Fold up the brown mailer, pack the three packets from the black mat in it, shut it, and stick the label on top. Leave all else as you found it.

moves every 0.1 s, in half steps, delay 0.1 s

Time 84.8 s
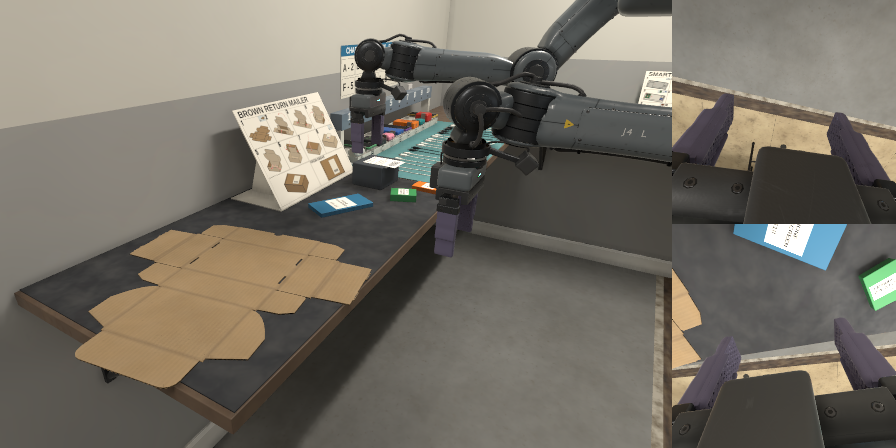C525 R523573512500600500552500585094e612526502 L551583403500600500552500585094e632535367

hold
B500503501
B502512503
B504525506
B505537510
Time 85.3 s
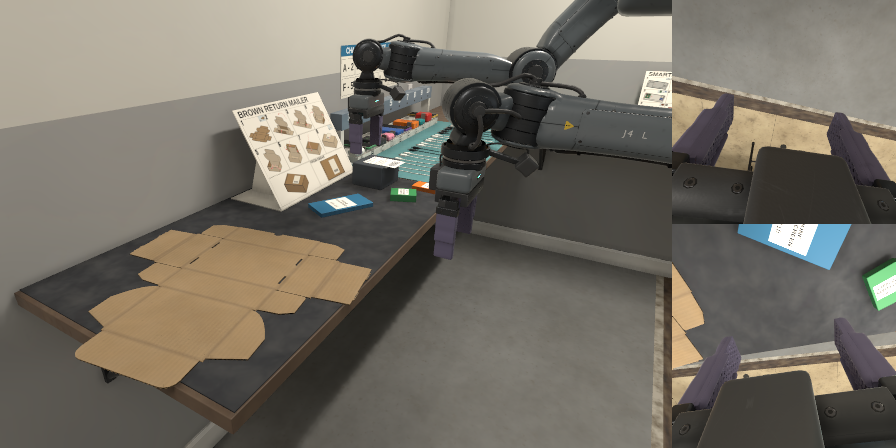C525 R522573511500600500552500585094e611526500 L550584401500600500552500585094e631535366

B506546512
B507553514
B507559516
B507562517
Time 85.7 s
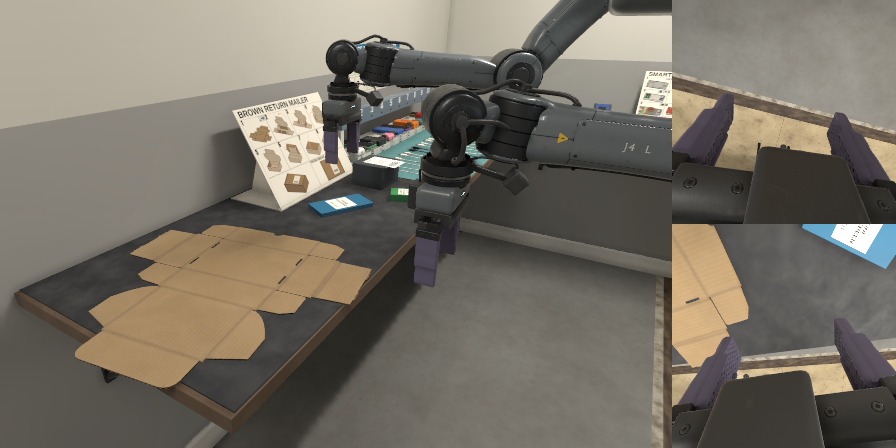C525 R504573487500600500548500588094e596526484 L537583379500600500548500588094e621535350

B508563516
B508561516
B507557515
B506550513
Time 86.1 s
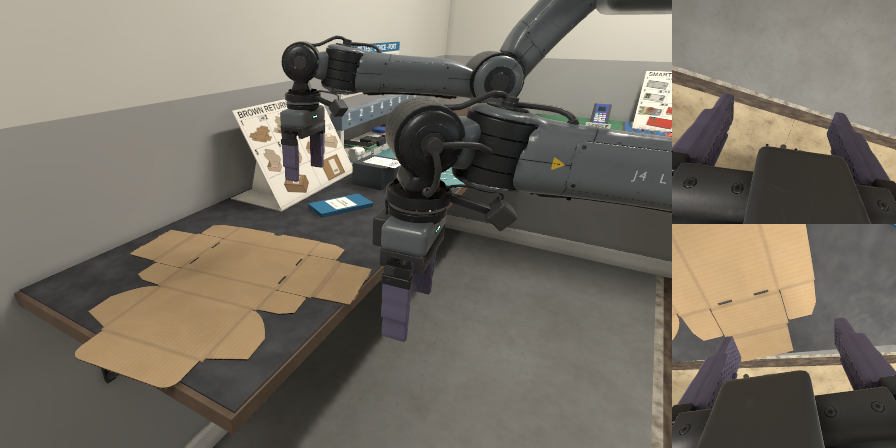C525 R484573458500600500544500590094e577526460 L522583352500600500544500590094e609535327

B505541511
B504531509
B503520506
B502508502
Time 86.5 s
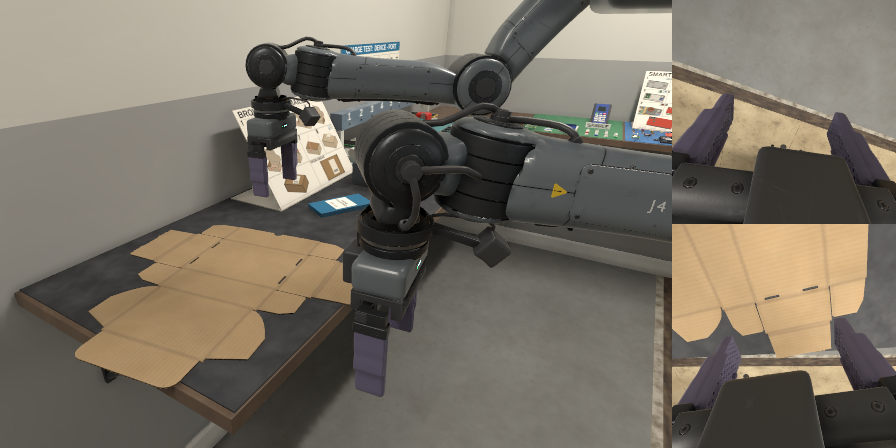C525 R473573439500600500541500591094e564526442 L515583334500600500541500591094e601535311

hold
hold
hold
hold
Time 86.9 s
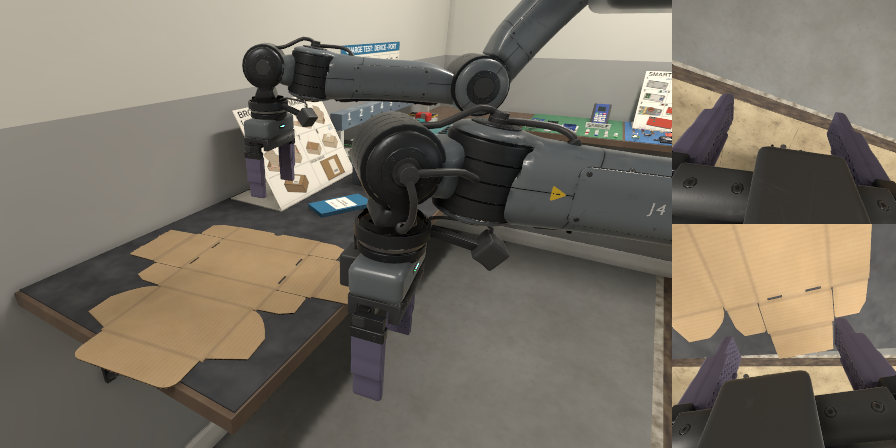C525 R473573439500600500541500591094e563526441 L514583334500600500541500591094e600535310

hold
hold
R500504500 L500504500
R500514500e500514500 L500514500e500514500
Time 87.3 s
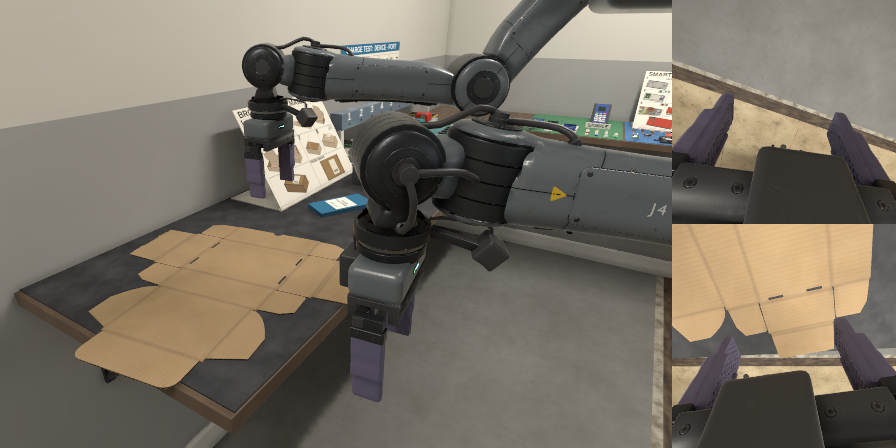C525 R472573439500600500541500591094e563526441 L514583334500600500541500591094e600535309

R500530500e500532500 L500530500e500532500
R500544500e500542500 L500544500e500542500
R500552500e500542500 L500552500e502542504
R500548500e500542500 L500548500e502540504
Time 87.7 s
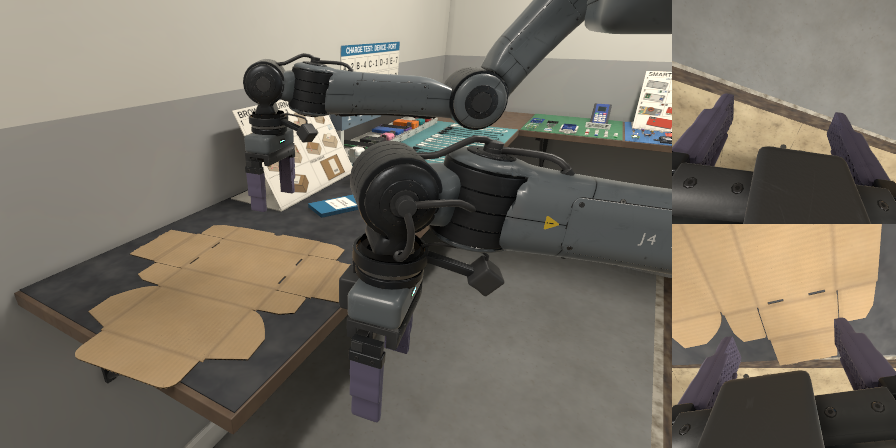C525 R472581439500600500541500591094e563532440 L514591334500600500541500591094e600541310

R500540500e500542500 L500540500e500540500
R500540500e500542500 L500538500e500540500
R500540500e500540500 L500540500e500540500
R500530500e500540500 L500532500e498540496
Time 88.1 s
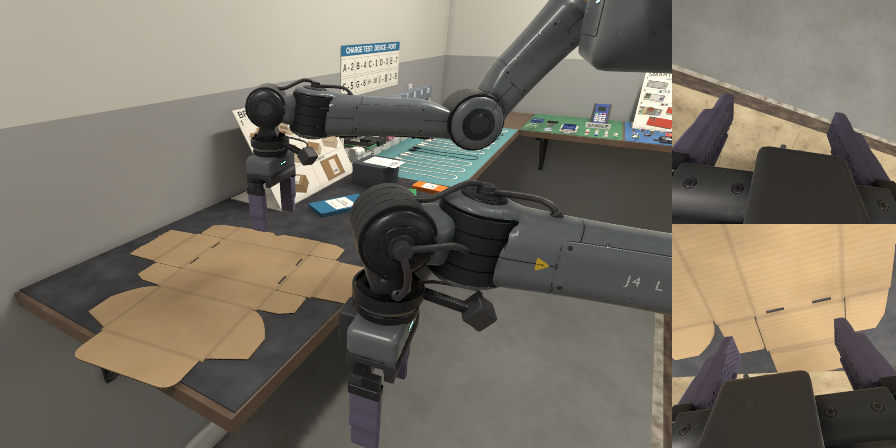C525 R472591439500600500541500591094e563541440 L514601334500600500541500591094e600550310

R500514500e498528500 L500514500e497528492
hold
hold
hold
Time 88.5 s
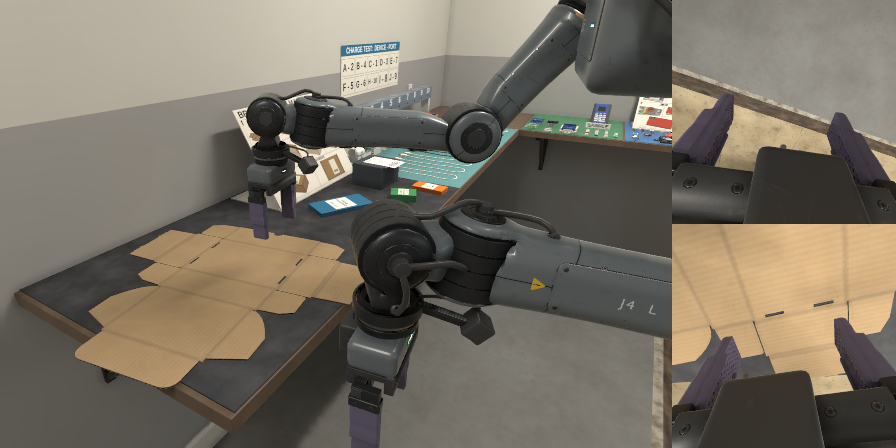C525 R472594439500600500541500591094e563547440 L514604334500600500541500591094e600556309

hold
R515508507502506502491 L479504514500506504491
R529516512504514504481 L458508529503512510481
R535520515504516504500 L452512534503514512500
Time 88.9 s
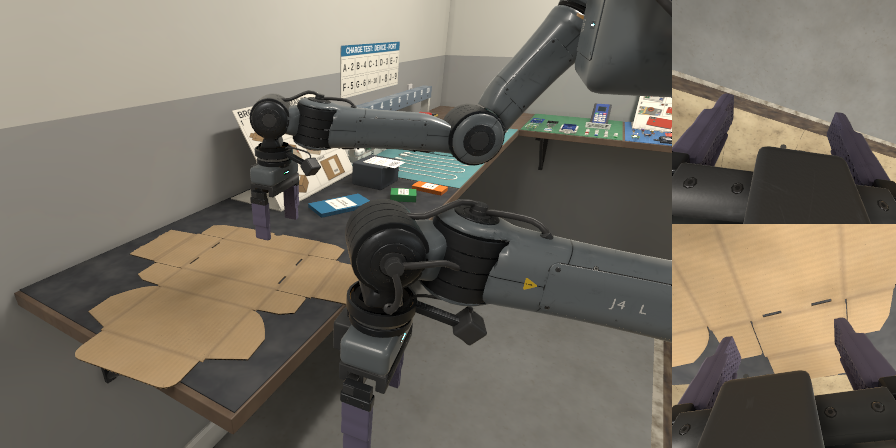C525 R475595440499600501544499590094e564548441 L511604336498600500544501590094e598557310

R535518515502516504472 L452510534503512510472
R533518514502514506500 L450508532500512506500
R531518516504514506475 L450510532498514504486
R533520516504516504500 L450510534498514502500
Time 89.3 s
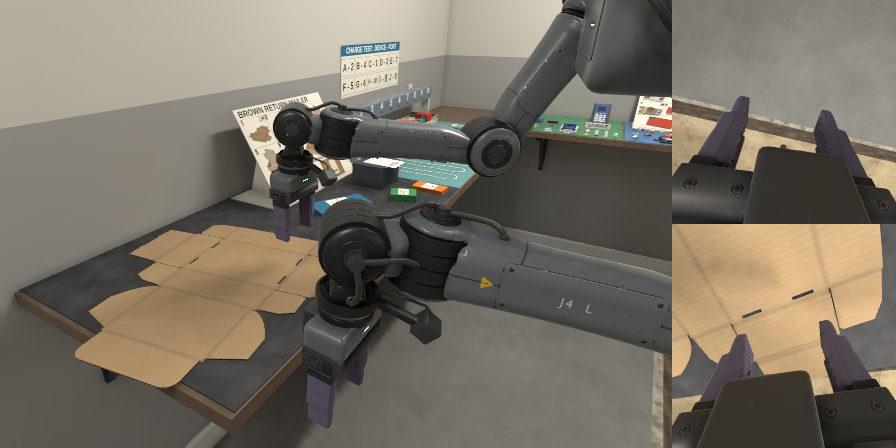C525 R482599443495600504554499584060e573554443 L500607343492600502552503585059e591560314

R533520516504516504490 L452508534498512502491
R533518516504516504500 L452508532498512502500
R535518513504516504491 L452510532498514500491
R533518516502514504500 L452510534498514498500
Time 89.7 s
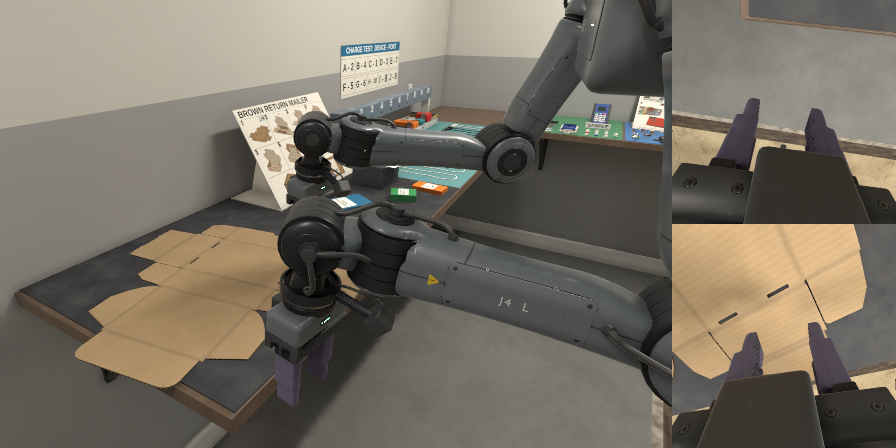C525 R490603446493599508565498576040e582558447 L490609350491600501561505579040e579564316

R533518516502514504491 L450508534498512498490
R533518516504516504500 L450508532498512498500
R533520516504516506491 L452510532496514498491
R535520515504516506500 L452510534496514498500
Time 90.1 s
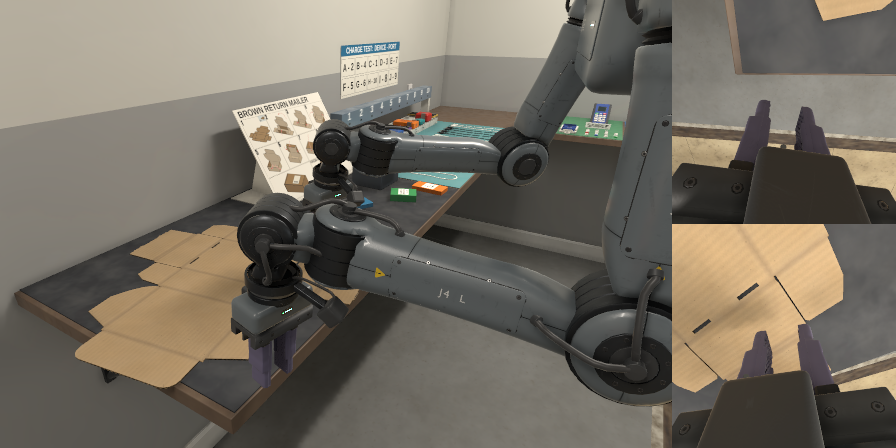C525 R497607449491599512573498568022e591561450 L479611358493600500568505573021e566565322

R535518515504516504491 L450508532498514498491
R533518516504514504500 L450508532498512498500
R533518516504514504490 L450508534498512498491
R533518514502516504500 L452508534498514498500
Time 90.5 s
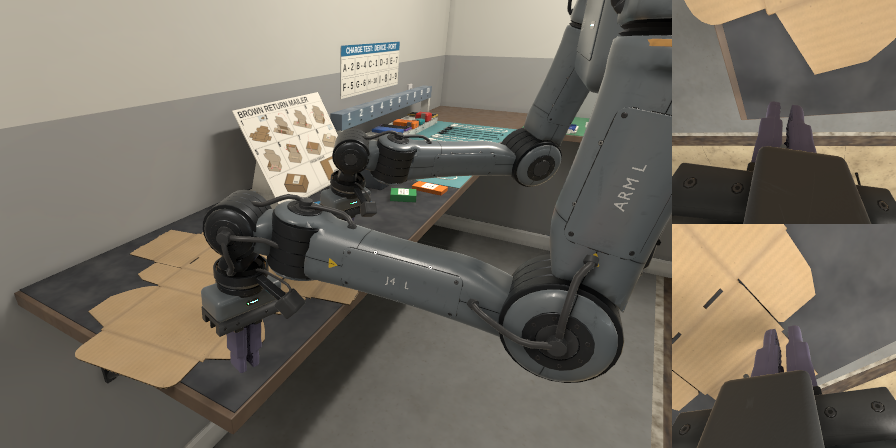C525 R505611453489598516580499559004e599563455 L468613365495600498576506565003e554565328

R531516514502514504500 L456508531498512498500
R521510508502508502500 L473506518498508498500
hold
L500500498
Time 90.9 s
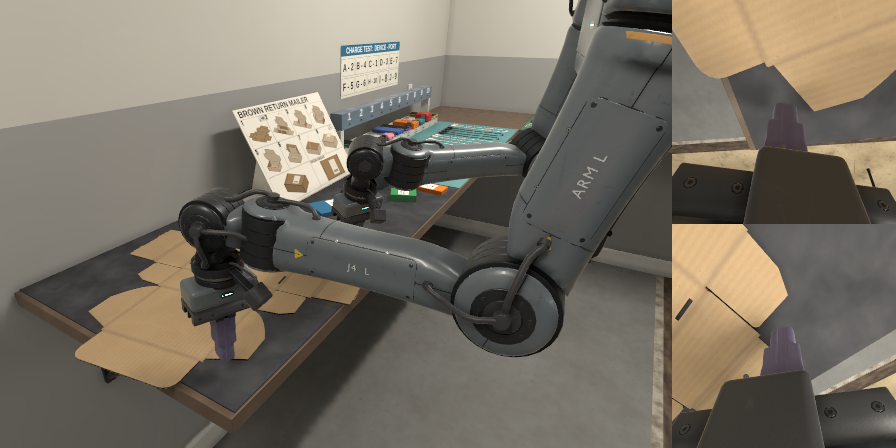C525 R510614455488597519585500552000e605563458 L460614371496600497581505559000e544563334

hold
R500504500 L500502500
R500520496 L500520496
R501536490 L499536492
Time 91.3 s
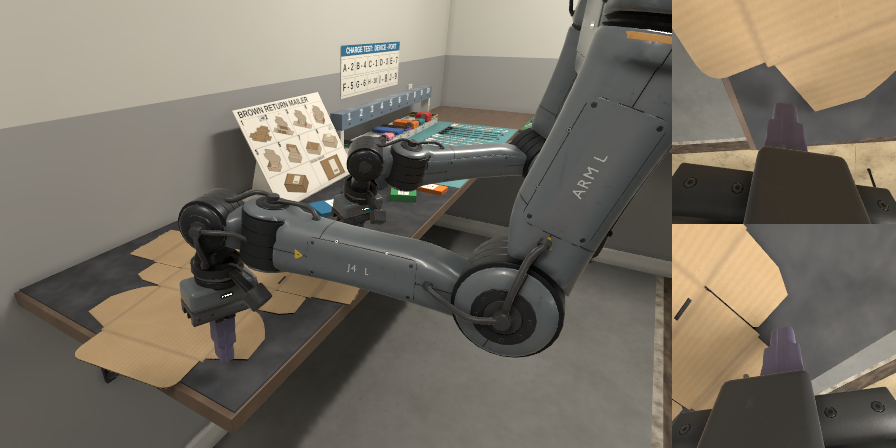C525 R510614455488598519585500552000e605563458 L460615371496600497580505559000e544563334

R501534492 L500534494
R500524498 L500524498
R498512502 L500512500
hold
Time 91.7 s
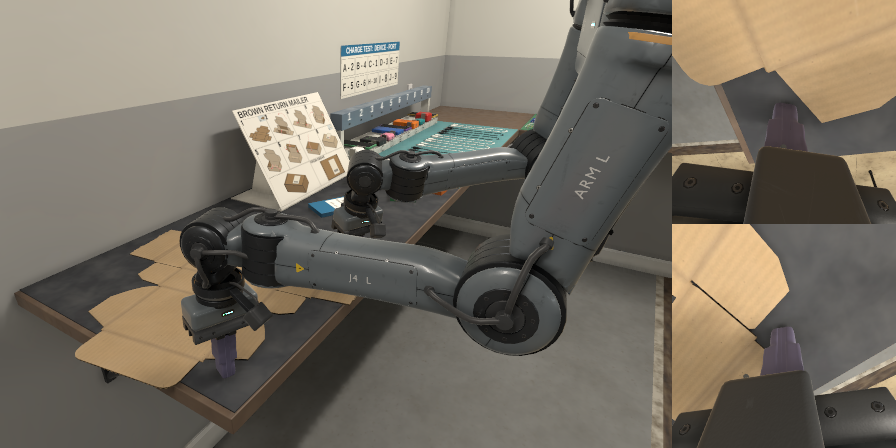C525 R511620454489598519585500552000e605564456 L460621369496600497580505559000e545563335

hold
R498504498 L500504502
R498500496 L498500504
R499500482 L490500507
R502500468500500502500 L480500507
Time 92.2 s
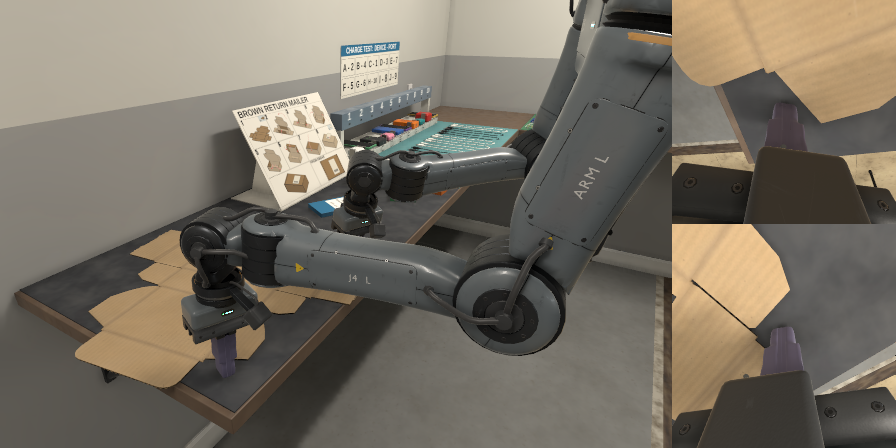C525 R510620453489598519585500552000e605564456 L460621370496600497581505559000e545563335

R507502453 L462500503502500502500
R512502445 L450500498
R513502437 L446500496
R500500496500500500510 L500500496
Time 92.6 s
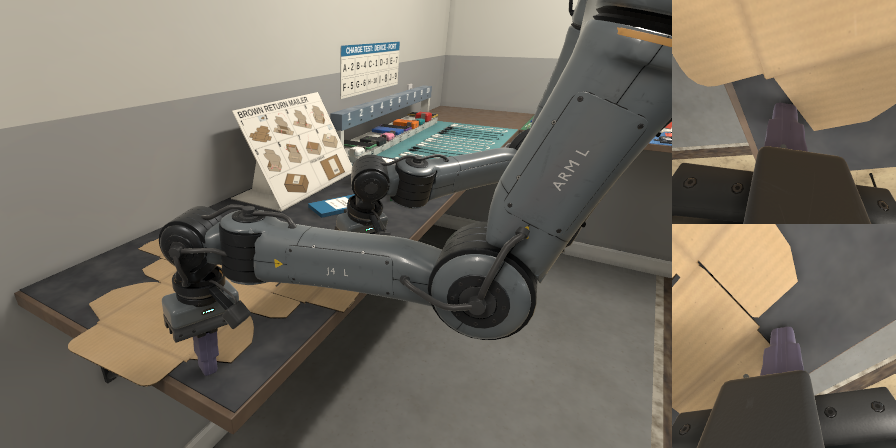C525 R512620445488597520585500552000e605563457 L452621371496600498581505559000e539561338

R498500500498500500505
R504502500
hold
hold
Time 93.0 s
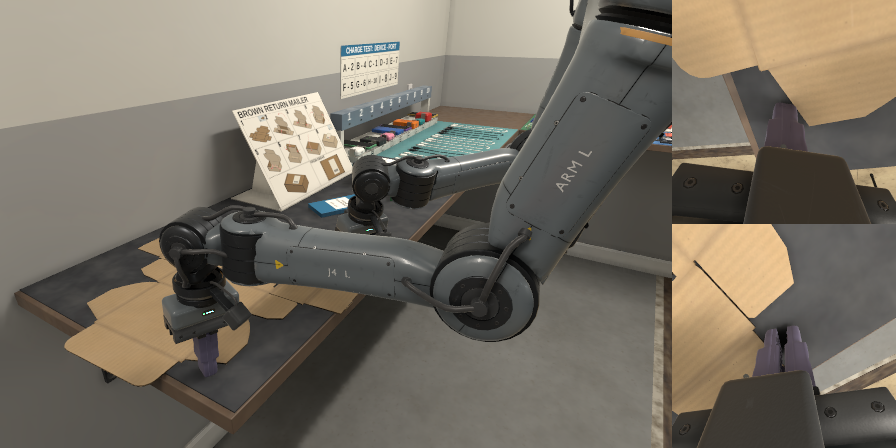C525 R512620445488597519585500552002e605563457 L453621370496600497580505559000e539561337

L498500500
R494500504 L494498498
R488498505 L488498497
R490498497502502500500 L484498497
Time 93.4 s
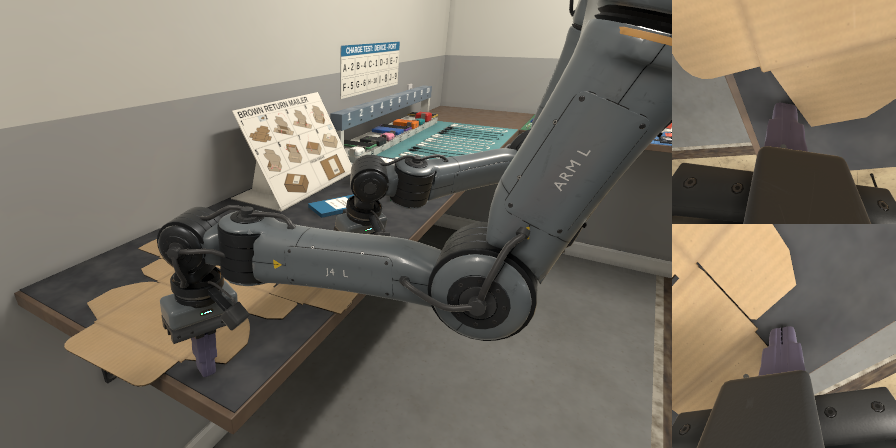C525 R511620445488597519585500552000e605563456 L452621370496600497581505559000e539561338

R497500482 L484500501
R504500472 L480502501
R507500463 L472500500
R505500462 L468498502
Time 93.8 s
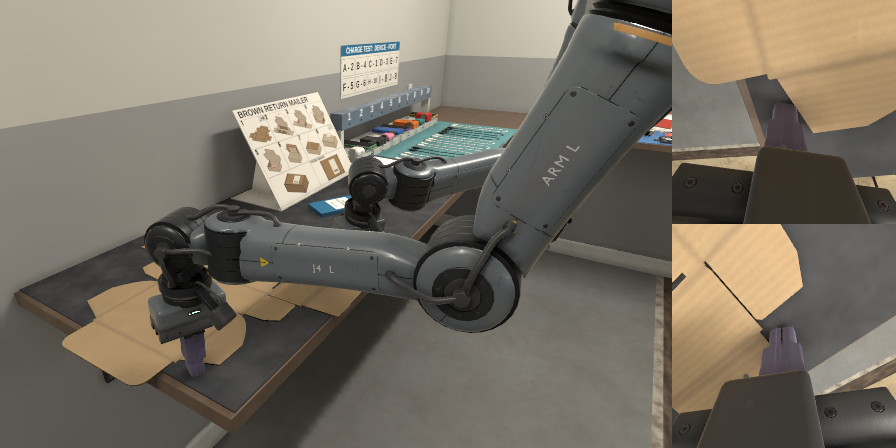C525 R511620441489597520586500552000e602563457 L448621370495600497581505559000e535559339

R505500464 L468498504
R505500464 L470500504
R503500462 L470500504502500500500
R501500462 L468500506502500502500
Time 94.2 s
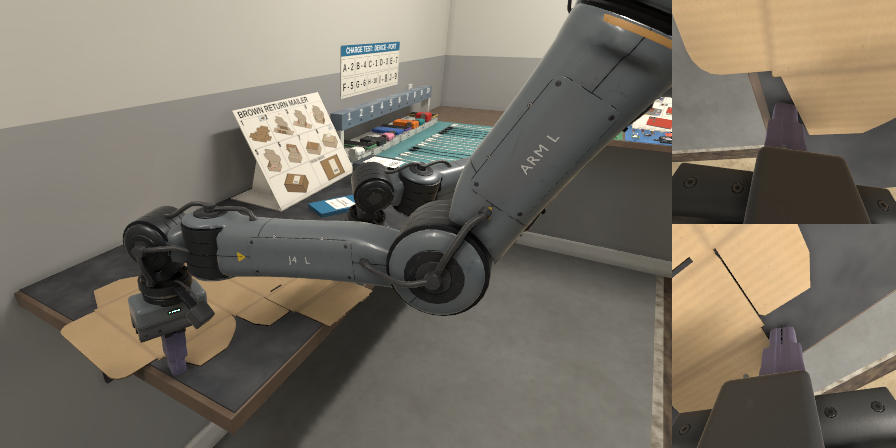C525 R512620433488597520586500552000e601563456 L441621371496600498580505559000e529556341

R501500464 L469500510
R501500464 L471500510
R499500464 L471500512
R495500464 L471498512502500502500
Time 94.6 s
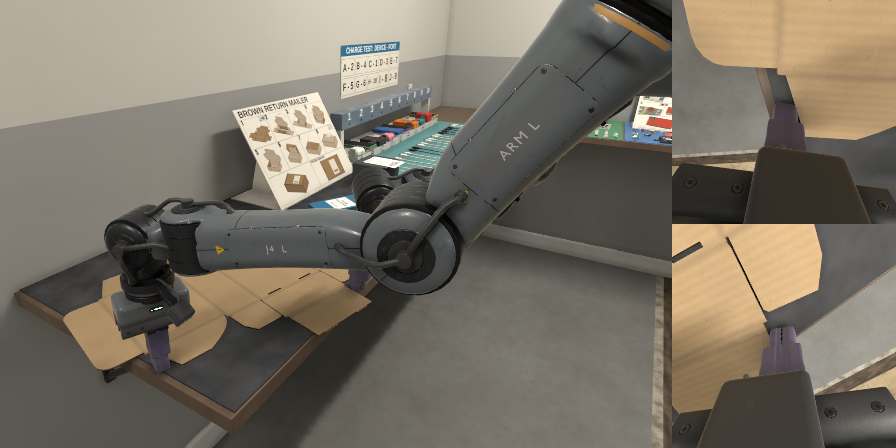C525 R512620425488597520586500552000e598563454 L434621373495600498580505559000e522552344

R493500464 L471498514
R495500464 L471500514
R494500466 L471500516
R494500474 L477498514
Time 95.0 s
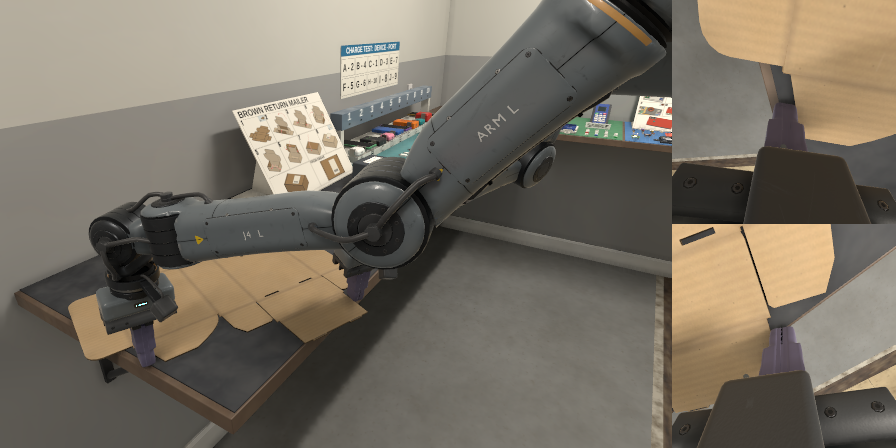C525 R511620417488597520586500552000e594562451 L427621376494600499580505559000e515546347

R497498482 L485498509502500500500
R503494492 L490494503
R506486504 L496486494
R496472524500496500500 L512472497500494500500
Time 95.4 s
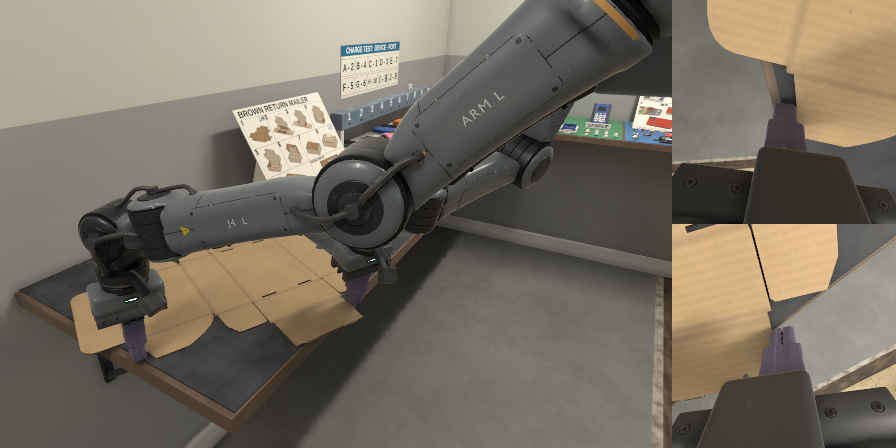C525 R511619414488597520586500552000e592562449 L424620377494600500580505559000e510542349

R481464544500492500500 L530464504500486500500
R465474569500488500500 L561474514498478500500
R452490588502486502500 L586490520498470498500
R449500596502484502500 L600500525500466496500
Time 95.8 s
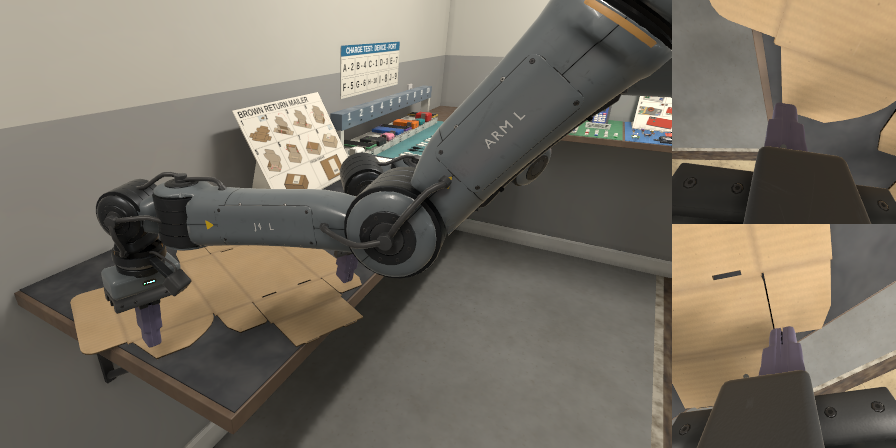C525 R505613426487597519582500558000e593562453 L433613378494600498572505569000e519549347

R445500596502484502500 L600500523498464498500
R443498594502484502500 L598500521498464498500
R443498596502482502500 L598500521498464496500
R445498596502482502500 L598500523500464496500
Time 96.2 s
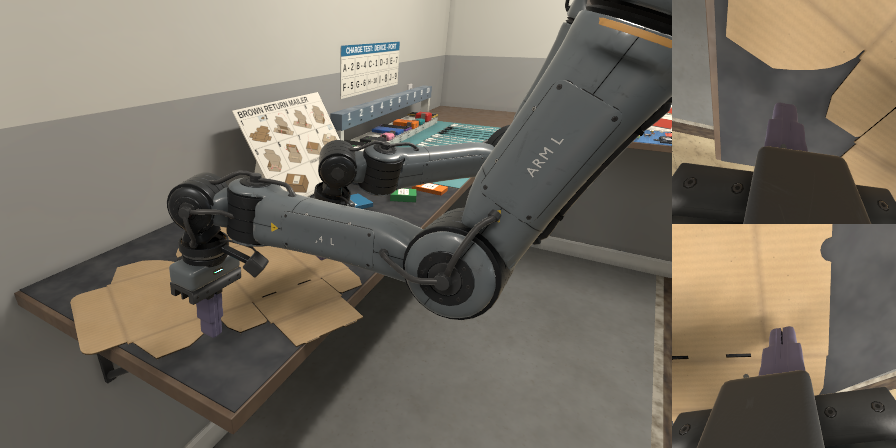C525 R493613447483597518574500567000e591561453 L455613383496600496551505586000e534558342

R443496596502484502500 L592500523500466498500
R443498596502484502500 L557500514498480498500
R443498594500484504500 L518500505
R441496597502484504500
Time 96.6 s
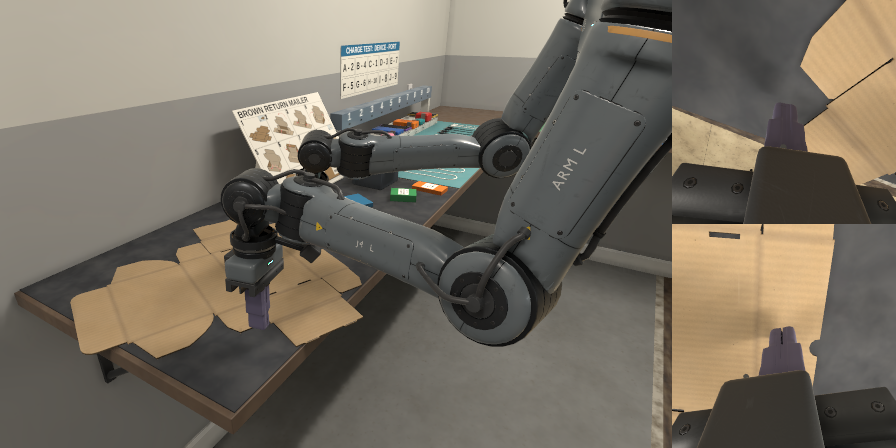C525 R481613469480597517565500576000e583558454 L471613387498600495534506594000e542562336

R443496596502484502500 L500500500
R445498596502484502500
R445498594502484502500
R446496590502484502500
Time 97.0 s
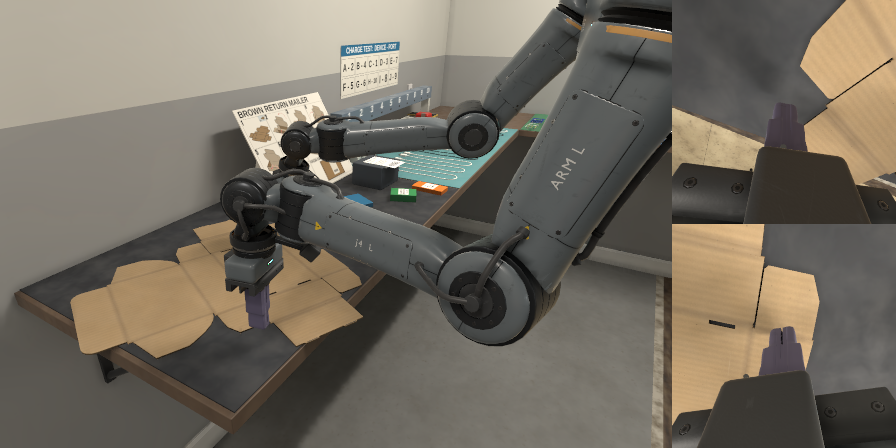C525 R468613490477596515554500584000e570550460 L471613387498600495534505594000e542562336

R450496586502486504500
R468498558500490502500
R490498525
hold
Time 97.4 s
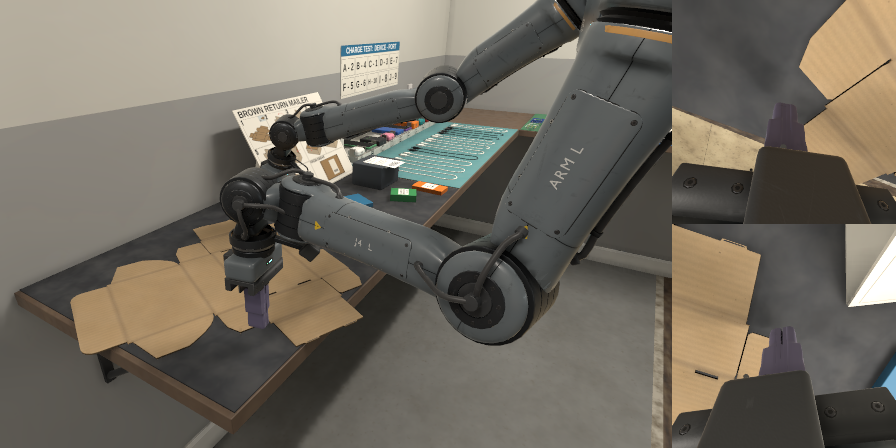C525 R460612505475596513546500589000e556534469 L470613387498600495534505594000e542562336

hold
R488512501507498512500 L495524510
R478524500512494521500 L489544519
R484530497509496517500 L497542512
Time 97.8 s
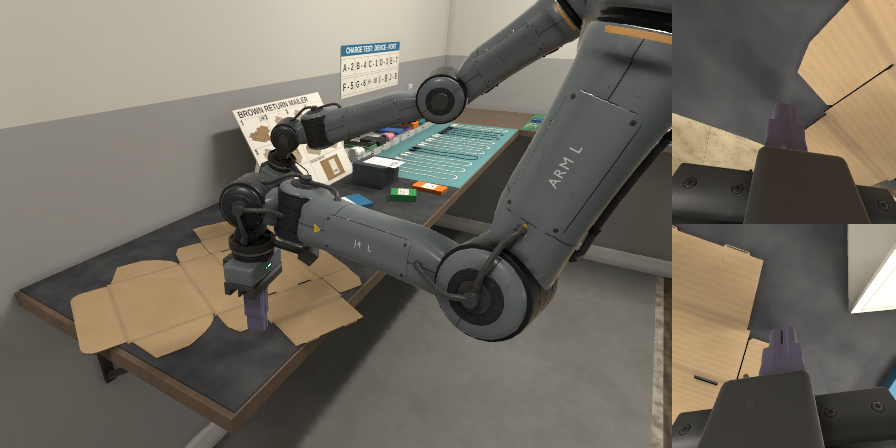C525 R458614505469594516545500589000e556534469 L470616388499600495534505594000e542562338

R488526499505498512500 L500530502
R490522499 L500516498
R498520500
hold
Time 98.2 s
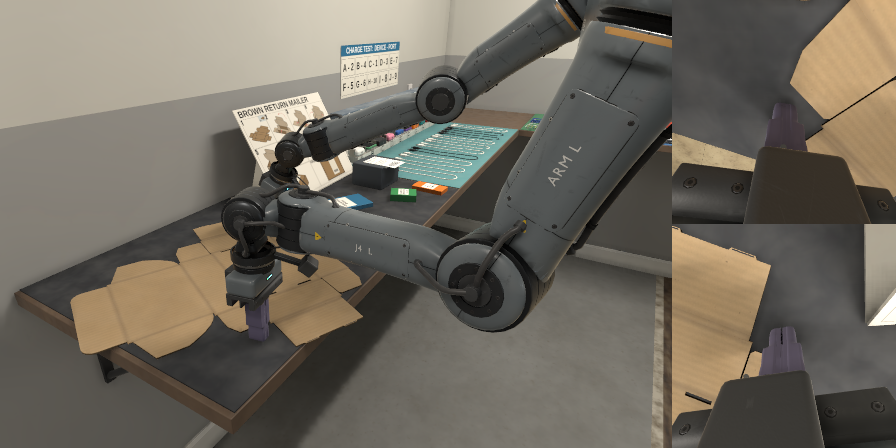C525 R456620505462591518544500590000e556534468 L470621389499600495534505594000e543561341

R500506502
hold
hold
R502502500 L496502502
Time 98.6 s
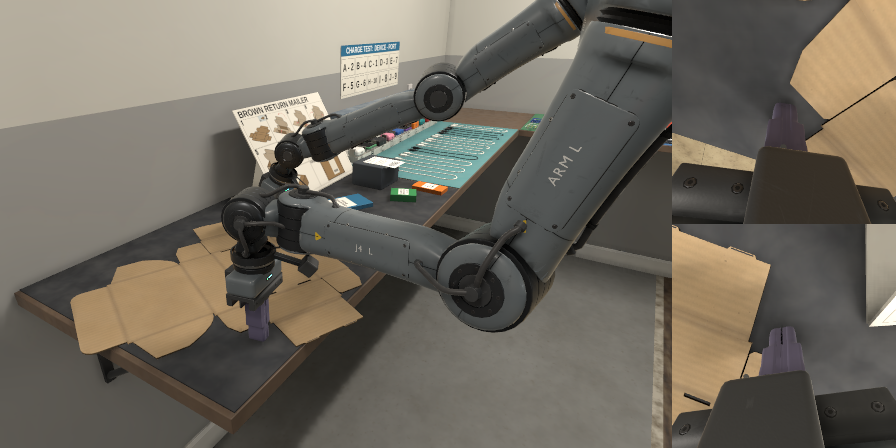C525 R456620505462591518544500590000e555533468 L470621389499600495534505594000e543561341

R506500496 L494498504500498500500
R520498493 L486498507
R533500490 L482498503
R549502488 L476500498
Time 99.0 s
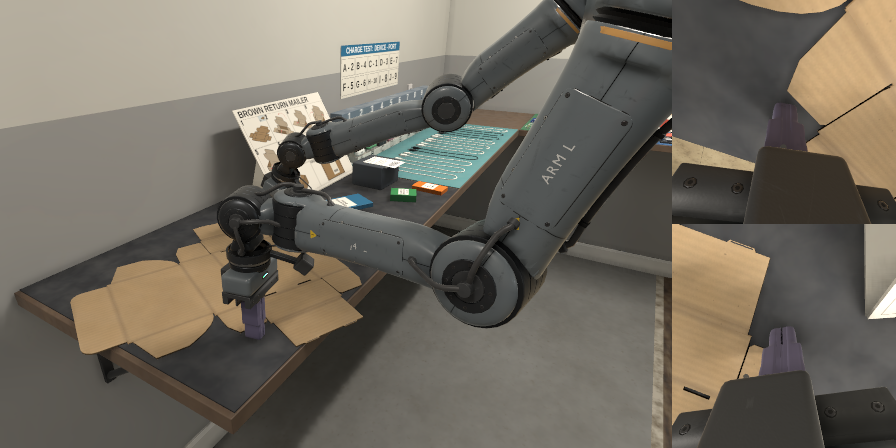C525 R458619504462591518544500590000e559538467 L467621390499600495533505594000e542561342

R557502488 L471500494
R561502485 L471500494
R561502485 L470498496
R559502484 L468498498
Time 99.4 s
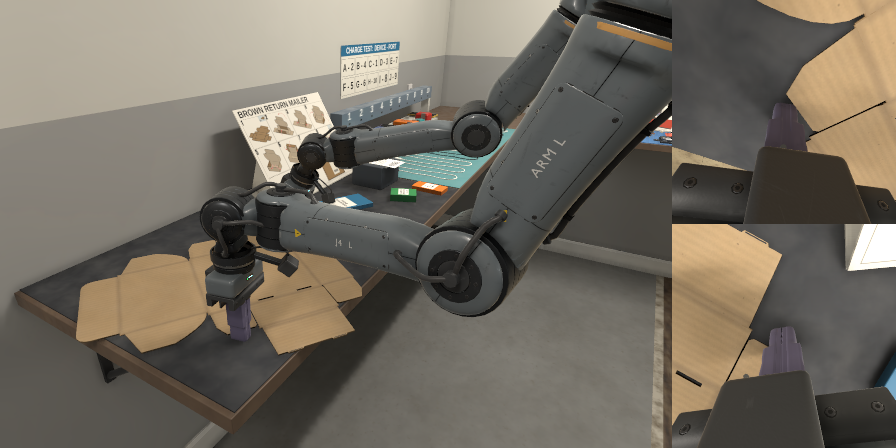C525 R471619501462591519544500590000e575551465 L461621389499600495533505594000e538559345

R559504482 L468500500
R557502478 L468500502
R556502476 L468500504
R556502474 L468500506
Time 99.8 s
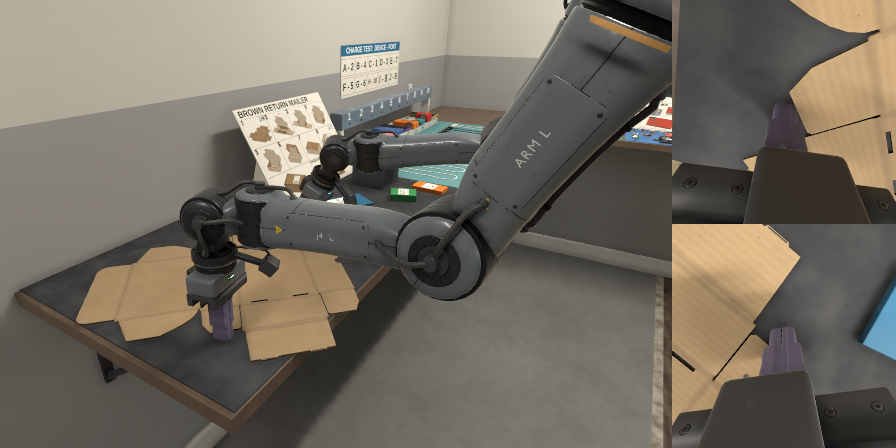C525 R482619498462591519544500590000e589558462 L455621389499600495533505594000e533557348

R554502472 L469500508500502502500
R552502470 L469500510502500504500
R552502468 L469498510502500504500
R550502466 L467498512502500504500
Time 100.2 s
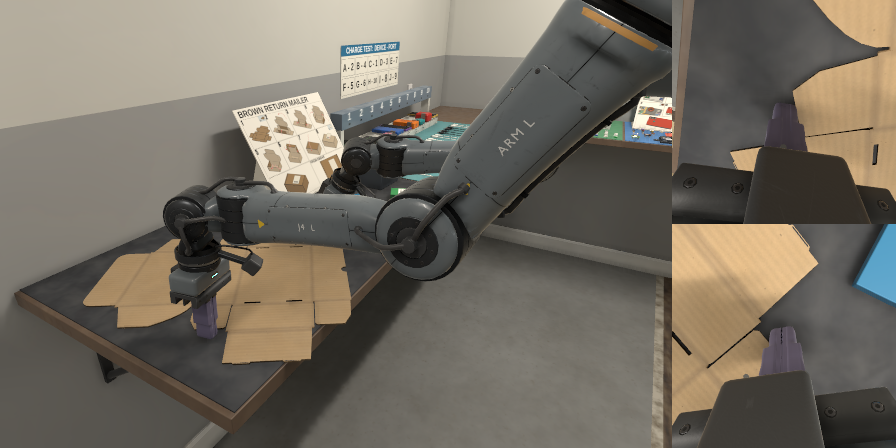C525 R495619491462591519544500590000e602563458 L447621391497600496533505594000e527553352

R548502464 L465498517502500504500
R546500465 L467500518502500506500
R543500463 L467500520
R541502461 L470500522500500504500
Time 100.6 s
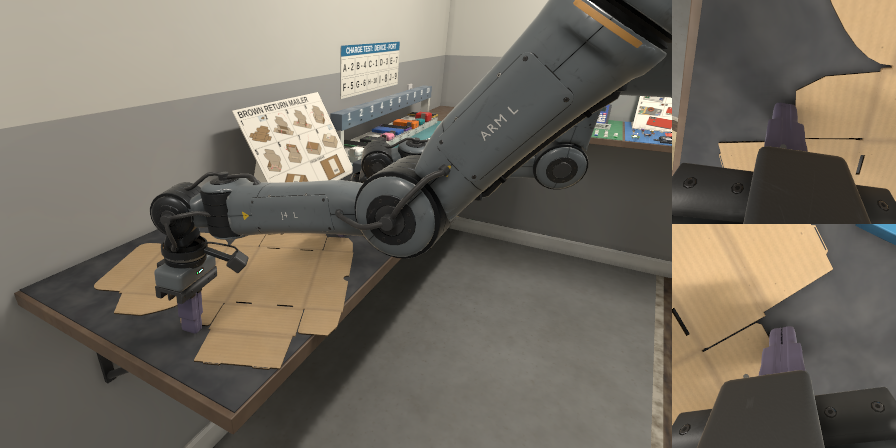C525 R506619483462591519544500590000e614564455 L440621394494600497533505594000e522548356

R537502461 L468498524500500506500
R535500459 L472498526502500504500
R535500457 L474500526502500504500
R527500464 L478500522
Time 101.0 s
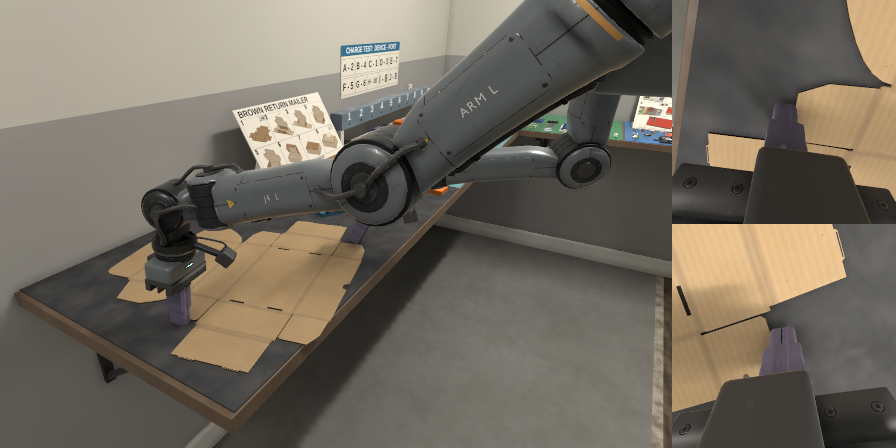C525 R514620474462591518544500590000e624564455 L433620400491600498533505594000e515541361

R520500474 L485498515
R509494491 L490492503
R502484504 L494484494
R485470515500500498500 L497470490504502504500
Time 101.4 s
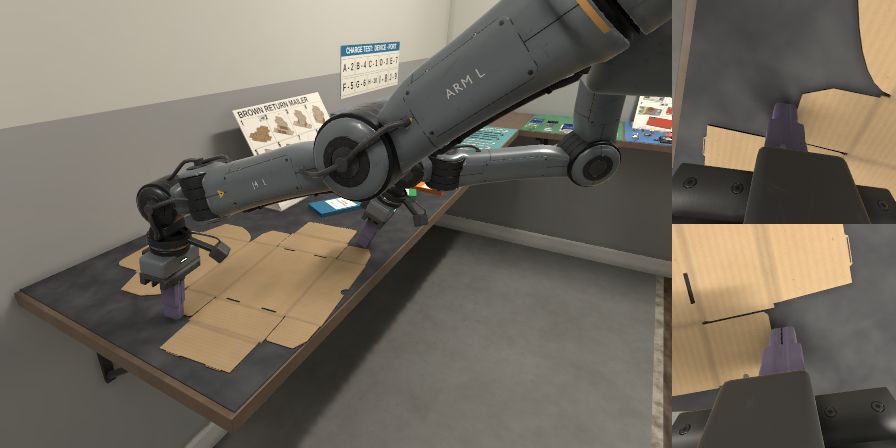C525 R518618470462591518544500590000e629563456 L430619402490599498533505594000e511535364

R463464521500498496500 L498460494509506509500
R432474531498498494500 L500468498513510517500
R411490539495498492500 L500480500516512523500e561552481
R401494543495498490500 L500492498511508515500
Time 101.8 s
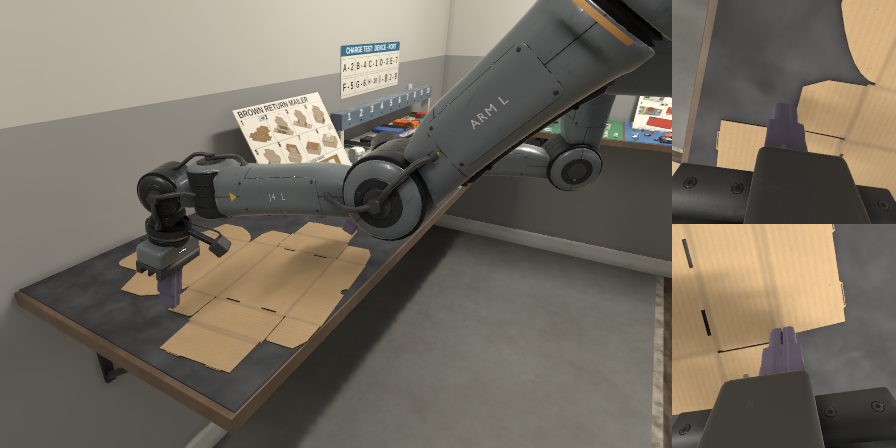C525 R507613475465592517543500590000e619565454 L430612401481598507538501593000e518544359

R401496543495498490500 L500498500
R397494544495498490500
R401496543497498490500
R401496543497498492500 L502502500500500500500
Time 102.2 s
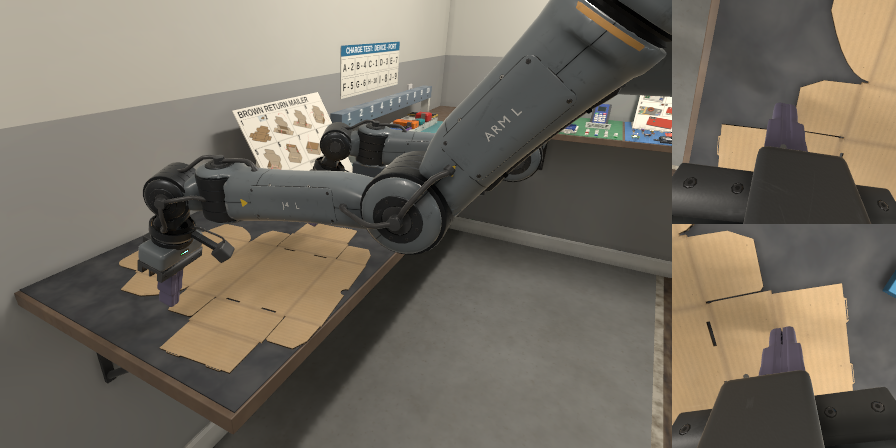C525 R485612485472595513541500591000e591561455 L429611401477597510540500592000e524548358

R409496541497498492500
R444496524
hold
R506504500500500500500
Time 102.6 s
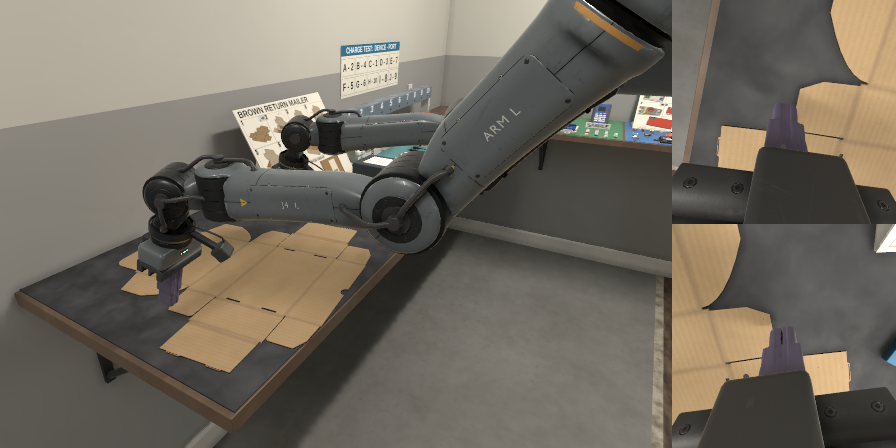C525 R469611492476597511540500592000e569548461 L429611401476597511540500592000e524548358

hold
R496504502 L496502500
R492526503500502500500 L490524505
R490548503 L487548509500502500500
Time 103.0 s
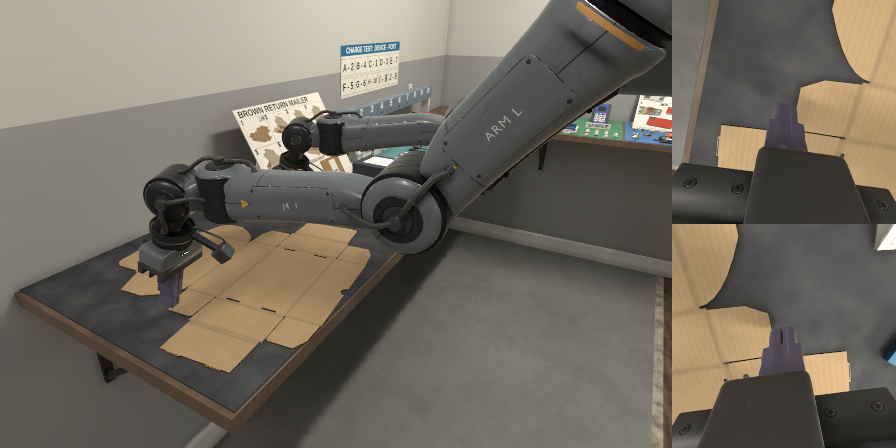C525 R469613492476597511540500592000e569548461 L429613401477597510540500592000e524548358

R494544502 L491544509
R498528502 L496528504
R502516500 L502514500
hold
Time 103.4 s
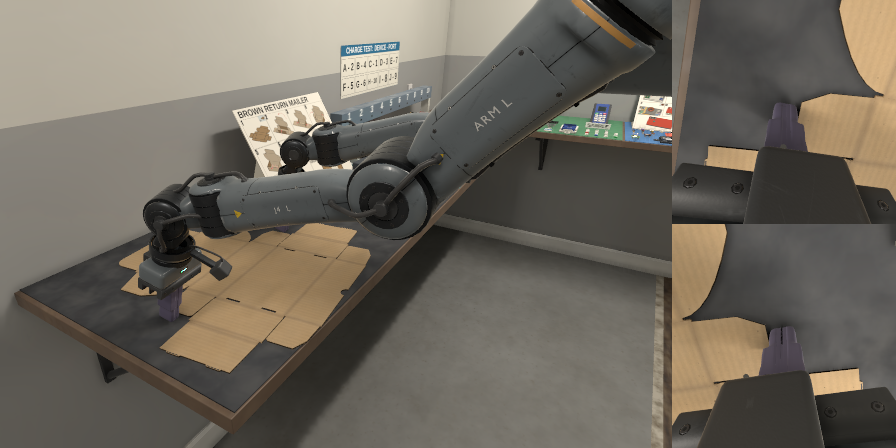C525 R468620493477597511541500591000e565545462 L428620403477597511541500591000e520544360

hold
R498504494 L503504508
R493498488 L505500514
R491486487 L505488516
R495472492 L503472510
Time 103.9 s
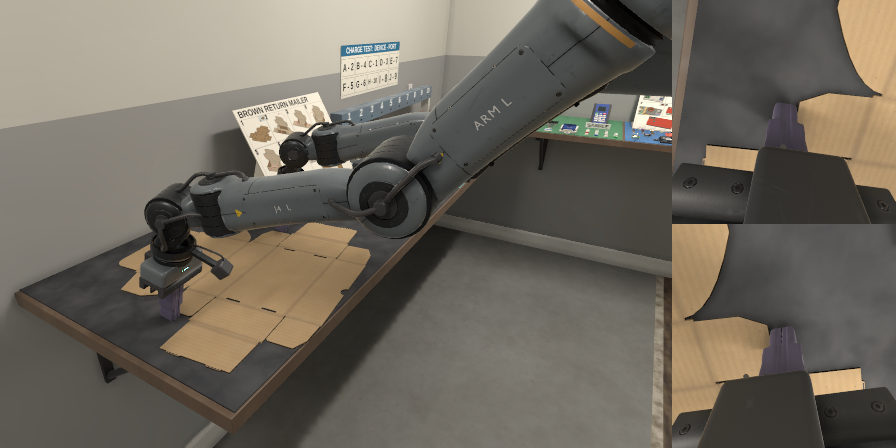C525 R467620491477597511541499591000e565545462 L428620404477597510541500591000e520544361

R495460488 L505458516
R491454481498500502500 L510454521
R486454471494500504500 L512456531506500498500
R483460461488500505500 L517460539512500495500
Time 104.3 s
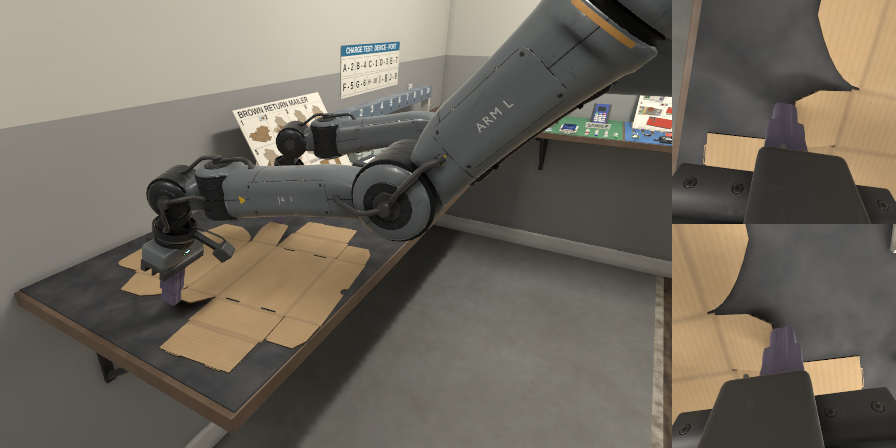C525 R466612489477597511541499591000e566546461 L429612406476597510541500591000e521545361

R481470453488500505500 L519468547512500495500
R478482449490500505500 L522482551510500495500
R478502447 L522498549
R478518449500500500500 L521514543498500500500
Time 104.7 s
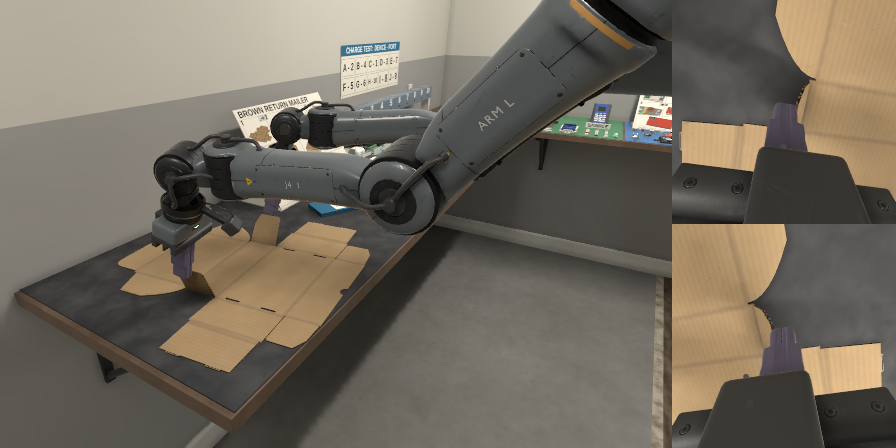C525 R462605481474596504541507591000e564546456 L433605416480596517540492591000e523545365

R481522453506500498500 L521522545494500502500
R483526457508500497500 L521526547494500504500
R483530459508500497500 L517530541492500505500
R487534465508500495500 L514534533492500503500
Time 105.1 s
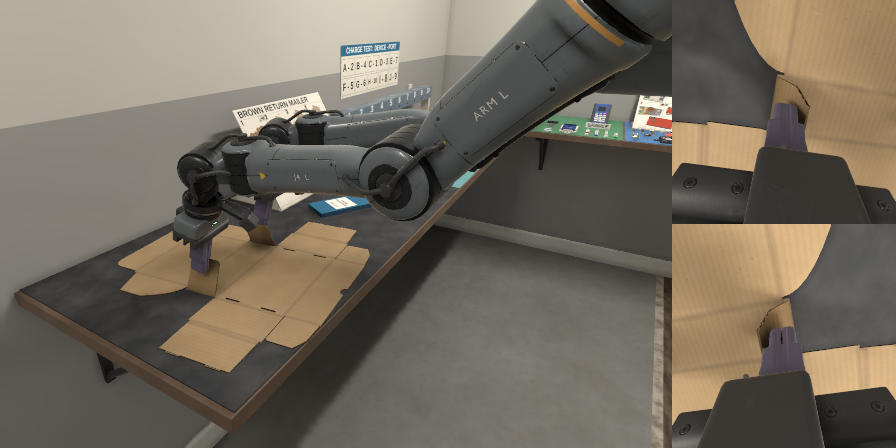C525 R457609470475597507541504591000e560543453 L437609425478597514540496591000e524542370

R490534477 L510534521
R493532486 L507532514
R497520492 L507520508500502500500
hold
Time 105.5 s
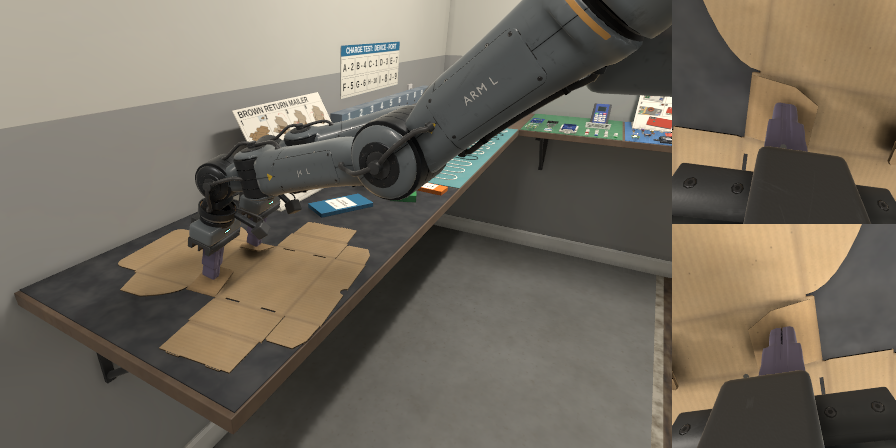C525 R455617465477597511541500591000e554538451 L440617431477597511540500591000e521537374

hold
hold
hold
hold
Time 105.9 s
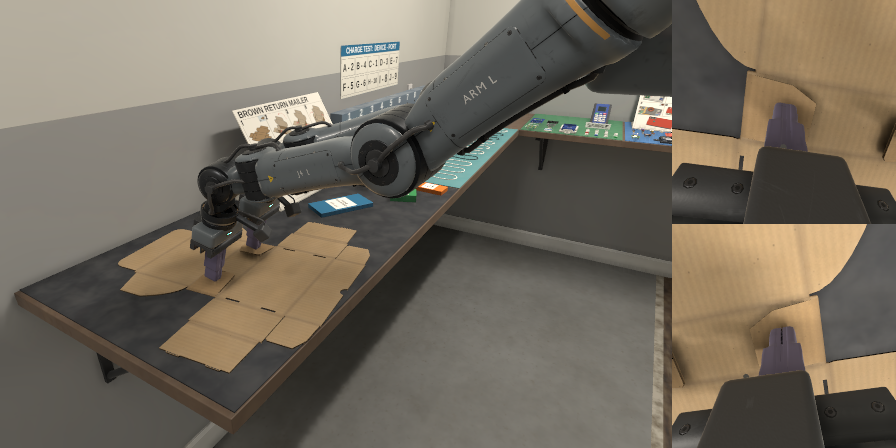C525 R455618465477597511541500591000e554538451 L440617431477597511541500591000e521537374

hold
R502498502 L498498498
R505480508 L495480492
R511462511 L497462482
R531454506 L518456471
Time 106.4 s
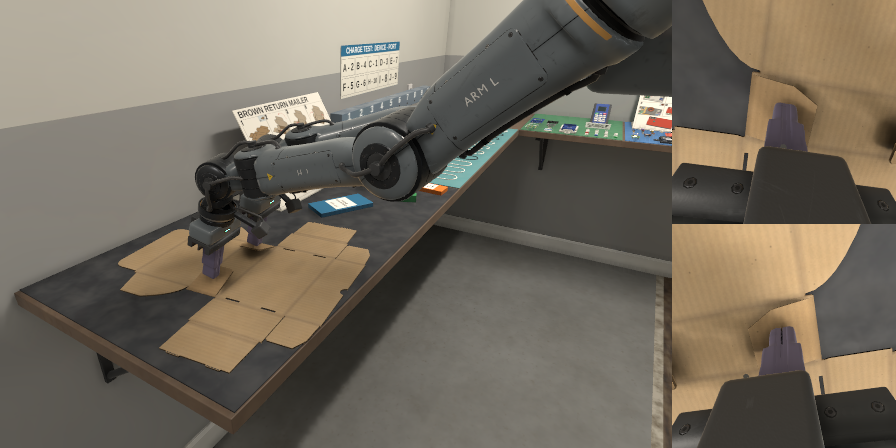C525 R456614466477597510541500591000e555539451 L439614430477597511541500591000e522538373

R558458496 L543458459
R583476488 L564476449
R593492487 L574492442
R596504495 L571504433
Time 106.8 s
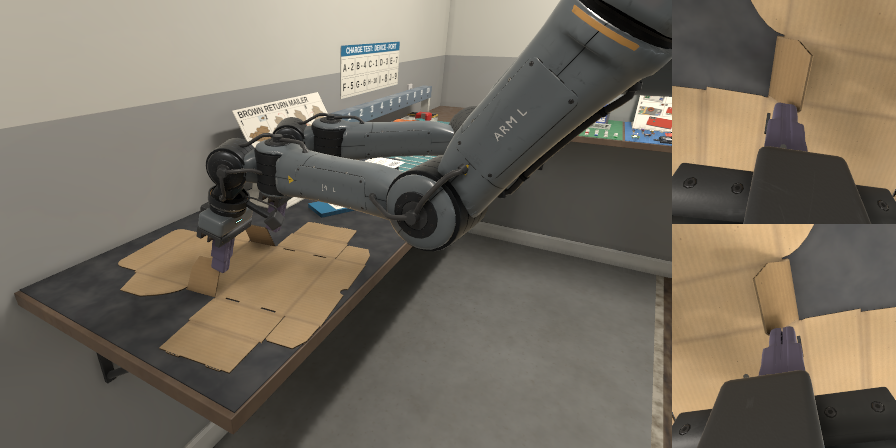C525 R469607465476597510541500591000e570551451 L449607420476597511541500591000e532550364

R597512505 L563512425
R599516513 L556516420
R600518517 L556518416
R598520519 L554520416
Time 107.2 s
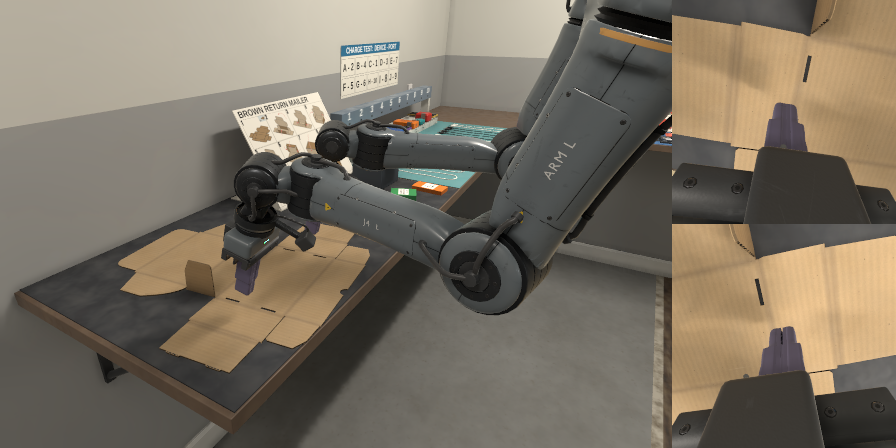C525 R491609466476597510541500591000e591561451 L463609403476597511541500591000e545561347

R598518519 L552520416
R598518519 L552518416
R592518517 L548516420
R555510510 L531510452
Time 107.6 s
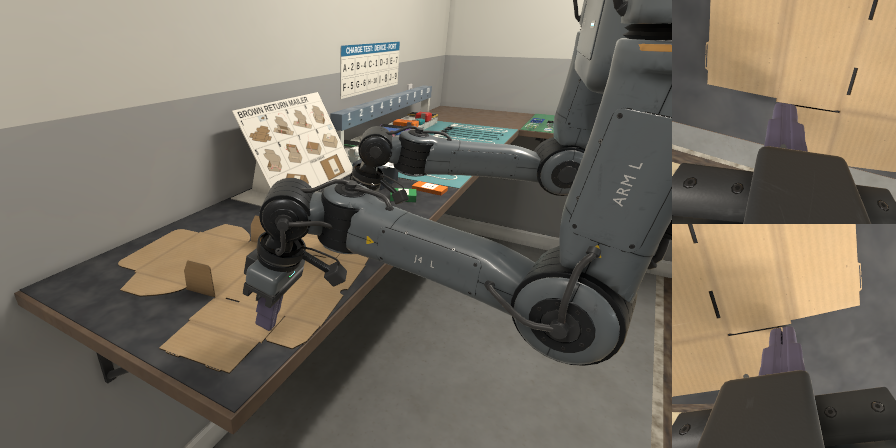C525 R513613470476597510541500591000e612565448 L475613384477597511541500591000e561565334

L509504485
R494498502
hold
hold
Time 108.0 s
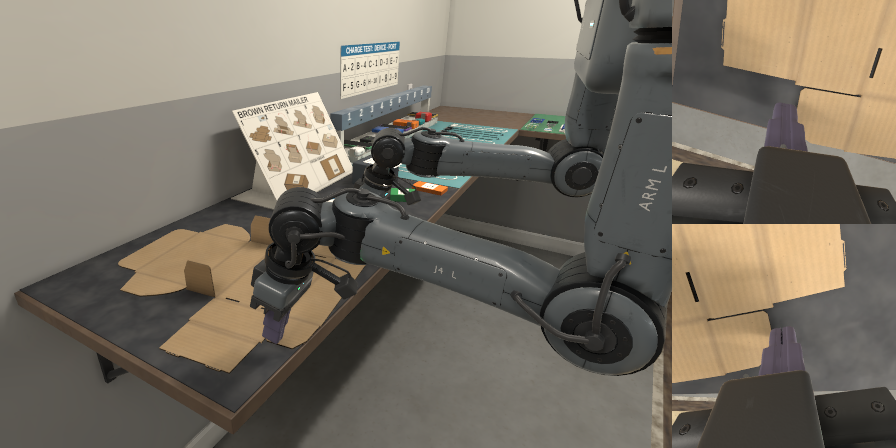C525 R517614471476597510541500591000e619565446 L477614380476597511541500591000e567565331

hold
hold
L500500502
hold
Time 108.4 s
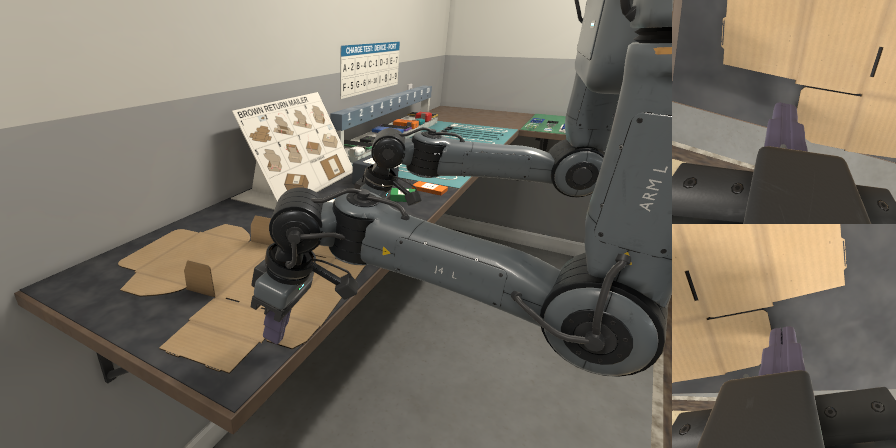C525 R517614471477597510541500591000e619565446 L477614380477597511541500591000e566565331

hold
hold
R498526500 L500524502
R496546500 L500546504
R496534496 L505534510500498500500
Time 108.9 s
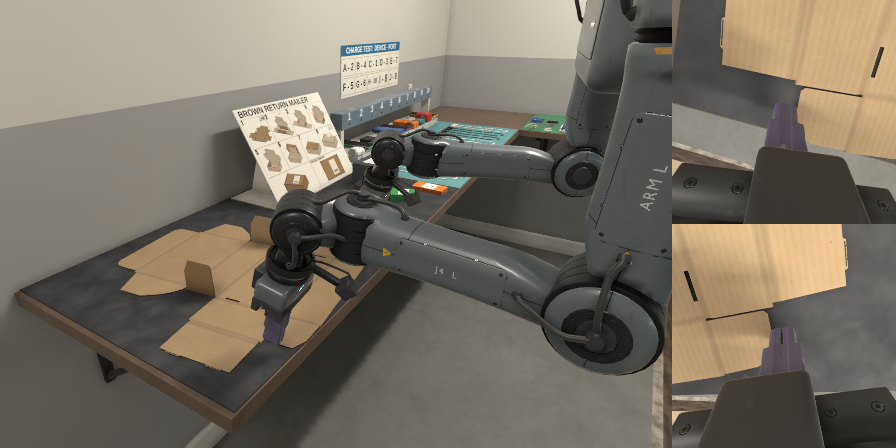C525 R517616470477597510541500591000e619565446 L477616380477597511541500591000e567565332

R493508488 L505508514
R493486488 L501488510
R495472490 L503474508
R493460484 L505460514
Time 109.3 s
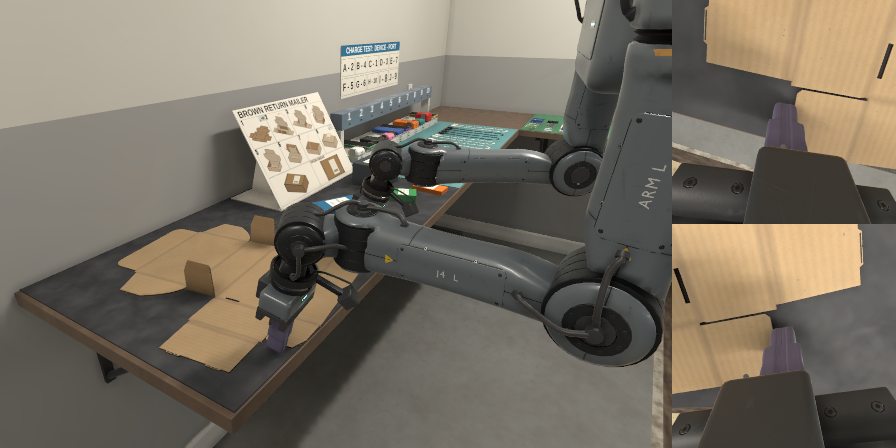C525 R516619470477597511541499591000e618565447 L478619382476597510540500592000e567565333

R490454479 L510452521
R486454469494500504500 L512454531508502497500
R483460461488500507500 L517460539512500495500
R481470453488498505500 L521468547512500495500
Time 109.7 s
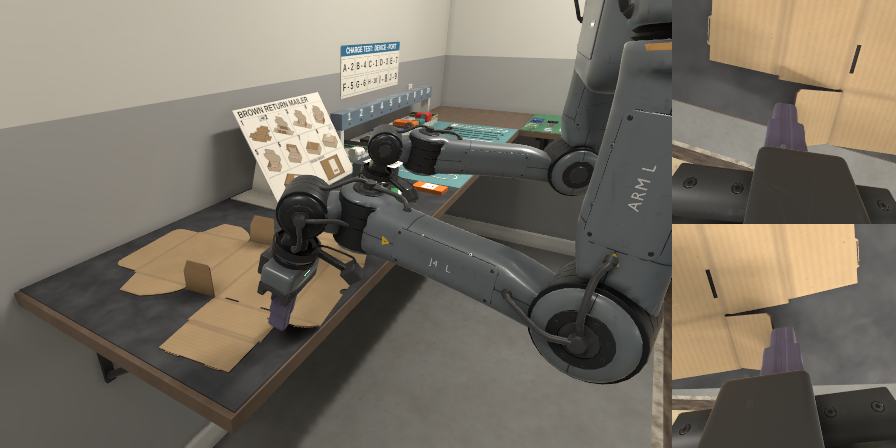C525 R515610466476597510541501591000e617565447 L479610385477597512540499591000e563565329

R478480447490498505500 L524482550510500495500
R478500447494500502500 L524498550
R478518449500502500500 L519512547500500500500
R479522453506500498500 L519522547494500502500
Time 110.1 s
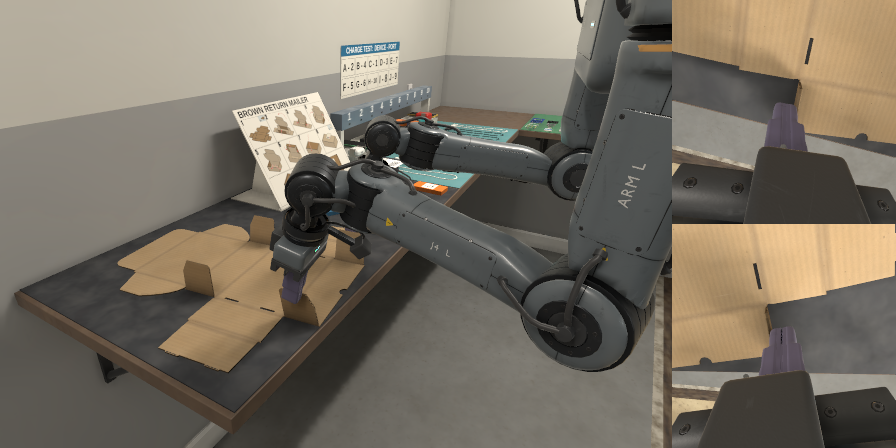C525 R511605457473596504540508591000e614565442 L483605395480596517540492591000e562565332

R481524455508500497500 L521526547492500503500
R483530461508500497500 L517530539492500505500
R488536467506500498500 L514534531494502502500e488498521
R490536477504500498500 L512536523496502500500e506500528
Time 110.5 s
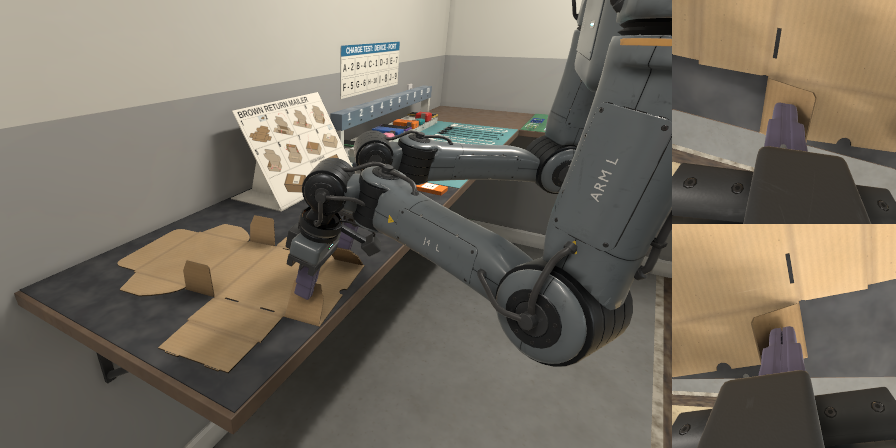C525 R506611446476597509541502591000e609565451 L488611405477597512540498592000e556565332

R495532486 L507532516
R497518492 L505518508
R500506496 L502506502
hold
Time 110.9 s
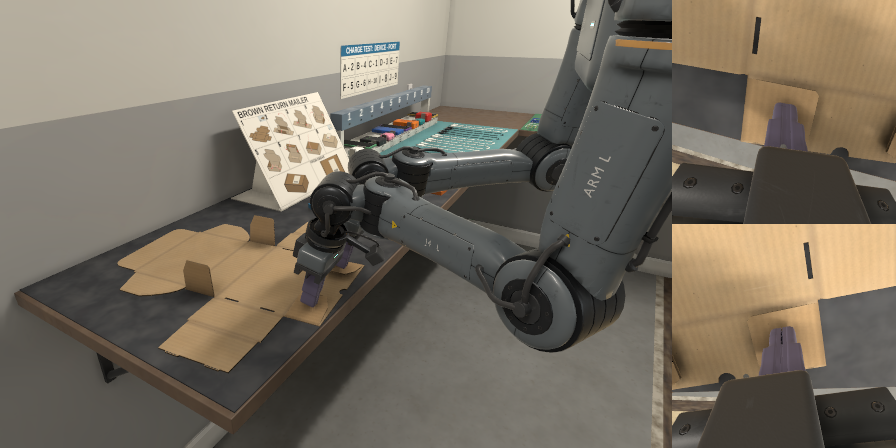C525 R504618443477597511541499591000e606564452 L490617409477597510541500591000e558565337

hold
hold
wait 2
R500496500 L500496498
R502480506 L495478492
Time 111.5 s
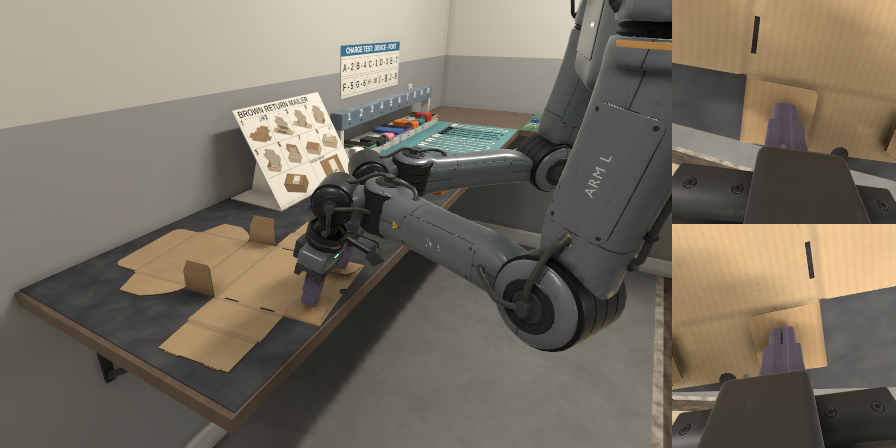C525 R504618443476597511541500591000e606564452 L490618409477597511541500591000e558565337

R511464511 L489464487500500500518
R536470499 L465466493
R561484481 L444478506500500500534
R569492481 L437490521
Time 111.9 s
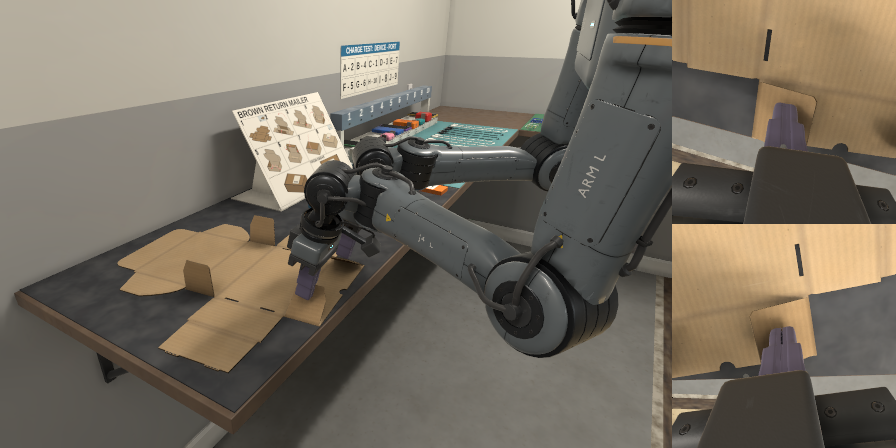C525 R508612443476597511541500591000e610565453 L486612407477597511541500591000e554564335

R563496489 L438498533498500496540
R547502515 L442508554495500492538
R529508534 L447518572495498490537
R512506527 L452524582495498488500
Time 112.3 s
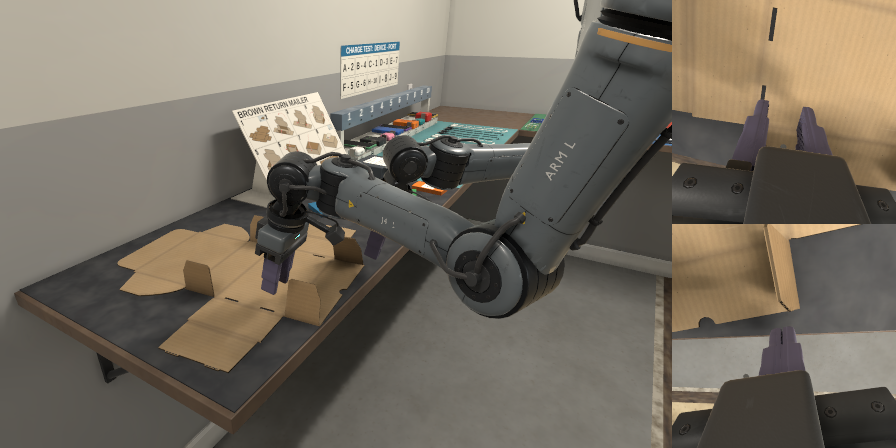C525 R521611442476597511541500591000e622564457 L472611415480598509541500591038e546561349

L457526575495500488500
L475524546e466462551
L493524515e489490511
R504502498 L502524496e500504496
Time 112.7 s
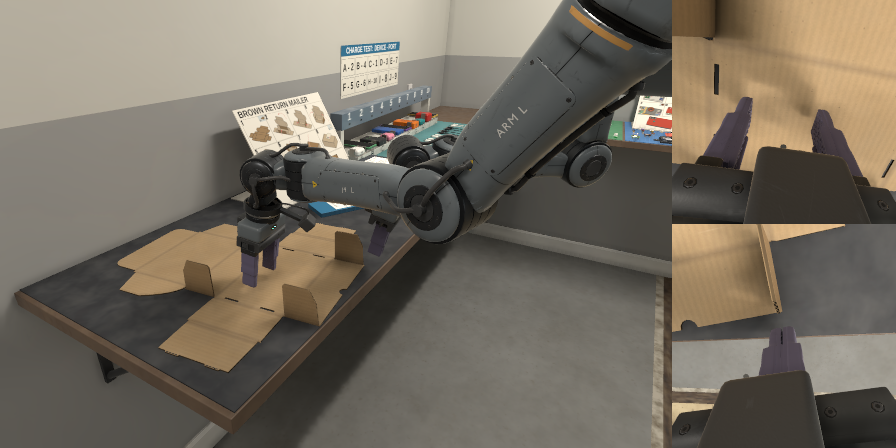C525 R522612445476597511541500591000e625564456 L464616430488599505541500591060e535550368

L502518498e502504496
L502516498e502504496
L504518496
L504520496500500500500
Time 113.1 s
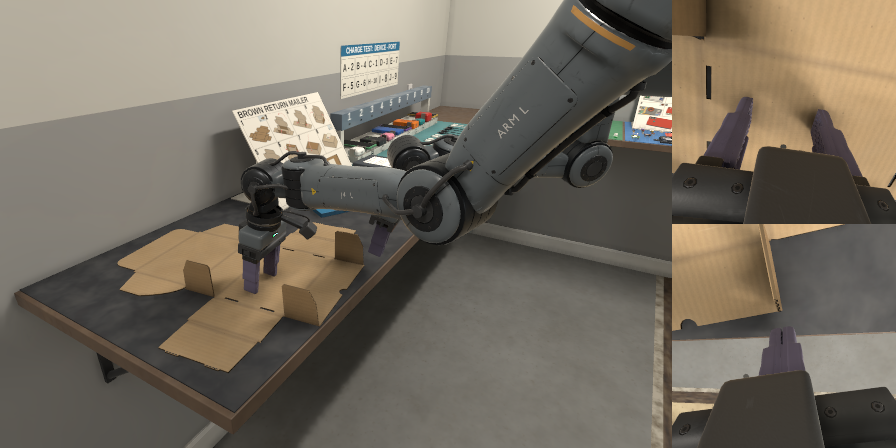C525 R523612445476597511541500591000e625564456 L464620430487599506540500592060e536550367

hold
hold
R488502507
R475500514
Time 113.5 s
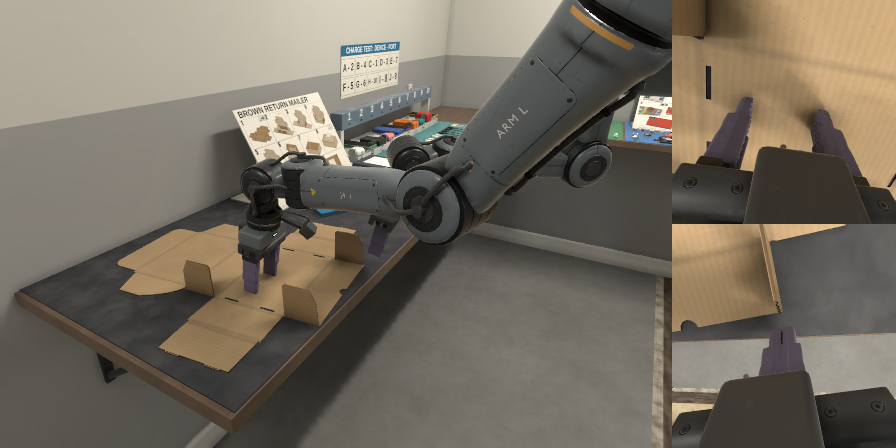C525 R523612445476597511541500591000e625564456 L464620430488599506540500592060e536550367

R471484514
R473470512
R463464517 L504520496
R454466523
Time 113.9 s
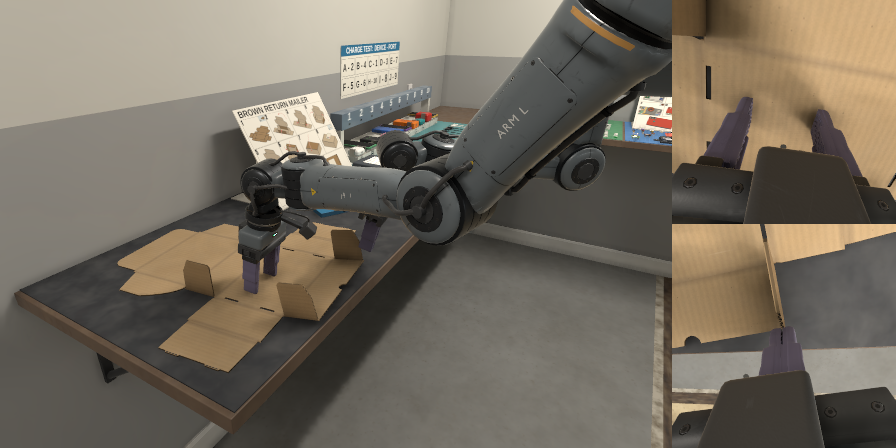C525 R517609447477597510541500591000e619565454 L464620430488599506540500592060e535550367

R444474526
R440486529
R440500529
R446504526
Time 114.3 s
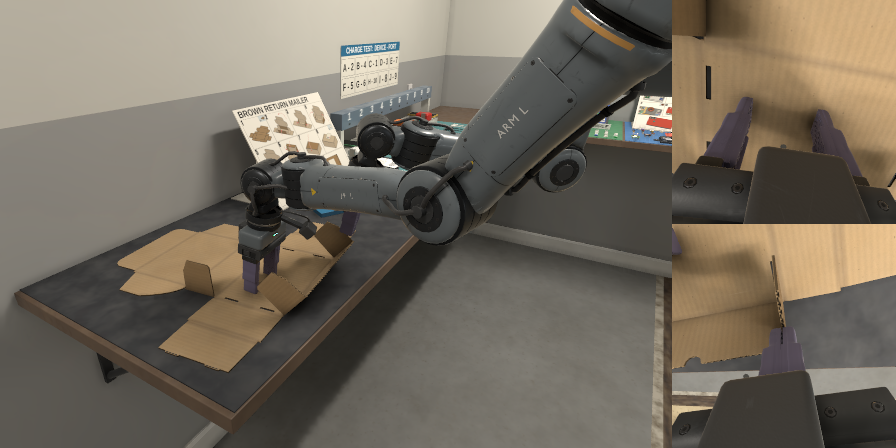C525 R506603452477597511541500591000e609565451 L464620430488599506540500592060e536550367

R471478514
R488450505
R461456519502500506500
R420484536505500512500
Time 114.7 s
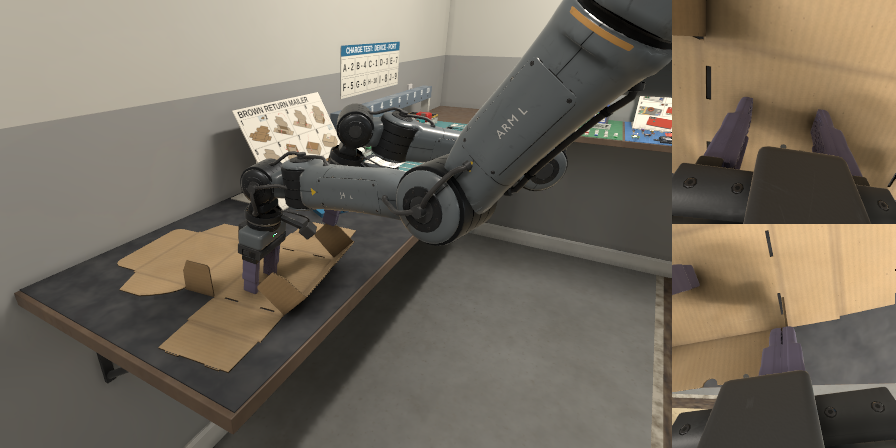C525 R499597456477597511541500591000e600564451 L464620430488599505540500592060e535550367

R395500546505500512500
R391504548505500512500
R389506550507500514500
R389508550507500514500
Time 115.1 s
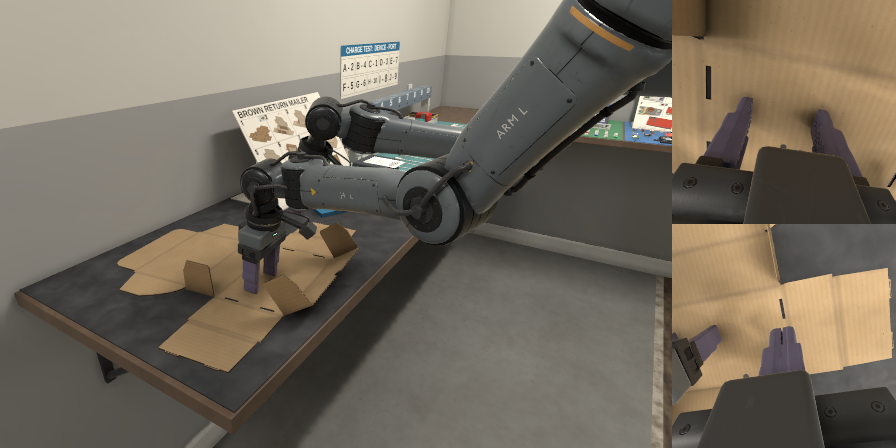C525 R478596465469594514541500591000e584558453 L464620430488599505540500592060e535550367

R387506550505500514500
R393508548505500514500
R420522536
R452540524
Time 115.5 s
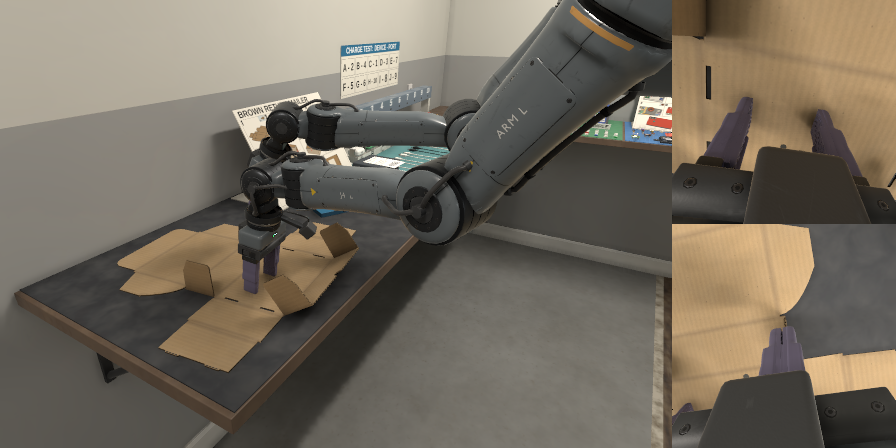C525 R453597476460590518541500591000e565547456 L464620430488599505540500592060e536550367

R479554512500500498500
R496560504498500496500
R516542495498500494500
R529516490
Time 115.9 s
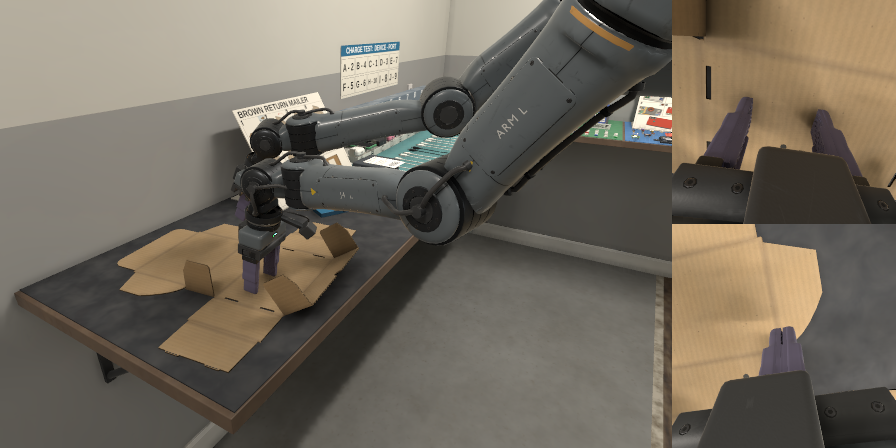C525 R446608480461590518541500591000e555538456 L464620430488599505540500592060e535550367

R529494490500500498500
R529482488498500496500
R539480483
R547478481
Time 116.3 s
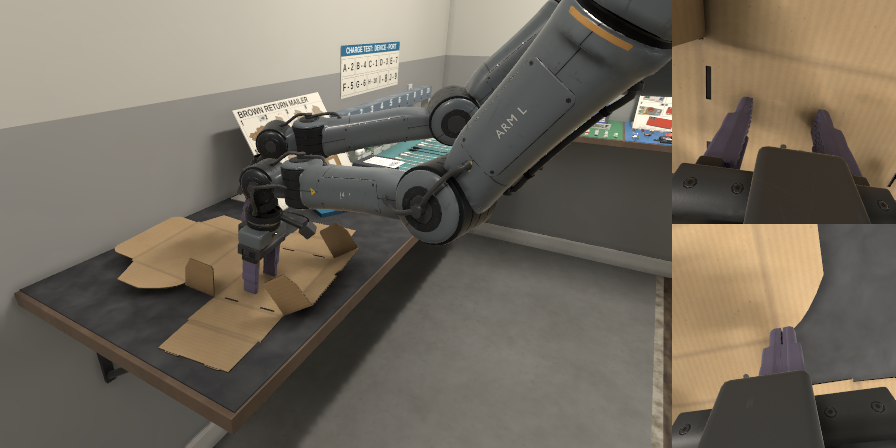C525 R450607478462591517541500591000e560543456 L464620430488599505540500592060e536550367

R555482478500500494500
R560490475
R562504475498500494500
R560512475
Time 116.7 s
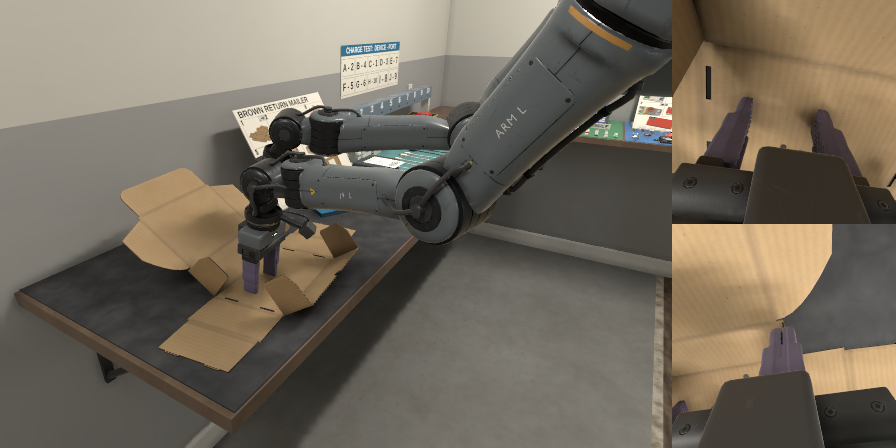C525 R460600473463591517541500591000e571551455 L464620430488599505540500592060e536550367

R555520478498500494500
R549526480
R543530485
R537532487
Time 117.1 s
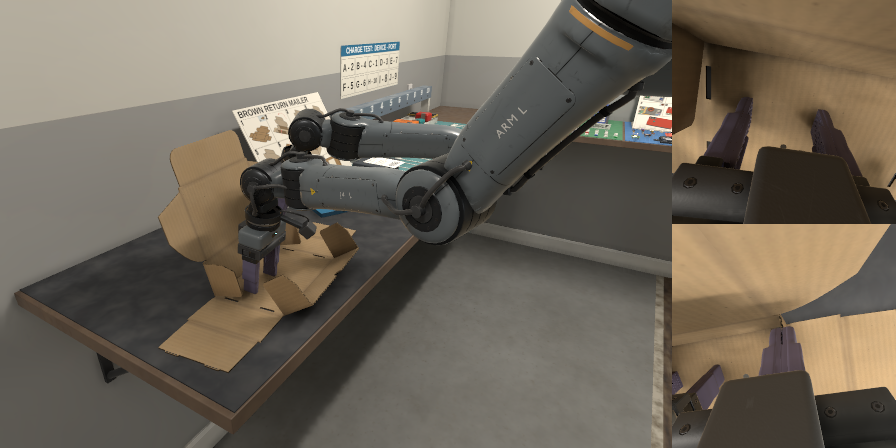C525 R470601469464592516541500591000e580556454 L464620430488599505540500592060e535550367

R524526494
hold
R512520499500500496500
hold
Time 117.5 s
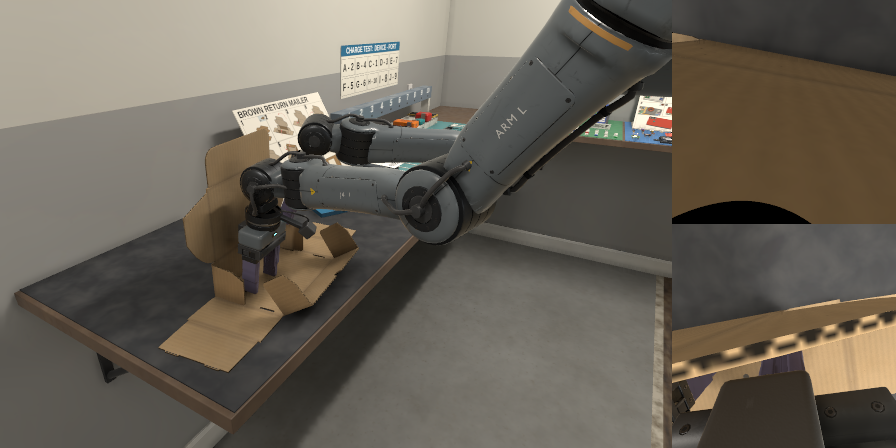C525 R473603467464592516541500591000e584558454 L464620430488599505540500591060e536550367

L504512494500504502500
L511474481501516508500
L520434468499534514503
L530426466497550512500
L534444467493558509508
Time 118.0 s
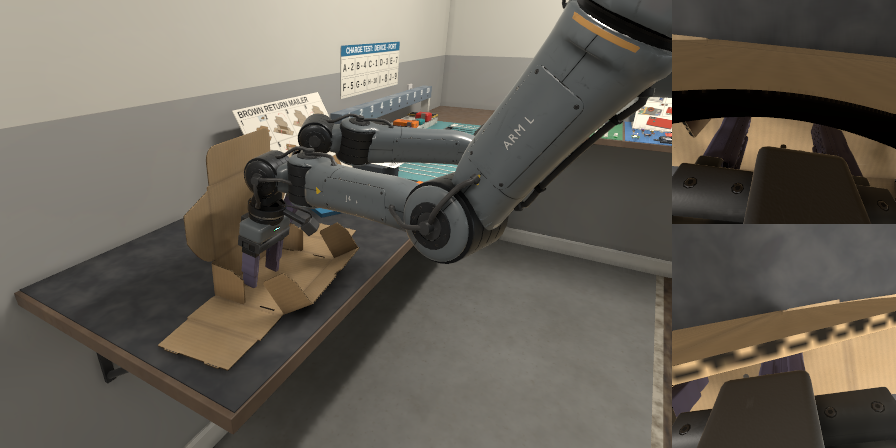C525 R474603467464592516541500591000e584558454 L466613427483598507552503586060e538555359

L536464467488566507500
L538480467486574507505
L538486467486576505500
L538488465484576505504
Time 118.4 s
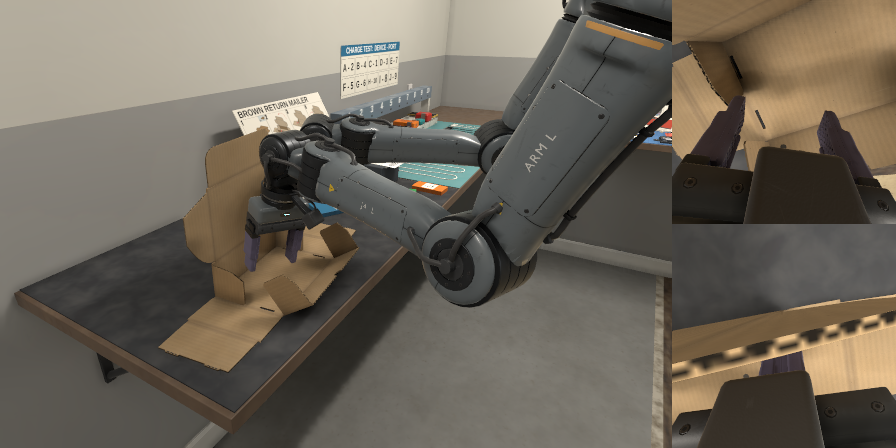C525 R473603467464592516541500591000e584558454 L472603420481598509586513550073e542560347

L535488461484576505500
L531490456484574503500
L516496443484574497500
L499502434483568491495
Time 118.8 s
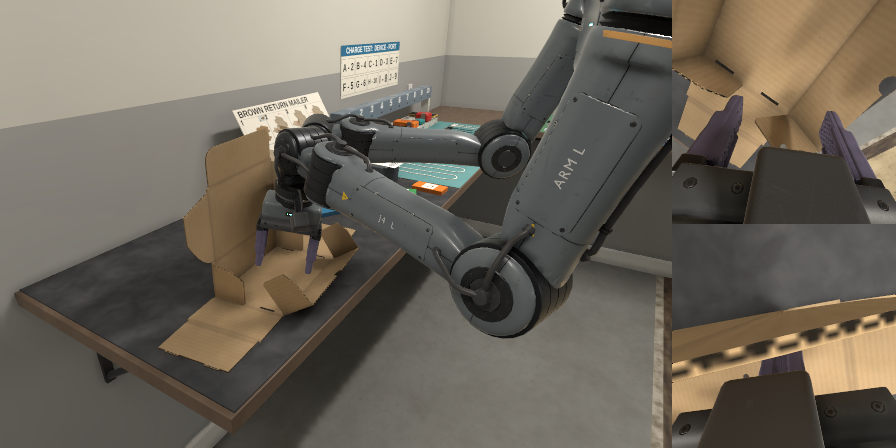C525 R474603467464592516541500591000e584558454 L479600412481598508598519492077e548563339

L477506464489540491500
L460506501493514490489
L455504517495502488500
L459508517495498488500
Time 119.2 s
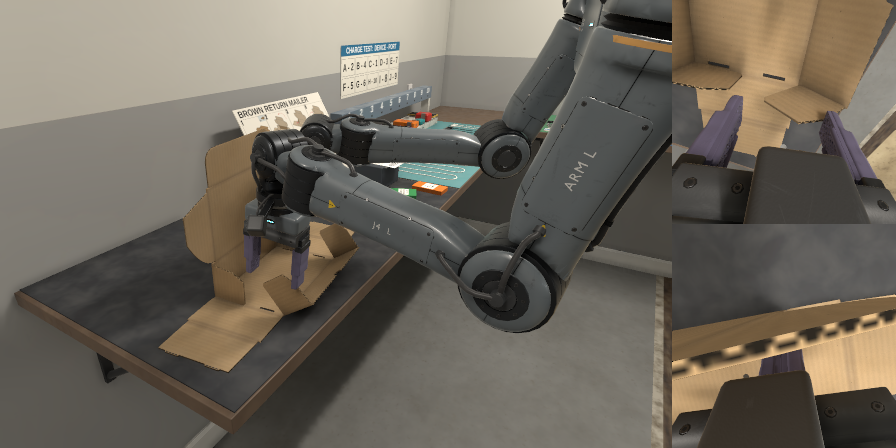C525 R474603467464592516541500591000e584558454 L476600403489599505591512459078e548562344

L463516517493498488500
L465520517495498490500
L471522514498498494500
L479522510
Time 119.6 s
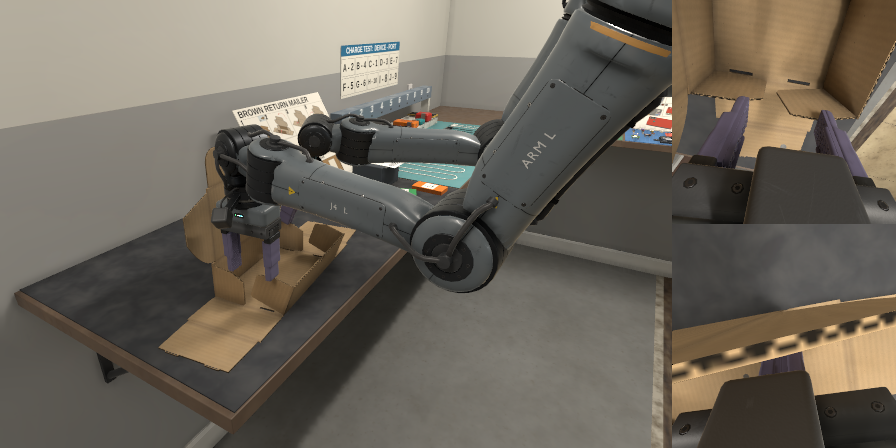C525 R474603467464592516541500591000e584558454 L465601408500600501591501459066e537557354

L490528503500498500500
R510514499 L500534498498498498500
R504492498 L508532493
R502468500500500496500
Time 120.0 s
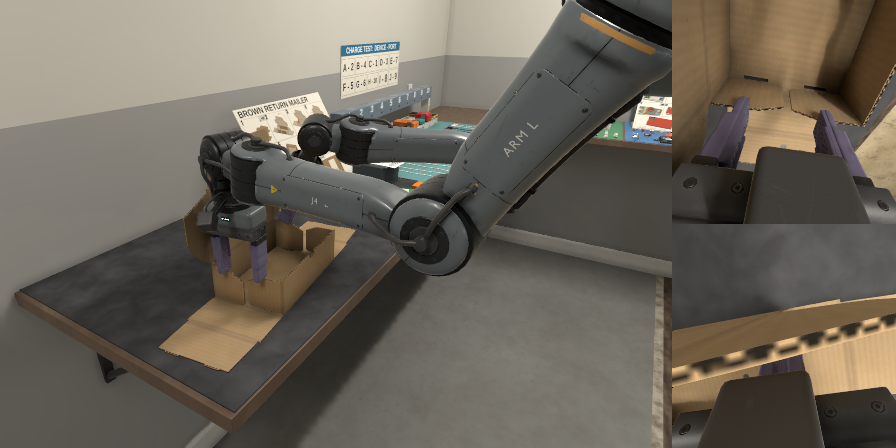C525 R474603467465592516541500591000e584558454 L460604410502600500591498459064e532554356

R520464521498500496500
R543486539497500492500
R538502529
hold
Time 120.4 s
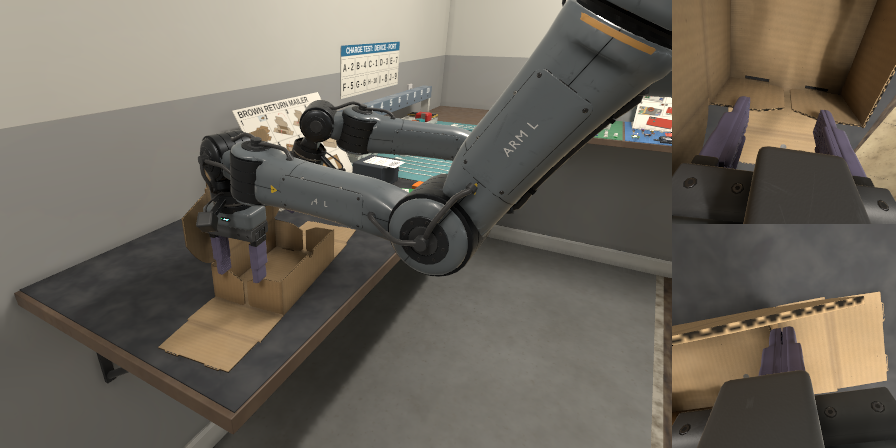C525 R478597471468594515541500591000e585559454 L460604410501600500591499459065e532554356

hold
hold
hold
hold
R508502497
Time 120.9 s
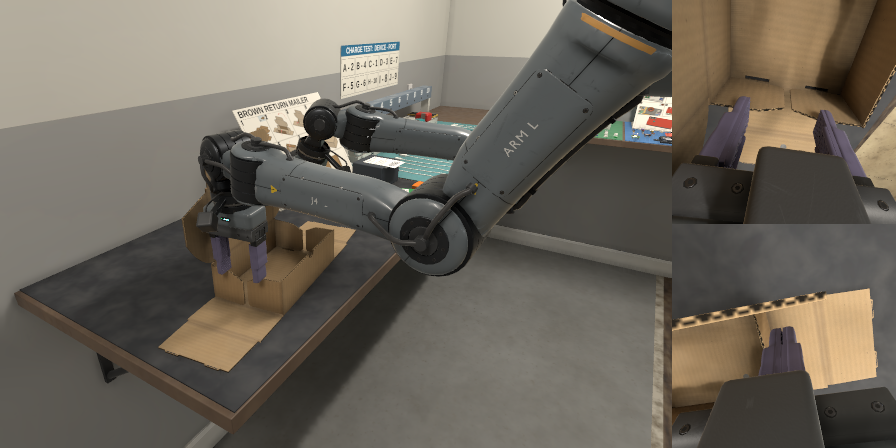C525 R479597473469594515541499591000e585559454 L460604410501600500591499459065e532554356

R510504497
hold
hold
hold
R504502502
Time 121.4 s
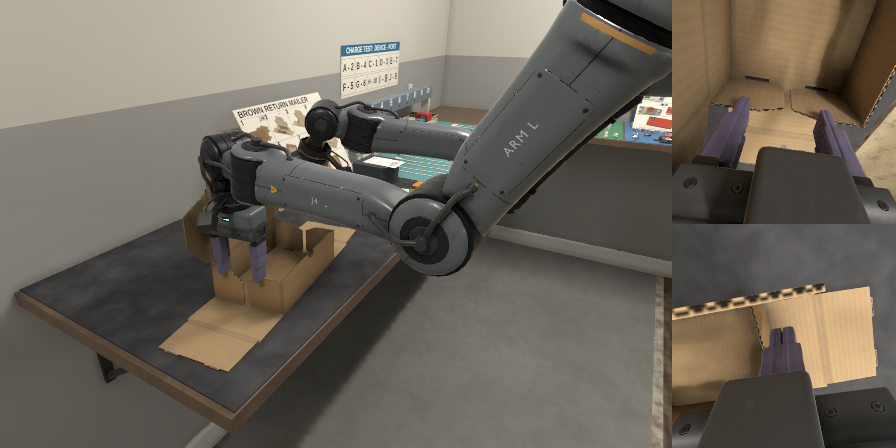C525 R479598473469594515541499591000e586559454 L460604410501600500591499459065e532554356

R507508512
R514520533502500500500e509500517
R524534558504500500500e518502533
R534542576504500500500e525502538
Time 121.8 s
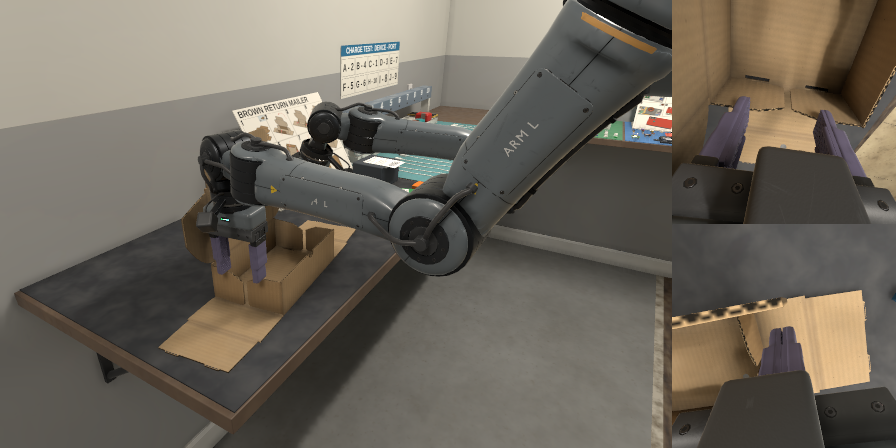C525 R481600478469594516541498591000e587559456 L460604410501600500591499459065e532554356

R542548581e529500540
R550546581e531498542
R553542572496500500500e531498538
R548534557494500500500e524498530
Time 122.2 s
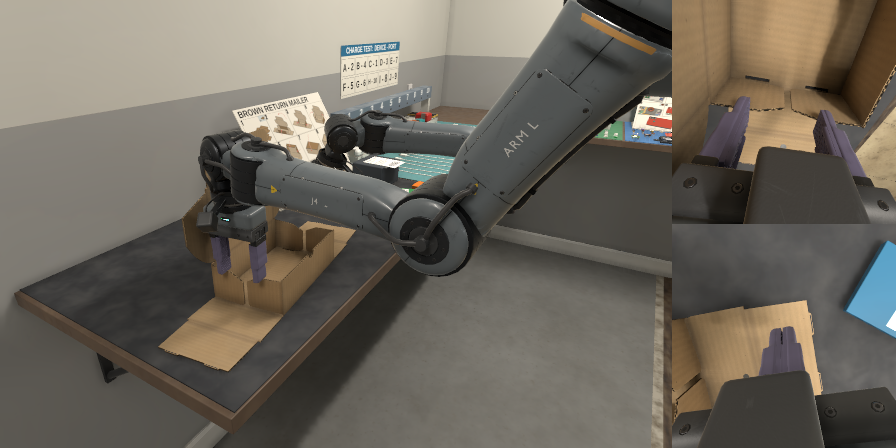C525 R488609494469593517541497591000e593559465 L460604410501600500591499459065e532554356

R539522537e518496523
R523512516498498498500e509498511
R510506503e500500504
R504502500498500500500
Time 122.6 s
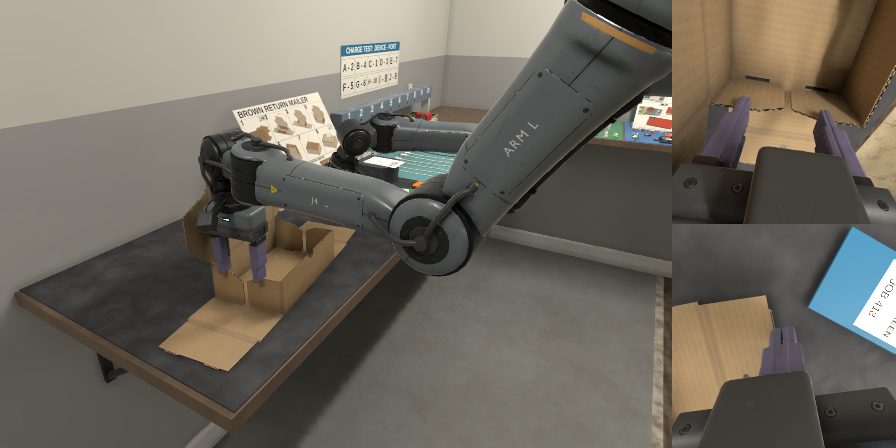C525 R496614503469594514540500591000e597558470 L460604410501600500591499459065e532554356

hold
R506502498
R506512498
R504534500
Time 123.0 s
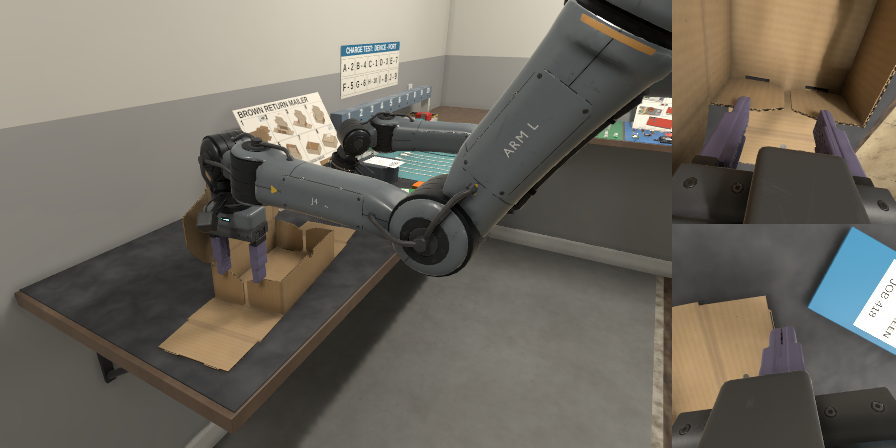C525 R496614503468594514541500591000e597559469 L460604410501600500591499459065e532554356

R502542498
R501528490
R499504486498500500500
R499488490490500505500
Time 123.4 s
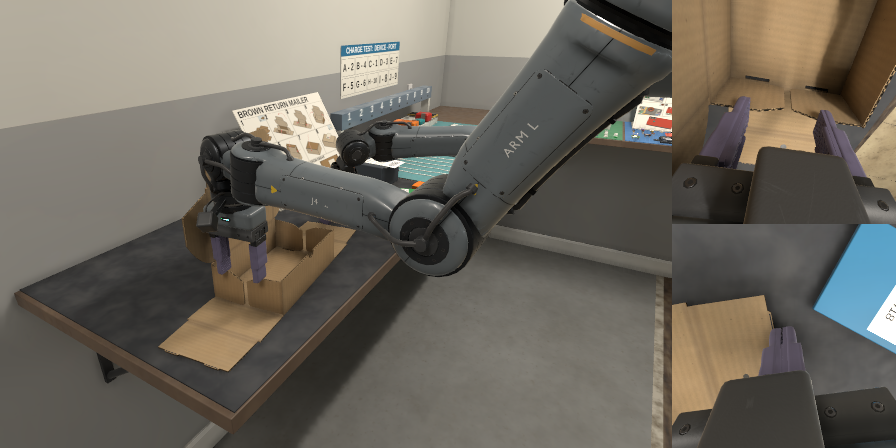C525 R495620502469594514541500591000e597558471 L460604410501600500591499459065e532554356

R499476490482500507500
R499470486477500510500
R497468482473500512500
R492468475469500514500
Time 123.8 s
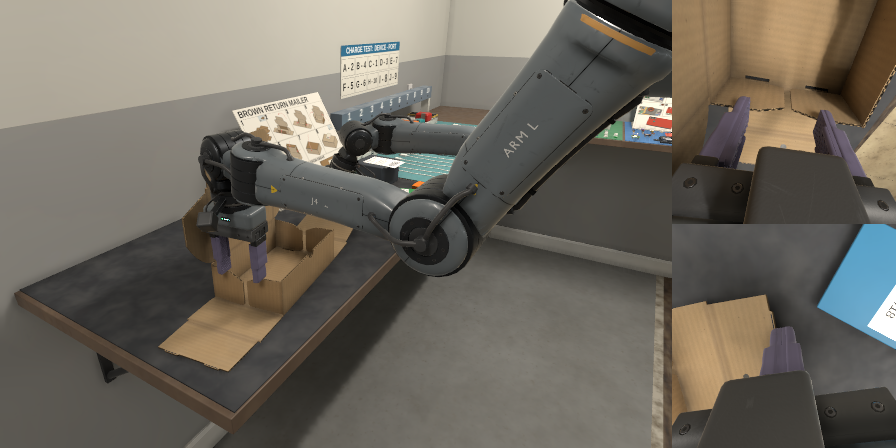C525 R495615501464593503541512591000e594559466 L460604410501600500591499459065e532554356

R490472467469500514512
R487482461469498514500
R487494461471500514530
R487510459473500512500
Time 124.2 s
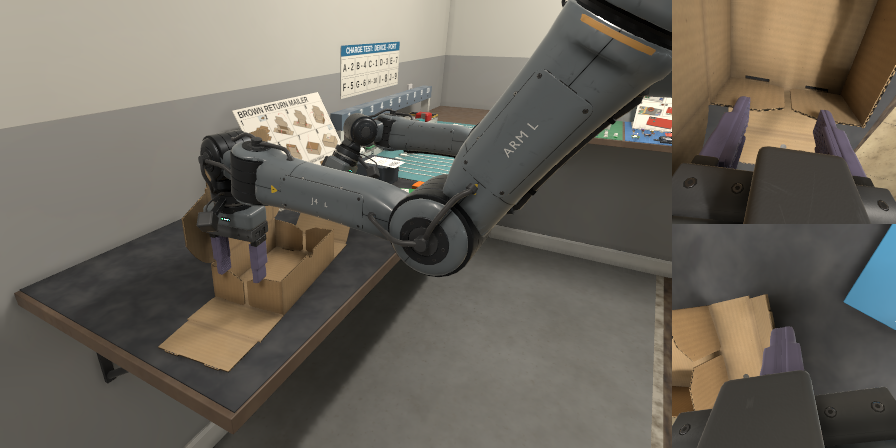C525 R493608497455588483538535585000e584558459 L460604410501600500591499459065e532554356

R487528457479500510536
R487550455
R491540465496500500500
R494494470
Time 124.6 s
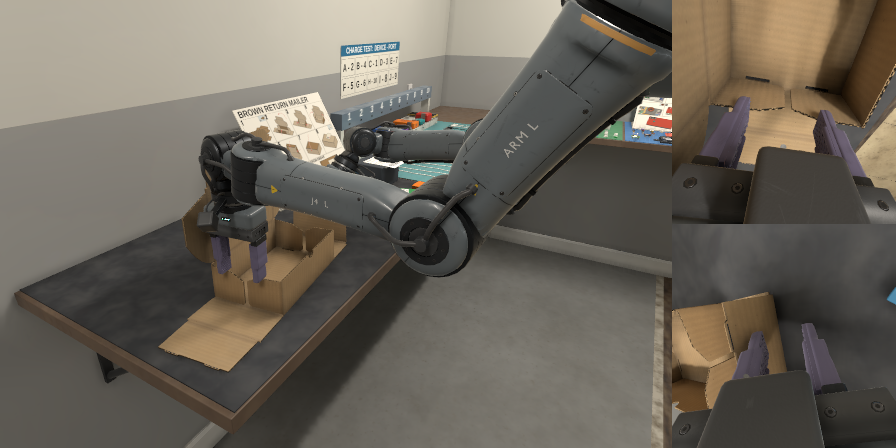C525 R489613490449581471535550579036e582557458 L460604410500600500591500459065e532554356

R489464459
R486458451
R484464449502502504500
R482470443505508512500
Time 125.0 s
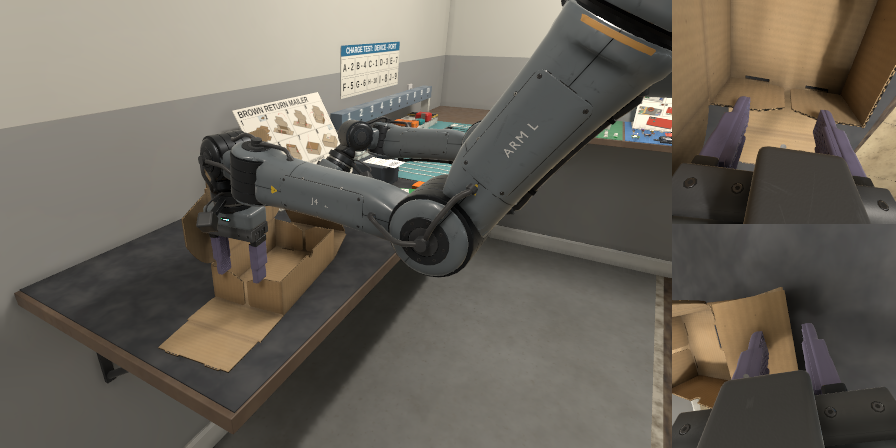C525 R486606482449581471535550579036e580557452 L460604410501600500591499459065e532554356

R481478439507512518500
R483488439508512521500
R484494443510514521500
R488500453513514519500
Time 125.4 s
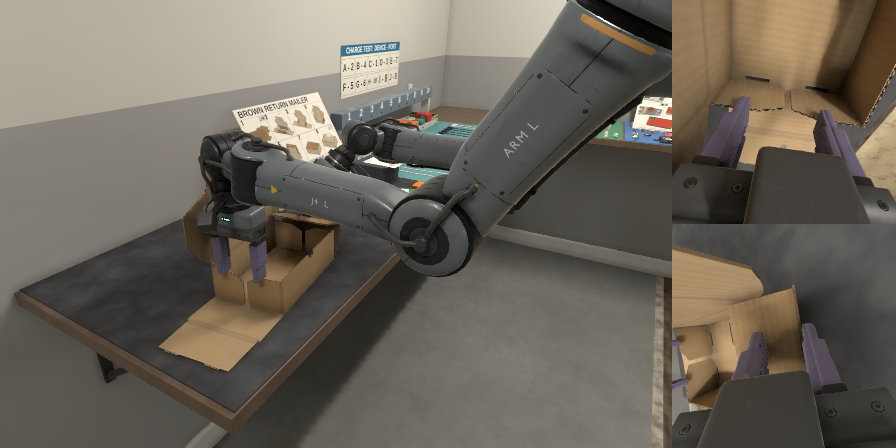C525 R481601470436575481535550579037e589561441 L460604410501600500591500459065e532554356

R493506462513510515500
R500512476507504508500
hold
R508518495500500498500
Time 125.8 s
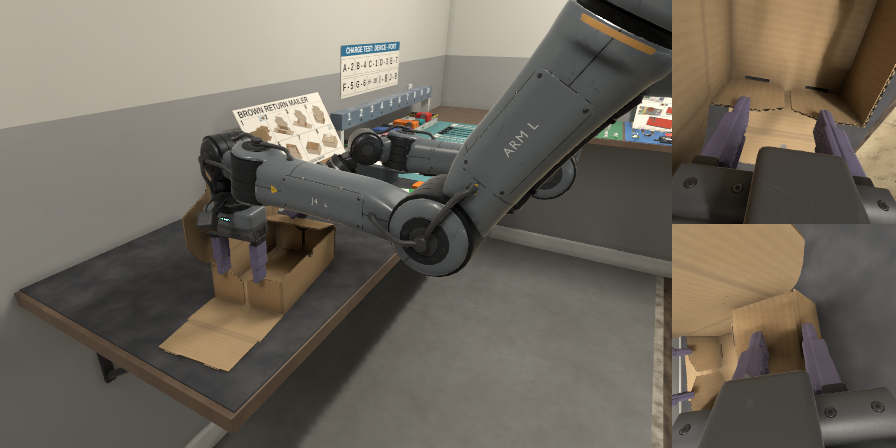C525 R479599465428569491535547581036e601564437 L460604410501600500591499459065e532554356

hold
hold
R505526490512502499504
R503536486524506498506
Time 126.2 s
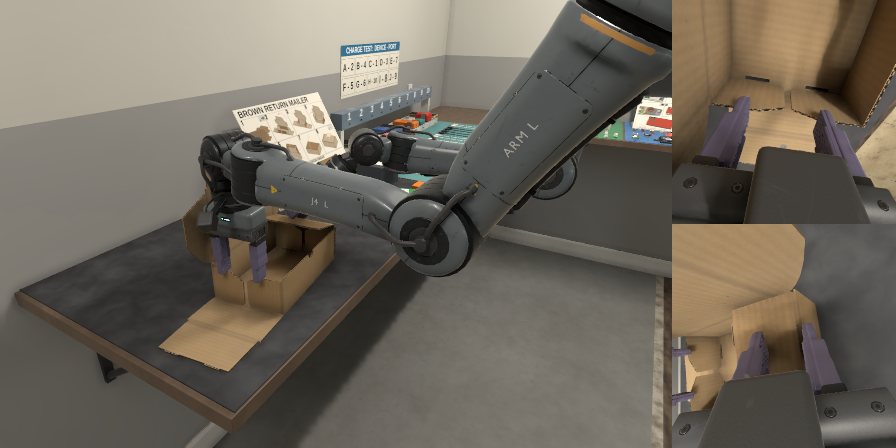C525 R479599465428569493535546582036e601564437 L460604410501600500591500459065e532554356

R503546486530504494500
R501536490529500490500
R504536494527500482500
R504540494524498474496
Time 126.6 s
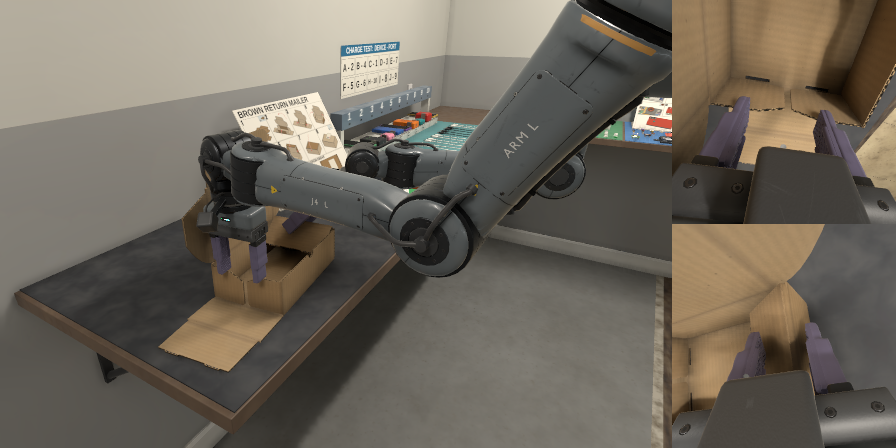C525 R478606462431572509539526589042e606565442 L460604410500600500591500459065e532554356

R504542498522498470500
R506540502518498469460
R508528505510498473460
R509514511504500478460
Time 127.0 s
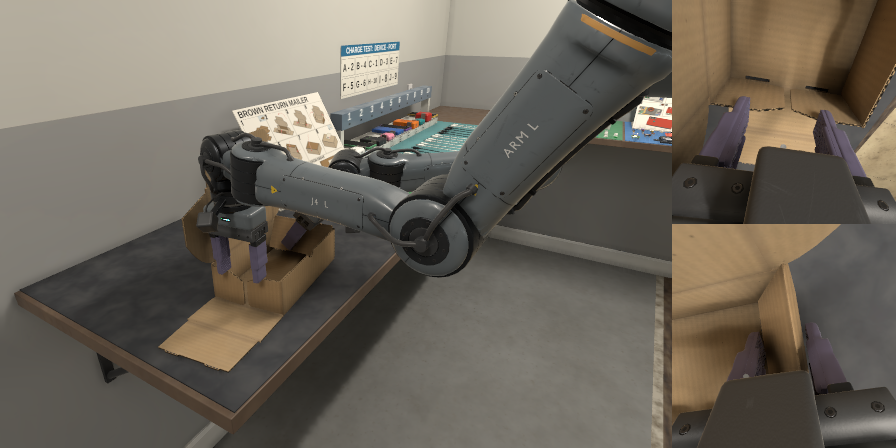C525 R478614462448583519540504591037e598563450 L460604410501600500591500459065e532554356

R509508511501500486490
R506508506500500496490
R504510502500500500492
R504510502502500500493
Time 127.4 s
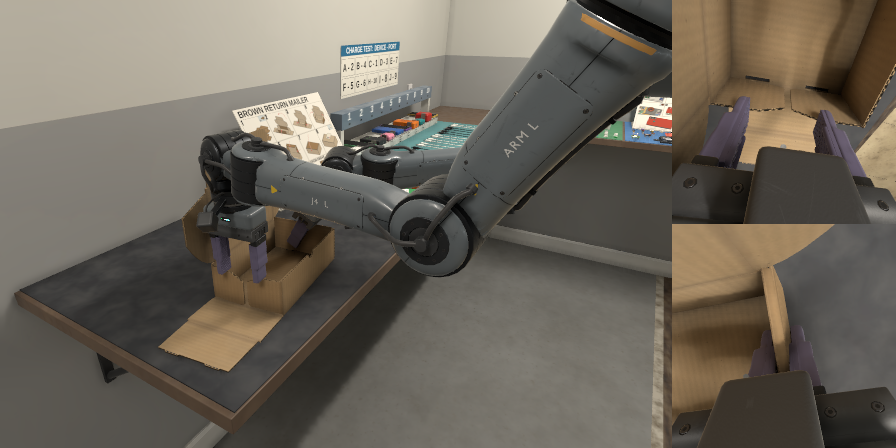C525 R479615464454586520541501591015e595562451 L460604410500600500591500459065e532554356

R504508502502500498479
hold
hold
hold
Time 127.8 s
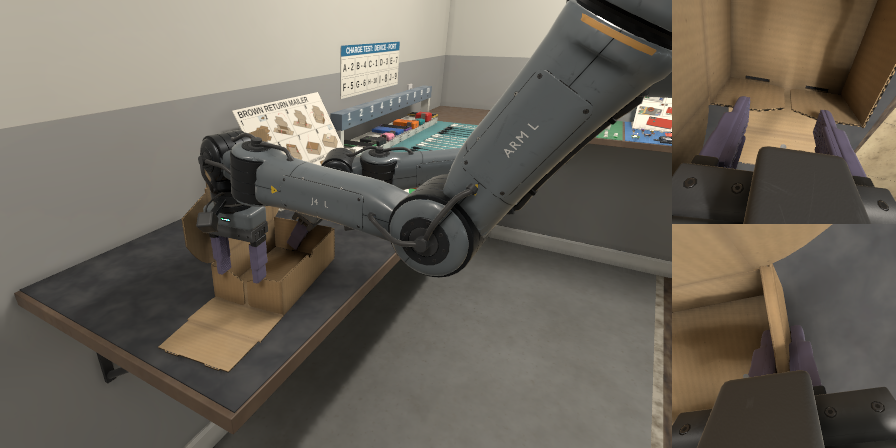C525 R479616464454587520540500591015e594562451 L460604410501600500591500459065e532554356

hold
hold
hold
R504510500500500500506
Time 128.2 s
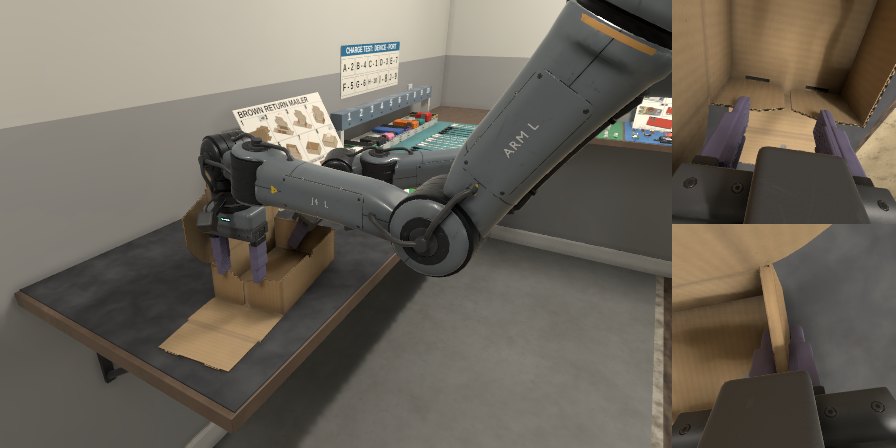C525 R479616464454587520540500591014e594562451 L460604410500600500591500459065e532554356

R504516500
R504524500502500500500
R506532502504500498500
R508536503506500496506
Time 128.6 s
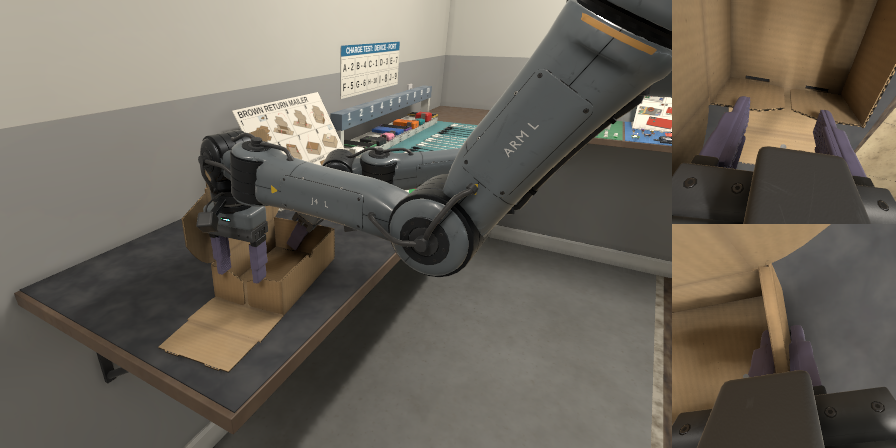C525 R479617464454586521540500592015e594562451 L460604410500600500591500459065e532554356

R508538503510500495500
R508540503510500497500
R508542503508500497500
hold
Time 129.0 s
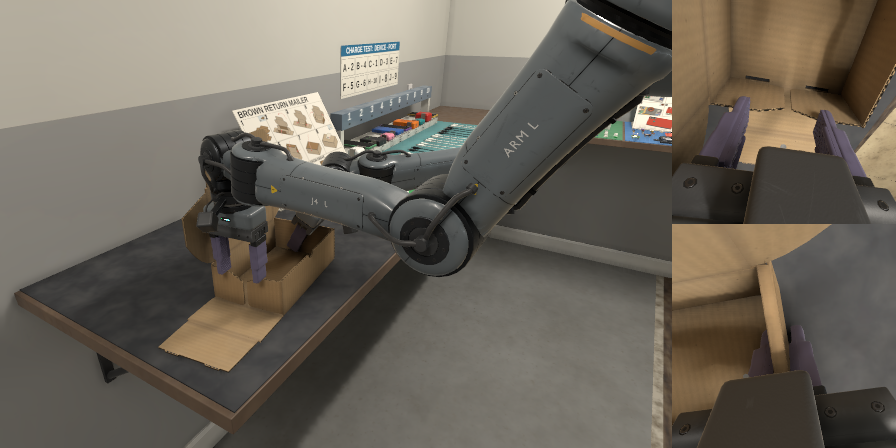C525 R479618465456587523540496592015e593562453 L460604410500600500591500459065e532554356

R508538501506500500506
hold
hold
hold
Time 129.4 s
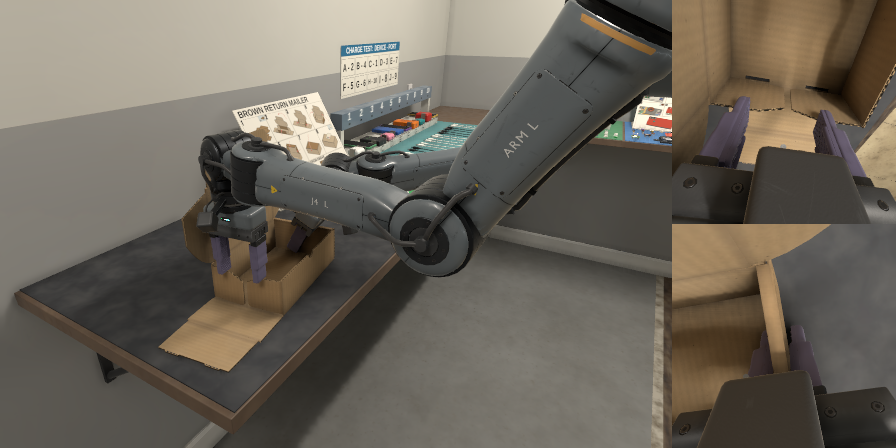C525 R479618465457587524540495592015e592561453 L460604410500600500591500459065e532554356

R508536501504500502490 L514526493
R506530498496500504500 L510514501500498498500
R504524494492502507500 L508500505500496502500
R504524496494500506500 L510478501505486510500
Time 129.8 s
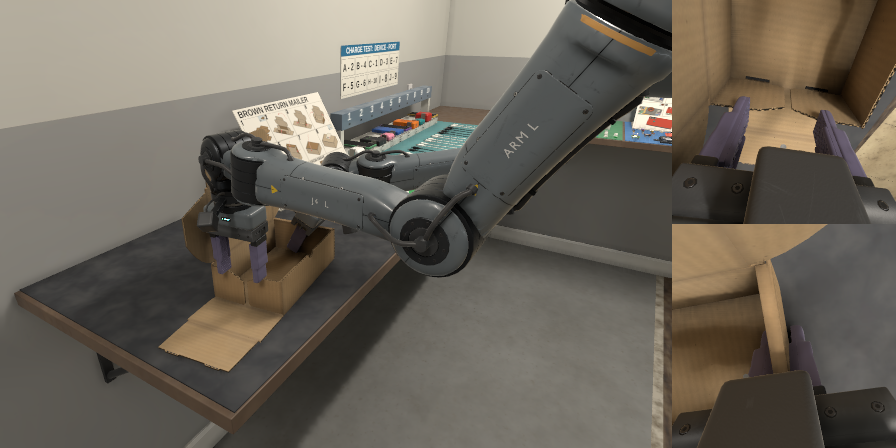C525 R479618465457588521541498591014e593562452 L460604411500600501591500459065e532554356

L509462489509472517483
L500474472511456515500
L493494460515444509467
L487502455514436505500
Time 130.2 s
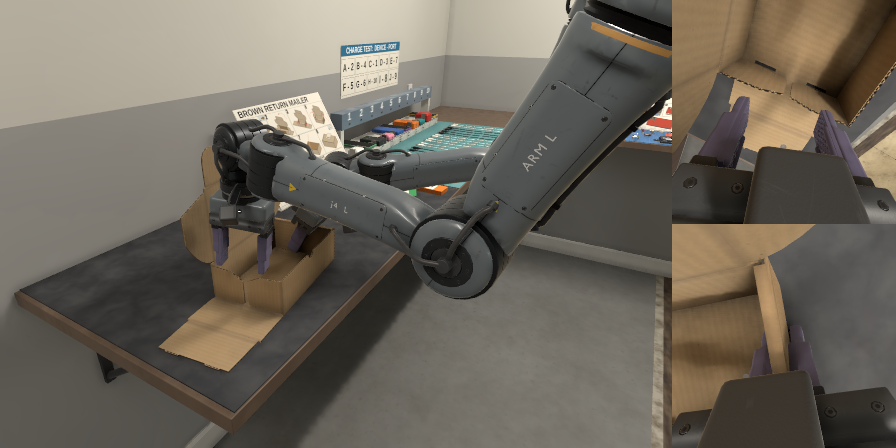C525 R479618465456588519541500591014e593562451 L461598409490599505597511479066e537558351

L486506453514434505466
L484508451516434505500
L484508451516434505478
L484508453514436505500
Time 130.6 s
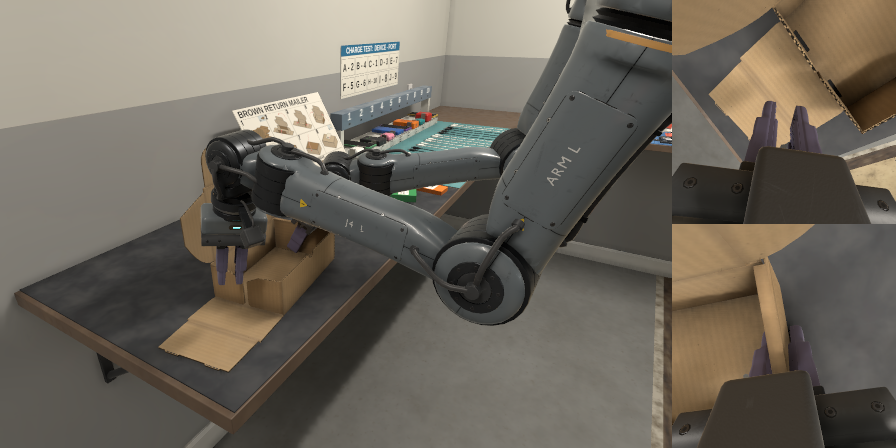C525 R479618465456588519541500591014e593562451 L457599397481598511592514536010e542561344

L487508455512440503500
L492504469508462501500
hold
hold
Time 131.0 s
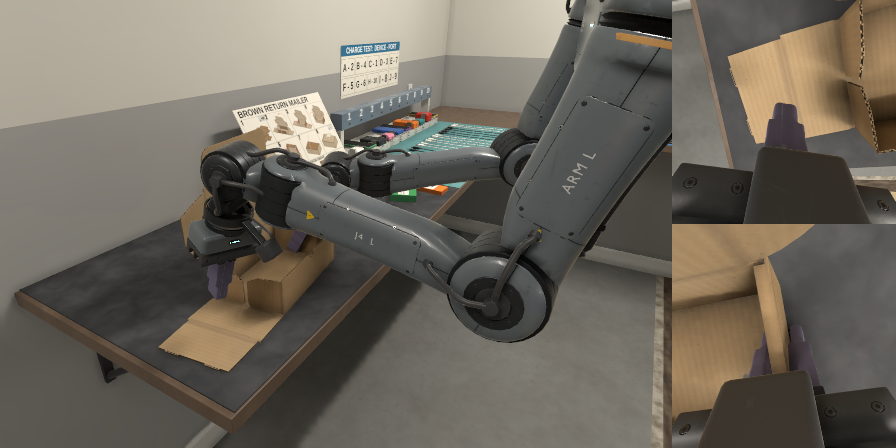C525 R479618465456588519541500591013e593562451 L454600390475596511574511566000e545563339

hold
L502502498
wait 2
L504502496
hold
L502502498
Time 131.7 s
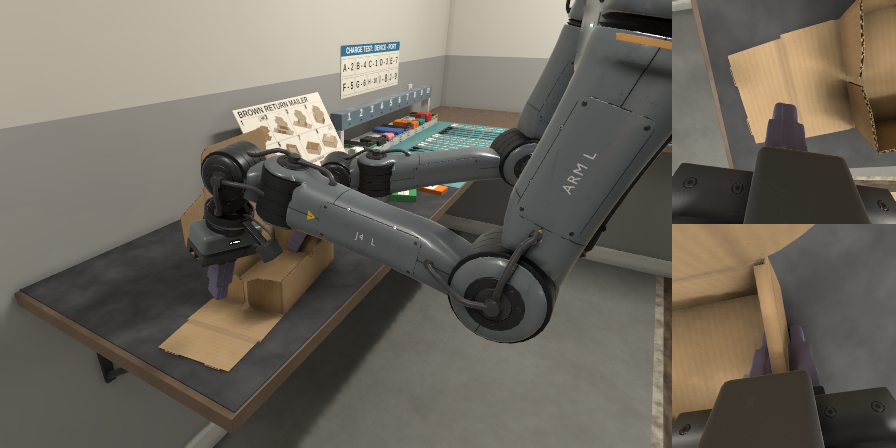C525 R479618465456588519541500591013e593562451 L455600390475596511574511566000e545563339

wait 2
L500502496
L496504494500498502500
L487508491498494504500
L479512484498490504500
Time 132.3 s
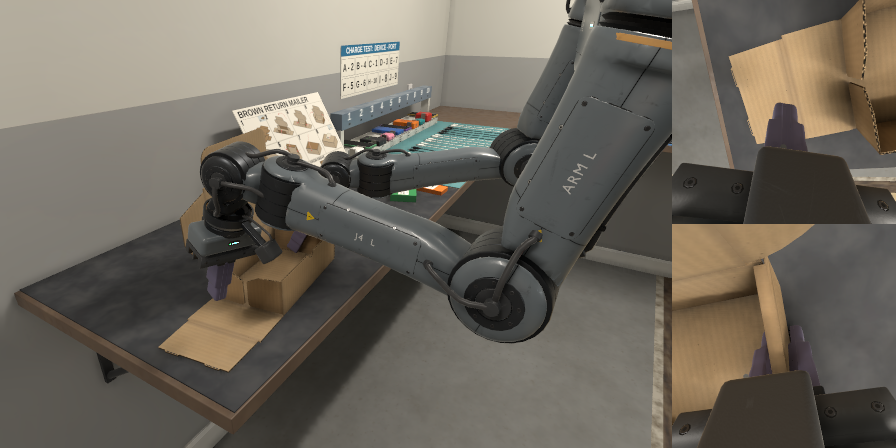C525 R479618465456588519541500591013e593562451 L454600390475596511574512567000e545563338

L470512480498486506500e485496483
L466518476501484508500e482496475
L464520475503482508500e480496475
L466522474506482506500e478494476
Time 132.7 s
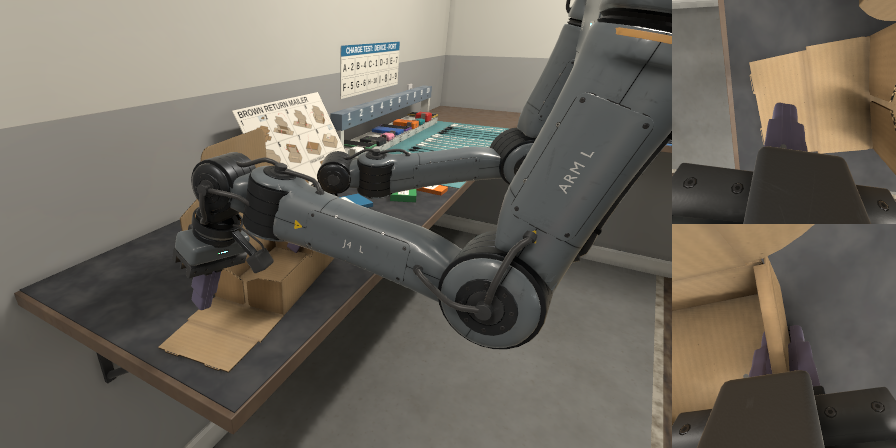C525 R479618465456588519541500591013e593562451 L447603386469595507566516574000e541562335

L468524474508482503500e476492474
L474526472510482501500e478492472
L482526473512480499500e480492473
L490524475514482497500e480492473
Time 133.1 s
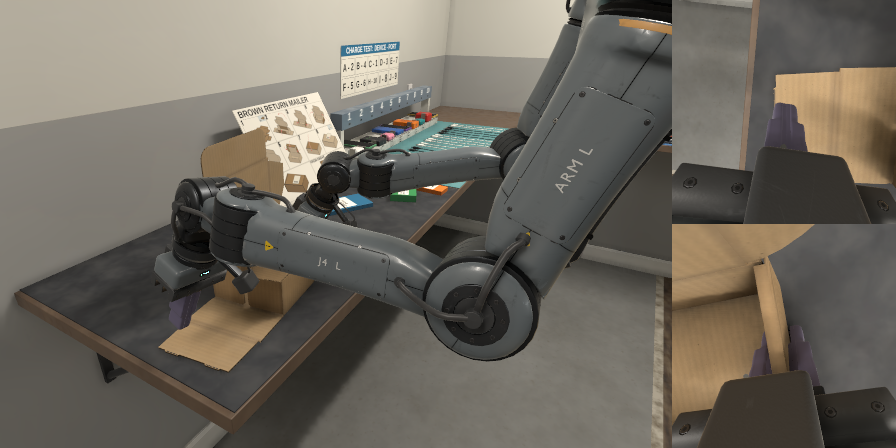C525 R479618464456588519541500591013e593562451 L440608381465593508554513583000e536560329

L496520476514484495500e482492477
L500516478512486493500e485494483
L503514484508490493500e487494487
L503510488506494496500e491496491
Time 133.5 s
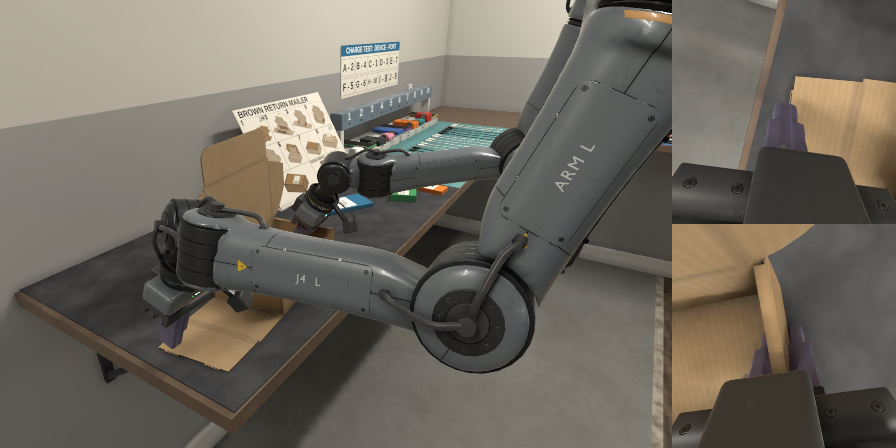C525 R479618464456588519541500591013e593562451 L438613376467594512543503590000e532558324

L503504492504496498500e496498494
hold
L502502498
hold
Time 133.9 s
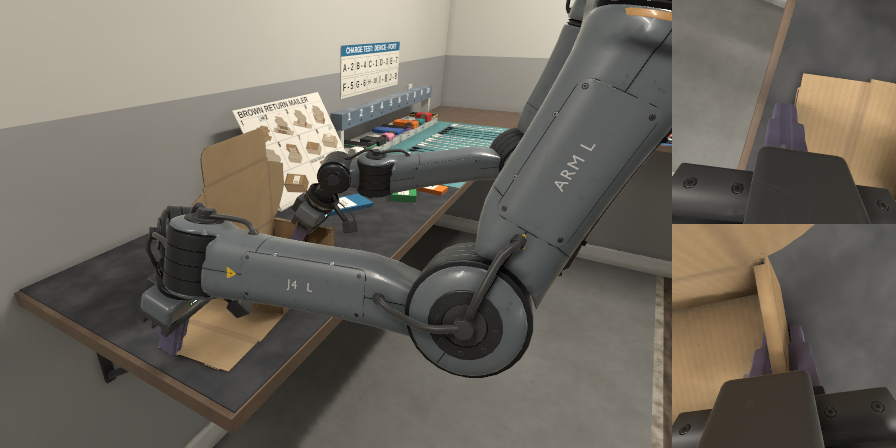C525 R479618464456588519541500591013e593562451 L439614374469594514540500592000e531558322

hold
L504526498
L506546498
L508534501
L507508510
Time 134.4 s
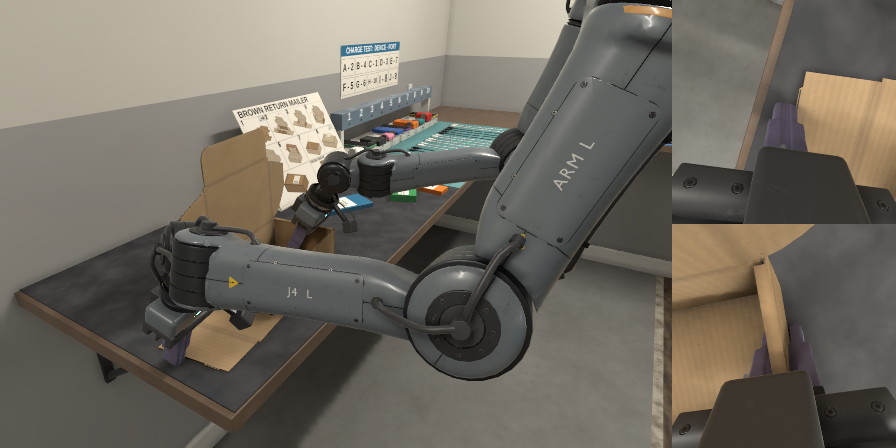C525 R479618464456588519541500591013e593562451 L439620374469594514540500592000e530558321

L507492512508500497500
L504480506516500493500
L504470506521500490500
L507466512527500488500
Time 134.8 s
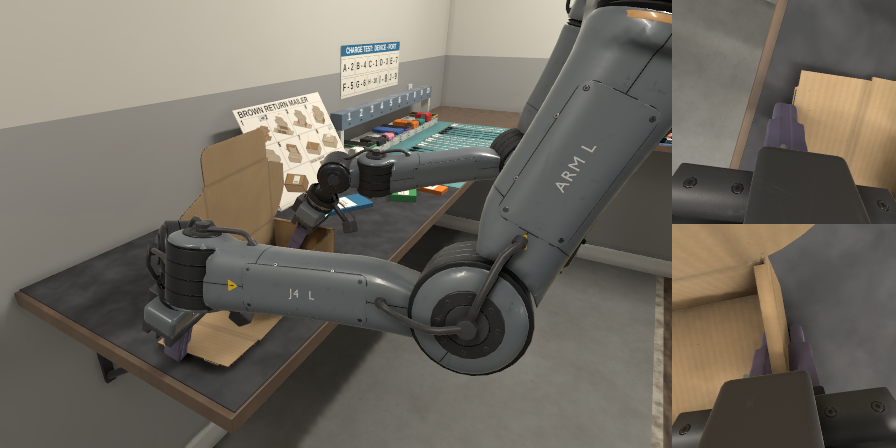C525 R479618464456588519541500591013e593562451 L440617376472594521540492591000e531558323

L512468521529500488500
L514470527529500488512
L516478533531500488500
L519488537531500488530
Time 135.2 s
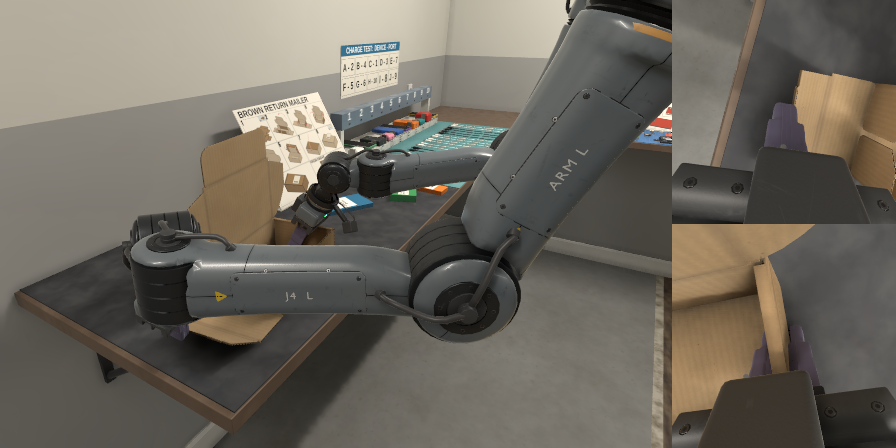C525 R479618464456588520541500591013e593562451 L441610379479590538538472588000e531558334

L519504537527500488500
L521522539523502488536
L521544539516502493500
L521552537
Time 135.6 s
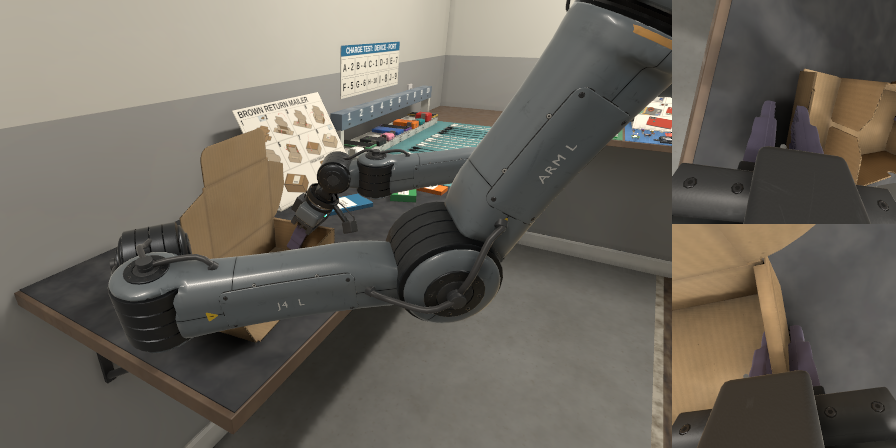C525 R479618464456588520541500591013e593562451 L444610385487582556535451579026e528556339

L516508525
L516468533
L521456543
L521458545500498502500
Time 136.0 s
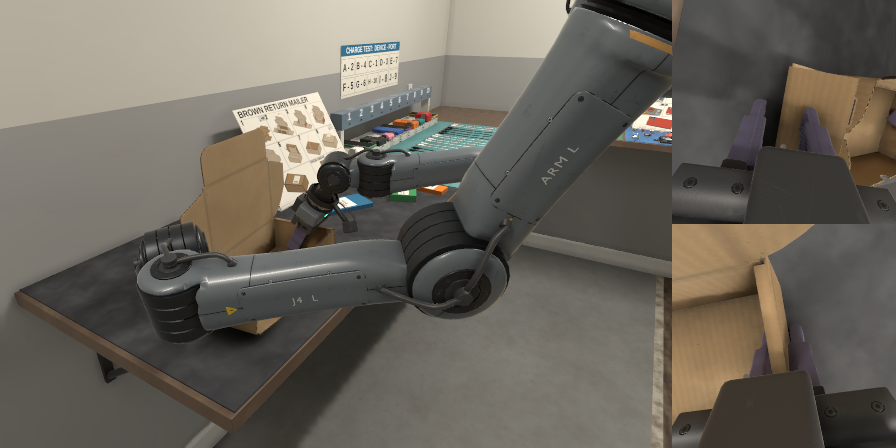C525 R479618465456588519541500591013e593562451 L447609392487581557535450579036e531557341

L524466550503494508500
L526474554507490518500
L530484556510486521500
L530490554510486521500
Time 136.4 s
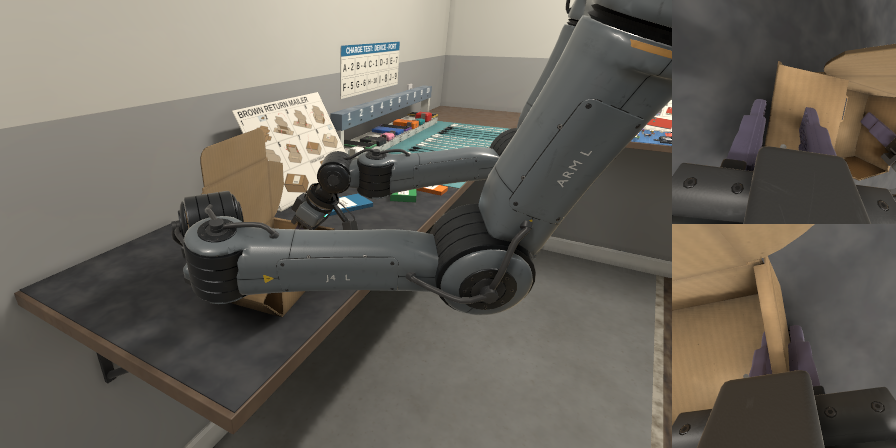C525 R479618464456588519541500591013e593562451 L452602404477578559535450579036e540560346

L525496544506488524500
L520500533502488524500
L513504517501492516500
hold
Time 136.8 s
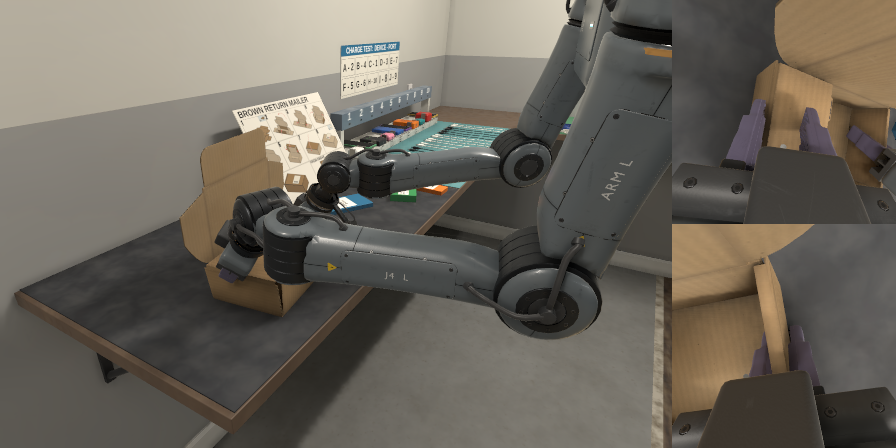C525 R479618464456588519541500591013e593562451 L456600413459570559536453581037e556564342

hold
hold
L502512504491496511504
L503520510481492519506
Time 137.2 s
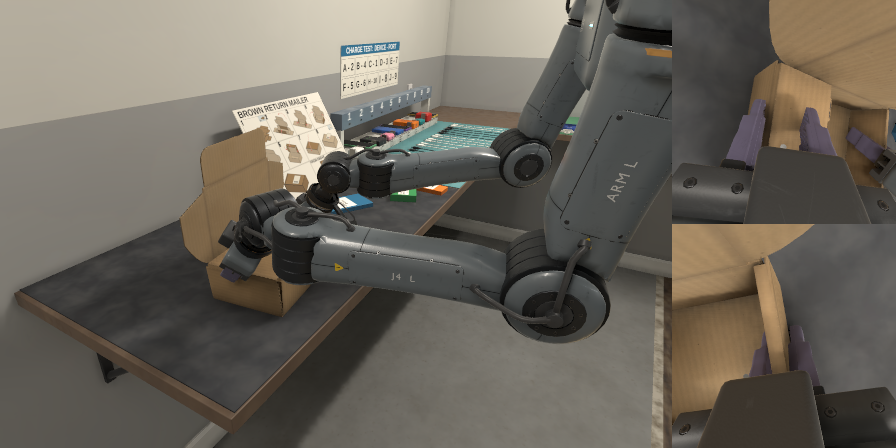C525 R479618464456588519541500591013e593562451 L456601413458569559536453581037e558565341

L507528510475494520500
L506530506471498514500
L504536502468500506500
L504540502466502501500
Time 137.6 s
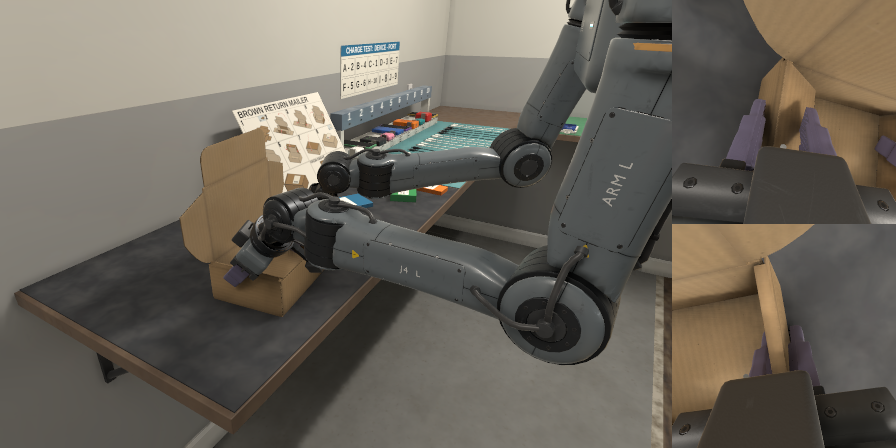C525 R479618464456588519540500591013e593562451 L457606416446572544538475589037e557565334

L504544500464502497500
L502540496465502493460
L497526490473502488460
L495512486481500487460
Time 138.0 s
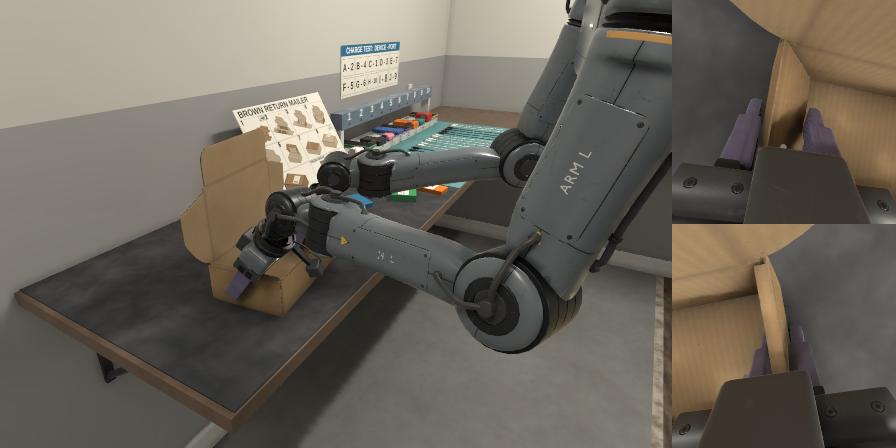C525 R479618464456588519540500591013e593562451 L457614416450583525539496592043e547563335

L497508484489500491500
R506522498 L495506482496500498468
L499506492
L500506496
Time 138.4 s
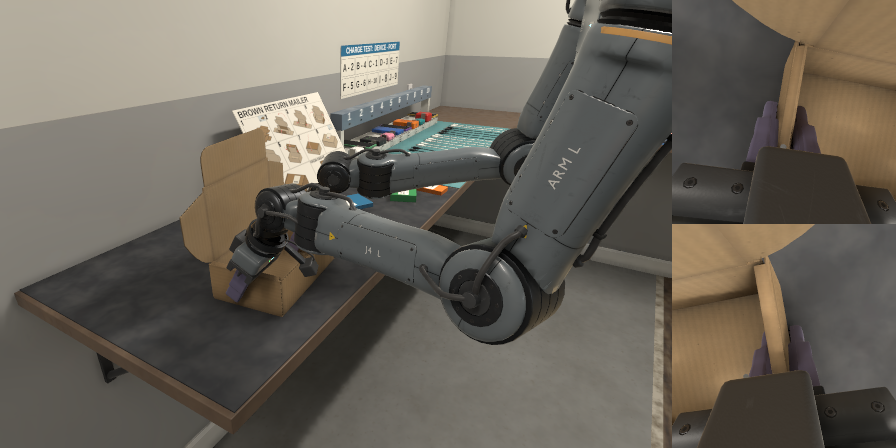C525 R479618464456588519540500591013e593562451 L456616413454587520540500592015e543562337

hold
hold
L502512498500498500506
L502518498
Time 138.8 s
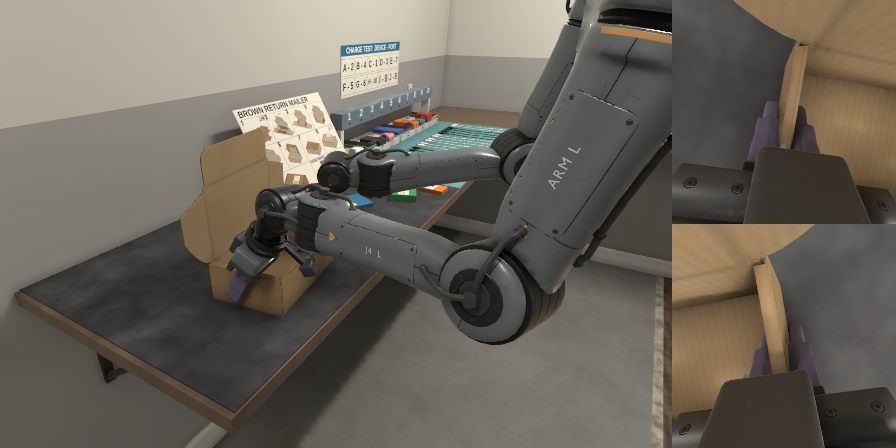C525 R479618464456588519540500591013e593562451 L456616413454587520539500592014e543562337

L502526496496500500500
L500534496494500502500
L500540494492500503500
L501538492492500503500
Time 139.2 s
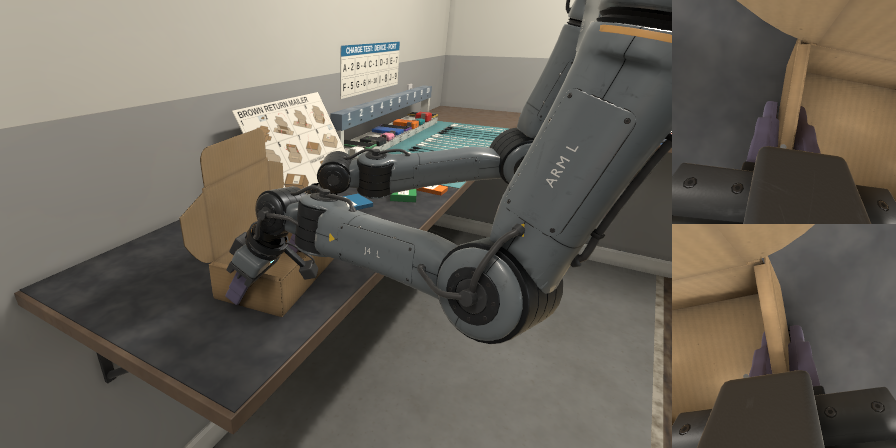C525 R479618464456588519540500591013e593562451 L456617413454587519539501592015e543562337

L499540492492498505500
L499542492492498507506
hold
hold
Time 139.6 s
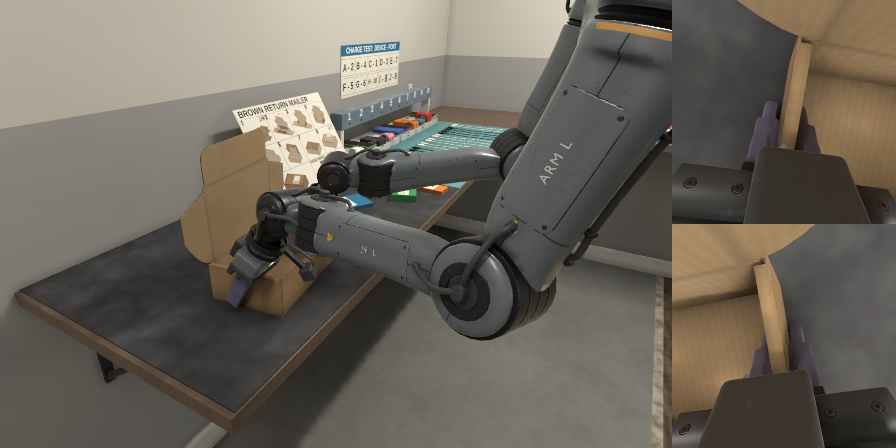C525 R479618464456588519540500591013e593562451 L455618413453587516540505592015e541561337

R504502500500500500500 L504502500500500500500
hold
hold
hold
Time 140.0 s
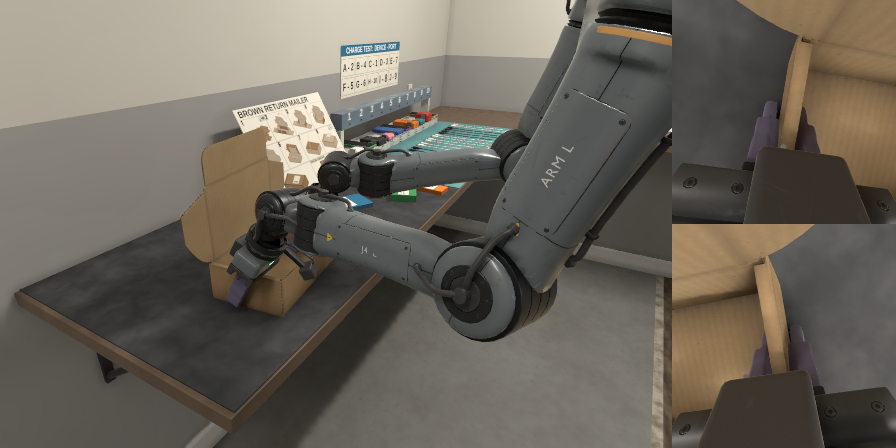C525 R479618465456588519540500592013e593562451 L456618413455588516540504592015e541562337

R502500500500500500500 L502500500500500500500
hold
hold
hold
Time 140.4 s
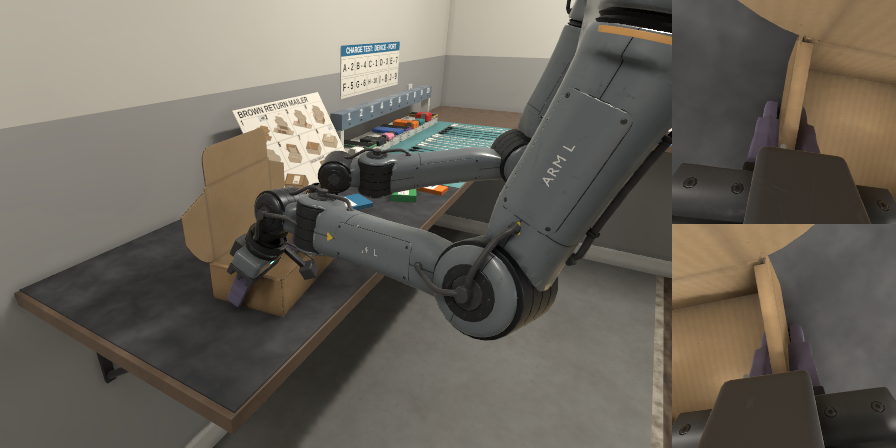C525 R479618465456588519540500592013e593562451 L456618413456588517540503592014e542562338

hold
R500502500500500500521 L498502500498500502520
hold
hold
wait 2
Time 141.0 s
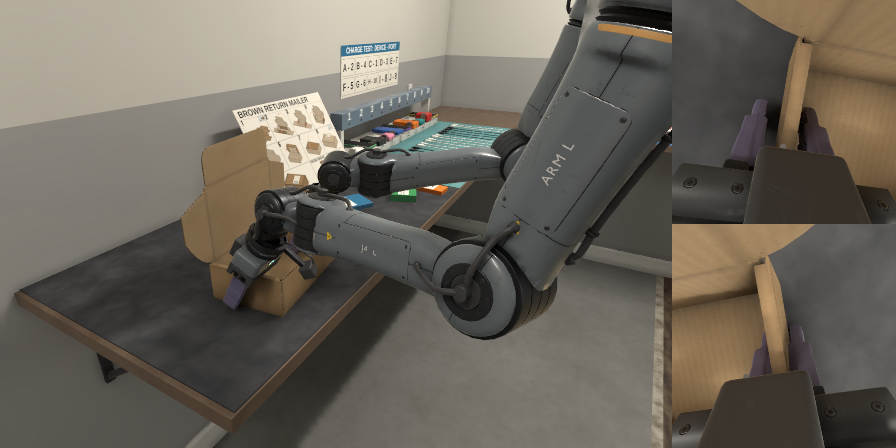C525 R479618465457588519540500591020e593562451 L456618413455588516540503592034e541562338

hold
R502498500 L502500498
R512478495 L510488493496498502500
R525452490500500494500 L519472489496498498500
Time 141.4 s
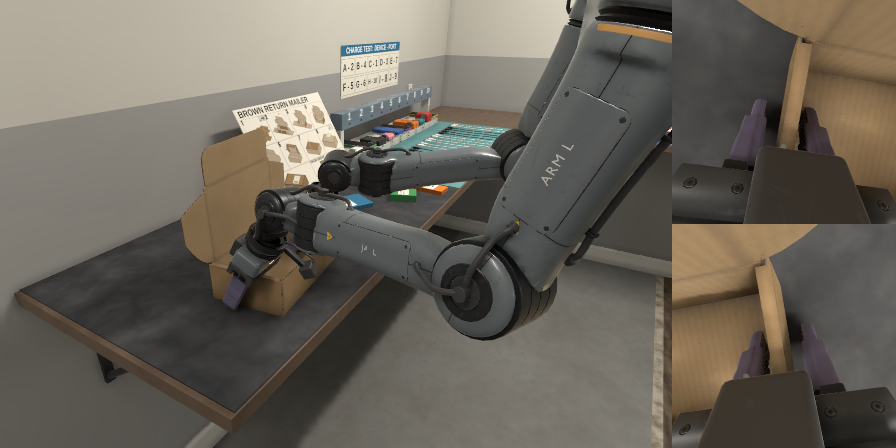C525 R479617464456588519540500592034e593562451 L456617412455588515540504592034e541562337

R529434490497498488500 L525450488499500490500
R528424496495498488504 L525432490501500488500
R529430512495494486500 L523424490501500488500
R533448536497486484515 L521430484499502486500
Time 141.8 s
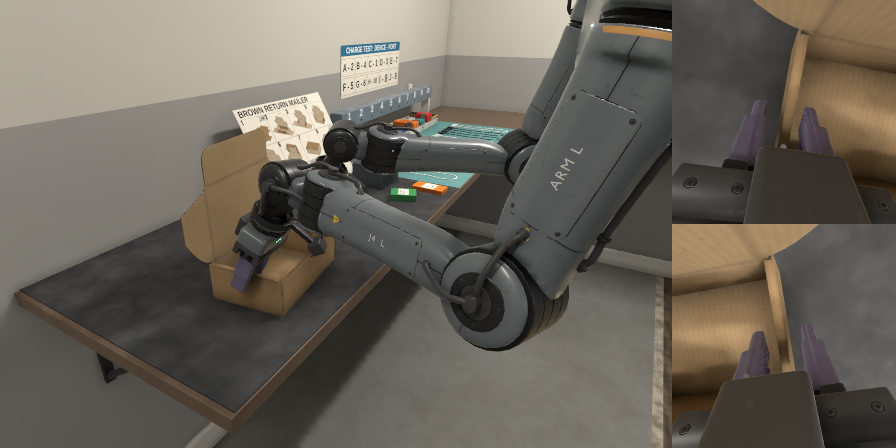C525 R486602463462591516539500592034e596563452 L462605410460591515540502592034e543562334

R540472575499472482500 L503448458495510488500
R546496611501462480514 L483468429491518493500
R547508623501458480500 L475480410490524495500
R547506623501458480511 L471484406488526497500
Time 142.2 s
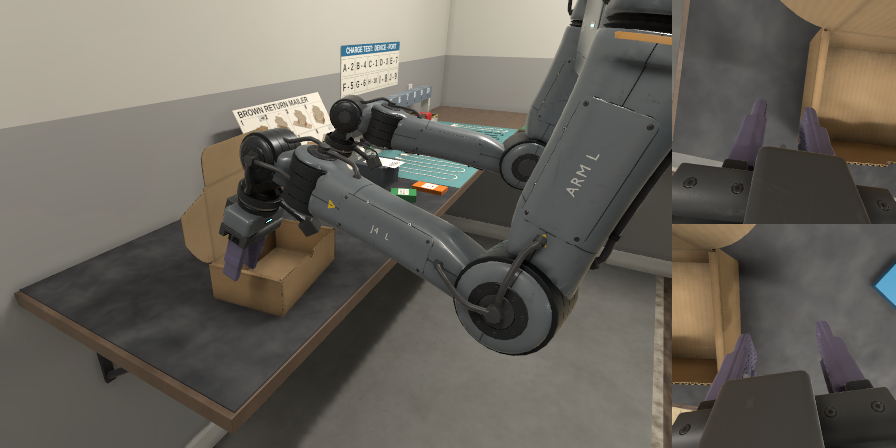C525 R495597481473596508516497599061e595563448 L461595398469594514549503587034e546563335

R547504627503458480500 L467486404488528497500
R547504627503458480511 L467486404488528497500
R547504627503458480500 L469486404488526497500
R549504627503458482511 L471488410488524497500
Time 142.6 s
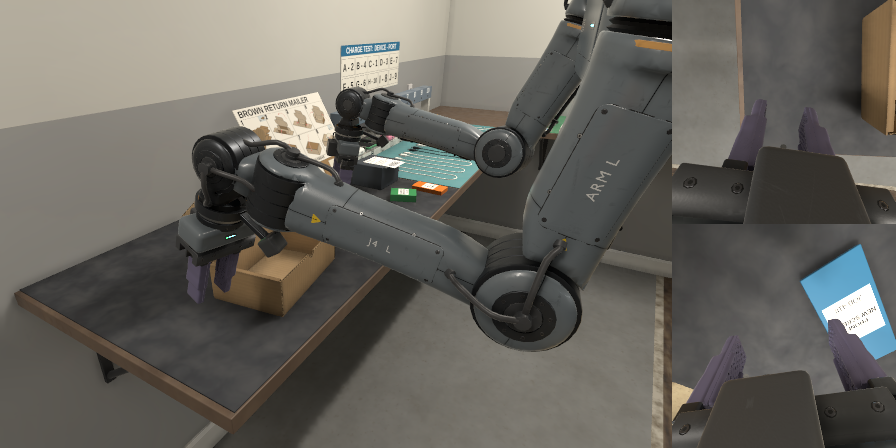C525 R506599509486599501483496598083e586559454 L454592377474596512566509574034e549564337

R547504627501458482500 L484494445494516498500
R545504617501462482500 L495498484
R530500574501478488500
R510500523502494496500 L500500500498498500500
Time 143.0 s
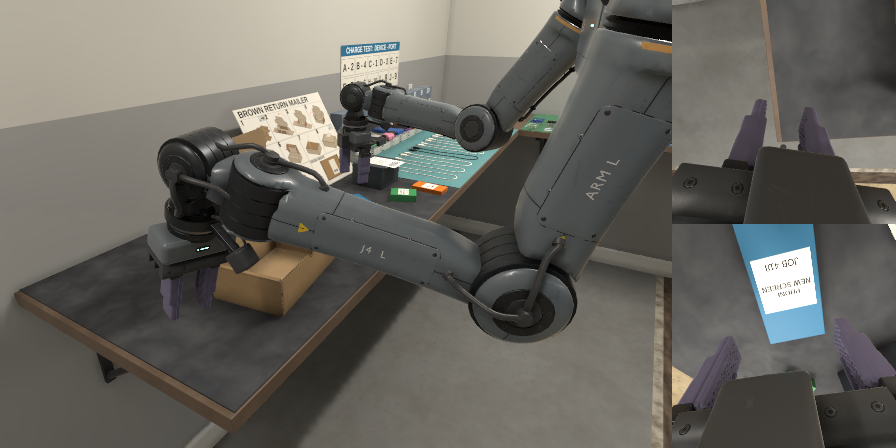C525 R516599535499600499454500589094e580552472 L451590367476596511573511567034e548563339

hold
hold
hold
hold
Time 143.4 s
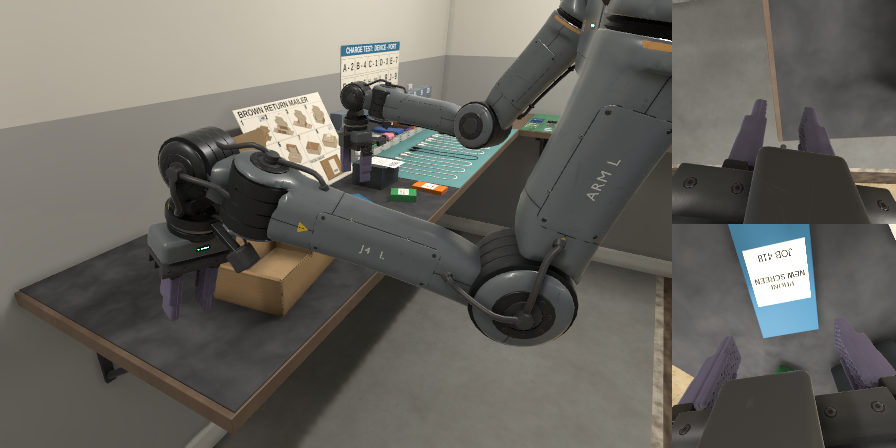C525 R516599536500600500453500588094e581550475 L451590367475596510573511567034e548563338

R498500498 L498500500
R496498500 L496498502
R494498502
hold
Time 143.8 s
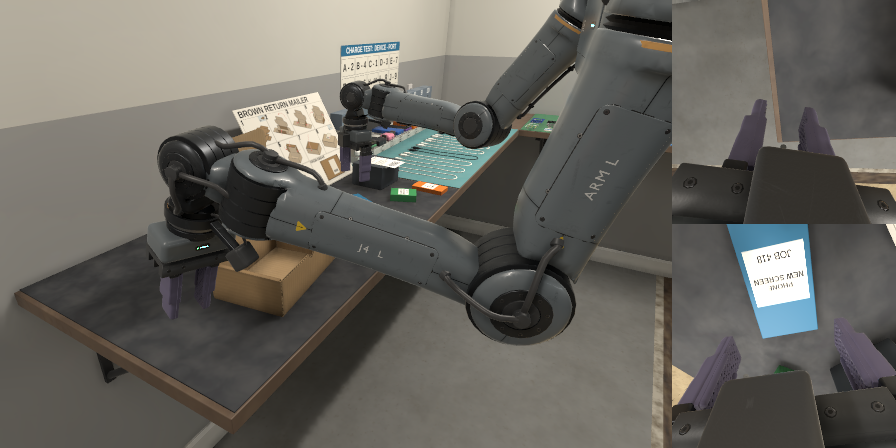C525 R516599536500600500454500589094e580550475 L450590367475596510573511567034e547563339

hold
hold
R490534495
R479568490500498500500
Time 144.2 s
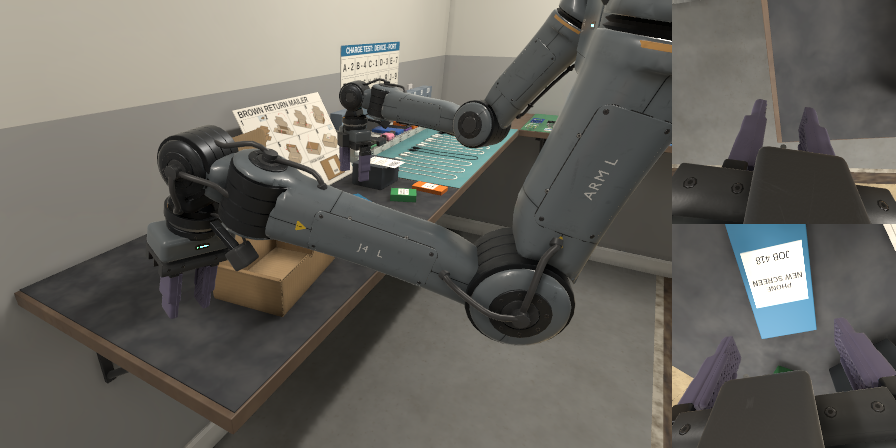C525 R515600536500600500454500589094e580550475 L450590367475596510573511567034e547563339

R479580486 L500500500
R481574489
R488558495
R496540498500500502460
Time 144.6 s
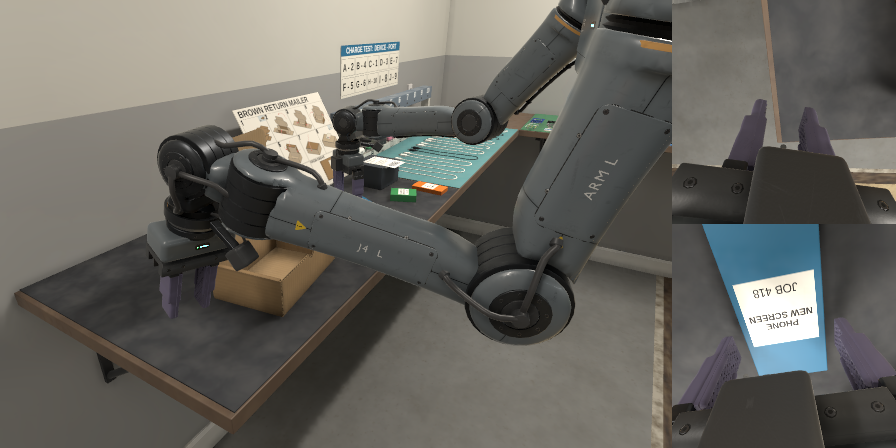C525 R511615534501600500453501588094e580548478 L450590367475596510573511567034e547563339

R500522500500500502460
R502508500500500500460
hold
R500498500500500500460
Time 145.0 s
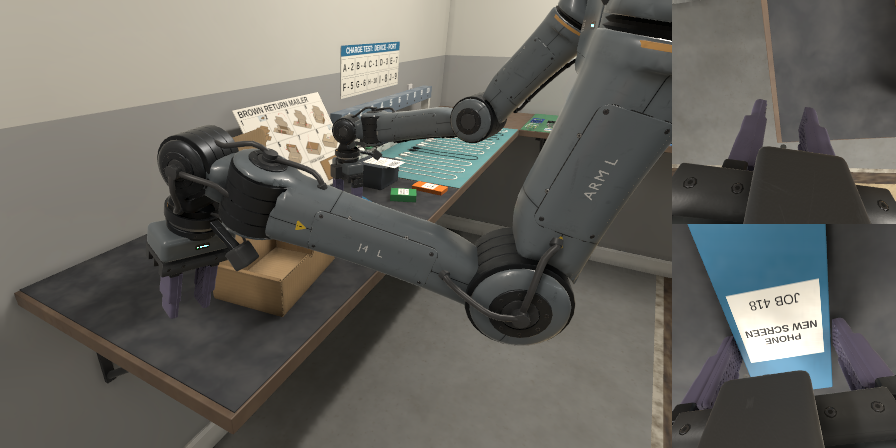C525 R511621533500600500453500588091e579547479 L450590367475596510573511567034e547563339

R500500500500500500490
R500500500500500500490
R500500500500500500490
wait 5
R498474496
R497448484500498500500
R488436453500490500500
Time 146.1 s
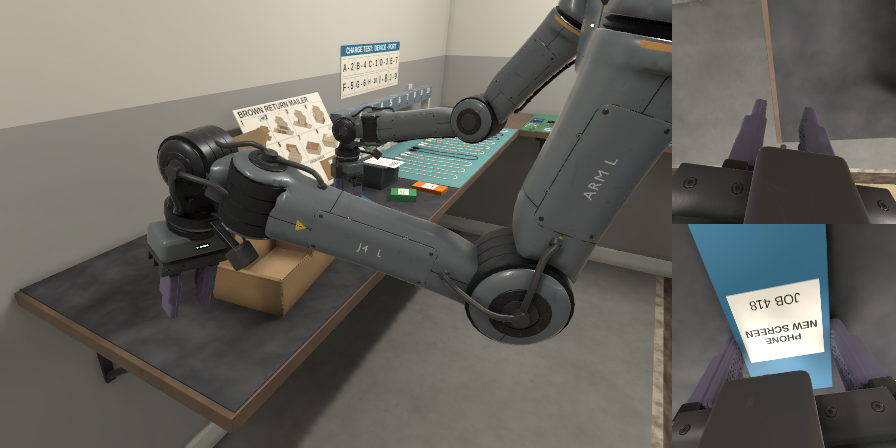C525 R511619533500600500453500588084e580548478 L450590368476596510573511567034e547563339

R482436417500482500500
R481438401500480500500
R481440399500480500500
R481444401498480498500
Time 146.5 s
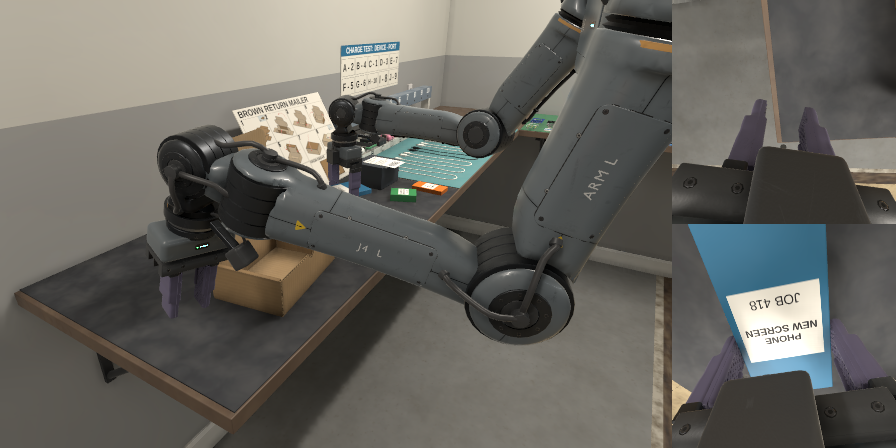C525 R507605518500600501443499582084e580554466 L450590367476596510573511568034e547563339

R478450397498480498500
R476470391500480500500
R472488388500478500500
R460498391498476500500
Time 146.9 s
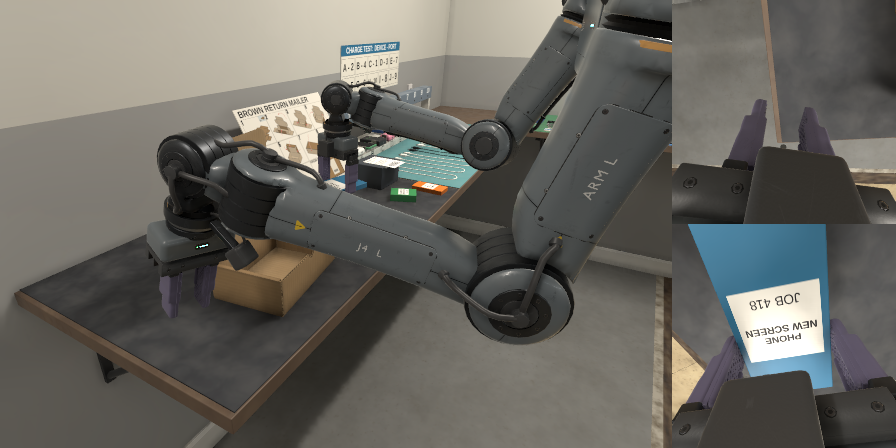C525 R503595495500600501432499573084e579556453 L450590368475596510573511567034e547563339

R448502396498476500500
R442504398500478500500
R440504398500478500500
R442506398498476500500
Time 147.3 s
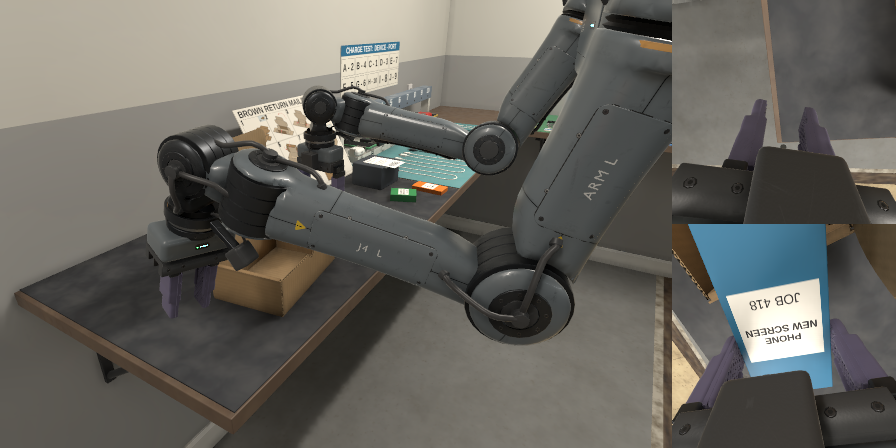C525 R492595472500600501420500560084e576555446 L450590368475596510573511568034e547563339

R440504400498476500500
R440504398498478502500
R445502406498480502500
R468502444500488500500
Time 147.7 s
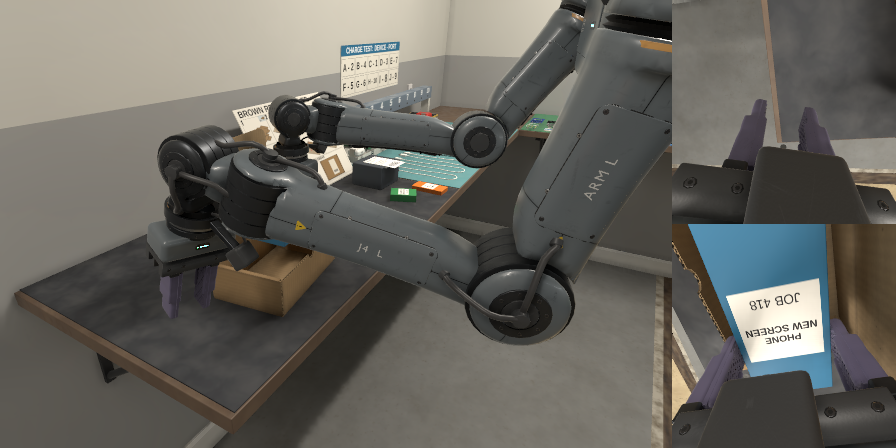C525 R479597449500600500410500544084e567550443 L450590368475596510573511568034e547563339

R489500483500496500500
hold
hold
R504534498
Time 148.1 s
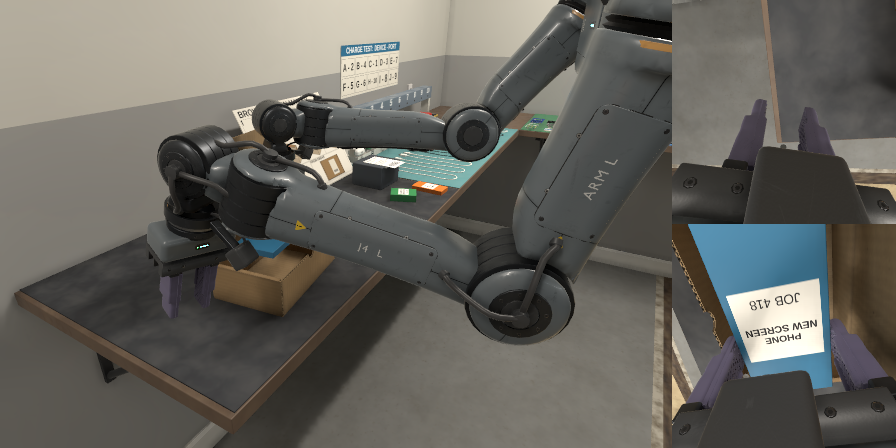C525 R475597442500600500408500539084e563547442 L450590368475596510573511567034e547563339

R508572495
R508588497500502500500
R502580500
R500560502
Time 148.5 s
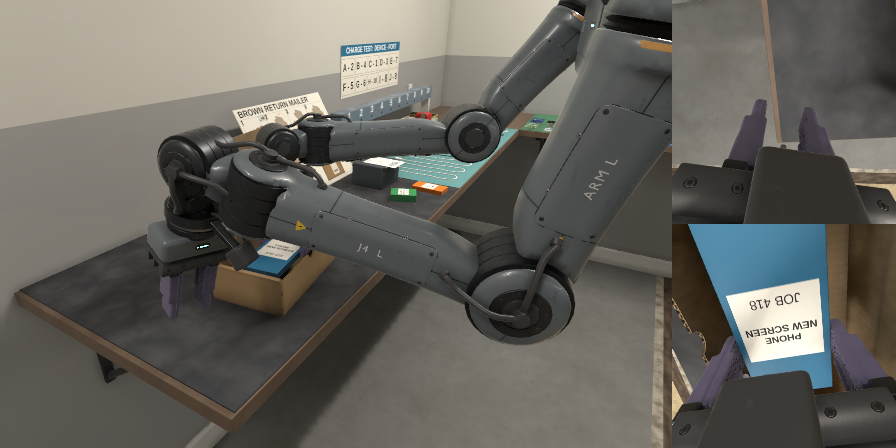C525 R476610441501600500408500540084e564548445 L451590368476596510573511567034e547563339

R500540502498500502510
R500520502
R500506500500500500500
hold
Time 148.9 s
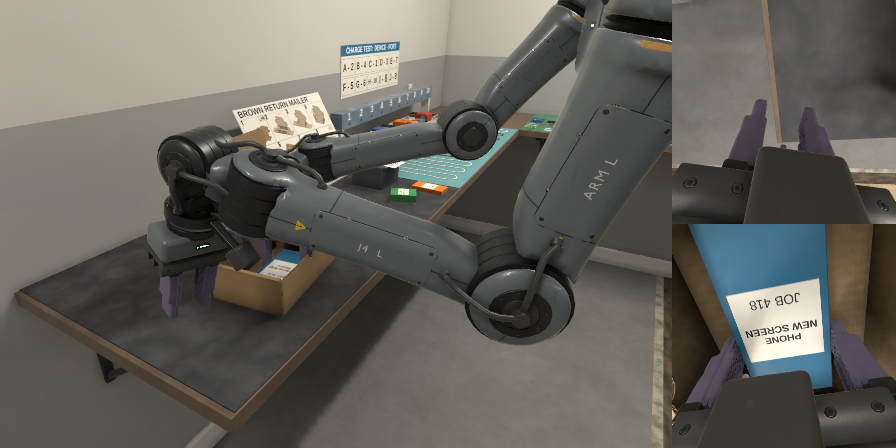C525 R476620441500600500408500540084e563547447 L450590368475596510573511568034e547563339

hold
hold
hold
hold
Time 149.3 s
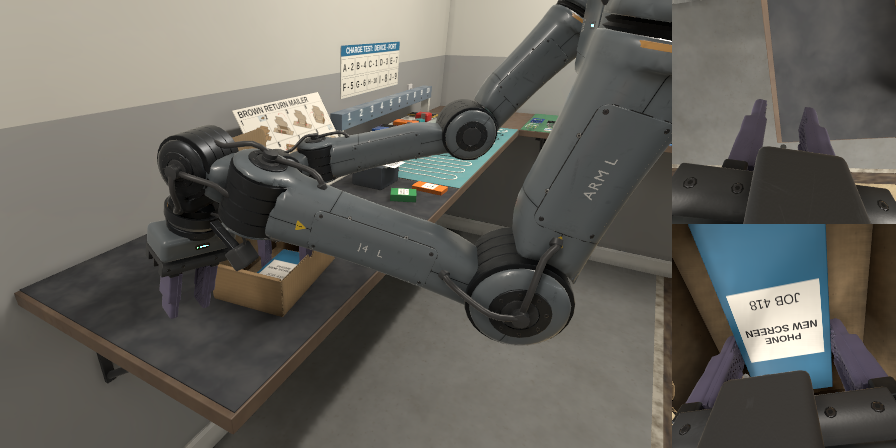C525 R476620441500600500408500540087e563547446 L450590368475596510573511568034e547563339

hold
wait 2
R500456500
R500414500
R498398500
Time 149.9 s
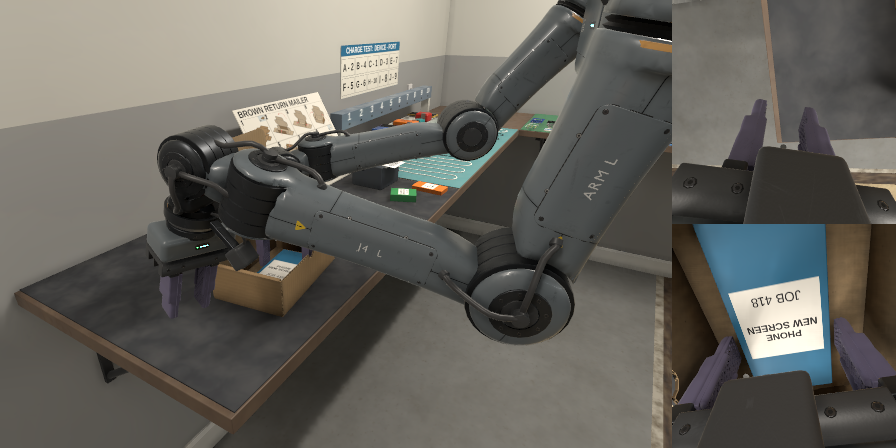C525 R476616441500600500408500540094e564548446 L450590368476596510573511568034e547563339

R502406506
R522430530500510500500
R546460559500522498494
R564484583500530498500
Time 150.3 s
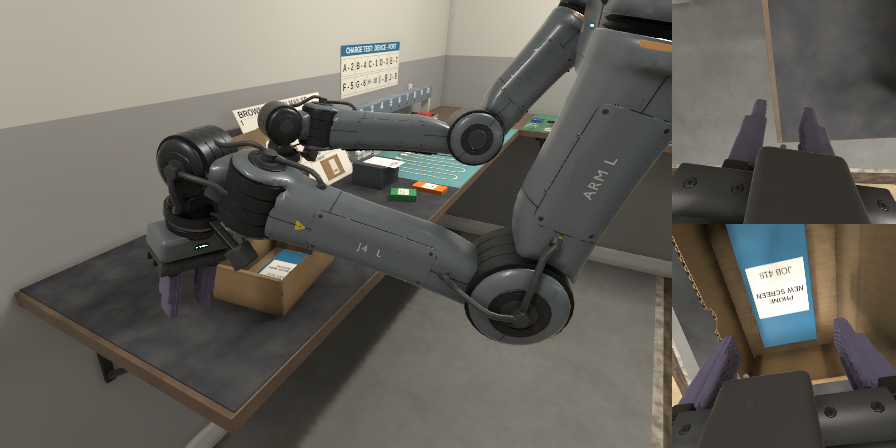C525 R477596444499600500410499543094e566550441 L450590367475596510573511568034e547563339

R571496593500532500491
R573500597502534500500
R573500597502534502497
R571500597500534504500
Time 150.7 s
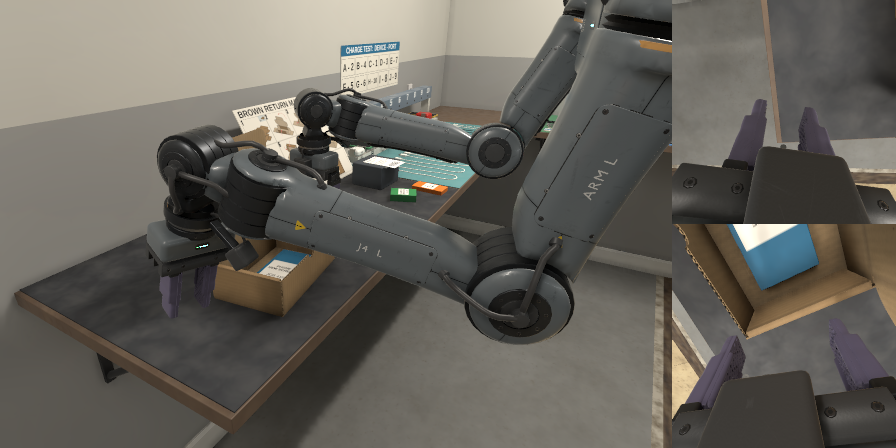C525 R493594463499600500423499563085e578556442 L450590368476596510573511567034e547563339

R571502595500534504500
R569506591502534502500
R567510591502532500500
R567512587500530496500
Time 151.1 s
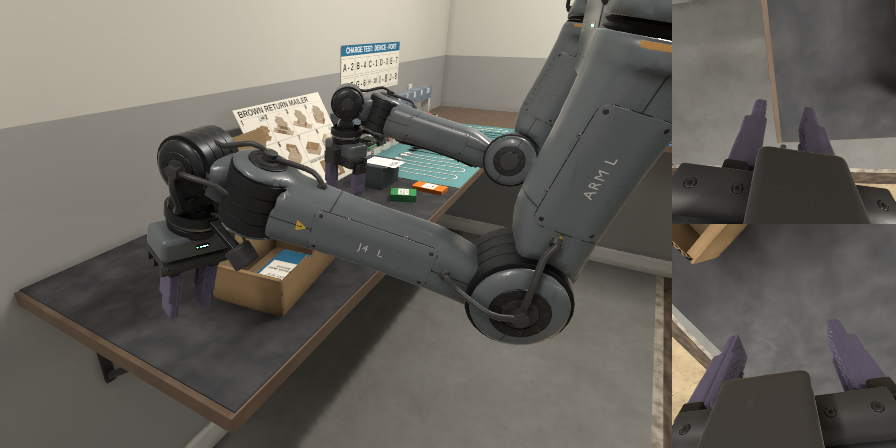C525 R509595484496600501442497581082e588561444 L450590368476596510573511567034e547563339

R564516585498530496500
R562518586498530496500
R564518585500530496500
R562516586500530496500
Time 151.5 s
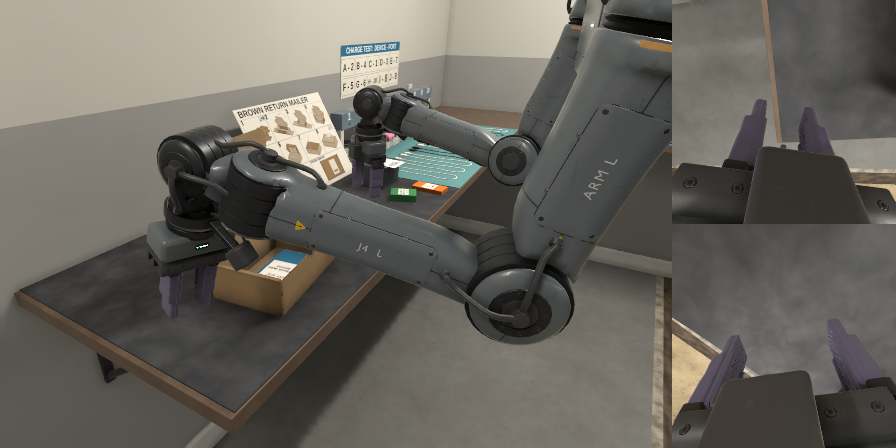C525 R524598504499600500462500593082e592562449 L450590367475596510573511567034e547563339

R562516584500530498500
R562516584500530500500
R564518585502530500500
R564516585502530500500
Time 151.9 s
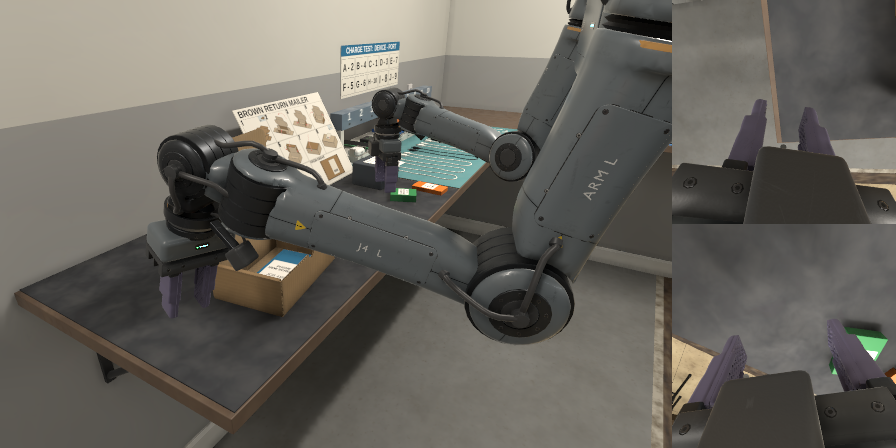C525 R536602520500600499482500598082e595562456 L450590368475596510573511567034e547563339

R564516585500530500500
R564516585500530500500
R558516580502528500500
R536508548502518500500
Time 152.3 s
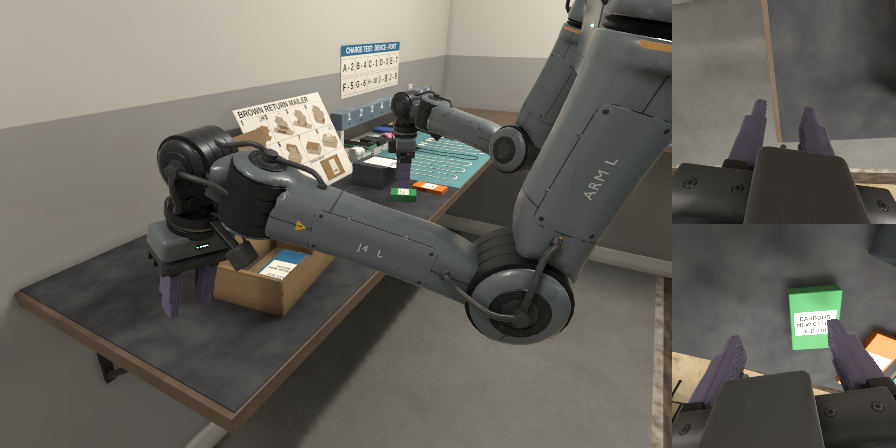C525 R551606539500600499505501600082e598560465 L450590368475596510573511567034e547563339

R511502513
hold
hold
hold
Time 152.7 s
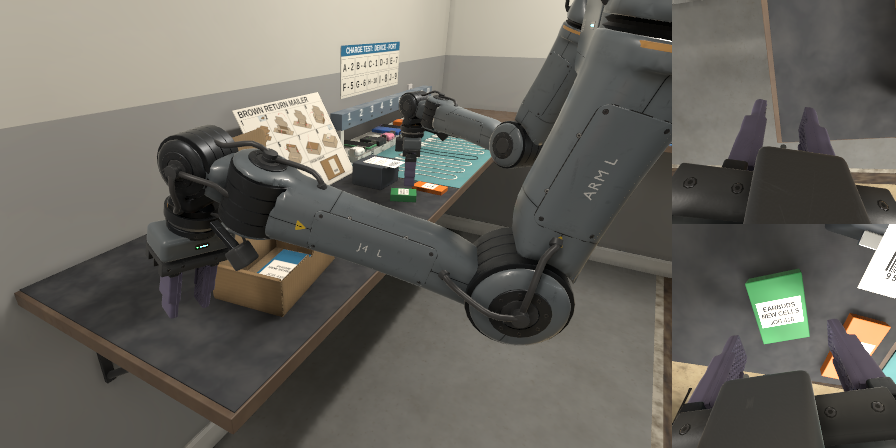C525 R557607547500600500516500599082e599560468 L450590367475596510573511568034e547563339

hold
R488526501
R476548502
R482548501
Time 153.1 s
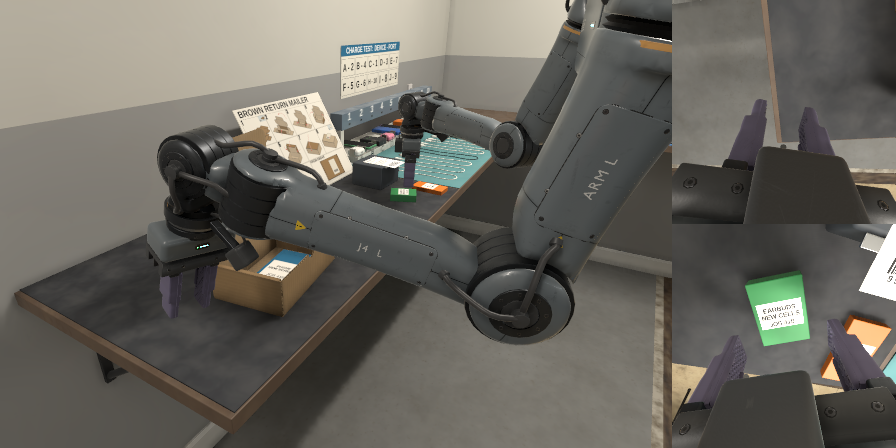C525 R556609548500600500516500599082e599559469 L450590368475596510573511567034e547563339

R494536500
R500532500
R500528500500498500460
R500518500500498500460
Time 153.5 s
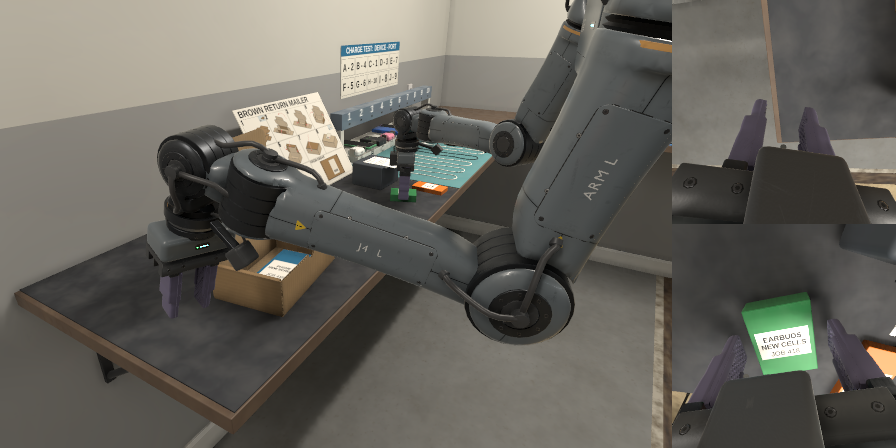C525 R554618548500600500516500599082e600559471 L450590368475596510573511567034e547563339

R500506500500500500460
R500500500
R500498500500500500460
R500498500500500500460
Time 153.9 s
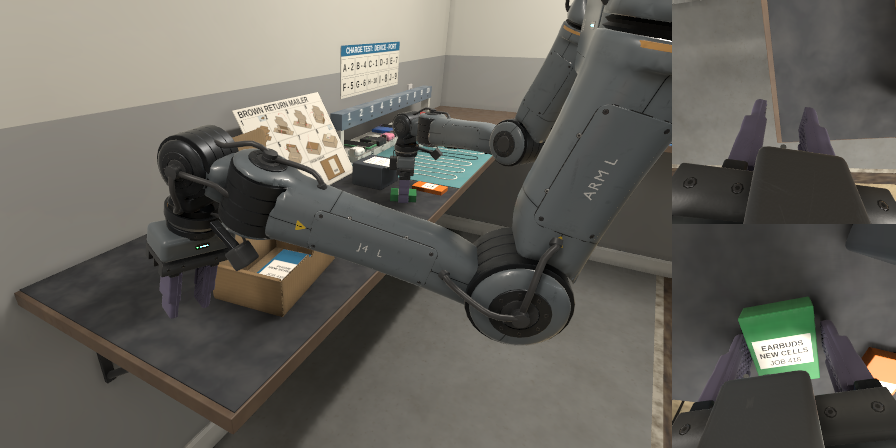C525 R554621548500600500516500599062e600559471 L450590368475596510573511567034e547563339

R500500500500500500490
R500500500500500500490
R500500500500500500490
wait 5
R493474492500498500500
R485450481500492500500
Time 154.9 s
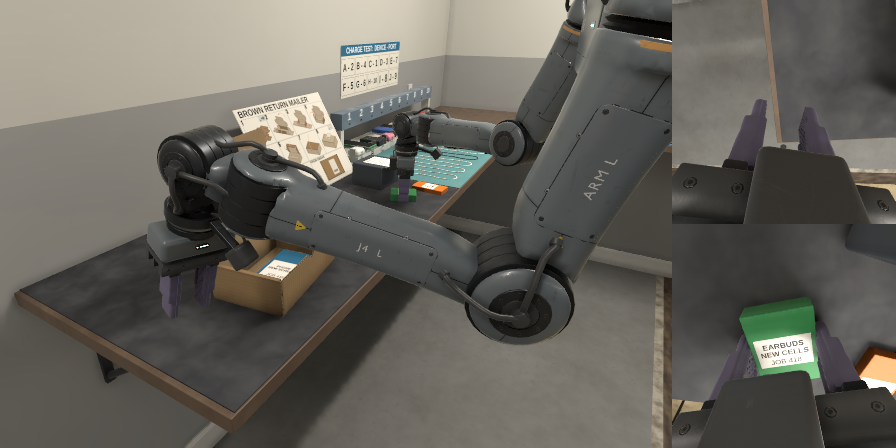C525 R554621548500600500516500599056e600559471 L450590368475596510573511568034e547563339

R462452451500480500500
R440464418500470500500
R429468401500464500500
R429468403498464500500
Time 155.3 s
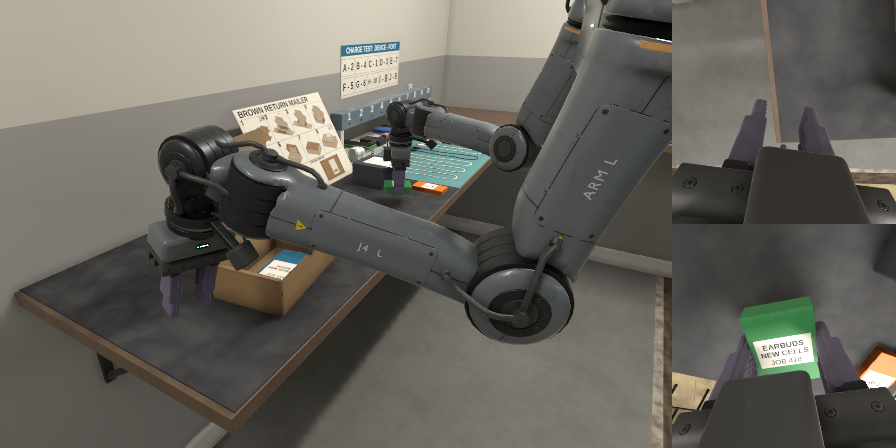C525 R546611537500600501501499600056e598561464 L450590368476596510573511567034e547563339

R429468407498464500500
R429466405500464500500
R429468403500462500500
R429468403498462500500
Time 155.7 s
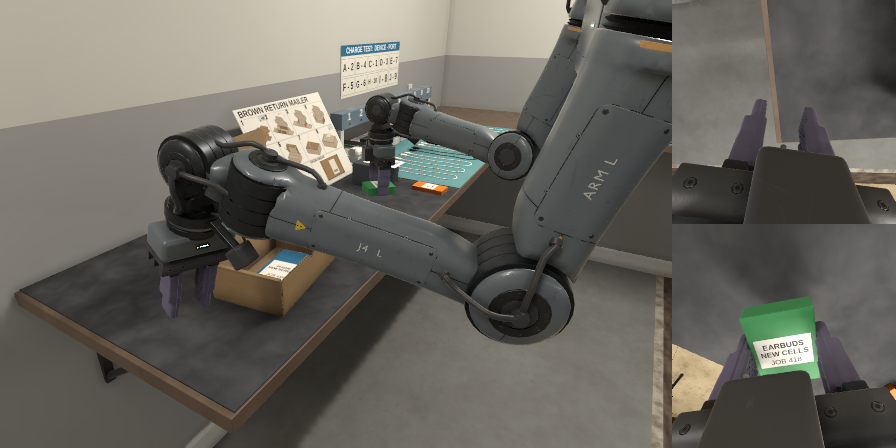C525 R530603516500600501474499596056e594562455 L450590368475596510573511567034e547563339

R429468405498464500500
R427470403500464500500
R427478403500464500500
R429488403498464500500
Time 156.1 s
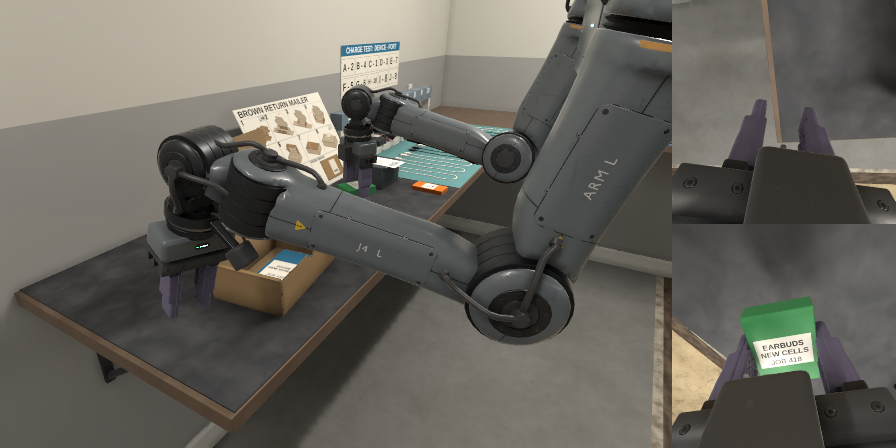C525 R516597497500600500450500587056e588560449 L450590368475596510573511568034e547563339

R427496401498462500500
R427502401500462500500
R427504401500462500500
R427506401498462500500
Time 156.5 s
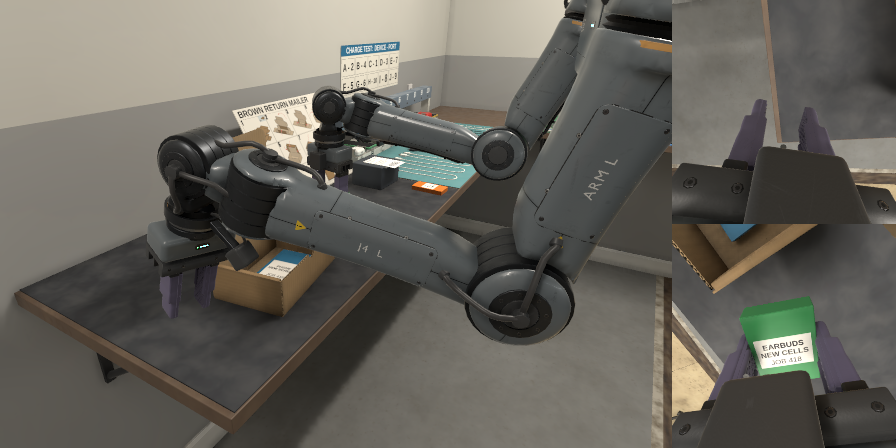C525 R497595473500600501425500566056e579557445 L450590368475596510573511568034e547563339

R427506401498462502500
R431506407500466502500
R460504443500480500500
R487500483
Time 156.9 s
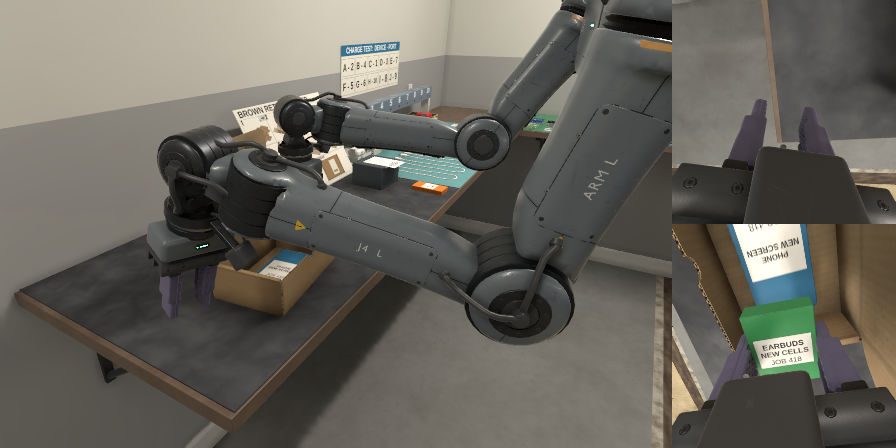C525 R481597451500600501410500543056e568551443 L450590367475596510573511568034e547563339

hold
hold
R500534500
R500566500
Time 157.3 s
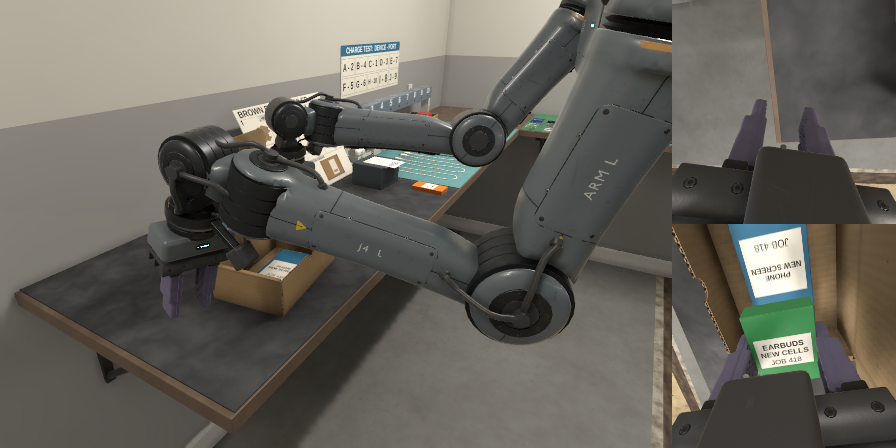C525 R479597449500600500408500540056e567550443 L451590368476596510573511567034e547563339

R502576504
R500568502
R500552500
R500534498500500502515
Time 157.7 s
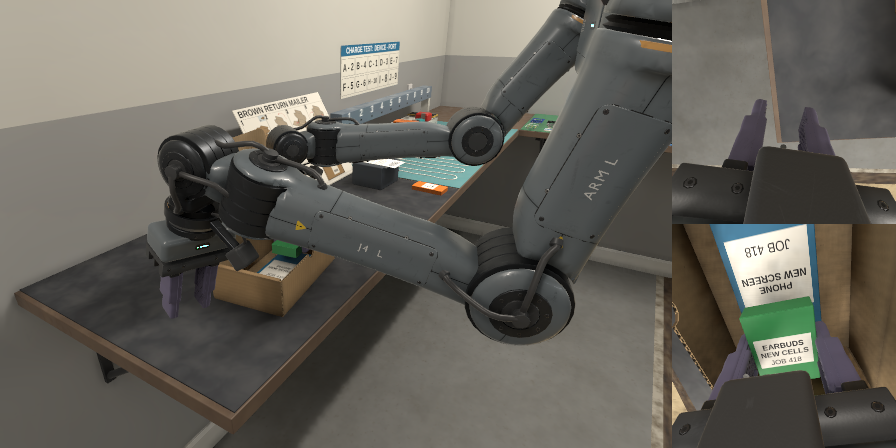C525 R479612449501600500409501540056e567550447 L450590368475596510573511568034e547563339

R500516500
hold
hold
hold
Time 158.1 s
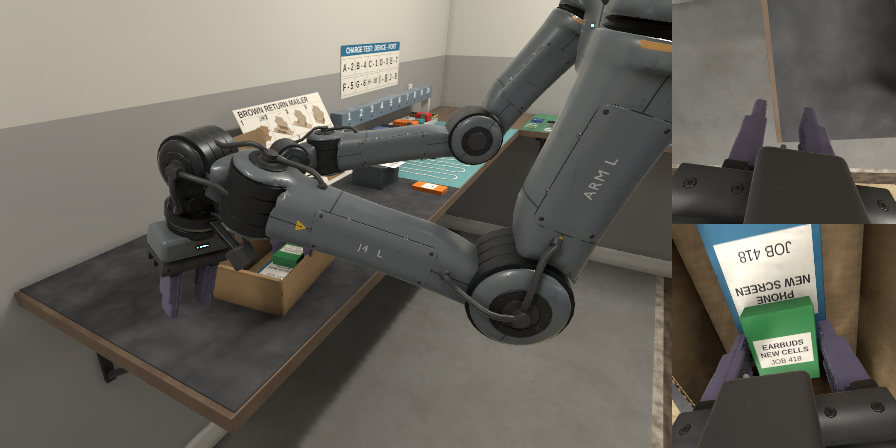C525 R479617449500600500409500540071e567550448 L450590368475596510573511567034e547563339

hold
hold
R500456500
R502414500
R502402504
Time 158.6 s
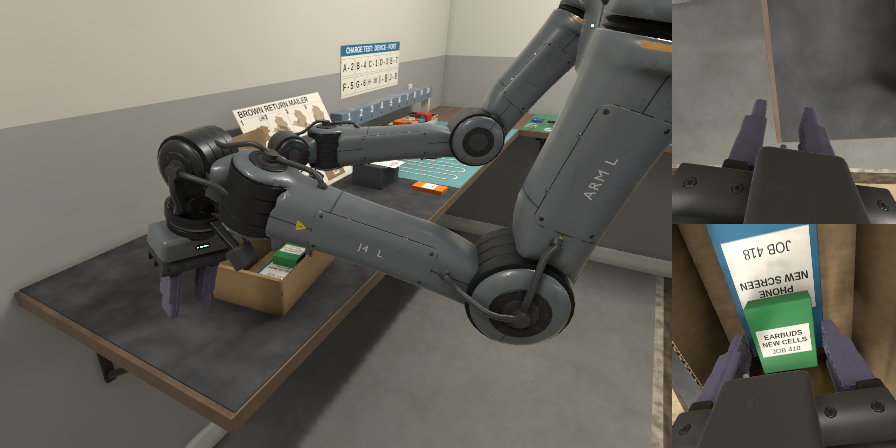C525 R479610449500600500409499540071e568550448 L450590368476596510573511567034e547563339

R511412513500506498500
R539444543500520498500
R570480573500532500500
R587498590500540502500
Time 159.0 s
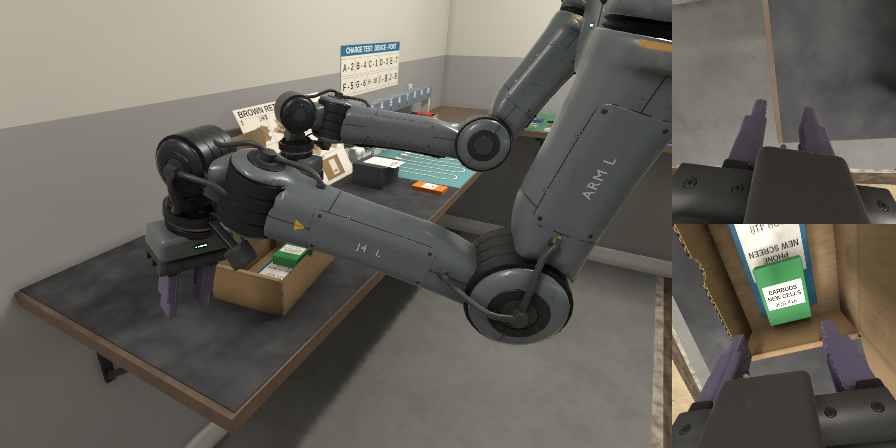C525 R485594455500600500413500549071e570552442 L450590367475596510573511568034e547563339

R587500592500542504503
R583500590500542504500
R583500590502542504500
R585500590502540504500
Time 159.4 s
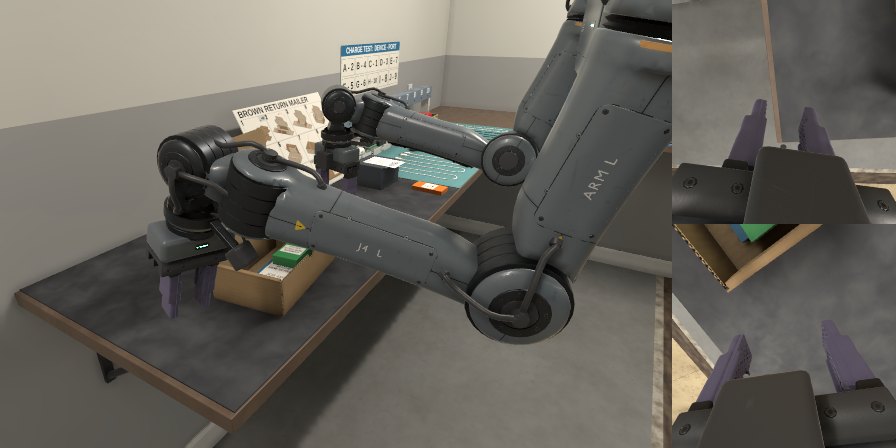C525 R504594475496600501433497574074e584560442 L450590368476596510573511567034e547563339

R585500590502540504500
R581504586502540504500
R578508584502538504500
R576510583500538502500
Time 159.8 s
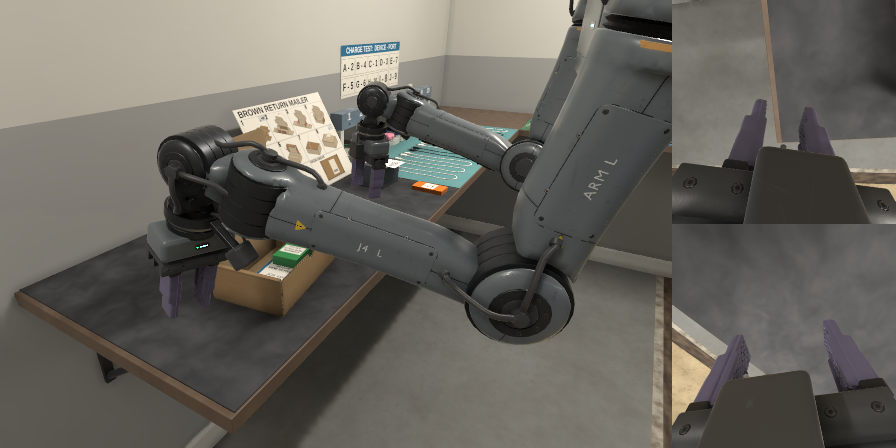C525 R523595495493600504459494591074e595563443 L450590368476596510573511567034e547563339

R574514581500538500500
R572514581502536500500
R574516579502534500500
R574516579500536500500
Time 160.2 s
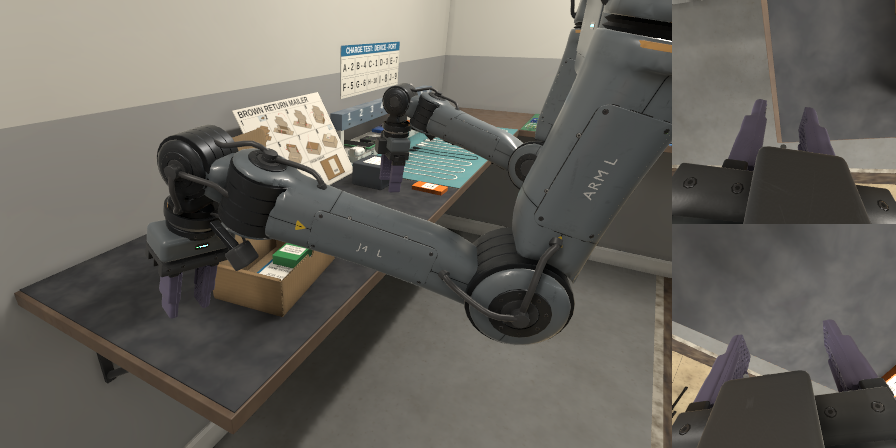C525 R540598513494600506486494599074e601564445 L450590368475596510573511567034e547563339

R574516579500536500500
R574514581500536500500
R574514581500536500500
R574514579500536500500
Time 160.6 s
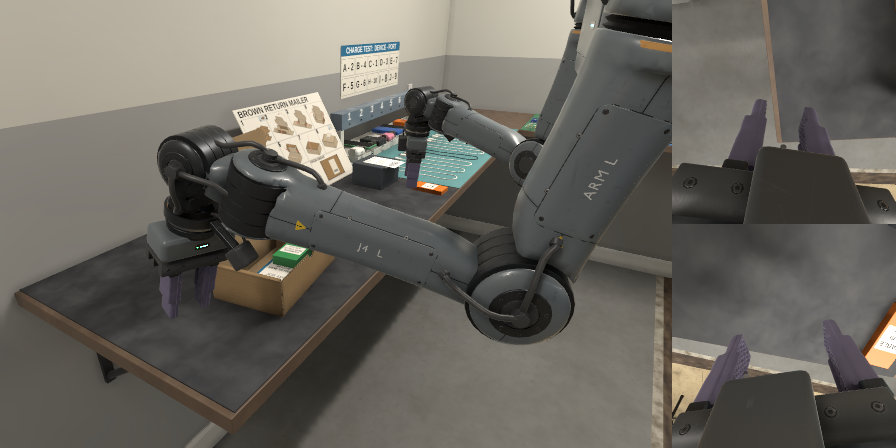C525 R556601530495600506514494599074e604564450 L450590368475596510573511567034e547563339

R574514579500536500500
R572514579500536500500
R572516579498536498500
R574516581498536498500
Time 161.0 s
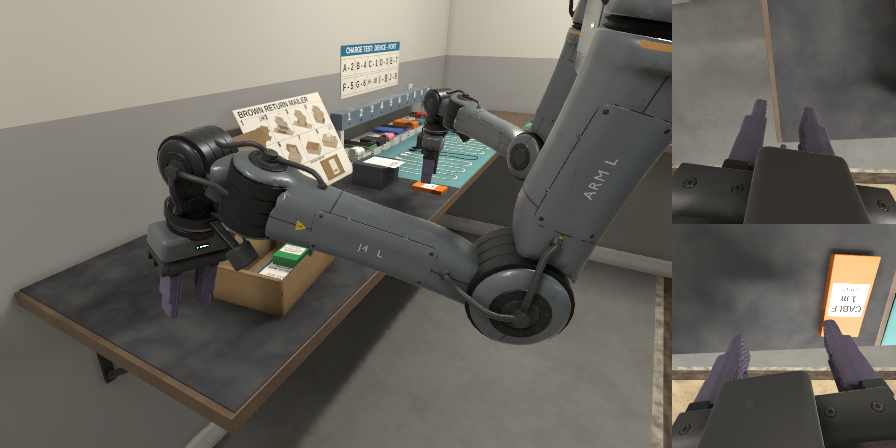C525 R573605548497600506541495591074e606563459 L450590368475596510573511567034e547563339

R570512575500534500500
R543506543500522500500
R513502513
R498502498
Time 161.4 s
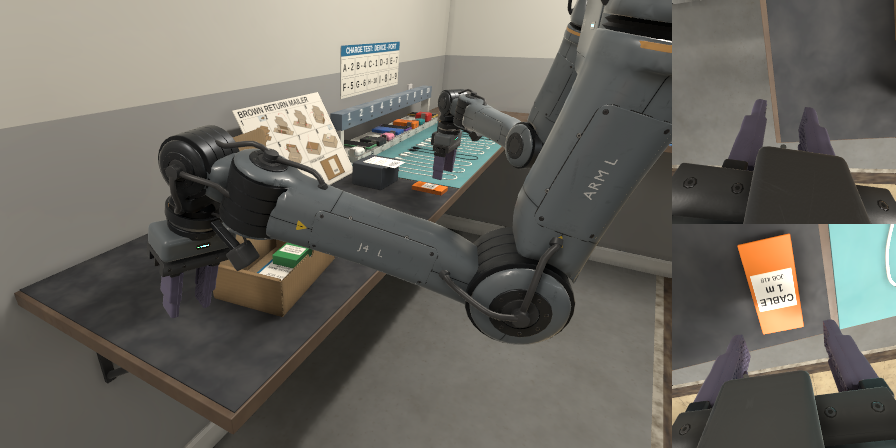C525 R585607560498600506558496581074e608561470 L451590368476596510573511567034e547563339

hold
hold
hold
R492526505496498498500
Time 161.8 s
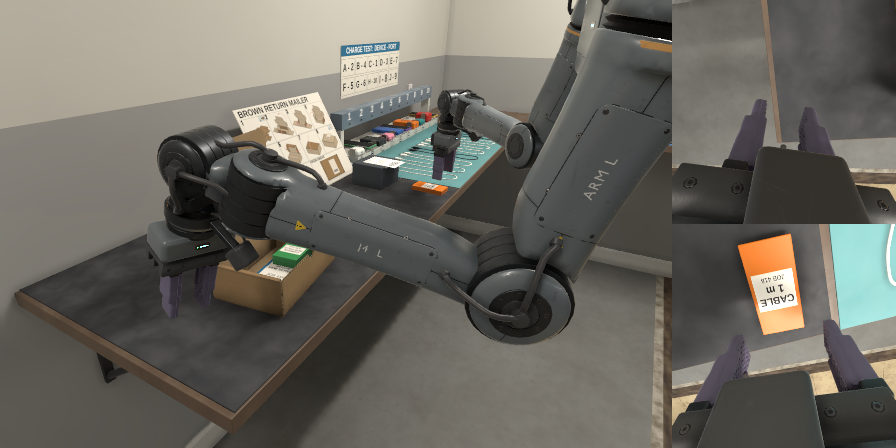C525 R585607560498600506558496581074e608561470 L450590368475596510573511567034e547563339

R487548509490498497503
R487546509492500499500
R492538505496500498500
R498534500
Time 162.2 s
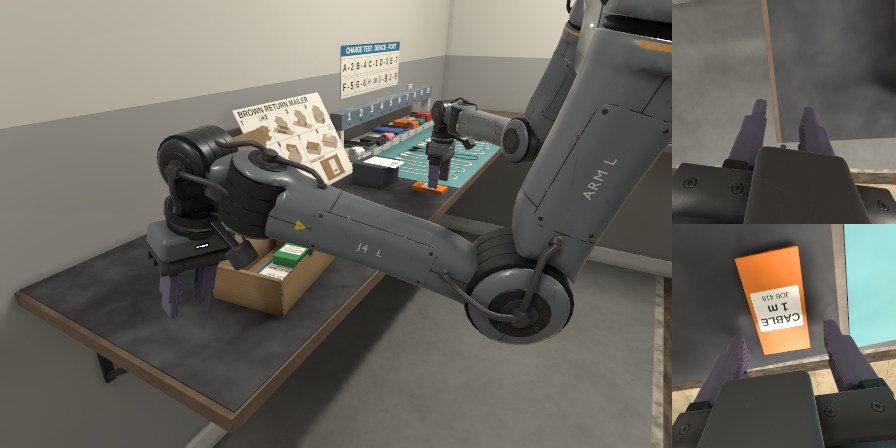C525 R582616562500600500558500582075e607559474 L450590368475596510573511568034e547563339

R498528500500500500460
R498514500500500502460
R500504500500500500460
hold
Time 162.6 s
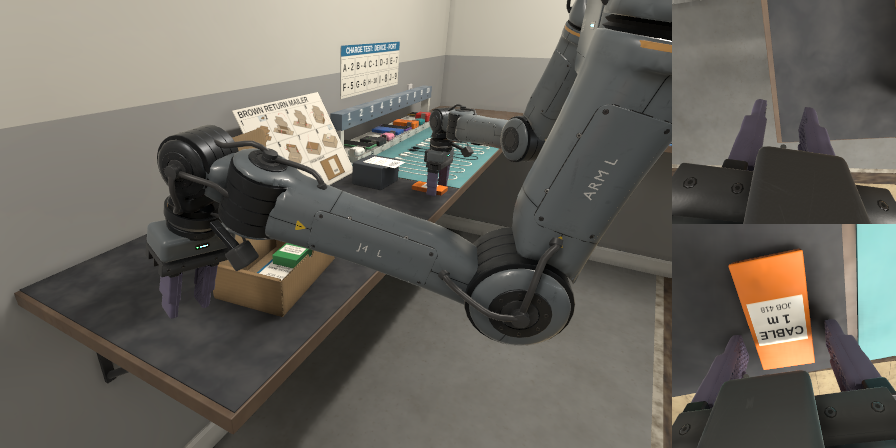C525 R582621562500600500558500582077e607558475 L450590368475596510573511567034e547563339

R500500500500500500460
R500498500500500500460
R500500500500500500490
R500500500500500500490
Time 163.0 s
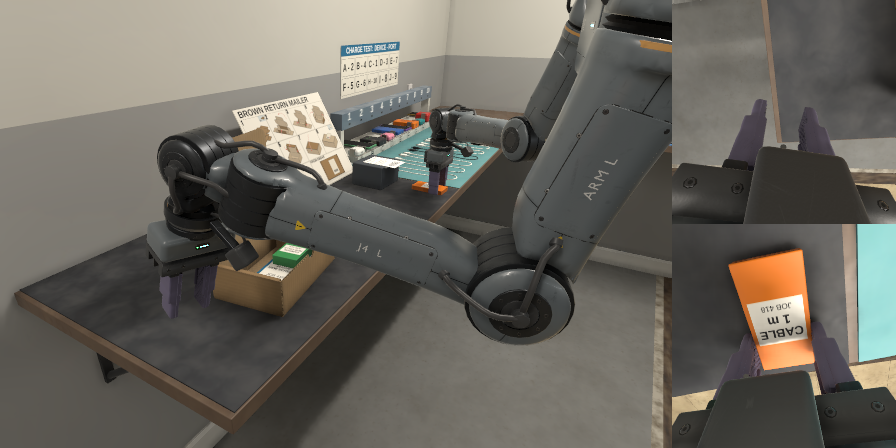C525 R582621562500600500558500582050e607558475 L450590368475596510573511568034e547563339

R500500500500500500490
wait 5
R494474494500498500500
R483452481500492500500
R456456449500480500500
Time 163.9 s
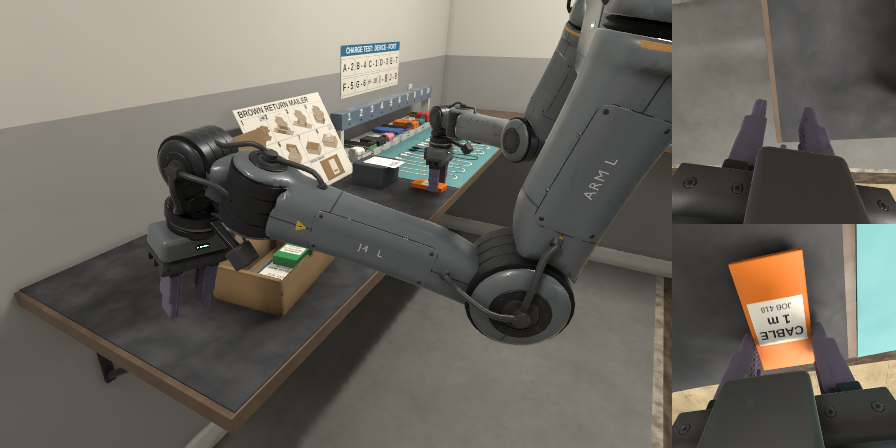C525 R581617561500600500557500582050e607558475 L450590368476596510573511568034e547563339

R434470419500468500500
R423476401502464502500
R421476404506462504500
R419476406506462504500
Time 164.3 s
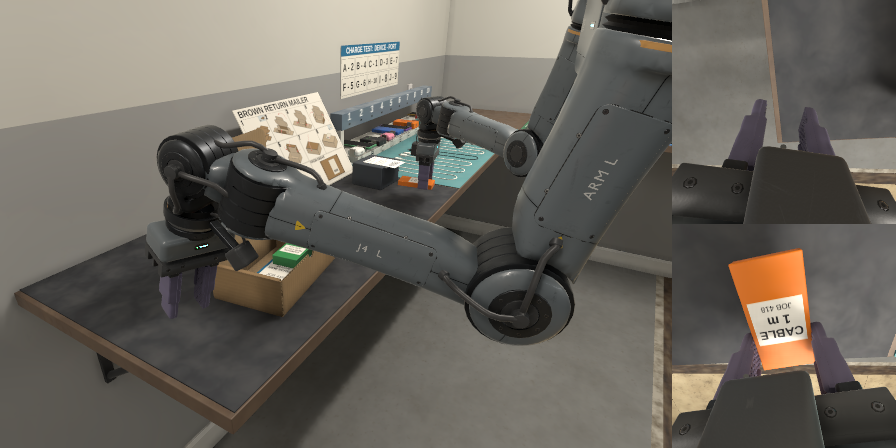C525 R566610543499600502536498593050e605562463 L450590367475596510573511568034e547563339

R419476406504462504500
R419476404504462504500
R421476404504464504500
R421476406502464506500
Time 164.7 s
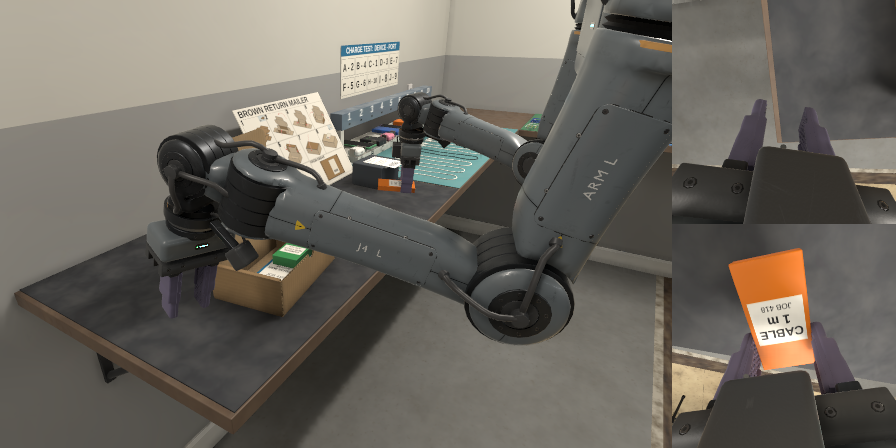C525 R548604522496600507507494600050e606565450 L450590368475596510573511567034e547563339

R421476406502462506500
R419476404502462504500
R421476406502462504500
R419476406502462504500
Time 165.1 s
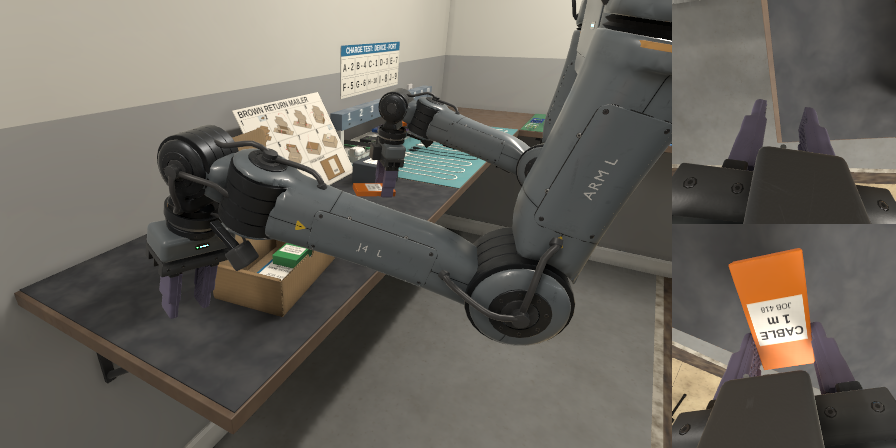C525 R531599501491599507479491597050e604565443 L450590367475596510573511568034e547563339

R419480406500462502500
R419488406500464498500
R419494404498464496500
R419500404495462490500
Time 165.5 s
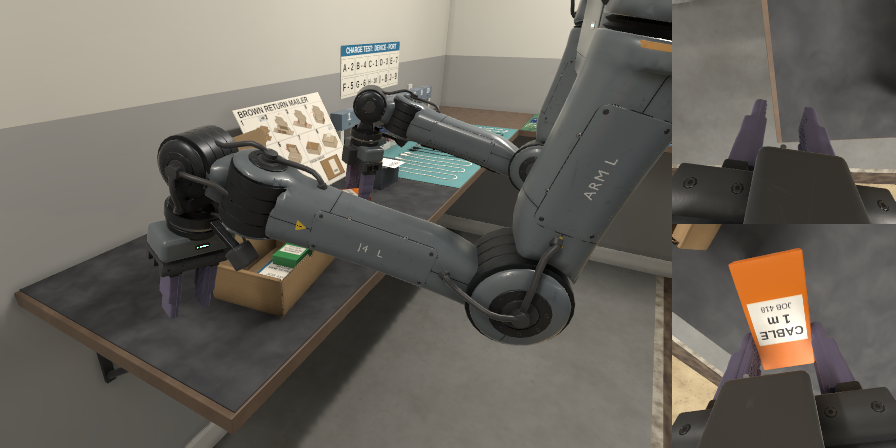C525 R512595480489599505452490587050e598564442 L450590368475596510573511568034e547563339

R419502404497462486500
R419502404497462486500
R421504404497462488500
R419504404498462494500
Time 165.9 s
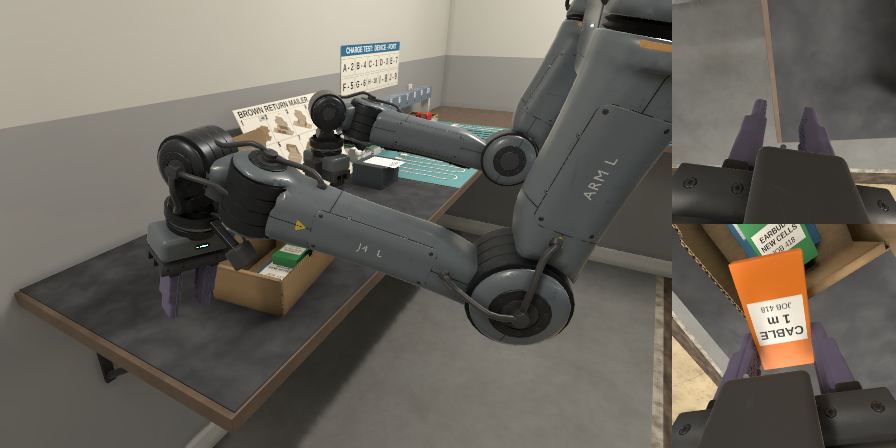C525 R494596459498600500428499569050e583559441 L450590368475596510573511568034e547563339

R419504404500462498500
R419504404500462500500
R425504411498466502500
R454502445498478502500
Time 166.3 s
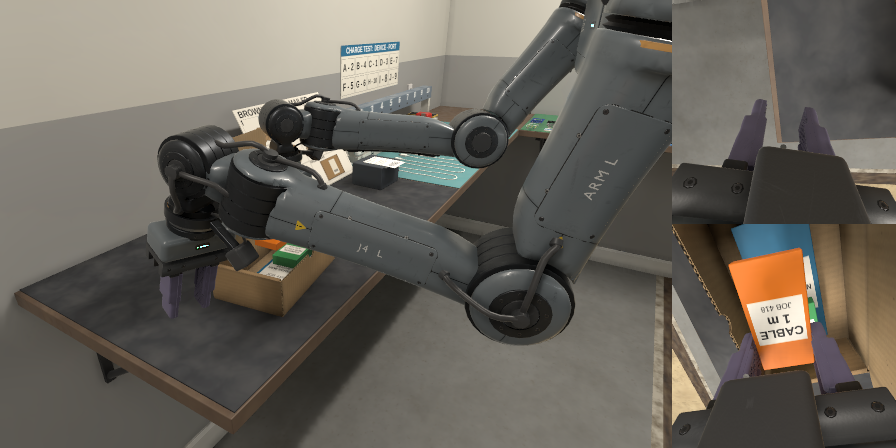C525 R476597437501600501411501546050e566550440 L450590368475596510573511568034e547563339

R485500481
hold
hold
R500534500
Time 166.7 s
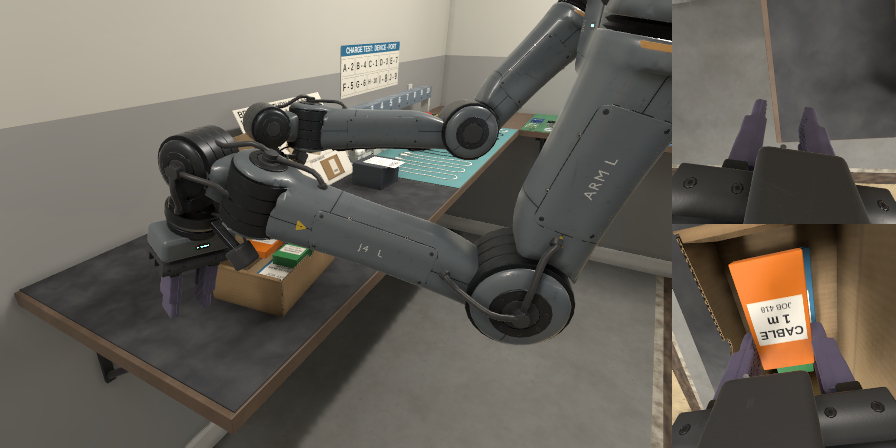C525 R472597433500600500408500540050e561545439 L451590368476596510573511567034e547563339

R500568500
R500576502
R498568500
R498550498
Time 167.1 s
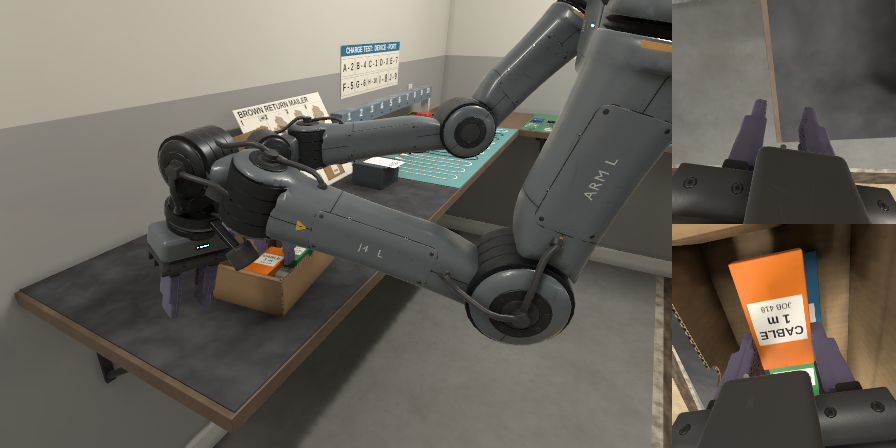C525 R472610433501600500408501540050e560545441 L450590368475596510573511568034e547563339

R500532500500500502516
R500516500
hold
R500500500
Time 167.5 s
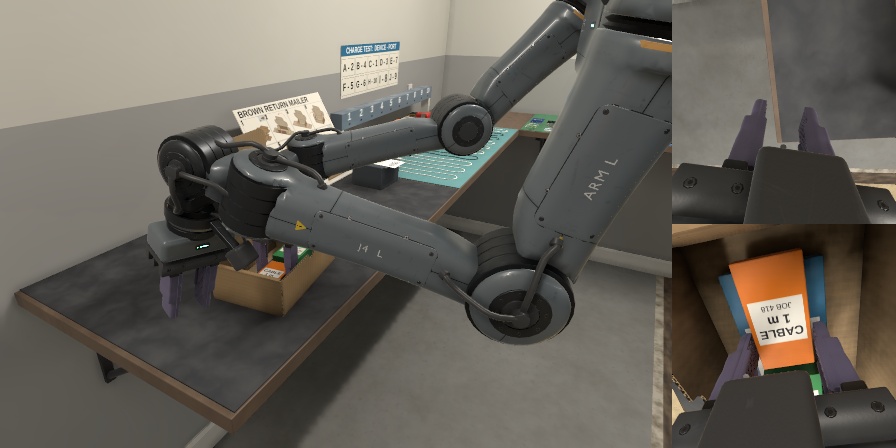C525 R472617433500600500408500540063e559544443 L450590368475596510573511567034e547563339

hold
hold
hold
R500454498 L488490525502526498500
R500408500 L476480550504552494500
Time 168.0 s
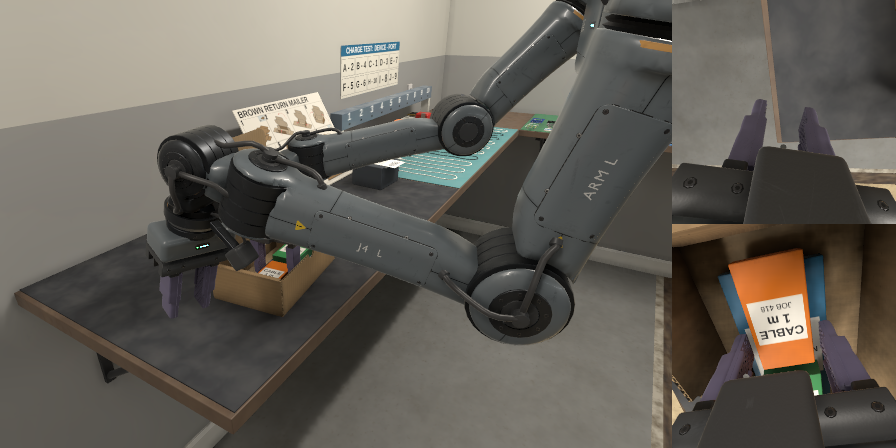C525 R473616433500600500408500540066e559544443 L450590368476596511575511565034e547563339

R499396512 L470476560506560494500
R508410523498500500493 L472476556506560496500
R526446552496500500500 L474478554504560496500
R539478587494500500487 L474478554504560496500
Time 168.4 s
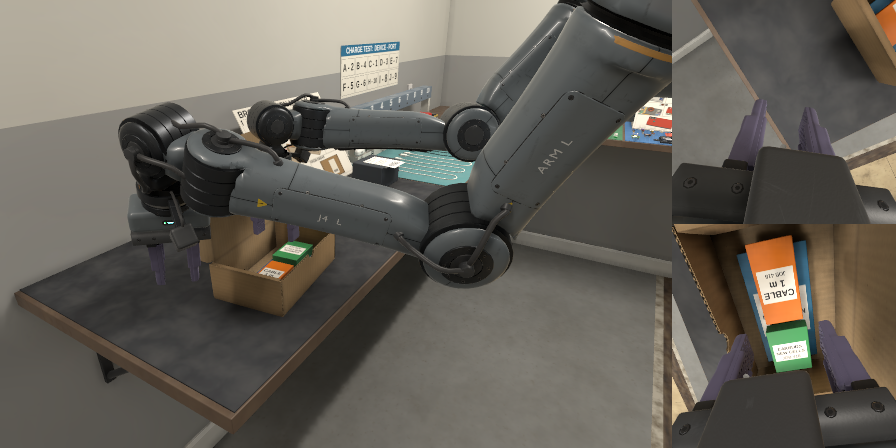C525 R473596435499600499408499540066e562546439 L445585379487597522595506531034e538557354

R544490609492500501500 L474476556506558496500
R544492609492500503493 L476476554506558496500
R544492605492500505500 L474476550506560496500
R544492603494500506495 L475478548504556494500
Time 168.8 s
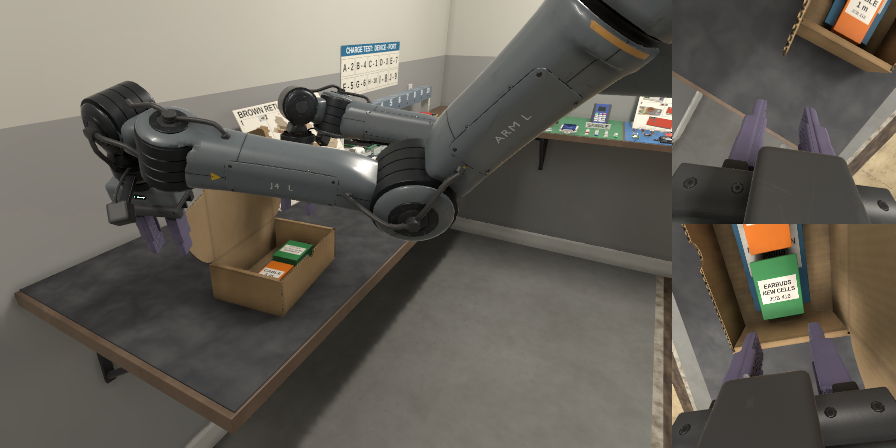C525 R483592459496600493408499540047e568551441 L439580393504596529598502480034e524547363

R538492604495500508500 L486486529502534496500
R529490598494502506496 L497494508
R502488578492500503500 L502502500
R466486561488500499500
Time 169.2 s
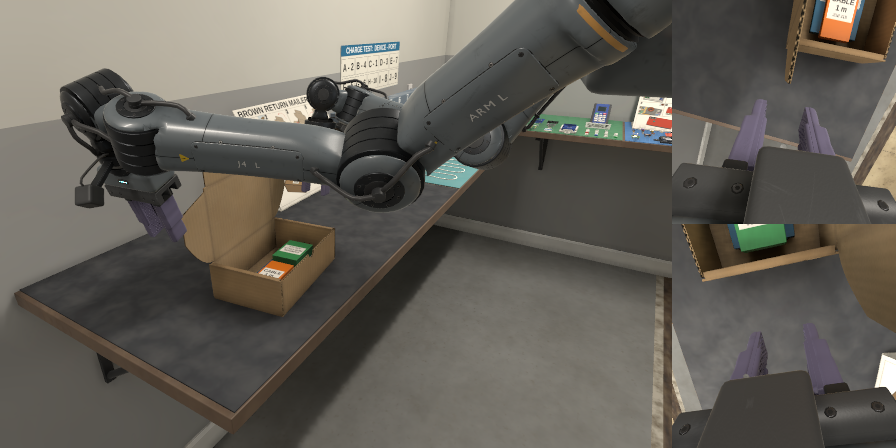C525 R491590481491599488409497541038e570552443 L436577398513595528591500460034e515538366

R431482545486500501500
R420484530488500503500
R449490514494500500500
R482496503498500500497
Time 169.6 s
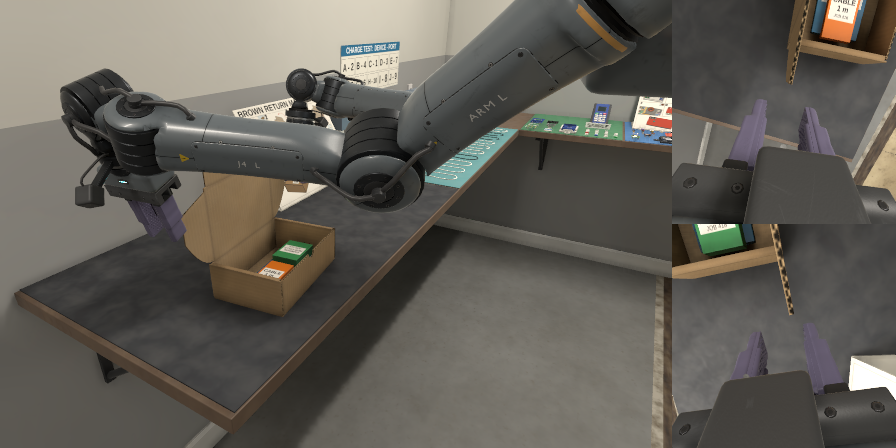C525 R477587490491597478408500540038e559542456 L436577398512595528592500460034e515538366

R500502498500500502497
R502502500500500502497
hold
hold
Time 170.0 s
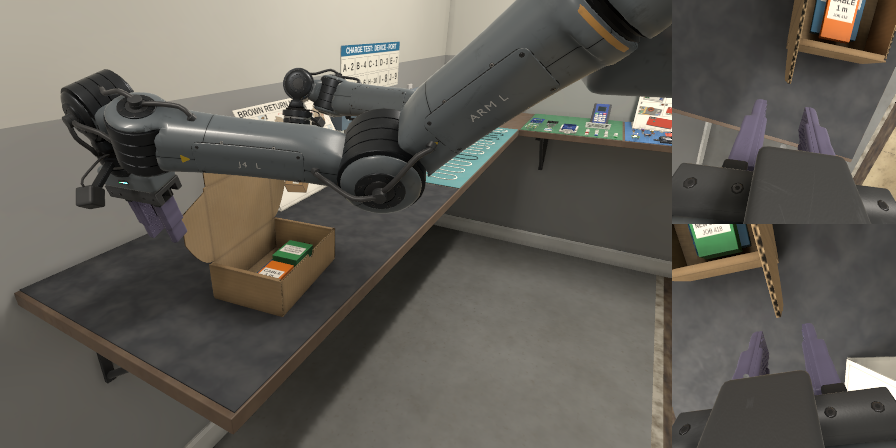C525 R476587490490597477408500540035e557540458 L436577398512595528592500460034e515538366

hold
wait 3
L500500498
hold
L500500498
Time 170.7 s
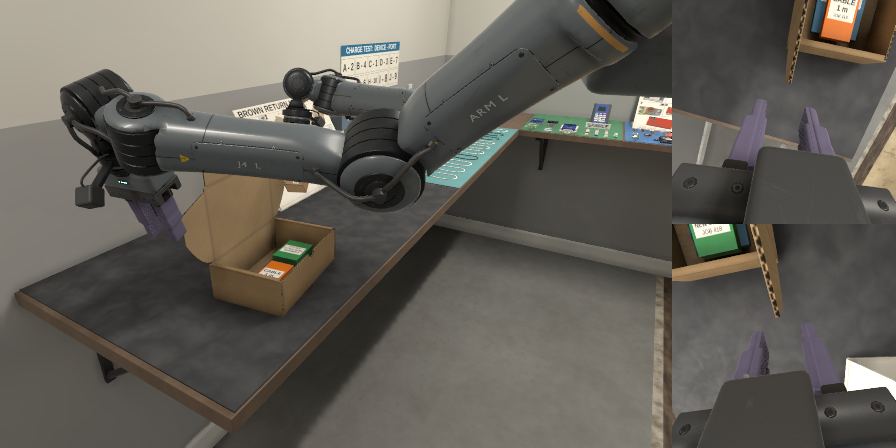C525 R476587490490597478408500540035e557540458 L436577398512595529592500460034e515538366

hold
hold
R488500477500498498493 L510500525500500500494
R477500454500496498485 L520500551500500498486
R472498448500496498500 L522500559498498498500
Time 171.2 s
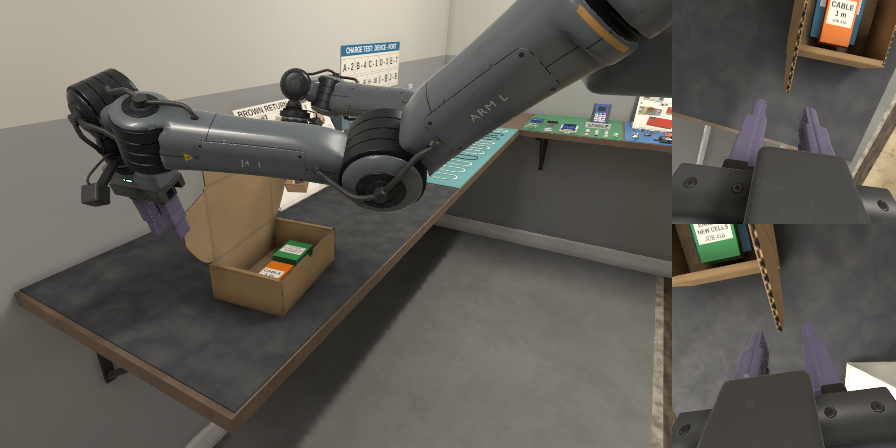C525 R474587486491597477408501539035e557540457 L438577402513595528592500460034e516539366

R474500452500496498500 L520500553
R484500469 L512500533
L503500510
hold
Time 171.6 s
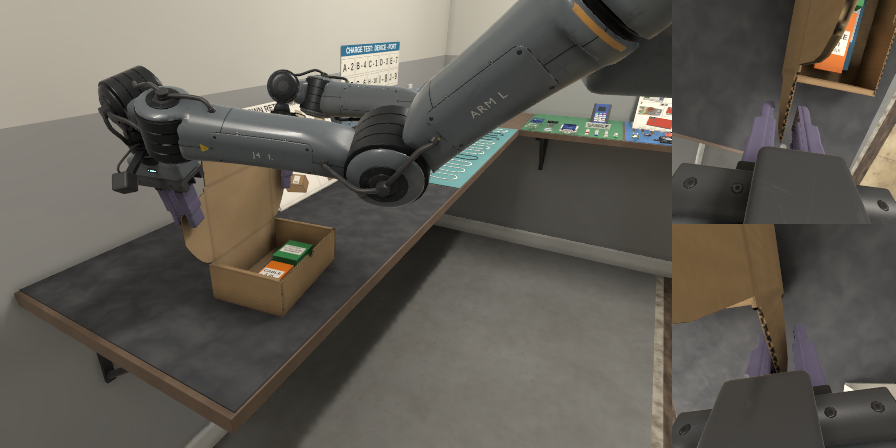C525 R470587478493597477407502537020e555538455 L441577411513595527592499461020e518538369

L500500500502500500480
R500500500500500500497
R500500500500500500497
hold
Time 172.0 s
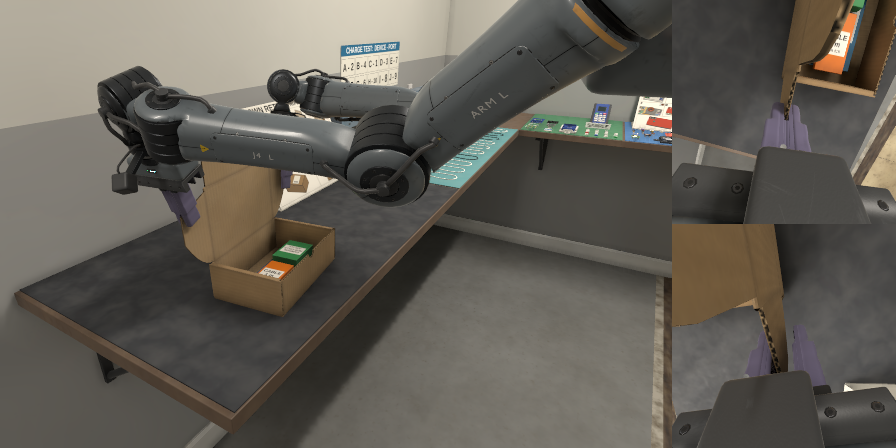C525 R470587478492597477407501537020e555538455 L441577411513595528592499461002e518538370

hold
hold
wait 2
R517500491500530500500 L510500497500472500500
R533500480500562502500 L520500495500444500500
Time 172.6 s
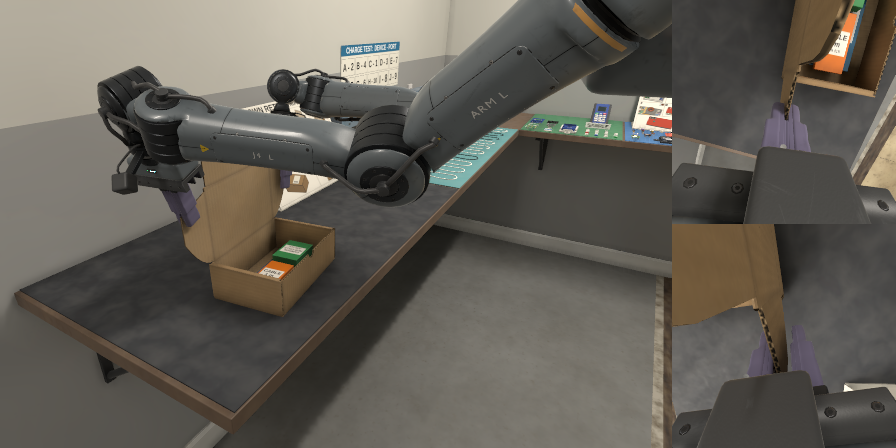C525 R470587478492597478408501540017e555538455 L441577411512595528593499463002e518538370

R534506471500572502500 L529502492500432500500
R522504474500574500500 L530502496500430500500
R514500473500576502500 L526500502500428502500
R512502469502576504500 L528502504500428504500
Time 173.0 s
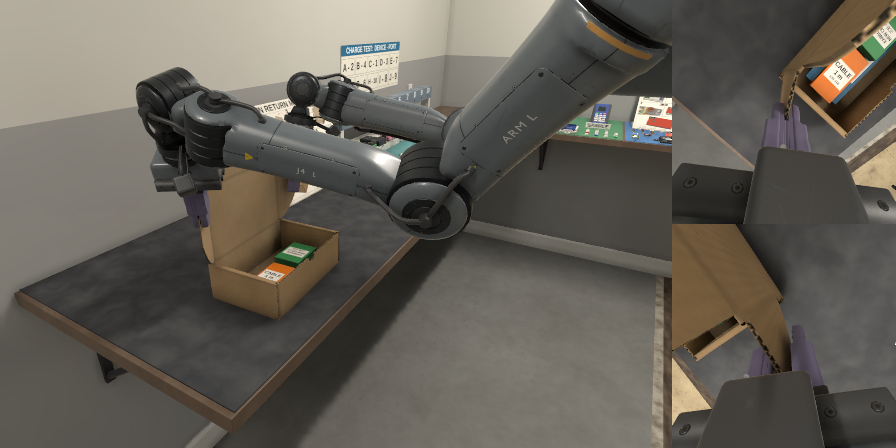C525 R476587473480597486443500582018e566549445 L447577410495595531599500515002e531548368

R510504469500572506500 L531502506502430502500
R504504470501568512500 L529502510502432502513
R502508472501566534500 L525504514504436504500
R502514474502562558500 L527504516506440506500
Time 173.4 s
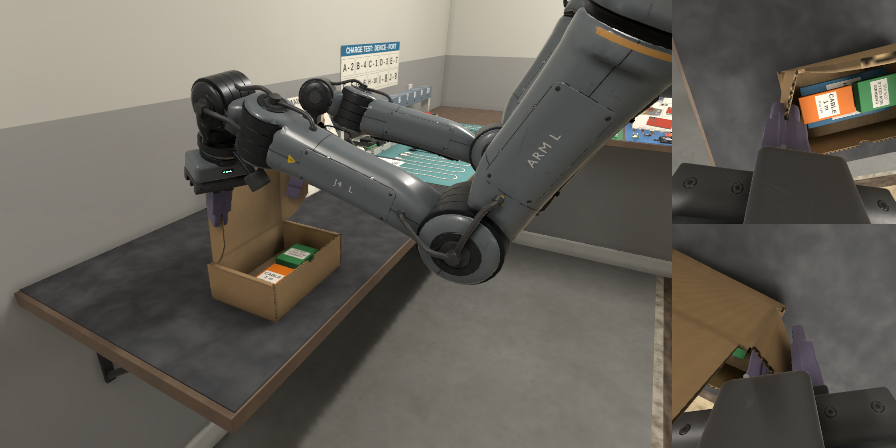C525 R478587467468595501495497600018e578557444 L453577411476594525577502564002e539557356

R506520473507552574500e636538554 L527506516506446506500
R504518476516542581497e617520568 L523508516507456508500
R507518487520530581500e588506554 L517506511509468509500
R512520501524520576500e563504517 L514506503509480511500
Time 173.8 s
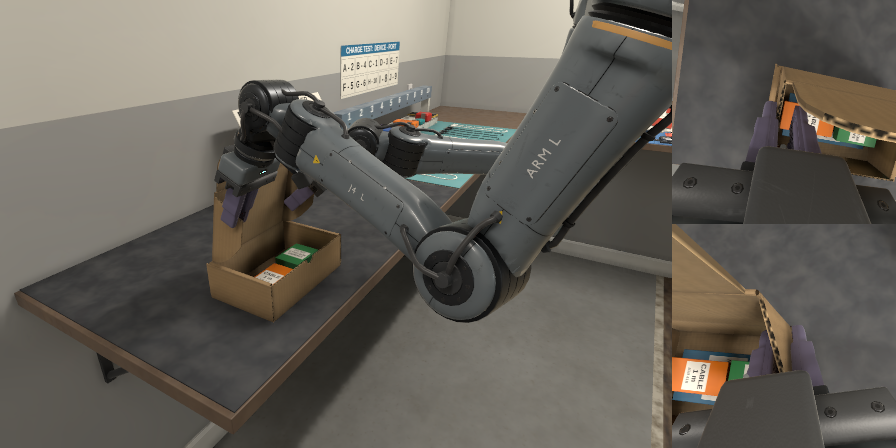C525 R478591461427564526533499594018e604564454 L458579414462590519547502588016e537560342

R514516503522512557500 L512508501507488510500
R508506501514504527500
hold
R498500504
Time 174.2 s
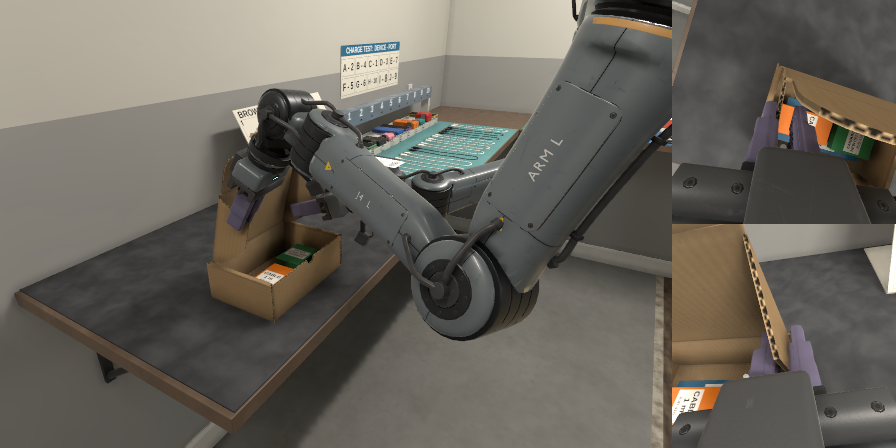C525 R480593462414533538540500592015e613565455 L460580414455587519540500592016e535560335

R500502500500500500500
hold
hold
hold
R502500496500508500500
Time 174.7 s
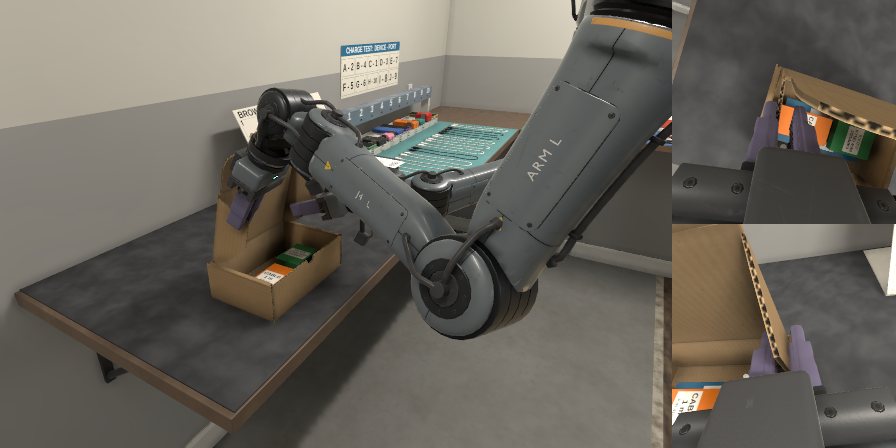C525 R480593462413533538540500592015e613565455 L460580415455587519540500592016e535560335

R503500492500514500500
R503500486500516500500
R505500488500516500500
R506498494500510500500
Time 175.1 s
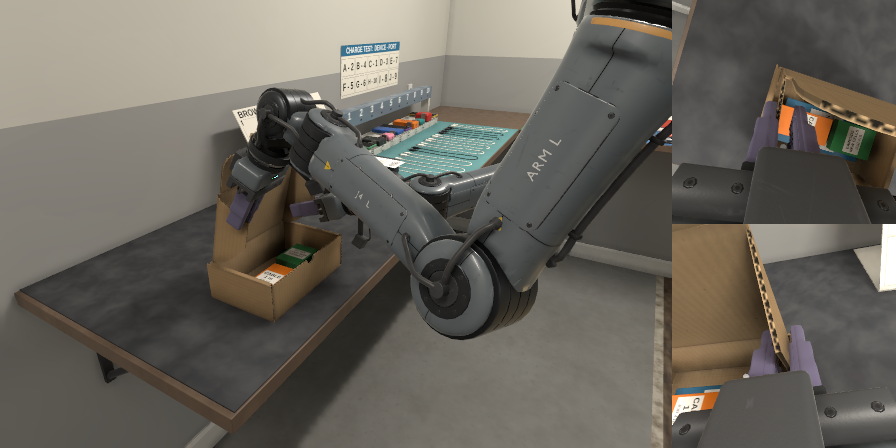C525 R480593460417533545548500588015e611565450 L460580415455587519540500592016e535560335

R502498498500504500485
R502500500
hold
hold
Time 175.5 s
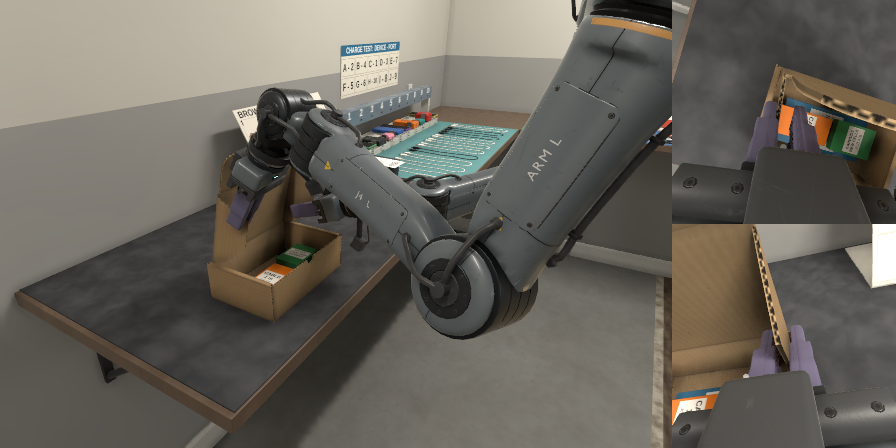C525 R481593460419533549552500586015e609566446 L460580415455587519540500592015e535560335

hold
hold
R500502500502500502500 L502502500502500502500
R504506498507500512500 L510510495507500512500
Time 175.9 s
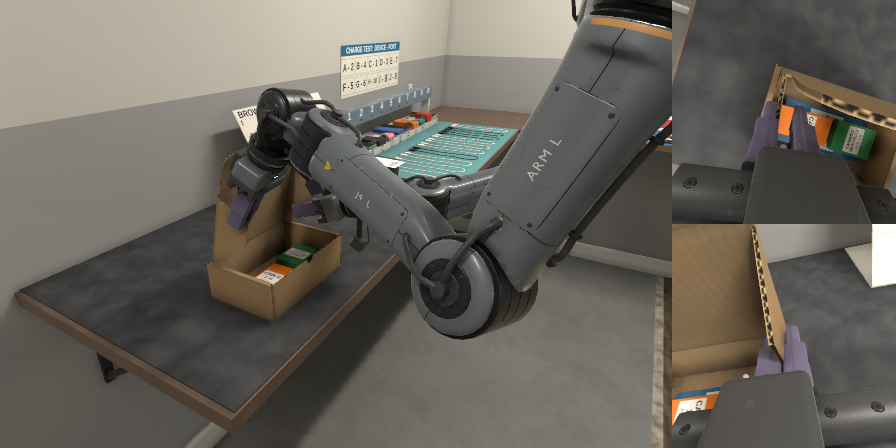C525 R481593460419533549552500586006e609566446 L460580415456587519540500592015e535560335

R506510496514500521500 L517516491512500521500
R508514495516500525500 L521520488516500525500
R508514495514500523500 L521516488516500525503
R506510498509500513500 L527492486509502515500
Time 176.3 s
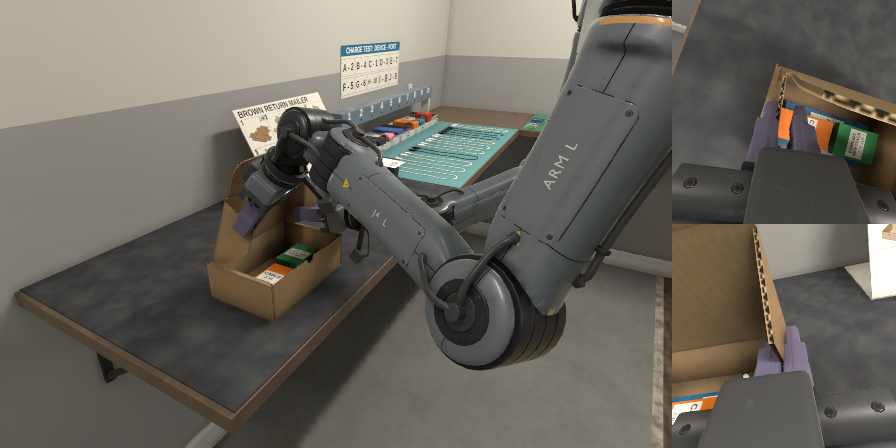C525 R482594459415516551552500586006e610566445 L463583413444579526540498592015e537561323

R502506500 L533468484502504506505
L525458480492512507500
L510460475483524513507
L492464469471538520500
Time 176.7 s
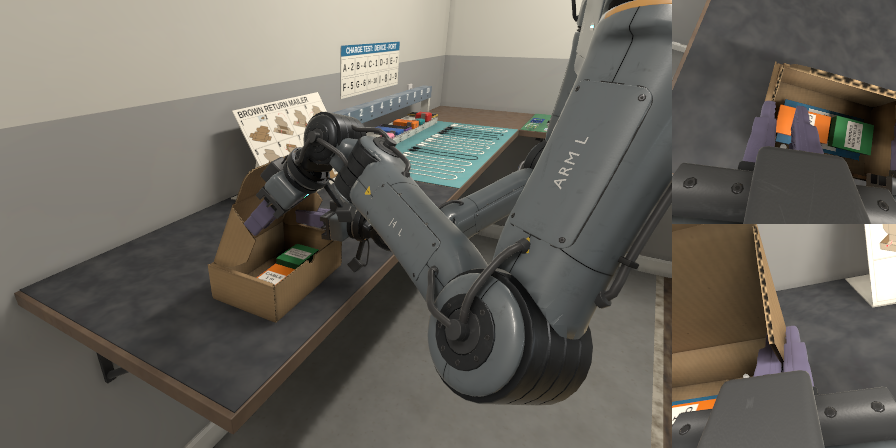C525 R483595458414509551551500586006e609566445 L469578409439573530544500590020e534558312

L477468464462550527500
L471470462460554529500
L471470464460554531504
L472468472460556529500
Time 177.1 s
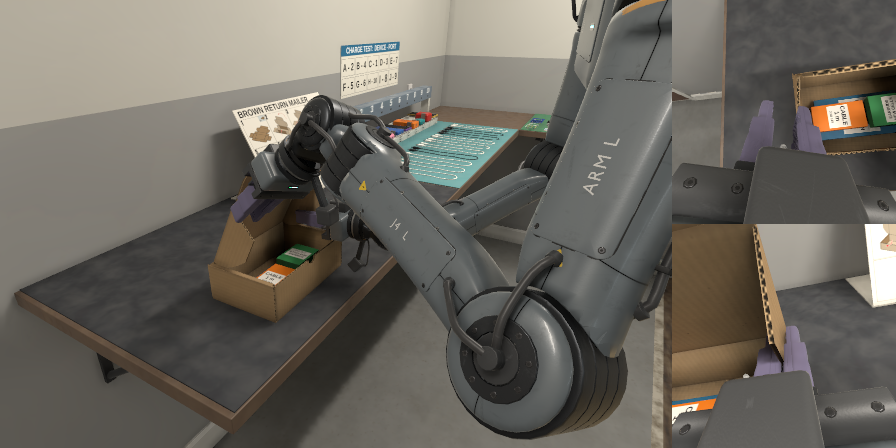C525 R483595458414509551551500586006e609566445 L464570401436569534569532565022e538558305

L470466480458556527510
L471460508454554523500
L462452533451552522510
L460448549451552520500
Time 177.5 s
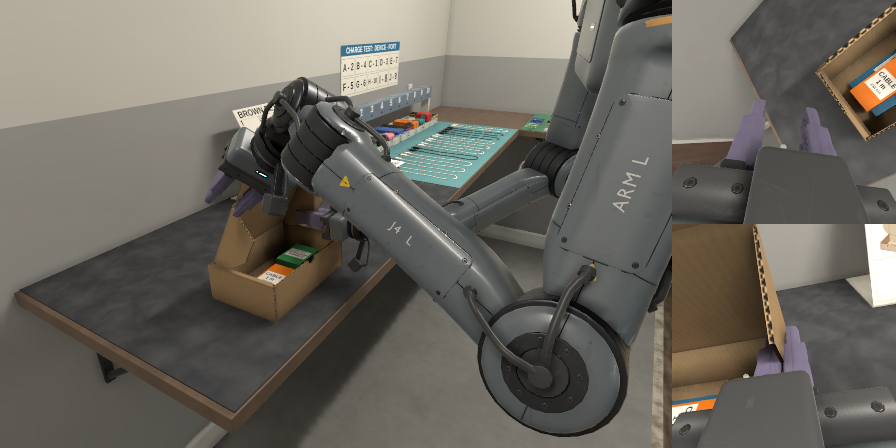C525 R483595458414509551551500586006e609566445 L458562398437567539577562517036e543562314

L468450555451548516506
L489460565461536509500
L513474573472524502504
L538490577481512493500
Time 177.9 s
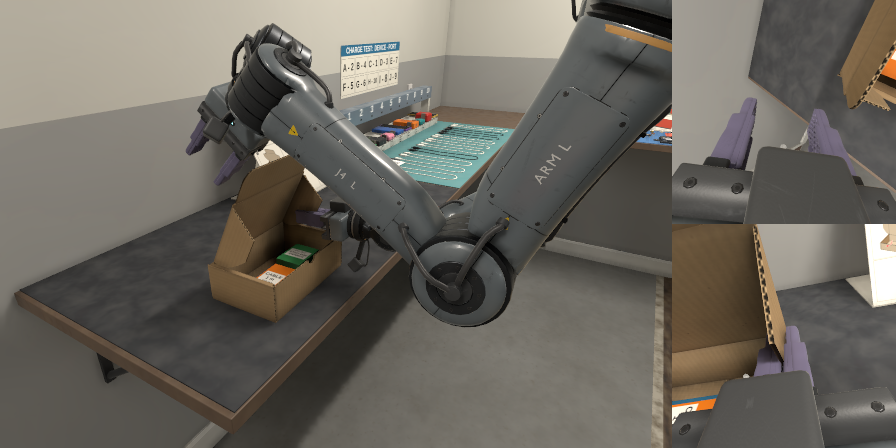C525 R483595458414509551551500586006e609566445 L452552411442573536566568469053e534559344

L552498584489504489503
L557500588493500488500
L554500580493498490500
L534502548
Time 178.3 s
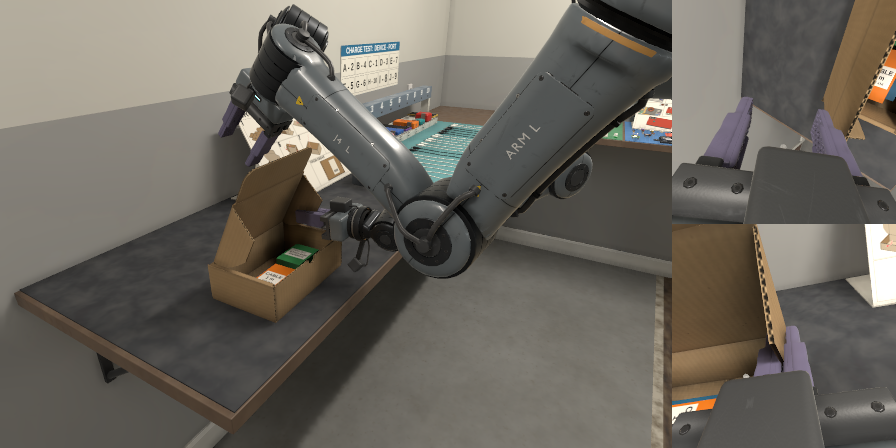C525 R483595458414509551551500586006e609566445 L462550429449580531568560458060e533554357

L511502515500500496500
hold
hold
L513508489498500498500
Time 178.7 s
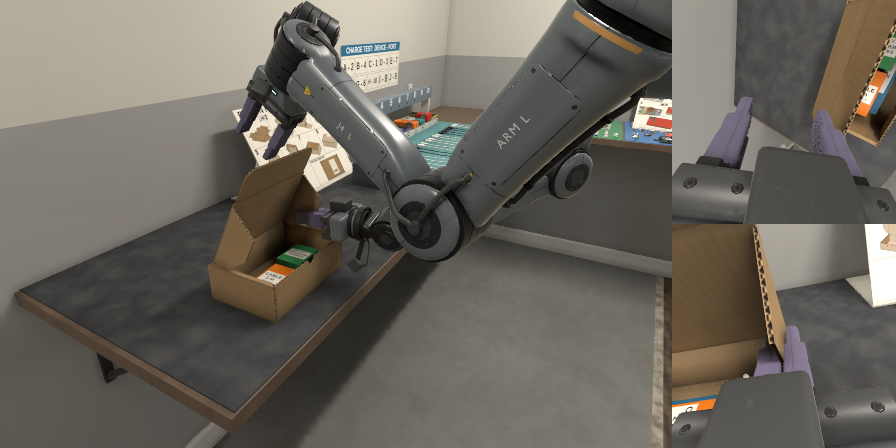C525 R483595458414509551551500586006e609566445 L466551435451582529570557458060e533553361

L529516480498498494500
L535526479495498492500
L531532482495498492500
L525542484495500490500
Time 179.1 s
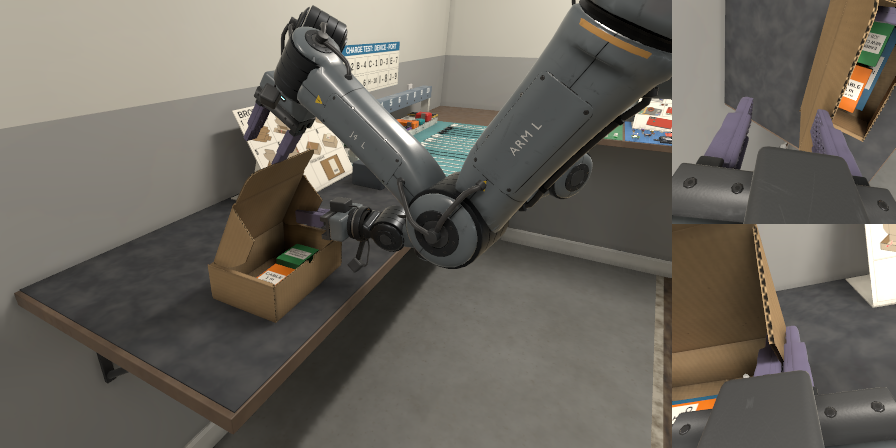C525 R483595458414508551551500586006e609566445 L471554432454584527573554457059e538555361

L519550489493500488500e517512483
L510556493491500489500e502510478
L502558498493500488500e497506484
L494558502493500486500
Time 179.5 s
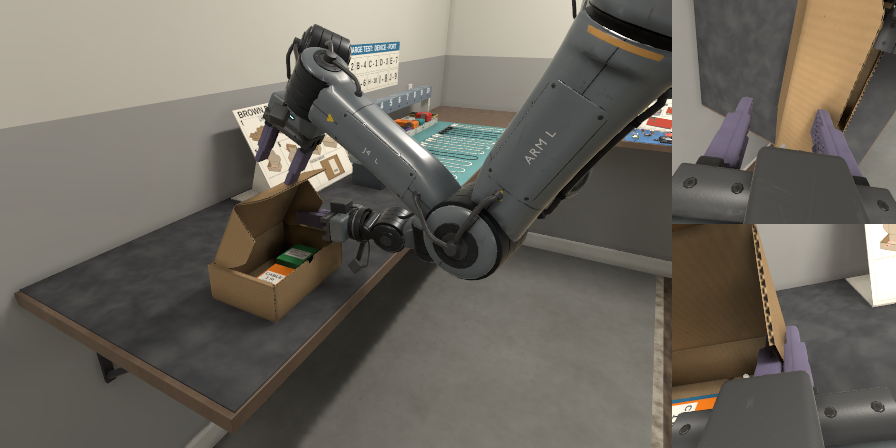C525 R483596458414509551551500586006e609566445 L475563429461589523577546455060e543557359

L488554505491500487492
L486544507491500487500
L486538507493500486485
L486532507493500486500
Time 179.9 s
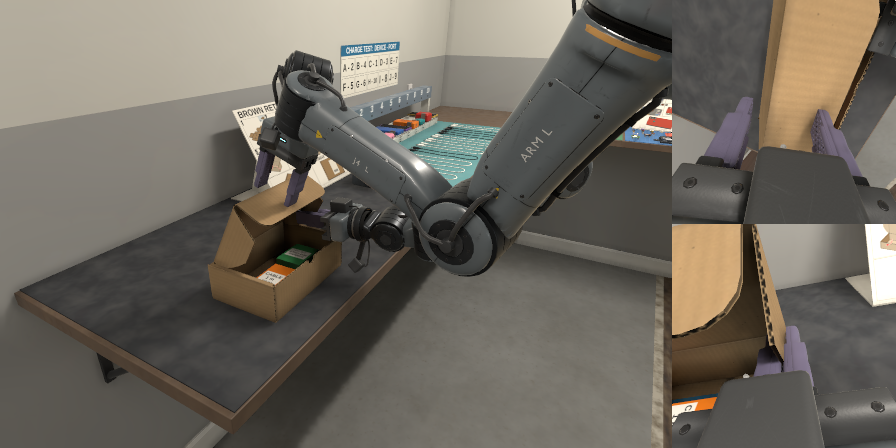C525 R483596458414509551551500586006e609566445 L474574430471594517581534452059e541556361

L486526507493500488500
Le486496495
L496504502e493506480
L500504500500500500500e494508478
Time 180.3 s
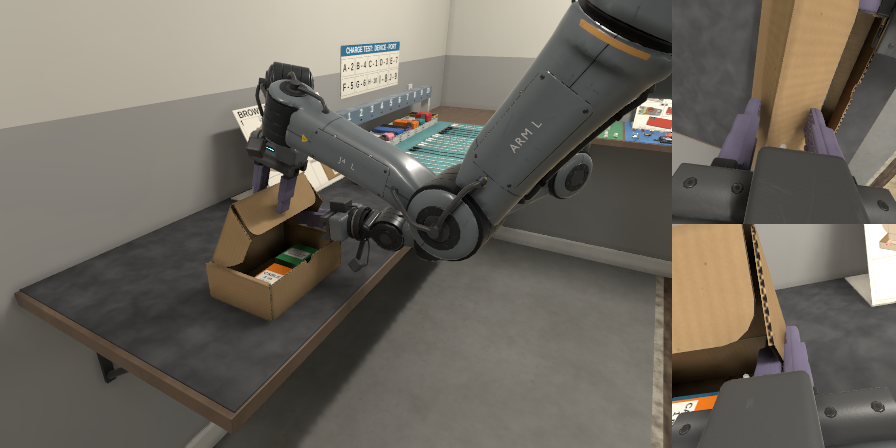C525 R483596459415510551551500586006e609566445 L472578431479597513583525451045e538554363

Le492508479
hold
Le493504482
hold
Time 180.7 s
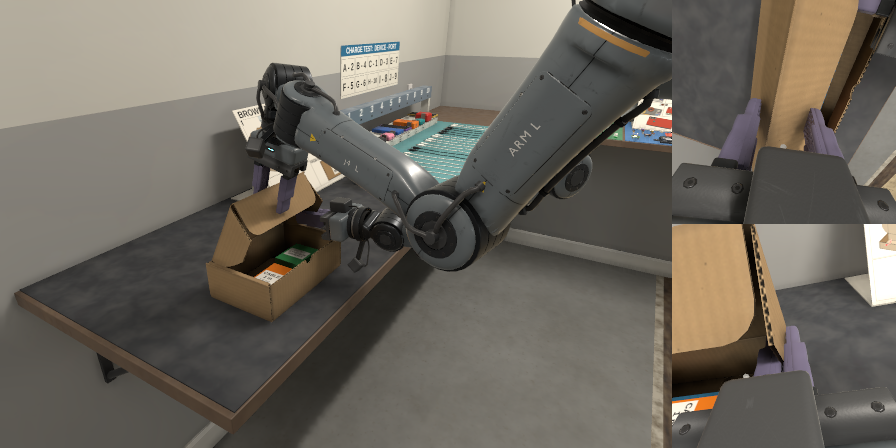C525 R483596459415509551552500586006e609566445 L472579431480597512583524450045e537555360

L498502500500498502494e489502485
L496506502498498496500e486496497
R500500500500500500512 L494510502491500487500
L494510504491500487500
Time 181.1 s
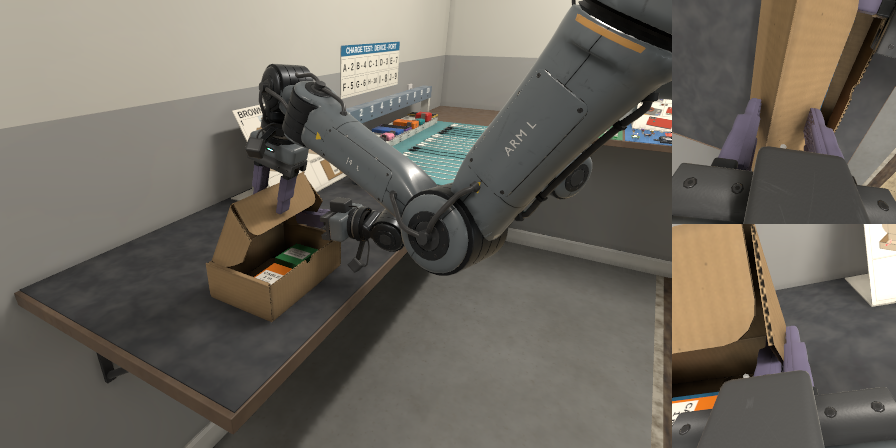C525 R483596459415509551552500586006e609566445 L471579431481597512584522451045e535555358

hold
L500504500500500498500
R502500498
R529496482
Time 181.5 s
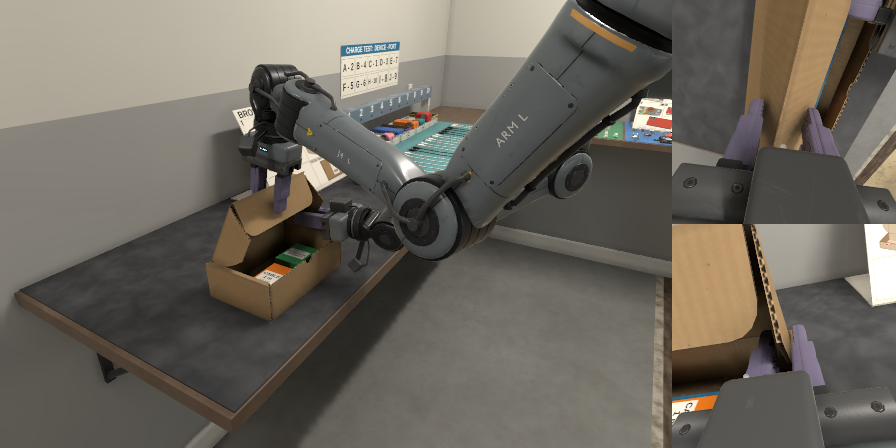C525 R483596459415509551551500586018e609566445 L471580432487599508585515450040e534553362

R573492457e560502494
R606492438e581500490 L508512495505500510500
R615490433e589496483 L517522489514500523500
R600488473504500498500e581490510 L525530484518498533500
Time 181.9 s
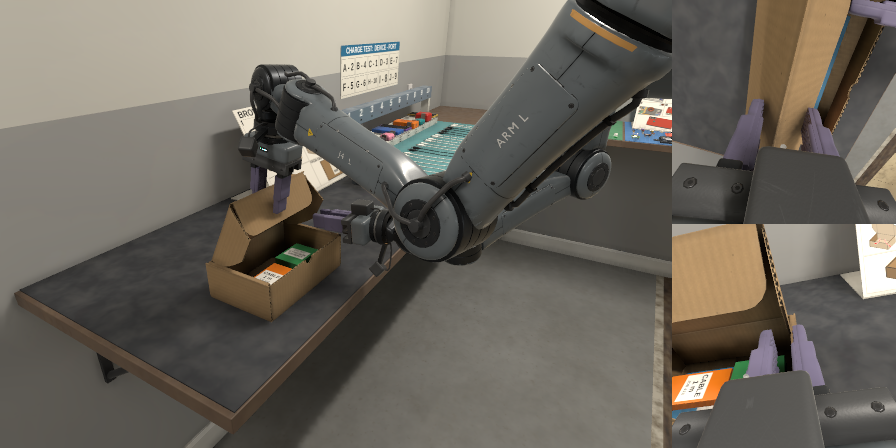C525 R496594450415510551551500586018e620566443 L471580432484598509585519450040e535554360

R579488534510496493500 L527534484519498535500
R560486580516494493500 L521534488521500537500
R555486590518492493503 L519534491521500537500
R555490588519490489500 L519536491521500535500
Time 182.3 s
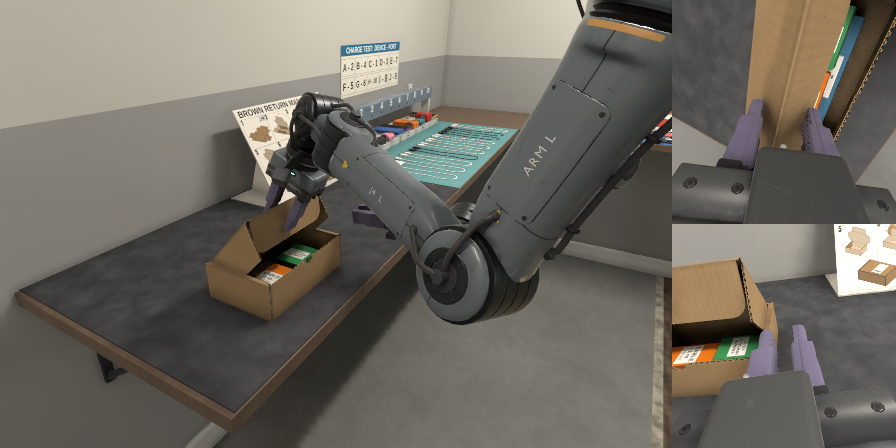C525 R515591455414510550549492587018e637563452 L476586429459588524576547455040e537560337

R553494596525488486500 L518536495520500531500
R548498607531486484500e542440611 L514534495516500527500e424452449
R548500611533486482500e534430610 L510530495514500523500
R548500609533486482500e530422602 L508524495511500519500
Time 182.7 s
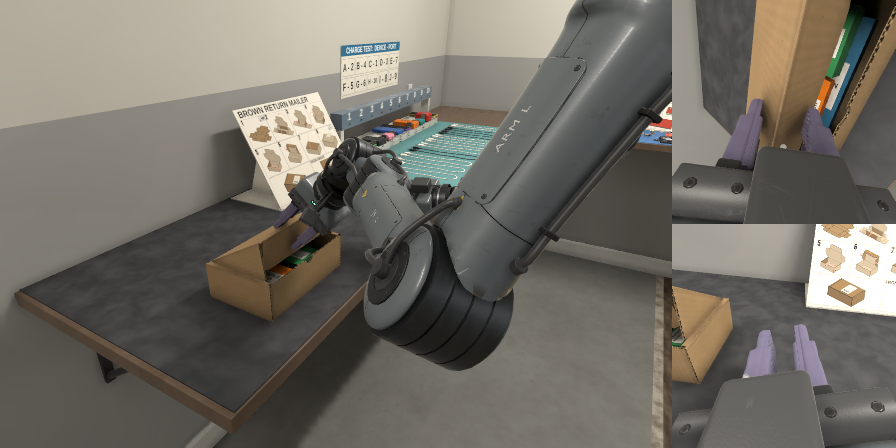C525 R526590475410511543539471588021e649552475 L479593427440572535562570464041e520552319

R548502607533484482500 L506520498509502515500
R546500601529486484500 L506514498500502498500
R541500591527488484500 L508506499486500477500
R536502586525488484503 L508500499479500465508
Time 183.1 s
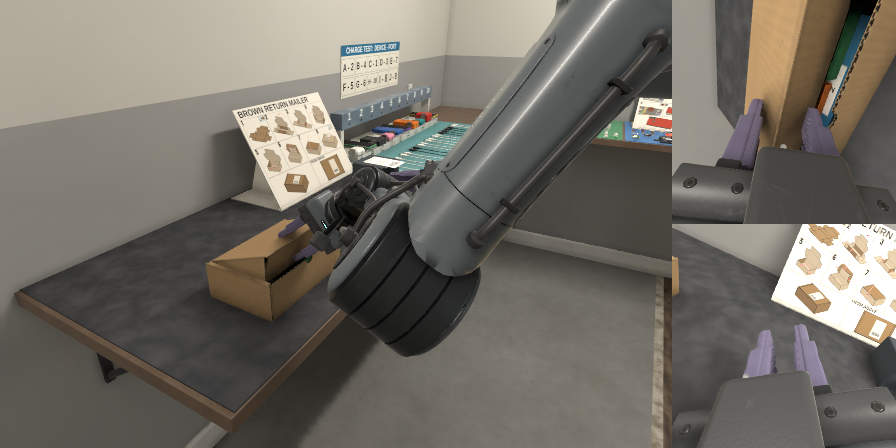C525 R537590499408514536523446581021e655534496 L481597426434564539555577468041e515548318

R541502593527488484500 L510500497477500462500
R546500601531486484500 L512500495477500460525
R550502605533486482500 L515504491477500460500
R550502607533486482500 L519506487479500463532
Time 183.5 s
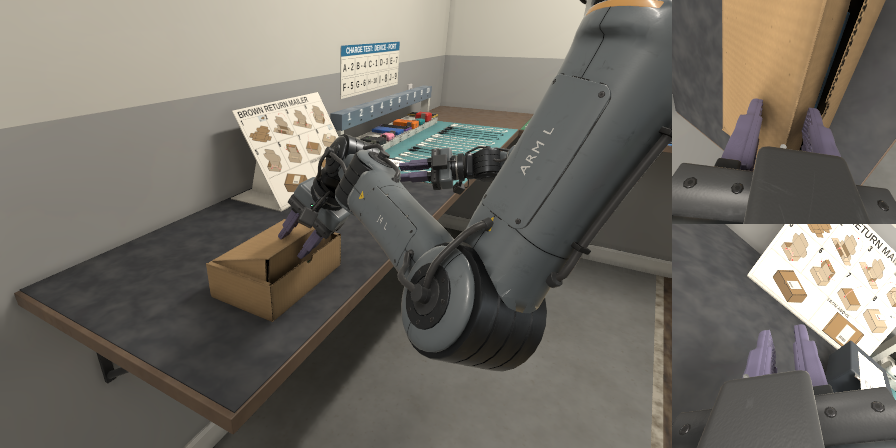C525 R546591519406519530507428569025e655518507 L482597425455585526573552456048e534560325

R546502607531486482500 L519506487484500471500
R546504609531486480500 L517508489486498477500
R548502609533484480500 L513514491489498481500
R550502607533484482500 L510518493491500487500
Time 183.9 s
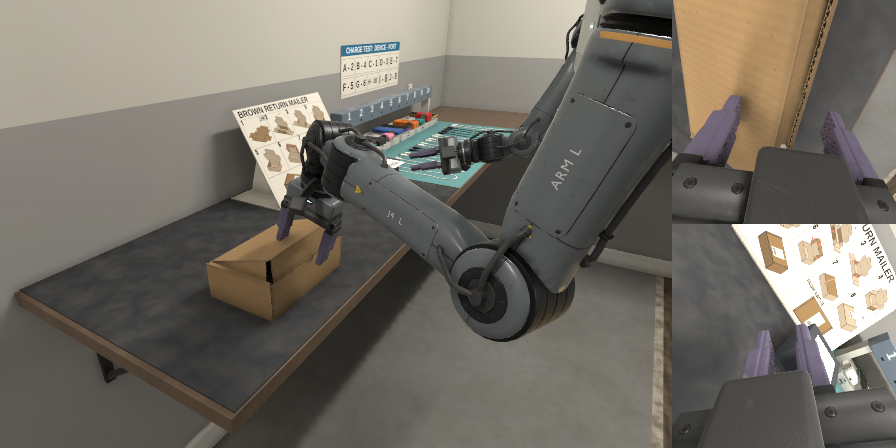C525 R557591543407526525489414549024e653506514 L486598423476596515583528451080e547563340

R552504606533486482500 L508522495493500490500
R550504601531486482500 L506524496
R531502566519492489500 L504520498498500496500
R512502523 L502518498
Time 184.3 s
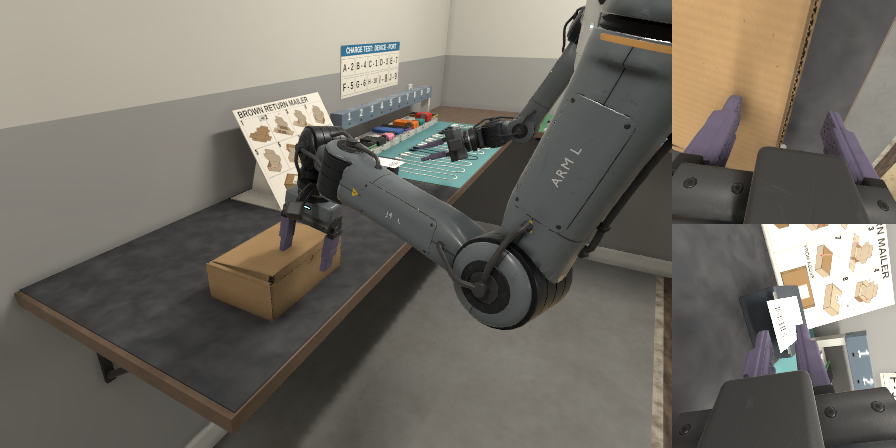C525 R568591567408534521471407524024e652504515 L488602422483598510584520450080e548563343

L500512498
L500508498
L500506500
hold
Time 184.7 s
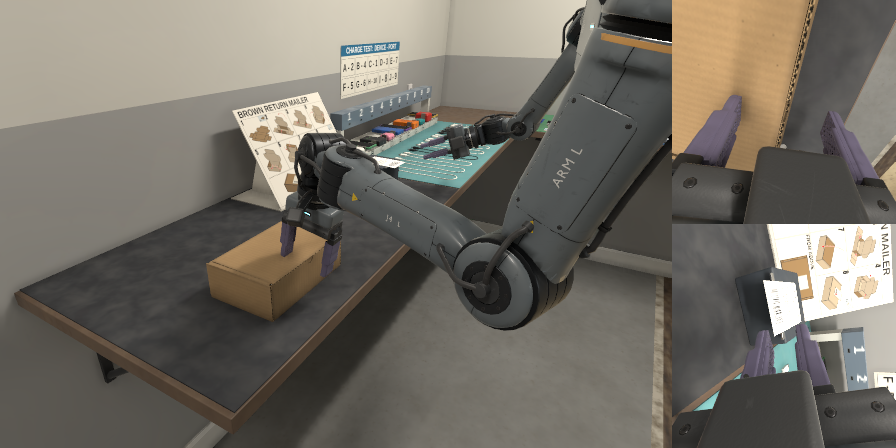C525 R570591570409535521470407521024e652504515 L488605422483598510584519450080e548563343

hold
hold
R476518504507500508500 L488474499507502512489
R453534510513500517500 L472448498514504521473
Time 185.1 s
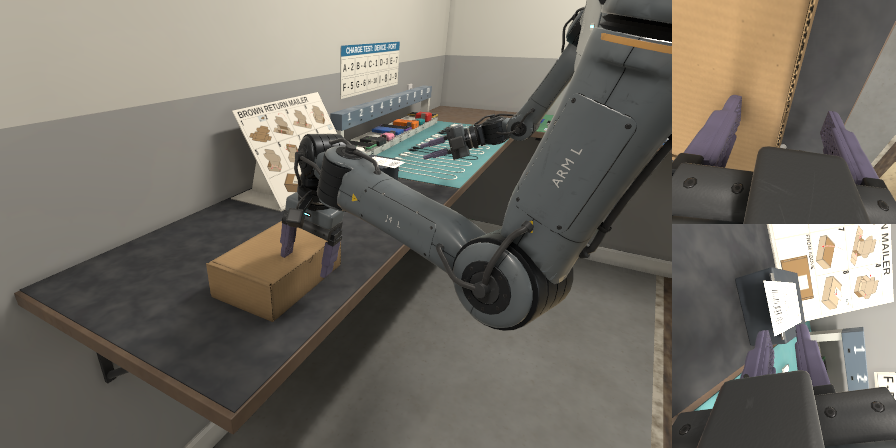C525 R569592570408534521470407521024e652504515 L488604422483598510584520450080e548563343

R444540506513500519500 L455446493509502517500
R448534508511502515497 L444462496505500508460
R455520513507502510497 L436474503502502502460
R463512511 L432482501500502498460
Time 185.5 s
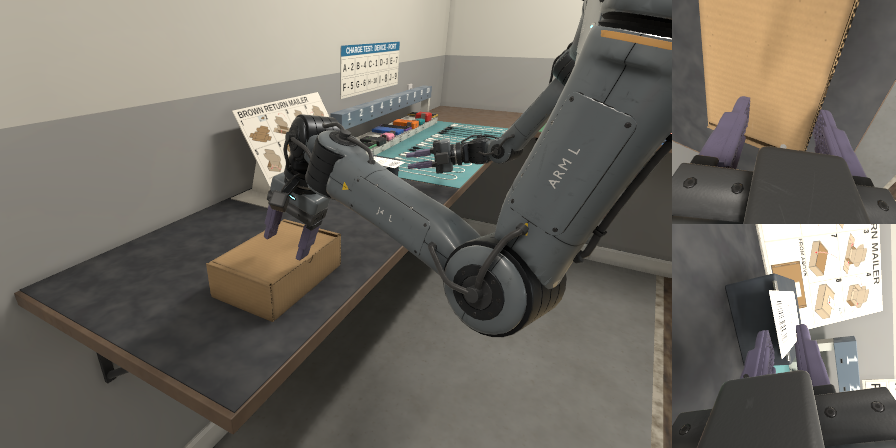C525 R558600572405520524482402512024e645525508 L477594421473595517581532450057e545563340

R466508506 L428484497498500496468
R468506506 L428484497498498496464
R480504505 L428484497498500496500
R494500502500500500479 L434486497498500496500
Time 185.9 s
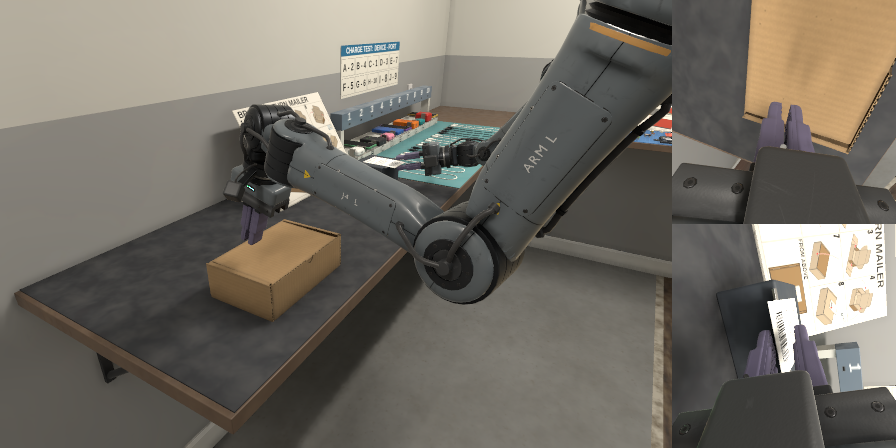C525 R551601574405520524483402512021e639530507 L461591421475596516581529450000e538559349

L460492499
hold
R502502500
hold
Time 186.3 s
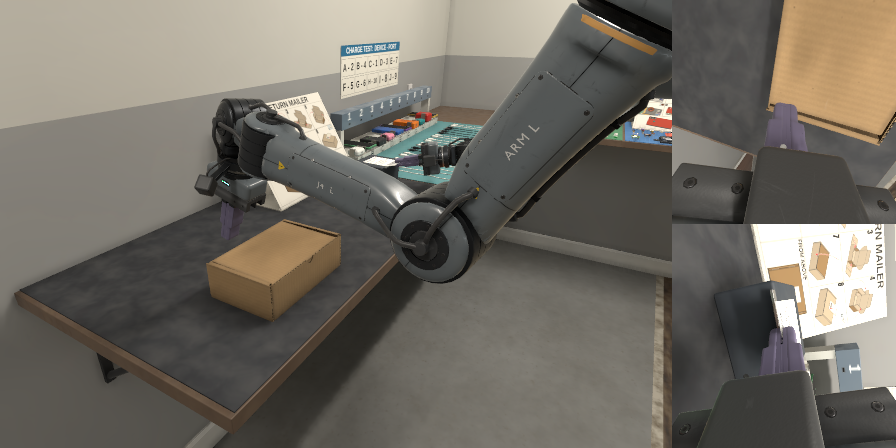C525 R550601574405519524483402512000e638530507 L454589421477596515582527449000e532555354

hold
R504480498
R506458494
R500452474 L502500500
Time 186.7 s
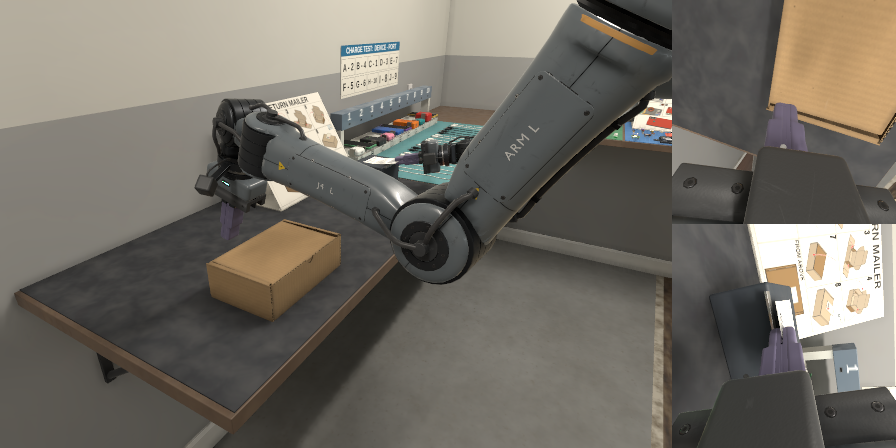C525 R550598574405519524483402512000e639529508 L454589421477596515582528450000e532555354

R488458451e530440524
R479462433
R476464426
R474468422500498500500
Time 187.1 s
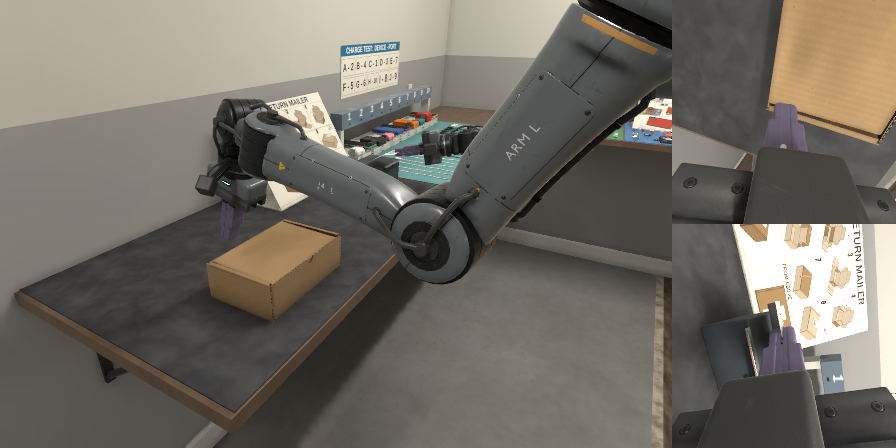C525 R548590565405520524483402512000e646516513 L454589421477596515582528450000e532555354

R472472418
R461482409
R452494399
R448502392500498502500
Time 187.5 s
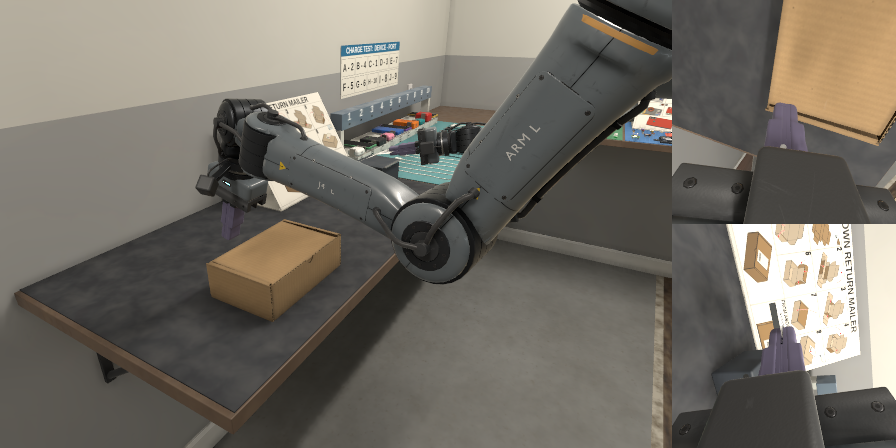C525 R540584543405520524482402512000e649509515 L454589421477596515582528450000e532555354

R446504390
R446504390500498500500
R446504392
R446506390500498500500
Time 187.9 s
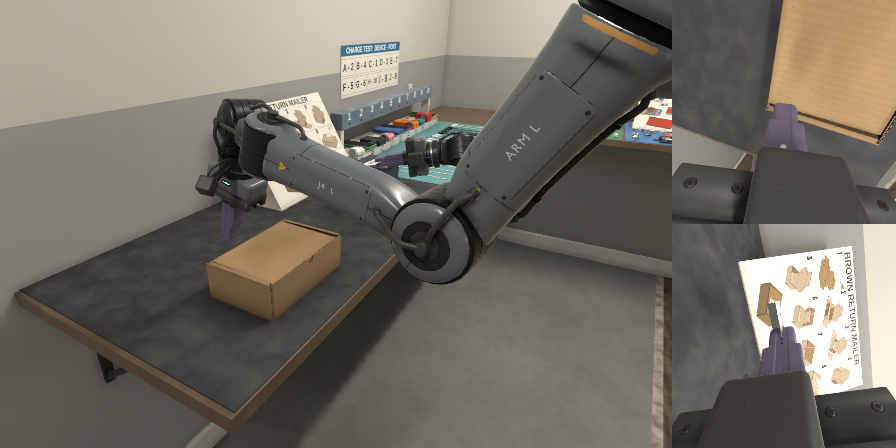C525 R528585519405520523483402511000e648517512 L454589421477596515582528450000e532555354

R446506388
R446506390498498500500
R446504392e465566460
R448504392500498500500
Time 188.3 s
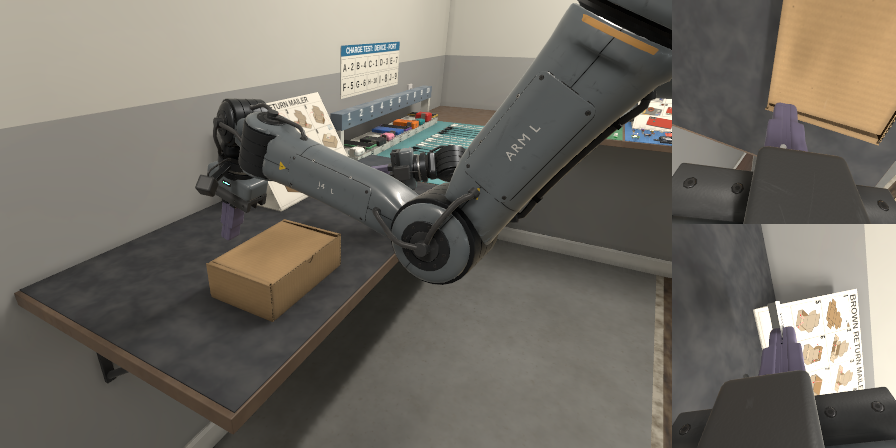C525 R515586494404520522483402512000e643533503 L454589421477596515582528450000e532555354

R446504390
R446506388500498500500
R446506388
R446504392500498500500
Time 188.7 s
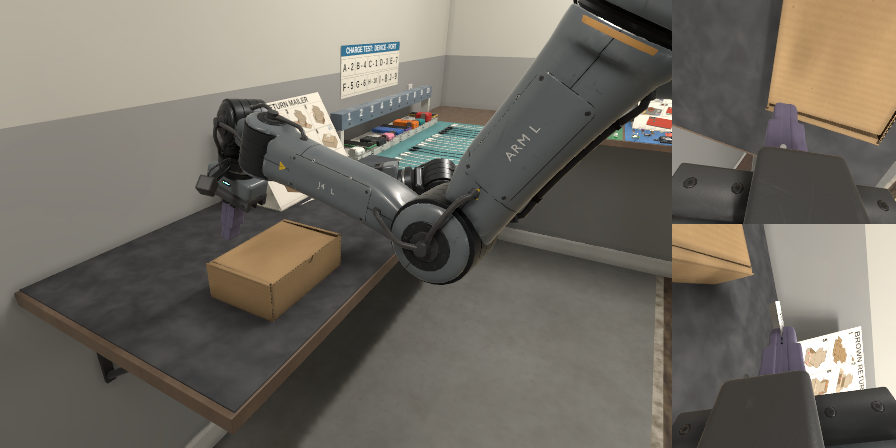C525 R503587470404519521483402511000e634548491 L454589421477596515582528450000e532555354

R448506392
R448506392
R448506390e436536419
R446504388500498500500
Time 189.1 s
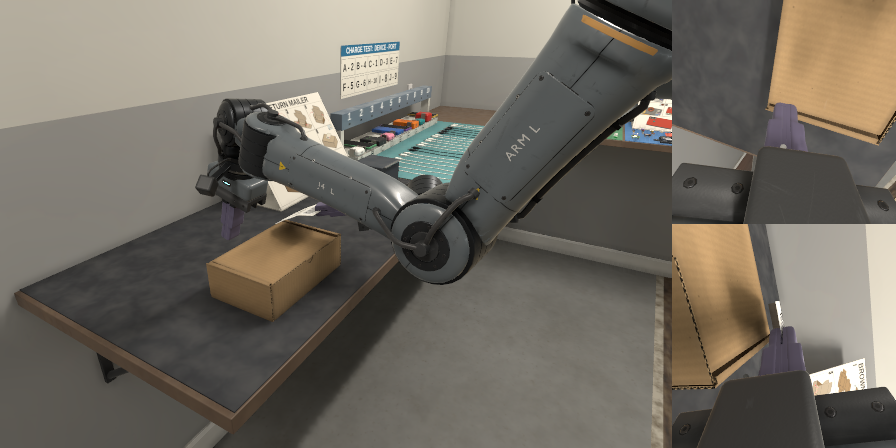C525 R491589446404519520483402511000e622560473 L454589421477596515582528450000e532555354

R448504398
R469502438
hold
R502500504
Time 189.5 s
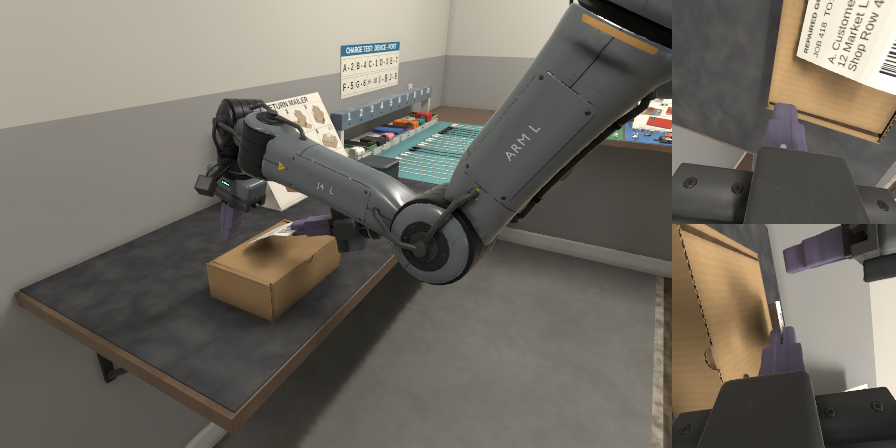C525 R482589428404519520483402511000e609564457 L454589420477596515582528450000e532555354

hold
R500504498 L500502504
R500522500500498500500 L508508527
R500538502 L516516555
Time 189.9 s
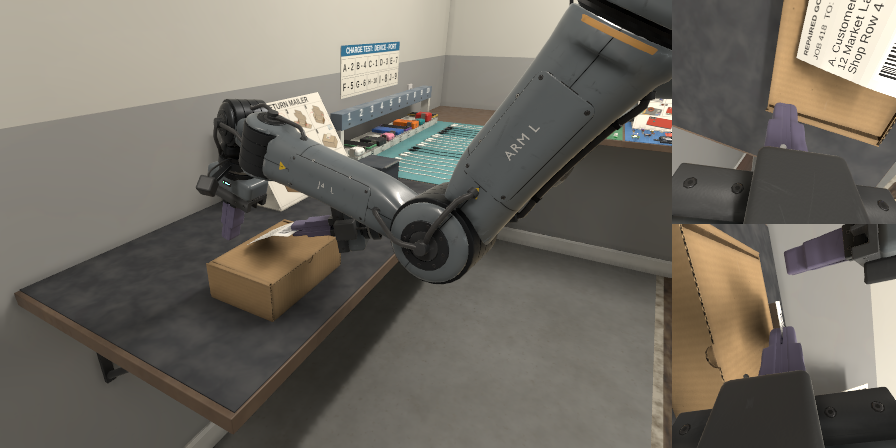C525 R482590428404519519483402511000e609564457 L454590422477596515582528450000e532555354

R502542502 L521520569
R504536498 L521520567
R502520498 L518520559500498500500
R502506500 L516522551
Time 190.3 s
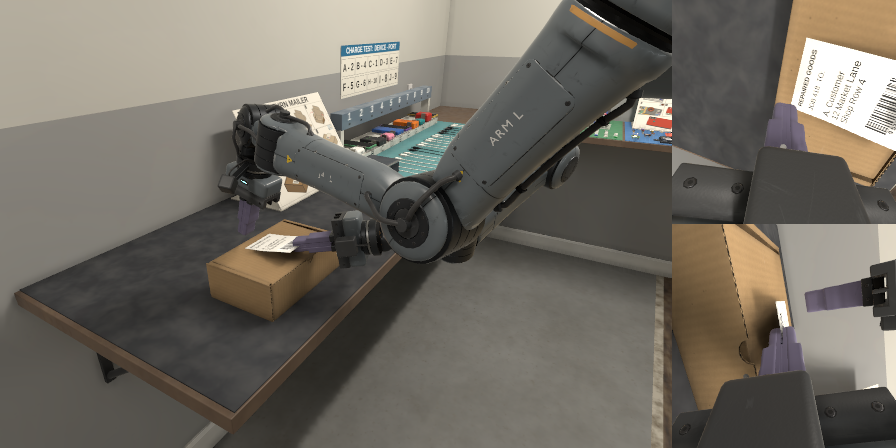C525 R483598428404519519483402511000e609565456 L458594435477596515582528450000e529552358

L508524531
L503528510
L500530500
L500526500
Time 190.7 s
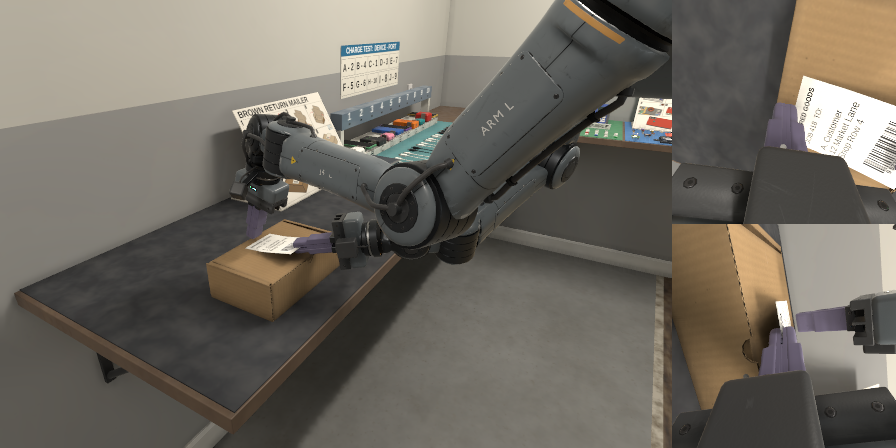C525 R483598428404519519482402511000e609565455 L460600442477596514582527450000e528550362

L500516500
hold
hold
hold
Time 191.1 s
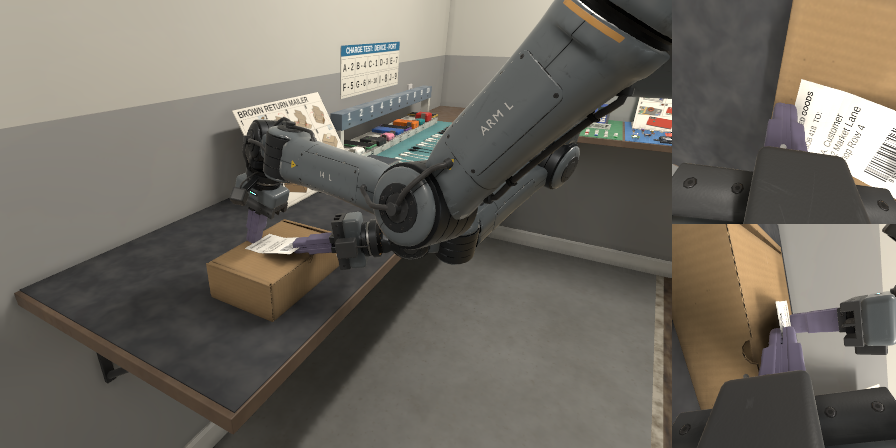C525 R483598428404519519482402511000e609564455 L460602442477596514582528450000e528550362

hold
hold
hold
R502500500500500500512
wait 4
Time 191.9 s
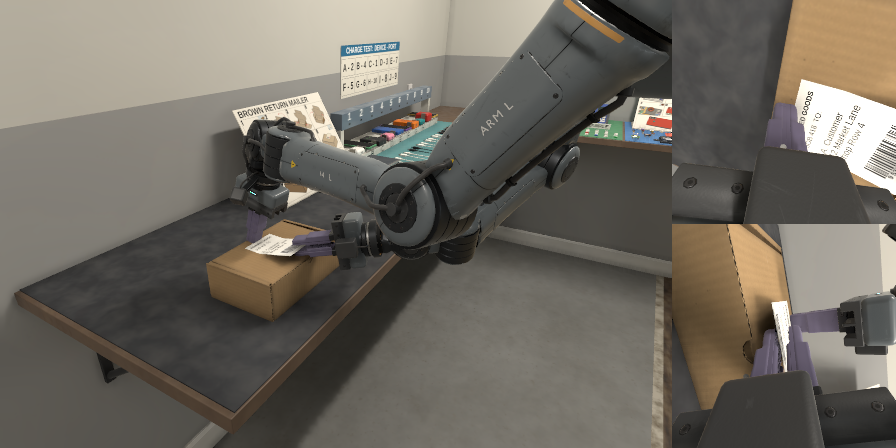C525 R483598428404519519482402511013e609565455 L460602442477596514582527450000e528550362

hold
R512500493
R527500482
R538500473
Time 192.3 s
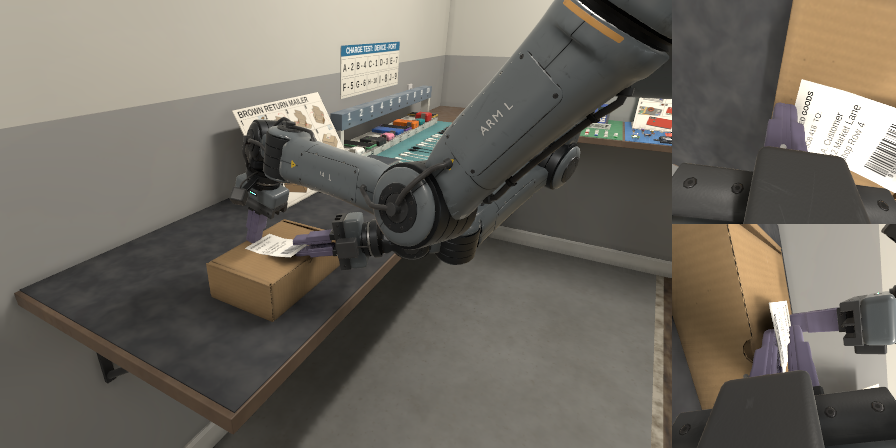C525 R483598428404519519483402511013e610565455 L460602442476596514582528450000e528550362

R540500469
R530508476
R515522489
R502536498
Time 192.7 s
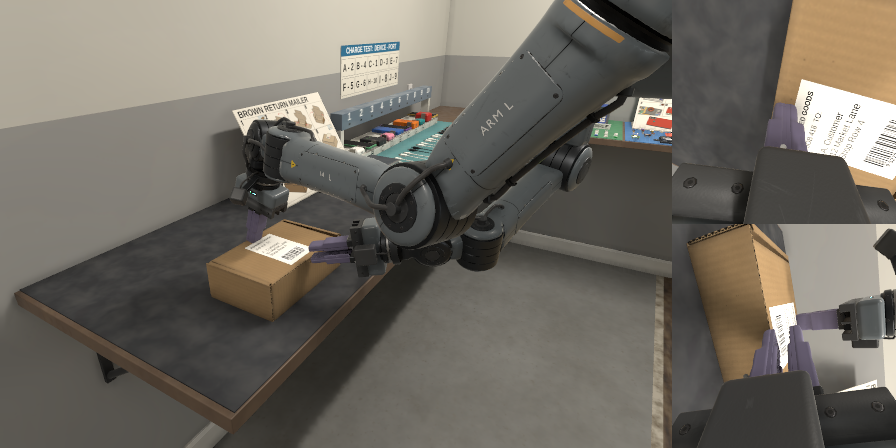C525 R491599422404520519482402511012e615565453 L460602442476596514582528450000e528550362

R496544500
R494536502 L506510496
R498518504 L517508491
L531508482
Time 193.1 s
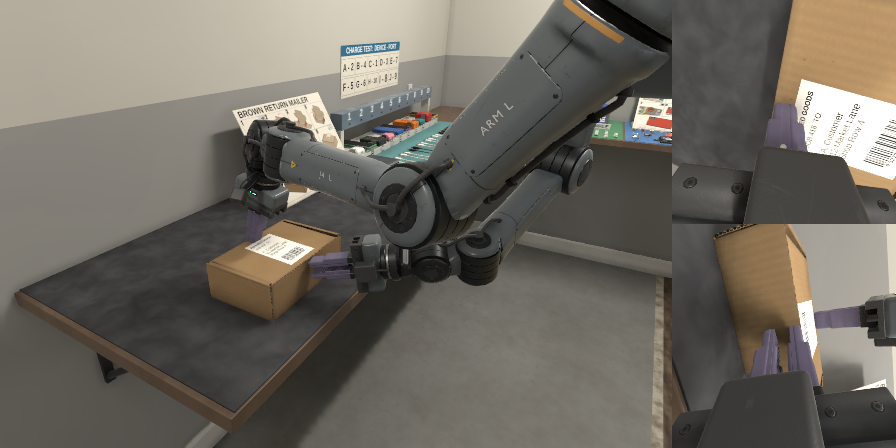C525 R491607421404519519483402511012e613566450 L460602442476596515582528450000e528550361

L540508477
L544508475
L544508473
L544508473
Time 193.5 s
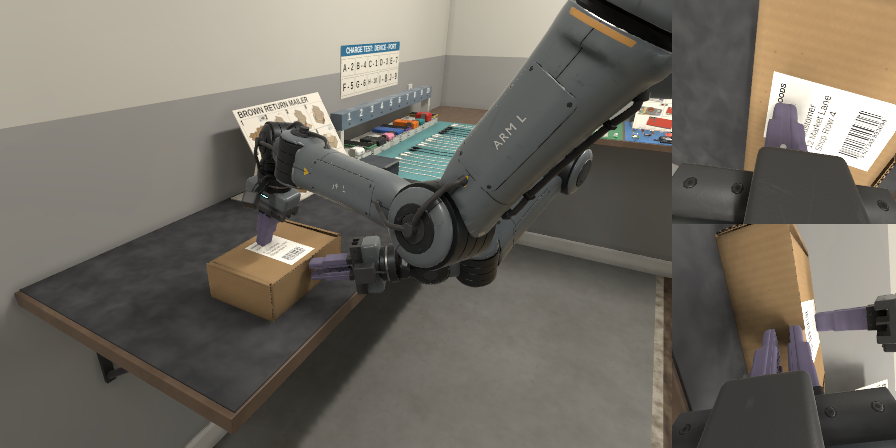C525 R491608422404519519483402511013e613566450 L467602438476596515582528450000e533555356

L544508475
L544508475
L544508475
L538508477
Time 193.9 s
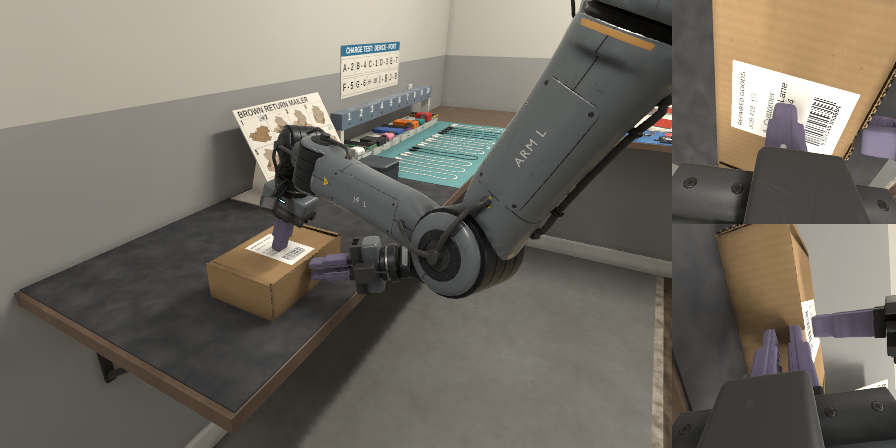C525 R491608422404519519483402511013e613566450 L475602433476596515582529450000e539559349

L533508482
L525508488
hold
hold
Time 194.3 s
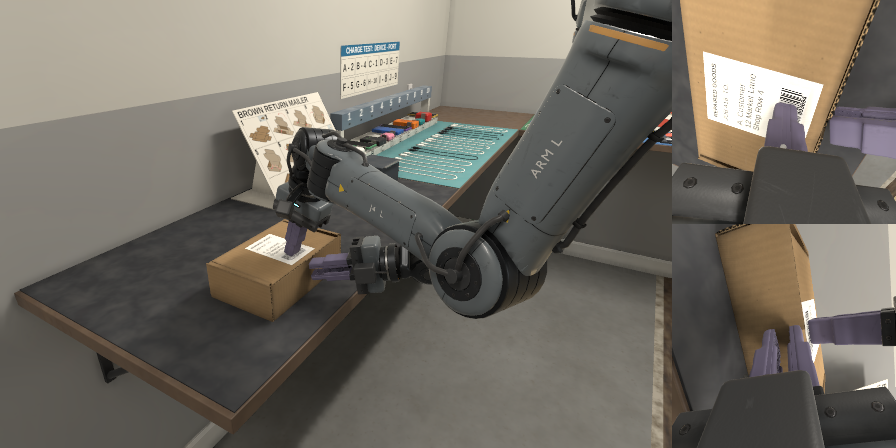C525 R491608422404519519483402511013e613566450 L481602429476596515582529450000e542561345

hold
L503484490498500498510
R506500500500500500507 L496462478498498500523
R528496498 L479452459500494504500
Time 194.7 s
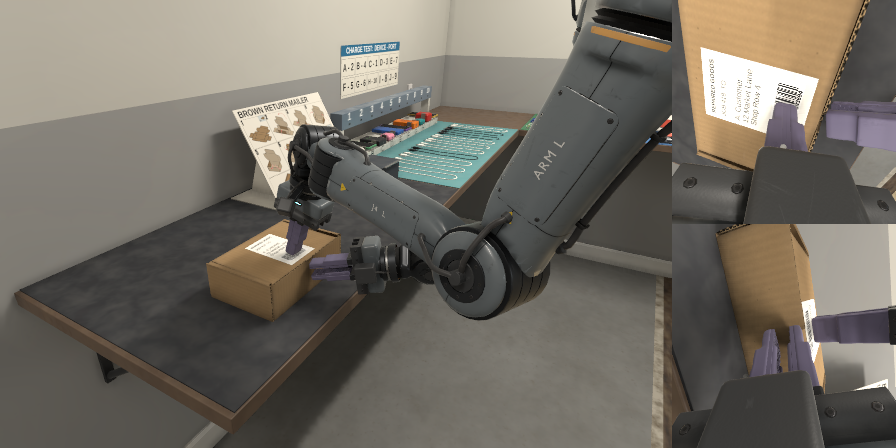C525 R491608422404519519482402511012e613566450 L481600428476596514582528450000e543561345

R552490498500500500521 L465456436499490508534
R569480517 L462462425499488510500
R575470539500500500520e563486562 L460464421499486512518
R578462556e566478573 L458462423499486514500
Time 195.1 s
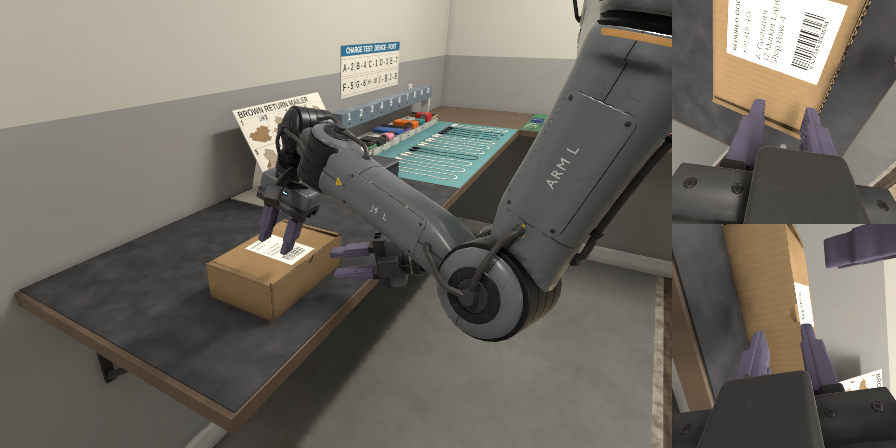C525 R503604424404520519482402511040e622565454 L474590413469594512584533457044e543562338

R570460555 L463462429499488512500
R545476533 L479478455498492506500
L493494484
R498498502
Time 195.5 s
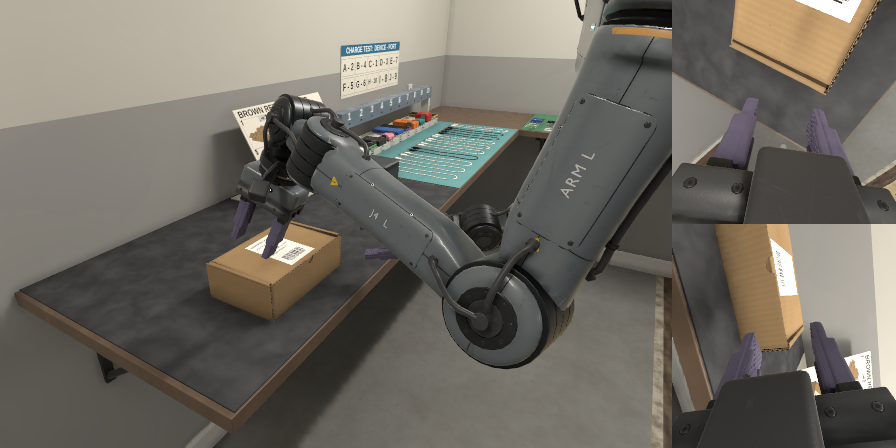C525 R516598433404520519482402511051e634560467 L468584401462592509584539463050e542563329

hold
R500500500
hold
hold
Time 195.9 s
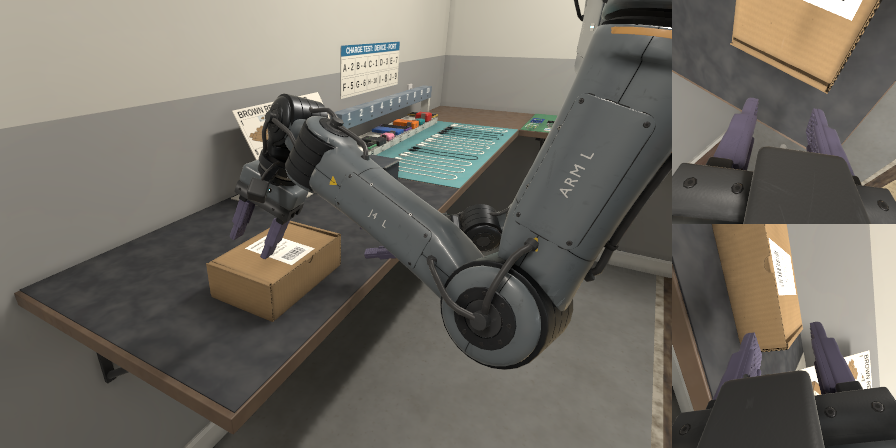C525 R515598433404519519482402511051e634560467 L467584401461592509584539463050e542563329

hold
hold
hold
hold
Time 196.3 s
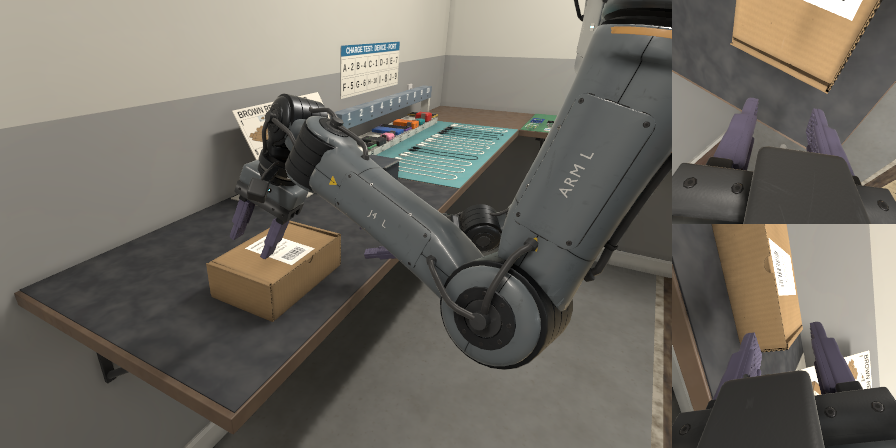C525 R515598433404519519482402511051e634560467 L467584401461592508584539463050e542563329

hold
hold
hold
hold
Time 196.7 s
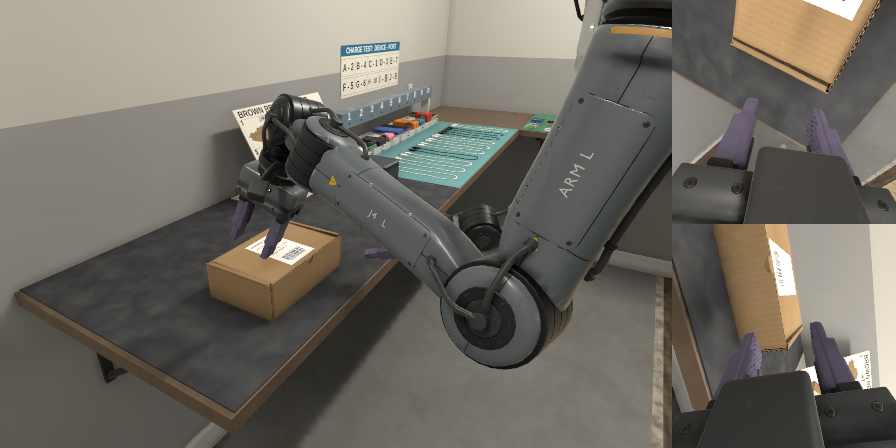C525 R515598433404519519482402511051e634560467 L467584401461592508584539463050e542563329

done
